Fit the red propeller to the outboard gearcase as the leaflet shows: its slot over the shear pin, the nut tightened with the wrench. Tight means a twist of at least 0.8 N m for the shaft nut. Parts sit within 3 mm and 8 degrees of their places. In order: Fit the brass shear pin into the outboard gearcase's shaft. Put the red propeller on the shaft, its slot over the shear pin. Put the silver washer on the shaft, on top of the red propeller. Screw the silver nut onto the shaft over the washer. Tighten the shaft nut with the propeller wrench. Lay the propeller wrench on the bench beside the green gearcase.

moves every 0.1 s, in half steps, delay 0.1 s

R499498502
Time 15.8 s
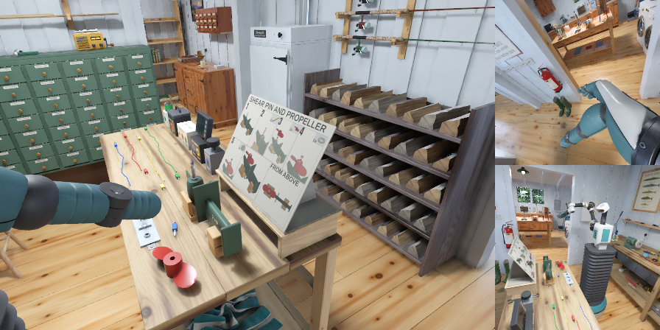C528 R490527268574553540540514409096t515488623i521606624m504606625r487607622l472604602e381484228

Rm500498500
Ri498500500m500481499r500489501l500498501
Ri496500500m500456485r500458494l502476507
Ri495500500m502445462r502437467l506446496
R499496504m502459456r503449447l507439468
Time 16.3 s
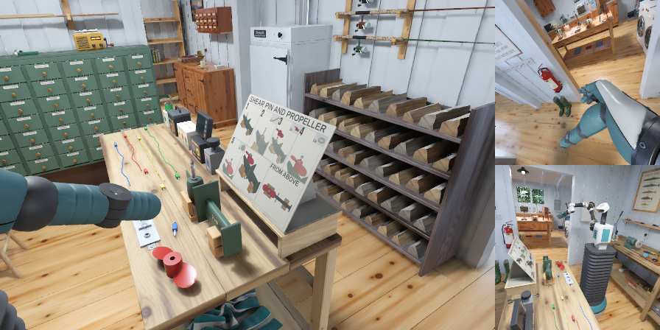C528 R490527268574553540540514409080t515488623i517606624m504561609r488563614l474577609e381484228

Ri498500500m502482469r502477457l505461455
Rl501489465
Rm500499494r500500496l500501484
Rt500501500i500499500m500500495r500500495
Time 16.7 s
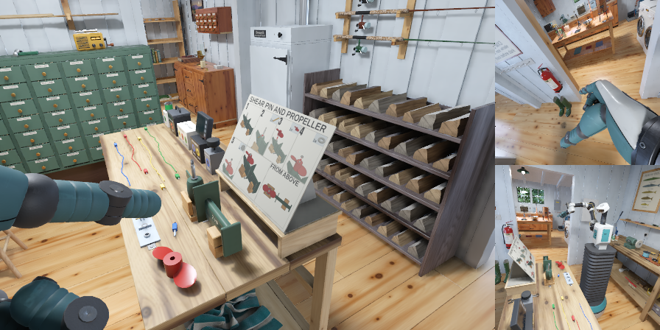C528 R490527268574553540539514409072t515488623i516605624m506543578r490540571l478539563e381484228

Rt500512501i500489501l501500497
R499496502t500514501i500488501
Rt500513499i499485495
Rt500511493i500486488
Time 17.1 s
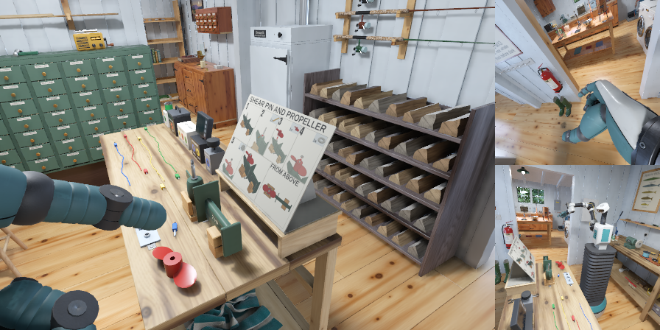C528 R490527268574553540540514409051t515502624i515591624m506544574r490540567l479539560e381484228

Rt501513485i501487483
Rt500511485i501490488
Rt501511489i501490494
Rt501514495i501490499
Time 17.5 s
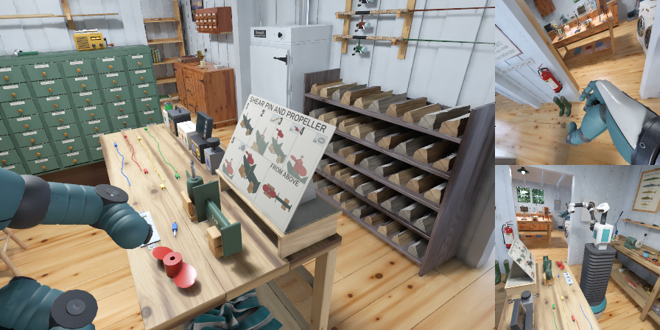C528 R490527268574553540540514409030t516515610i516576608m506544574r490540567l479539560e381484228

Rt502515498i502488500
Rt501509499i501489500
Ri500495500
Rt500501500i500497500
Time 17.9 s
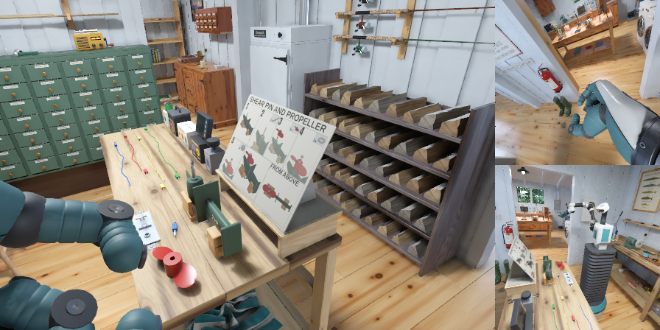C528 R490527268574553540540514409008t518530606i518562608m506543574r490540567l479539560e381484228

Rt500499500i501497499l500500499
Rt500504497i502489495m500500498r500501498l500500498
Rt500503500i500499500m500500501r500501500l500500499
Rt501508497i501495497m500500499r500501498l500500499
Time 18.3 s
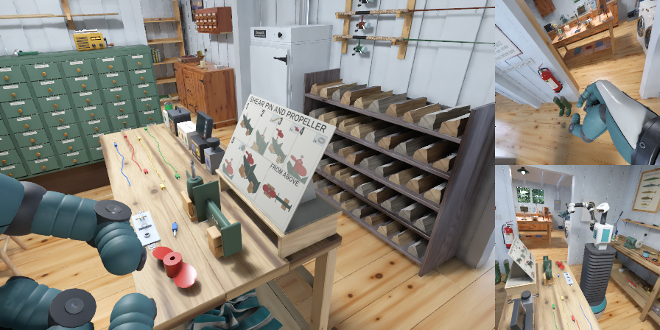C528 R490527268574553540540514409002t518533605i519556605m506543573r490540565l479539559e381484228

Rt500501501i499505502m500500501r500500501l500500501
hold
Rm500500501
hold
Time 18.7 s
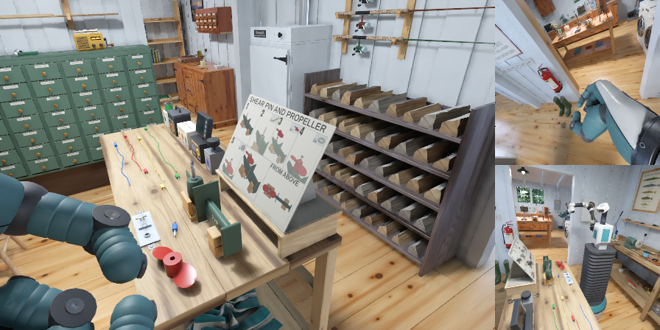C528 R490527268574553540540514409003t518534606i518560607m506543574r490540566l478539560e381484228

hold
hold
R499496504
R499494504
R497494505
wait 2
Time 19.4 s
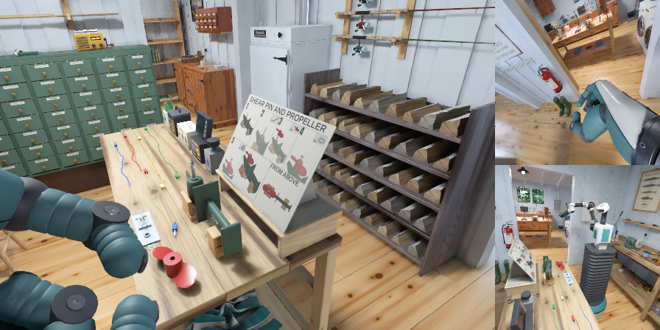C528 R489527268574553540540514409003t518534606i518560607m506543574r490540566l478539560e381484228

hold
B500501500
B500505500
R499496504 B499511499
B498517499
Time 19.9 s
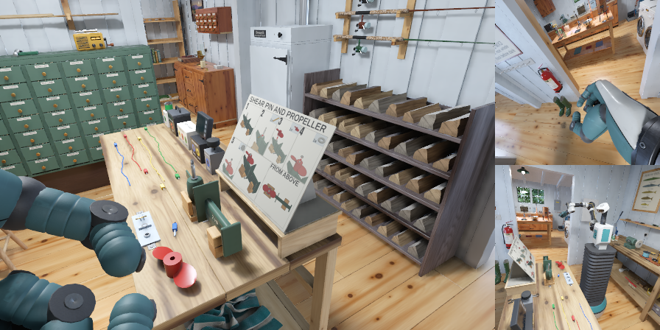C528 R489527269574553541539514409003t518534606i518560607m506543574r490540566l478539560e379483231

B498522499
B498527499
B497533498
B496538498
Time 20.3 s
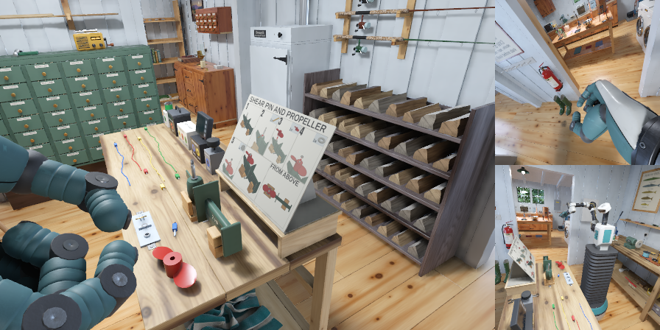C528 R484526278575553540539514409003t518534606i518560607m506543574r490540566l478539560e374483240

B496543498
B496547498
B496552497
B496555497
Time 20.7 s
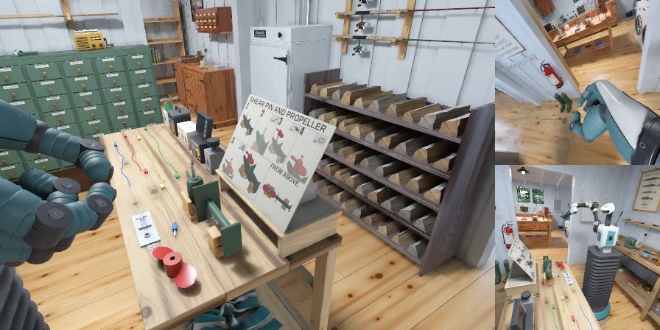C528 R475526293575553540539514409003t518534606i518560607m506543574r490540566l478539560e364483257

B495559497
B495562497
B494564497
B494566497
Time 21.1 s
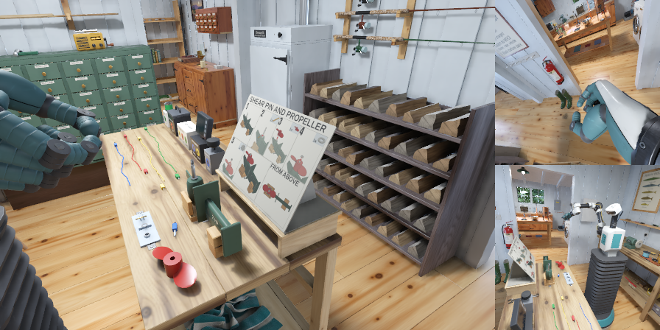C528 R463526314575553539538514408003t518534606i518560607m506543574r490540566l478539560e352483280

B494568497
B494569496
B494571496
B494571497
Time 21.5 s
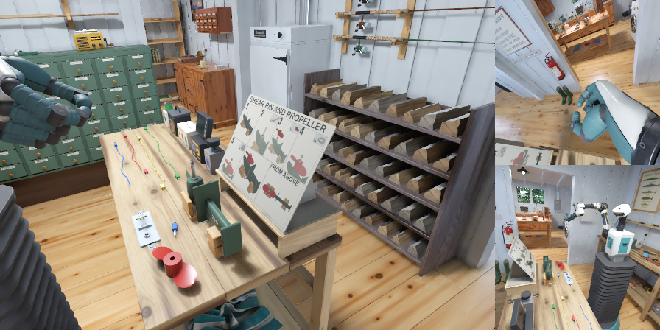C528 R449526338576553538537514408003t518534606i518560607m506543574r490540566l478539560e337483305

B494570497
B494569496
B494568496
B494566497
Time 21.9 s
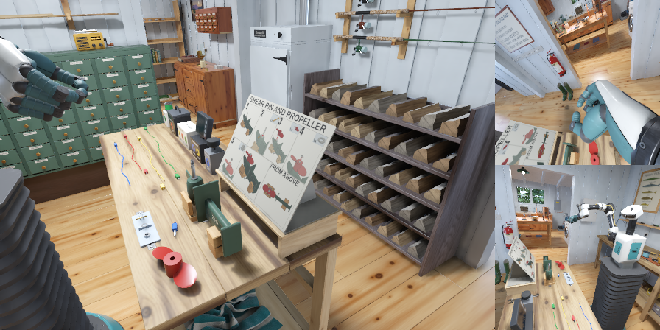C528 R435526363576553537536514408003t518534606i518560607m506543574r490540566l478539560e323484331

B495564497
B495563497
B495559497
B495556497
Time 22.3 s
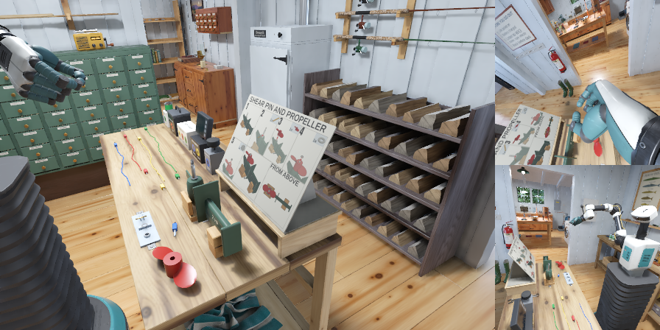C528 R423526386576553537535514407003t518534606i518560607m506543574r490540566l478539560e311484354

B496552497
B496548498
B496544498
B496539498
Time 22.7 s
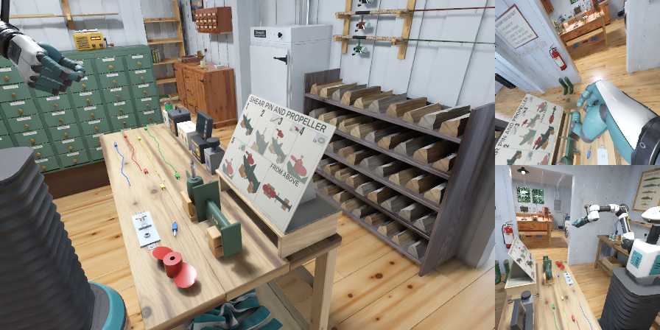C528 R414526404577553536534514407003t518534606i518560607m506543574r490540566l478539560e302484372

B497534498
B498528499
B498523499
B498518499
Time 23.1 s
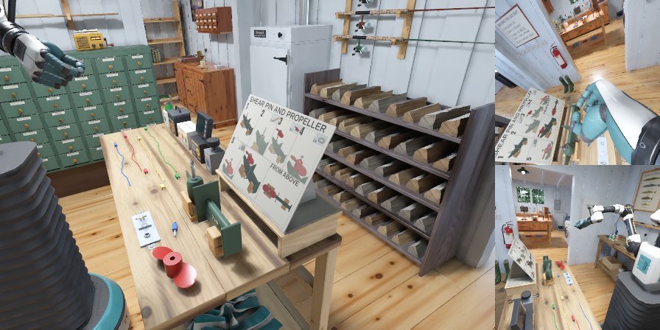C528 R407526416577553536534514407003t518534606i518560607m506543574r490540566l478539560e296484383

B499512499
B500506500
R500498502
hold
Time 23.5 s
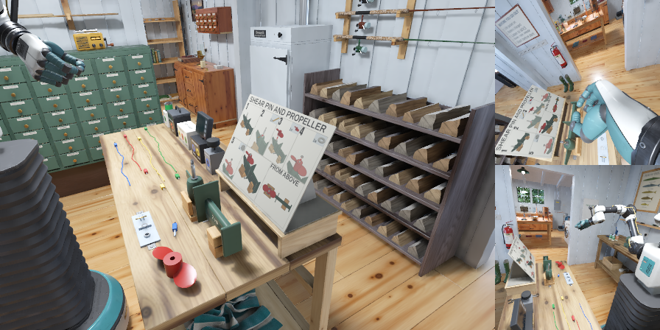C528 R406526420577553536534514407003t518534606i518560607m506543574r490540566l478539560e295484386

hold
hold
hold
hold
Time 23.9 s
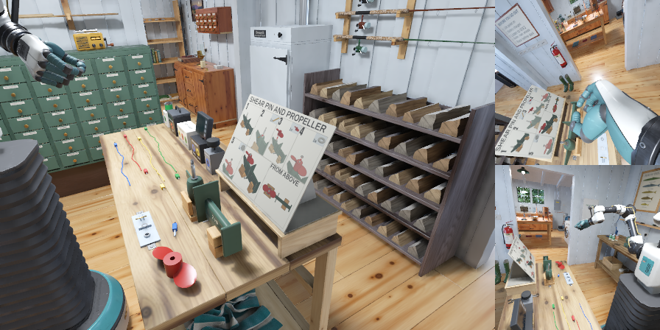C528 R406527419577553536534514407003t518534606i518560607m506543574r490540566l478539560e295483387

R499498504
R501500504504498499500
R504504507508496500500
R505506511510496500500
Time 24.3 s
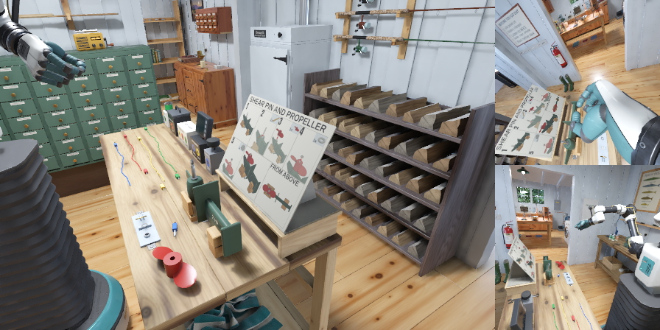C528 R406527420577552537535515407003t518534606i518560607m506543574r490540566l478539560e295485386

R506510515512494499500
R505512521516492500500
R506514525522490499500
R508514527524490498500
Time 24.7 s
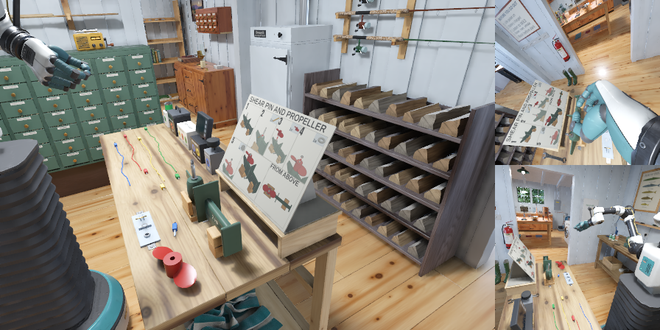C528 R407529424575548546539525411003t518534606i518560607m506543574r490540566l478539560e297488382

R507514529528488498500
R507514531533488499500
R506512536536488498500
R507510537538486497500
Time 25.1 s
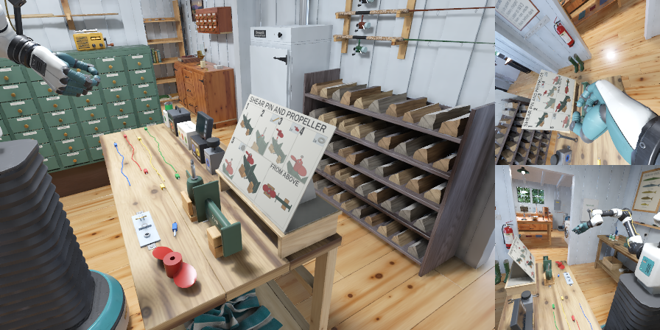C528 R409532430571535561546543422003t518534606i518560607m506543574r490540566l478539560e300495376

R507508539542486496500
R507504539546486495500
R505502538548486495500
R502496536552486496500
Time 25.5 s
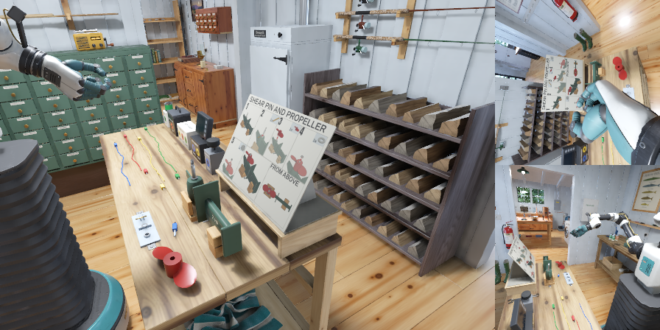C528 R410533438565512575554563444003t518534606i518560607m506543574r490540566l478539560e304506370

R502492534556488495500
R502486528558488495500
R501484522560490494500
R501478514564492493500
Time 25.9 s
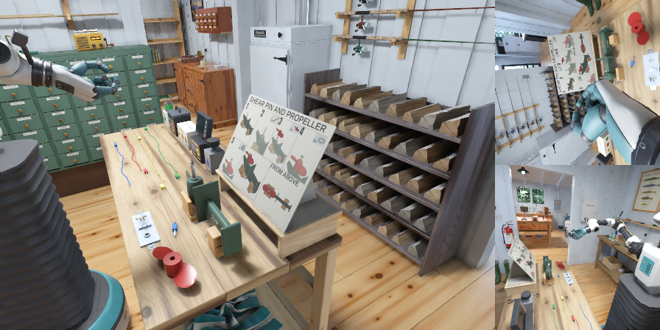C528 R411530444557478579560577478003t518534606i518560607m506543574r490540566l478539560e308522363

R500476508566492493500
R501476498568494492500
R501478487570498492500
R501480477574500493500
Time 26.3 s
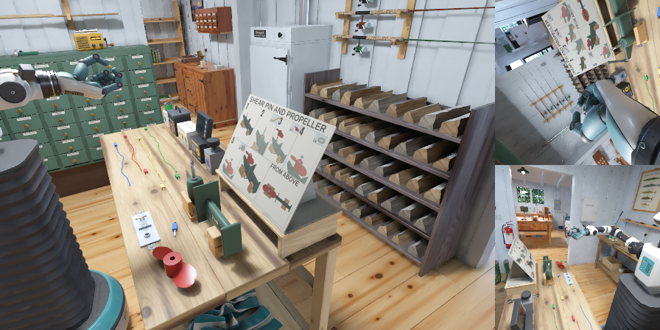C528 R411525443552441561564575518003t518534606i518560607m506543574r490540566l478539560e311541360

R501484467574502493500
R500492455577504495500
R500500447577506495500
R500512438577508495500
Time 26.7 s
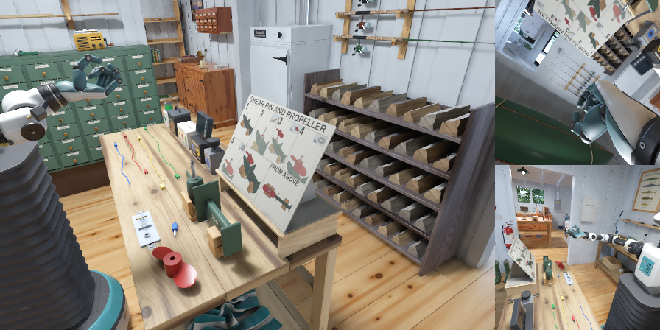C528 R412522432550416520567552553003t518534606i518560607m506543574r490540566l478539560e312565363

R499524433575510495500
R497540427577514496500
R497554425578516498500
R493568426576518501500
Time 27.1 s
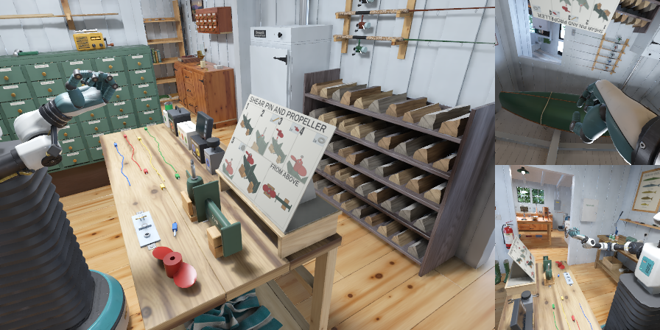C528 R412527417548416475572522566003t518534606i518560607m506543574r490540566l478539560e311581368

R490582429572520502500
R483596434573522504500
R478608441573524506500
R474616451573526506500
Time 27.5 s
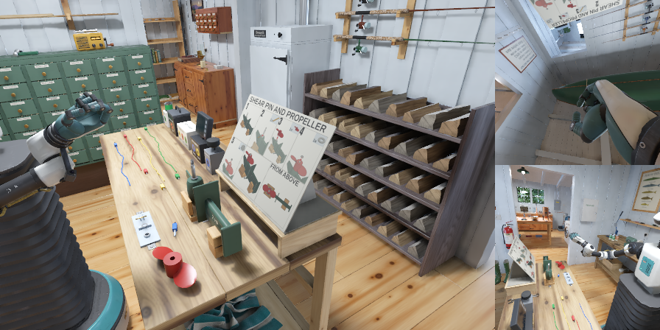C528 R409548398541448425582485556003t518534606i518560607m506543574r490540566l478539560e307605383

R475622463575524505500
R474628475579524504500
R475628491584522499500
R478628509589522494500
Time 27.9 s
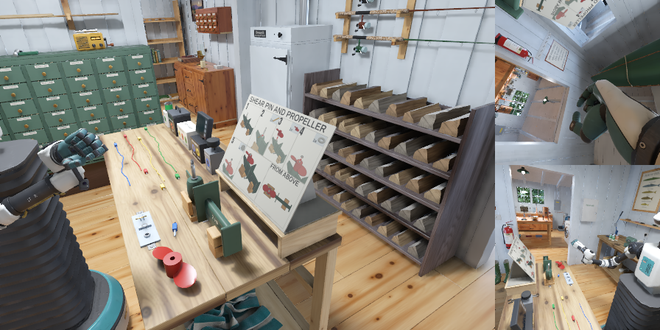C528 R404573390529491405589467531003t518534606i518560607m506543574r490540566l478539560e304615396

R484622528592524489500
R490610545591524485500
R497592556584524483500
R500576564578524482500
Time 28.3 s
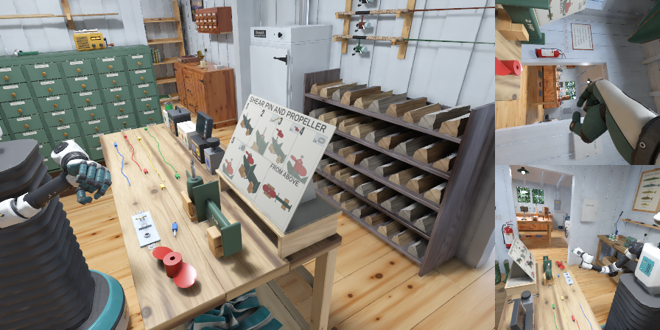C528 R400604396515556419587453484003t518534606i518560607m506543574r490540566l478539560e306624418

R503558567570524484500
R506548570564524483500
R506538570558524484500
R505530567551524488500
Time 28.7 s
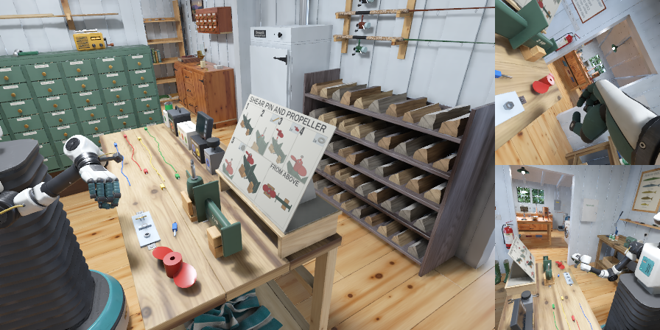C528 R401618411513587452575460448003t518534606i518560607m506543574r490540566l478539560e309624432

R505522565547522491500
R504516563543520492500
R502512561539520493500
R501510555534518494500
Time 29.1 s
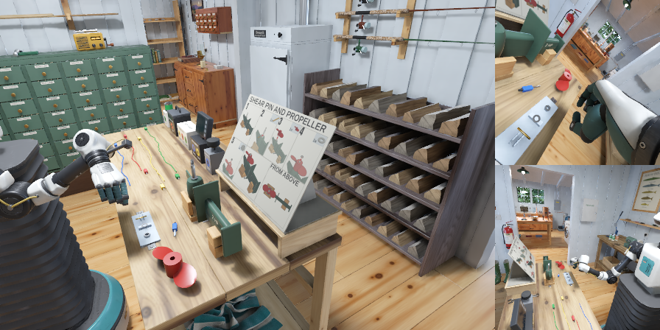C528 R402623424514597478565475428003t518534606i518560607m506543574r490540566l478539560e312623439

R502506551530516495500
R502502543524514497500
R501500539520512497500
R499500533518510498500
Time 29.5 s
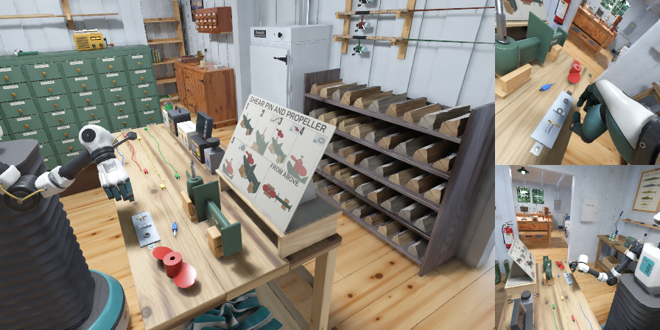C528 R403626435515599498554490417003t518534606i518560607m506543574r490540566l478539560e314621446

R498500527514508499500
R499496521510506500500
R497496515508504500500
hold
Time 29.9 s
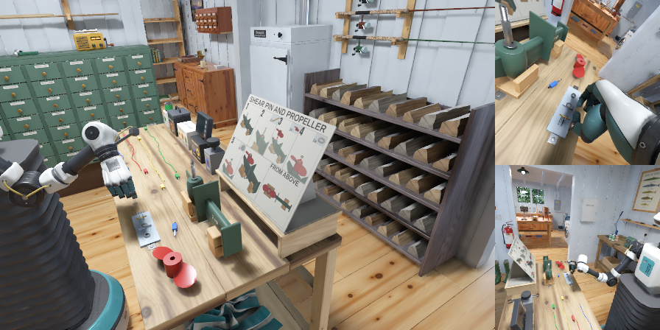C528 R404626442516598508549499413003t518534606i518560607m506543574r490540566l478539560e315620450

hold
hold
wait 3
R496496499
hold
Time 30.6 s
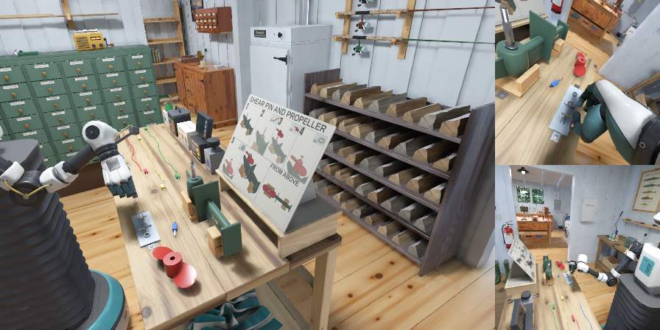C528 R403626442516598509548500412003t518534606i518560607m506543574r490540566l478539560e315620450

hold
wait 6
R497512495
R493528489
R492542483500502498500
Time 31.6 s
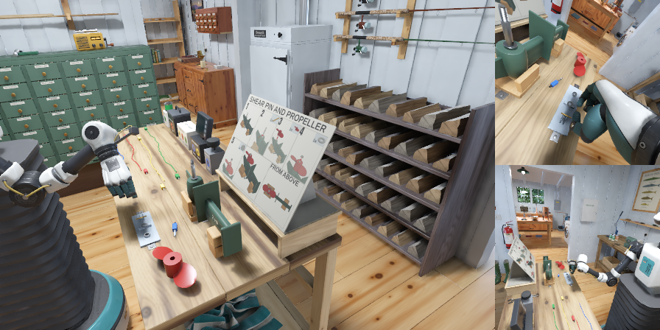C528 R403627442516598509548500412003t518534606i518560607m506543574r490540566l478539560e315621449

R492544481500502498500
R492540483
R493526489
R495512495
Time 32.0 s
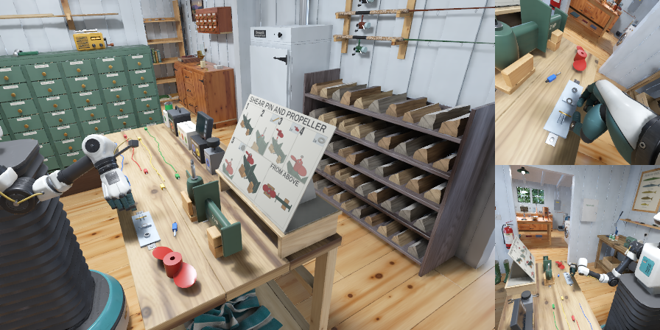C528 R402637438517598509548500412003t518534606i518560607m506543574r490540566l478539560e309624444

hold
hold
hold
hold
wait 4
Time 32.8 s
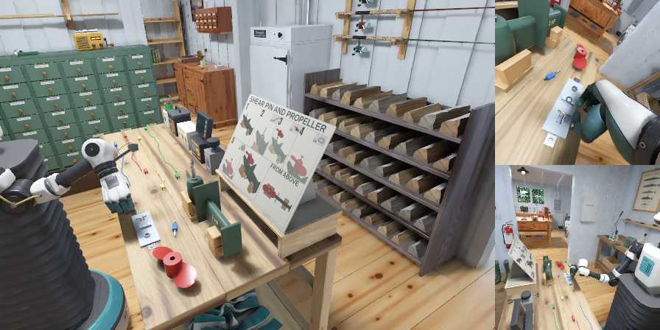C528 R402638437517598509548500412003t518534606i518560607m506543574r490540566l478539560e309624443

hold
R500514502
R500530502
R499538502
R499534502
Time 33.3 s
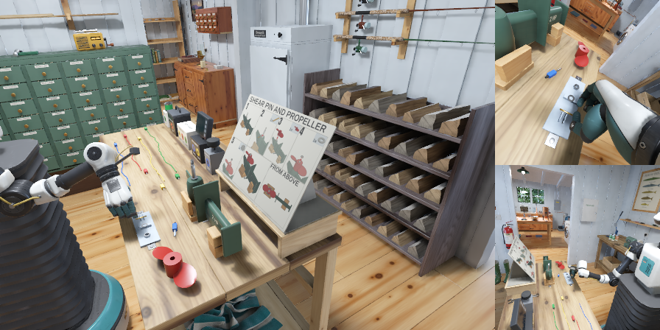C528 R402643437517598509548500412003t518534606i518560607m506543574r490540566l478539560e308625443

R499528502
R499520502
hold
R498500500
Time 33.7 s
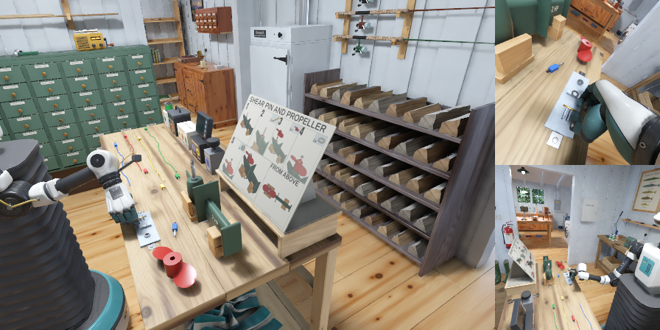C528 R402649437517598509547500412003t518534606i518560607m506543574r490540566l478539560e306625443

hold
Rt500504501i500496501
hold
Rt500504500i501495500
Ri501494500
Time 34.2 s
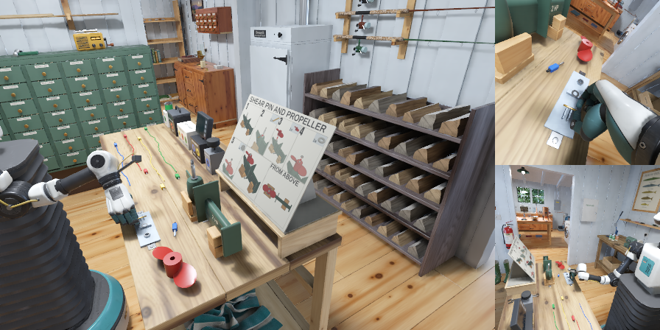C528 R402649437517598509548500412000t518537607i518557608m506543574r490540566l478539560e306626442

hold
Rt500497500i500499500
Rt500501499i500497498m500500499r500500499l501500499
Rt500503498i500496497m500500497r500500497l501500497
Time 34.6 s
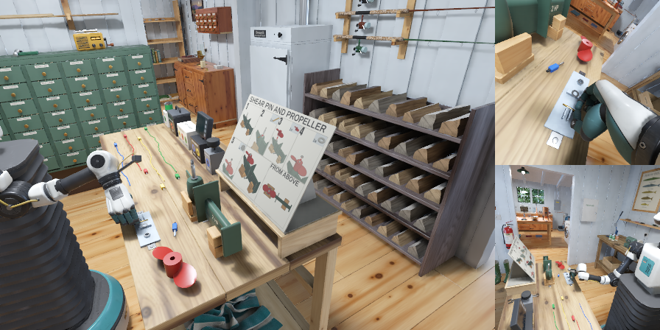C528 R402649437517598509548500412000t518537606i519553608m506543574r490540566l479539559e306626442

Ri501496498
Rm500500497r500500497l501500497
Rt500501500i500499500m500500497r500500497l501500497
Rm500500497r500500497l500501498
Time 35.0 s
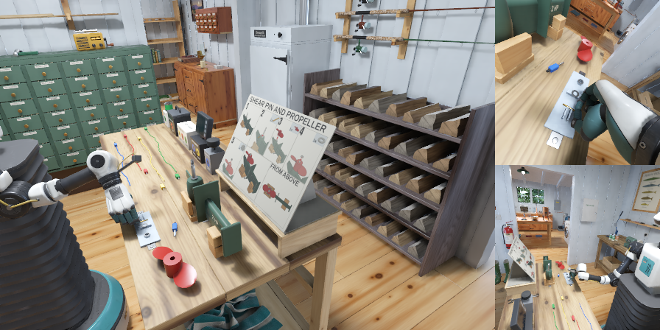C528 R402649437517598509548500412000t517539605i520551607m506543570r490540563l479539556e306626442

Rr500501498
R499492502m500501499
R499482502
R499472502
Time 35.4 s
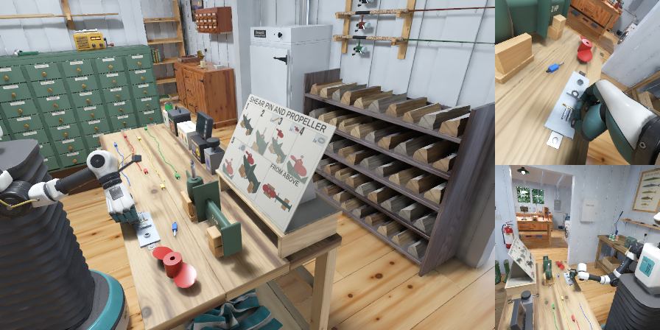C528 R402648437517598509548500412000t517539606i519551607m506544568r490541560l479540555e306625443

R500470502
R509470504
R522468505
R537460510
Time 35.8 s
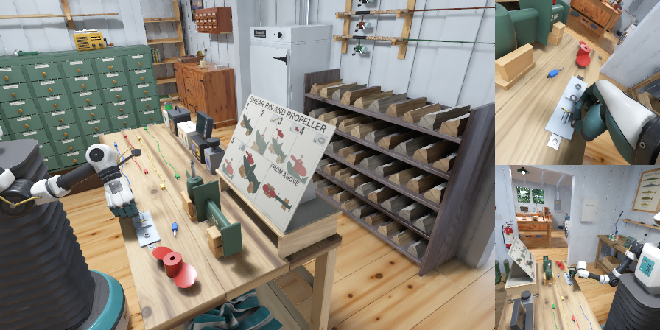C528 R404642438517598509548500412000t517539606i519551607m506544568r490541560l479540555e310624444

R554452512
R567442515
R574436518500502500500
R578432519
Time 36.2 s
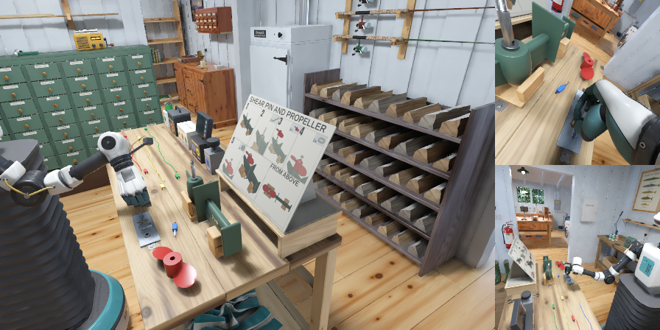C528 R418631441517598509547500412000t517539606i519551607m506544568r490541560l479540555e324615448

R576434519
R568442517500502500500
R557450516
R544464514
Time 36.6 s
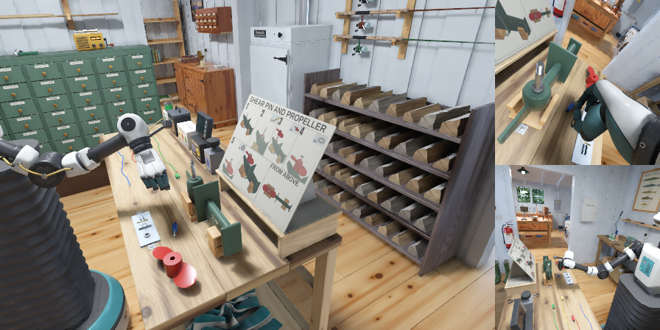C528 R433620444516598509546500411000t517539606i519551607m506544568r490541560l479540555e339601452

R534480513500500498500
R526494515
R522498513
R513500511
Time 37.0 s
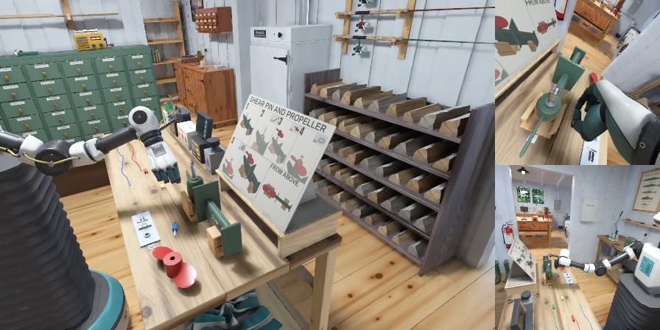C528 R439618446516598509546500411000t517539606i519551607m506544568r490541560l479540555e342595454

hold
hold
hold
hold
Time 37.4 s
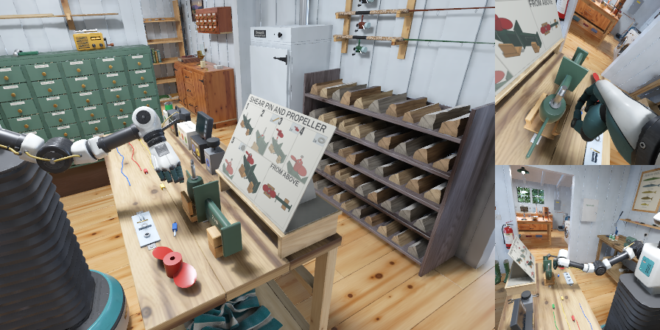C528 R440618447517598509546500411000t517539606i519551607m506544568r490541560l479540555e344593455

hold
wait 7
R482498494
R464500488498500500500
R444508480497500503500
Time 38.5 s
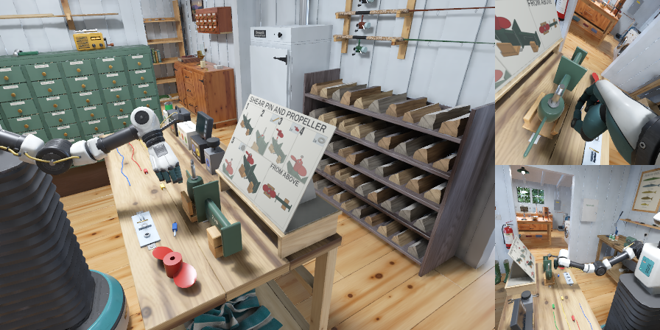C528 R437619446517598508546500411000t517539606i519551607m506544568r490541560l479540555e341597454

R434512480493500506500
R433528487487500515500
R442540497481500523500
R449548502477500526500
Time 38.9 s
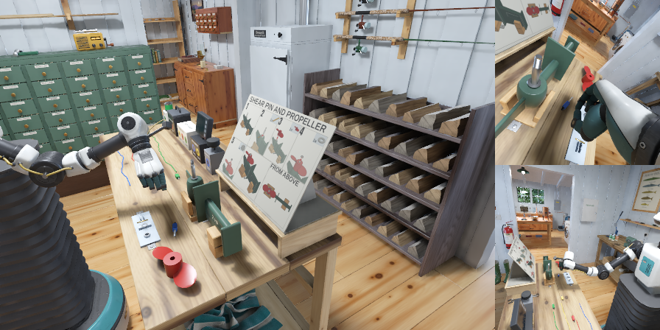C528 R424625442507600500546497411000t517539606i519551607m506544568r490541560l479540555e334605453

R451548503475500526500
R455540502479500523500
R461532501484500518500
R471522500489500513500
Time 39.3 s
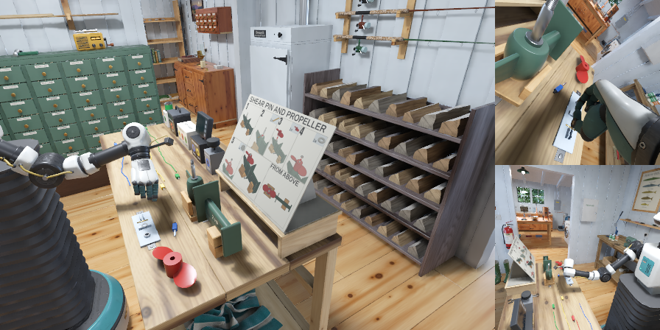C528 R415634442491598485547491412000t517539606i519551607m506544568r490541560l479540555e331608456

R480514501492500508500
R490506500495500505500
hold
hold
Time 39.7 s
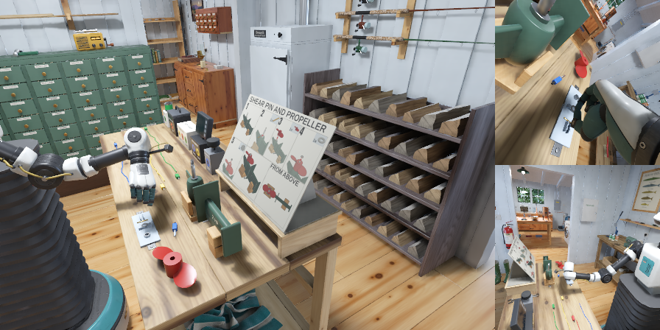C528 R412636442487597481548489413000t517539606i519551607m506544568r490541560l479540555e330608457

hold
Rt510506501i499505503m500498504r500500501
Rt531519499i497540514m498506535r500497515l501499504
Rt542534490i500573504m497548557r497518549l499503529
Rt535544478i506576489m496601534r492568555l490534548
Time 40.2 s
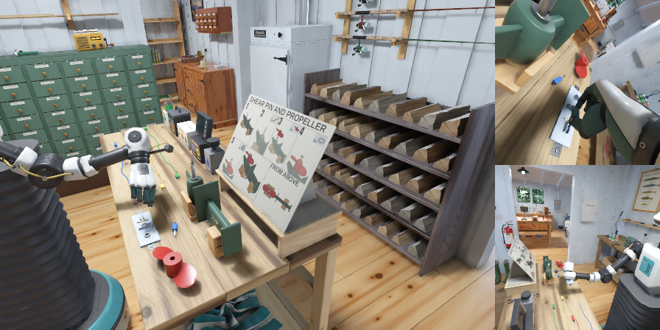C528 R412636442487597481548490413000t538549608i516574619m507543590r490538570l479539557e330608457

Rt512547469i509548481m496597503r493601523l479576531
Rt495534475i508519487m503558481r496582492l483575505
Rt489520484i504508493l489546485
Rt494504497i498494506m502500500r500510492l499513490
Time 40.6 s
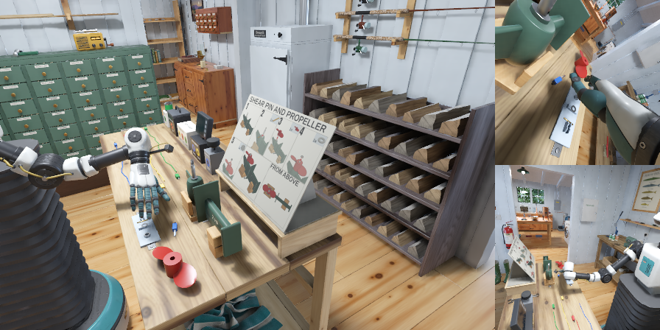C528 R412636442487597481548490413026t560600576i525638603m503646609r483636606l461612595e330608457

Rt498486509i491463523m500458518r500483510l500498501
Rt491470514i491430526m500412502r503430513l506462514
Rt479458510i495426515m502407465r506405479l514428496
Rt470456498i500444500m503442453r507426453l515431468
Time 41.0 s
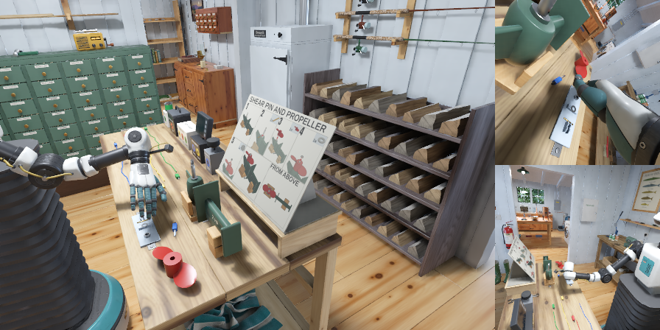C528 R412636442487597481548490413000t550583586i516589628m503579622r485592620l465594602e330608457

Rt477470495i501473496r503470453l504460458
Rt486483497i501489497l505490474
Rt492494497m500499494r500500492l504500493
Rm500500495l502501496
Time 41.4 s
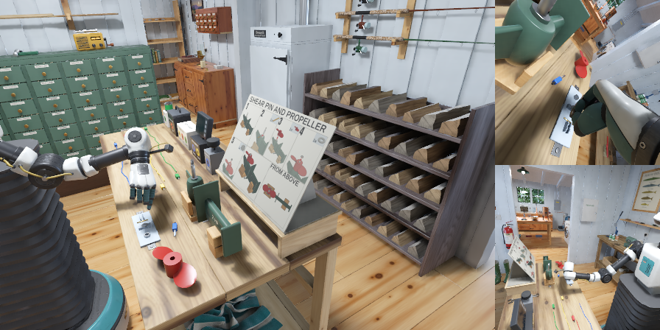C528 R412636442487597481548490413000t524545583i517549625m506543579r490540568l476538563e330608457

Rt499499499l501501497
Rt499500499
Rt499500499
hold
R496498501
R496512501
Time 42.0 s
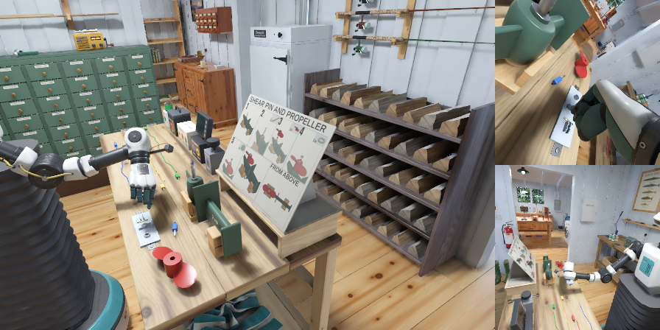C528 R412636442487597481548490413000t521544581i518546624m506543574r490540566l478539560e330608457

R494528499
R494536499
R494534499
R496528501
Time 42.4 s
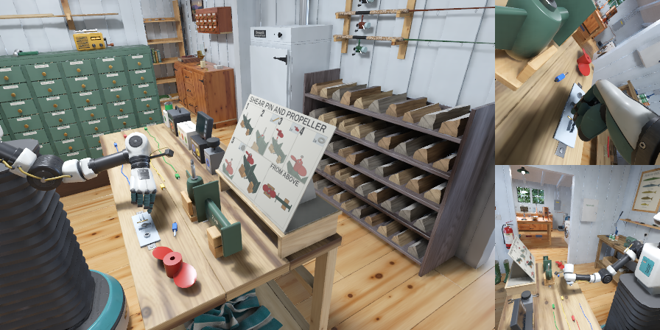C528 R412643442487597481548490413000t521544580i518546624m506543574r490540566l478539560e328610456

R496520501
R497510503
hold
R498496500
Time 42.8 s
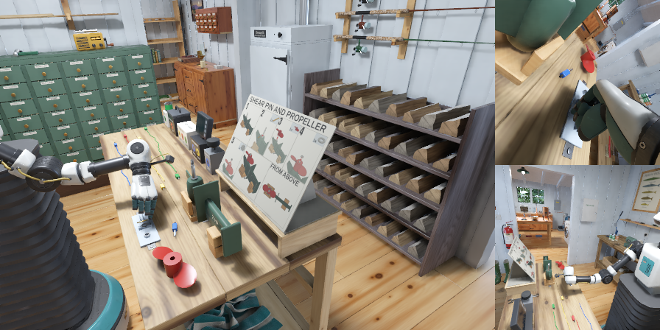C528 R411647442487597481548490413000t521544580i518546624m506543574r490540566l478539560e327611456

R498496500
hold
R496496499
R491496498
R489496496
R489496496
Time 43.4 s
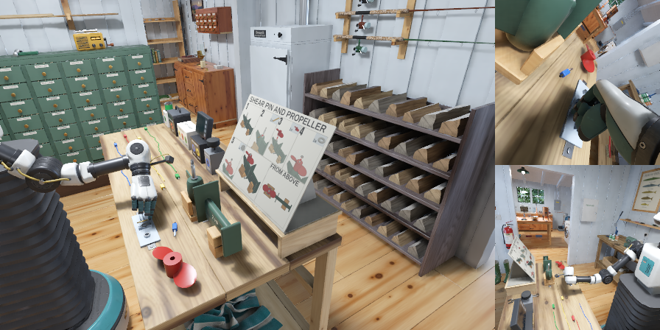C528 R411647441487597481548490413000t521544580i518546624m506543574r490540566l478539560e327611456

R489496496
R489496496
R489496496
R489496496
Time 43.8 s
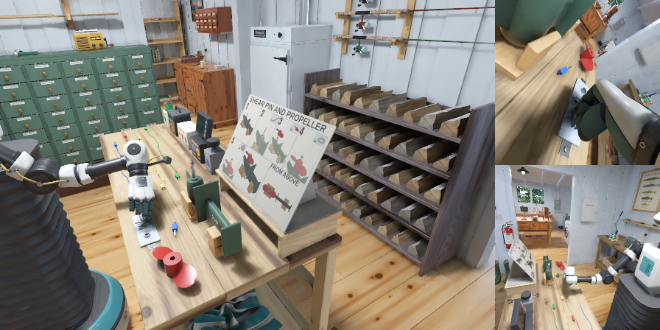C528 R409647440487597481548490413000t521544580i518546624m506543574r490540566l478539560e325613455

hold
hold
hold
R500480502i499502501
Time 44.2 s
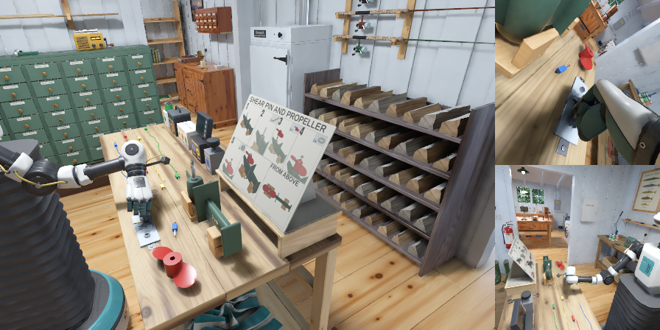C528 R408647440487597481548490413000t521544580i518546624m506543574r490540566l478539560e324613455

R501464504500500498500
R496464501504504493500
R487476495509506488500
R479488488514510480500
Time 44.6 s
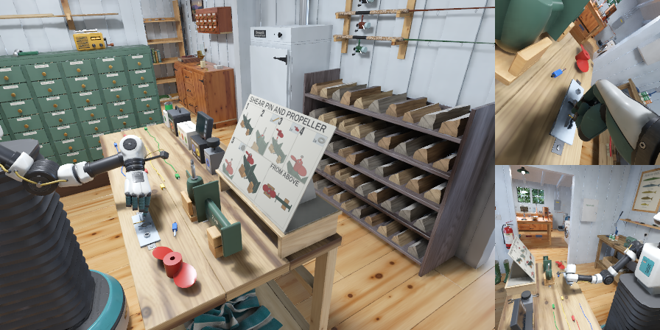C528 R408641440491598484545490411000t521544580i517548625m506543574r490540566l478539560e324614454

R476494485517512477500
R472498486519512475500
R472496486519512475500
R475498487517510477500
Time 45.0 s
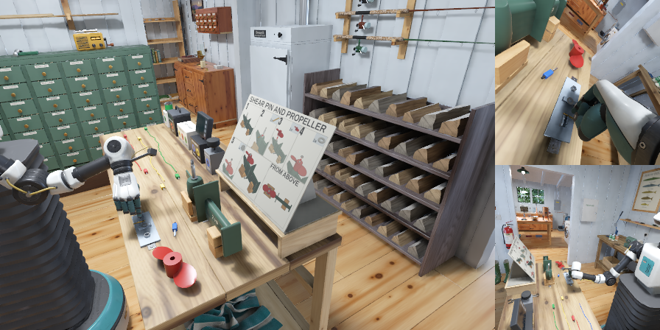C528 R404641437505600496537494407000t521544580i517548625m506543574r490540566l478539560e318619450

R481498490514510482500
R484498493509508488500
R489496496506504490500
R493496497503502495500
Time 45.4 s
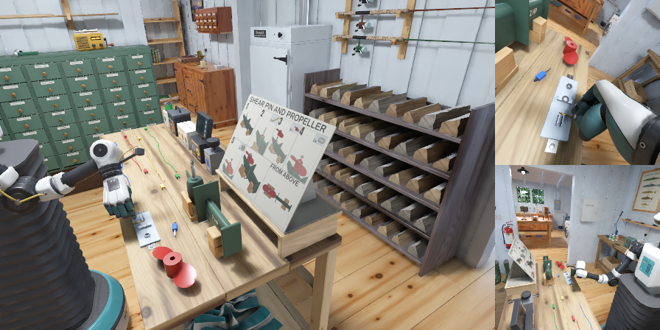C528 R401641435517598504531499405000t521544580i517548625m506543574r490540566l478539560e311623446

hold
hold
R499498502
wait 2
Rt500501502i500503501
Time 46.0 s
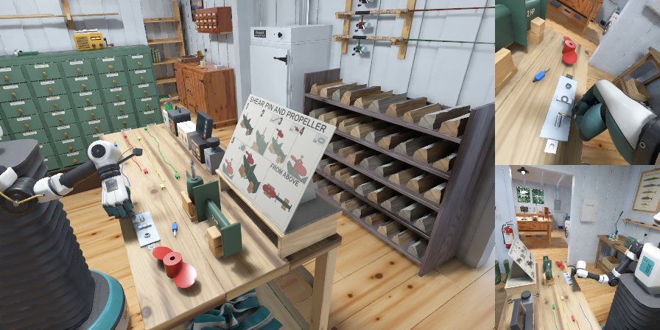C528 R401641435518598505530500405000t521544580i517548625m506543574r490540566l478539560e310624445

Rt499498518i498517504
Rt497481538i498533504
Rt495458540i498548499l501500500
Rt495448524i500537497
Rt497461506
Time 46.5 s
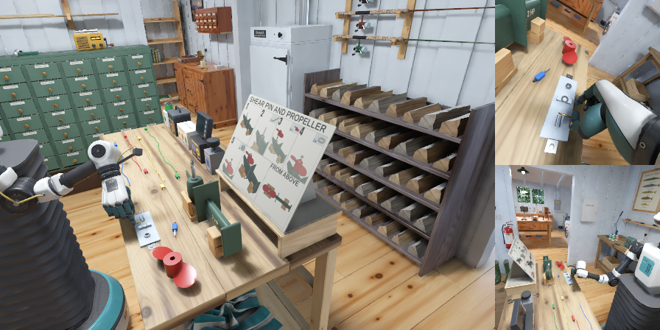C528 R401641435518598505530500405034t517517623i515589628m506543574r490540566l478539560e310624445

Rt499482499i500511497
Rt500493498
hold
Rt500503501i500498501
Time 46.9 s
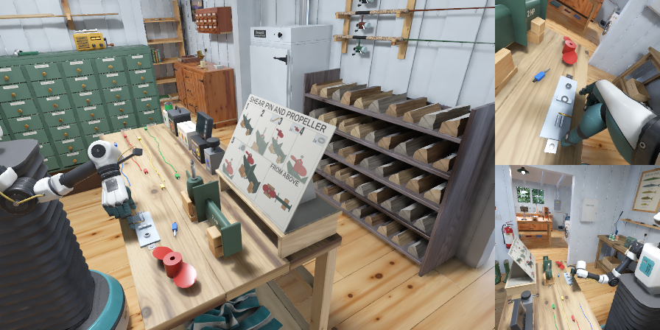C528 R401641435518598505530500405069t515489623i515604624m506543574r490540566l478539560e310624445

Rt500515501i500488501
Rt500516498
Rt500512497i500488496
Rt500508492i500488488
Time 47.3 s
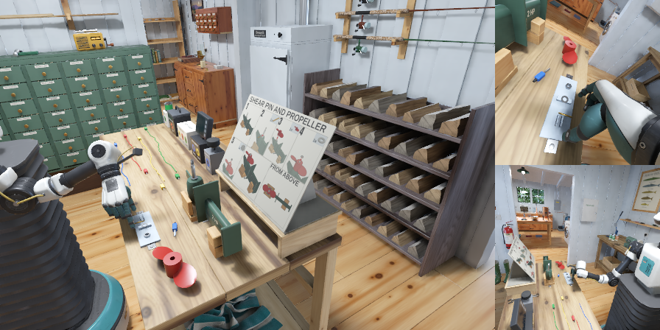C528 R401641435518598505530500405050t515503623i515593625m506543574r490540566l478539560e310624445

Rt501511486i501487483
Rt501511486i501489487
Rt501511490i501490493
Rt501513496i501490499
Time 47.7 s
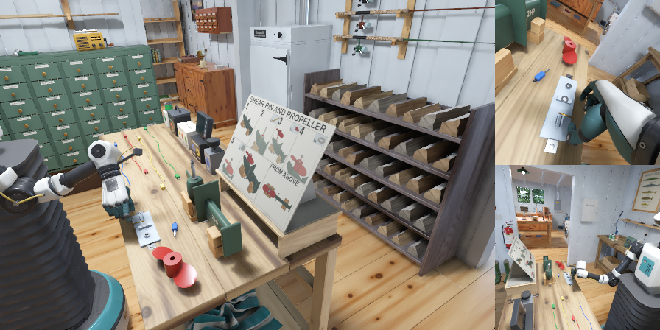C528 R401641435518598505530500405029t517516609i516576608m506543574r490540566l478539560e310624445

Rt501513499i502488500
Ri502489500
Ri500495500
Rt500503500i500497500
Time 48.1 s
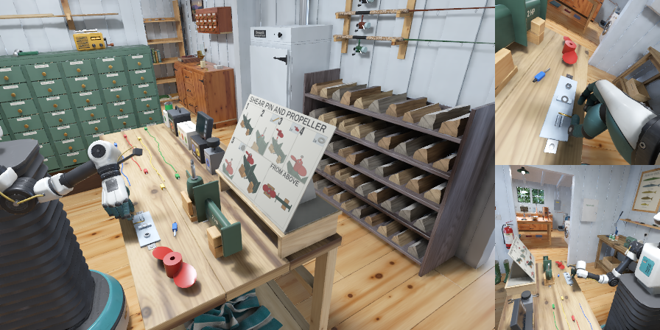C528 R401641435518598505530500405008t517530607i518563608m506543574r490540566l478539560e310624445

Rt500496499i500498499
Rt499494500i500499500
Rt500502500i500499500
Rt500504500
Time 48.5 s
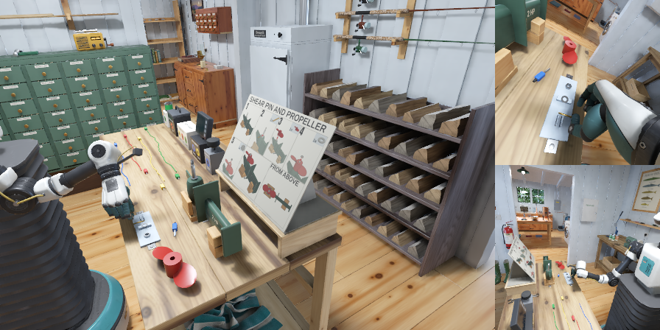C528 R401641435518598505530500405009t517528606i518561608m506543574r490540566l478539560e310624445

hold
Rt500500499
Rt501501499i501497499m500500499r500500499l500500499
Rt500501500i500499500m500501500r501500500l501500500
Rt500502500i500498499m500500499r500500499l501500499
Ri500501500m500500501r500500501l501500500
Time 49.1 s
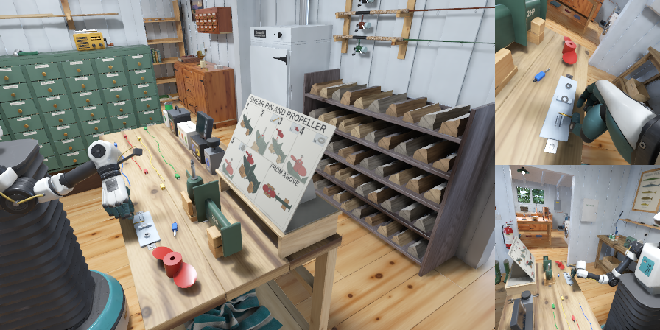C528 R401641435518598505530500405003t517533606i518559607m506543574r490540565l479539559e310624445

Rt500501500i500501500
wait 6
R496498501
R496512501502496500500
R494528501502494500500
R494536501500494500500
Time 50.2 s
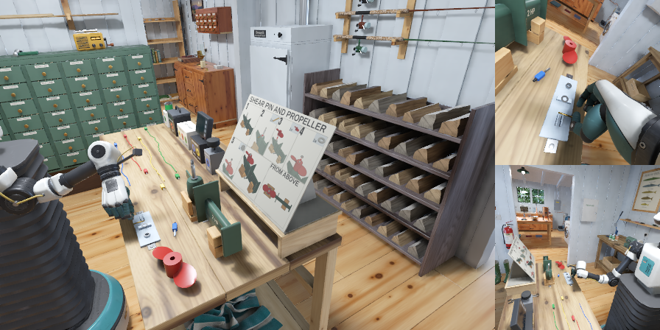C528 R400643435518598506532500405003t517533606i518560608m506543574r490540566l479539559e308624444

R496532501500494498500
R496526501
R496520501
R499510502500500500500
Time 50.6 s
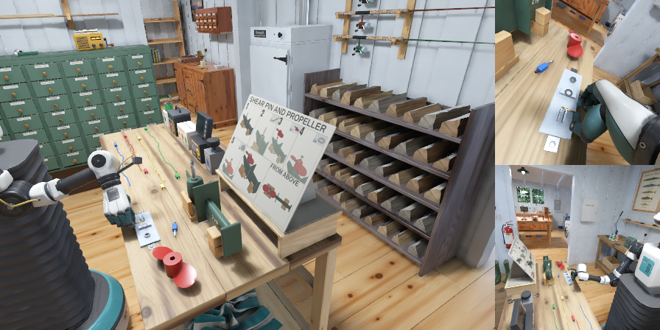C528 R400650435518598507535500406003t517533606i518560608m506543574r490540566l479539559e306625443

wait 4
R498498500
hold
R498500500
Rt500504500i500495500
hold
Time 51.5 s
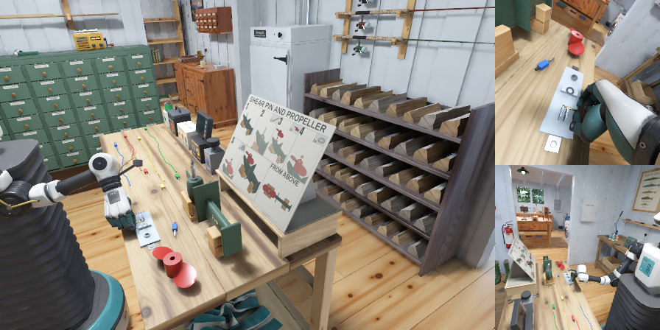C528 R400652435518598507535500406002t518534606i518559608m506543574r490540566l479539559e305626443

hold
Ri501496500
Rt500501500i501496500
Ri500496500
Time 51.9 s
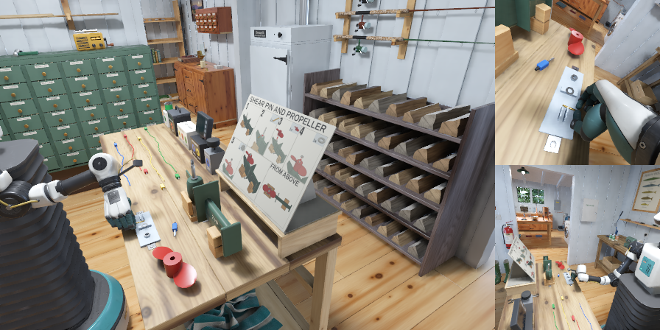C528 R400652435518598507535500406000t518538606i519553607m506543574r490540566l479539559e305626443

R499500502t500502500
Rt500499500i499500500
Rt500502499i500498499m500500498r500500498l500501499
Ri501497498m500500497r500500497l500500497
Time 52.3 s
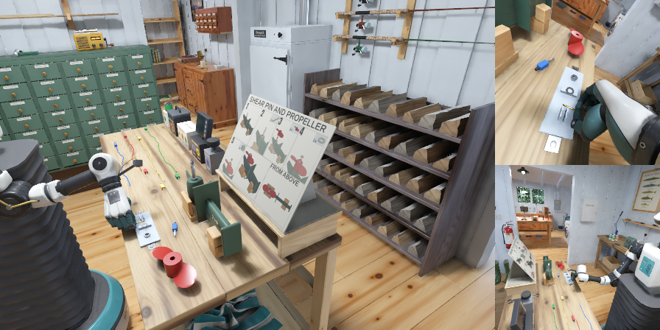C528 R400652435518598507535500406000t517538606i519552607m506543574r490540566l479539559e306626443

Rt501503499m500500497
Rm500500497r500500497l501500497
Rm500500497r500500497
Rt500503499m500500497l501501498
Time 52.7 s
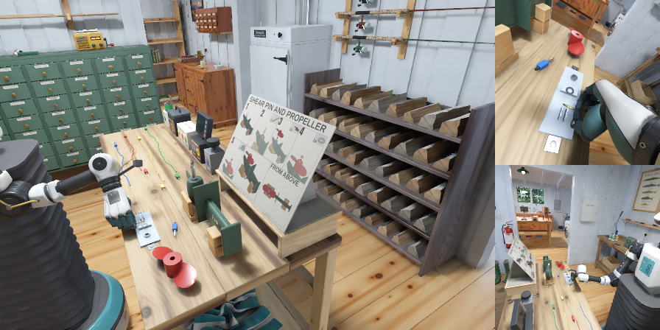C528 R400652435518598507535500406000t518538605i520552607m507544571r490540562l479539556e305626443

Rm500500497r500500497l500500498
hold
Rm500500497r500501498l500501498
R499492502
R499482502
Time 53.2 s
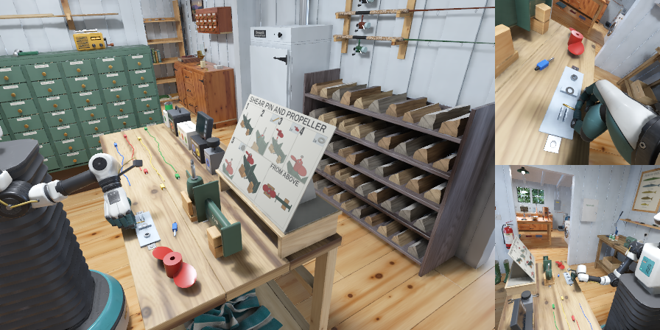C528 R400652435518598507535500406000t518538606i520552607m507544566r490541559l479540553e305626443

R500472502m500501499r499501499l500501499
R502468501
R511466504500498500500
R524464507
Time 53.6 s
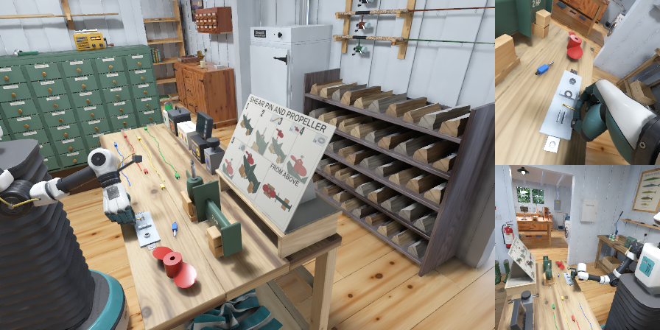C528 R401646435518598507536500407000t518538606i520552607m507545565r490541558l479541552e308625443

R542458513500496500500
R559446517500494498500
R570436521500492498500
R577432523500492498500
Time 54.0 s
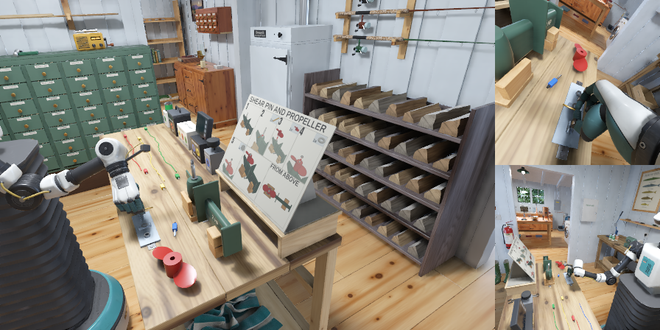C528 R411638438518598508539500408000t518538606i520552607m507545565r490541558l479541552e316621446

R579430523500492500500
R579428523501492498500
R570434521501492498500
R560446519500492498500
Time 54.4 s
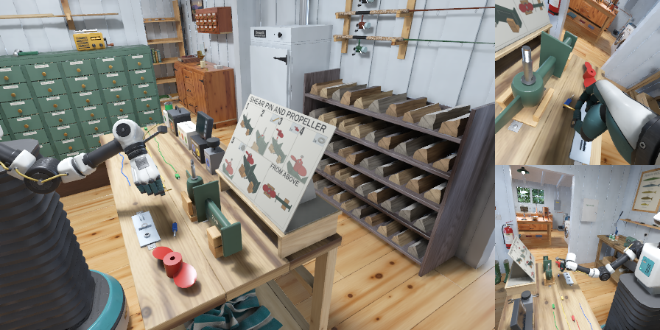C528 R427624442518598509544500410000t518538606i520552607m507545565r490541558l479541552e332609450

R547460516
R537478516
R528492516
R522498515
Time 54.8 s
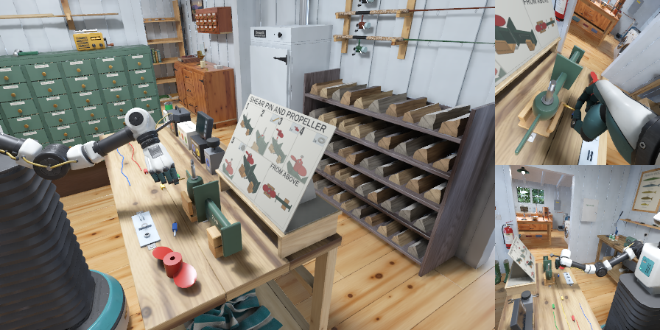C528 R438618446518598509546500411000t518538606i520552607m507545565r490541558l479541552e342596454

R515500511
hold
hold
R496494501502498500500
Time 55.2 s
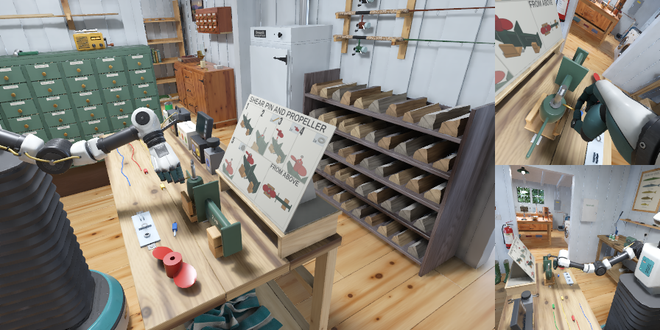C528 R440619447518598509546500411000t518538606i520552607m507545565r490541558l479541552e343594455

hold
R498496500500500500500
hold
hold
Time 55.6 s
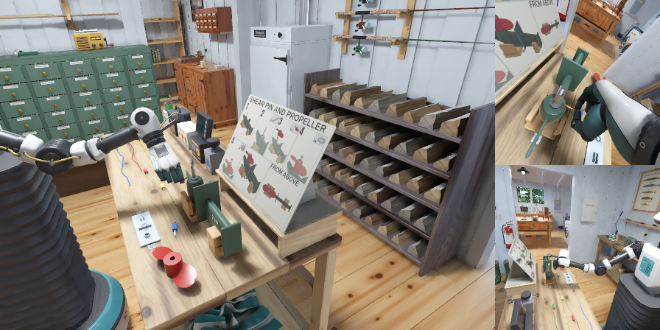C528 R441619447518598510547500412000t518538606i520552607m507545565r490541558l479541552e343594455

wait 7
R497496503
R499496504500500498500
R501498504500502498500
R501498504501502498500
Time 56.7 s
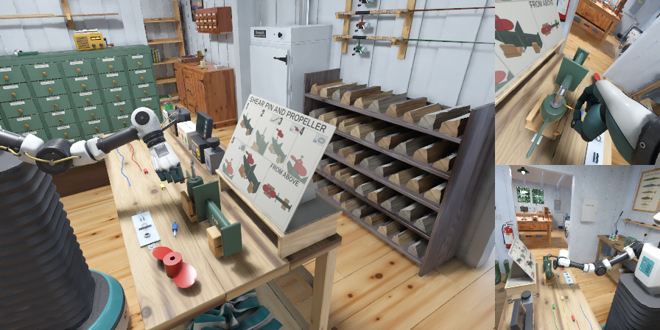C528 R441619448518598510547500411000t518538606i520552607m507545565r490541558l479541552e343594455

R501496504
R501496504
R501496504
R503496505
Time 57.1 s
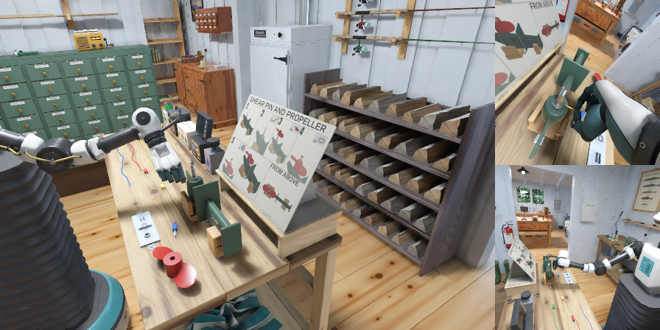C528 R442619448519598510546500411000t518538606i520552607m507545565r490541558l479541552e343593455

R505496505
R505496505
R506496507
R506496507
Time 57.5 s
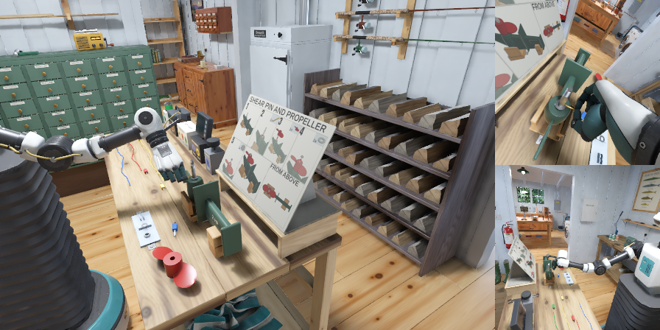C528 R443619449519598510546500411000t518538606i520552607m507545565r490541558l479541552e345591456

R508496506
R508494506
R508494506
R505496505
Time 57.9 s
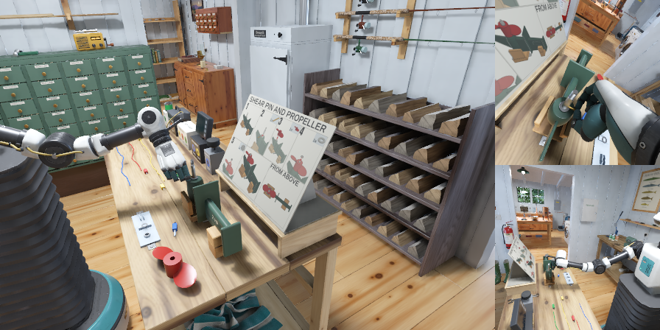C528 R445619450519598510546500411000t518538606i520552607m507545565r490541558l479541552e346588457

R505496505
R506496507
R503496505
hold
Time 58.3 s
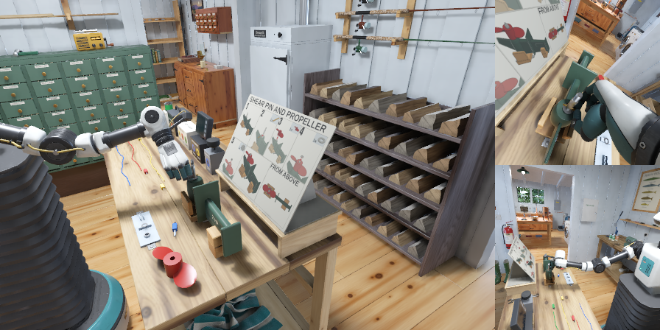C528 R447619451519598510546500411000t518538606i520552607m507545565r490541558l479541552e347586458

hold
Rt500502499i500497499r500501499
Rt500501500i500499500r500501500
Rt500499500i500501500r500499500
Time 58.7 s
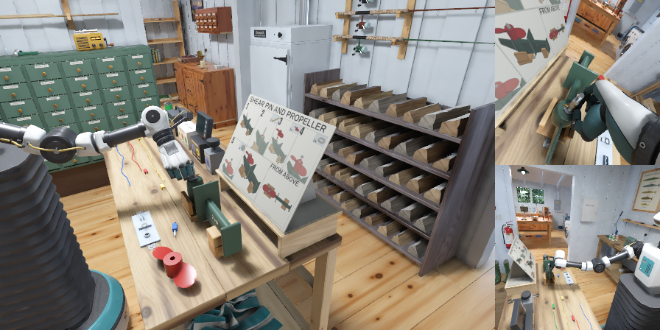C528 R447619451519598510546500411000t517538606i519552608m507545565r490542557l479541552e347586458

Rt500497500i500503500r500499500
Rt500494502i500505500
Rt500497500i499506500m500499503r500500502l500499502
Ri499505500m500499505
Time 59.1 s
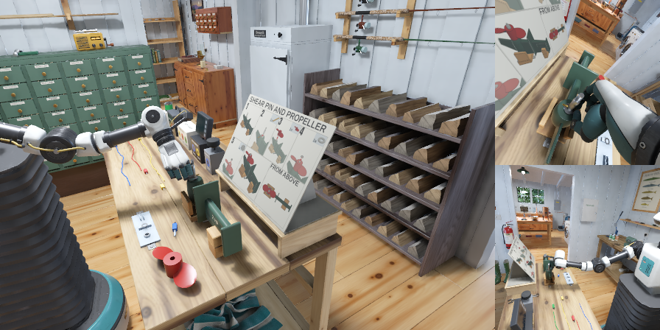C528 R447619451519598510546500411000t517535606i519555608m507545565r490541558l479541552e347586458

Rm500500506r500499506l500498505
Rm500500506
Rr500500504l500500503
Rr500500502l501500502
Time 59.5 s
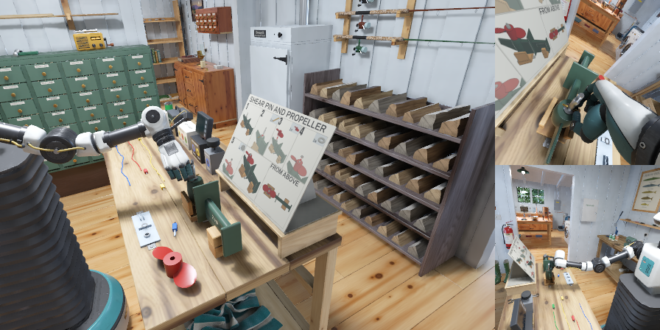C528 R447619451519598510546500411002t517534606i518560608m507544572r490540563l478539557e347586458

Rt500499501m500500501r500500502
Rl501500502
R496496501m500500501
R487494495l500500501
R473490488
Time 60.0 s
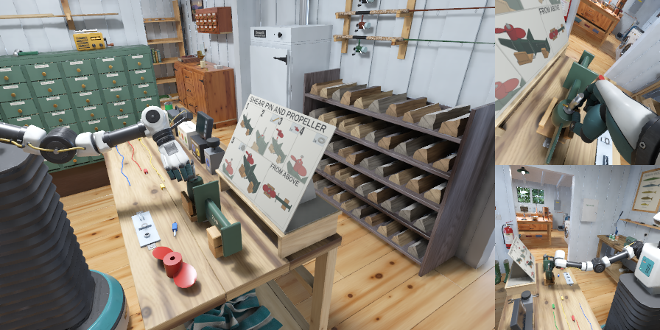C528 R447619451519598510546500411003t517533607i518560608m507543574r490540566l479539559e347587457

R463488482
R461488480
R466490485
R475492489
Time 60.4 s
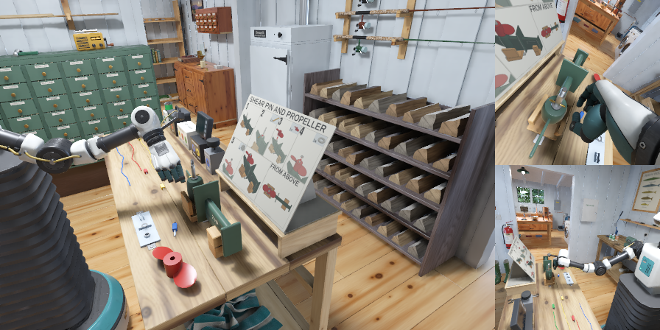C528 R439617447520598510546500411003t517533607i518560608m507543574r490540566l479539559e342595454

R485494495
hold
hold
hold
hold
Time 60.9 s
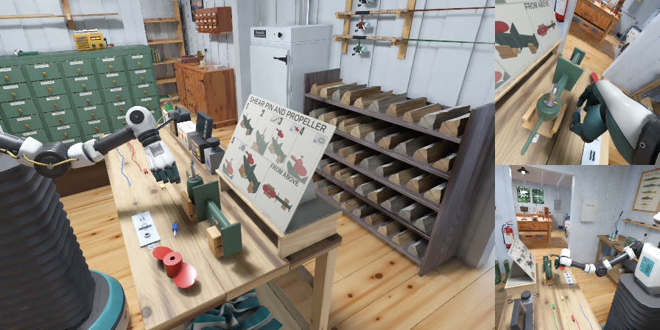C528 R438617446519598510546500411003t517533607i518560608m507543574r490540566l479539559e341597454

hold
Rt501498503i499504505
Rt501487513i497517515
Rt500472518i497533517
Rt498462513i498539509
Rt499470504i500525501
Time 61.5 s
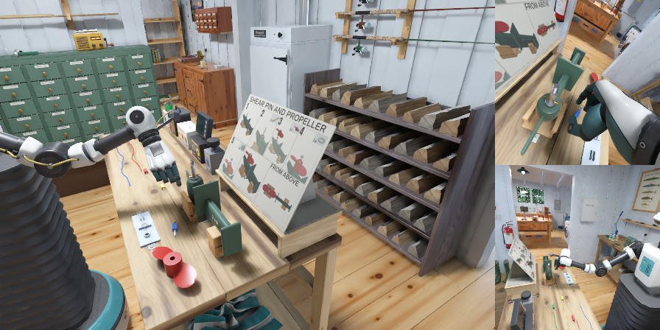C528 R438617446519598510546500411036t518514623i515586625m507544574r490540566l479539559e341597454

Rt498483499i501512498
Rt498492498i500504499
hold
hold
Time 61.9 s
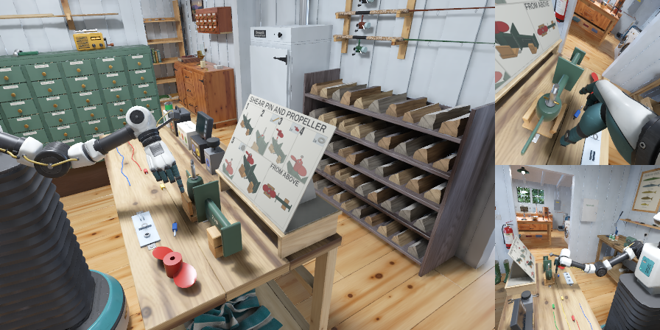C528 R438617446519598510546500411071t515488623i515606624m507544574r490540566l479539559e341597454

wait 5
R494498493497494503500t500506502i500493502
R492498483495486505500t500512502i500488502
R489502472494478508500t500511501i500488501
R486504464492472510500t500511500i500488500
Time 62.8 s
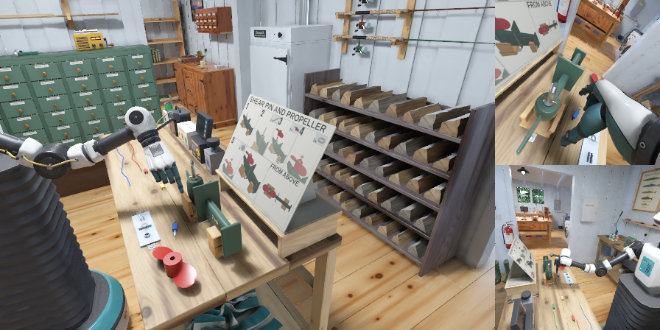C528 R437617445517598509550500413063t515493625i515599625m507544574r490540566l479539559e341598453

R484504458491468512500t500508500i500496500
R486502458489466515500t500503500i500496500
R487504460489464513500i500499500
R487506460486464511500t500503500i500494500m500500499r500500499l500500499
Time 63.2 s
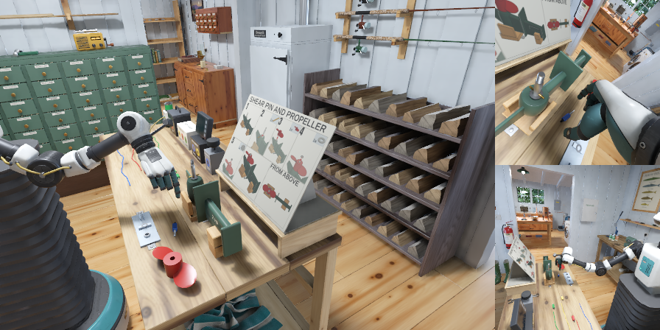C528 R434619435505600505570500428047t515504625i515589626m507544574r490540566l479539559e340602443

R487506460486464511500t500502500i500499500m499500500r500500501l501500500
R491504463486464509500t500502500i500497500r500501500
R491504463486464509500i500502500m500500501r500500501l500500501
R491506463483466508500
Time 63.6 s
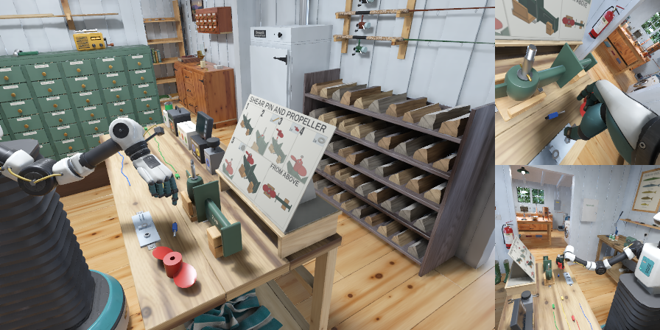C528 R432621428498600497584500446043t515506625i515586626m506543574r490540566l479539559e339603437

R492504465483466506500
R494506466483464506500
R496504466483464506500
R497506468482464504500
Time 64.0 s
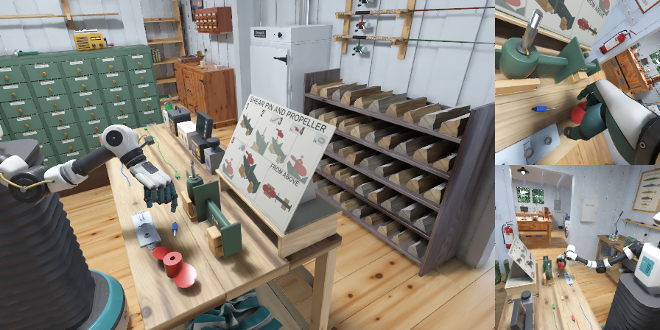C528 R431623418495598482596500473044t515506625i515587626m506544575r490540566l478539560e336605428

R497506468484466502500
R497506470484466502500
R501504469484464500500
R501506471482464500500
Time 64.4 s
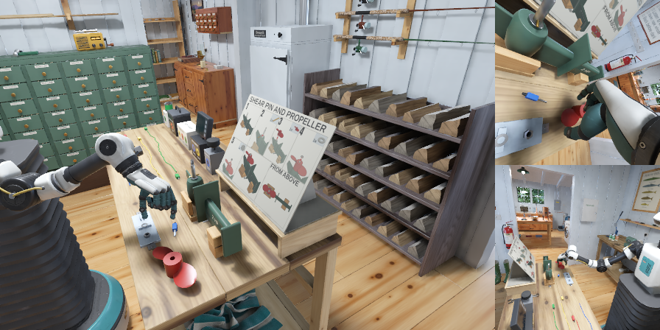C528 R431624412499596471600500495044t515506625i515587626m506544575r490540566l478539560e334607423

R501506471481464498500
R501506471483464496500
R504506472485466495500
R506506472485466495500
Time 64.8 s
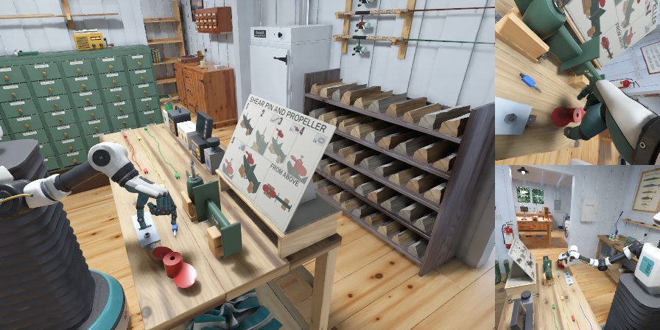C528 R433627404510590458597500524044t515506625i515587626m506544575r490540566l478539560e330608413

R506506472484464493500
R506506474484464491500
R508506473484466491500
R511506475486466491500
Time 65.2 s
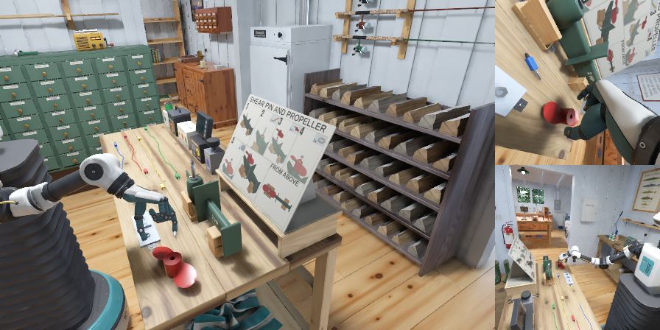C528 R435628399524585453589500545044t515506625i515587626m506544575r490540566l478539560e327608407

R509506477488468491500
R508504482490472492500
R505500487492480494500
R504498491495486495500
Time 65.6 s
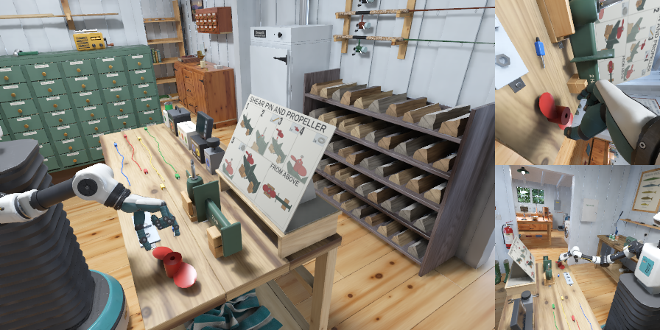C528 R438630394539579452577500564044t515506625i515587626m506544575r490540566l478539560e324606400

hold
hold
hold
hold
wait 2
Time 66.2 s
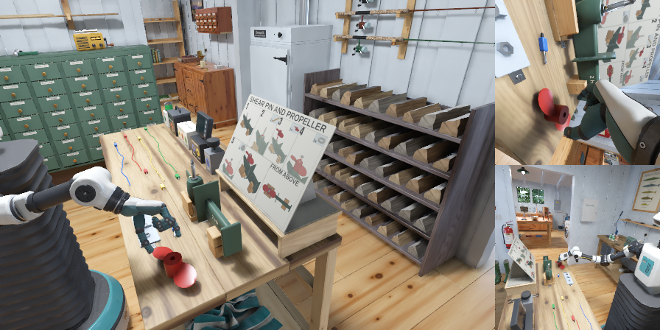C528 R439630393544577453573500568044t515506625i515587626m506544575r490540566l478539560e324605398

R498496500
hold
R498498500
R503510495
R510526489
R515536484
R516540482
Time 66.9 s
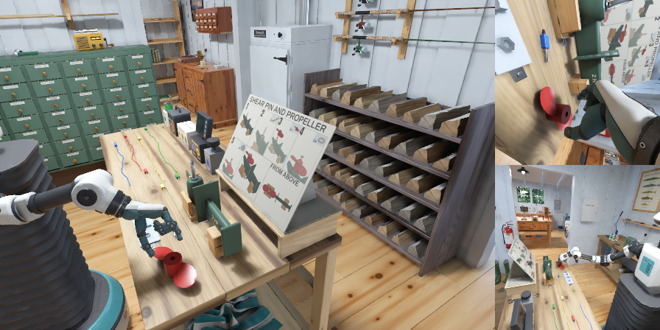C528 R441633391544577453573500568044t515506625i515587626m506544575r490540566l478539560e325605399

R515534484
R510526489500500498500
R505512495
R500502498
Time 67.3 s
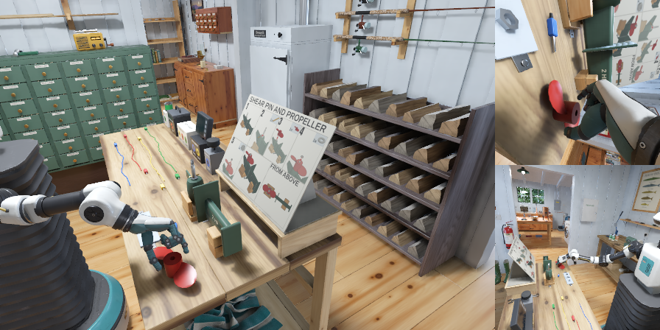C528 R444642388544577453573500568044t515506625i515587626m506544575r490540566l478539560e328605403

hold
Rt500502500i500496500
Rt500503500
Ri500496500
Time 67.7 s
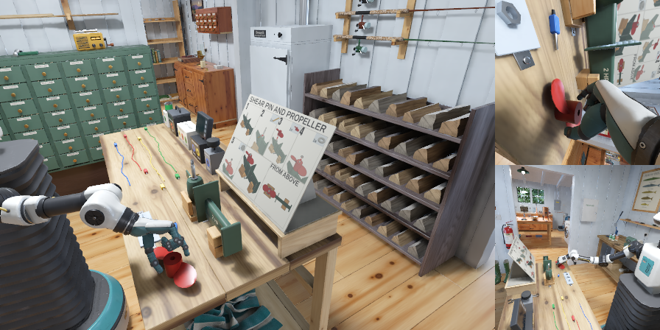C528 R445642387544577453573500568041t515508625i515584626m506544575r490540566l478539560e328605403

Rt500502500i500496500
Rt500502500i500495500
Rt500502500i500495500
Rt500502500i500495500
Rt500503500i500495500
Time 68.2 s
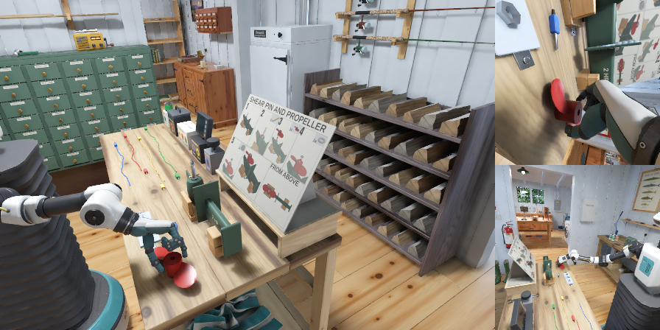C528 R445642387544577453573500568035t515510625i515578626m506544575r490540566l478539560e328604403

Rt500503500i500495500
Rt500504500i500494500
Rt500504500i500499500
Rt500504500i500501500
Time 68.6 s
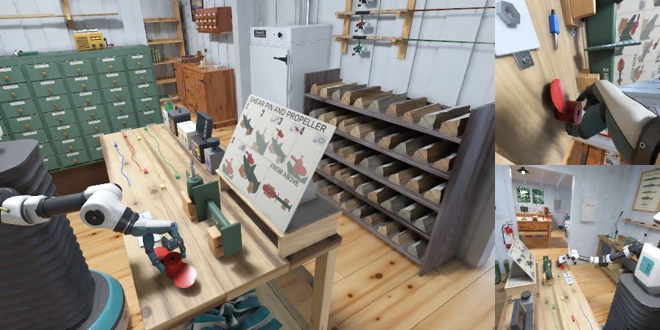C528 R445642387544577453573500568030t515514625i515575626m506544575r490540566l478539560e328604403

Rt501507499i501492498m500500499r500500499l501500499
Rt501514498i502482496m500500497r500500497l501500497
Rt501520496i503476494
Rt501520496m500500497r500500497l501500497
Rt501522495i502478494m500500497r500500497l501500497
Rm500500497r500500497
Rm500500497r500500497l500500498
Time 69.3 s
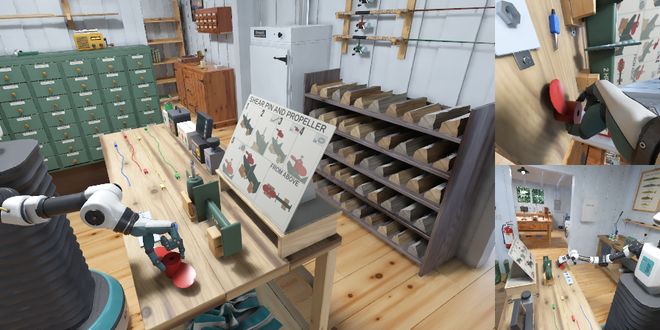C528 R445642387544577453573500568027t515515624i515571625m506544570r490540562l479539556e328605403

Rm500500497r500500497l500500498
hold
Rt501522496m500500497r500501498l500501498
R497492503
Ri504478494m500500497r500501498
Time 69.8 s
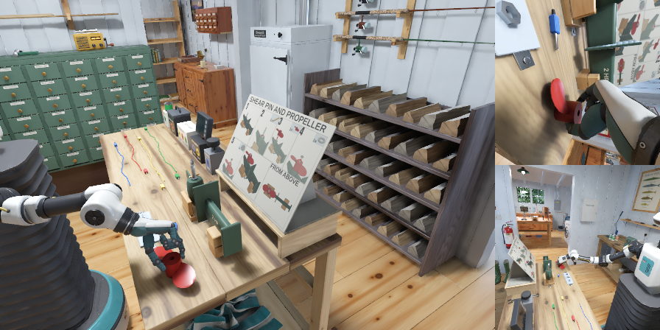C528 R445642387544577453573500568027t515516624i514571625m507544566r490540558l479540552e328605403

hold
Rm500501498r499501499l500501499
hold
R496486501
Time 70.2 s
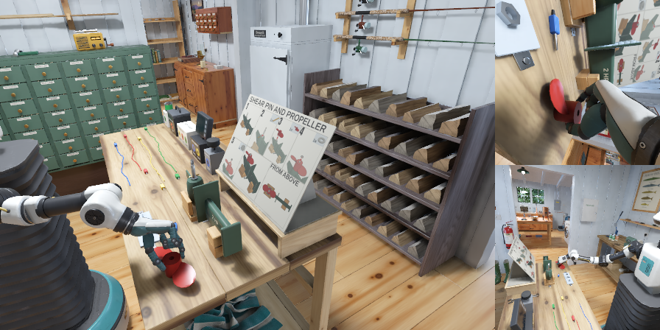C528 R445642388544577453573500568027t515516624i516571625m507544563r490541557l479541552e328605403

R497468503r500502499
R497446507
R498424517
R499410523
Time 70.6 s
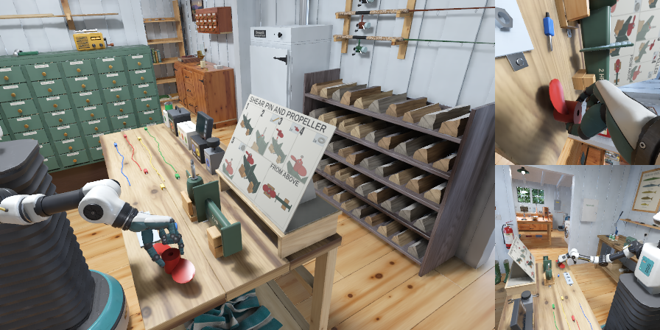C528 R445635388544577453573500568027t515516624i516571625m507545563r490543556l478541551e328603401

R500400529
R499396533
R500392535
R502402543
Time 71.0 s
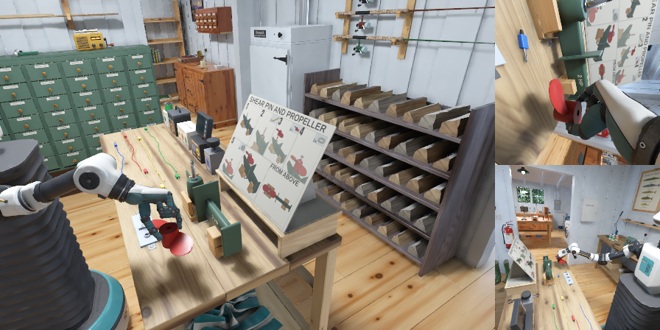C528 R445616394544576453573500568027t515516624i516571625m507545563r490543556l478541551e332600402

R504418563500504500500
R505436583500510500500
R506450597500514500500
R507456601500514500500
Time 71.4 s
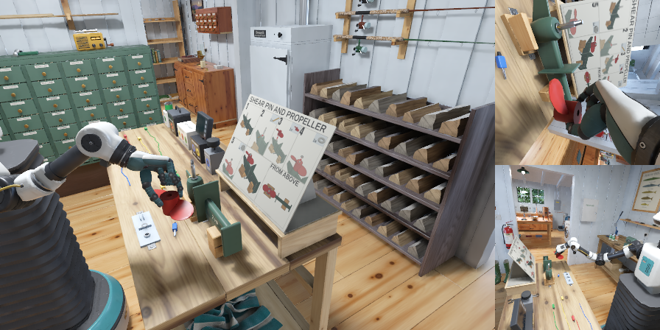C528 R446601407542577451576500565027t515516624i516571625m507545563r490543556l478541551e340598417

R507458601498514500500
R507458599498514500500
R507460601500514500500
R506460597500512500500
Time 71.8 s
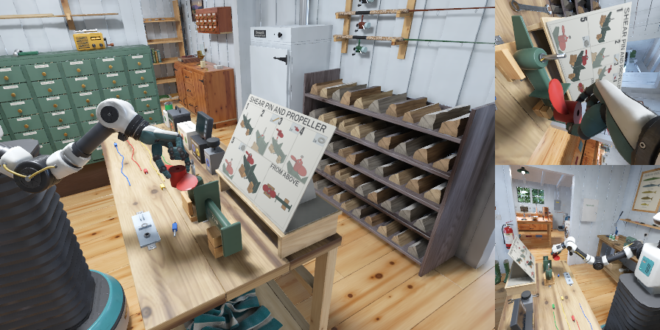C528 R448593428536577447582500557027t515516624i516571625m507545563r490543556l478541551e346594439

R507464591500512500500
R505474583500510500500
R505488573
R501500559
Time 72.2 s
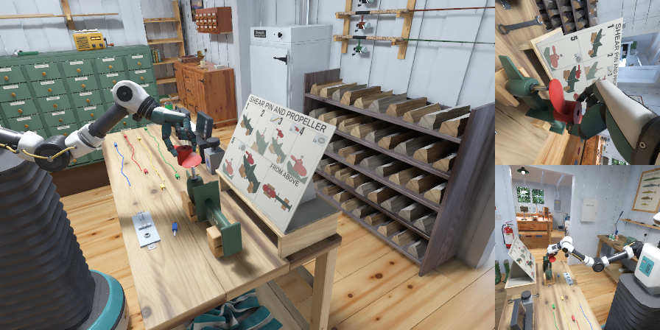C528 R450588446532577445586501550027t515516624i516571625m507545563r490543556l478541551e347588454

R500502543
R499502529
R499498515
hold
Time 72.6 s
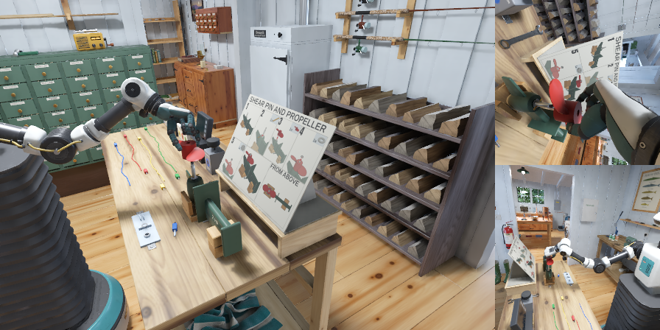C528 R451589454532577445586500550027t515516624i516571625m507545563r490543556l478541551e347586459

hold
hold
hold
hold
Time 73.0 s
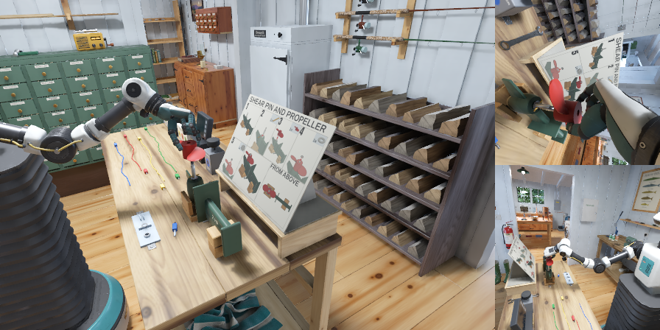C528 R451589455532577445586500550027t515516624i516571625m507545563r490543556l478541551e347586459

hold
hold
hold
hold
R496496501
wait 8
R496502501501500498500
R497510503503500497500
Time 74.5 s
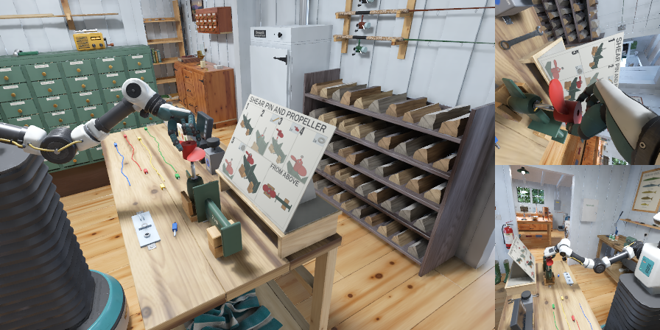C528 R451589454532577445586500550027t515516624i516571625m507545563r490543556l478541551e347587458

R496518501
R498518500
R498522500
R497530503
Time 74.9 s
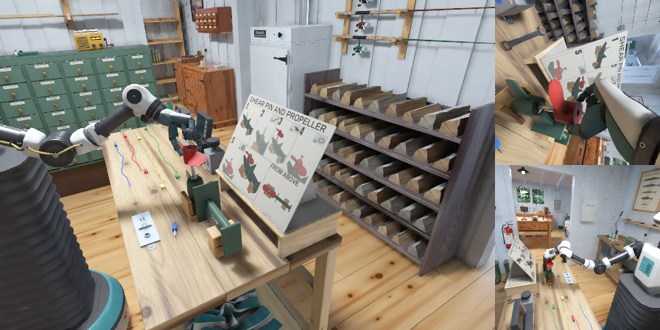C528 R451595454533577446586499550027t515516624i516571625m507545563r490543556l478541551e345590457

R495536503
R497536503
R496532501
R496526501
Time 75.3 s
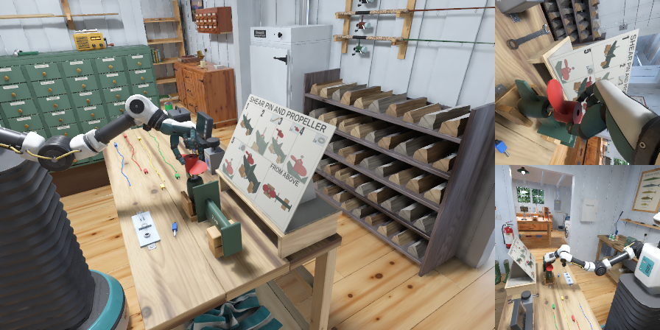C528 R451602455533577446586499550027t515516624i516571625m507545563r490543556l478541551e343593457

R496512501t502522496
hold
hold
hold
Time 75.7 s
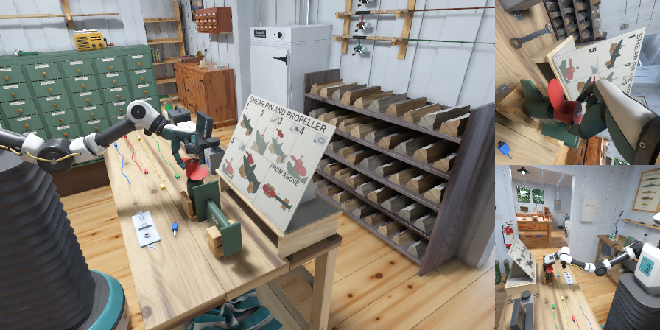C528 R451605454533577446586499550027t516516624i516571625m507545563r490543556l478541551e342594457

R495496503
R495500503
R497504503
R497504503
R495504503
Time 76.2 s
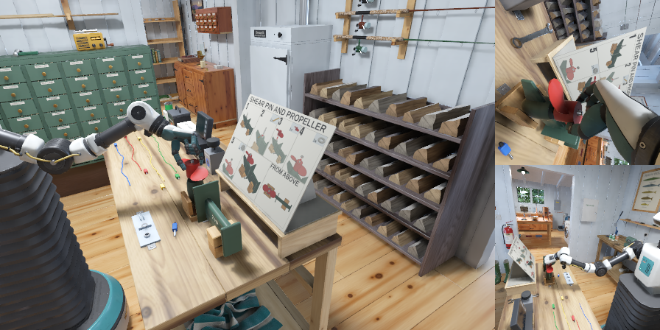C528 R451606454533577446586499550027t516516624i516571625m507545563r490543556l478541551e342595456

R495504503
R497504503
hold
hold
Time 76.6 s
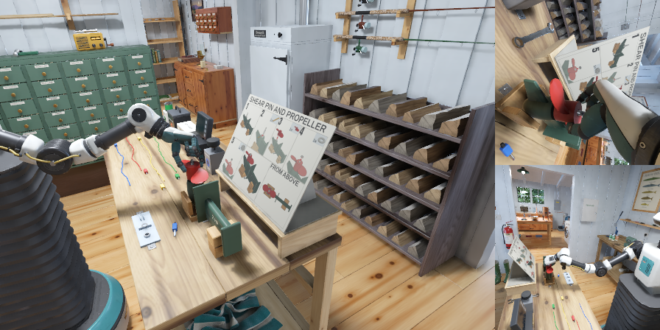C528 R451608454533577446586499550027t515516624i515571625m507545563r490543556l478541551e342595456

hold
Rt502519497i502482496
R494496501t501511500i500493500m500500502
Rt500494502i499511502m500499505r500499502l500500501
Rt500480501i500527500m500498508r500499504l500500503
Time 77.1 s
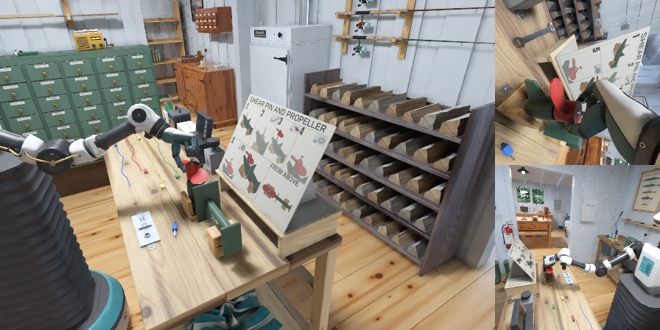C528 R451608454533577446586499550029t515516625i515575627m507544565r490543556l478541551e342596456

Rt500474498i500531497m500499508r500497507l501498506
Rt500480497m500500506r500498507l500499504
Rt500488497m500501504r500499505
R498496500t500495499r500501503l500500502
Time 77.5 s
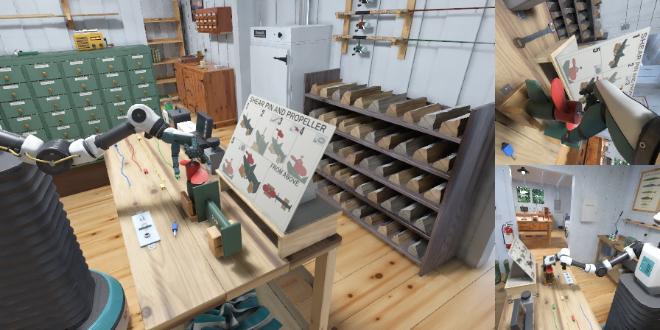C528 R451608454533577446586499550069t515490623i515605624m507543573r490540564l478540556e342596456

Rr500500502
hold
R496486507t500512502i501489502l501499502
R489470515t500511501i501488501
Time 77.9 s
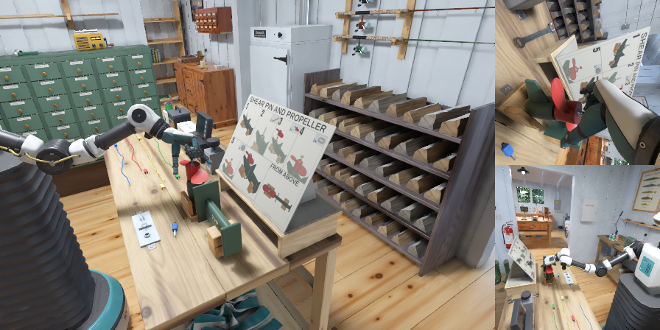C528 R451608455533577446586499550068t515490624i515603625m507544574r490540566l479540558e342595456

R482454521502502500500t500513501i500488501
R477444524502504501500t500509496i500494498
R476452514507512504500t500510491i500491489
R477472499512520506500t500512483i500489484
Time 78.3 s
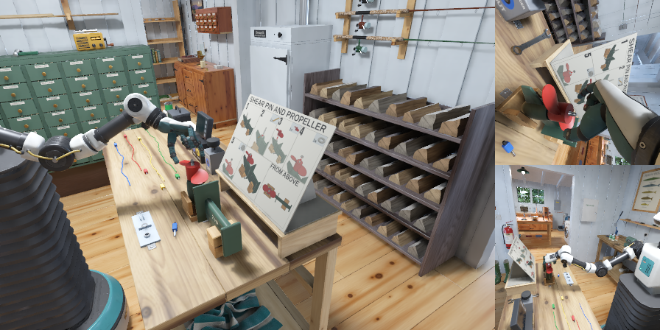C528 R447598459530579447588498547044t516507621i515587623m507544574r490540566l479539559e342593460

R478492487516528507500t501509485i501490484
R477496481518532508500t501511490i501491491
R475496479520532508500t501511496i502490497
R473496480520532506500t500503499i500498499
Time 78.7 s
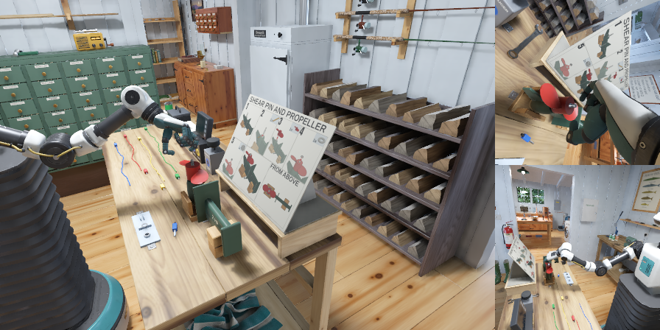C528 R442598455515587453596498527023t517521606i517573608m507544574r490540566l479539559e343591459

R473498480519534504500t500504499i501496499m500500498r500501498l500500499
R474498477519534504500t500500501i500497500m499500500r500501500l500501500
R474498477521534501500t500501500l500500501
R472498478520532499500t500502500i500500501m500500501r500500501l500500501
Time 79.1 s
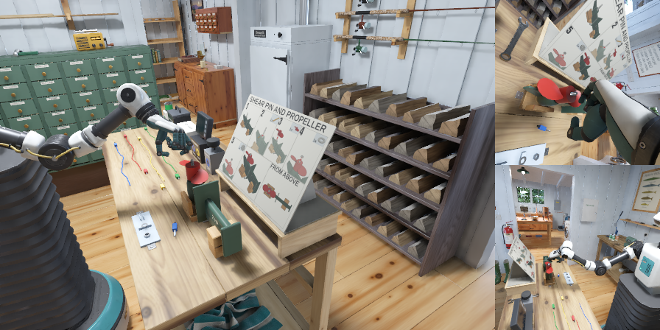C528 R437599451504593462600498506018t517523606i517569607m506544573r490541566l479539559e344592458

R473498480520532499500t500504499i500496499m500500499r500500499l500500499
R472496478520532499500t500502500i500499500m500500501r500499500l500500499
R472496478520532497500t501503499i501495498m500500499r500500499
R472498478519532495500t501500501i500501501m500500501r500500501l500500501
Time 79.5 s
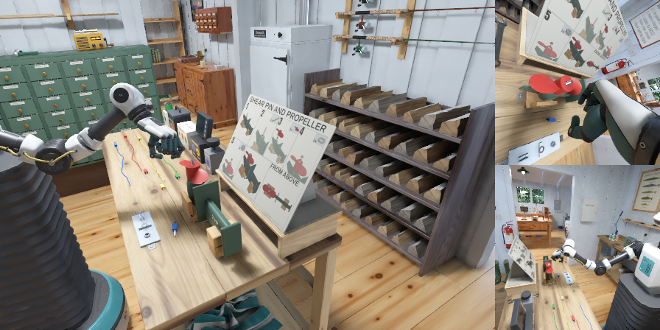C528 R431599446497598479598498480014t517526606i517567607m506544574r490540566l479539559e343595453

R472498478519534494500
R470498478519534494500t500499501
R471498480519532494500
R471498480519532492500
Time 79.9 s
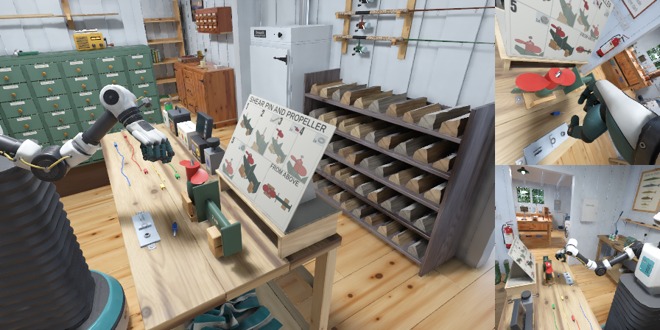C528 R427599443498600492591498459015t518526607i517568608m506544574r490540566l478539560e341598450

R468514477516528490500
R464540476513524493500
R464568476509516496500
R466586477
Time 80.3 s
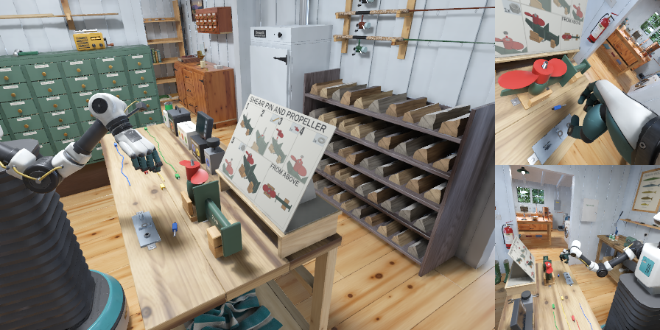C528 R420608437504600503581499442015t518526607i517568608m506544574r490540566l478539560e334608442

R468598479
R468598479
R471594480
R474582484
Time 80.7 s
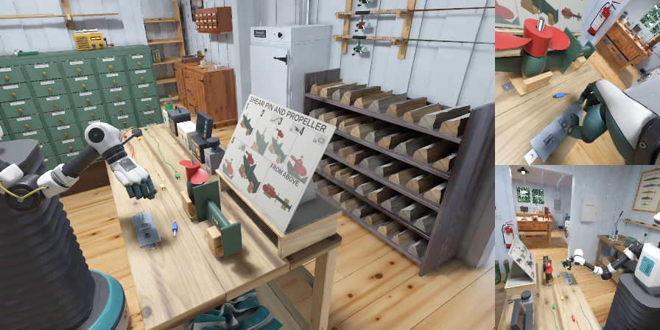C528 R414629433504600504581499441015t518526607i517568608m506544574r490540566l478539560e321618435

R478562487
R483544490
R490524494
R496508499
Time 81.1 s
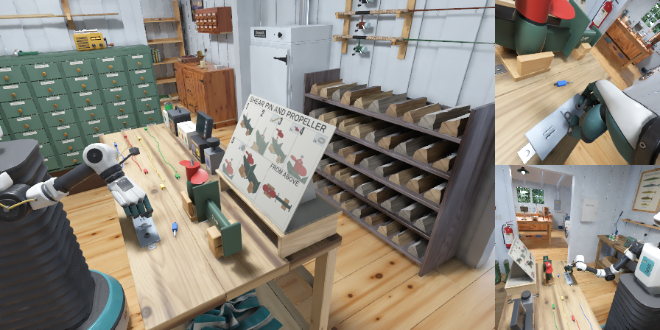C528 R411639430504600504581499441015t518526607i517568608m506544574r490540566l478539560e316621431

hold
hold
R497496503
hold
hold
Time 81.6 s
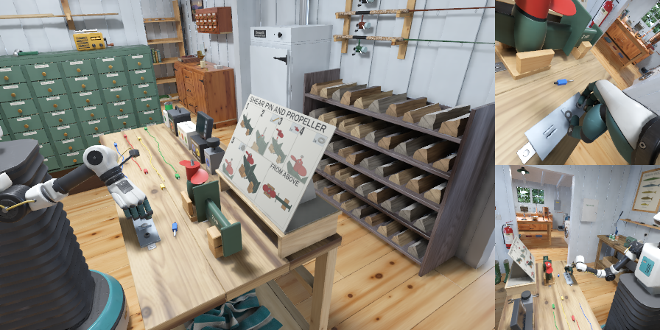C528 R410640430504600504581499441015t518526607i517568608m506544574r490540566l478539560e315622431

R498496500
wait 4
R500496502
hold
hold
hold
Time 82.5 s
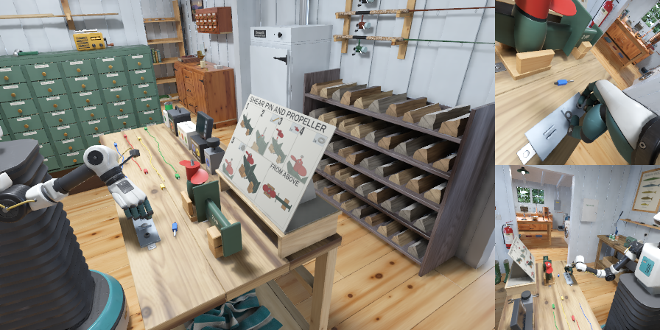C528 R411640430504600504581499441015t518526607i517568608m506544574r490540566l478539560e315622431

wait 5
R496514501500502498500
R494530499
R494538499
R496532501
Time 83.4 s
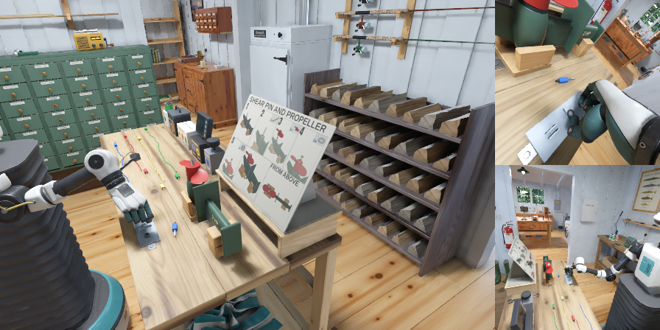C528 R410645430505600503580498441015t518526607i517568608m506544574r490540566l478539560e313623431

R497526503
R498520500
R498510500
hold
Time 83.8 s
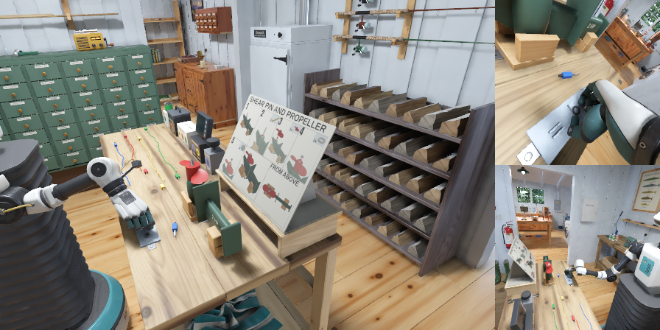C528 R410650430505600503580498441015t518526607i517568608m506544574r490540566l478539560e311623431

hold
Rt500505500i500495500
hold
Ri501494500
Ri501494500
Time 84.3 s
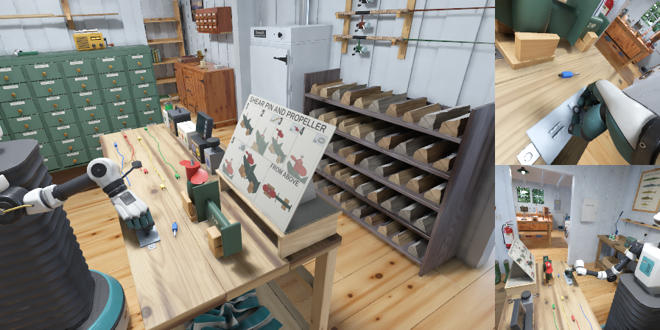C528 R410650430505600503580498441008t518530607i518564608m506543574r490540566l478539560e311624431

Rt500501500i501494500
Rt500496499i500497499
Rt500500498i500498498m500500499r500500499l500500499
Rt500503498i500497498m500500497r500500497l501500497
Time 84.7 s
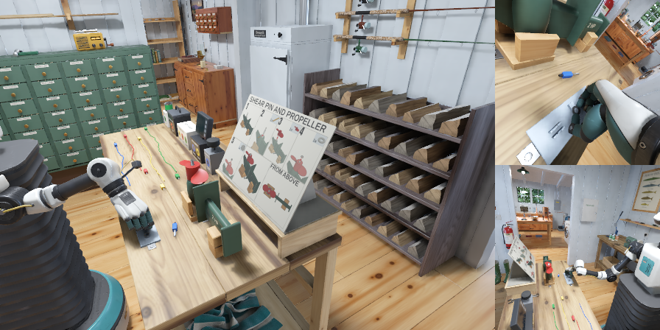C528 R410650430505600503580498441008t517529606i518560608m506543574r490540566l478539560e311624431

Ri500497498
Rm500500497r500500497
Rm500500497r500500497l500500498
Rm500500497r500500497l500500498
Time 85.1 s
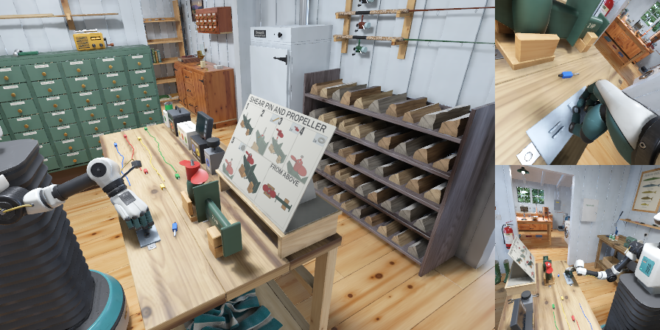C528 R410650430505600503580498441005t518531606i518560607m506544571r490540563l479539557e311623431

Ri501496499m500500497r500500497l500500498
Rm500500497r500500497l500501498
R498486500
R499474502m500501498r500501498l500501498
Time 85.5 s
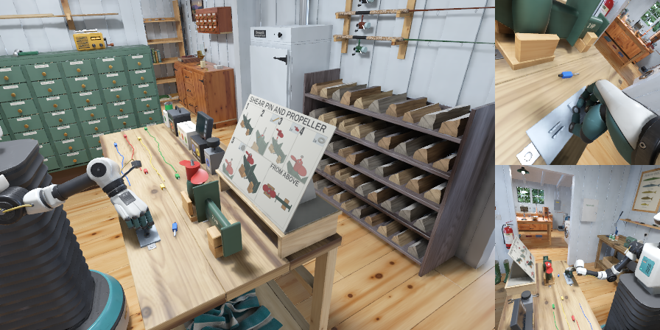C528 R410649430505600503580498441005t518531606i519559608m506544567r490540559l479540554e311623431

R503460503
R505452505498496500500
R512436507500492500500i500496498m500500499r499501499l500501499
R519422510500490500500
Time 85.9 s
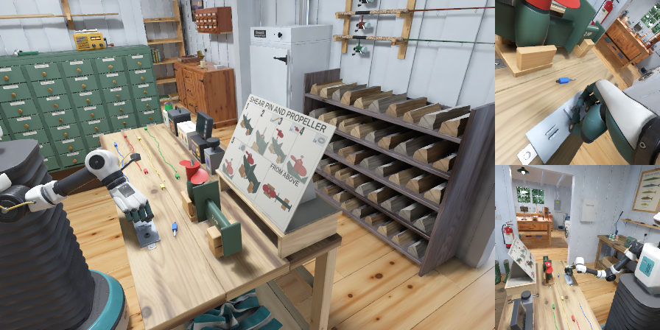C528 R411642431504600503581498442006t518531606i519559608m506545565r490541558l478541553e314622432

R530408516500490500500
R540406522500488502500
R552406529500488502500
R559414532500488500500
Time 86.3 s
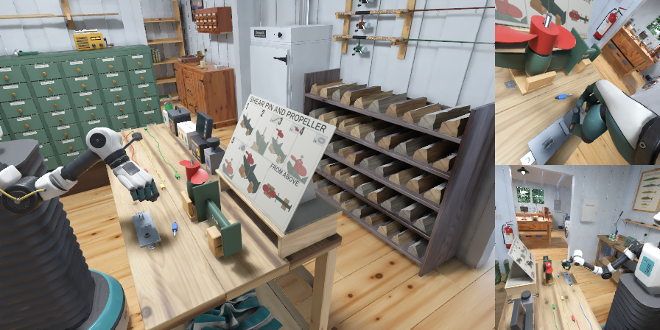C528 R418624434503600504586499449006t518531606i518559608m506544565r490542557l478542552e324616434

R566422538500486500500
R571430539500486500500
R577438542502488500500
R580448543502490500500
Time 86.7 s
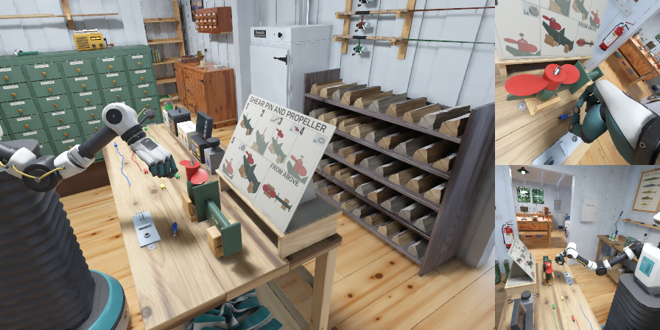C528 R435608443502600505591500458006t518531606i518559608m506544565r490542557l478542552e342598445

R573458541500490500500
R562470537500492498500
R546478528500494498500
R529486518
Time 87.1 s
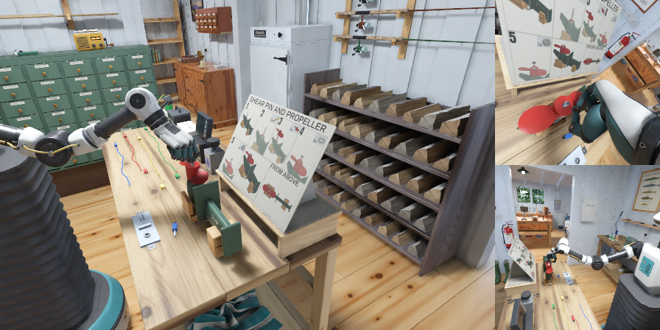C528 R448602450501600505593501463006t518531606i518559608m506544565r490542557l478542552e350585450

R512490509
R503494503
hold
hold
hold
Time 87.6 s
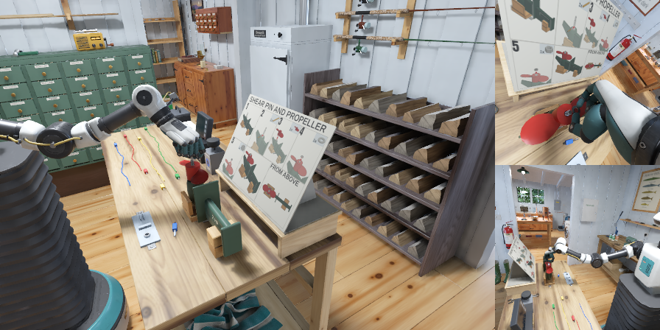C528 R451601451502600505593500464006t518531606i518559608m506544565r490542557l478542552e352579452

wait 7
R495502505503500497500
R494506508507500494500
R494508508509498494500
R496504507507498494500
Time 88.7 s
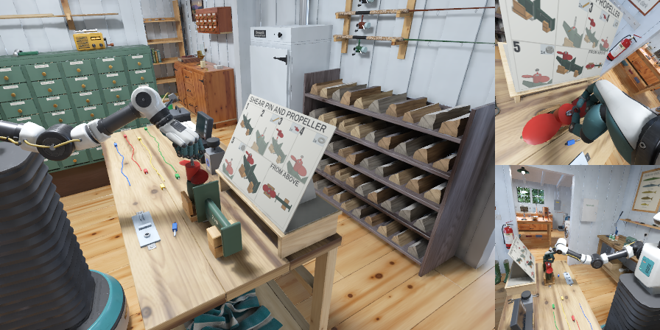C528 R451602452504600508593499464006t518531606i518559608m506544565r490542557l478542552e351583451

R495502505503500497500
hold
hold
hold
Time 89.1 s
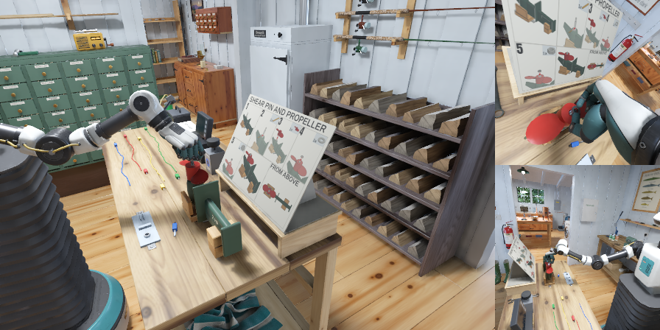C528 R451603453506599510593498464006t518531606i518559608m506544565r490542557l478542552e350584451

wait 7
R497498503
R499500502
hold
R498500500
R496502501
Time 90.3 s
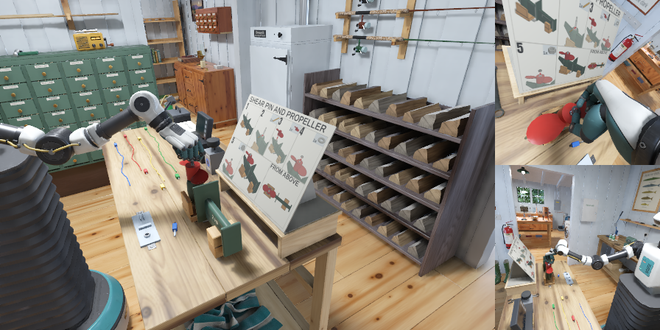C528 R451603453506599510593498464006t518531606i518559608m506544565r490542557l478542552e350584451

R496504501
R496506501
R496506501
R497506503
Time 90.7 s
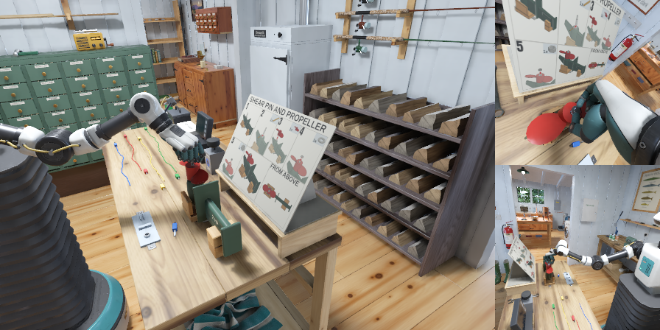C528 R451605453506599510593498464006t518531606i518559608m506544565r490542557l478542552e350585451

R499506502
R496506501
R496506501
hold
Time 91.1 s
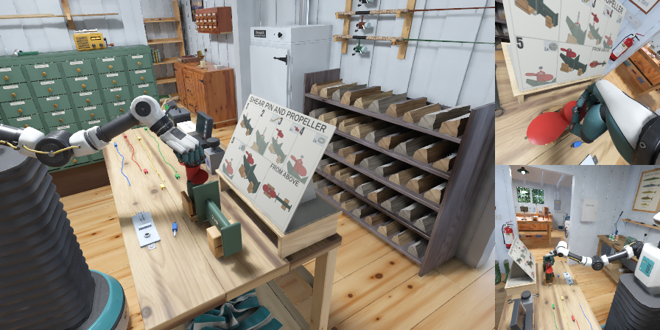C528 R451607453506599510593498464006t518531606i518559608m506544565r490542557l478542552e349586450

hold
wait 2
Ri501497498
Rt500501500i500499500
Rt500499500i500501500
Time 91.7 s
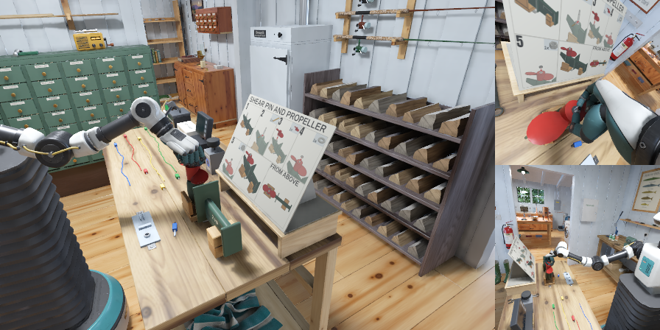C528 R451608453506599510593498464006t518531606i518559608m506544565r490542557l478542552e349586450

Rt500496501i500503500
Rt499494501i499505500
Rt499493500i499508500m500499504r500499503l501498502
Rt499494500m500500506r501497503l500499503
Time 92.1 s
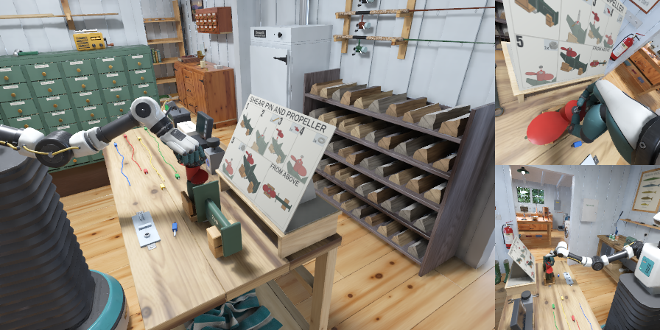C528 R451608453506599510593498464010t517528607i518562608m506544565r490542557l478542552e349586451

Rt500495500m500499507r500499506l500500504
Rm500500505l500499503
Rm500500504r500500503l500500502
Rr500500502l500500502
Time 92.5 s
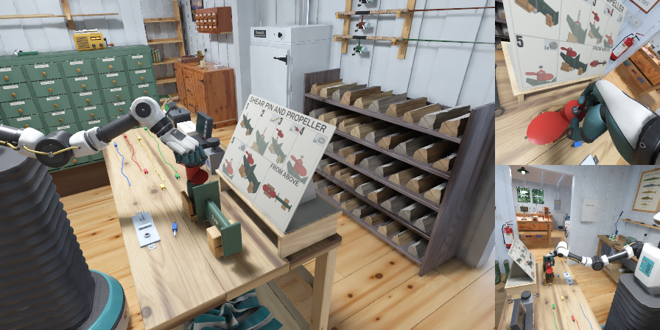C528 R451608453506599510593498464019t517522606i517568608m506543572r490540563l478540556e349586451

Rt500500501r500500502
Rt500501500
hold
Rt500501500r500500501l501499501
R498488500t500501500
R496470501
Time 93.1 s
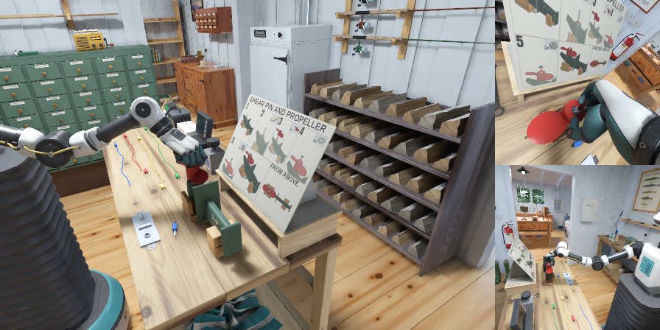C528 R451607453505599510593499464018t517523606i517569608m506544574r490540566l479540559e349586451

R486460491500498500500t500502500l500499501
R461472474498494500500t500502500
R438498455496490501500t500502500
R422520440497488503500
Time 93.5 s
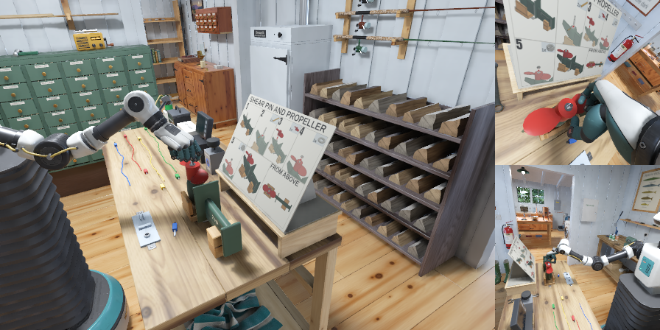C528 R444603448505599509595498467016t517525606i517569608m506544574r490540566l478539560e347591446

R419534435497486503500
R419544435495484503500
R426554439495482503500
R434562444495482503500
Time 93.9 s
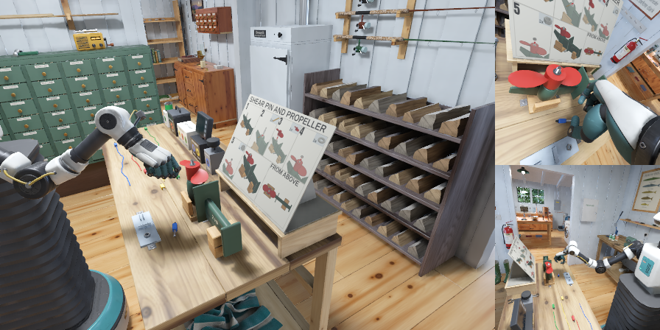C528 R430611436503600507597499476016t517525606i517569608m506544574r490540566l478539560e339603434

R440574446495482503500
R451582450495482503500
R461584458494482501500
R474578467494484501500
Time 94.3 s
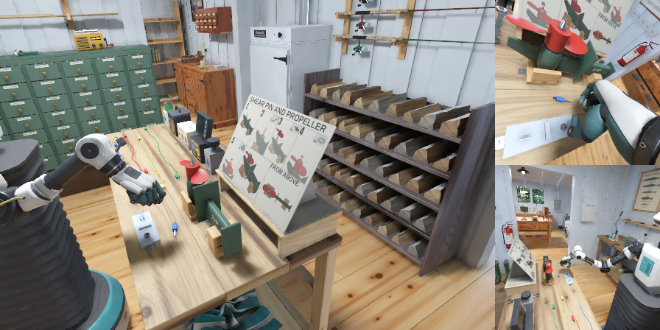C528 R418629423500600502600500491016t517525606i517569608m506544574r490540566l478539560e322614412

R482564477496488501500
R490548484498492500500
R494528493
R497512497
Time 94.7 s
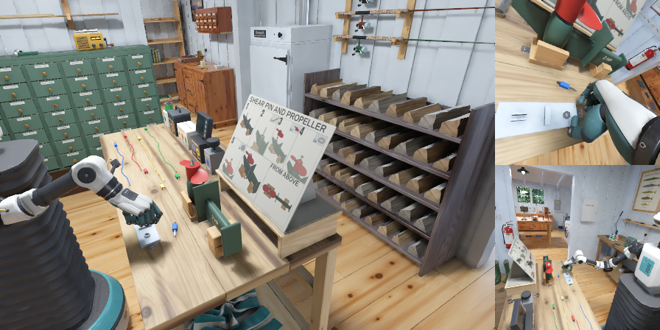C528 R416640420500600500600500498016t517525606i517569608m506544574r490540566l478539560e317615407

R498500500
hold
hold
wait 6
R499514502498498500500
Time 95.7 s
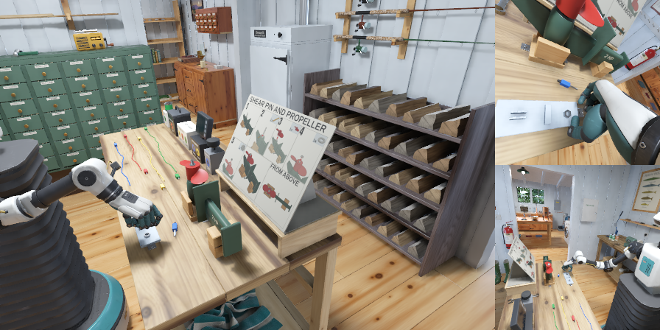C528 R416641419500600501600500497016t517525606i517569608m506544574r490540566l478539560e316615407

R497530503
R497536503
R497532503
R498526500
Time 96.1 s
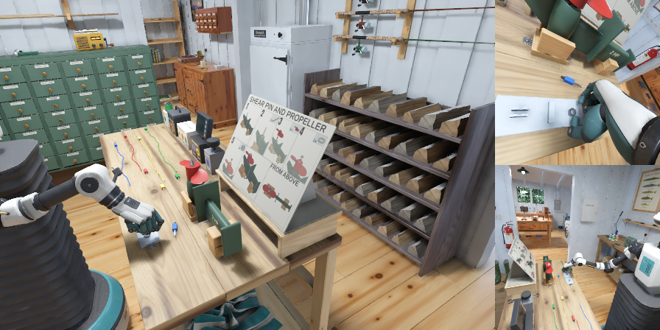C528 R416647420499600500600501498016t517525606i517569608m506544574r490540566l478539560e315617408

R498520500
R498510500
hold
hold
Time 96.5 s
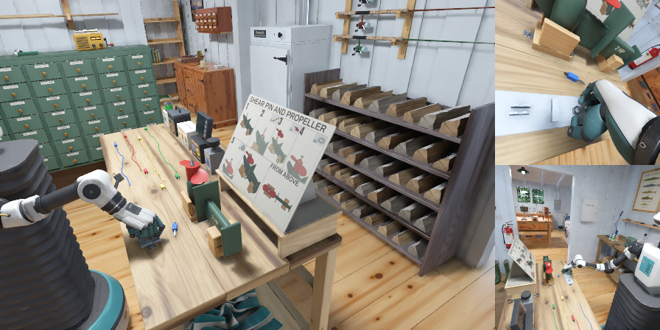C528 R416651420500600500600500498016t517525606i517568608m506544574r490540566l478539560e314618409

Rt500504500i500495500
hold
Ri501495500
Rt501502500i501495500
Rt501502500i501495500
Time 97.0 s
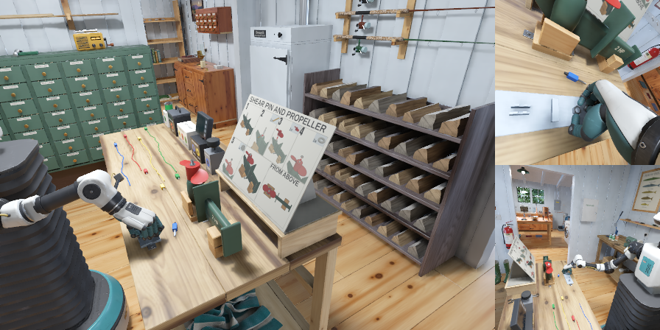C528 R416651420499600500600500498009t517530607i518563608m506544574r490540566l478539560e314618409

Rt500502500i500495500
Rt500503500i500495500
Rt500501499i500498499r500500499
Rt500503498i501497498m500500497r500500497l501501498
Ri501496497
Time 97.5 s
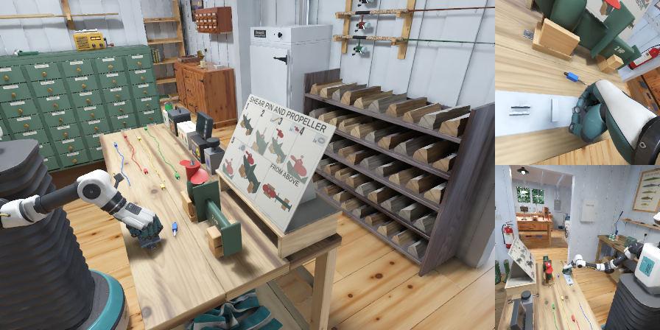C528 R416651420500600500600500498006t518530607i518559608m506544574r490540566l478539560e314618409

Rt500505498i501494498m500500497r500500497l501501497
Rm500500497r500500497
Rm500500497r500500497l501500498
Ri501494497m500500497r500500497l500500498
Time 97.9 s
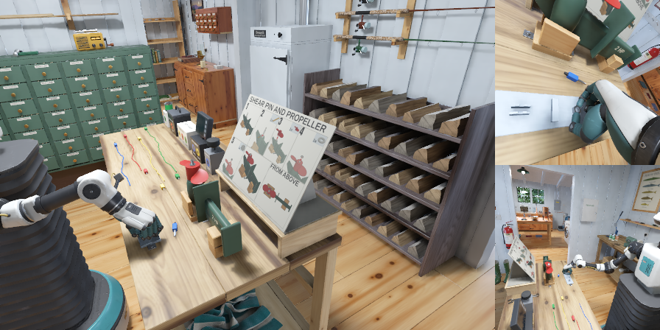C528 R416651420500600500600500498005t518532607i518560609m506544570r490540562l479540556e314618409

hold
R499496502m500500497r500501497l500500498
R499484502
R499470502m500500497r500501498l500501498
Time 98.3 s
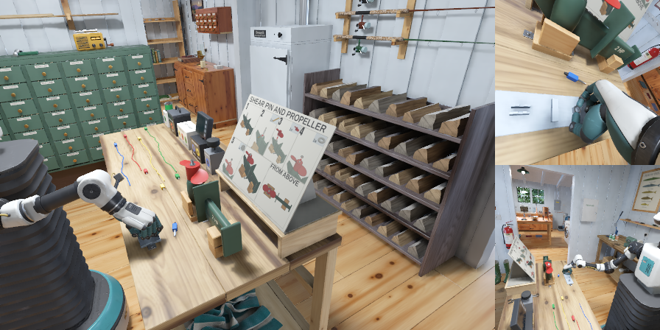C528 R416651420499600500600501498005t518532607i518560609m506544566r490540559l479540554e314618409

R501458504
R502450510m500501498r500501498l500501498
R508434517500502500500
R514418524
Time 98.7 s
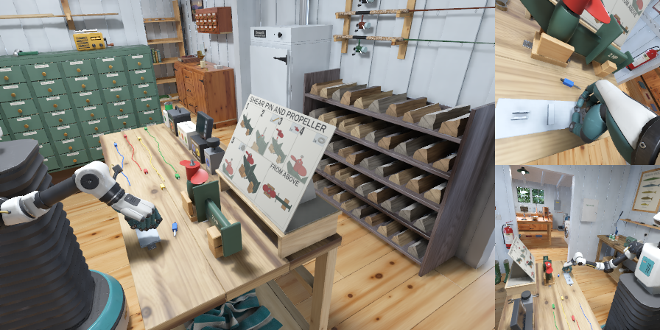C528 R417643421500600500600500498005t518532607i518560609m506544564r490541557l478541552e316616409

R522406532500502500500r499502499l500501499
R532402540500502500500
R541406546500502500500
R551412550500502500500
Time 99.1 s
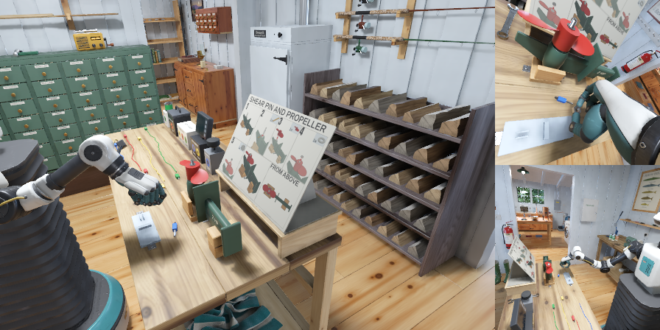C528 R424622429500600500600500496005t518532607i518560609m506545563r490543556l478542551e329610420

R560418554500504500500
R564428555
R569436560
R569446560500502498500
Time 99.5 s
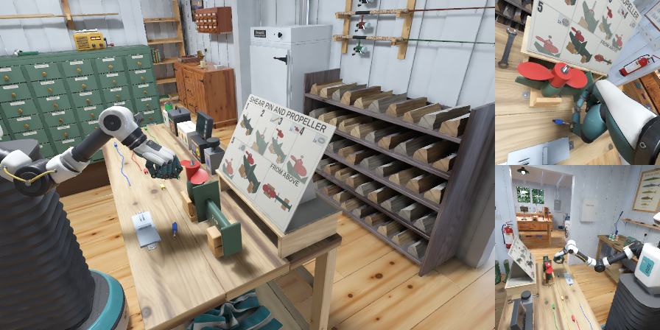C528 R437607440499600500600501494005t518532607i518560609m506545563r490543556l478542551e344597437

R566454554
R558464546500502498500
R543476533
R528484524
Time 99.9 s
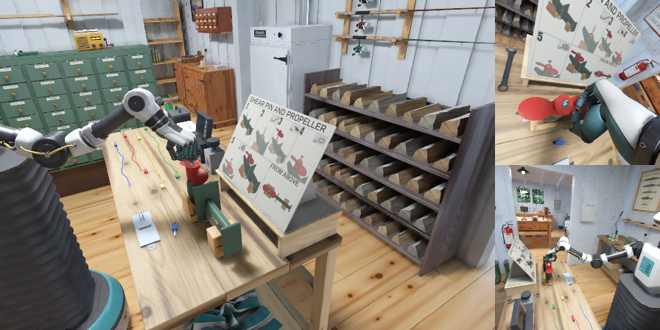C528 R450600450499600500600501493005t518532607i518560609m506545563r490543556l478542551e352581447

R513492511
hold
R496496501
hold
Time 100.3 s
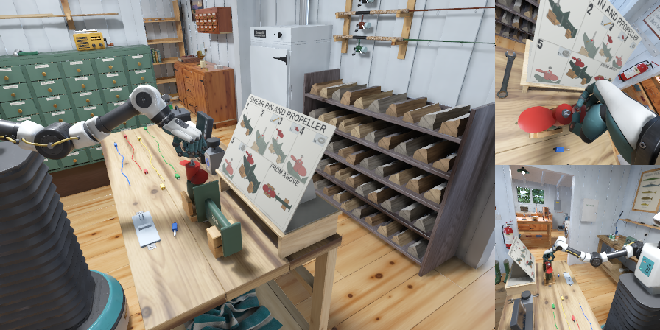C528 R452600451500600500600500493005t518532607i518560609m506545563r490543556l478542551e353578449

hold
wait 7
R495502505
R494508508500502498500
R492512510
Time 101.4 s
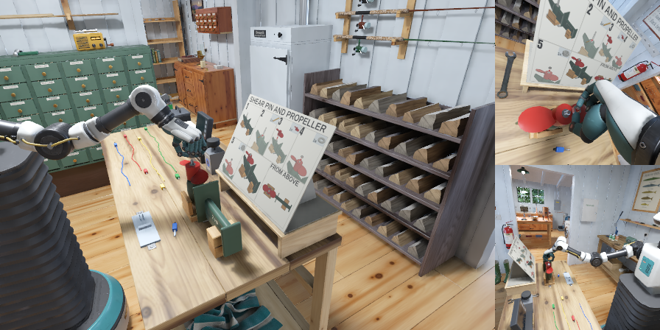C528 R452600452500600500600500493005t518532607i518560609m506545563r490543556l478542551e352580449

R492510508498500499500
R493504506498500499500
hold
hold
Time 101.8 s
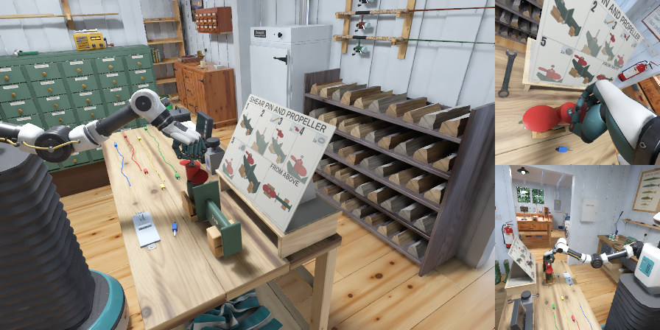C528 R451603453501600499600499492005t518532607i518560609m506545563r490543556l478542551e351582450

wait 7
R496498501
R496500501
R499502502
R499502502
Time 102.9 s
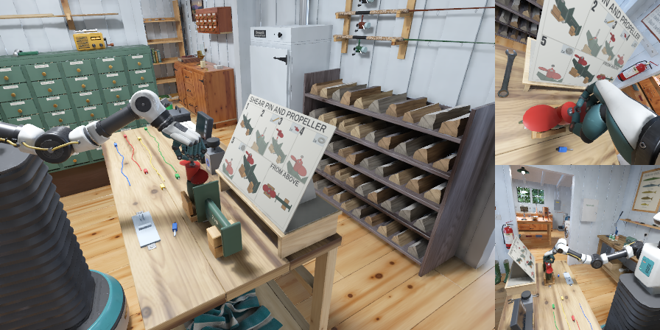C528 R451603453501600499600499492005t518532607i518560609m506545563r490543556l478542551e351582450

R497504503
R496508501
R496508501
R498504500
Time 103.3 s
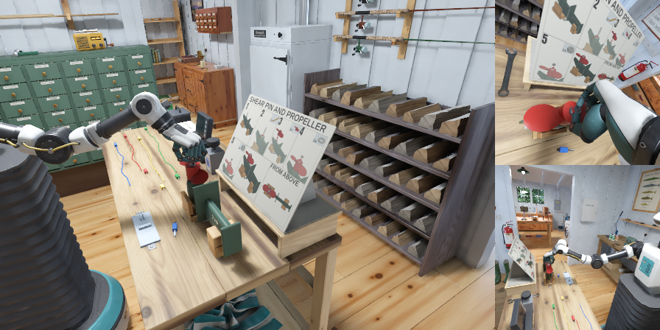C528 R451605453501600499600499492005t518532607i518559608m506545563r490543556l478542551e351583450

hold
hold
Rt501505498i501495498
Rt500501499i500501499m500500502r500500501l500500501
Rt500498500i500505500m500500503r500499502l500499502
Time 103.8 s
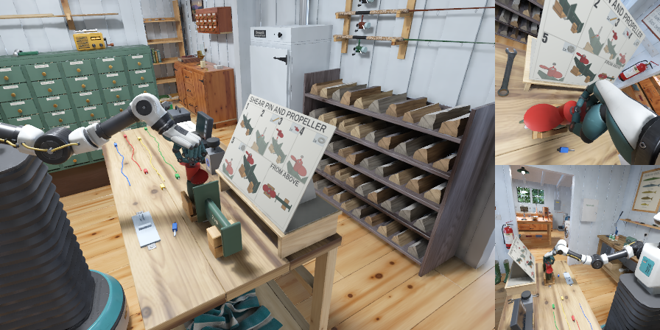C528 R451605453501600499600499492005t518532607i518559608m506545563r490543556l478542551e351583450

Rt498498500i502504500r500499503
R498498500t493499500i506502501m500500502l501499502
Rt490501500i509498500m500500502r500500502
Rt490502500i509496500l501500502
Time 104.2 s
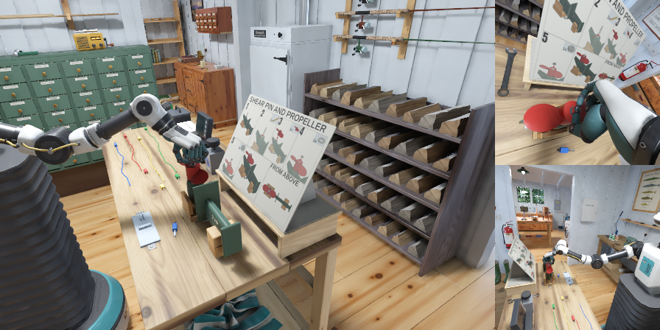C528 R451606453501600499600499492009t514530607i522563609m506545567r490542559l478541553e351583449

Rt495503500i505495500m500500502r500500501
Rt500506499i499494499r500500501
Rt504508499i496492498
Rt505508498i495493497m500500501r500500501
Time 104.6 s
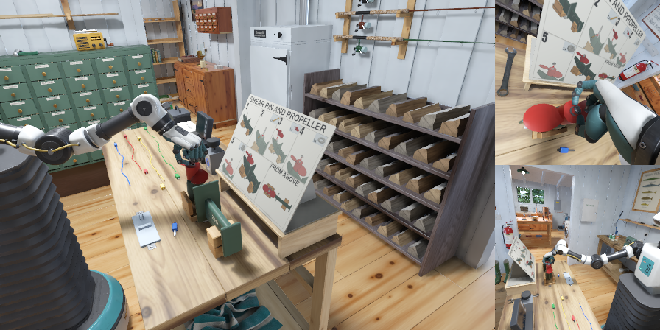C528 R451606453501600499600499492003t507533607i529558609m506545569r490542560l478541555e351583449

Rt505504499
Rt506503498i496495497l500500501
Rt506503498i496495497
Rt506503498i495495497
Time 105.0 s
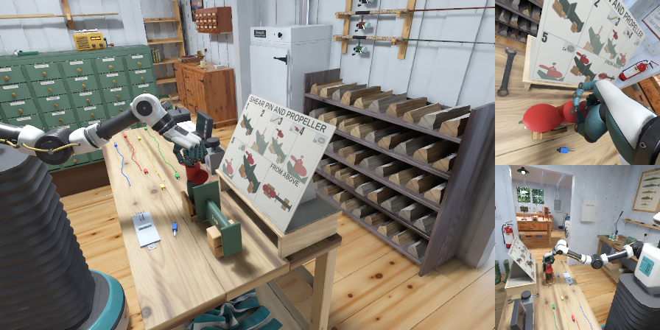C528 R451606452501600499600499492001t510535607i526558609m506545569r490542561l478541555e351583449

Rt507504498i495495497
Rt507504498
Rt508504497i497495497m500500501
hold
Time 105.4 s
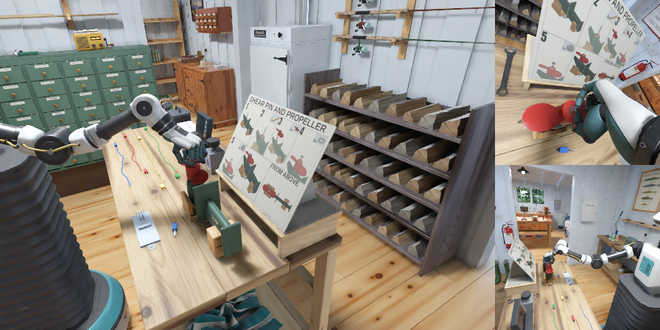C528 R451606452501600499600499492003t514534607i521559609m506545569r490542561l478541556e351583449

hold
Rt503498500i499503500
Rt503496500i499506500r500499501
Rt501496500
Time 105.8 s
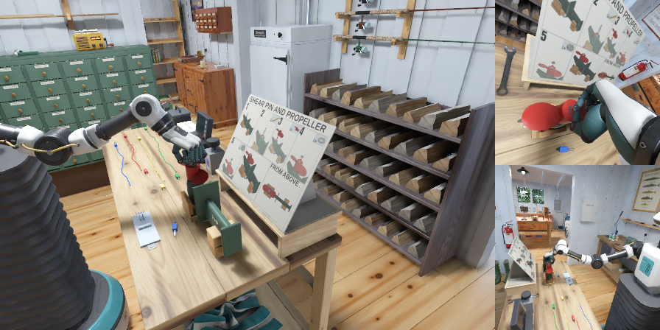C528 R451606452501600499600499492005t517532607i518560609m506545570r490542561l478541556e351583449

Rt497498500i504503500
Rt491501500i508499500
Rt489503500i511496500
Rt491504500i507495500
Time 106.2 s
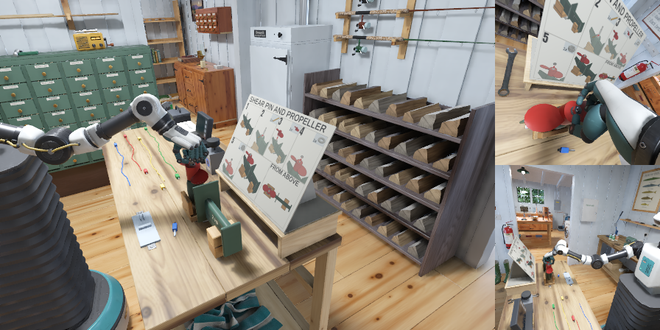C528 R451606453501600499600499492009t512530607i524564609m506545570r490541562l478541556e351583450

Rt497505499i502494499
Rt503507499i497493498
Rt505508498i495492497
Rt506505499
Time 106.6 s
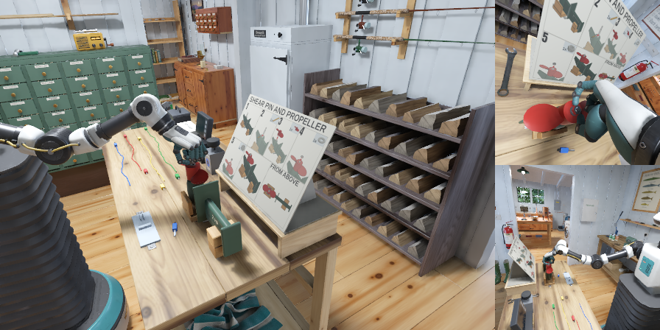C528 R451606453501600499600499492001t508535607i528557608m506545570r490541562l478541556e351583449

Ri496495498
Rt506504498i496496498
Rt506504497i496496497
Rt507504497i496496497
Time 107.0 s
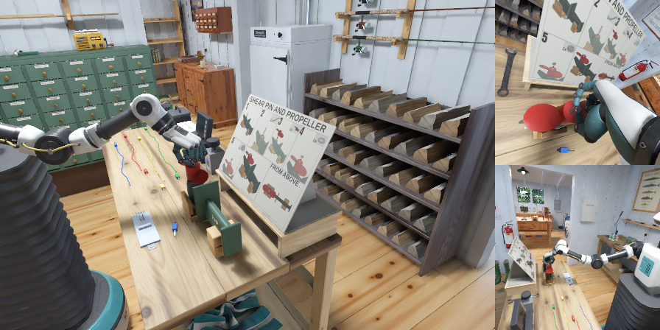C528 R451606453501600499600499492001t510534607i525557609m506545570r490541562l478541556e351583449

Rt508504497i496496497
Rt508505497i496495497
Rt507505497
hold
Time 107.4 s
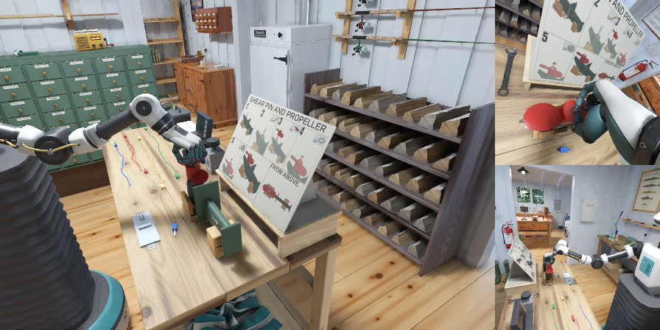C528 R451606452501600499600499492004t515533607i519559609m506545570r490541562l478541556e351583449

Rt503499499i499501500
Rt502498499i499504500
Rt501497499i499505500
Rt498499499i502503500
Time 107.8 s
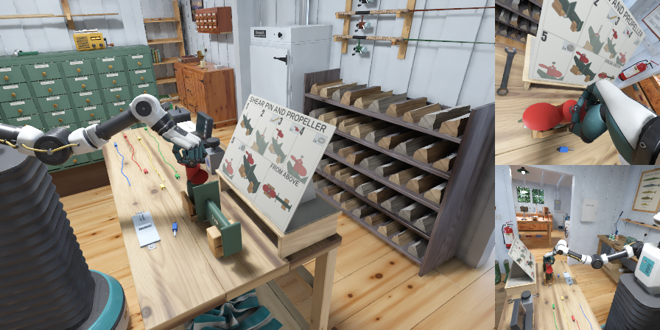C528 R451606452501600499600499492007t518531607i518561609m506545570r490541562l478541556e351583449

Rt493500500i507500500
Rt489502500i510497500
Rt489503500i509496500
Rt495504500i504495500
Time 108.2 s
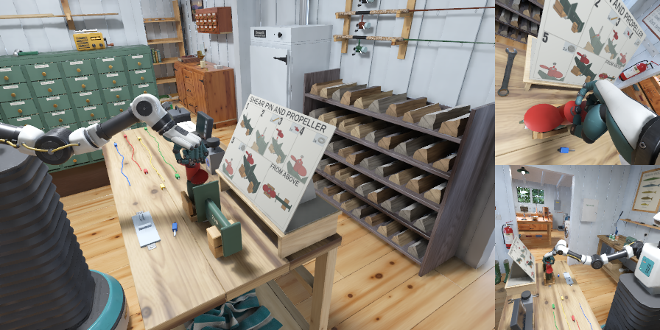C528 R451606453501600499600499492008t510530607i526562609m506545570r490541562l478541556e351583450

Rt501506499i499494498
Rt505508498i495492497
Rt506506499
hold
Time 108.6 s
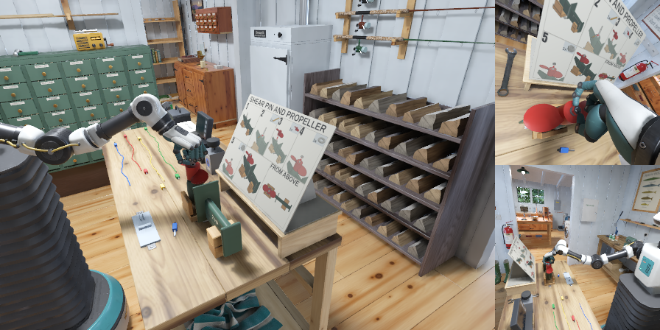C528 R451606453501600499600499492000t508535606i527557608m506545570r490541562l478541556e351583449

Rt505504499
Rt506503498i496496498
Rt507503497
Rt507504497i495496497
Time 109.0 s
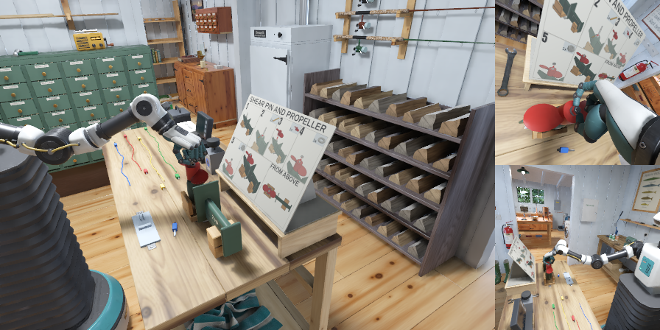C528 R451606453501600499600499492002t511534607i525557609m506545570r490541562l478541556e351583449

Rt507505497i496496497
Rt507505497i496495497
Rt506505497
Rt504499500i499500500
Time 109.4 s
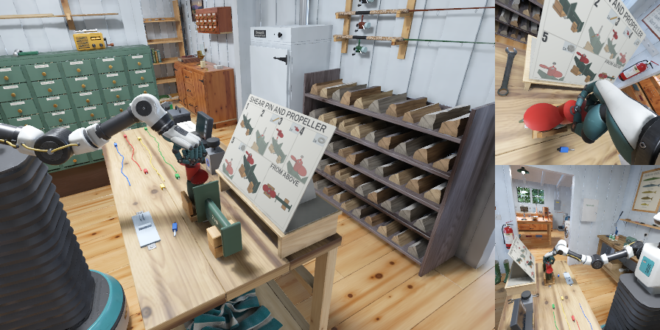C528 R451606452501600499600499492004t515533607i519560609m506545570r490541562l478541556e351583449

Rt503498499i500503500
Rt502497499i499505500
Rt499498499i500504500
Rt494500500i505501500
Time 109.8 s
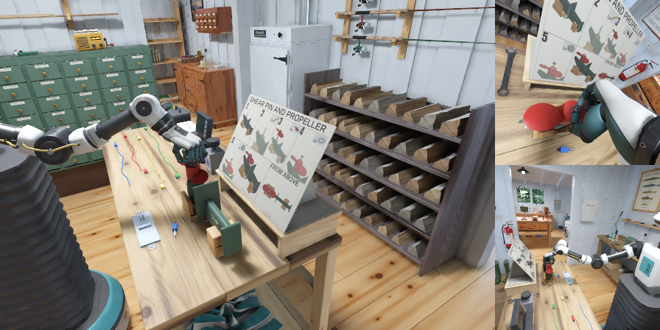C528 R451606452501600499600499492008t519530607i518562609m506545570r490541562l478541556e351583449

Rt490502500i510498500
R496496501t488503500i510496500
Rt492504499i506495499
Rt499505499i501494498
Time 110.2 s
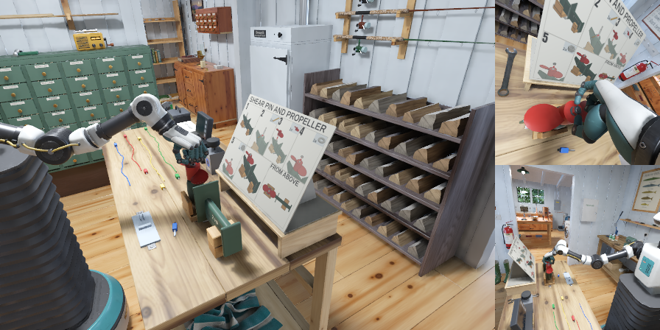C528 R451606453501600499600499492008t509531607i527562609m506545570r490541562l478541556e351583450

Rt504507499i497492498
Rt505508499i495492498
Rt505505499i496495498
Ri496496498
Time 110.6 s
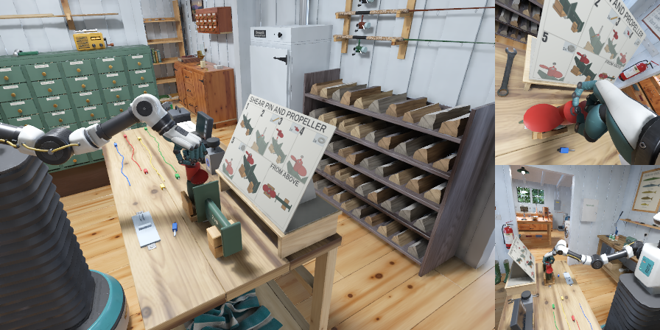C528 R451606453501600499600499492000t508536607i527556609m506545570r490541562l478541556e351583449

Rt506503498i496496497
Rt507503498i496496497
Rt507504497i495496497
Rt507504497
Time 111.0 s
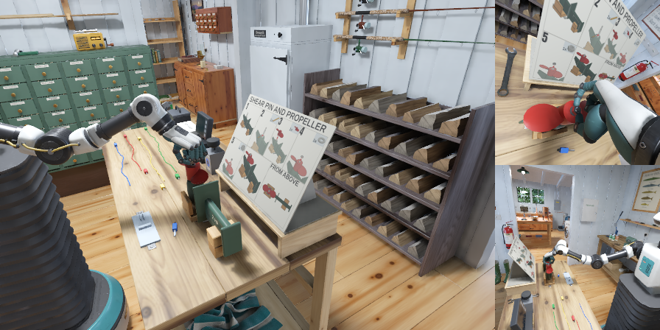C528 R451606453501600499600499492002t512534607i524558609m506545570r490541562l478541556e351583449

Rt507505497i496495497
hold
Rt505505497
Rt502499500i499501500
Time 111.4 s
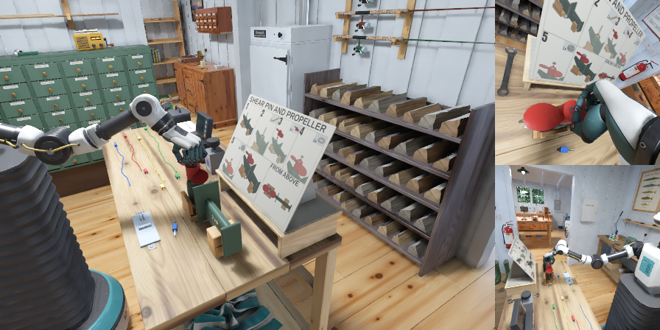C528 R451606452501600499600499492004t517533607i519560609m506545570r490541562l478541556e351583449

Rt502497499i499504500
Rt500497499i499505499
Rt497499499i503503499
Rt491501500i508500500
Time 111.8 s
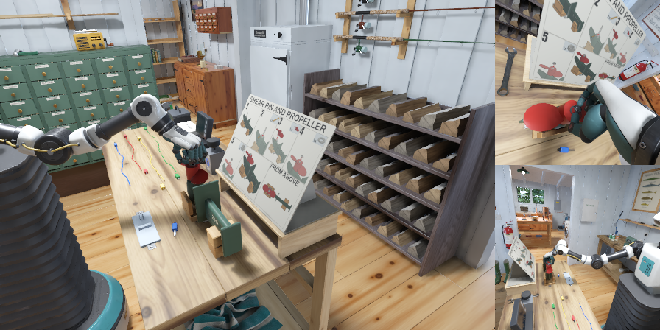C528 R451606453501600499600499492010t519529606i518564608m506545570r490541562l478541556e351583450

Rt489502500i511497500
Rt490503500i508495500
Rt496504500i503494500
Rt502507499i498493499
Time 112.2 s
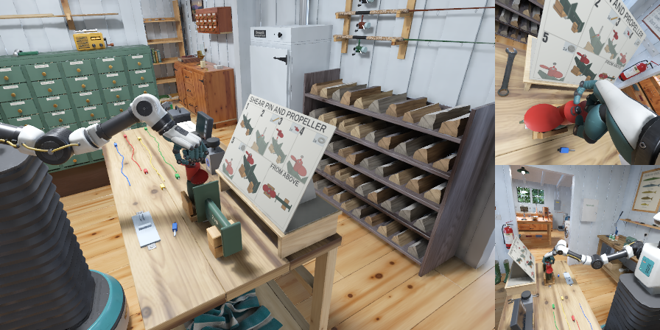C528 R451606453501600499600499492007t508531607i528561608m506545570r490541562l478541556e351583450

Rt505508499i495492498
Rt506506499
hold
Rt506504498i496495497
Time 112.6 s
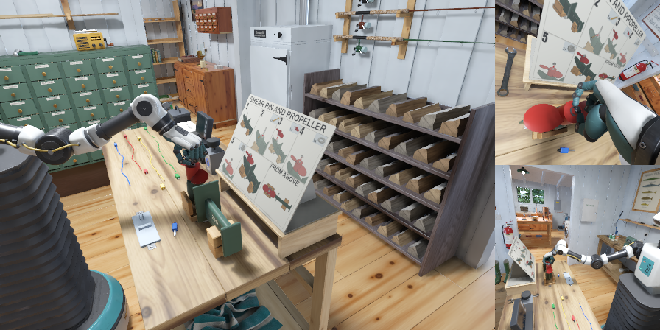C528 R451606453501600499600499492000t509536607i527557609m506545570r490541562l478541556e351583449

Rt506503497
Rt507503497i495495496
Rt507504497i495495496
Rt507505498i495495497
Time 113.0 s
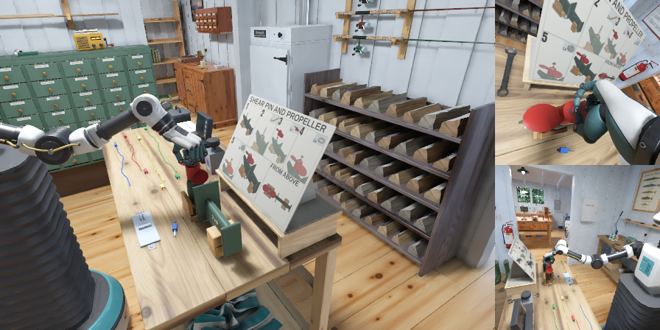C528 R451606452501600499600499492003t512534607i523559609m506545570r490541562l478541556e351583449

Rt507505497
hold
Rt503499499i499500499
Rt502498499i499503499
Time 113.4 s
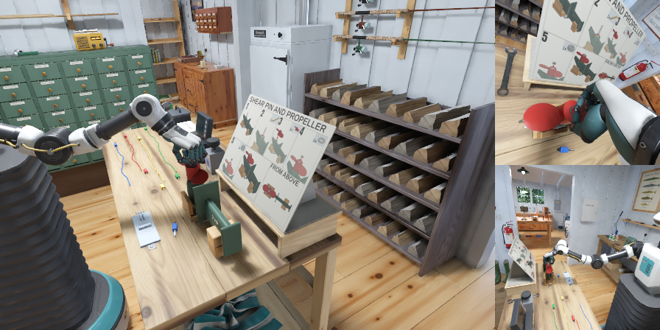C528 R451606452501600499600499492005t518533607i518560609m506545570r490541562l478541556e351583449

Rt501497499i499504499
Rt499498500i502503500
Rt494500500i506501500
Rt489502500i510498500
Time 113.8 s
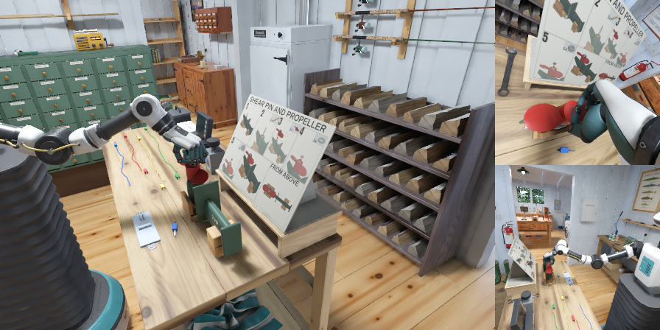C528 R451606453501600499600499492010t518529607i519564608m506545570r490541562l478541556e351583450

Rt488503500i509496500
Rt493504500i505495500
Rt500506499i500494499
Rt505507498i496492498
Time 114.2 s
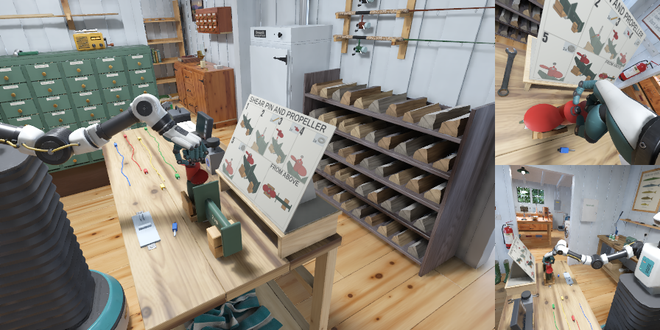C528 R451606453501600499600499492004t506533607i529559608m506545570r490541562l478541556e351583449

Rt505507498i495493498
Rt506504499
hold
Rt506503498i496495497
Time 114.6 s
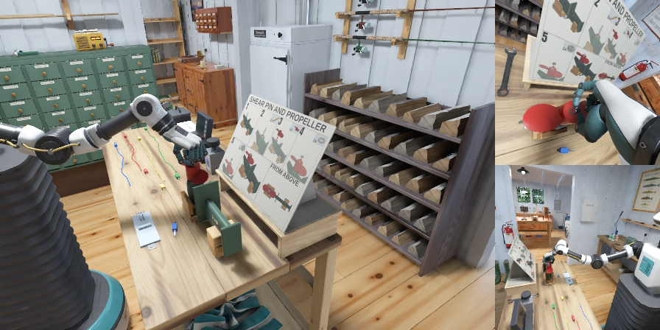C528 R451606453501600499600499492000t508536607i526557609m506545570r490541562l478541556e351583449

Rt507503498i496496497
Rt507504498i495496497
Rt507504498
Rt507504497i496495497
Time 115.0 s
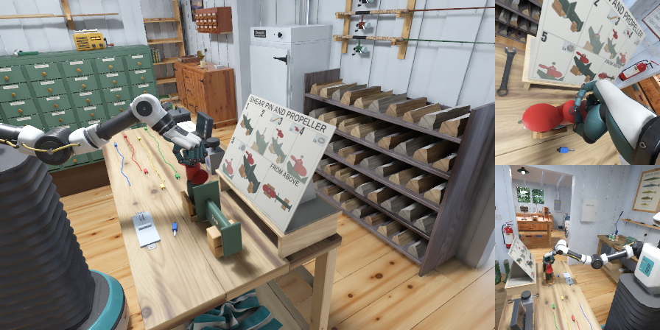C528 R451606452501600499600499492003t513534607i522558609m506545570r490541562l478541556e351583449

Rt507505497
hold
Rt503498500i500503500
Rt502497500i499506500
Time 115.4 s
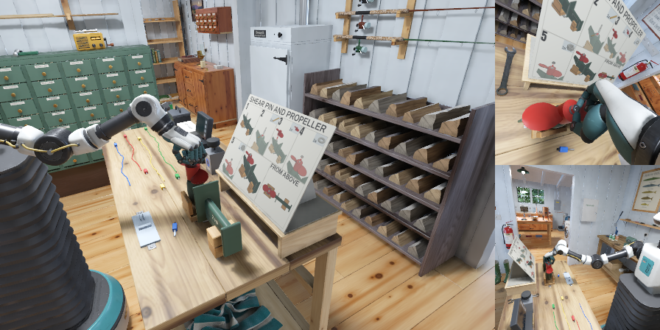C528 R451606452501600499600499492003t517533607i518558608m506545570r490541562l478541556e351583449

Rt501497500i500505500
Rt497498500i504503500
Rt492500500i509499500
Rt489502500i511496500
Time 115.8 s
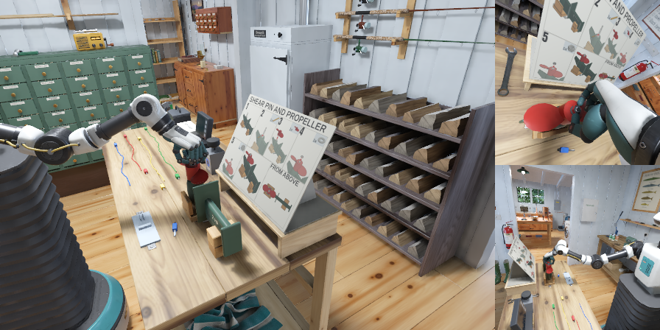C528 R451606453501600499600499492010t516529607i520564609m506545570r490541562l478541556e351583450

Rt491503500i507495500
Rt497505499i502494499
Rt503507498i497493498
Rt505508498i495492498
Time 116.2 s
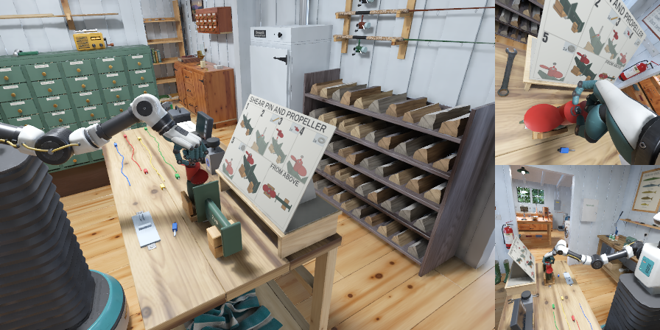C528 R451606453501600499600499492004t506533607i529559608m506545570r490541562l478541556e351583450

Rt506505499
Ri496495498
Rt506504498i496496497
Rt506504498i496496497
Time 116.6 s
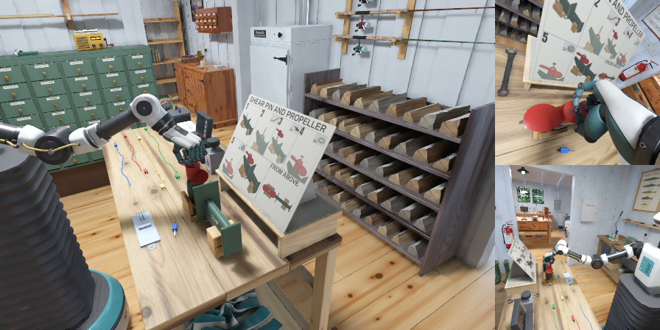C528 R451606453501600499600499492001t509535607i526557609m506545570r490541562l478541556e351583449

Rt507504497i496496497
Rt507505497i495496497
Rt508505497
Ri497495497
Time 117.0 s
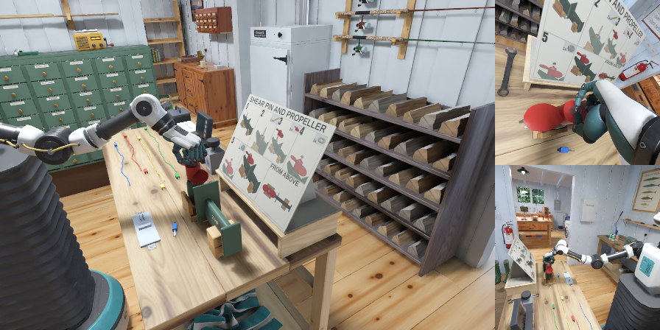C528 R451606453501600499600499492004t513533607i521559609m506545570r490541562l478541556e351583449

Rt506506497
Rt503499499i499501499
Rt502498499i499504500
R499496502t501498499i499505500
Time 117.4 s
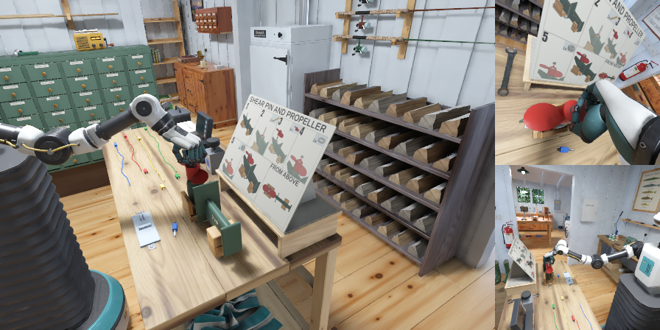C528 R451606453501600499600499492006t518531607i518560608m506545570r490541562l478541556e351583449

Rt497499499i502503500
Rt493500500i507500500
Rt489502500i511497500
Rt489503500i509496500
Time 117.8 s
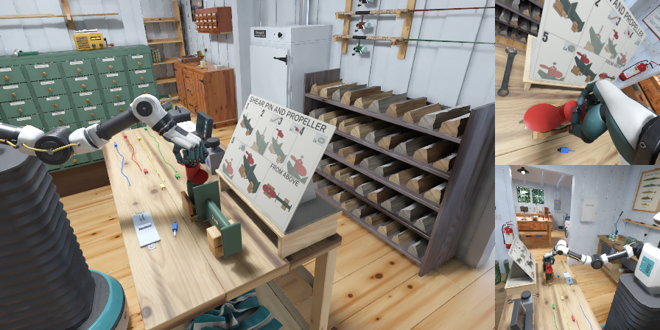C528 R451606453501600499600499492010t516530607i520564609m506545570r490541562l478541556e351583450

Rt494504499i504495499
Rt501506499i499493498
Rt505508499i495492498
Rt506506499
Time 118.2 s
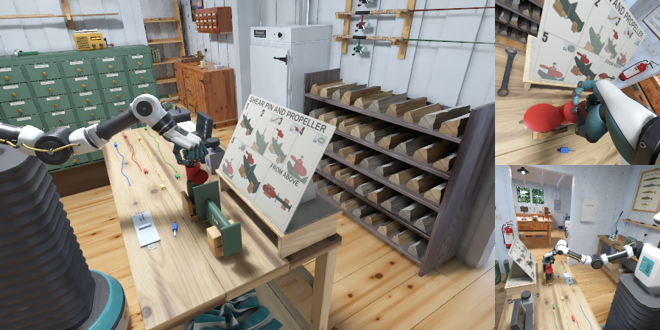C528 R451606453501600499600499492001t507535606i528557608m506545570r490541562l478541556e351583449

Rt505504499i496495498
hold
Rt506504498i496496497
Rt507504498i496496497
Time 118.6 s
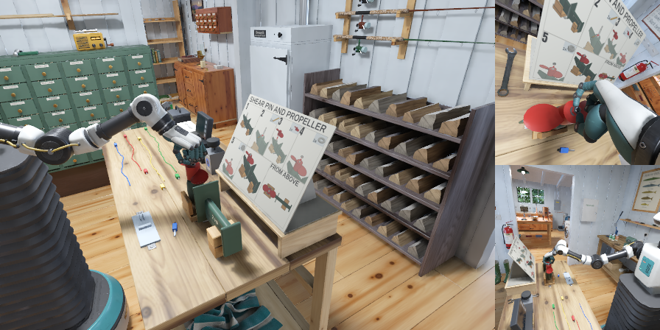C528 R451606453501600499600499492001t510535607i526557609m506545570r490541562l478541556e351583449

Rt507504497i495496497
Rt507504497i496495497
Rt507505497i497495497
Ri498494497
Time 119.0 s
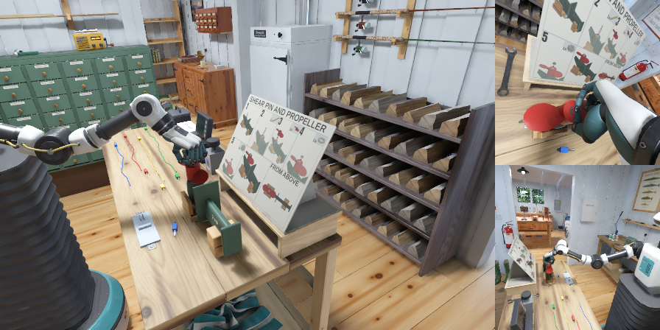C528 R451606452501600499600499492004t515533607i520559609m506545570r490541562l478541556e351583449

Rt503499500i498500500
Rt502498499i499503499
Rt502497499i500505500
Rt500498499i501504500
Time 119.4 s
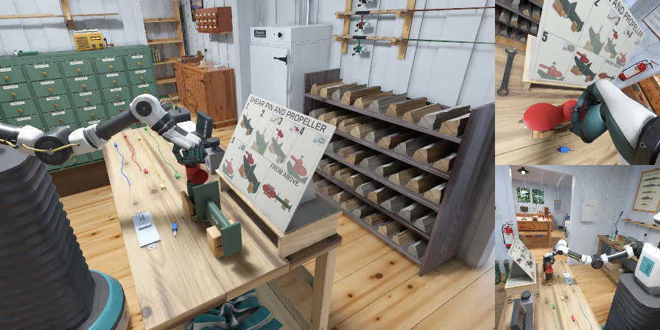C528 R451606453501600499600499492007t518531607i518561608m506545570r490541562l478541556e351583449

Rt494500500i505501500
R496496501t489501500i509498500
Rt488503500i510496500
Rt492503500i506495500
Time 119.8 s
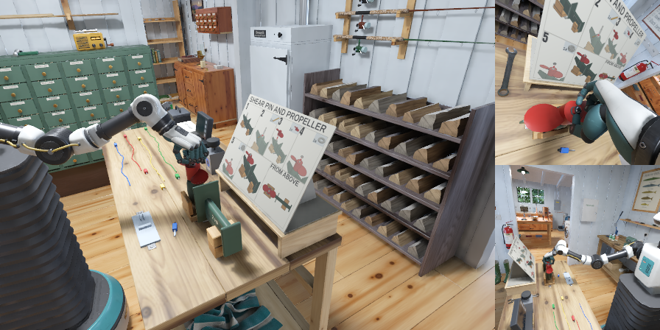C528 R451606453501600499600499492009t513530607i523563609m506545570r490541562l478541556e351583450

Rt499505500i501494499
Rt504507499i496492498
Rt506508498i495492497
Rt505505499i496494498
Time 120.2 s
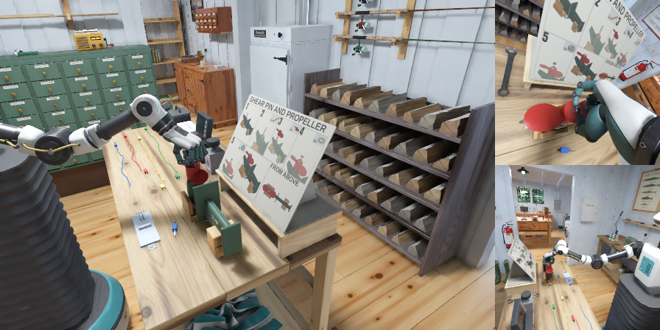C528 R451606453501600499600499492001t508535607i528557608m506545570r490541562l478541556e351583450

Rt505504498i496495497
Rt506504498
Rt506504498i495496497
Rt507504498
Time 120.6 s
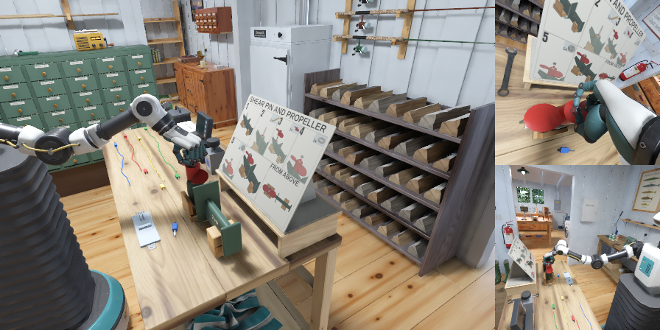C528 R451606453501600499600499492001t510535607i526557609m506545570r490541562l478541556e351583449

Rt507505497i495495497
Rt506505497i496495497
Rt506505497
hold
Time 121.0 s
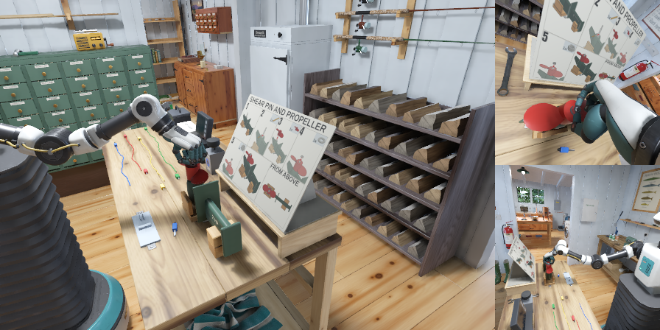C528 R451606453501600499600499492004t516533607i519560609m506545570r490541562l478541556e350584449

Rt502499499i499501499
Rt501498499i499504499
Rt500497499
Rt496499499i503503500
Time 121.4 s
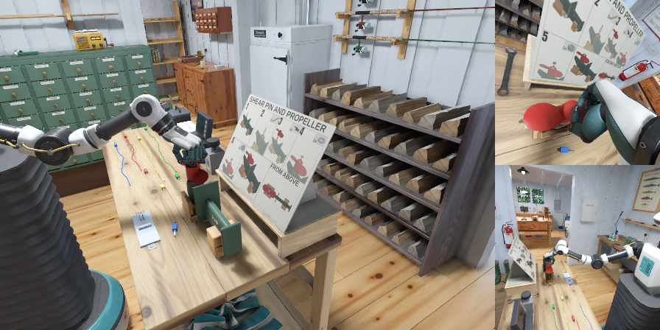C528 R451606453501600499600499492008t519531607i518562608m506545570r490541562l478541556e350584449

Rt492500500i508500500
Rt489502500i511497500
Rt491503500i508495500
Rt496504500i503495500
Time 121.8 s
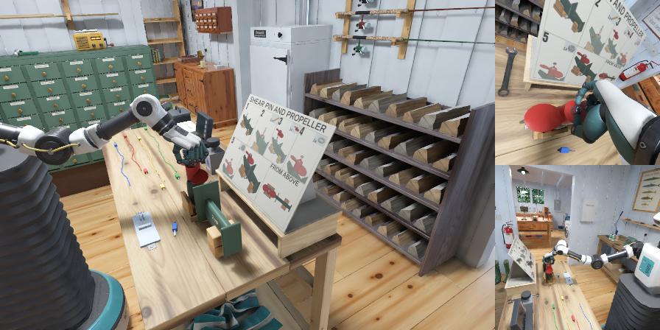C528 R451606453501600499600499492008t509531606i527562608m506545570r490541562l478541556e350583450

Rt502507499i498493498
Rt505508499i496492498
Rt505506499i495494498
Rt505504499
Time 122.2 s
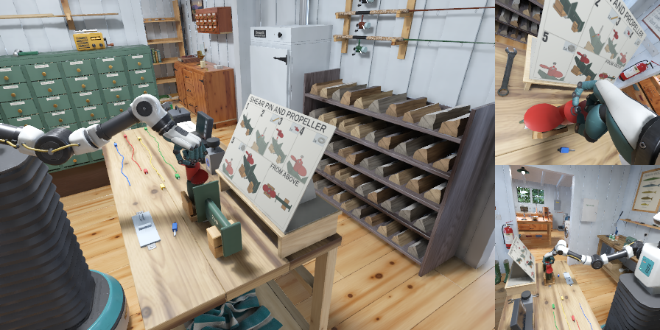C528 R451606453501600499600499492000t508536607i528557608m506545570r490541562l478541556e351583449

Rt506504498
Rt506504498i496495497
Rt507504497i496495496
Rt507504497i495495496
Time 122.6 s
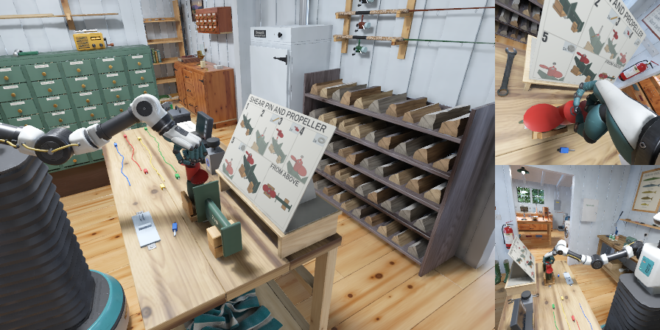C528 R451606453501600499600499492002t511534607i525558609m506545570r490541562l478541556e351583449

Rt508505497i496495497
Ri497494497
Rt505505497
R499496502t502499500i499500500
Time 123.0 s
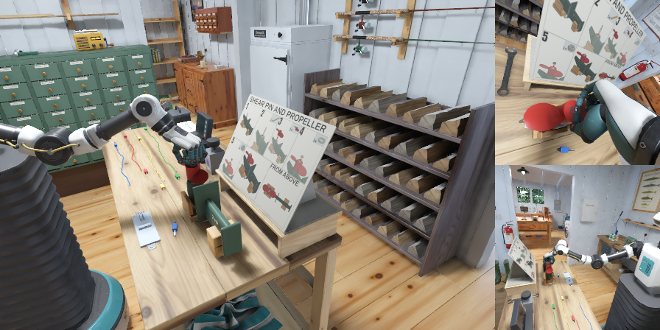C528 R451606452501600499600499492004t517533607i519560609m506545570r490541562l478541556e350584449

Rt502498500i499503500
Rt502497499i499504499
Rt499498499i501503499
Rt494500500i506501500
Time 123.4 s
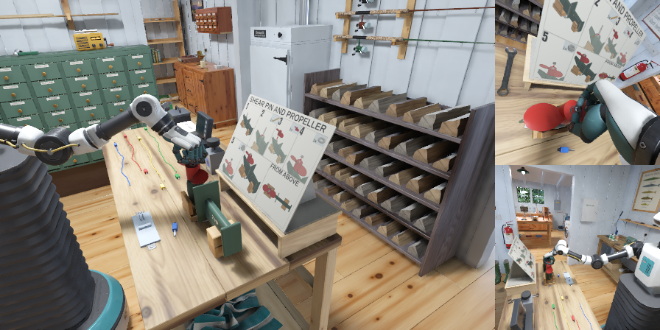C528 R451606453501600499600499492009t519530607i518563608m506545570r490541562l478541556e350583449

Rt489502500i510498500
Rt489503500i510496500
Rt493504500i505495500
Rt499505499i499494499
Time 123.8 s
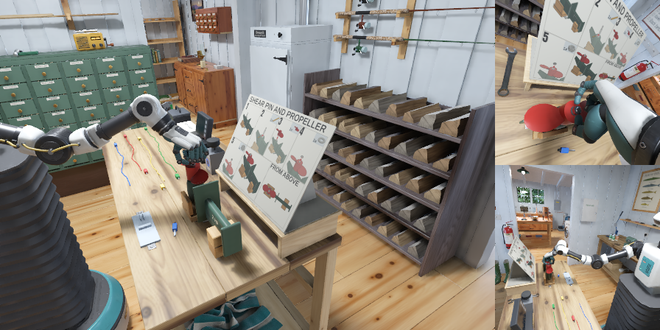C528 R451606453501600499600499492006t508532607i529561608m506545570r490541562l478541556e351583450

Rt504507499i496492498
Rt505507498i495492498
Rt505505499i496494498
Rt506504498
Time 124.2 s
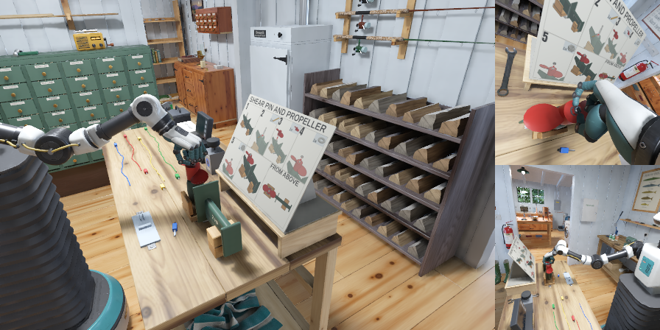C528 R451606453501600499600499492000t508535607i527557609m506545570r490541562l478541556e351583449

Ri496496497
Rt507503498i496496497
Rt507504498i495496497
Rt508504497i496495497
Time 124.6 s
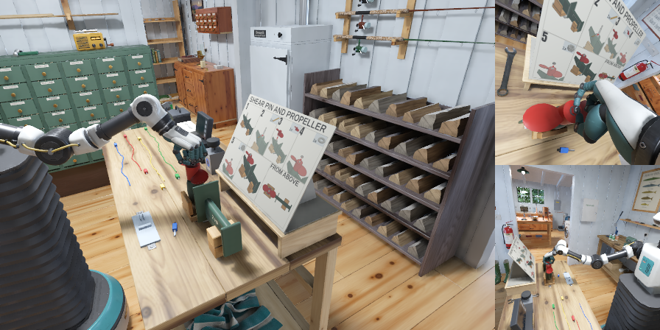C528 R451606452501600499600499492002t510534607i524558609m506545570r490541562l478541556e351583449

Rt507505497i496495497
Rt507505497
hold
Rt503498500i499503500
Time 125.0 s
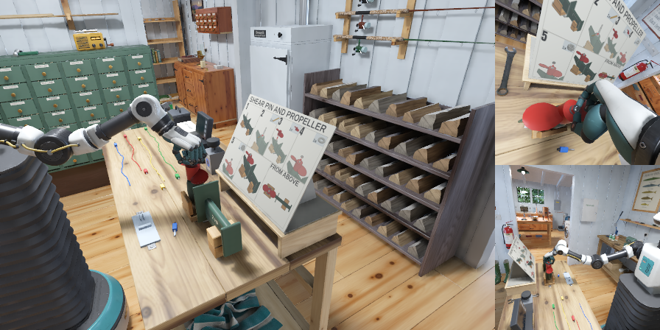C528 R451606452501600499600499492003t517533607i518559609m506545570r490541562l478541556e350584449

Rt502497500i499505500
Rt501497500i500505500
Rt497498500i504502500
R499496502t492501500i509499500
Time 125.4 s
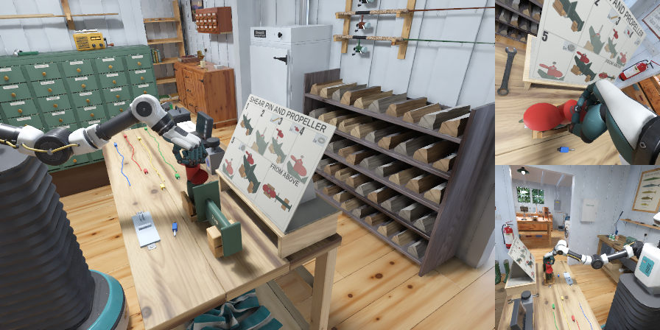C528 R451606453501600499600499492009t518530607i518563609m506545570r490541562l478541556e350583449

Rt489502500i511496500
Rt491503499
Rt497505499i502494499
Rt503507499i497493498
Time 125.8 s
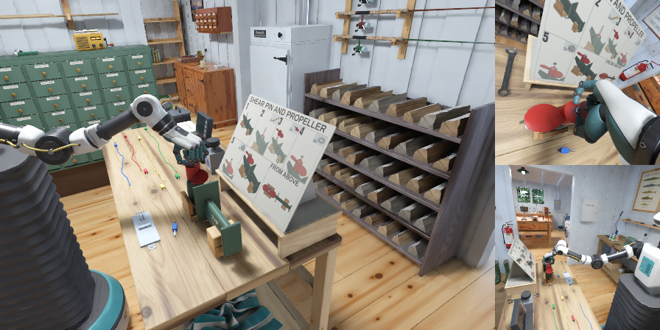C528 R451606453501600499600499492006t506532607i529560609m506545570r490541562l478541556e351583450

Rt506508498i495492497
Rt506505499
Ri496496498
Rt505504498i496496498
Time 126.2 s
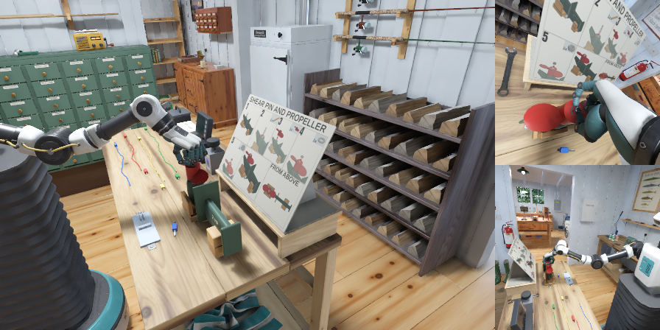C528 R451606453501600499600499492000t509535607i527556608m506545570r490541562l478541556e351583449

Rt506504498i495496498
Rt507504497
Rt508504497i496496497
Ri496495497
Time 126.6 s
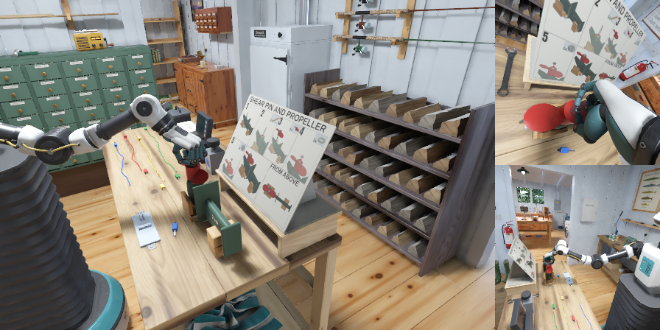C528 R451606453501600499600499492003t512534607i523558609m506545570r490541562l478541556e351583449

Rt507505497i497495497
hold
Rt503499499i499501500
Rt502498499i499504500
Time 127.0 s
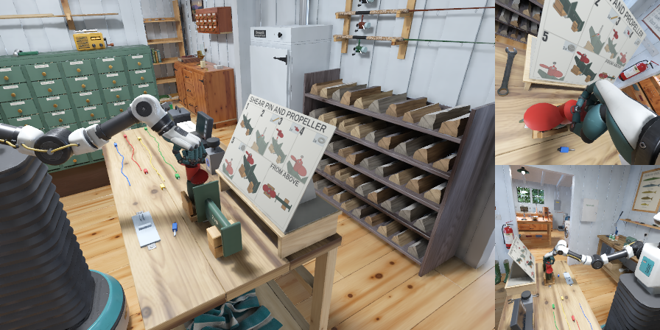C528 R451606453501600499600499492005t517532607i519559609m506545570r490541562l478541556e350583449

Rt502498499i499505500
Rt498499499i502503499
Rt493500500i507500500
Rt488502500i510497500
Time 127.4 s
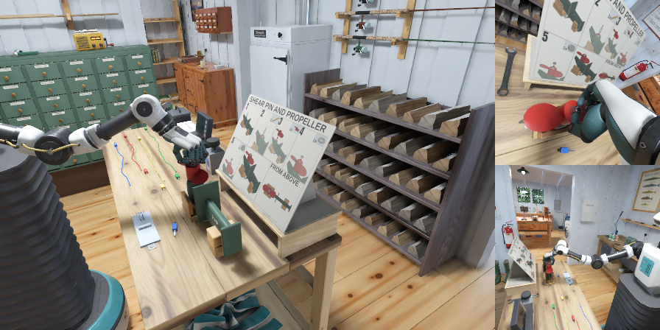C528 R451606453501600499600499492010t518530607i519564608m506545570r490541562l478541556e351583450

Rt489503500i509496500
Rt494504499i504495499
Rt501506499i499493499
Rt505508498i496492498
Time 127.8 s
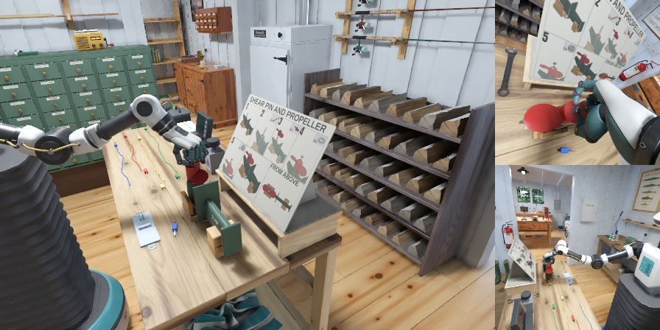C528 R451606453501600499600499492004t506533607i529559608m506545570r490541562l478541556e351583449

Rt506506499i496494498
Ri496495498
Rt505504499
Rt506503498i496496497
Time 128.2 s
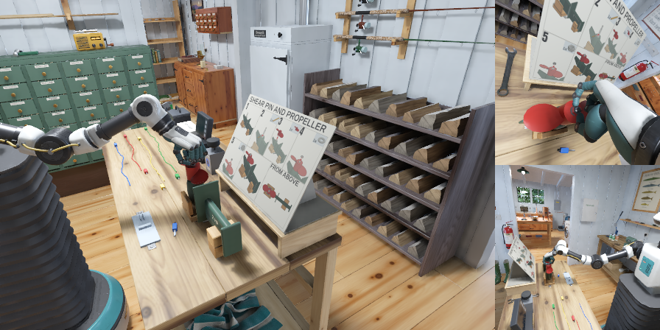C528 R451606453501600499600499492000t509535607i527557609m506545570r490541562l478541556e351583449

Rt506503498i495496497
Rt507504497i495496497
Rt507504497i495495497
Rt507505497i497495497
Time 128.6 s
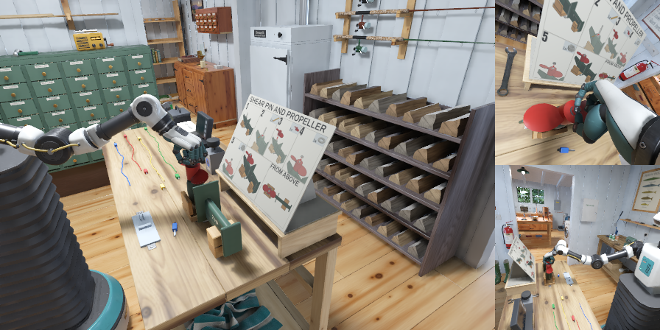C528 R451606453501600499600499492003t513534607i522559609m506545570r490541562l478541556e351583449

Rt506505497
Rt503499500i499500500
Rt502498499i499503499
Rt502497499i499505499
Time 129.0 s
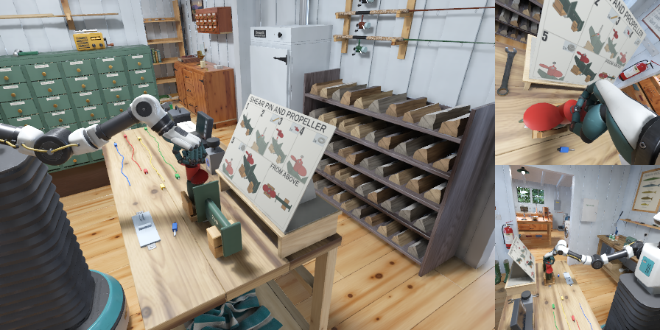C528 R451606452501600499600499492006t518532607i518560609m506545570r490541562l478541556e351583449

Rt500498499i501504499
Rt495500500i505501500
R496496501t489501500i509498500
Rt488503500i510496500
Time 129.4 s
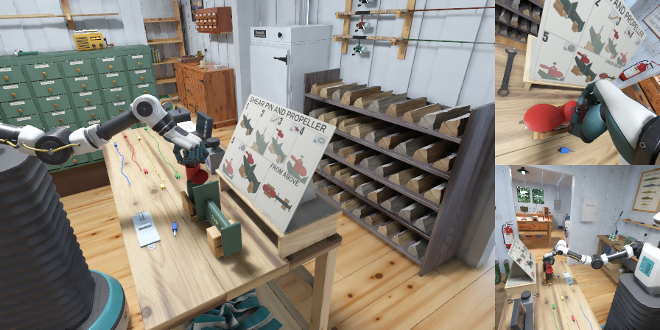C528 R451606453501600499600499492010t516530607i521564608m506545570r490541562l478541556e351583450

Rt492503500i506495500
Rt499505500i501494500
Rt504507499i497492499
Rt505508498i495492498
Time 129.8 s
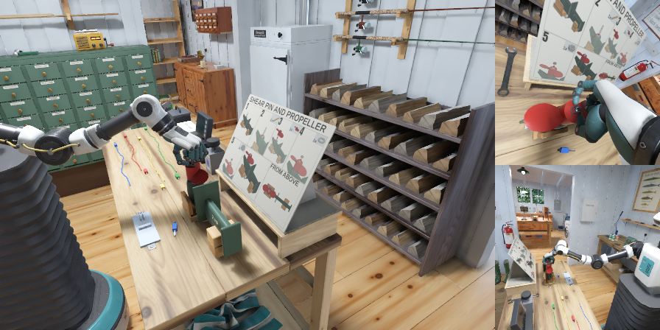C528 R451606453501600499600499492004t506533607i529559608m506545570r490541562l478541556e350584449

Rt506505499i496494498
Ri496495497
Rt506504498i496495497
Rt506504497i495495496
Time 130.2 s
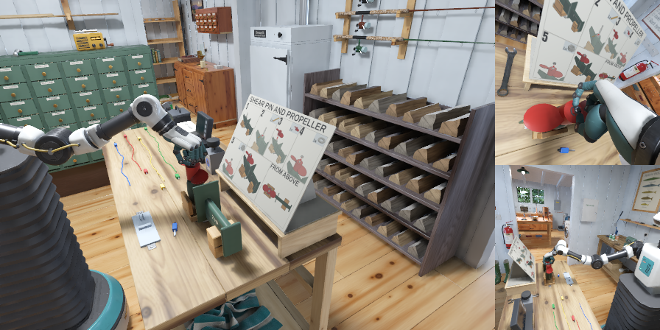C528 R451606453501600499600499492001t510535608i527557609m506545570r490541562l478541556e351583449

Rt507504497i495495496
Rt507504497i495495497
Rt507505497i496495497
Rt507505497
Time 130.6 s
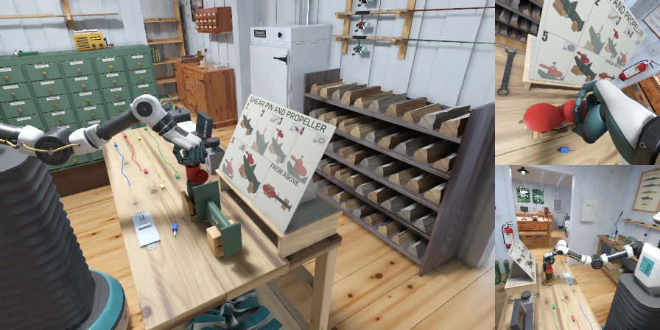C528 R451606453501600499600499492004t513533607i522560609m506545570r490541562l478541556e350584449

hold
Rt502499499i499501499
Rt501498499i499504499
Rt500497500
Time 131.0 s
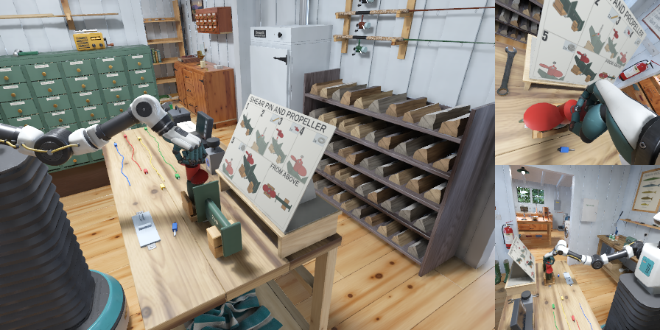C528 R451607452501600499600499492006t519532607i518561609m506545570r490541562l478541556e350584449

Rt496499500i503503500
Rt492500500i508500501
Rt489502500i511497501
Rt490503500i508495500
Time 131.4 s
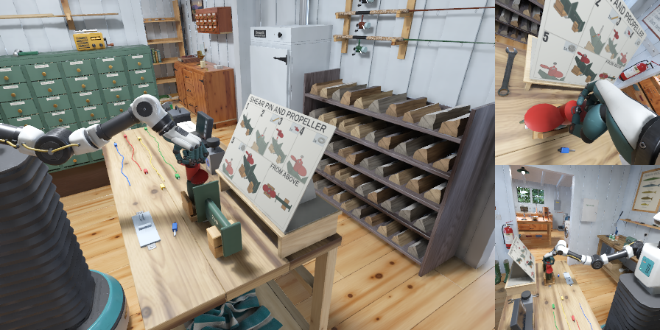C528 R451606453501600499600499492009t513530607i523564609m506545570r490541562l478541556e350583450

Rt496504500i503494499
Rt502507499i498493498
Rt505508498i495492498
Rt506506499
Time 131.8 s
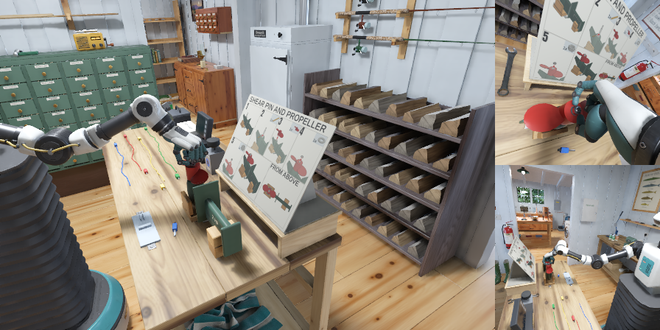C528 R451606453501600499600499492001t508535607i528557608m506545570r490541562l478541556e350583449

hold
Rt506504498i496495497
Rt506504497
Rt507503497i495495496
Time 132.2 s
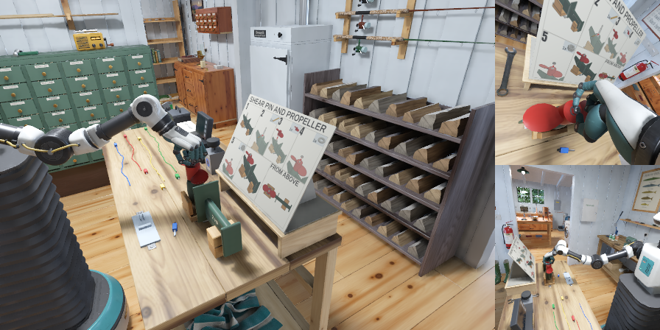C528 R451606452501600499600499492001t510535607i526558609m506545570r490541562l478541556e351583449

Rt507504497
Rt508504497i496495497
Rt507505497i497495497
Rt507505497
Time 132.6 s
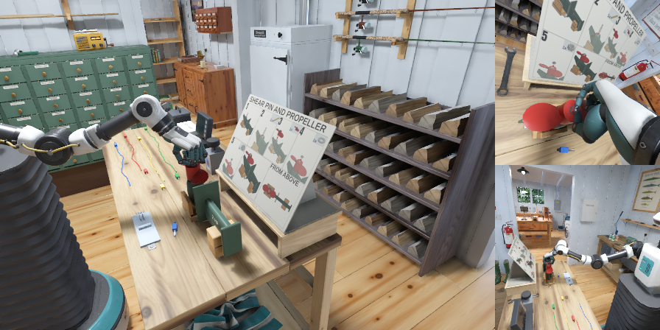C528 R451607452501600499600499492003t514534607i521559609m506545570r490541562l478541556e350584449

Rt503498500i498501500
Rt503497500i499504500
Rt502497500i499505500
Rt500498499i502504499
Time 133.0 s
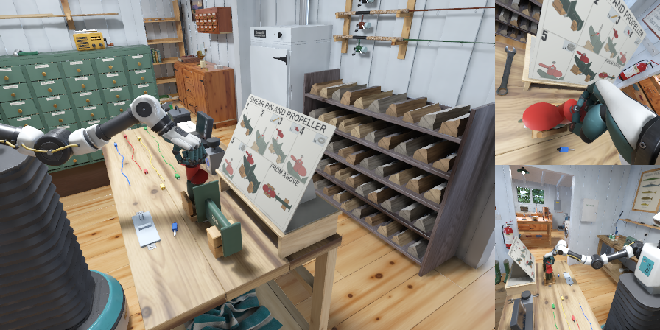C528 R451607452501600499600499492007t518531607i518562609m506545570r490541562l478541556e350584449

Rt494500500i506501500
R498496500t490502500i510498500
Rt489503500i510496500
Rt494504499i505495499
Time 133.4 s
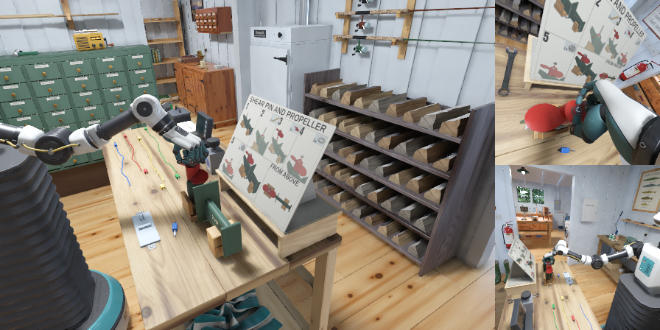C528 R451607453501600499600499492009t513530607i524564609m506545570r490541562l478541556e350584450

Rt500505499i500493499
Rt504507498i496492498
Rt505507498i495492498
Rt505505499i496495498
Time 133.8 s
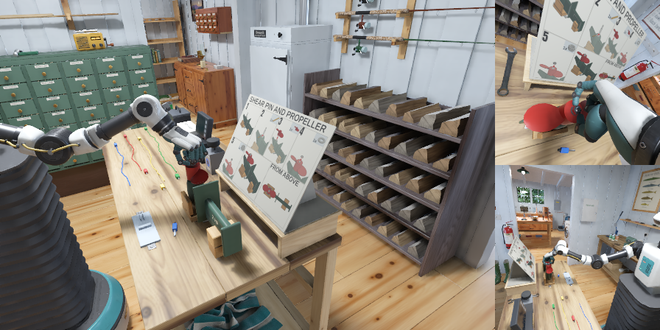C528 R451607453501600499600499492000t508535606i528556608m506545570r490541562l478541556e350584449

Rt505504499i496496498
Rt506504498i496496497
Rt507504497i496496497
Rt507504497i496496497
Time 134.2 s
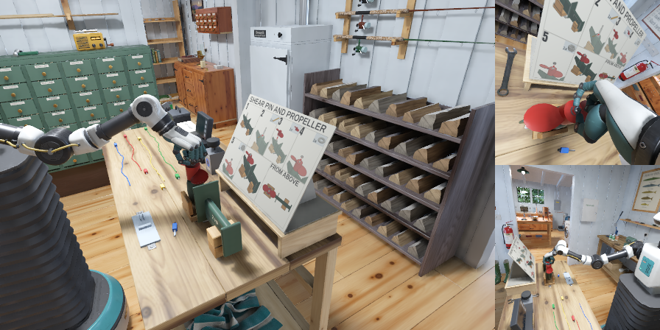C528 R451606453501600499600499492001t510534607i525557609m506545570r490541562l478541556e350583449

Rt508505497i496496497
Ri496495497
Rt506505497
Rt505506497
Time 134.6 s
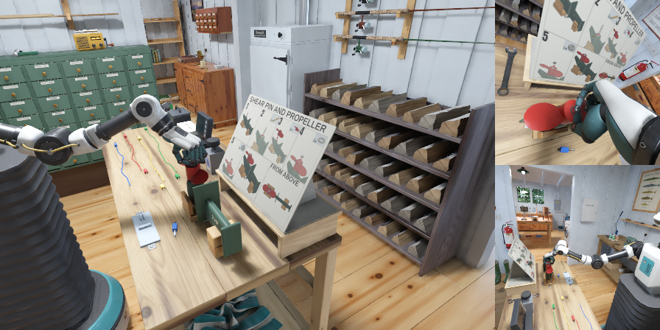C528 R451607453501600499600499492004t516533607i519560609m506545570r490541562l478541556e350584449

Rt503499499i499502500
Rt502497499i499505500
Rt500498499i500505500
Rt496499500i504502500
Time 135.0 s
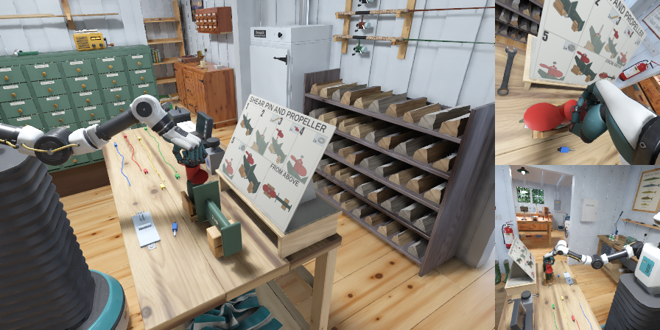C528 R451607453501600499600499492008t519530607i518563609m506545570r490541562l478541556e350584449

Rt491501500i509499500
Rt488502500i510496500
Rt491503500i507495500
Rt497505499i502494499
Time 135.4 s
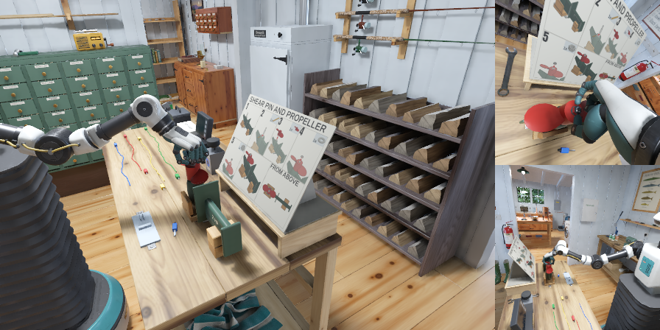C528 R451607453501600499600499492007t508531607i528562609m506545570r490541562l478541556e350584449

Rt503507499i497493498
Rt505508498i495492497
Rt506505499i496494498
hold
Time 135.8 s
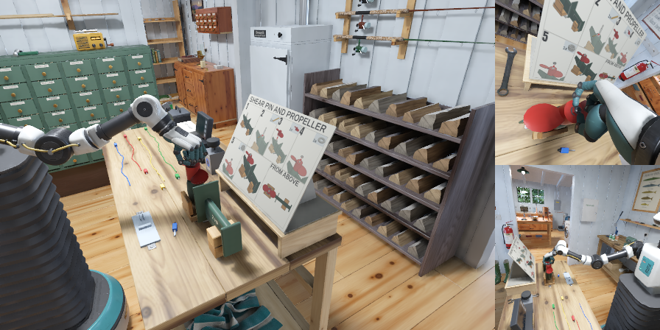C528 R451607453501600499600499492000t508536607i527556608m506545570r490541562l478541556e351583449

Rt506503498i496496497
Rt506504498i495496497
Rt506504498i495496497
Rt507504497i496496497
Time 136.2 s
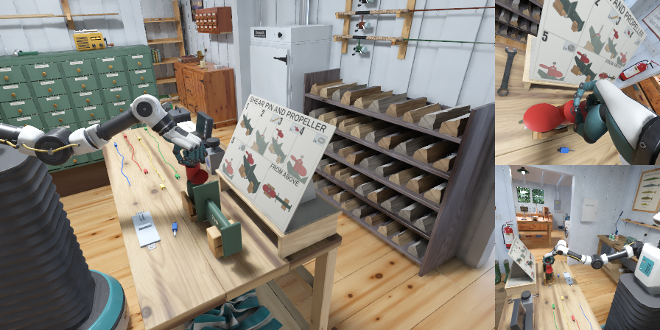C528 R451607453501600499600499492002t512534607i524558609m506545570r490541562l478541556e350583449

Rt507505497i496495497
Rt506505497
Rt505505497
Rt502499500i499501500
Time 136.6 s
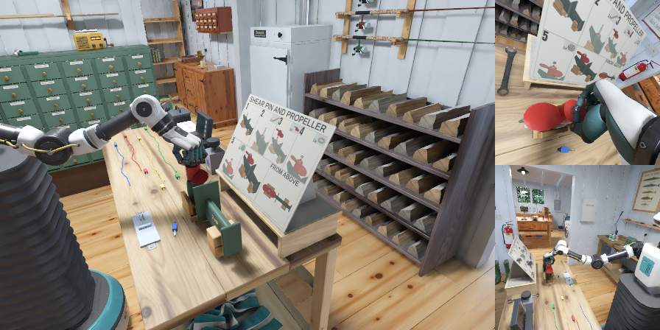C528 R451607452501600499600499492004t517533607i518560609m506545570r490541562l478541556e350584449

Rt502498499i499504500
Rt501497499
Rt498498499i502503499
Rt493500500i507500500
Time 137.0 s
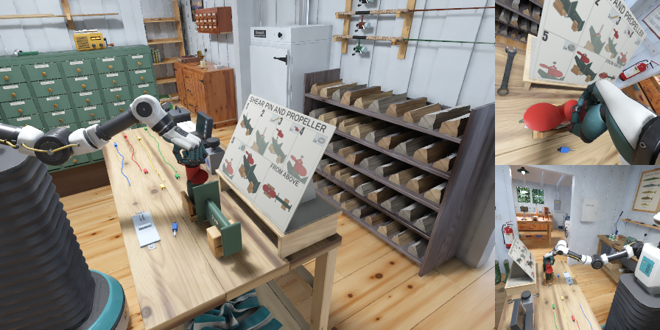C528 R451607453501600499600499492008t519530607i518563609m506545570r490541562l478541556e350584449

Rt489502500i511498500
Rt489503500i509496500
Rt494504500i504495500
Rt501506499i499493498
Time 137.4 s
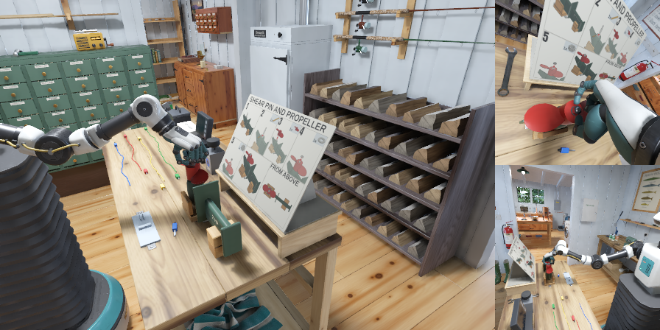C528 R451607453501600499600499492006t507532607i529561608m506545570r490541562l478541556e350584449

Rt505508499i496492498
Rt506506499i495493498
hold
Rt506504498i496495497
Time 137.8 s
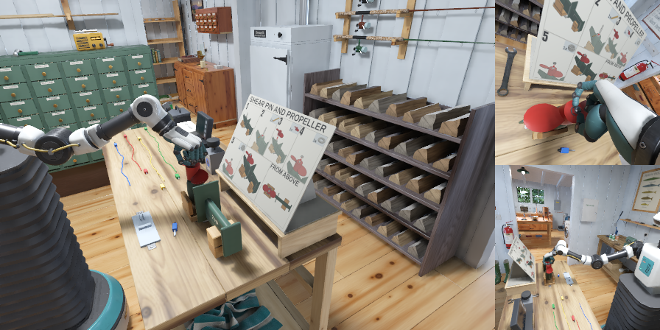C528 R451606453501600499600499492000t509536607i527557609m506545570r490541562l478541556e351583449

Rt506504498i496495497
Rt507504497i496495496
Rt507504497i495495496
Rt507505497i495495497
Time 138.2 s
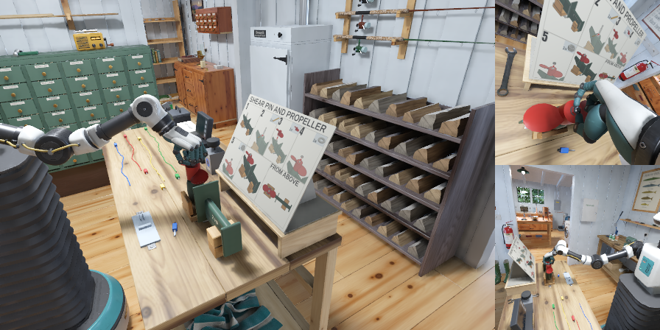C528 R451606453501600499600499492003t511534607i524558609m506545570r490541562l478541556e351583449

Rt507505497
hold
Rt503499499i499500499
Rt502498499i499503499
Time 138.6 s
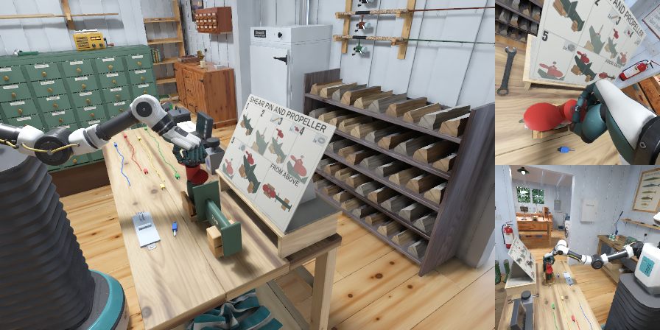C528 R451607452501600499600499492005t518533607i519560609m506545570r490541562l478541556e350584449

Rt501497499i499504499
Rt499498500i500503500
Rt494500500i505501500
Rt490501500i509498500
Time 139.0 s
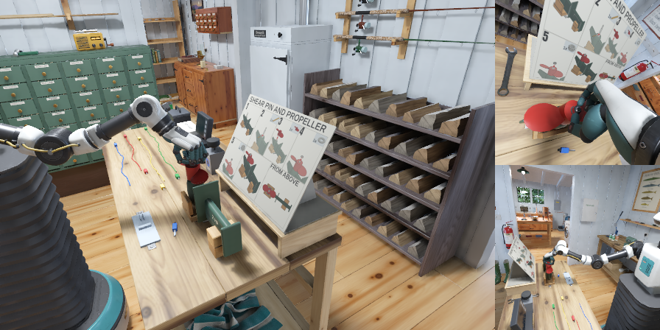C528 R451607453501600499600499492010t518529607i518564608m506545570r490541562l478541556e350584450

Rt489503500i511496500
Rt493503500i507496500
Rt499505499i501494499
Rt503507499i496493498
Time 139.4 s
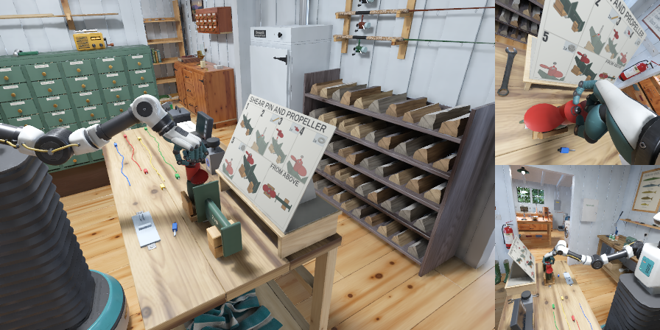C528 R451607453501600499600499492006t507532607i529560608m506545570r490541562l478541556e350584449

Rt505508498i495492497
Rt505505499
Rt506504499i496495498
Rt506504498
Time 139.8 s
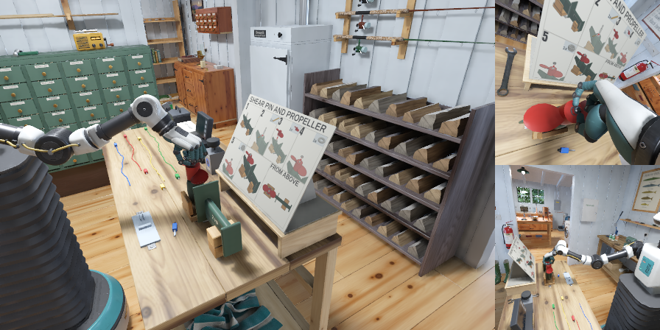C528 R451607453501600499600499492000t509535607i527557608m506545570r490541562l478541556e351583449

Rt507504498i495495497
Rt507504498i495495497
Rt507504497i495495497
Rt507505497i496495497
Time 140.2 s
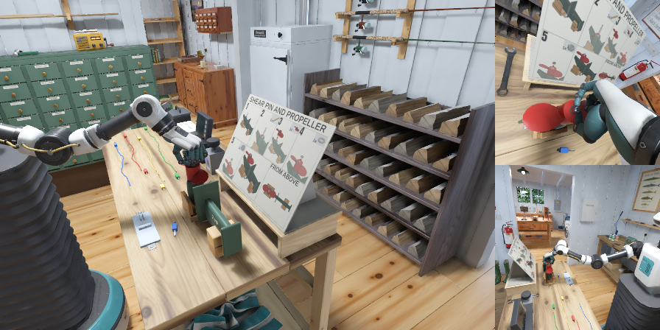C528 R451606452501600499600499492002t512534607i523558609m506545570r490541562l478541556e351583449

R497498505t507505497
hold
Rt503498500i499502500
Rt503497499i499505500
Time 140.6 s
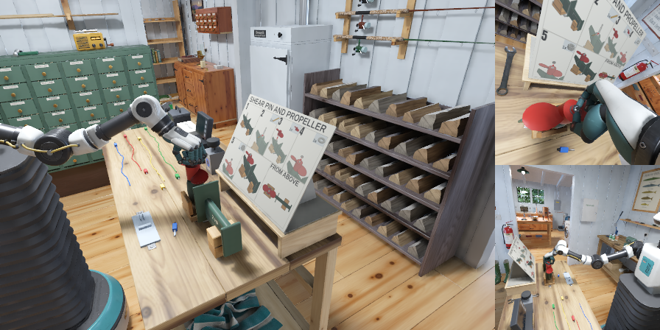C528 R451607452501600499600499492004t517533607i518559609m506545570r490541562l478541556e350584449

Rt502497500i500505500
Rt498498500i503503500
Rt492500500i508500500
Rt489502500i510497500
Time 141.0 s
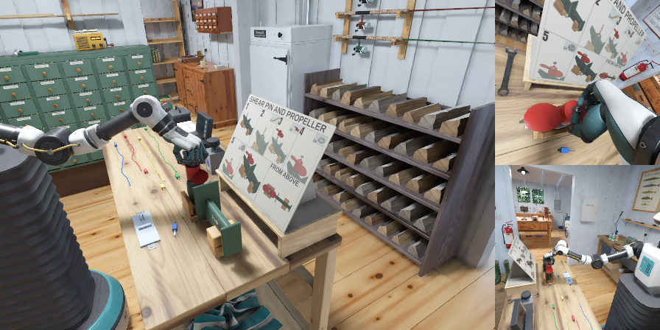C528 R451607453501600499600499492010t517529607i520564609m506545570r490541562l478541556e350584450

Rt491503500i508496500
Rt496505499i503495499
Rt502507499i498493498
Rt505508498i495492497
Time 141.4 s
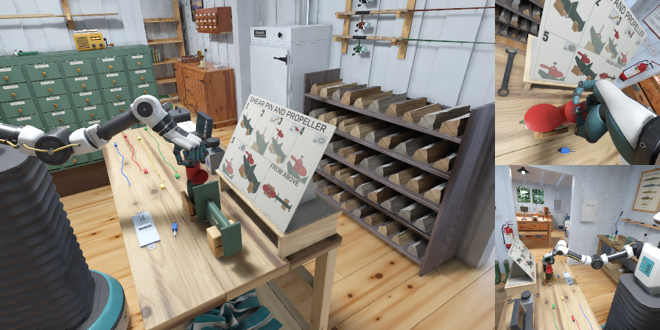C528 R451607453501600499600499492003t507533607i529559608m506545570r490541562l478541556e350584450

Rt506506499i496494498
hold
Rt506504498i497495498
Rt506504497i496496497
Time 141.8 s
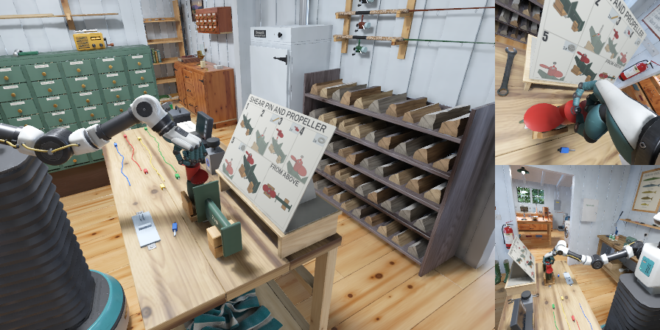C528 R451607453501600499600499492001t509535608i527557608m506545570r490541562l478541556e350584449

Rt507504497i495496497
Rt507505497i495496497
Rt508505497i496496497
Rt507505497i497495498
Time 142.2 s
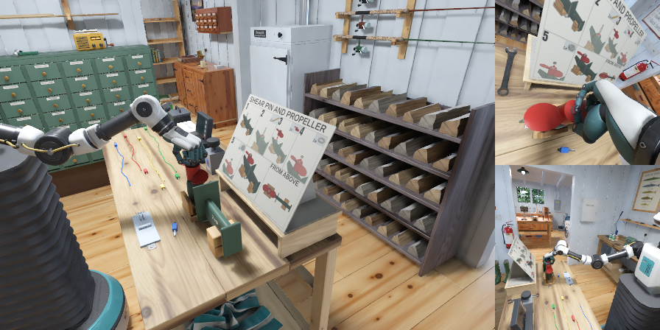C528 R451607453501600499600499492004t514533607i521559609m506545570r490541562l478541556e350584449

Rt506506497
Rt503499499i498500500
Rt503498499i499503500
Rt502498499i499505500
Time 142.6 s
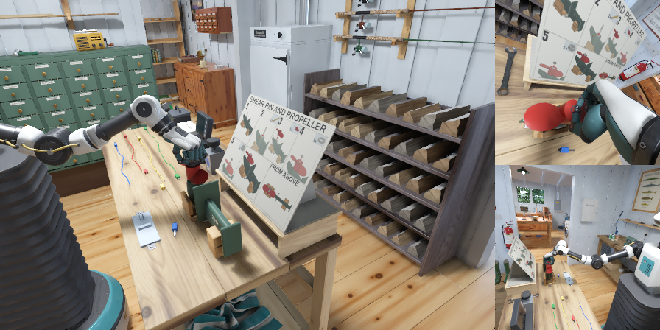C528 R451607453501600499600499492007t518531607i518560609m506545570r490541562l478541556e350584449

Rt499499499i502504499
Rt493500500i506501500
Rt489502500i510498500
Rt488503500i509496500
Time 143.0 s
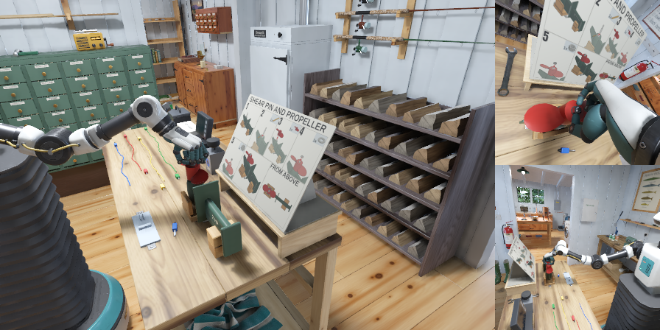C528 R451607453501600499600499492009t513530607i524563609m506545570r490541562l478541556e350584450

Rt493504499i505495499
Rt500506499i500494499
Rt505508498i496492498
Rt506508498i496493498
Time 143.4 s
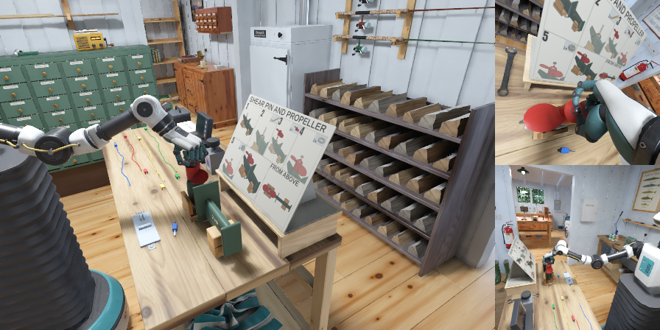C528 R451607453501600499600499492001t507535606i528558608m506545570r490541562l478541556e350584449

Rt505504499i496495498
Rt505503499
Rt506503498i496496497
Rt507504497i496496497
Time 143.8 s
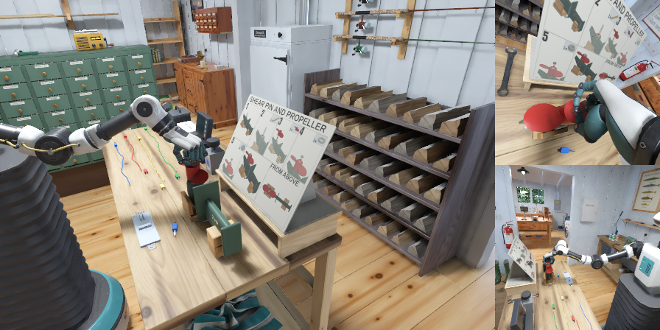C528 R451607453501600499600499492001t510535607i526557609m506545570r490541562l478541556e350584449

Rt507504497i495496497
Rt507504497
Rt507505497i496495497
hold
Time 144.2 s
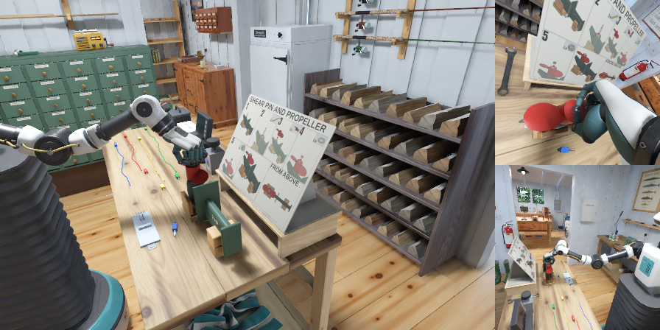C528 R451607452501600499600499492004t516533607i520560609m506545570r490541562l478541556e350584449

Rt505505497
Rt502499499i499502500
Rt502497499i500505500
Rt500497500
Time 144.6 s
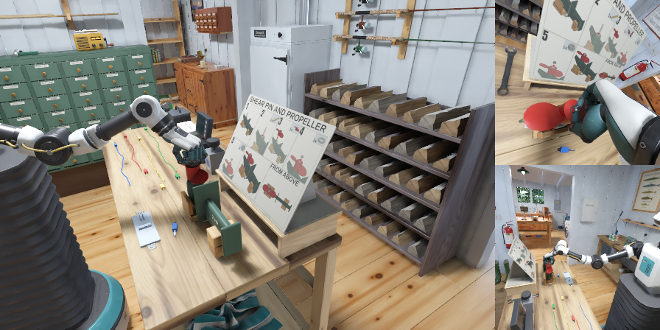C528 R451607452501600499600499492006t518532607i518561609m506545570r490541562l478541556e350584449

Rt496499500i504502500
Rt491501500i509499500
Rt488502500i510496500
Rt491503500i507495500
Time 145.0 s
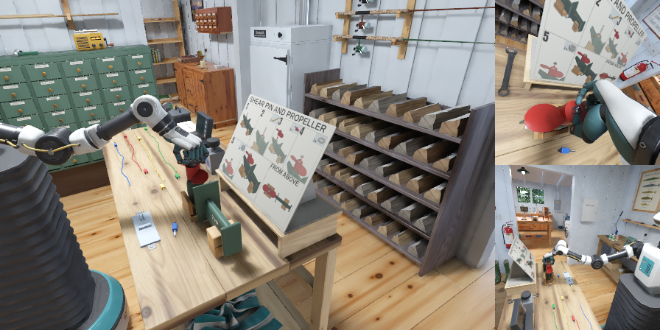C528 R451607453501600499600499492008t510530607i526562609m506545570r490541562l478541556e350584450

Rt497505499i502494499
Rt503507499i497493498
Rt505508498i495492497
R496496501t506505499i496494498
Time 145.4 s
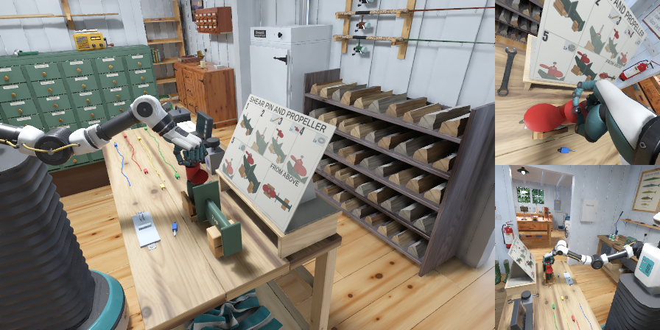C528 R451607453501600499600499492001t508535607i528557608m506545570r490541562l478541556e350584449

Ri496495498
Rt506504498
Rt506504498i495495497
Rt506504498i495495497
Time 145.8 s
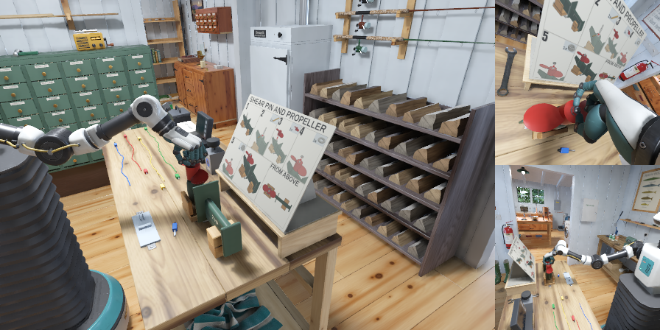C528 R451607453501600499600499492002t511534607i525558609m506545570r490541562l478541556e350584449

Rt507504497
Rt507505497i496495497
Rt506505497
Rt505506497
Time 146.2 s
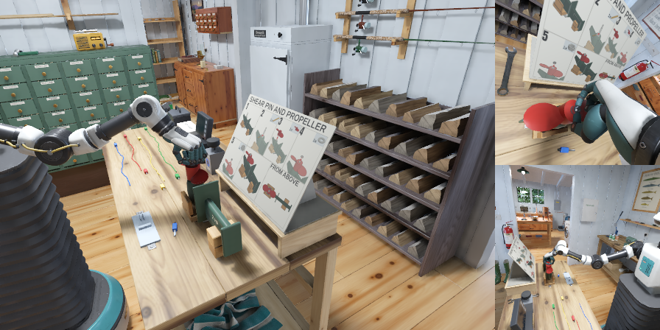C528 R451607452501600499600499492004t517533607i519559609m506545570r490541562l478541556e350584449

Rt502499499i499501499
Rt501498499i499504499
Rt501498499i499505499
Rt498499500i502503500
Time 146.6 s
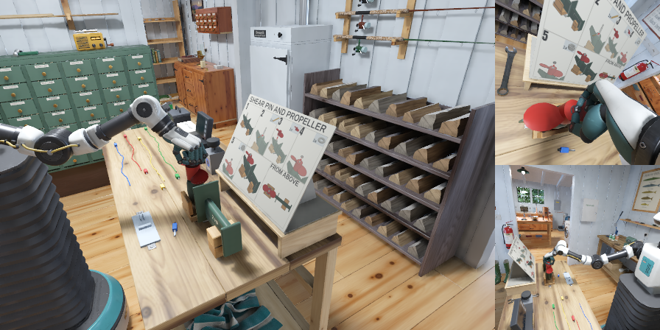C528 R451607453501600499600499492008t518530607i518563608m506545570r490541562l478541556e350584449

Rt493500500i507500500
Rt489502500i511497500
Rt489502500i509496500
Rt495504500i504495500
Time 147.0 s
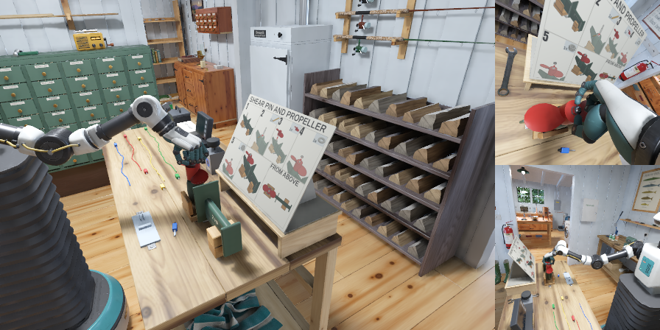C528 R451607453501600499600499492008t510531607i527562608m506545570r490541562l478541556e350584449

Rt501506499i499493499
Rt505508498i496492498
Rt506506499i496493498
Ri495495498
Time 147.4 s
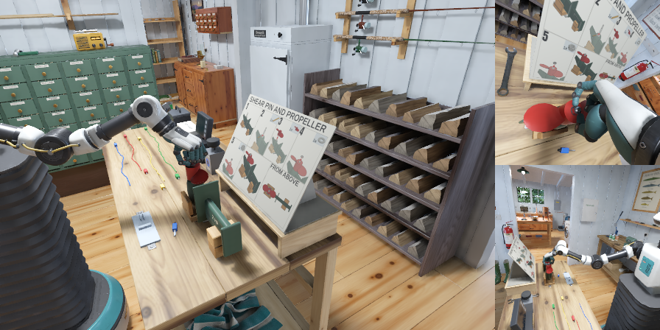C528 R451607453501600499600499492000t508535607i528557609m506545570r490541562l478541556e350584449

Rt505504498
Rt506504498i495495497
Rt507503498i496495497
Rt507504498i496495497
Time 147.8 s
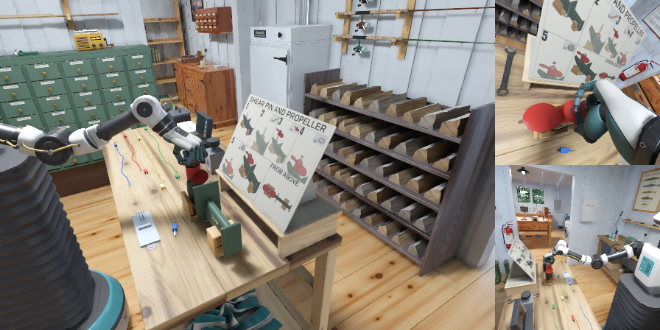C528 R451607452501600499600499492002t511534607i524558609m506545570r490541562l478541556e350584449

Rt507504497i496495497
Rt507505497i497495497
Rt507505497
Rt504499500i499501500
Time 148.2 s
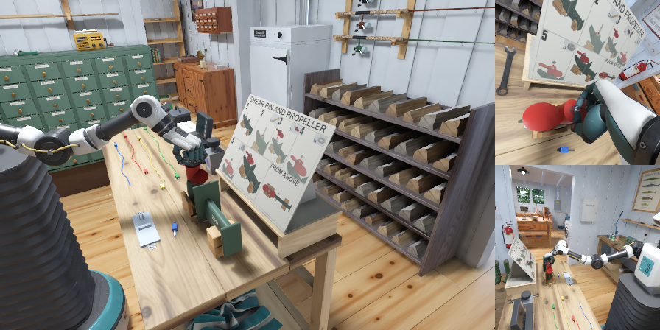C528 R451607452501600499600499492003t516533607i519558609m506545570r490541562l478541556e350584449

Rt503498500i499504500
Rt502497499i499505499
Rt501498499i501504499
Rt495499499i505502499
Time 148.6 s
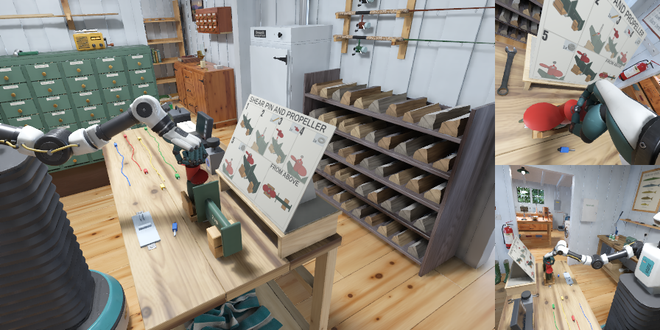C528 R451607453501600499600499492008t518530607i518563608m506545570r490541562l478541556e350584449

Rt490501500i509498500
Rt489503500i510496500
Rt493503500i506495500
Rt499505499i501494499
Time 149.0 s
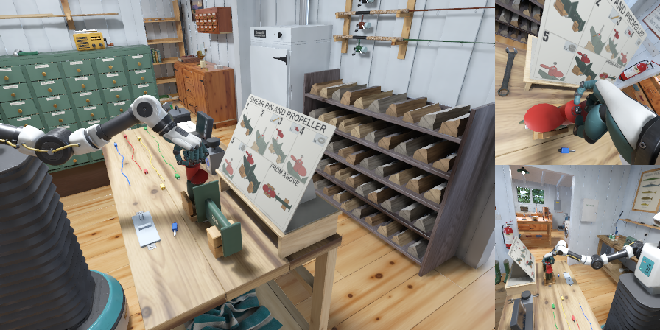C528 R451607453501600499600499492006t507532607i529560608m506545570r490541562l478541556e350584449

Rt504507499i497493499
Rt505508498i495492498
Rt505505499i496495498
Rt505504499
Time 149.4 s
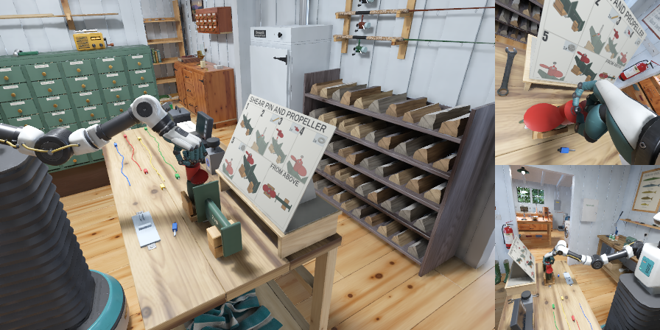C528 R451607453501600499600499492000t509535607i527557609m506545570r490541562l478541556e350584449

Rt506504498i496496497
Rt507504497i496496497
Rt507504497i495496497
Rt508505497i496496497
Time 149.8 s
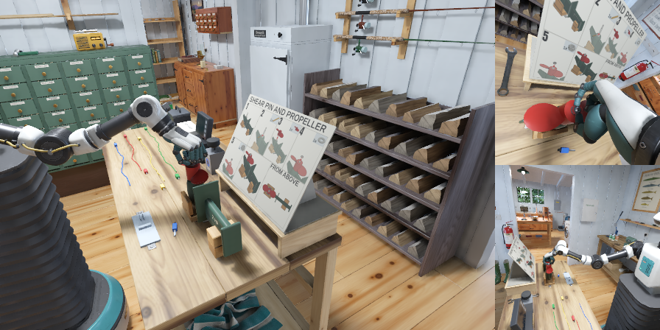C528 R451607453501600499600499492003t512534607i523558609m506545570r490541562l478541556e350584449

Ri496495497
Rt507505497
hold
Rt503499499i499501500
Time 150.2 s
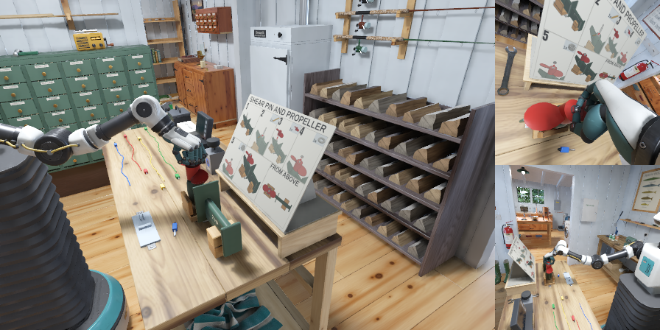C528 R451607452501600499600499492005t518532607i518559609m506545570r490541562l478541556e350584449

Rt502498499i500505500
Rt501498499
R499496502t496499500i503503500
Rt491500500i507499500
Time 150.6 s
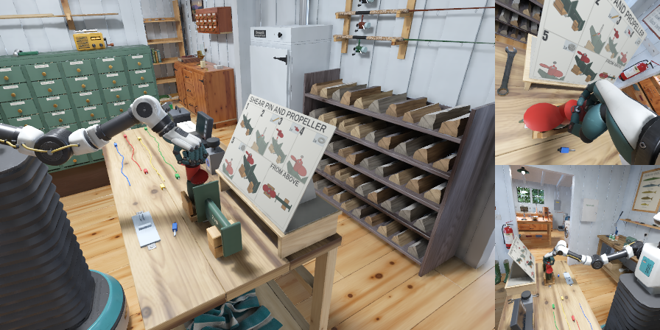C528 R451607453501600499600499492009t519530607i518564609m506545570r490541562l478541556e350584449

Rt488502500i510497500
Rt490503500i508495500
Rt496505499i503495499
Rt502507499i498493498
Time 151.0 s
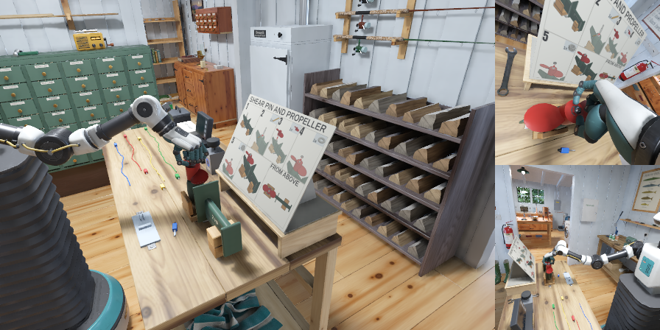C528 R451607453501600499600499492005t506532607i529559609m506545570r490541562l478541556e350584449

Rt505508498i495492497
Rt506505499i496494498
hold
Ri497496498
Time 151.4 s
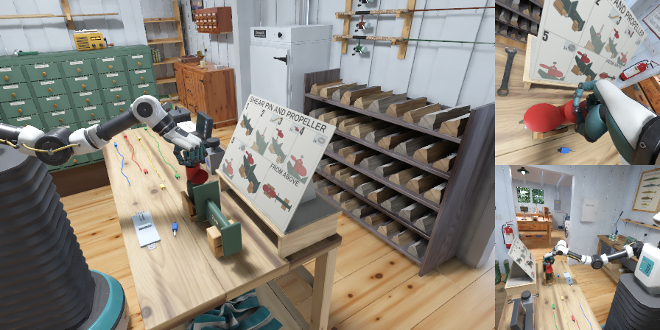C528 R451607453501600499600499492000t509536607i527557608m506545570r490541562l478541556e350584449

Rt506504498i496496497
Rt506503497i495496497
Rt507504497i495496497
Rt507505497i496495497
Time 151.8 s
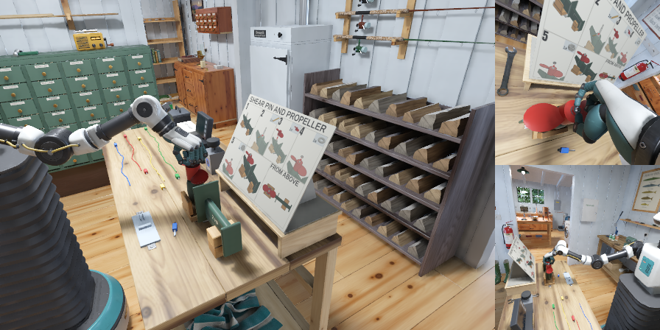C528 R451607452501600499600499492003t513534607i522559609m506545570r490541562l478541556e350584449

Rt507505497i497495497
Rt506505497
Rt503499500i499500500
Rt502498499i499503500
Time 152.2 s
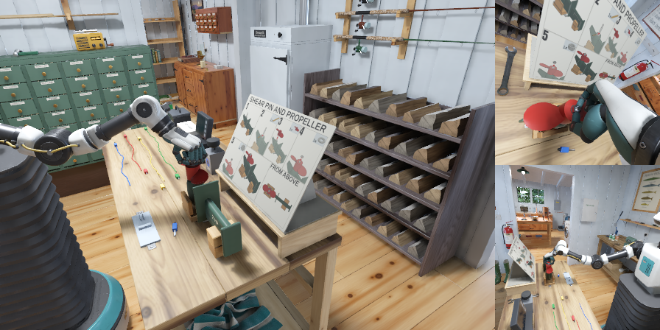C528 R451607452501600499600499492005t518532607i518560609m506545570r490541562l478541556e350584449

Rt502497499i500505500
Rt499498499i502504500
Rt493500500i506501500
R496496501t489502500i510497500
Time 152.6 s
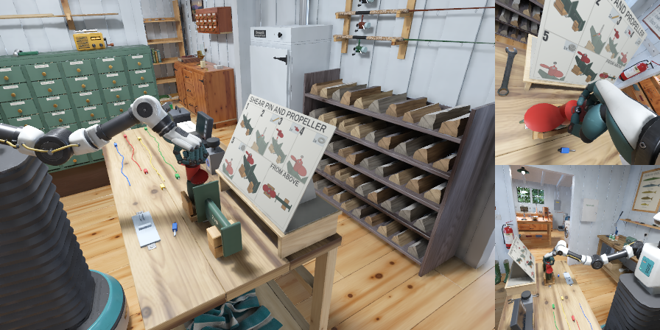C528 R451607453501600499600499492010t518529607i519564609m506545570r490541562l478541556e350584449

Rt488503500i509496500
Rt494504499i505495499
Rt500506499i500494498
Rt505508499i496492498
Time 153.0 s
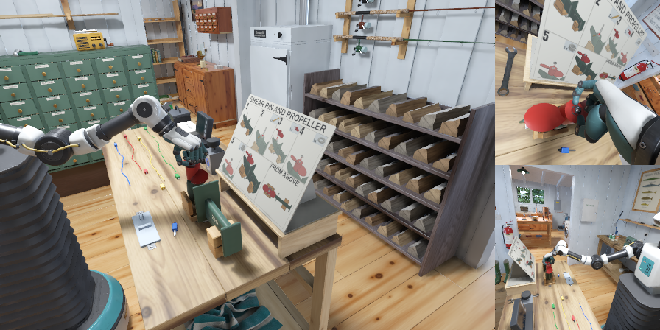C528 R451607453501600499600499492003t507534606i529558608m506545570r490541562l478541556e350584449

Rt505507499i495492498
Rt505504499i496494498
Rt506504498i496495497
Rt506503498
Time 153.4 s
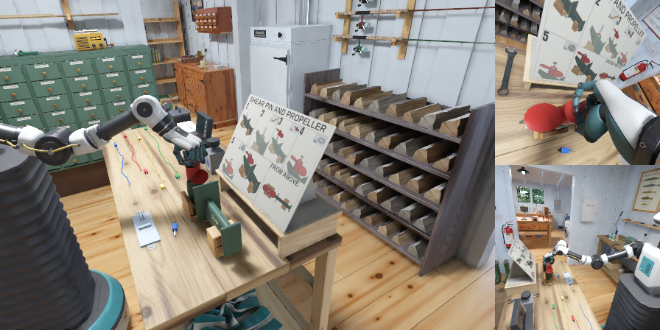C528 R451607453501600499600499492001t509535607i527557609m506545570r490541562l478541556e350584449

Rt506504498i495496497
Rt507504498i495496497
Rt507504497i495496497
Rt507505497i496495497
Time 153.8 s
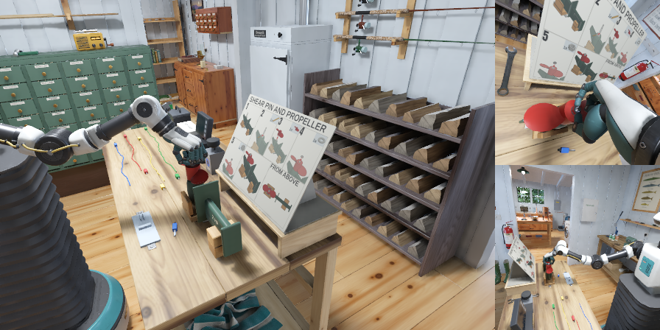C528 R451607453501600499600499492004t514533607i521559609m506545570r490541562l478541556e350584449

hold
Rt504506497
Rt502499499i500502500
Rt501497499i499505500
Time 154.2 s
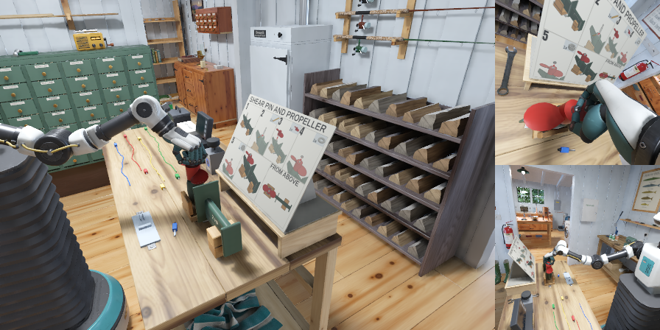C528 R451607452501600499600499492005t518532607i518560609m506545570r490541562l478541556e350584449

Rt500497499i500504500
Rt496499500i504502500
Rt491501500i509499500
Rt488503500i510496500
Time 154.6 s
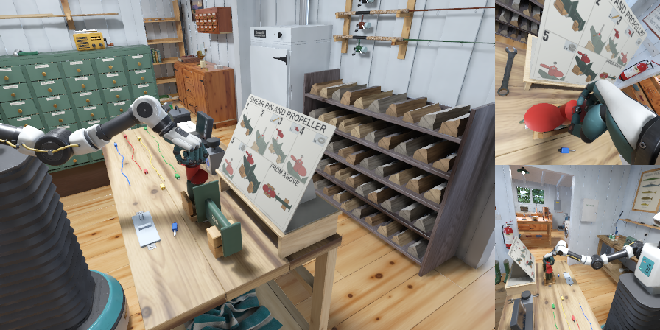C528 R451607453501600499600499492009t515530607i522564609m506545570r490541562l478541556e350584449

Rt491503500
Rt497505500i502494499
Rt503507499i497493498
Rt505508498i495492497
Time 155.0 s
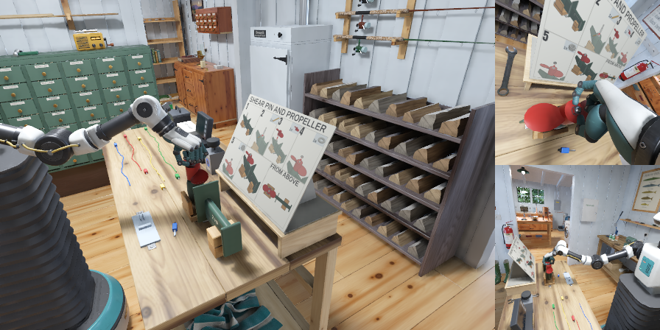C528 R451607453501600499600499492001t507535607i528558608m506545570r490541562l478541556e350584449

Rt506505499
Ri496495498
Rt506503498
Rt506503498i496495497
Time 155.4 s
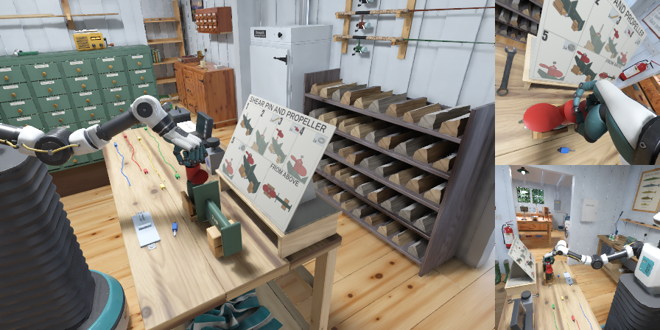C528 R451607452501600499600499492001t510535607i525558609m506545570r490541562l478541556e350584449

Rt507503498i496495497
Rt507504498i495495497
Rt508504497i496495497
Rt507505497
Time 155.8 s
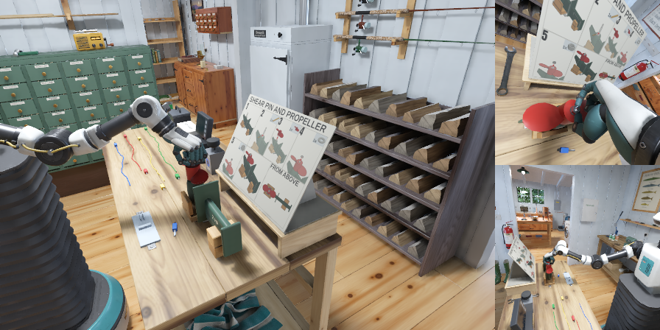C528 R451607452501600499600499492003t513534607i521558609m506545570r490541562l478541556e350584449

Rt506505497
Rt503499500i499502500
Rt503497499i499505500
Rt502497499i499505500
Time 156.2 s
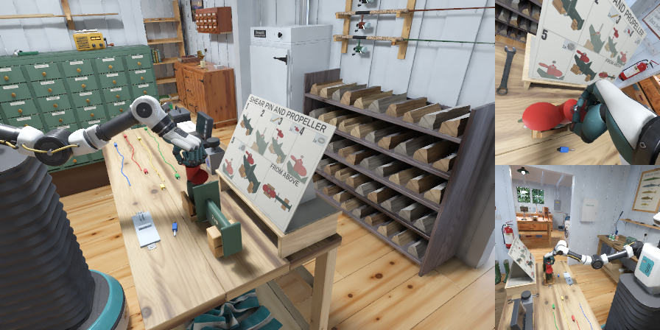C528 R451607452501600499600499492006t517532607i518561609m506545570r490541562l478541556e350584449

Rt499498499i502503500
R499496502t493500500i507500500
Rt489502500i510497500
Rt489503500i509496500
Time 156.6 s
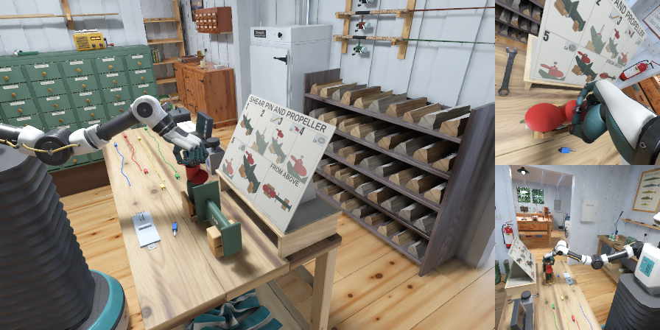C528 R451607453501600499600499492009t512530607i525563609m506545570r490541562l478541556e350584450

Rt495504500i504495500
Rt501506499i499494498
Rt505508499i496492498
Rt506506499i496494498
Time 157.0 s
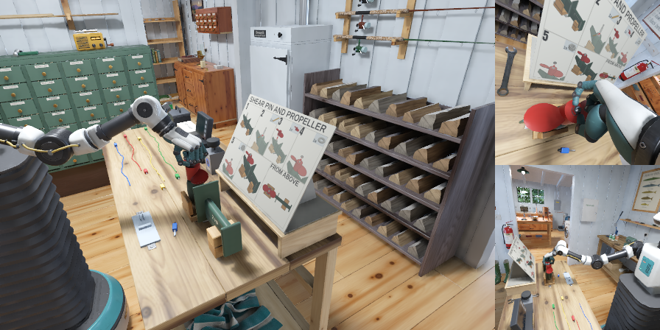C528 R451607453501600499600499492001t508535607i528557608m506545570r490541562l478541556e350584449

Ri496495498
Rt505504498
Rt506504498i496496497
Rt507504497i496496497
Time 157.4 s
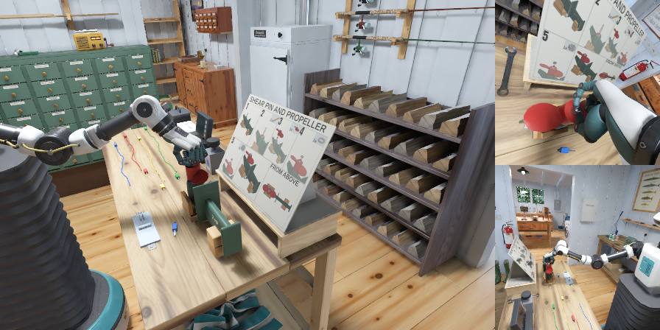C528 R451607453501600499600499492001t510535607i525557609m506545570r490541562l478541556e350584449

Rt507504497i495496497
Rt508505497i496496497
Rt507505497i496495497
Rt507505497
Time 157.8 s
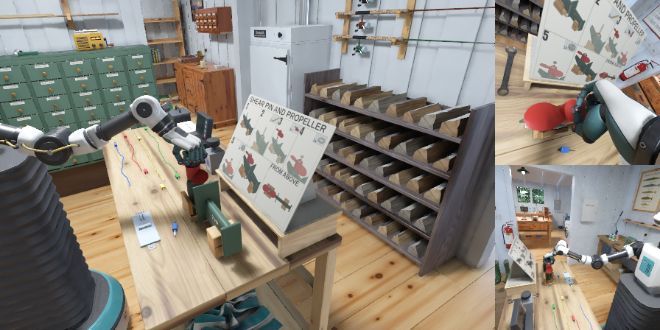C528 R451607453501600499600499492004t515533607i520560609m506545570r490541562l478541556e350584449

Rt504499500i499500500
Rt503498499i500503500
Rt502497499i499505500
Rt500498499i501504500
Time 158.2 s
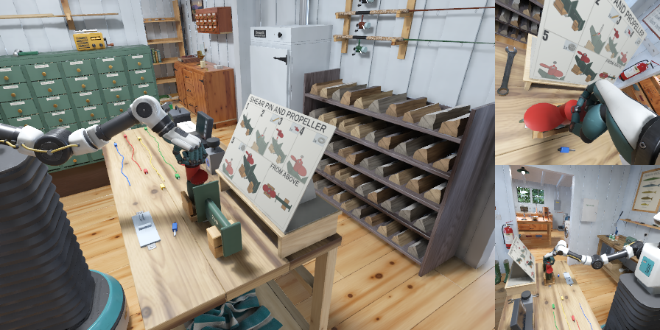C528 R451607453501600499600499492007t519531607i518561609m506545570r490541562l478541556e350584449

Rt494500500i505501500
Rt489502500i509498500
Rt488503500i510496500
Rt492504499i506495499
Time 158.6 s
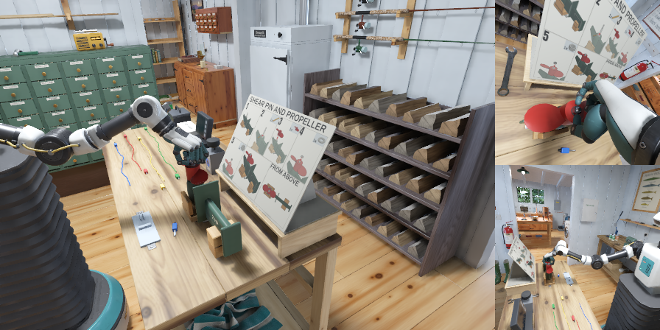C528 R451607453501600499600499492008t509531607i527562609m506545570r490541562l478541556e350584449

Rt499505499i501494499
Rt504507499i496493498
Rt505508499i495492498
Rt505505499i496494498
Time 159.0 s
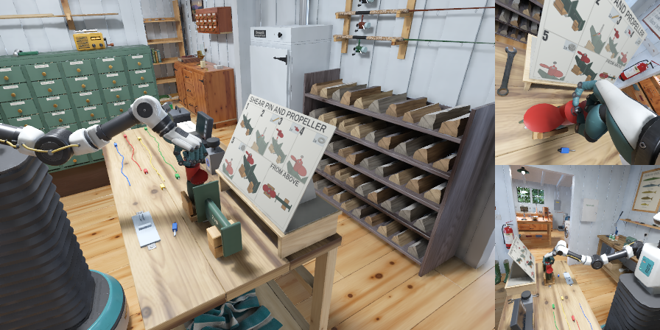C528 R451607453501600499600499492000t508536607i527557608m506545570r490541562l478541556e350584449

Rt505504499i497495498
hold
Rt505504498i497495497
Rt505504498
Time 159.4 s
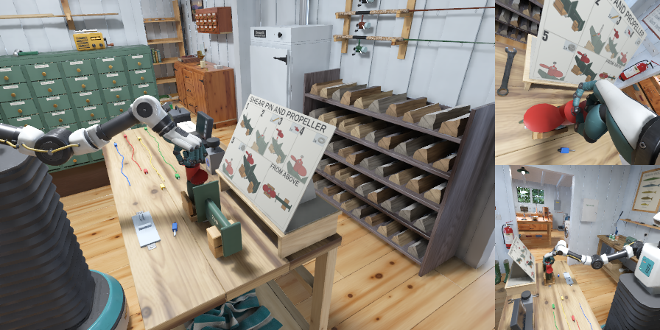C528 R451607453501600499600499492000t509535607i526557609m506545570r490541562l478541556e350584449

Ri497495497
Rt505504498i497495497
Ri497495497
Ri497495497
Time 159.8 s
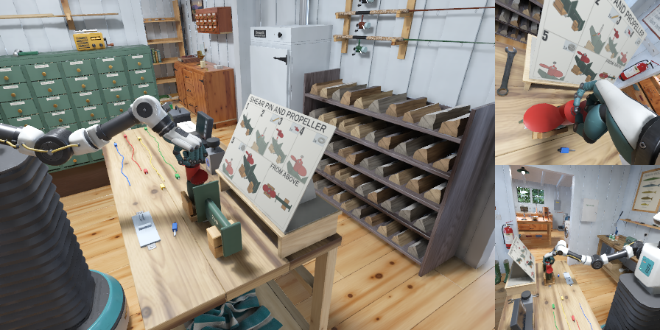C528 R451607453501600499600499492002t512534607i525558609m506545570r490541562l478541556e350584449

Rt500499499i500501499
Rt499498499i502504499
Rt498497500
Rt497498500i502502500
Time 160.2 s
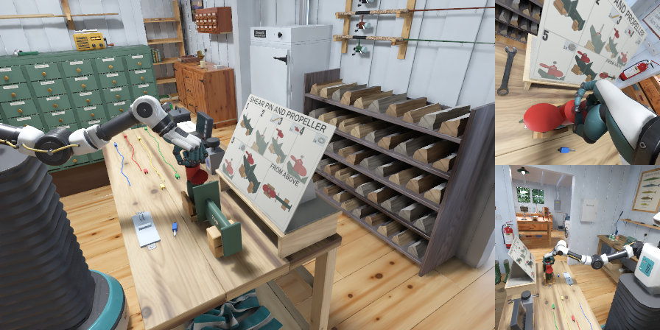C528 R451607453501600499600499492006t511532606i526561608m506545570r490541562l478541556e350584449

Rt496500500i503500500
Rt496501500i504498500
Rt497502500i502498500
Rt500503500i500496500
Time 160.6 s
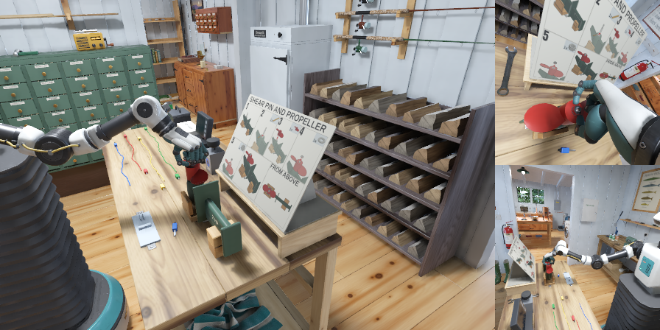C528 R451607453501600499600499492006t507532607i529561608m506545570r490541562l478541556e350584449

Rt504506499i497494499
Rt505508498i495492498
Rt506506499
hold
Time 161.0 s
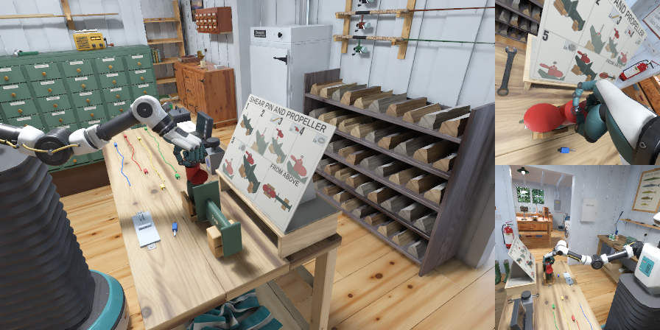C528 R451607453501600499600499492000t509535607i527556608m506545570r490541562l478541556e350584449

hold
Rt504504498
Ri497495497
hold
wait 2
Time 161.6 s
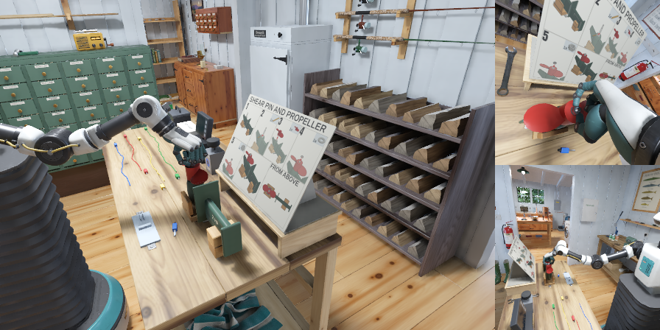C528 R451607453501600499600499492001t509535607i526557609m506545570r490541562l478541556e350584449

hold
Rt503505498
Rt501502499i500499499
Rt498498500i502503500
Rt498497500i503504500
Rt501497500i500504500
Rt505497500i496504500
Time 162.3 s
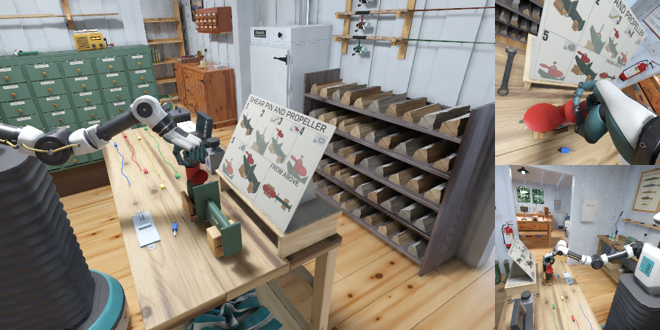C528 R451607453501600499600499492003t508533607i528559609m506545570r490541562l478541556e350584449

Rt509497500i492504500
Rt509498500i492503500
Rt499500500i500501500
Rt501499500i497501499m500499503r500499503l501499502
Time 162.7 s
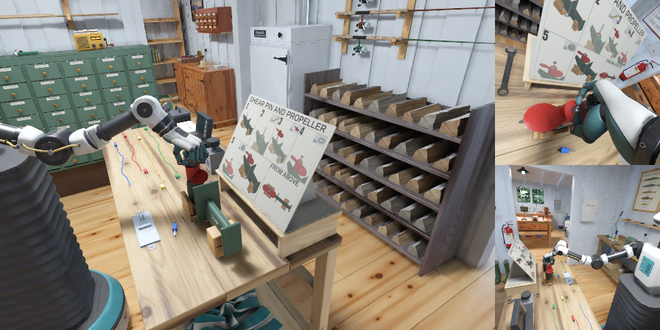C528 R451607453501600499600499492010t516530607i521564609m506545570r490541562l478541556e350584449

Rt501498500i497501499m500499504l501498503
Rt503498499r500499503
Rr500500502l500500502
Rl500500501
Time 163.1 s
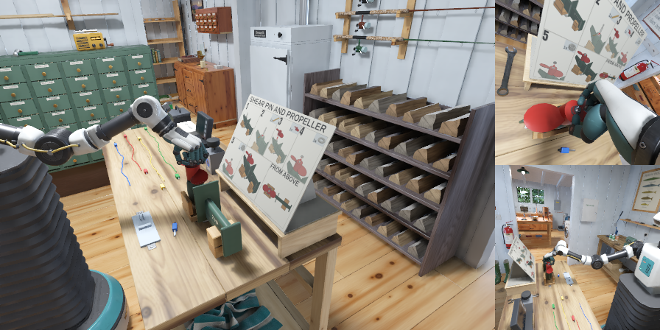C528 R451607453501600499600499492011t517528606i517565608m506544574r490540565l479539559e350584449

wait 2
Rt500503500i500496500
Rt501505500i501495500
Ri501495500
Rt500499500i500495500
Rt500499499i500499499
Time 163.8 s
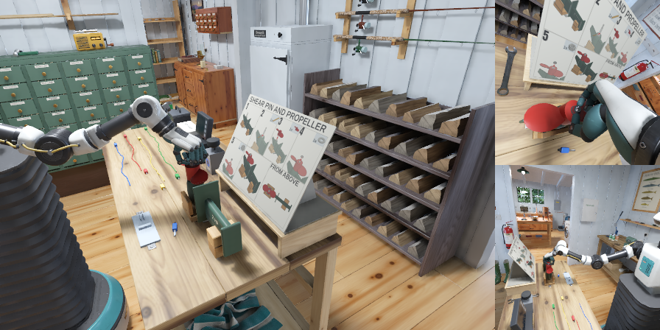C528 R451607453501600499600499492007t517530607i518561608m506544574r490540566l478539559e350584449

Rt500502499i500497498m500500499r500500499l501500499
Rt501505498i501497497m500500497r500500497l501500497
Ri501497498
Rt501505498i501496498m500500497r500500497l501500497
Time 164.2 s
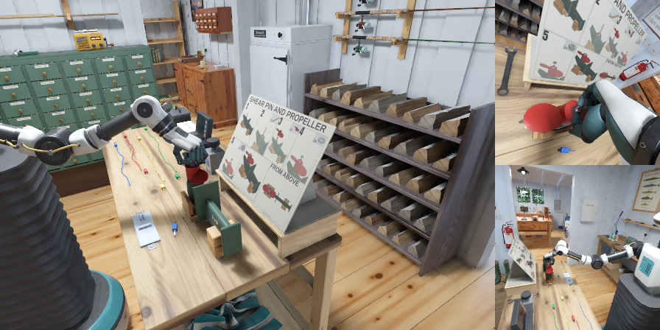C528 R451607453501600499600499492006t517531606i518560607m506544572r490540564l479539558e350584449

Rm500500497r500500497l501500498
Rt500504498m500500497l500500498
Rm500500497r500500497l500500498
hold
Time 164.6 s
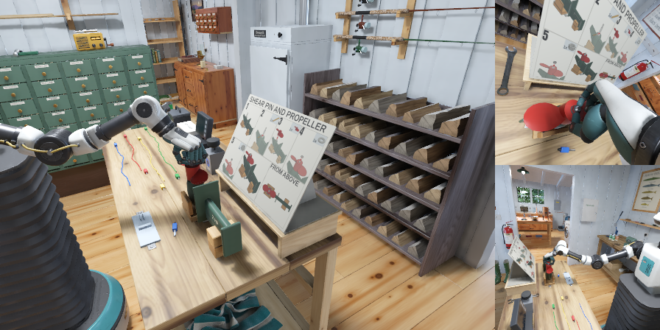C528 R451607452501600499600499492006t518531606i518561607m506544569r490540561l479539555e350584449

Rm500500497r500501497l500501498
hold
Rm500500497r500501498l500501498
hold
hold
Rm500501498r499501499l500501499
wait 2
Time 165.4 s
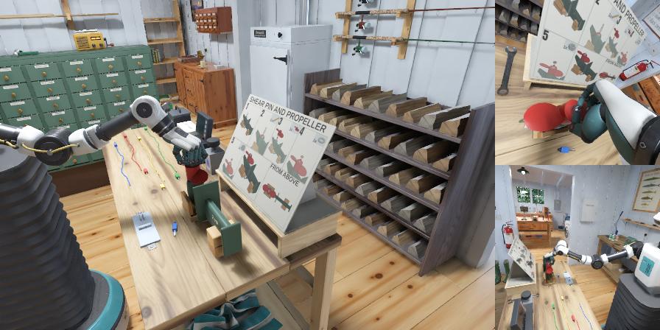C528 R451607452501600499600499492006t517532606i518561607m506545562r490542556l478541551e350584449

Rt501504499i501497499m500499502r500499501l500499501
Rt500499500i500504500m500499503r500499502l500499502
Rt500497500i501505500m500499503r500499503
Rt496498500i504504500m500500503r500500503l501500502
Rt492500500i508500500l501500502
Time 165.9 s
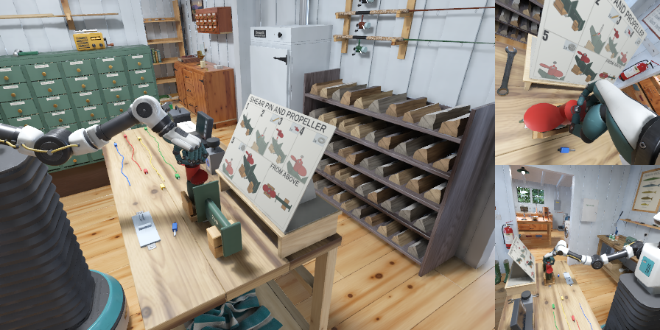C528 R451607453501600499600499492010t516529607i520565607m506544566r490540559l478540553e350584449

Rt489502500i510496500m500500502r500500502
R496496501t492504500i507495500m500500502
Rt497505499i502495499r500500501l500499501
Rt502507499i497493499r500500501
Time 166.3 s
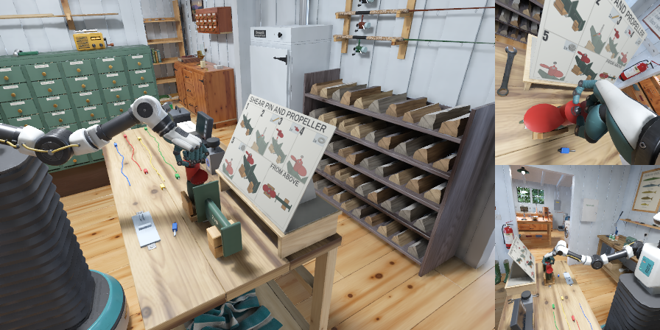C528 R451607453501600499600499492004t506533607i530560607m506544568r490540561l478540555e350584449

Rt505508498i495492498m500500501
Rt505505499r500500501l501500501
Rt505504499i497496498
Rt505503498i496496497
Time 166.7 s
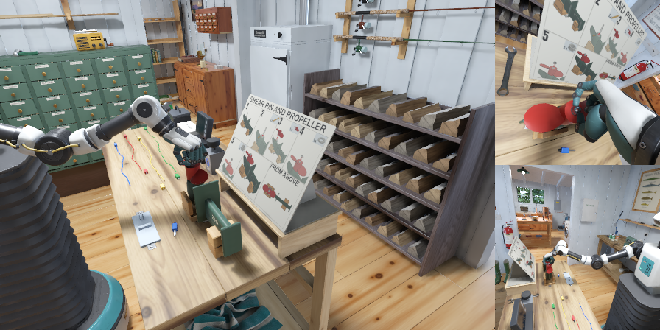C528 R451607453501600499600499492000t508536607i527557608m506544569r490540562l479539556e350584449

Rt506503498i496497497r500500501
Rt507503498i496497497m500500501
Rt508504497i496496497
Ri495496497
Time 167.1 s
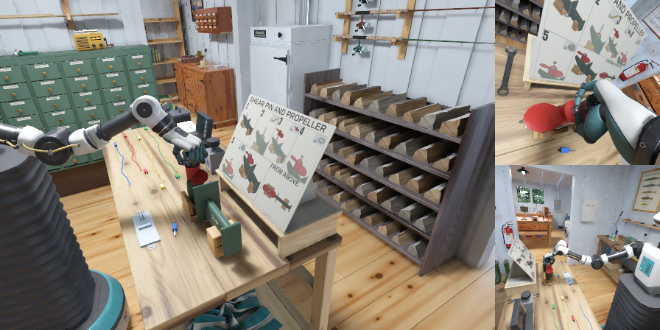C528 R451607453501600499600499492002t511534607i524559608m506544570r490540563l479540556e350584449

Rt507504497
hold
Rt504498500i499501500
Rt503497499i499504500
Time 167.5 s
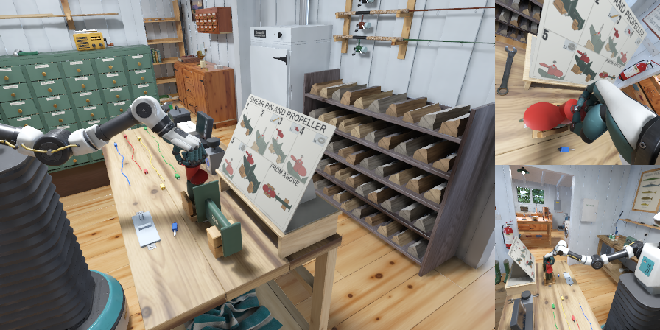C528 R451607452501600499600499492004t517533607i518560607m506544570r490540563l479540556e350584449

Rt502497499i499505500
Rt499498499i502504500
Rt493500500i506501500
Rt488502500i510497500
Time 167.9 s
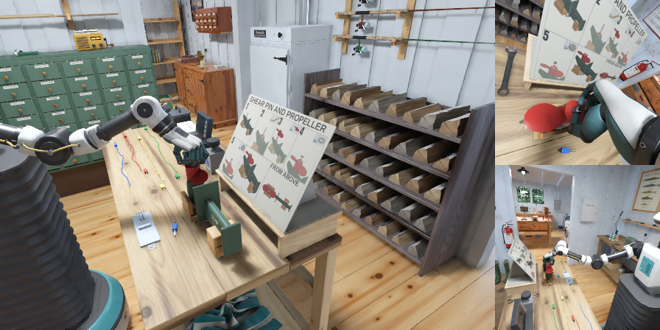C528 R451607453501600499600499492010t516529606i520565608m506544570r490540563l479540556e350584450

Rt488503500i510496500
Rt493504500i505495500
Rt500506500i500494499
Rt505508499i496492498
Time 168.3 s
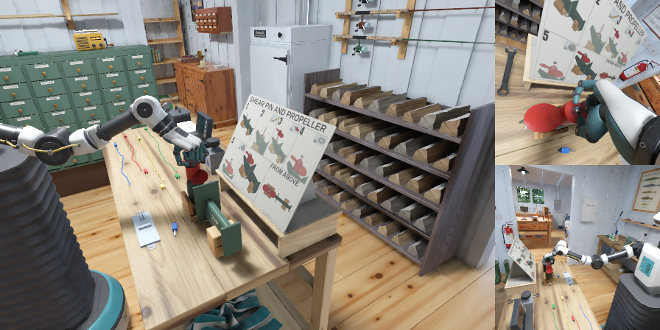C528 R451607453501600499600499492005t505532607i529560608m506544570r490540563l479540556e350584449

Rt506508498i496493497
Rt505504499
Rt505503498i496496498
Rt506503498i495496498
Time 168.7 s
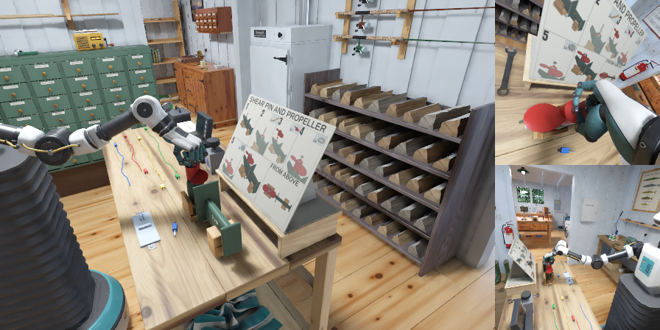C528 R451607453501600499600499492000t508536607i528557607m506544570r490540563l479540556e350584449

Rt507503498
Rt507503497i495496497
Rt507504497i495496497
Rt507504497
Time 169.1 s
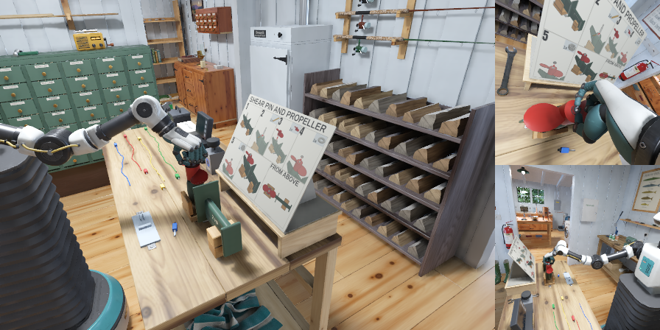C528 R451607452501600499600499492003t513534607i521560608m506544570r490540563l479540556e350584449

Rt507504497i498495497
hold
Rt503498499i499503499
Rt502497499i499505499
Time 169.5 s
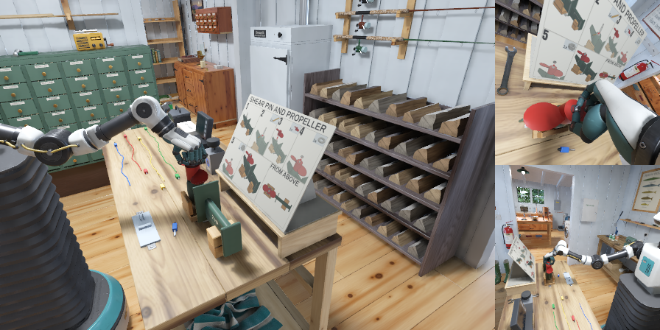C528 R451607452501600499600499492005t518532607i519560607m506544570r490540563l479540556e350584449

Rt500497500i500505500
Rt495499500i504503500
Rt490501500i509499500
Rt488502500i511496500
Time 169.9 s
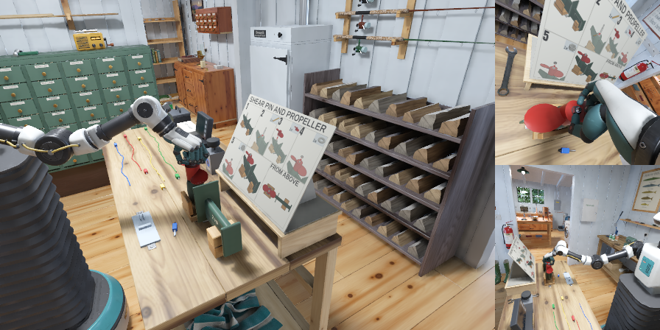C528 R451607453501600499600499492010t516529607i521565607m506544570r490540563l479540556e350584449

Rt491503500i507495500
Rt497505500i501494500
Rt503507499i497493499
Rt505508498i495492498
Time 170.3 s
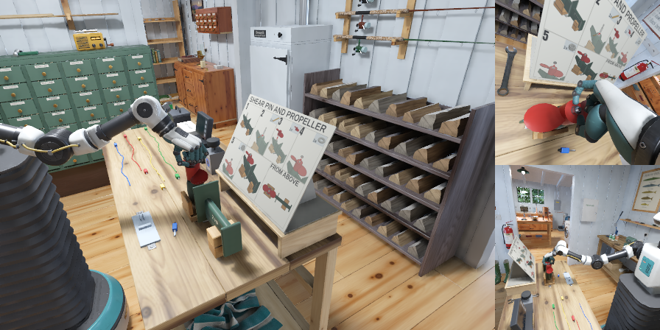C528 R451607453501600499600499492001t507535607i528558607m506544570r490540563l479540556e350584449

Rt505505499
Rt505504499i497496498
Ri496496497
Rt506503498i495496497
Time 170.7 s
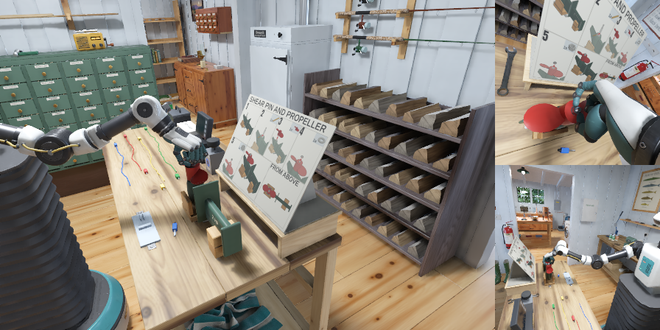C528 R451607453501600499600499492000t508536607i527558608m506544570r490540563l479540556e350584449

Rt507503498i495496497
Rt508503497i495496496
Rt508504497i496495497
Rt508504497i497495497
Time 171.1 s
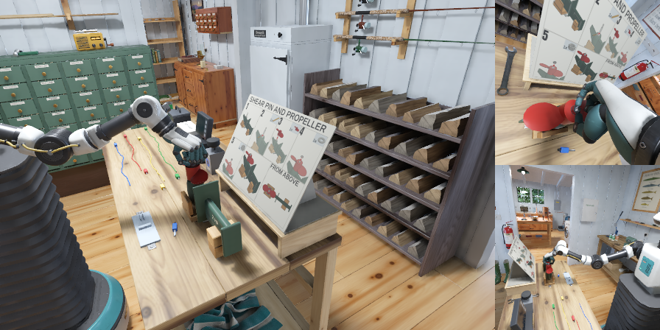C528 R451607452501600499600499492003t512534607i521560608m506544570r490540563l479540556e350584449

Rt507504497
Rt504498500i499502500
Rt503497500i499505500
Rt502496500i499506500
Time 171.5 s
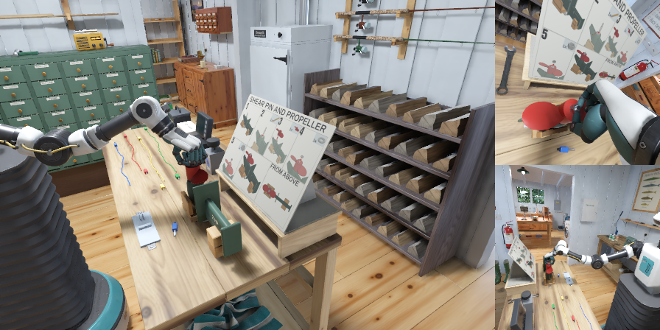C528 R451607452501600499600499492005t517532607i518560607m506544570r490540563l479540556e350584449

Rt498498500i502504500
Rt493500500i507500500
Rt489502500i511497500
Rt489503500i509496500
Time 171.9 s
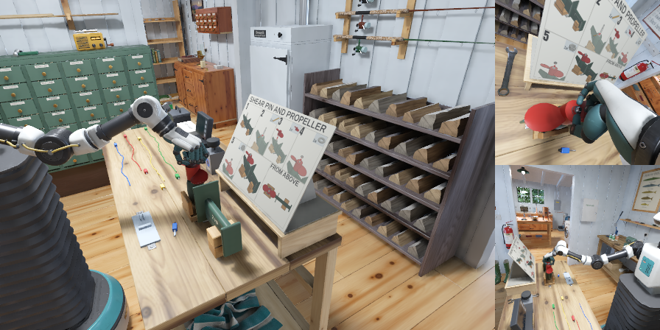C528 R451607453501600499600499492009t511530607i525564608m506544570r490540563l479540556e350584450

Rt495504499i504495499
Rt501506499i499493499
Rt505508498i496492498
Rt506506499i496494498
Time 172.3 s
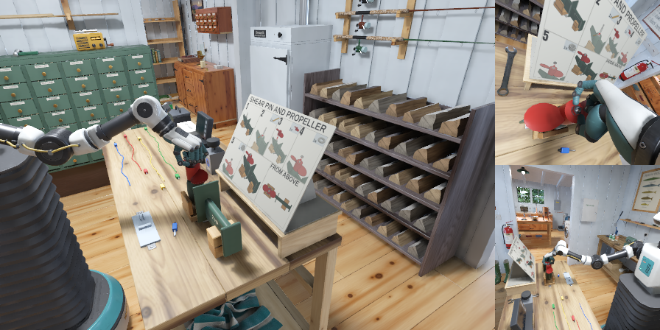C528 R451607453501600499600499492000t507535606i528557607m506544570r490540563l479540556e350584449

hold
Rt505504499i497496498
Rt505503498i496496498
Rt506503498
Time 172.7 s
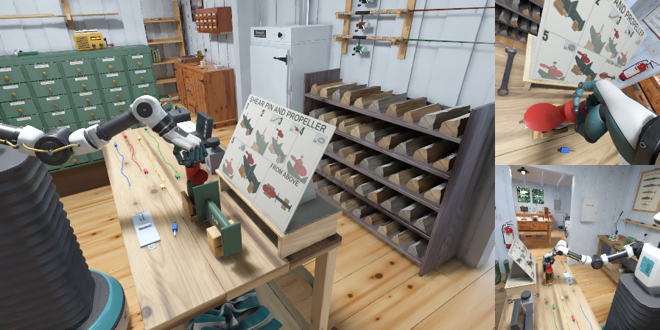C528 R451607453501600499600499492001t509535607i526557608m506544570r490540563l479540556e350584449

Rt507503497i496496497
Ri496496497
Rt507504498
hold
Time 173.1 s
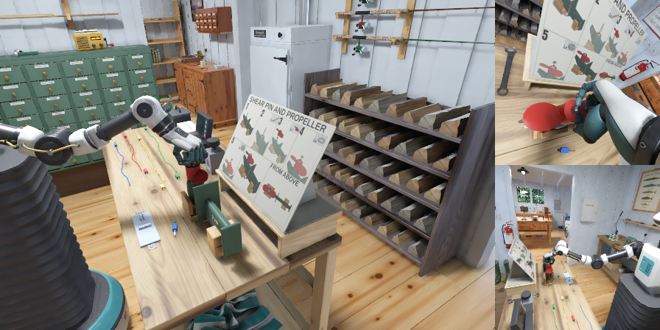C528 R451607452501600499600499492002t511534606i522559608m506544570r490540563l479540556e350584449

Rt504497500i499501499
Ri500504499
Rt502496500i500505500
Rt500498500i502504500
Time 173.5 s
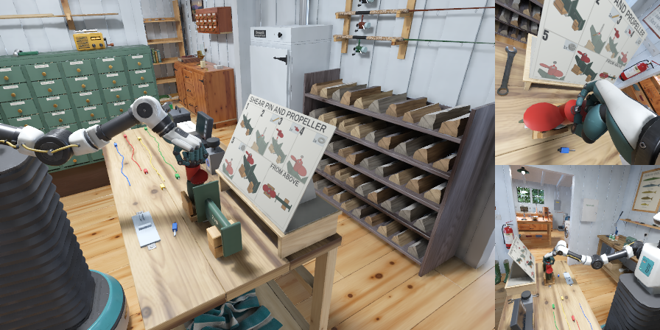C528 R451607453501600499600499492007t514531606i521563607m506544570r490540563l479540556e350584449

Rt496499500i505501500
Rt493501500i507498500
Rt492502500i507496500
Rt495503500i503496500
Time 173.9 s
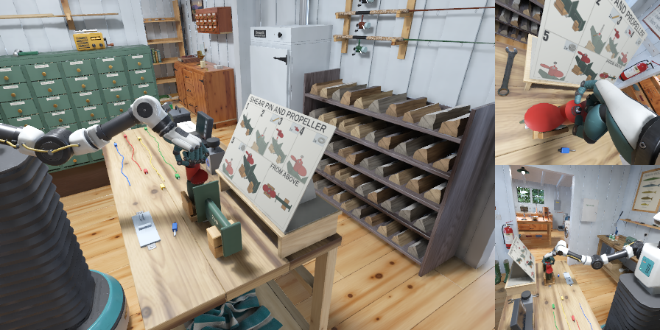C528 R451607453501600499600499492007t507531606i528562608m506544570r490540563l479540556e350584449

Rt500505499i500495499
Rt504507499i496493498
Rt505508499i495492498
Rt505505499i496495498
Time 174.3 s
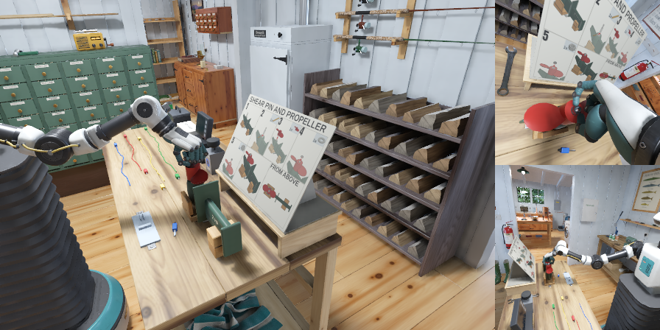C528 R451607453501600499600499492000t507535606i527557607m506544570r490540563l479540556e350584449

Ri497496498
Rt505504498
hold
Rt505504498
Ri497496497
Rt505504498
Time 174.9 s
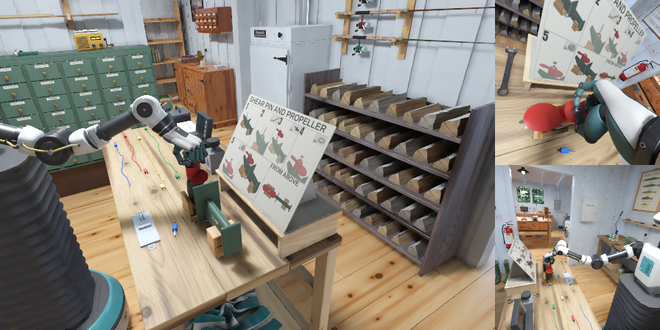C528 R451607453501600499600499492001t509535607i526557608m506544570r490540563l479540556e350584449

hold
hold
Rt500498500i500502500
Rt499497500i502504500
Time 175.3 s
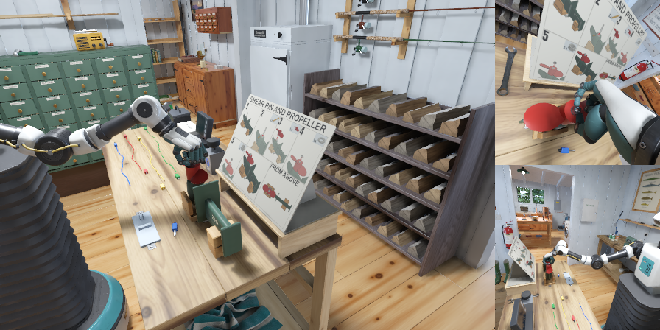C528 R451607453501600499600499492002t509534607i525558608m506544570r490540563l479540556e350584449

Rt499497500
Rt498498500i503502500
Rt497500500i503500500
Rt497501500i503499500
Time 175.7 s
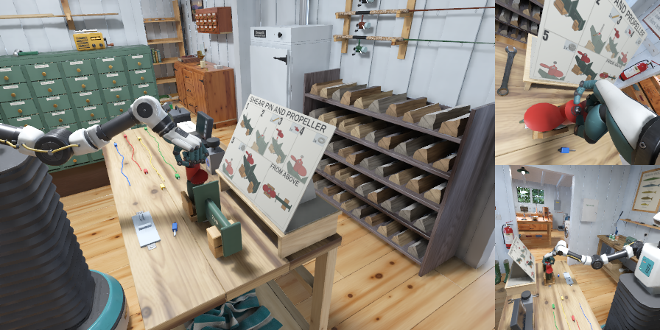C528 R451607453501600499600499492007t508531607i528562608m506544570r490540563l479540556e350584449

Ri501498500
Rt500503499i499497499
Rt503506499i497494498
Rt505508499i495492498
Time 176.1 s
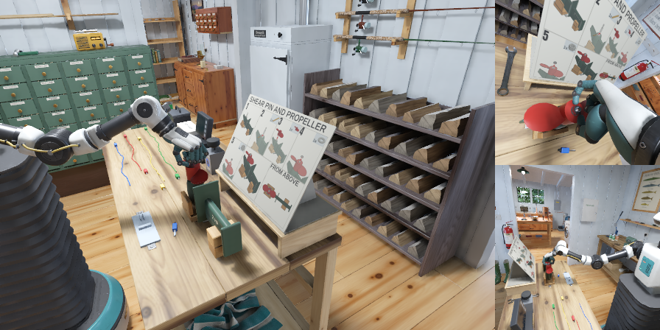C528 R451607453501600499600499492001t506534606i528558607m506544570r490540563l479540556e350584449

Rt506505499
hold
hold
Ri498496497
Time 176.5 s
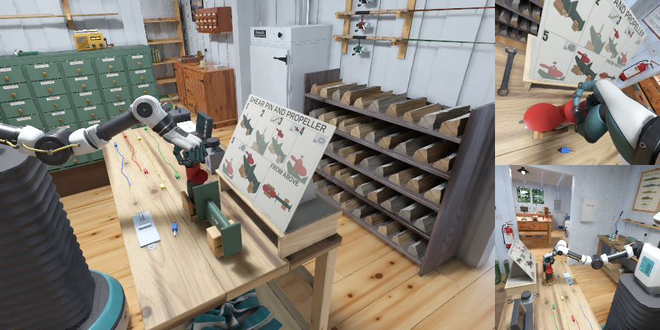C528 R451607453501600499600499492000t509535607i527557608m506544570r490540563l479540556e350584449

hold
Ri497496497
hold
Ri497496498
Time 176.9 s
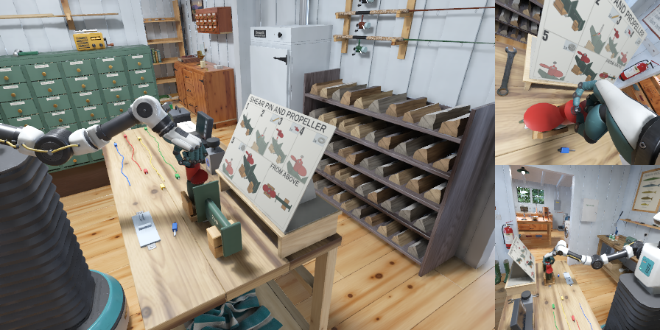C528 R451607453501600499600499492000t509535607i527557607m506544570r490540563l479540556e350584449

hold
Rt503505498
Rt500501499i500499499
Rt498498500i503503500
Rt498497500i504504500
Rt501496500i501505500
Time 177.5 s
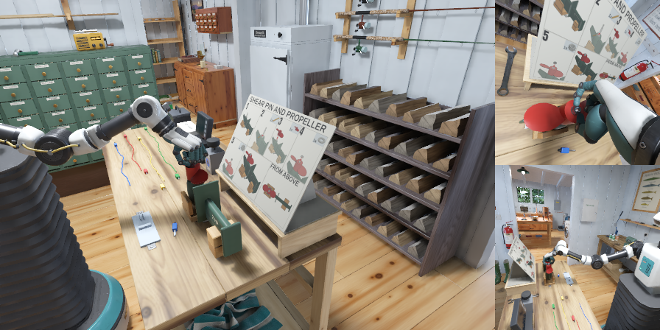C528 R451607453501600499600499492002t507534606i527559607m506544570r490540563l479540556e350584449

Rt505497500i495505500
Rt509497500i492504500
Rt509498500i492502500
Rt499500500i501500500
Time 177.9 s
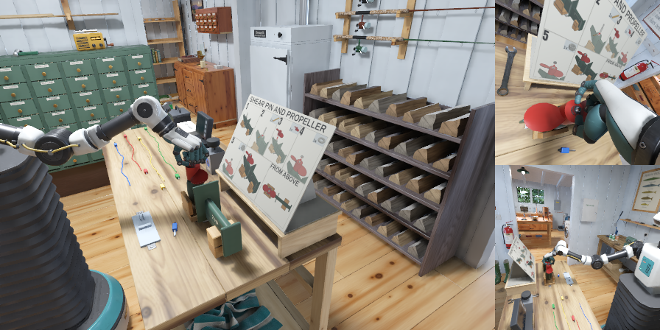C528 R451607453501600499600499492009t514530606i522565608m506544570r490540563l479540556e350584449

Rt502498500i497501500m500500504r500500502l500500502
Rl500499503
Rr500500502
Ri498501500r500500502
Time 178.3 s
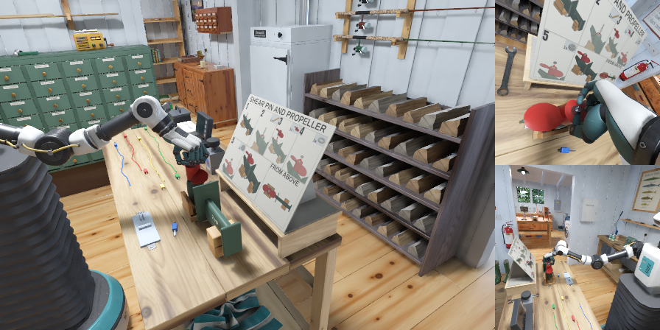C528 R451607453501600499600499492012t516528606i519566608m506543574r490540565l479539558e350584449

Rr500500501
hold
hold
R496476501t500496500i499504500
R494458501502502500500t500494500i499505500
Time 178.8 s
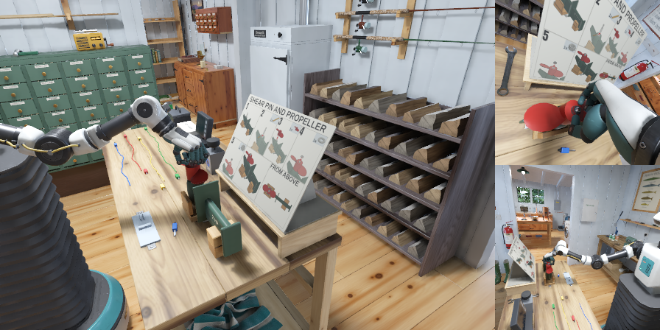C528 R451606453501600499600499492014t517527606i517567608m506544574r490540566l479539559e351583449

R484452504506510499500i499505500
R472462504512518497500
R461468507516524496500i500501500
R456468506519528495500
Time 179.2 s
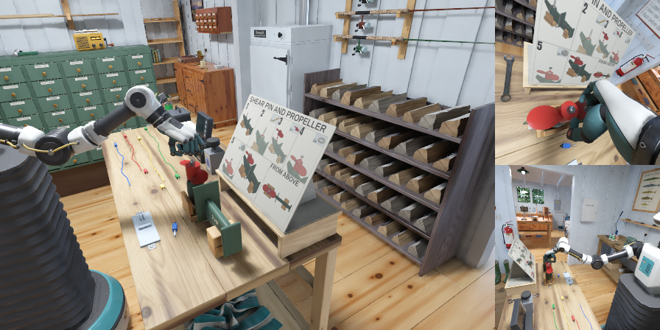C528 R448599453503600505599498483021t517522606i517572608m506544574r490540566l479539559e350584450

R457474508520528497500
R463478507518526498500
R471482507512520499500
R481486505508514498500
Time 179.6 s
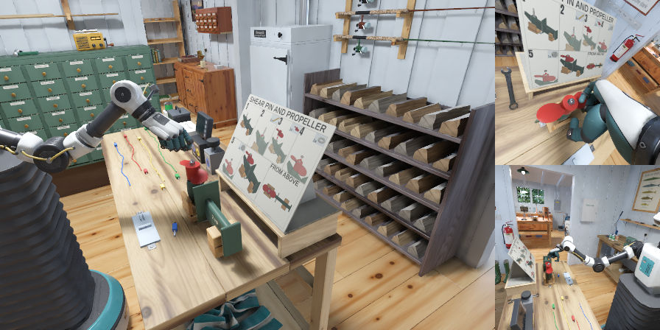C528 R439594455508598518593499463021t517521606i517572608m506544574r490540566l479539559e346591450

R488492503
hold
hold
hold
B502500505
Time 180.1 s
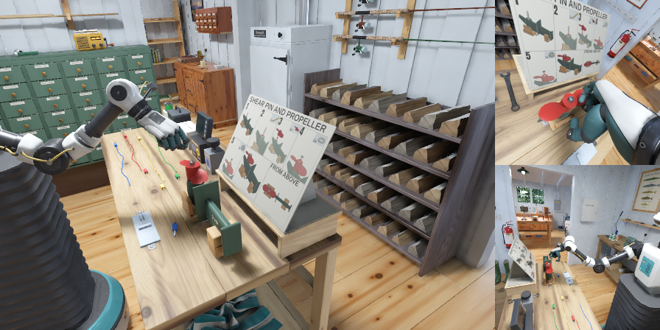C528 R438593455509598519592500460021t517521606i517572608m506544574r490540566l479539559e346592450

B508500519
B515501537
B521501551
B522501555
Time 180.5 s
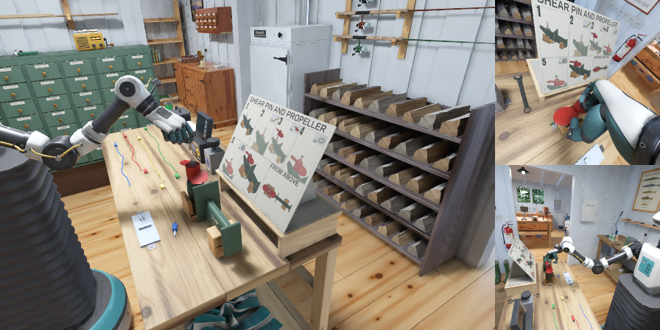C528 R444593474507598520595499469021t517521606i517572608m506544574r490540566l479539559e353592460

B520501548
B513501532
hold
hold
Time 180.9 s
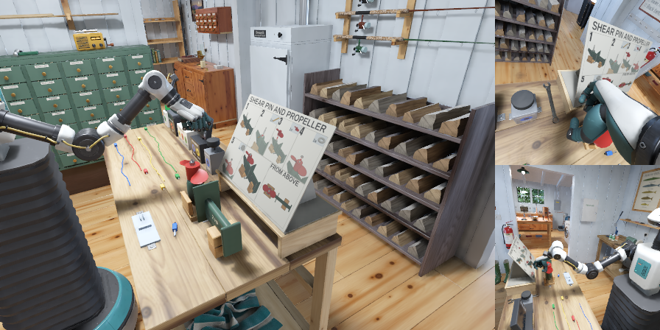C528 R450594496504598520598500479021t517521606i517572608m506544574r490540566l479539559e359592472

hold
R498496500
hold
hold
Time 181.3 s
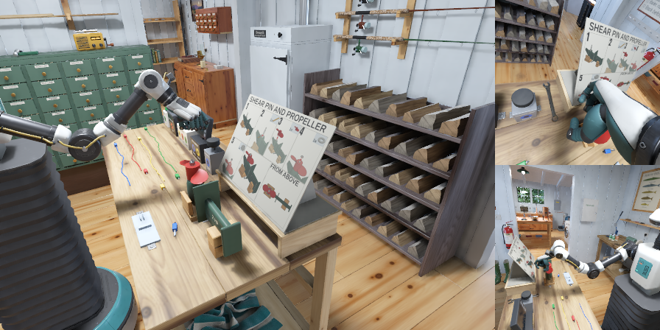C528 R449593494505598520598499478021t517521606i517572608m506544574r490540566l479539559e359592472

hold
hold
hold
hold
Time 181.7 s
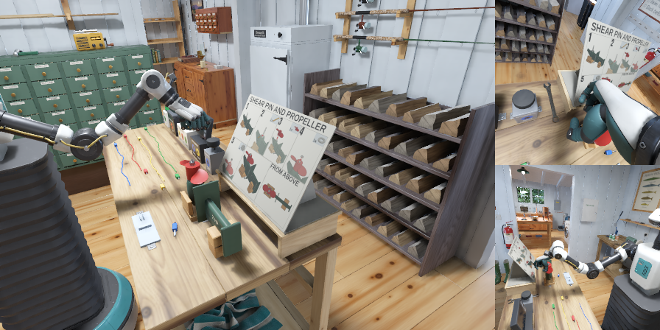C528 R449593495505598520598500479021t517521606i517572608m506544574r490540566l479539559e359592472

R498490500502506500500
R500486502504514499500
R503482503505520497500
R505482503507526496500
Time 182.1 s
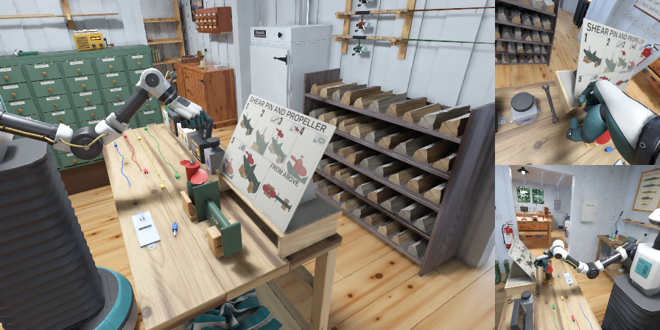C528 R450592495507597522596500472021t517521606i517572608m506544574r490540566l479539559e359591473

R505488503511530495500
R505498505511534495500
R505516505511534493500
R507526504509534494500
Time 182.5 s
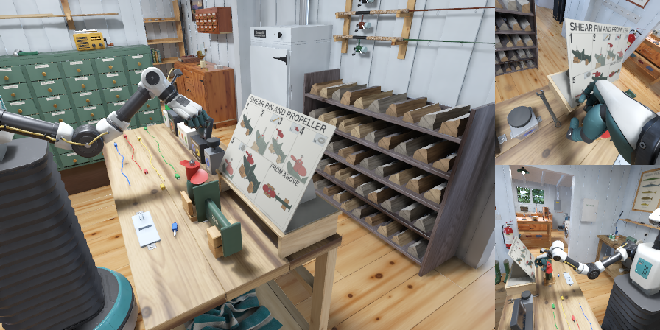C528 R452592496517595527586499449021t517521606i517572608m506544574r490540566l479539559e358591476

R507544503509536494500
R505556505508536492500
R505576505508534492500
R505584505508534492500
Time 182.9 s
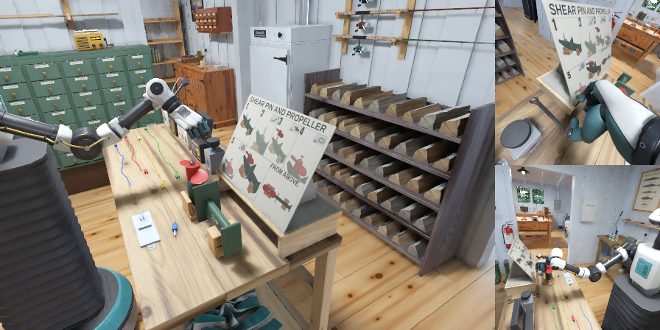C528 R454601496527592527573499431021t517521606i517572608m506544574r490540566l479539559e355594477

R505594505508532492500
R503600505506532490500
R503598503506528490500
R503596503504526491500
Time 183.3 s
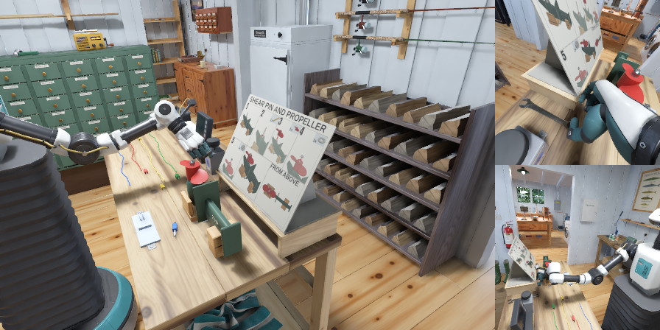C528 R456624497539589524553500415021t517521606i517572608m506544574r490540566l479539559e350599479

R503586503504522493500
R501570504503516495500
R500550502503512495500
R498532500501508498500
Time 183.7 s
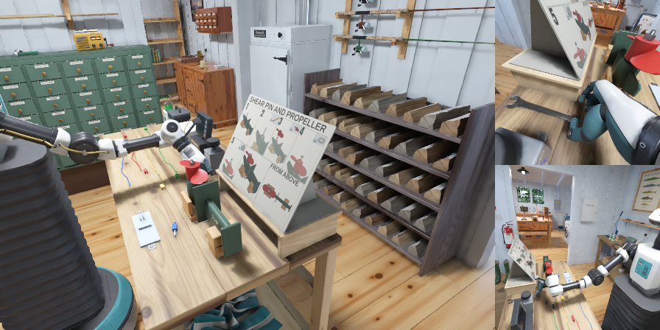C528 R457639497545587521543500410021t517521606i517572608m506544574r490540566l479539559e350598480

R498514500501504498500
hold
hold
hold
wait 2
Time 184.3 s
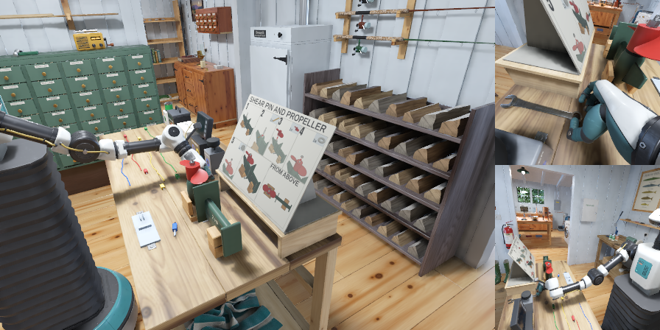C528 R458643498547586521540500408021t517521606i517572608m506544574r490540566l479539559e351597480

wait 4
R498514500
R498530499
R498536499
R498530499500502500500
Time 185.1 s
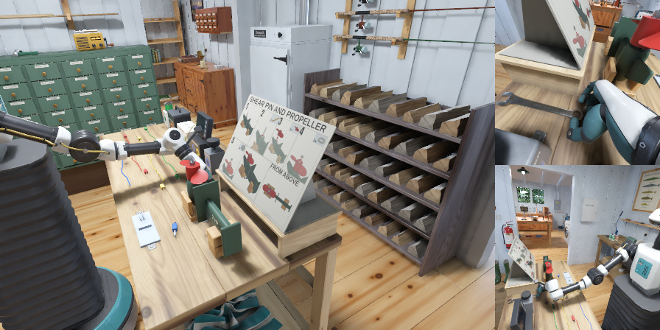C528 R458648497546586520540500408021t517521606i517572608m506544574r490540566l479539559e352596480

R496524501
R496518501
R496508501
hold
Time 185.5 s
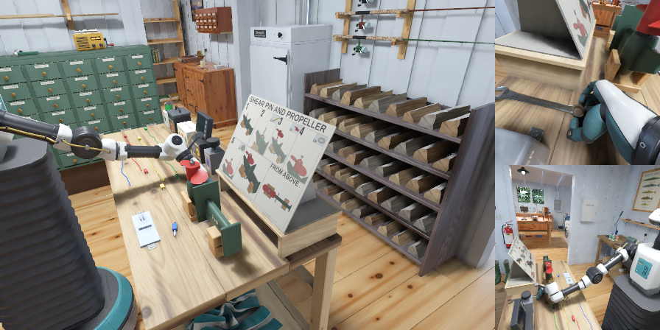C528 R458653497547586520539500408021t517521606i517572608m506544574r490540566l479539559e353594481

R496498499
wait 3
R496498501
hold
Rt500505500i500495500
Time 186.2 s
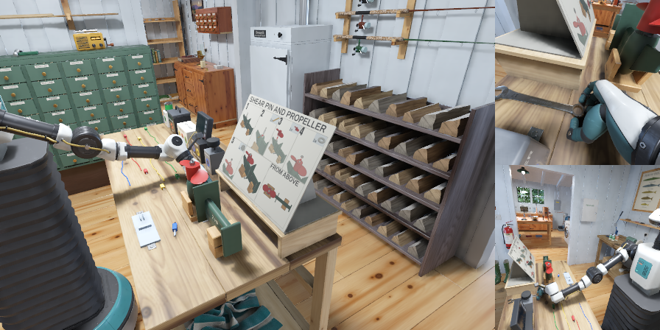C528 R458653497547586520539500408021t517521606i517572607m506544574r490540566l479539559e353593481

hold
hold
R498498499i501495500
Rt500502500
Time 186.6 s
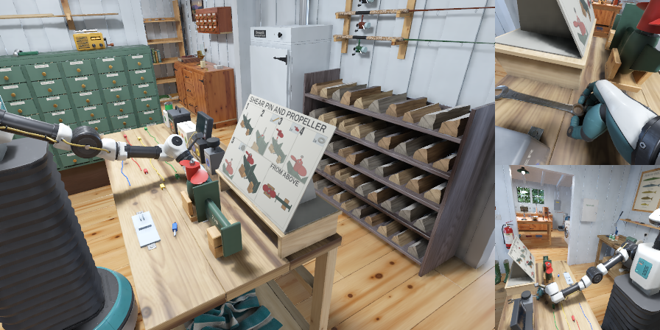C528 R458653497547586520540500408015t518525606i517568608m506544574r490540566l479539559e353593481

Rt500502500i501495500
Rt500503500i500495500
Rt499501499i500498499
Rt500505498i501496497m500500498r500500498l500501498
Rt500509497i501492496m500500497r500500497l501500497
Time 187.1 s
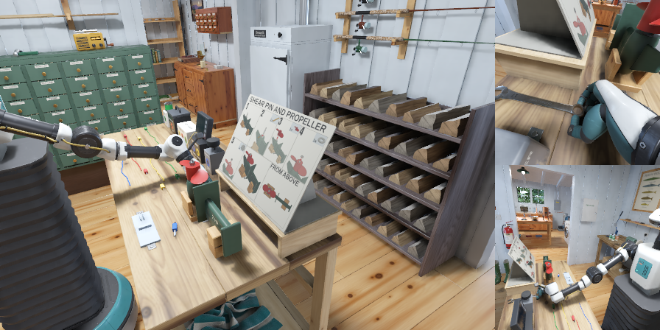C528 R458653497546586520540500408011t518527606i518563607m506544574r490540566l479539559e354593481

Rt500509497m500500497r500500497l501501497
R496498499t500510497i502489496m500500497r500500497l501501497
Ri502489495m500500497r500500497
Rt500509496m500500497r500500497l500500498
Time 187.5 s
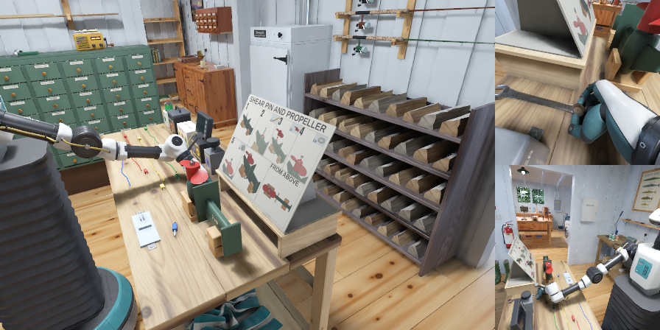C528 R458653497547586520540500408010t518528607i518564608m506544570r490540562l479540555e353593481

Rm500500497r500500497l500500498
hold
Rm500500497r500501497l500501498
R496494501
R490482500m500500497
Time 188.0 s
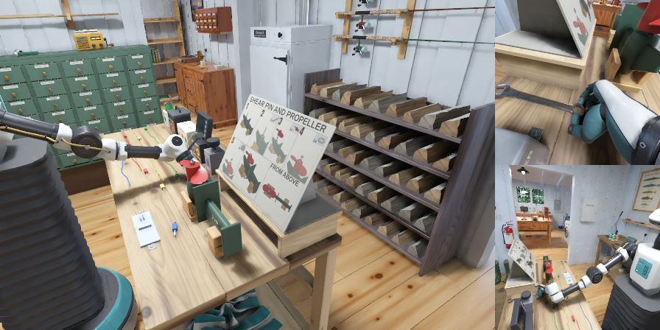C528 R458653497547586520540500408010t518528607i518564608m506544566r490541558l479540553e353593481

R480470501t500508497i502490496m500501498r500501499l500501499
R461468499499502502500t499504497i501493497m500501498
R443476495497504505500t499503498i501494498
R430484492496506507500r499501499
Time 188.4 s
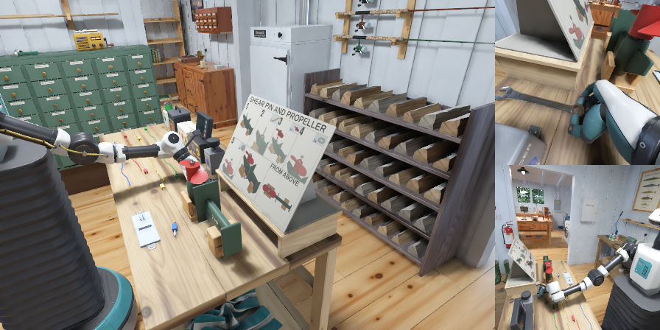C528 R454649497546587519539500408011t518528607i518564608m506545563r490542557l478542551e348600480

R425488485496504509500t499504498i501493497
R420490475495502513500t500506497i502492496
R418494466493500514500i502491496
R421494459493496516500t500508496i502490495
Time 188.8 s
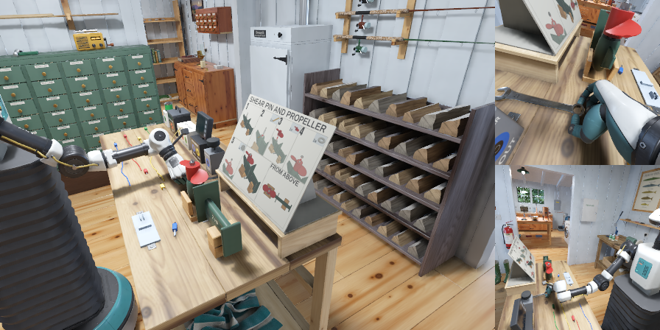C528 R437647493539591515537500407011t518528607i518564608m506545563r490543556l478542551e334614476

R423494450493492516500t500509496
R432492444491488516500i501489494
R440494436490484517500i502489494
R452496433490480517500
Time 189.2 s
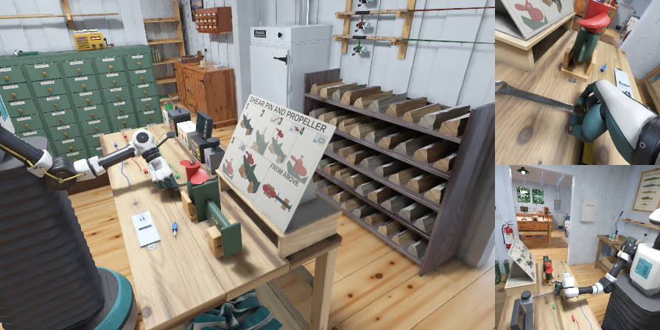C528 R423647483529595513541500409011t517529607i518564608m506545563r490543556l478542551e326620471

R461496431489476515500
R467496430489474515500t500507496i501490495
R470496431489474515500t500506497i501491496
R470496431489476515500t500505497i501492496
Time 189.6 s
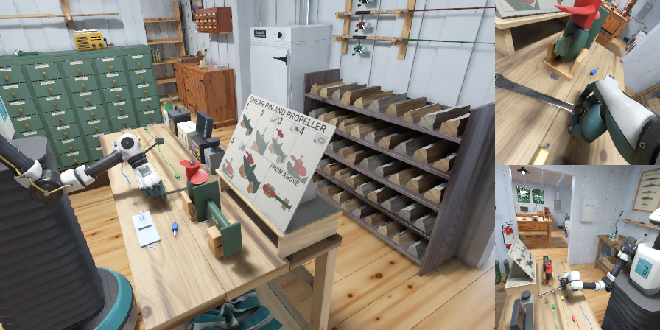C528 R413647467515598509558499419011t518529607i518564608m506545563r490543556l478542551e320626455

R470496433489476515500t500506497i501491496
R474498440491478512500t500503498i501494497r500501499
R479502452492480510500
R487512470
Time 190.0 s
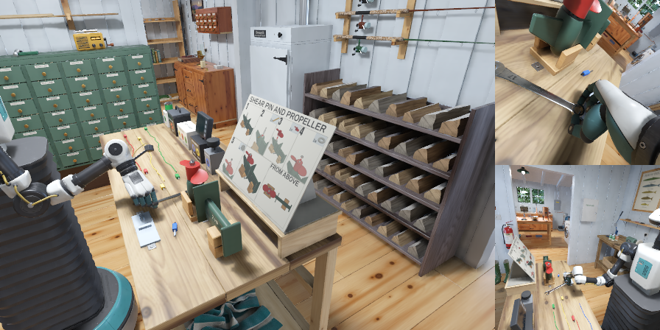C528 R407648453504600504571500430011t518529607i518564608m506545563r490543556l478542551e317628439

R493520489499496502500
R498516499t499505497i501493496
R499504502t500504498i501494497
Rt500501499i500498499
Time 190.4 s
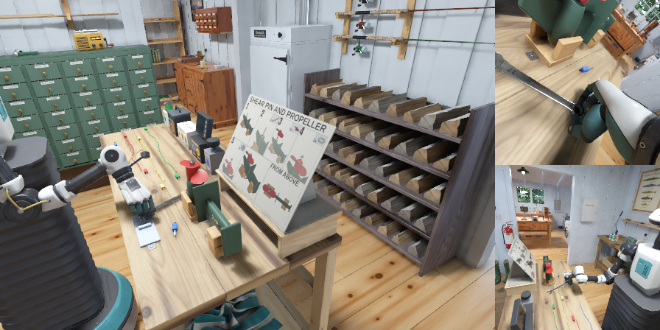C528 R406651450502600503574500432011t518529607i518564608m506545563r490543556l478542551e316628437

Rt500499500i500501500
Rt500496500i500503500
Rt500494502i500505500
Rt499494500i499506500m500499505r500498504l500498504
Rt499498499i499504499m500499506l500499503
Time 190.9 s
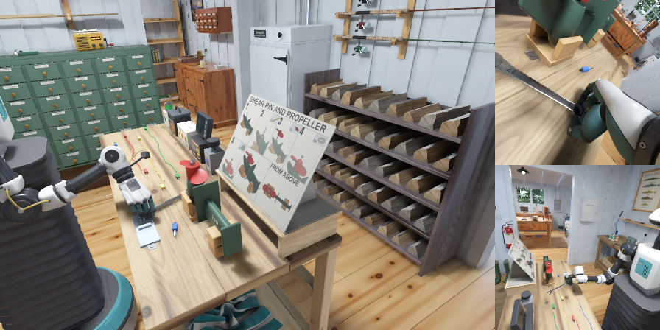C528 R406651450502600503573500432017t518524608i518568608m506545563r490543556l478542551e316628437

Rt499501499m500500506r500498507l501498506
Ri500499500m500500506r500500504l501500503
Ri500499500m500500505r500500504l500500503
Rm500500504l500500502
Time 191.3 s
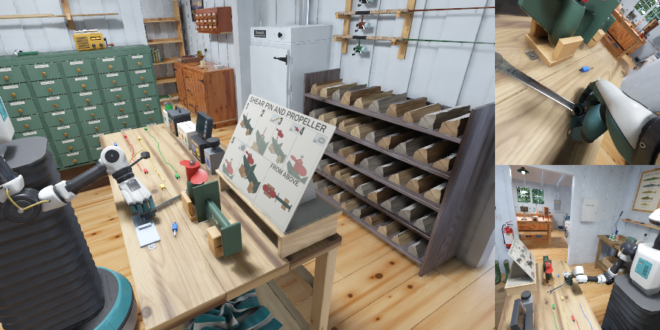C528 R406651450502600503573500432019t517523607i517571608m506544570r490541562l479540556e316628437

Rr500500502
Rr500500502
R499494502l501500501
R500482502r500499501
R503468505t500504500i500496500
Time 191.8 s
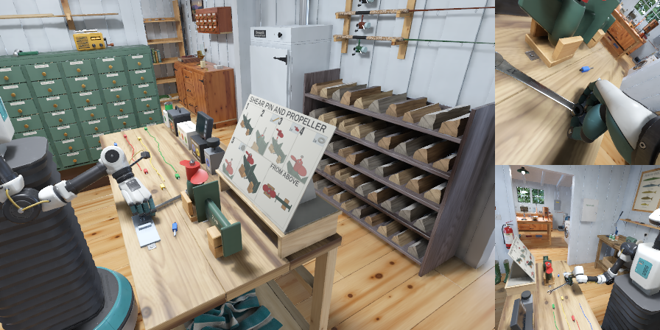C528 R406651450502600503573500432018t517524607i517570608m506544574r490541565l479539559e316628437

R515468519496498499500t500503499i500497499
R531476538493498497500t500503500i500497500
R546490555493498496500t500503499i500497499r500500499
R552496564490498494500t500501500i500499500r500500501
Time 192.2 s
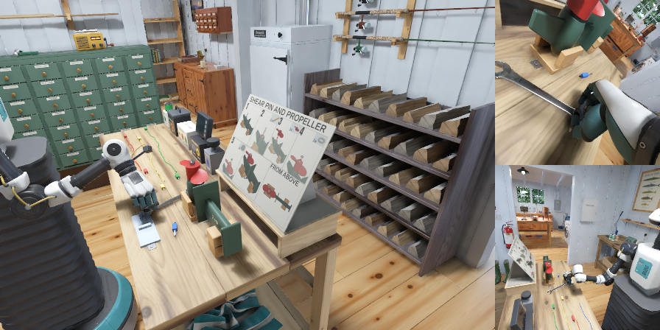C528 R411645455503600500574497433013t517527606i517567607m506544574r490540566l479540559e322626447

R549500561490498494500t500502499i500497499r500500499
R540500550493498496500t500498500i500501500r500500501
R529498534495498495500t500499501i500501501
R518496523
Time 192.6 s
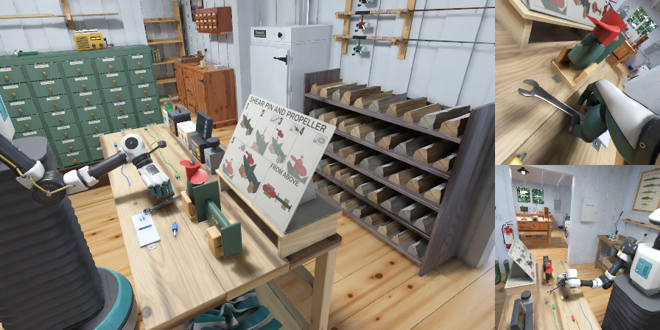C528 R421646466506600494575491434011t517528606i518565607m506544574r490540566l479540559e327623459

R507496511
hold
R498498500
hold
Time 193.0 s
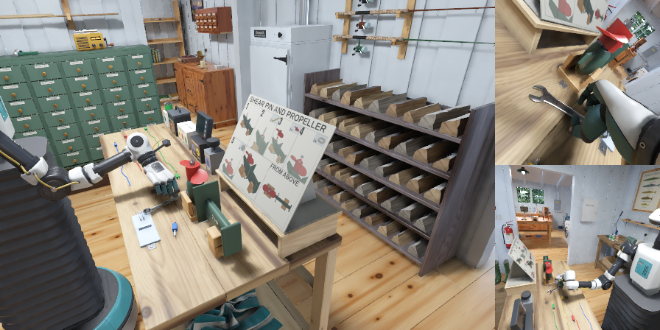C528 R423646468508599493575490435012t517528607i518566608m506544574r490540566l479540559e328622460

hold
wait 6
R498506499500504500500
R497518497498508500500
R497522497
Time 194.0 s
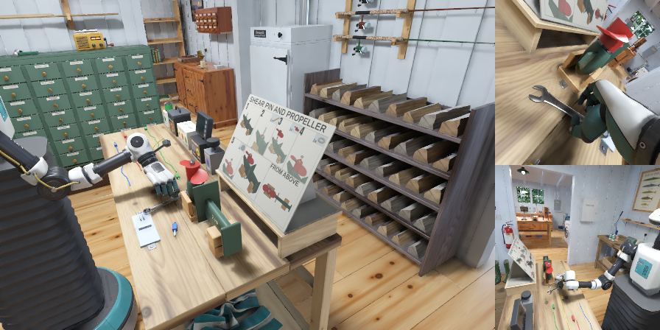C528 R423648468507599493574490433012t517528607i518566608m506544574r490540566l479540559e328622460

R498518499500504498500
R498514499
R498512500
R498508500
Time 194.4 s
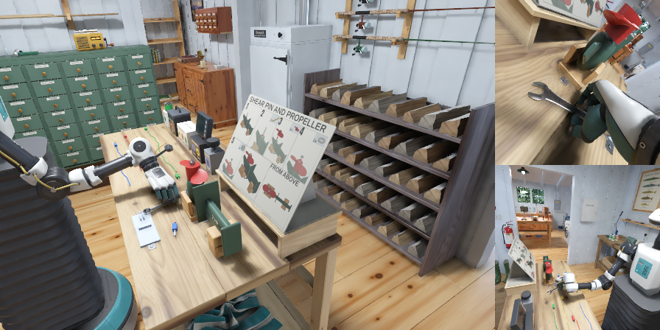C528 R423652468508599492572489431012t517528607i518566608m506544574r490540566l479540559e327623460

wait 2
Rt501500500
hold
R496500501t501500499
hold
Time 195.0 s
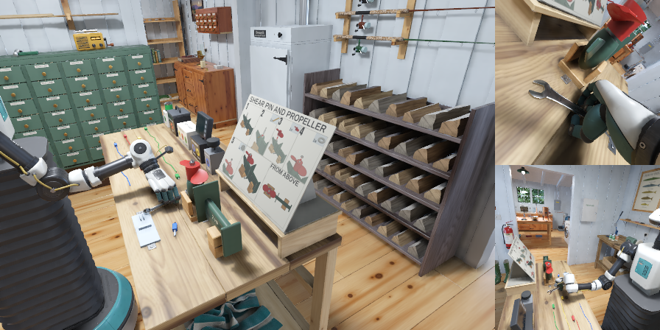C528 R423653468508599492572489431012t518528606i518566608m506544574r490540566l479540559e327623460

Rt500505500i500495500
Rt500504501
Ri501495500
Rt500500501i501495500
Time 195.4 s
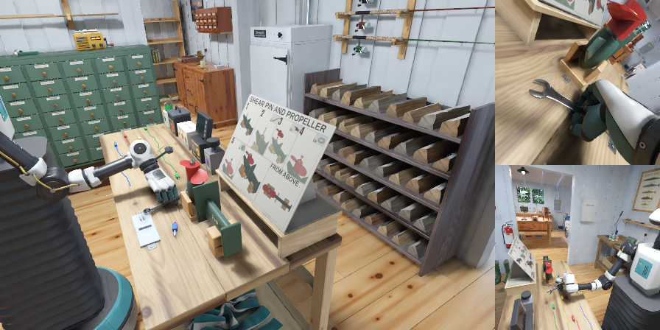C528 R423653468508599492572489431007t518531606i518562608m506544574r490540566l479540559e327623460

Rt500499499i500497498r500500499
R500500500t501504497i501494496m500500498r500500497l500500498
R498500500t501509495i502491494m500500497
Rt501510496m500500497r500500497l501500497
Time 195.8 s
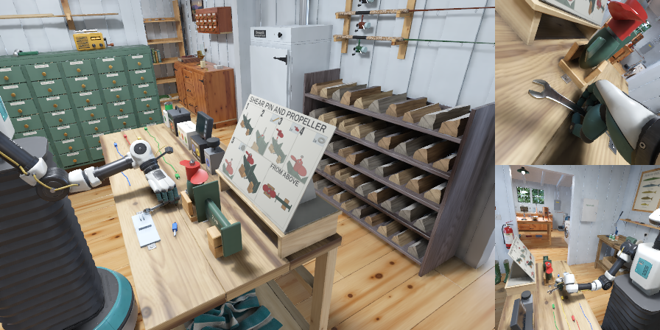C528 R423653468508599492572489431005t518532605i518560607m507544572r490540564l479540558e327623460

R498498500t501510497i502489496m500500497r500500497
R498498500m500500497r500500497l501501498
R498500500m500500497r500500497l500500498
Rt501510496i501489494m500500497r500500497l500500498
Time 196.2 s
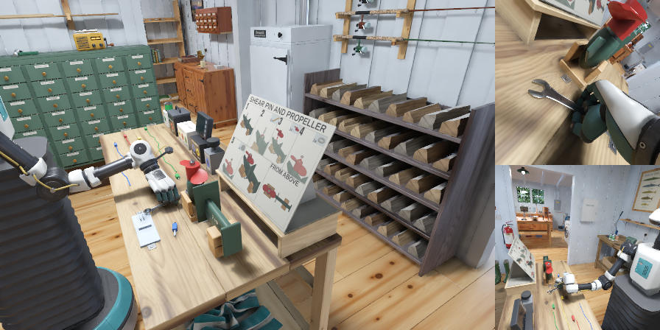C528 R423653468508599492572489431004t518533605i519560608m507544568r490540561l479540555e327623460

hold
Rm500500497r500501497l500501498
hold
Rt501509496m500500497l500501498
hold
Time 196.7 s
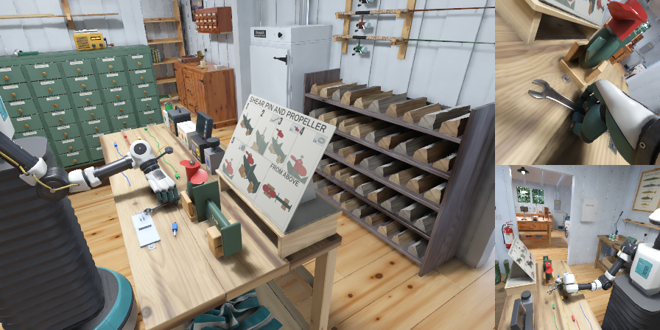C528 R423653468508599492572489431004t518533605i518560608m507544564r490541557l478541552e327623460

Rm500501498r500501499l500501499
hold
R498494500
R498484500r499501499
R497470497500500502500
R492460485505498503500
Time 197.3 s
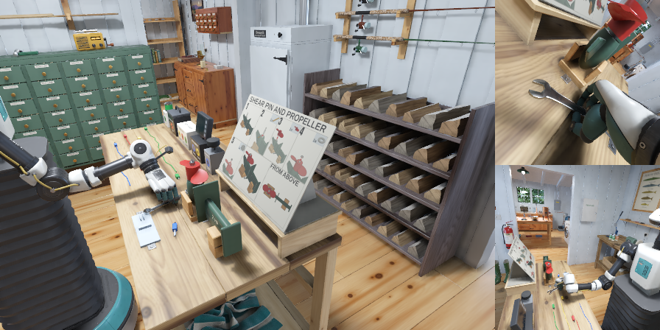C528 R423652468507599492572489431004t518533606i518560608m507545562r490542556l478542551e328623460

R485458473508494508500
R477456456513488513500
R474450440519484518500
R473446428520482522500
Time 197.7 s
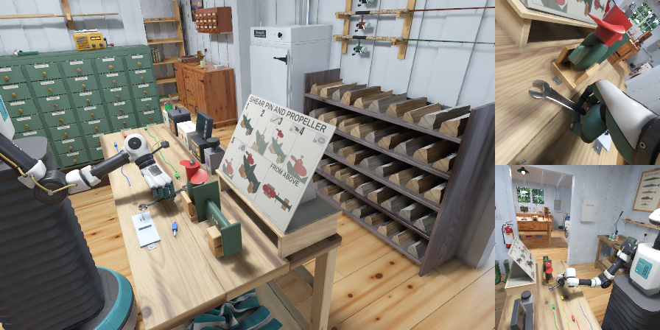C528 R420644461501600500576500435004t518533606i518560608m507545562r490542556l478542551e330623448

R476444423520478522500
R482442424517476521500
R489442427515476519500
R498442429512476518500
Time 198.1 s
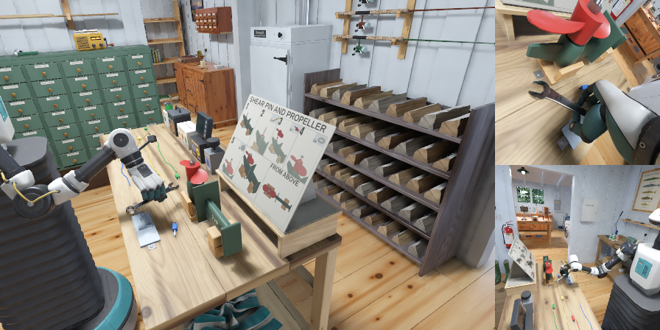C528 R415633446485598512584519449004t518533606i518560608m507545562r490542556l478542551e336614417

R508440430512474516500
R521438431511472512500
R538434434507470504500
R558434439505468497500
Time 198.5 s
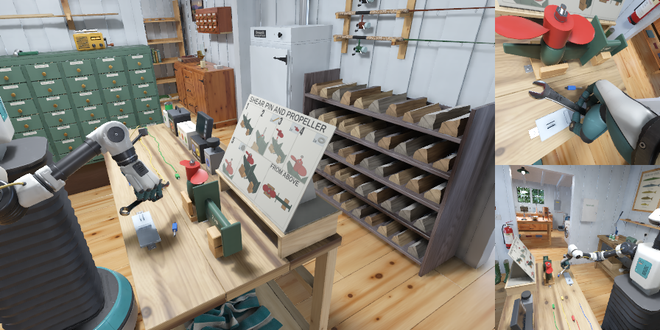C528 R416624433473595514589530466004t518533606i518560608m507545562r490542556l478542551e341594394

R575440450504468489500
R585448460502468481500
R592458471500470475500
R594464478501474471500
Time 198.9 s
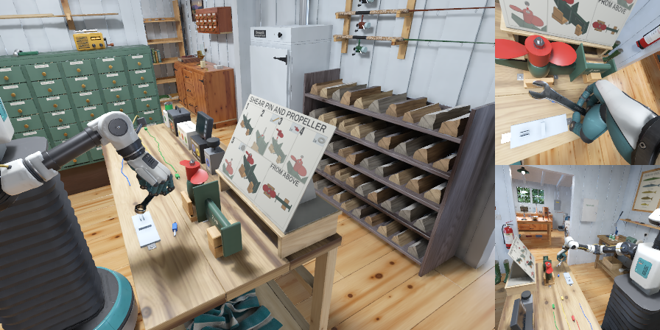C528 R431612421476596511596525488004t518533606i518560608m507545562r490542556l478542551e346582390

R591470487501478469500
R586474492503480469500
R575482497503482470500
R558488503502486475500
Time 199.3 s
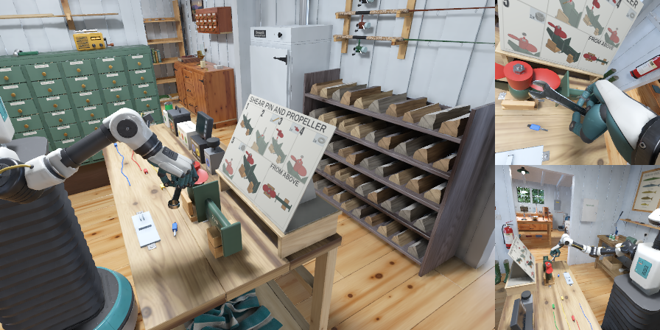C528 R453606418496599510600503508004t518533606i518560608m507545562r490542556l478542551e356585403

R534494513500492484500
R513500522500496490500
R498504525
R489506525
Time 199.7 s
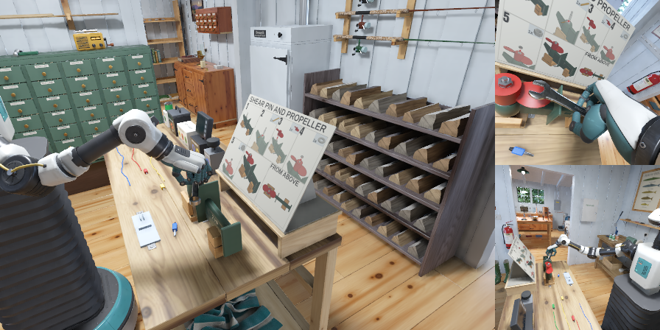C528 R460605420506599511599493513004t518533606i518560608m507545562r490542556l478542551e357586407

hold
hold
hold
hold
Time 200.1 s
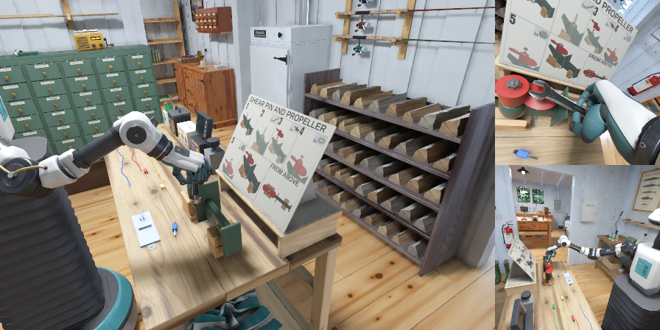C528 R459606422506599511599493513004t518533606i518560608m507545562r490542556l478542551e357587407

hold
hold
hold
hold
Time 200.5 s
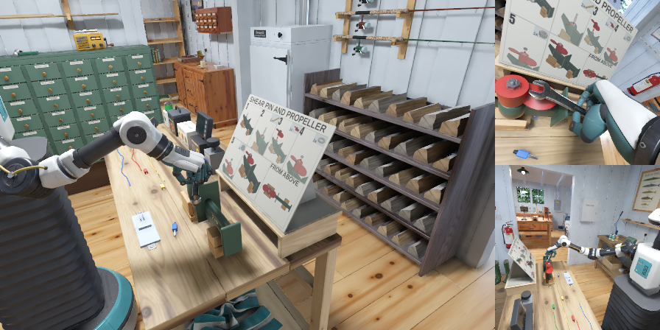C528 R459606422506599511599493513004t518533606i518560608m507545562r490542556l478542551e357587407

hold
hold
hold
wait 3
R495496503502500500500
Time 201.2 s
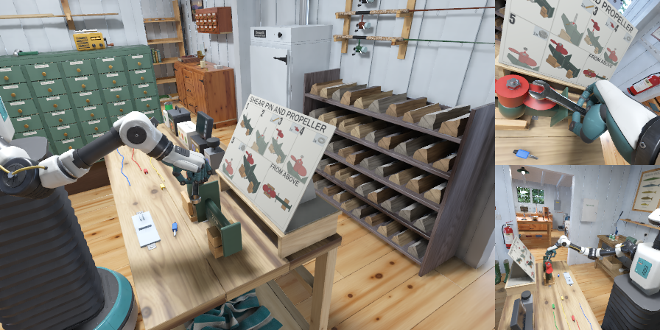C528 R459606422506599511599493513004t518533606i518560608m507545562r490542556l478542551e357587407

R492496508502500501500
R490496509
R490496511500500502500
R490498511501502504500
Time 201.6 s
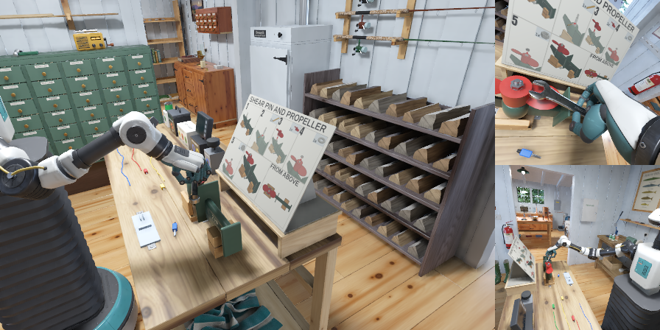C528 R458607424505599512599494513004t518533606i518560608m507545562r490542556l478542551e356588407

R490498511
R490496511500500502500
R490496511500500502500
R492496510
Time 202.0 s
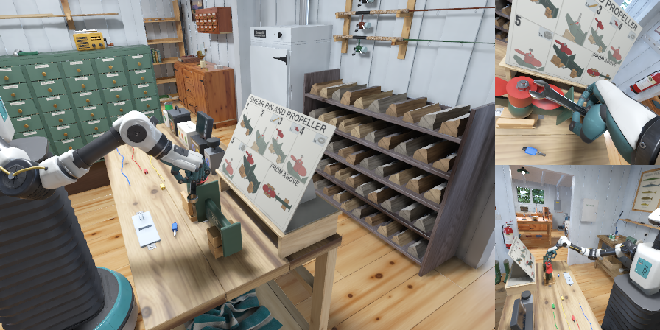C528 R457607426503599512599496513004t518533606i518560608m507545562r490542556l478542551e356588407

R494496510
R496496509
R496496509
R497494507
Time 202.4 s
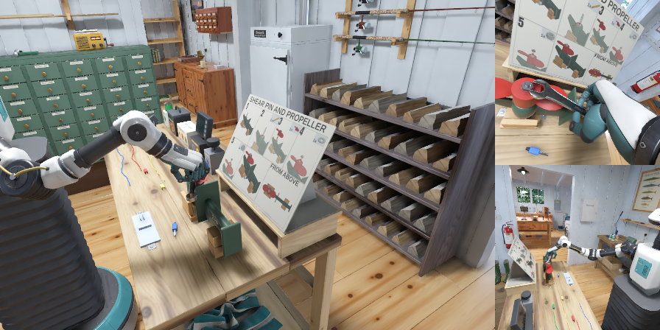C528 R456607427502599512599496512004t518533606i518560608m507545562r490542556l478542551e356589408

R497494507
R497494507500498500500
R496494507
R494494510500498500500
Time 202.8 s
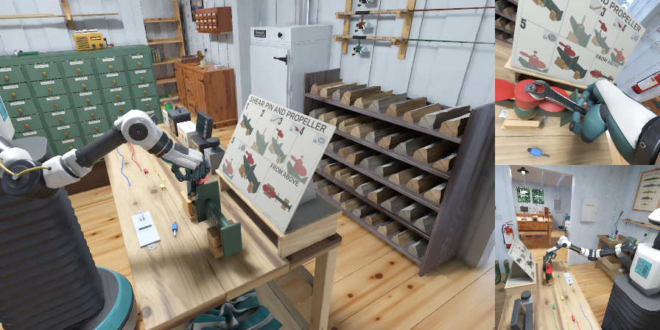C528 R456607429502599512599496513004t518533606i518560608m507545562r490542556l478542551e357589409

R493496512500496500500
R493496512
R494496512
R494494510500498500500
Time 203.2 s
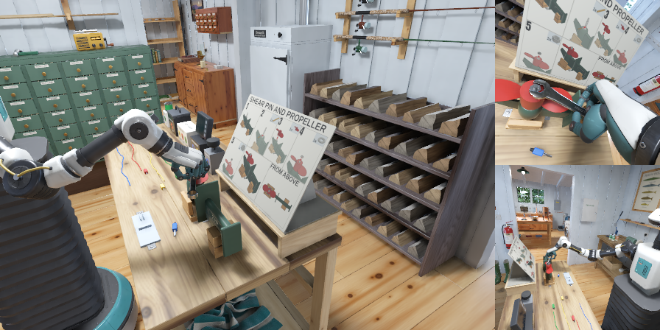C528 R455607431502599512599496515004t518533606i518560608m507545562r490542556l478542551e356590410

hold
R497494503
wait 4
R495494503
hold
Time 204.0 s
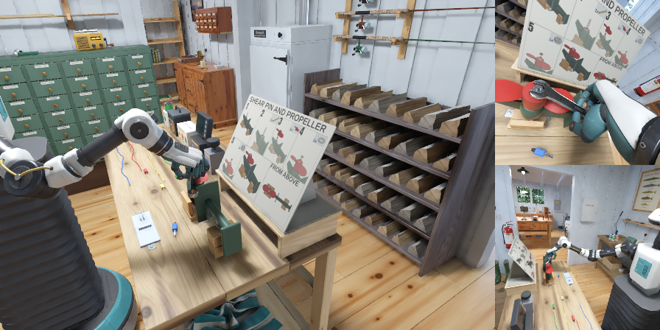C528 R455607432502599513599496516004t518533606i518560608m507545562r490542556l478542551e357590410

hold
hold
R495496503500502500500
R492496502500506498500
R486494501500512498500
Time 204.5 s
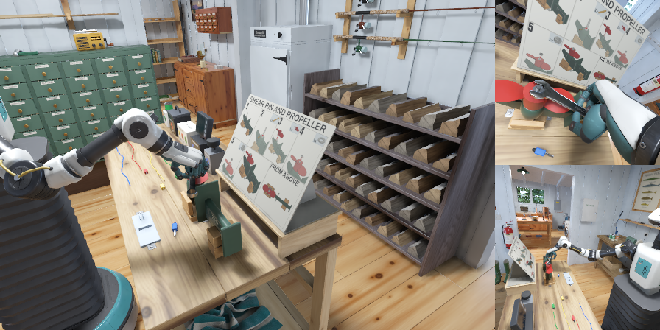C528 R455607432502599512599496514004t518533606i518560608m507545562r490542556l478542551e356591409

R482494500500518500500
R476496502500524500500
R474496502500528500500
R472494502500528500500
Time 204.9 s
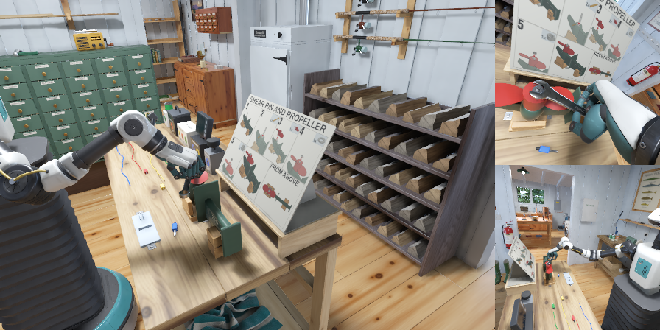C528 R452607431504599512600496500004t517533606i518560608m507545562r490542556l478542551e354592408

R472494504500528500500
R472496504500526500500
R475496506500522500500
R479494505500516500500
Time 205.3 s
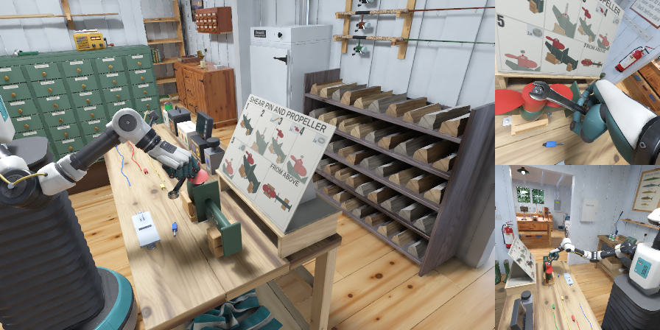C528 R448607432507599512598496480004t517534605i518562608m507545562r490542556l478542551e351596407

R482494504498510500500
Rt502507496r500501500
R489494505500502500500
hold
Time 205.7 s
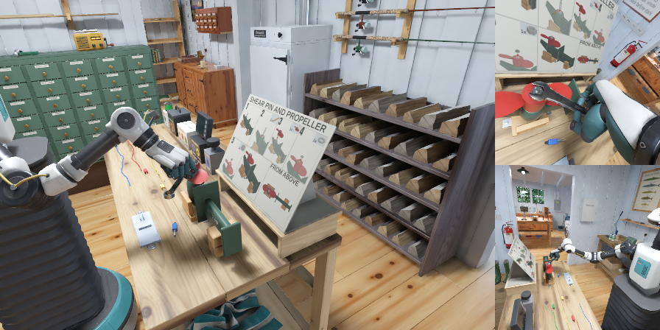C528 R447607432507599511597496475004t517535605i518562608m507545562r490543556l478542551e351597408

hold
Ri503486493
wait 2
R493494504500496500500t502506497
R497494503500492500500
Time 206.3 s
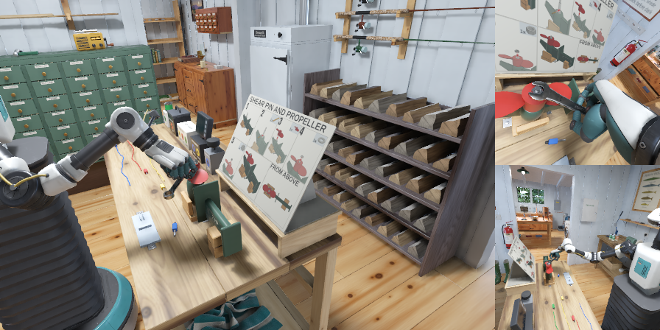C528 R447607432507599511597496476003t518535605i519562609m507545562r490543556l478542551e351596408

R499494502500492500500
R499496502500492500500
R500496502500492498500t501507497i502486492
R502496501500490498500
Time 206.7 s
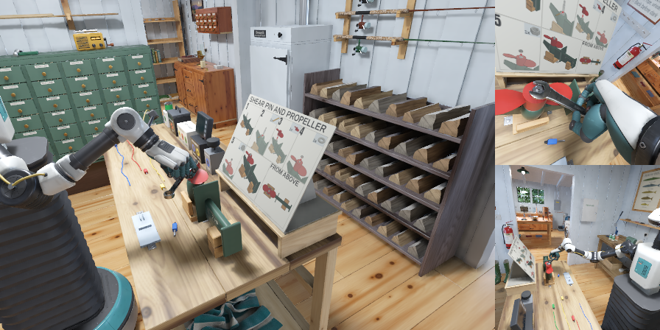C528 R447607431506599512598496480004t519534605i519561609m507545562r490543556l478542551e351596407

R503496503500490500500
R503496503500492500500
hold
R500496502
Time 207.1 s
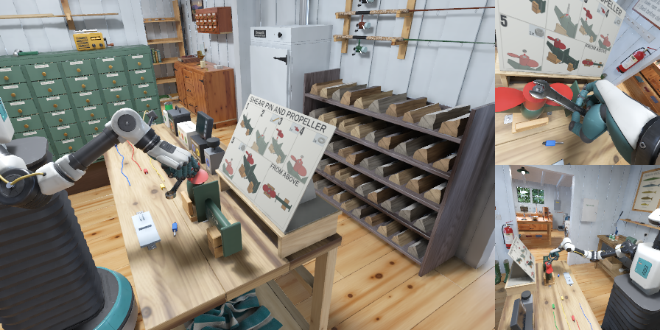C528 R448607431506599512599496486005t519533606i521560608m507545562r490543556l478542551e351595407

R499494494
R501494485
R501494477
R500494473t500510495
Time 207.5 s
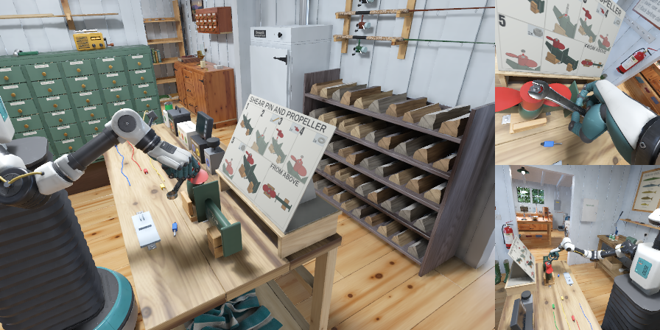C528 R449607429506599512599496486005t519533606i521560608m507545562r490543556l478542551e351593404

R500492471
R500490471
R502488473
R501490477
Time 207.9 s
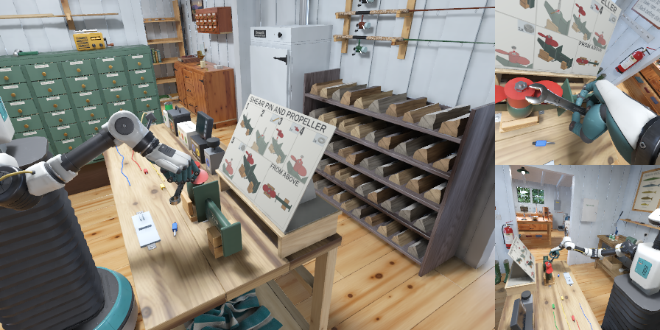C528 R450606423506599512599496486004t518533606i521560608m507545562r490543556l478542551e350589399

R499492486
Rt503510495i499489494
hold
hold
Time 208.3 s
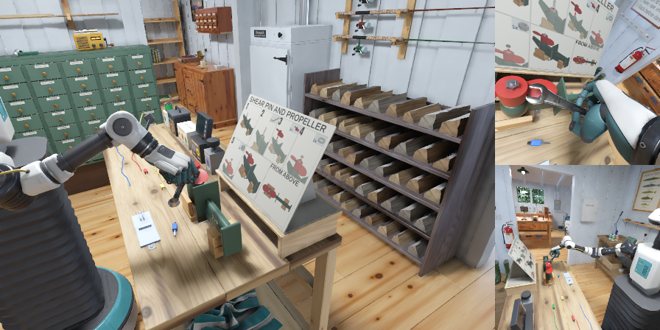C528 R450606421506599512599496486004t519533606i519559607m507545562r490543556l478542551e350588398

R490480511493498496500
R484464520486498493500t501512493i501493497
R476450530481498490500
R472444537481496488500t500512494i501495500
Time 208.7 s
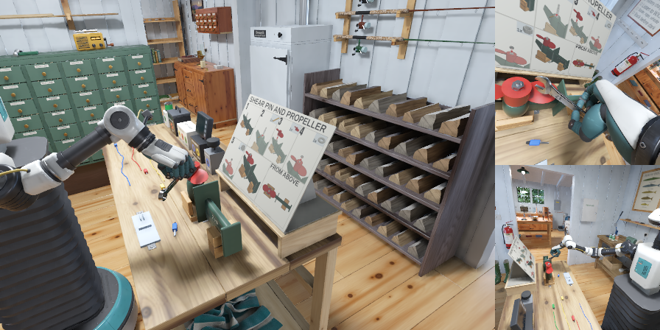C528 R448600424510599504599491488000t521537605i519554605m507545562r490543556l478542551e350589399

R467446543478496487500t500509496i501494499
R466454547478494487500i501493498
R461470554481494488500t500510494i501491496
R456486557486494491500t500511494i501490496
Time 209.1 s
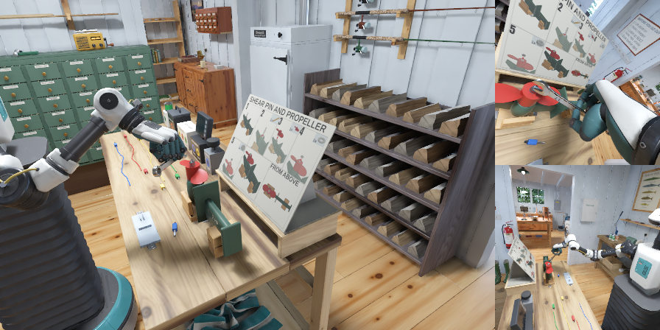C528 R442592431519598491598481493000t520538606i519554607m507545562r490543556l478542551e350593404

R456508557490492494500
R461526552496490499500t500512493i501490495
R465542545499492502500i499489493
R468550540503492503500
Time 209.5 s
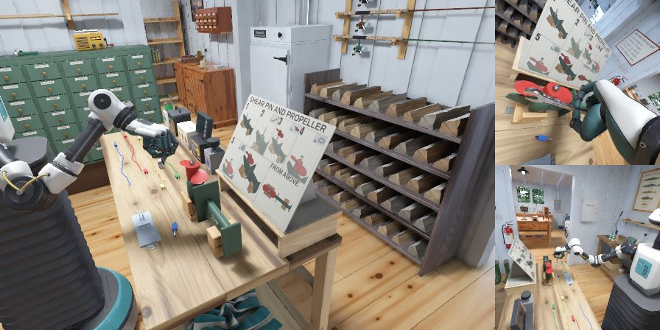C528 R433597443522597487597477500000t519538606i521553608m507545562r490543556l478542551e346605415

R473554535505492505500
R475558533508492506500i502490493
R478560530508494508500
R478562528509494510500
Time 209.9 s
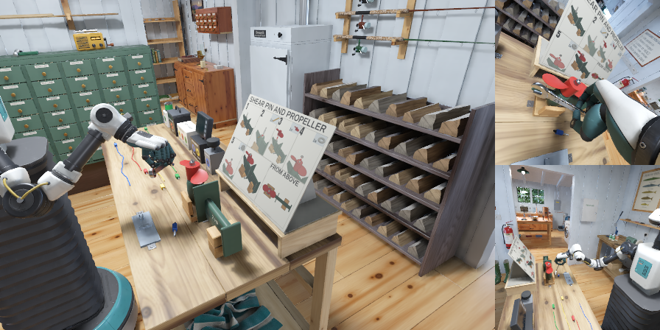C528 R429608449519598491598481504000t519538606i520553608m507545562r490543556l478542551e341610416

R481560525510494508500
R483562523510494508500
R484564520511494510500
R482564521511494510500
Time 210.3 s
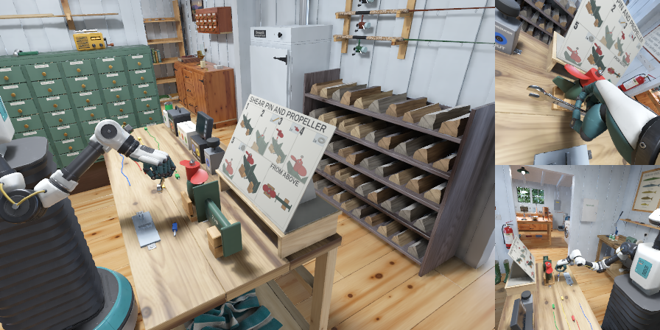C528 R425623455512599499599488508000t519538606i521553608m507545562r490543556l478542551e333616417

R484564520511496510500
R486564520511496510500
R486564520511496512500
R487562515511496510500
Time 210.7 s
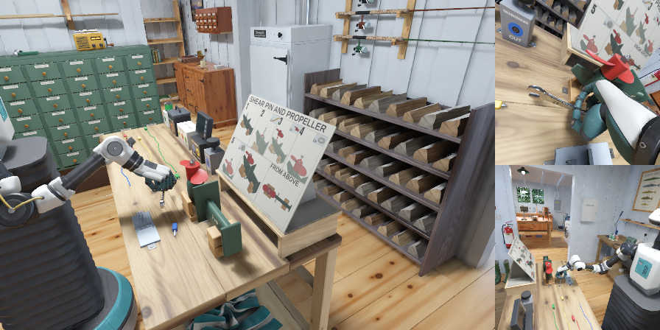C528 R422636458505600506599494510000t519538606i521553608m507545562r490543556l478542551e329618418

R489554513508496508500
R492546508505498505500
R495536505t502512493i500489493
R497530503
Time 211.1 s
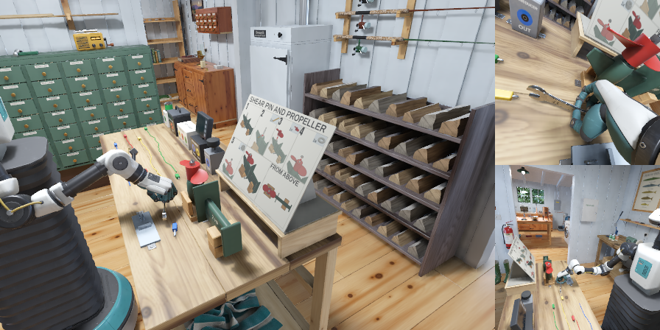C528 R420648461500599512599499512000t519538606i521553608m507545562r490543556l478542551e325621419

R497526503500500500500
R498522500
R498522500
Rt502509496i501492496
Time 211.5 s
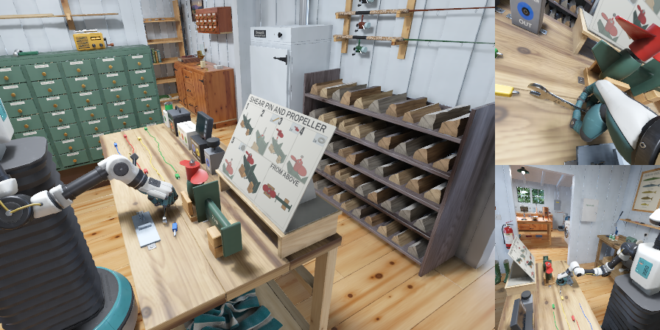C528 R420652461501599512599498512000t519538605i520553607m507545562r490543556l478542551e324622420

Rt501502500i500498500
Rt500498501i500502501
Rt499496501i499504501
Rt499495501i499506500
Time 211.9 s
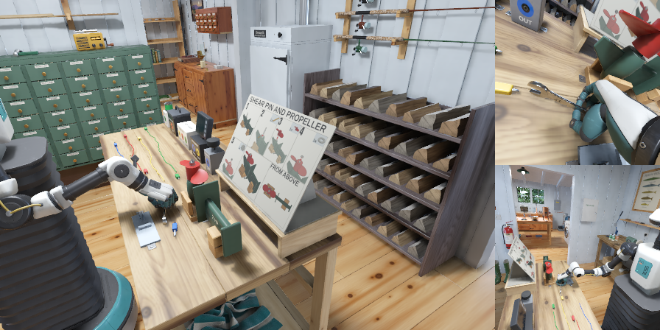C528 R420653461500599512599498512000t519536606i520554608m507545561r490543556l478542551e324622420

Rt498489501i498514500m500500503r500498503l501498502
Rt499489500i498511500m500499508r500498506l500499502
Rt499495501i498507500m500498513r500500505l501498505
Rt499500500m499499511r500500503l500499504
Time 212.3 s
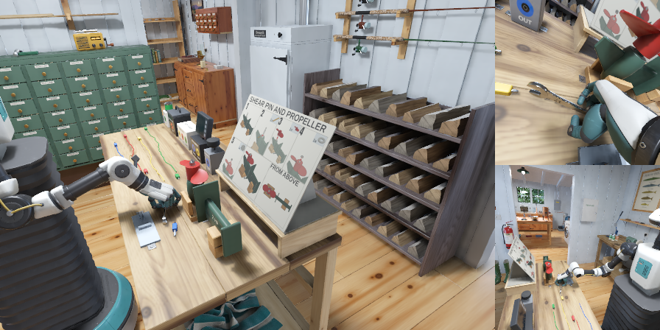C528 R420652461501599512599498512015t518525606i518567608m507544566r490541561l478540554e324622421

Rm499500509r500500502
Rm499501510r500500502l500500502
Rm500501511r500500502
Rm500502511r500500502l501500502
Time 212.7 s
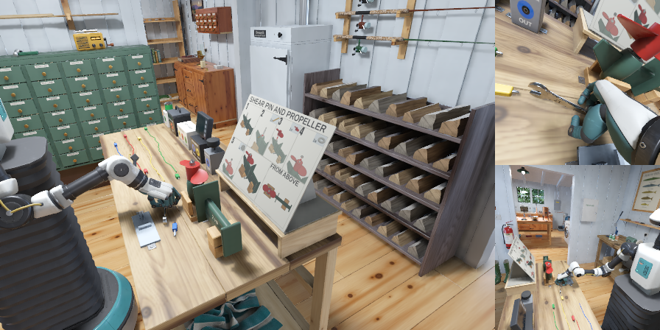C528 R420652461501599512599497512013t517526606i517567608m506542570r490541563l478539557e324622421

Rm500503512
Rm499504512r500499501
Rr500499501l500500501
hold
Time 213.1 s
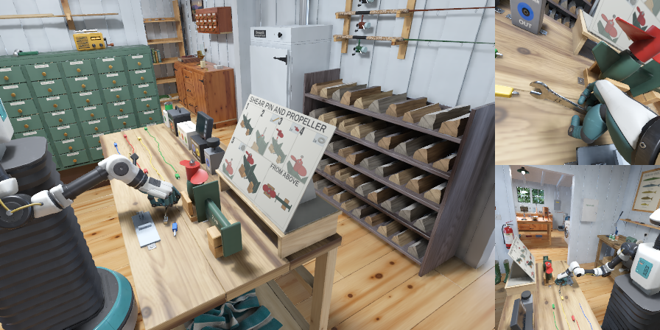C528 R421651461502599512599497512014t517527606i517567608m506544576r490541565l479539559e324622421

Rr500500501
Rt500498500i499502500m500503508
R496498501t500496500i499503499m500499503
R496468501i499502500m501498494
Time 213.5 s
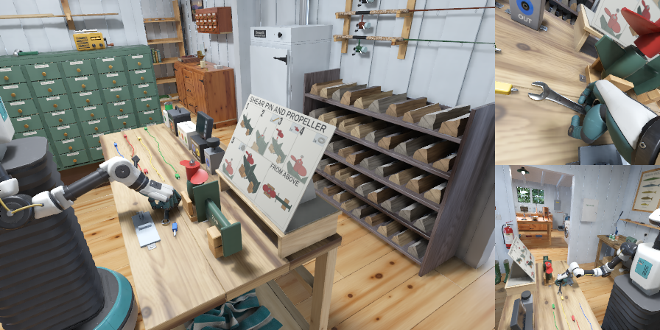C528 R420653461500599512599499512018t517525606i517570608m506546584r490540566l479539559e324622421

R492446502501500498500t498488504i498512505m500498491
R488436501501500494500t499485512i498520516m500499492
R475434500498500484500t499478517i499529516
R460432497496502474500t501474512i501522509
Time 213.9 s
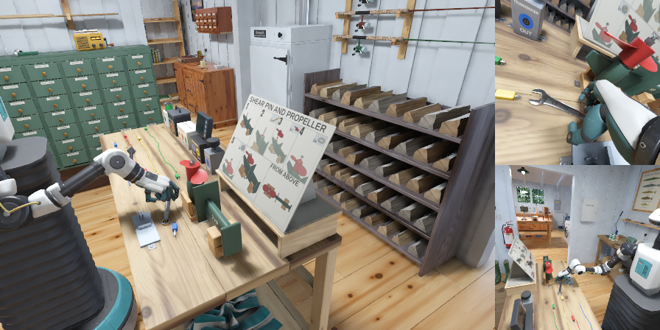C528 R419643461503599512599496511039t516512615i514587620m506544575r490541566l479539559e325620417

R446432496497502468500i501510501
R441434495496502466500t499490500i500504499
R443436495496502466500t499496499i500503499
R446438496496502466500
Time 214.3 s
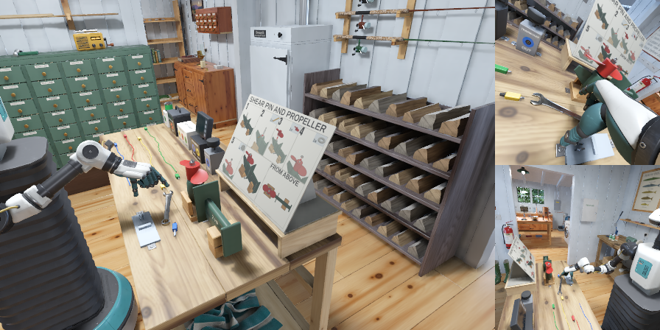C528 R408628459529595509595470510071t515489623i515605624m506544575r490541566l479539559e311621408

R452444497497502470500
R459452499496502474500
R469462501497502480500
R478474501499500486500
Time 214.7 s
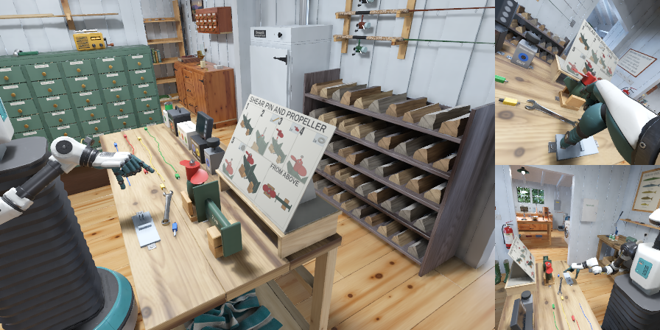C528 R400618458546588506588453510072t515487623i515606624m506544575r490541566l479539559e300622407

R488486501
R496494501500500498500
hold
hold
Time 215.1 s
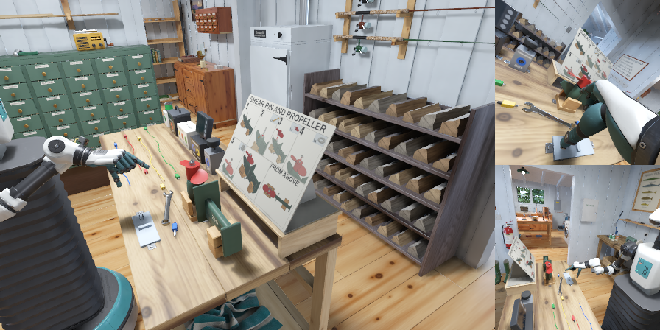C528 R398616457549587506586450510072t515487623i515606624m506544575r490541566l479539559e298621406

hold
hold
R501500504
R501502506
R501500506
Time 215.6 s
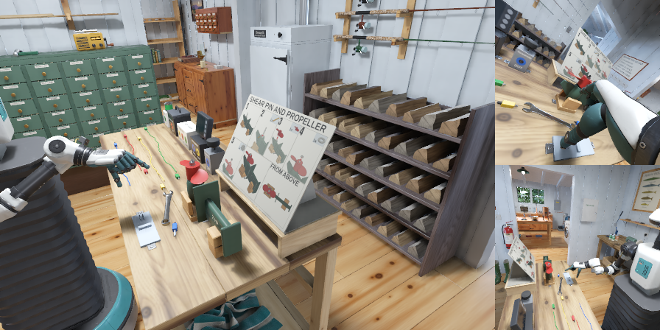C528 R399616458549587506586450510072t515487623i515606624m506544575r490541566l479539559e298621406

hold
R501498504
hold
hold
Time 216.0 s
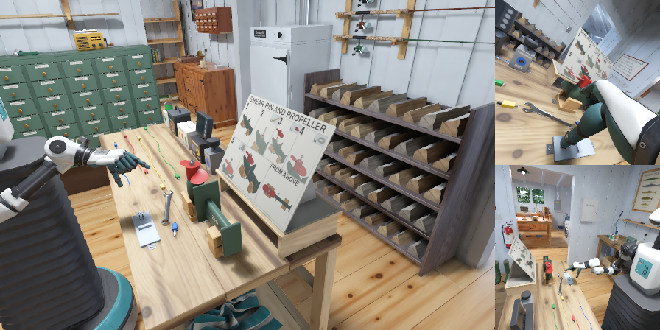C528 R399616458549587506586450510072t515487623i515606624m506544575r490541566l479539559e298622407

hold
hold
hold
hold
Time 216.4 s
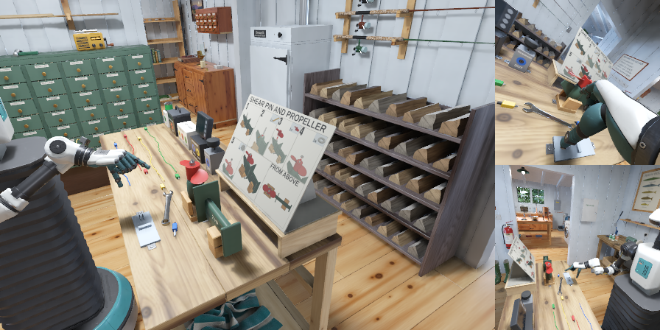C528 R399616458549587506586450510072t515487623i515606624m506544575r490541566l479539559e298622407

done
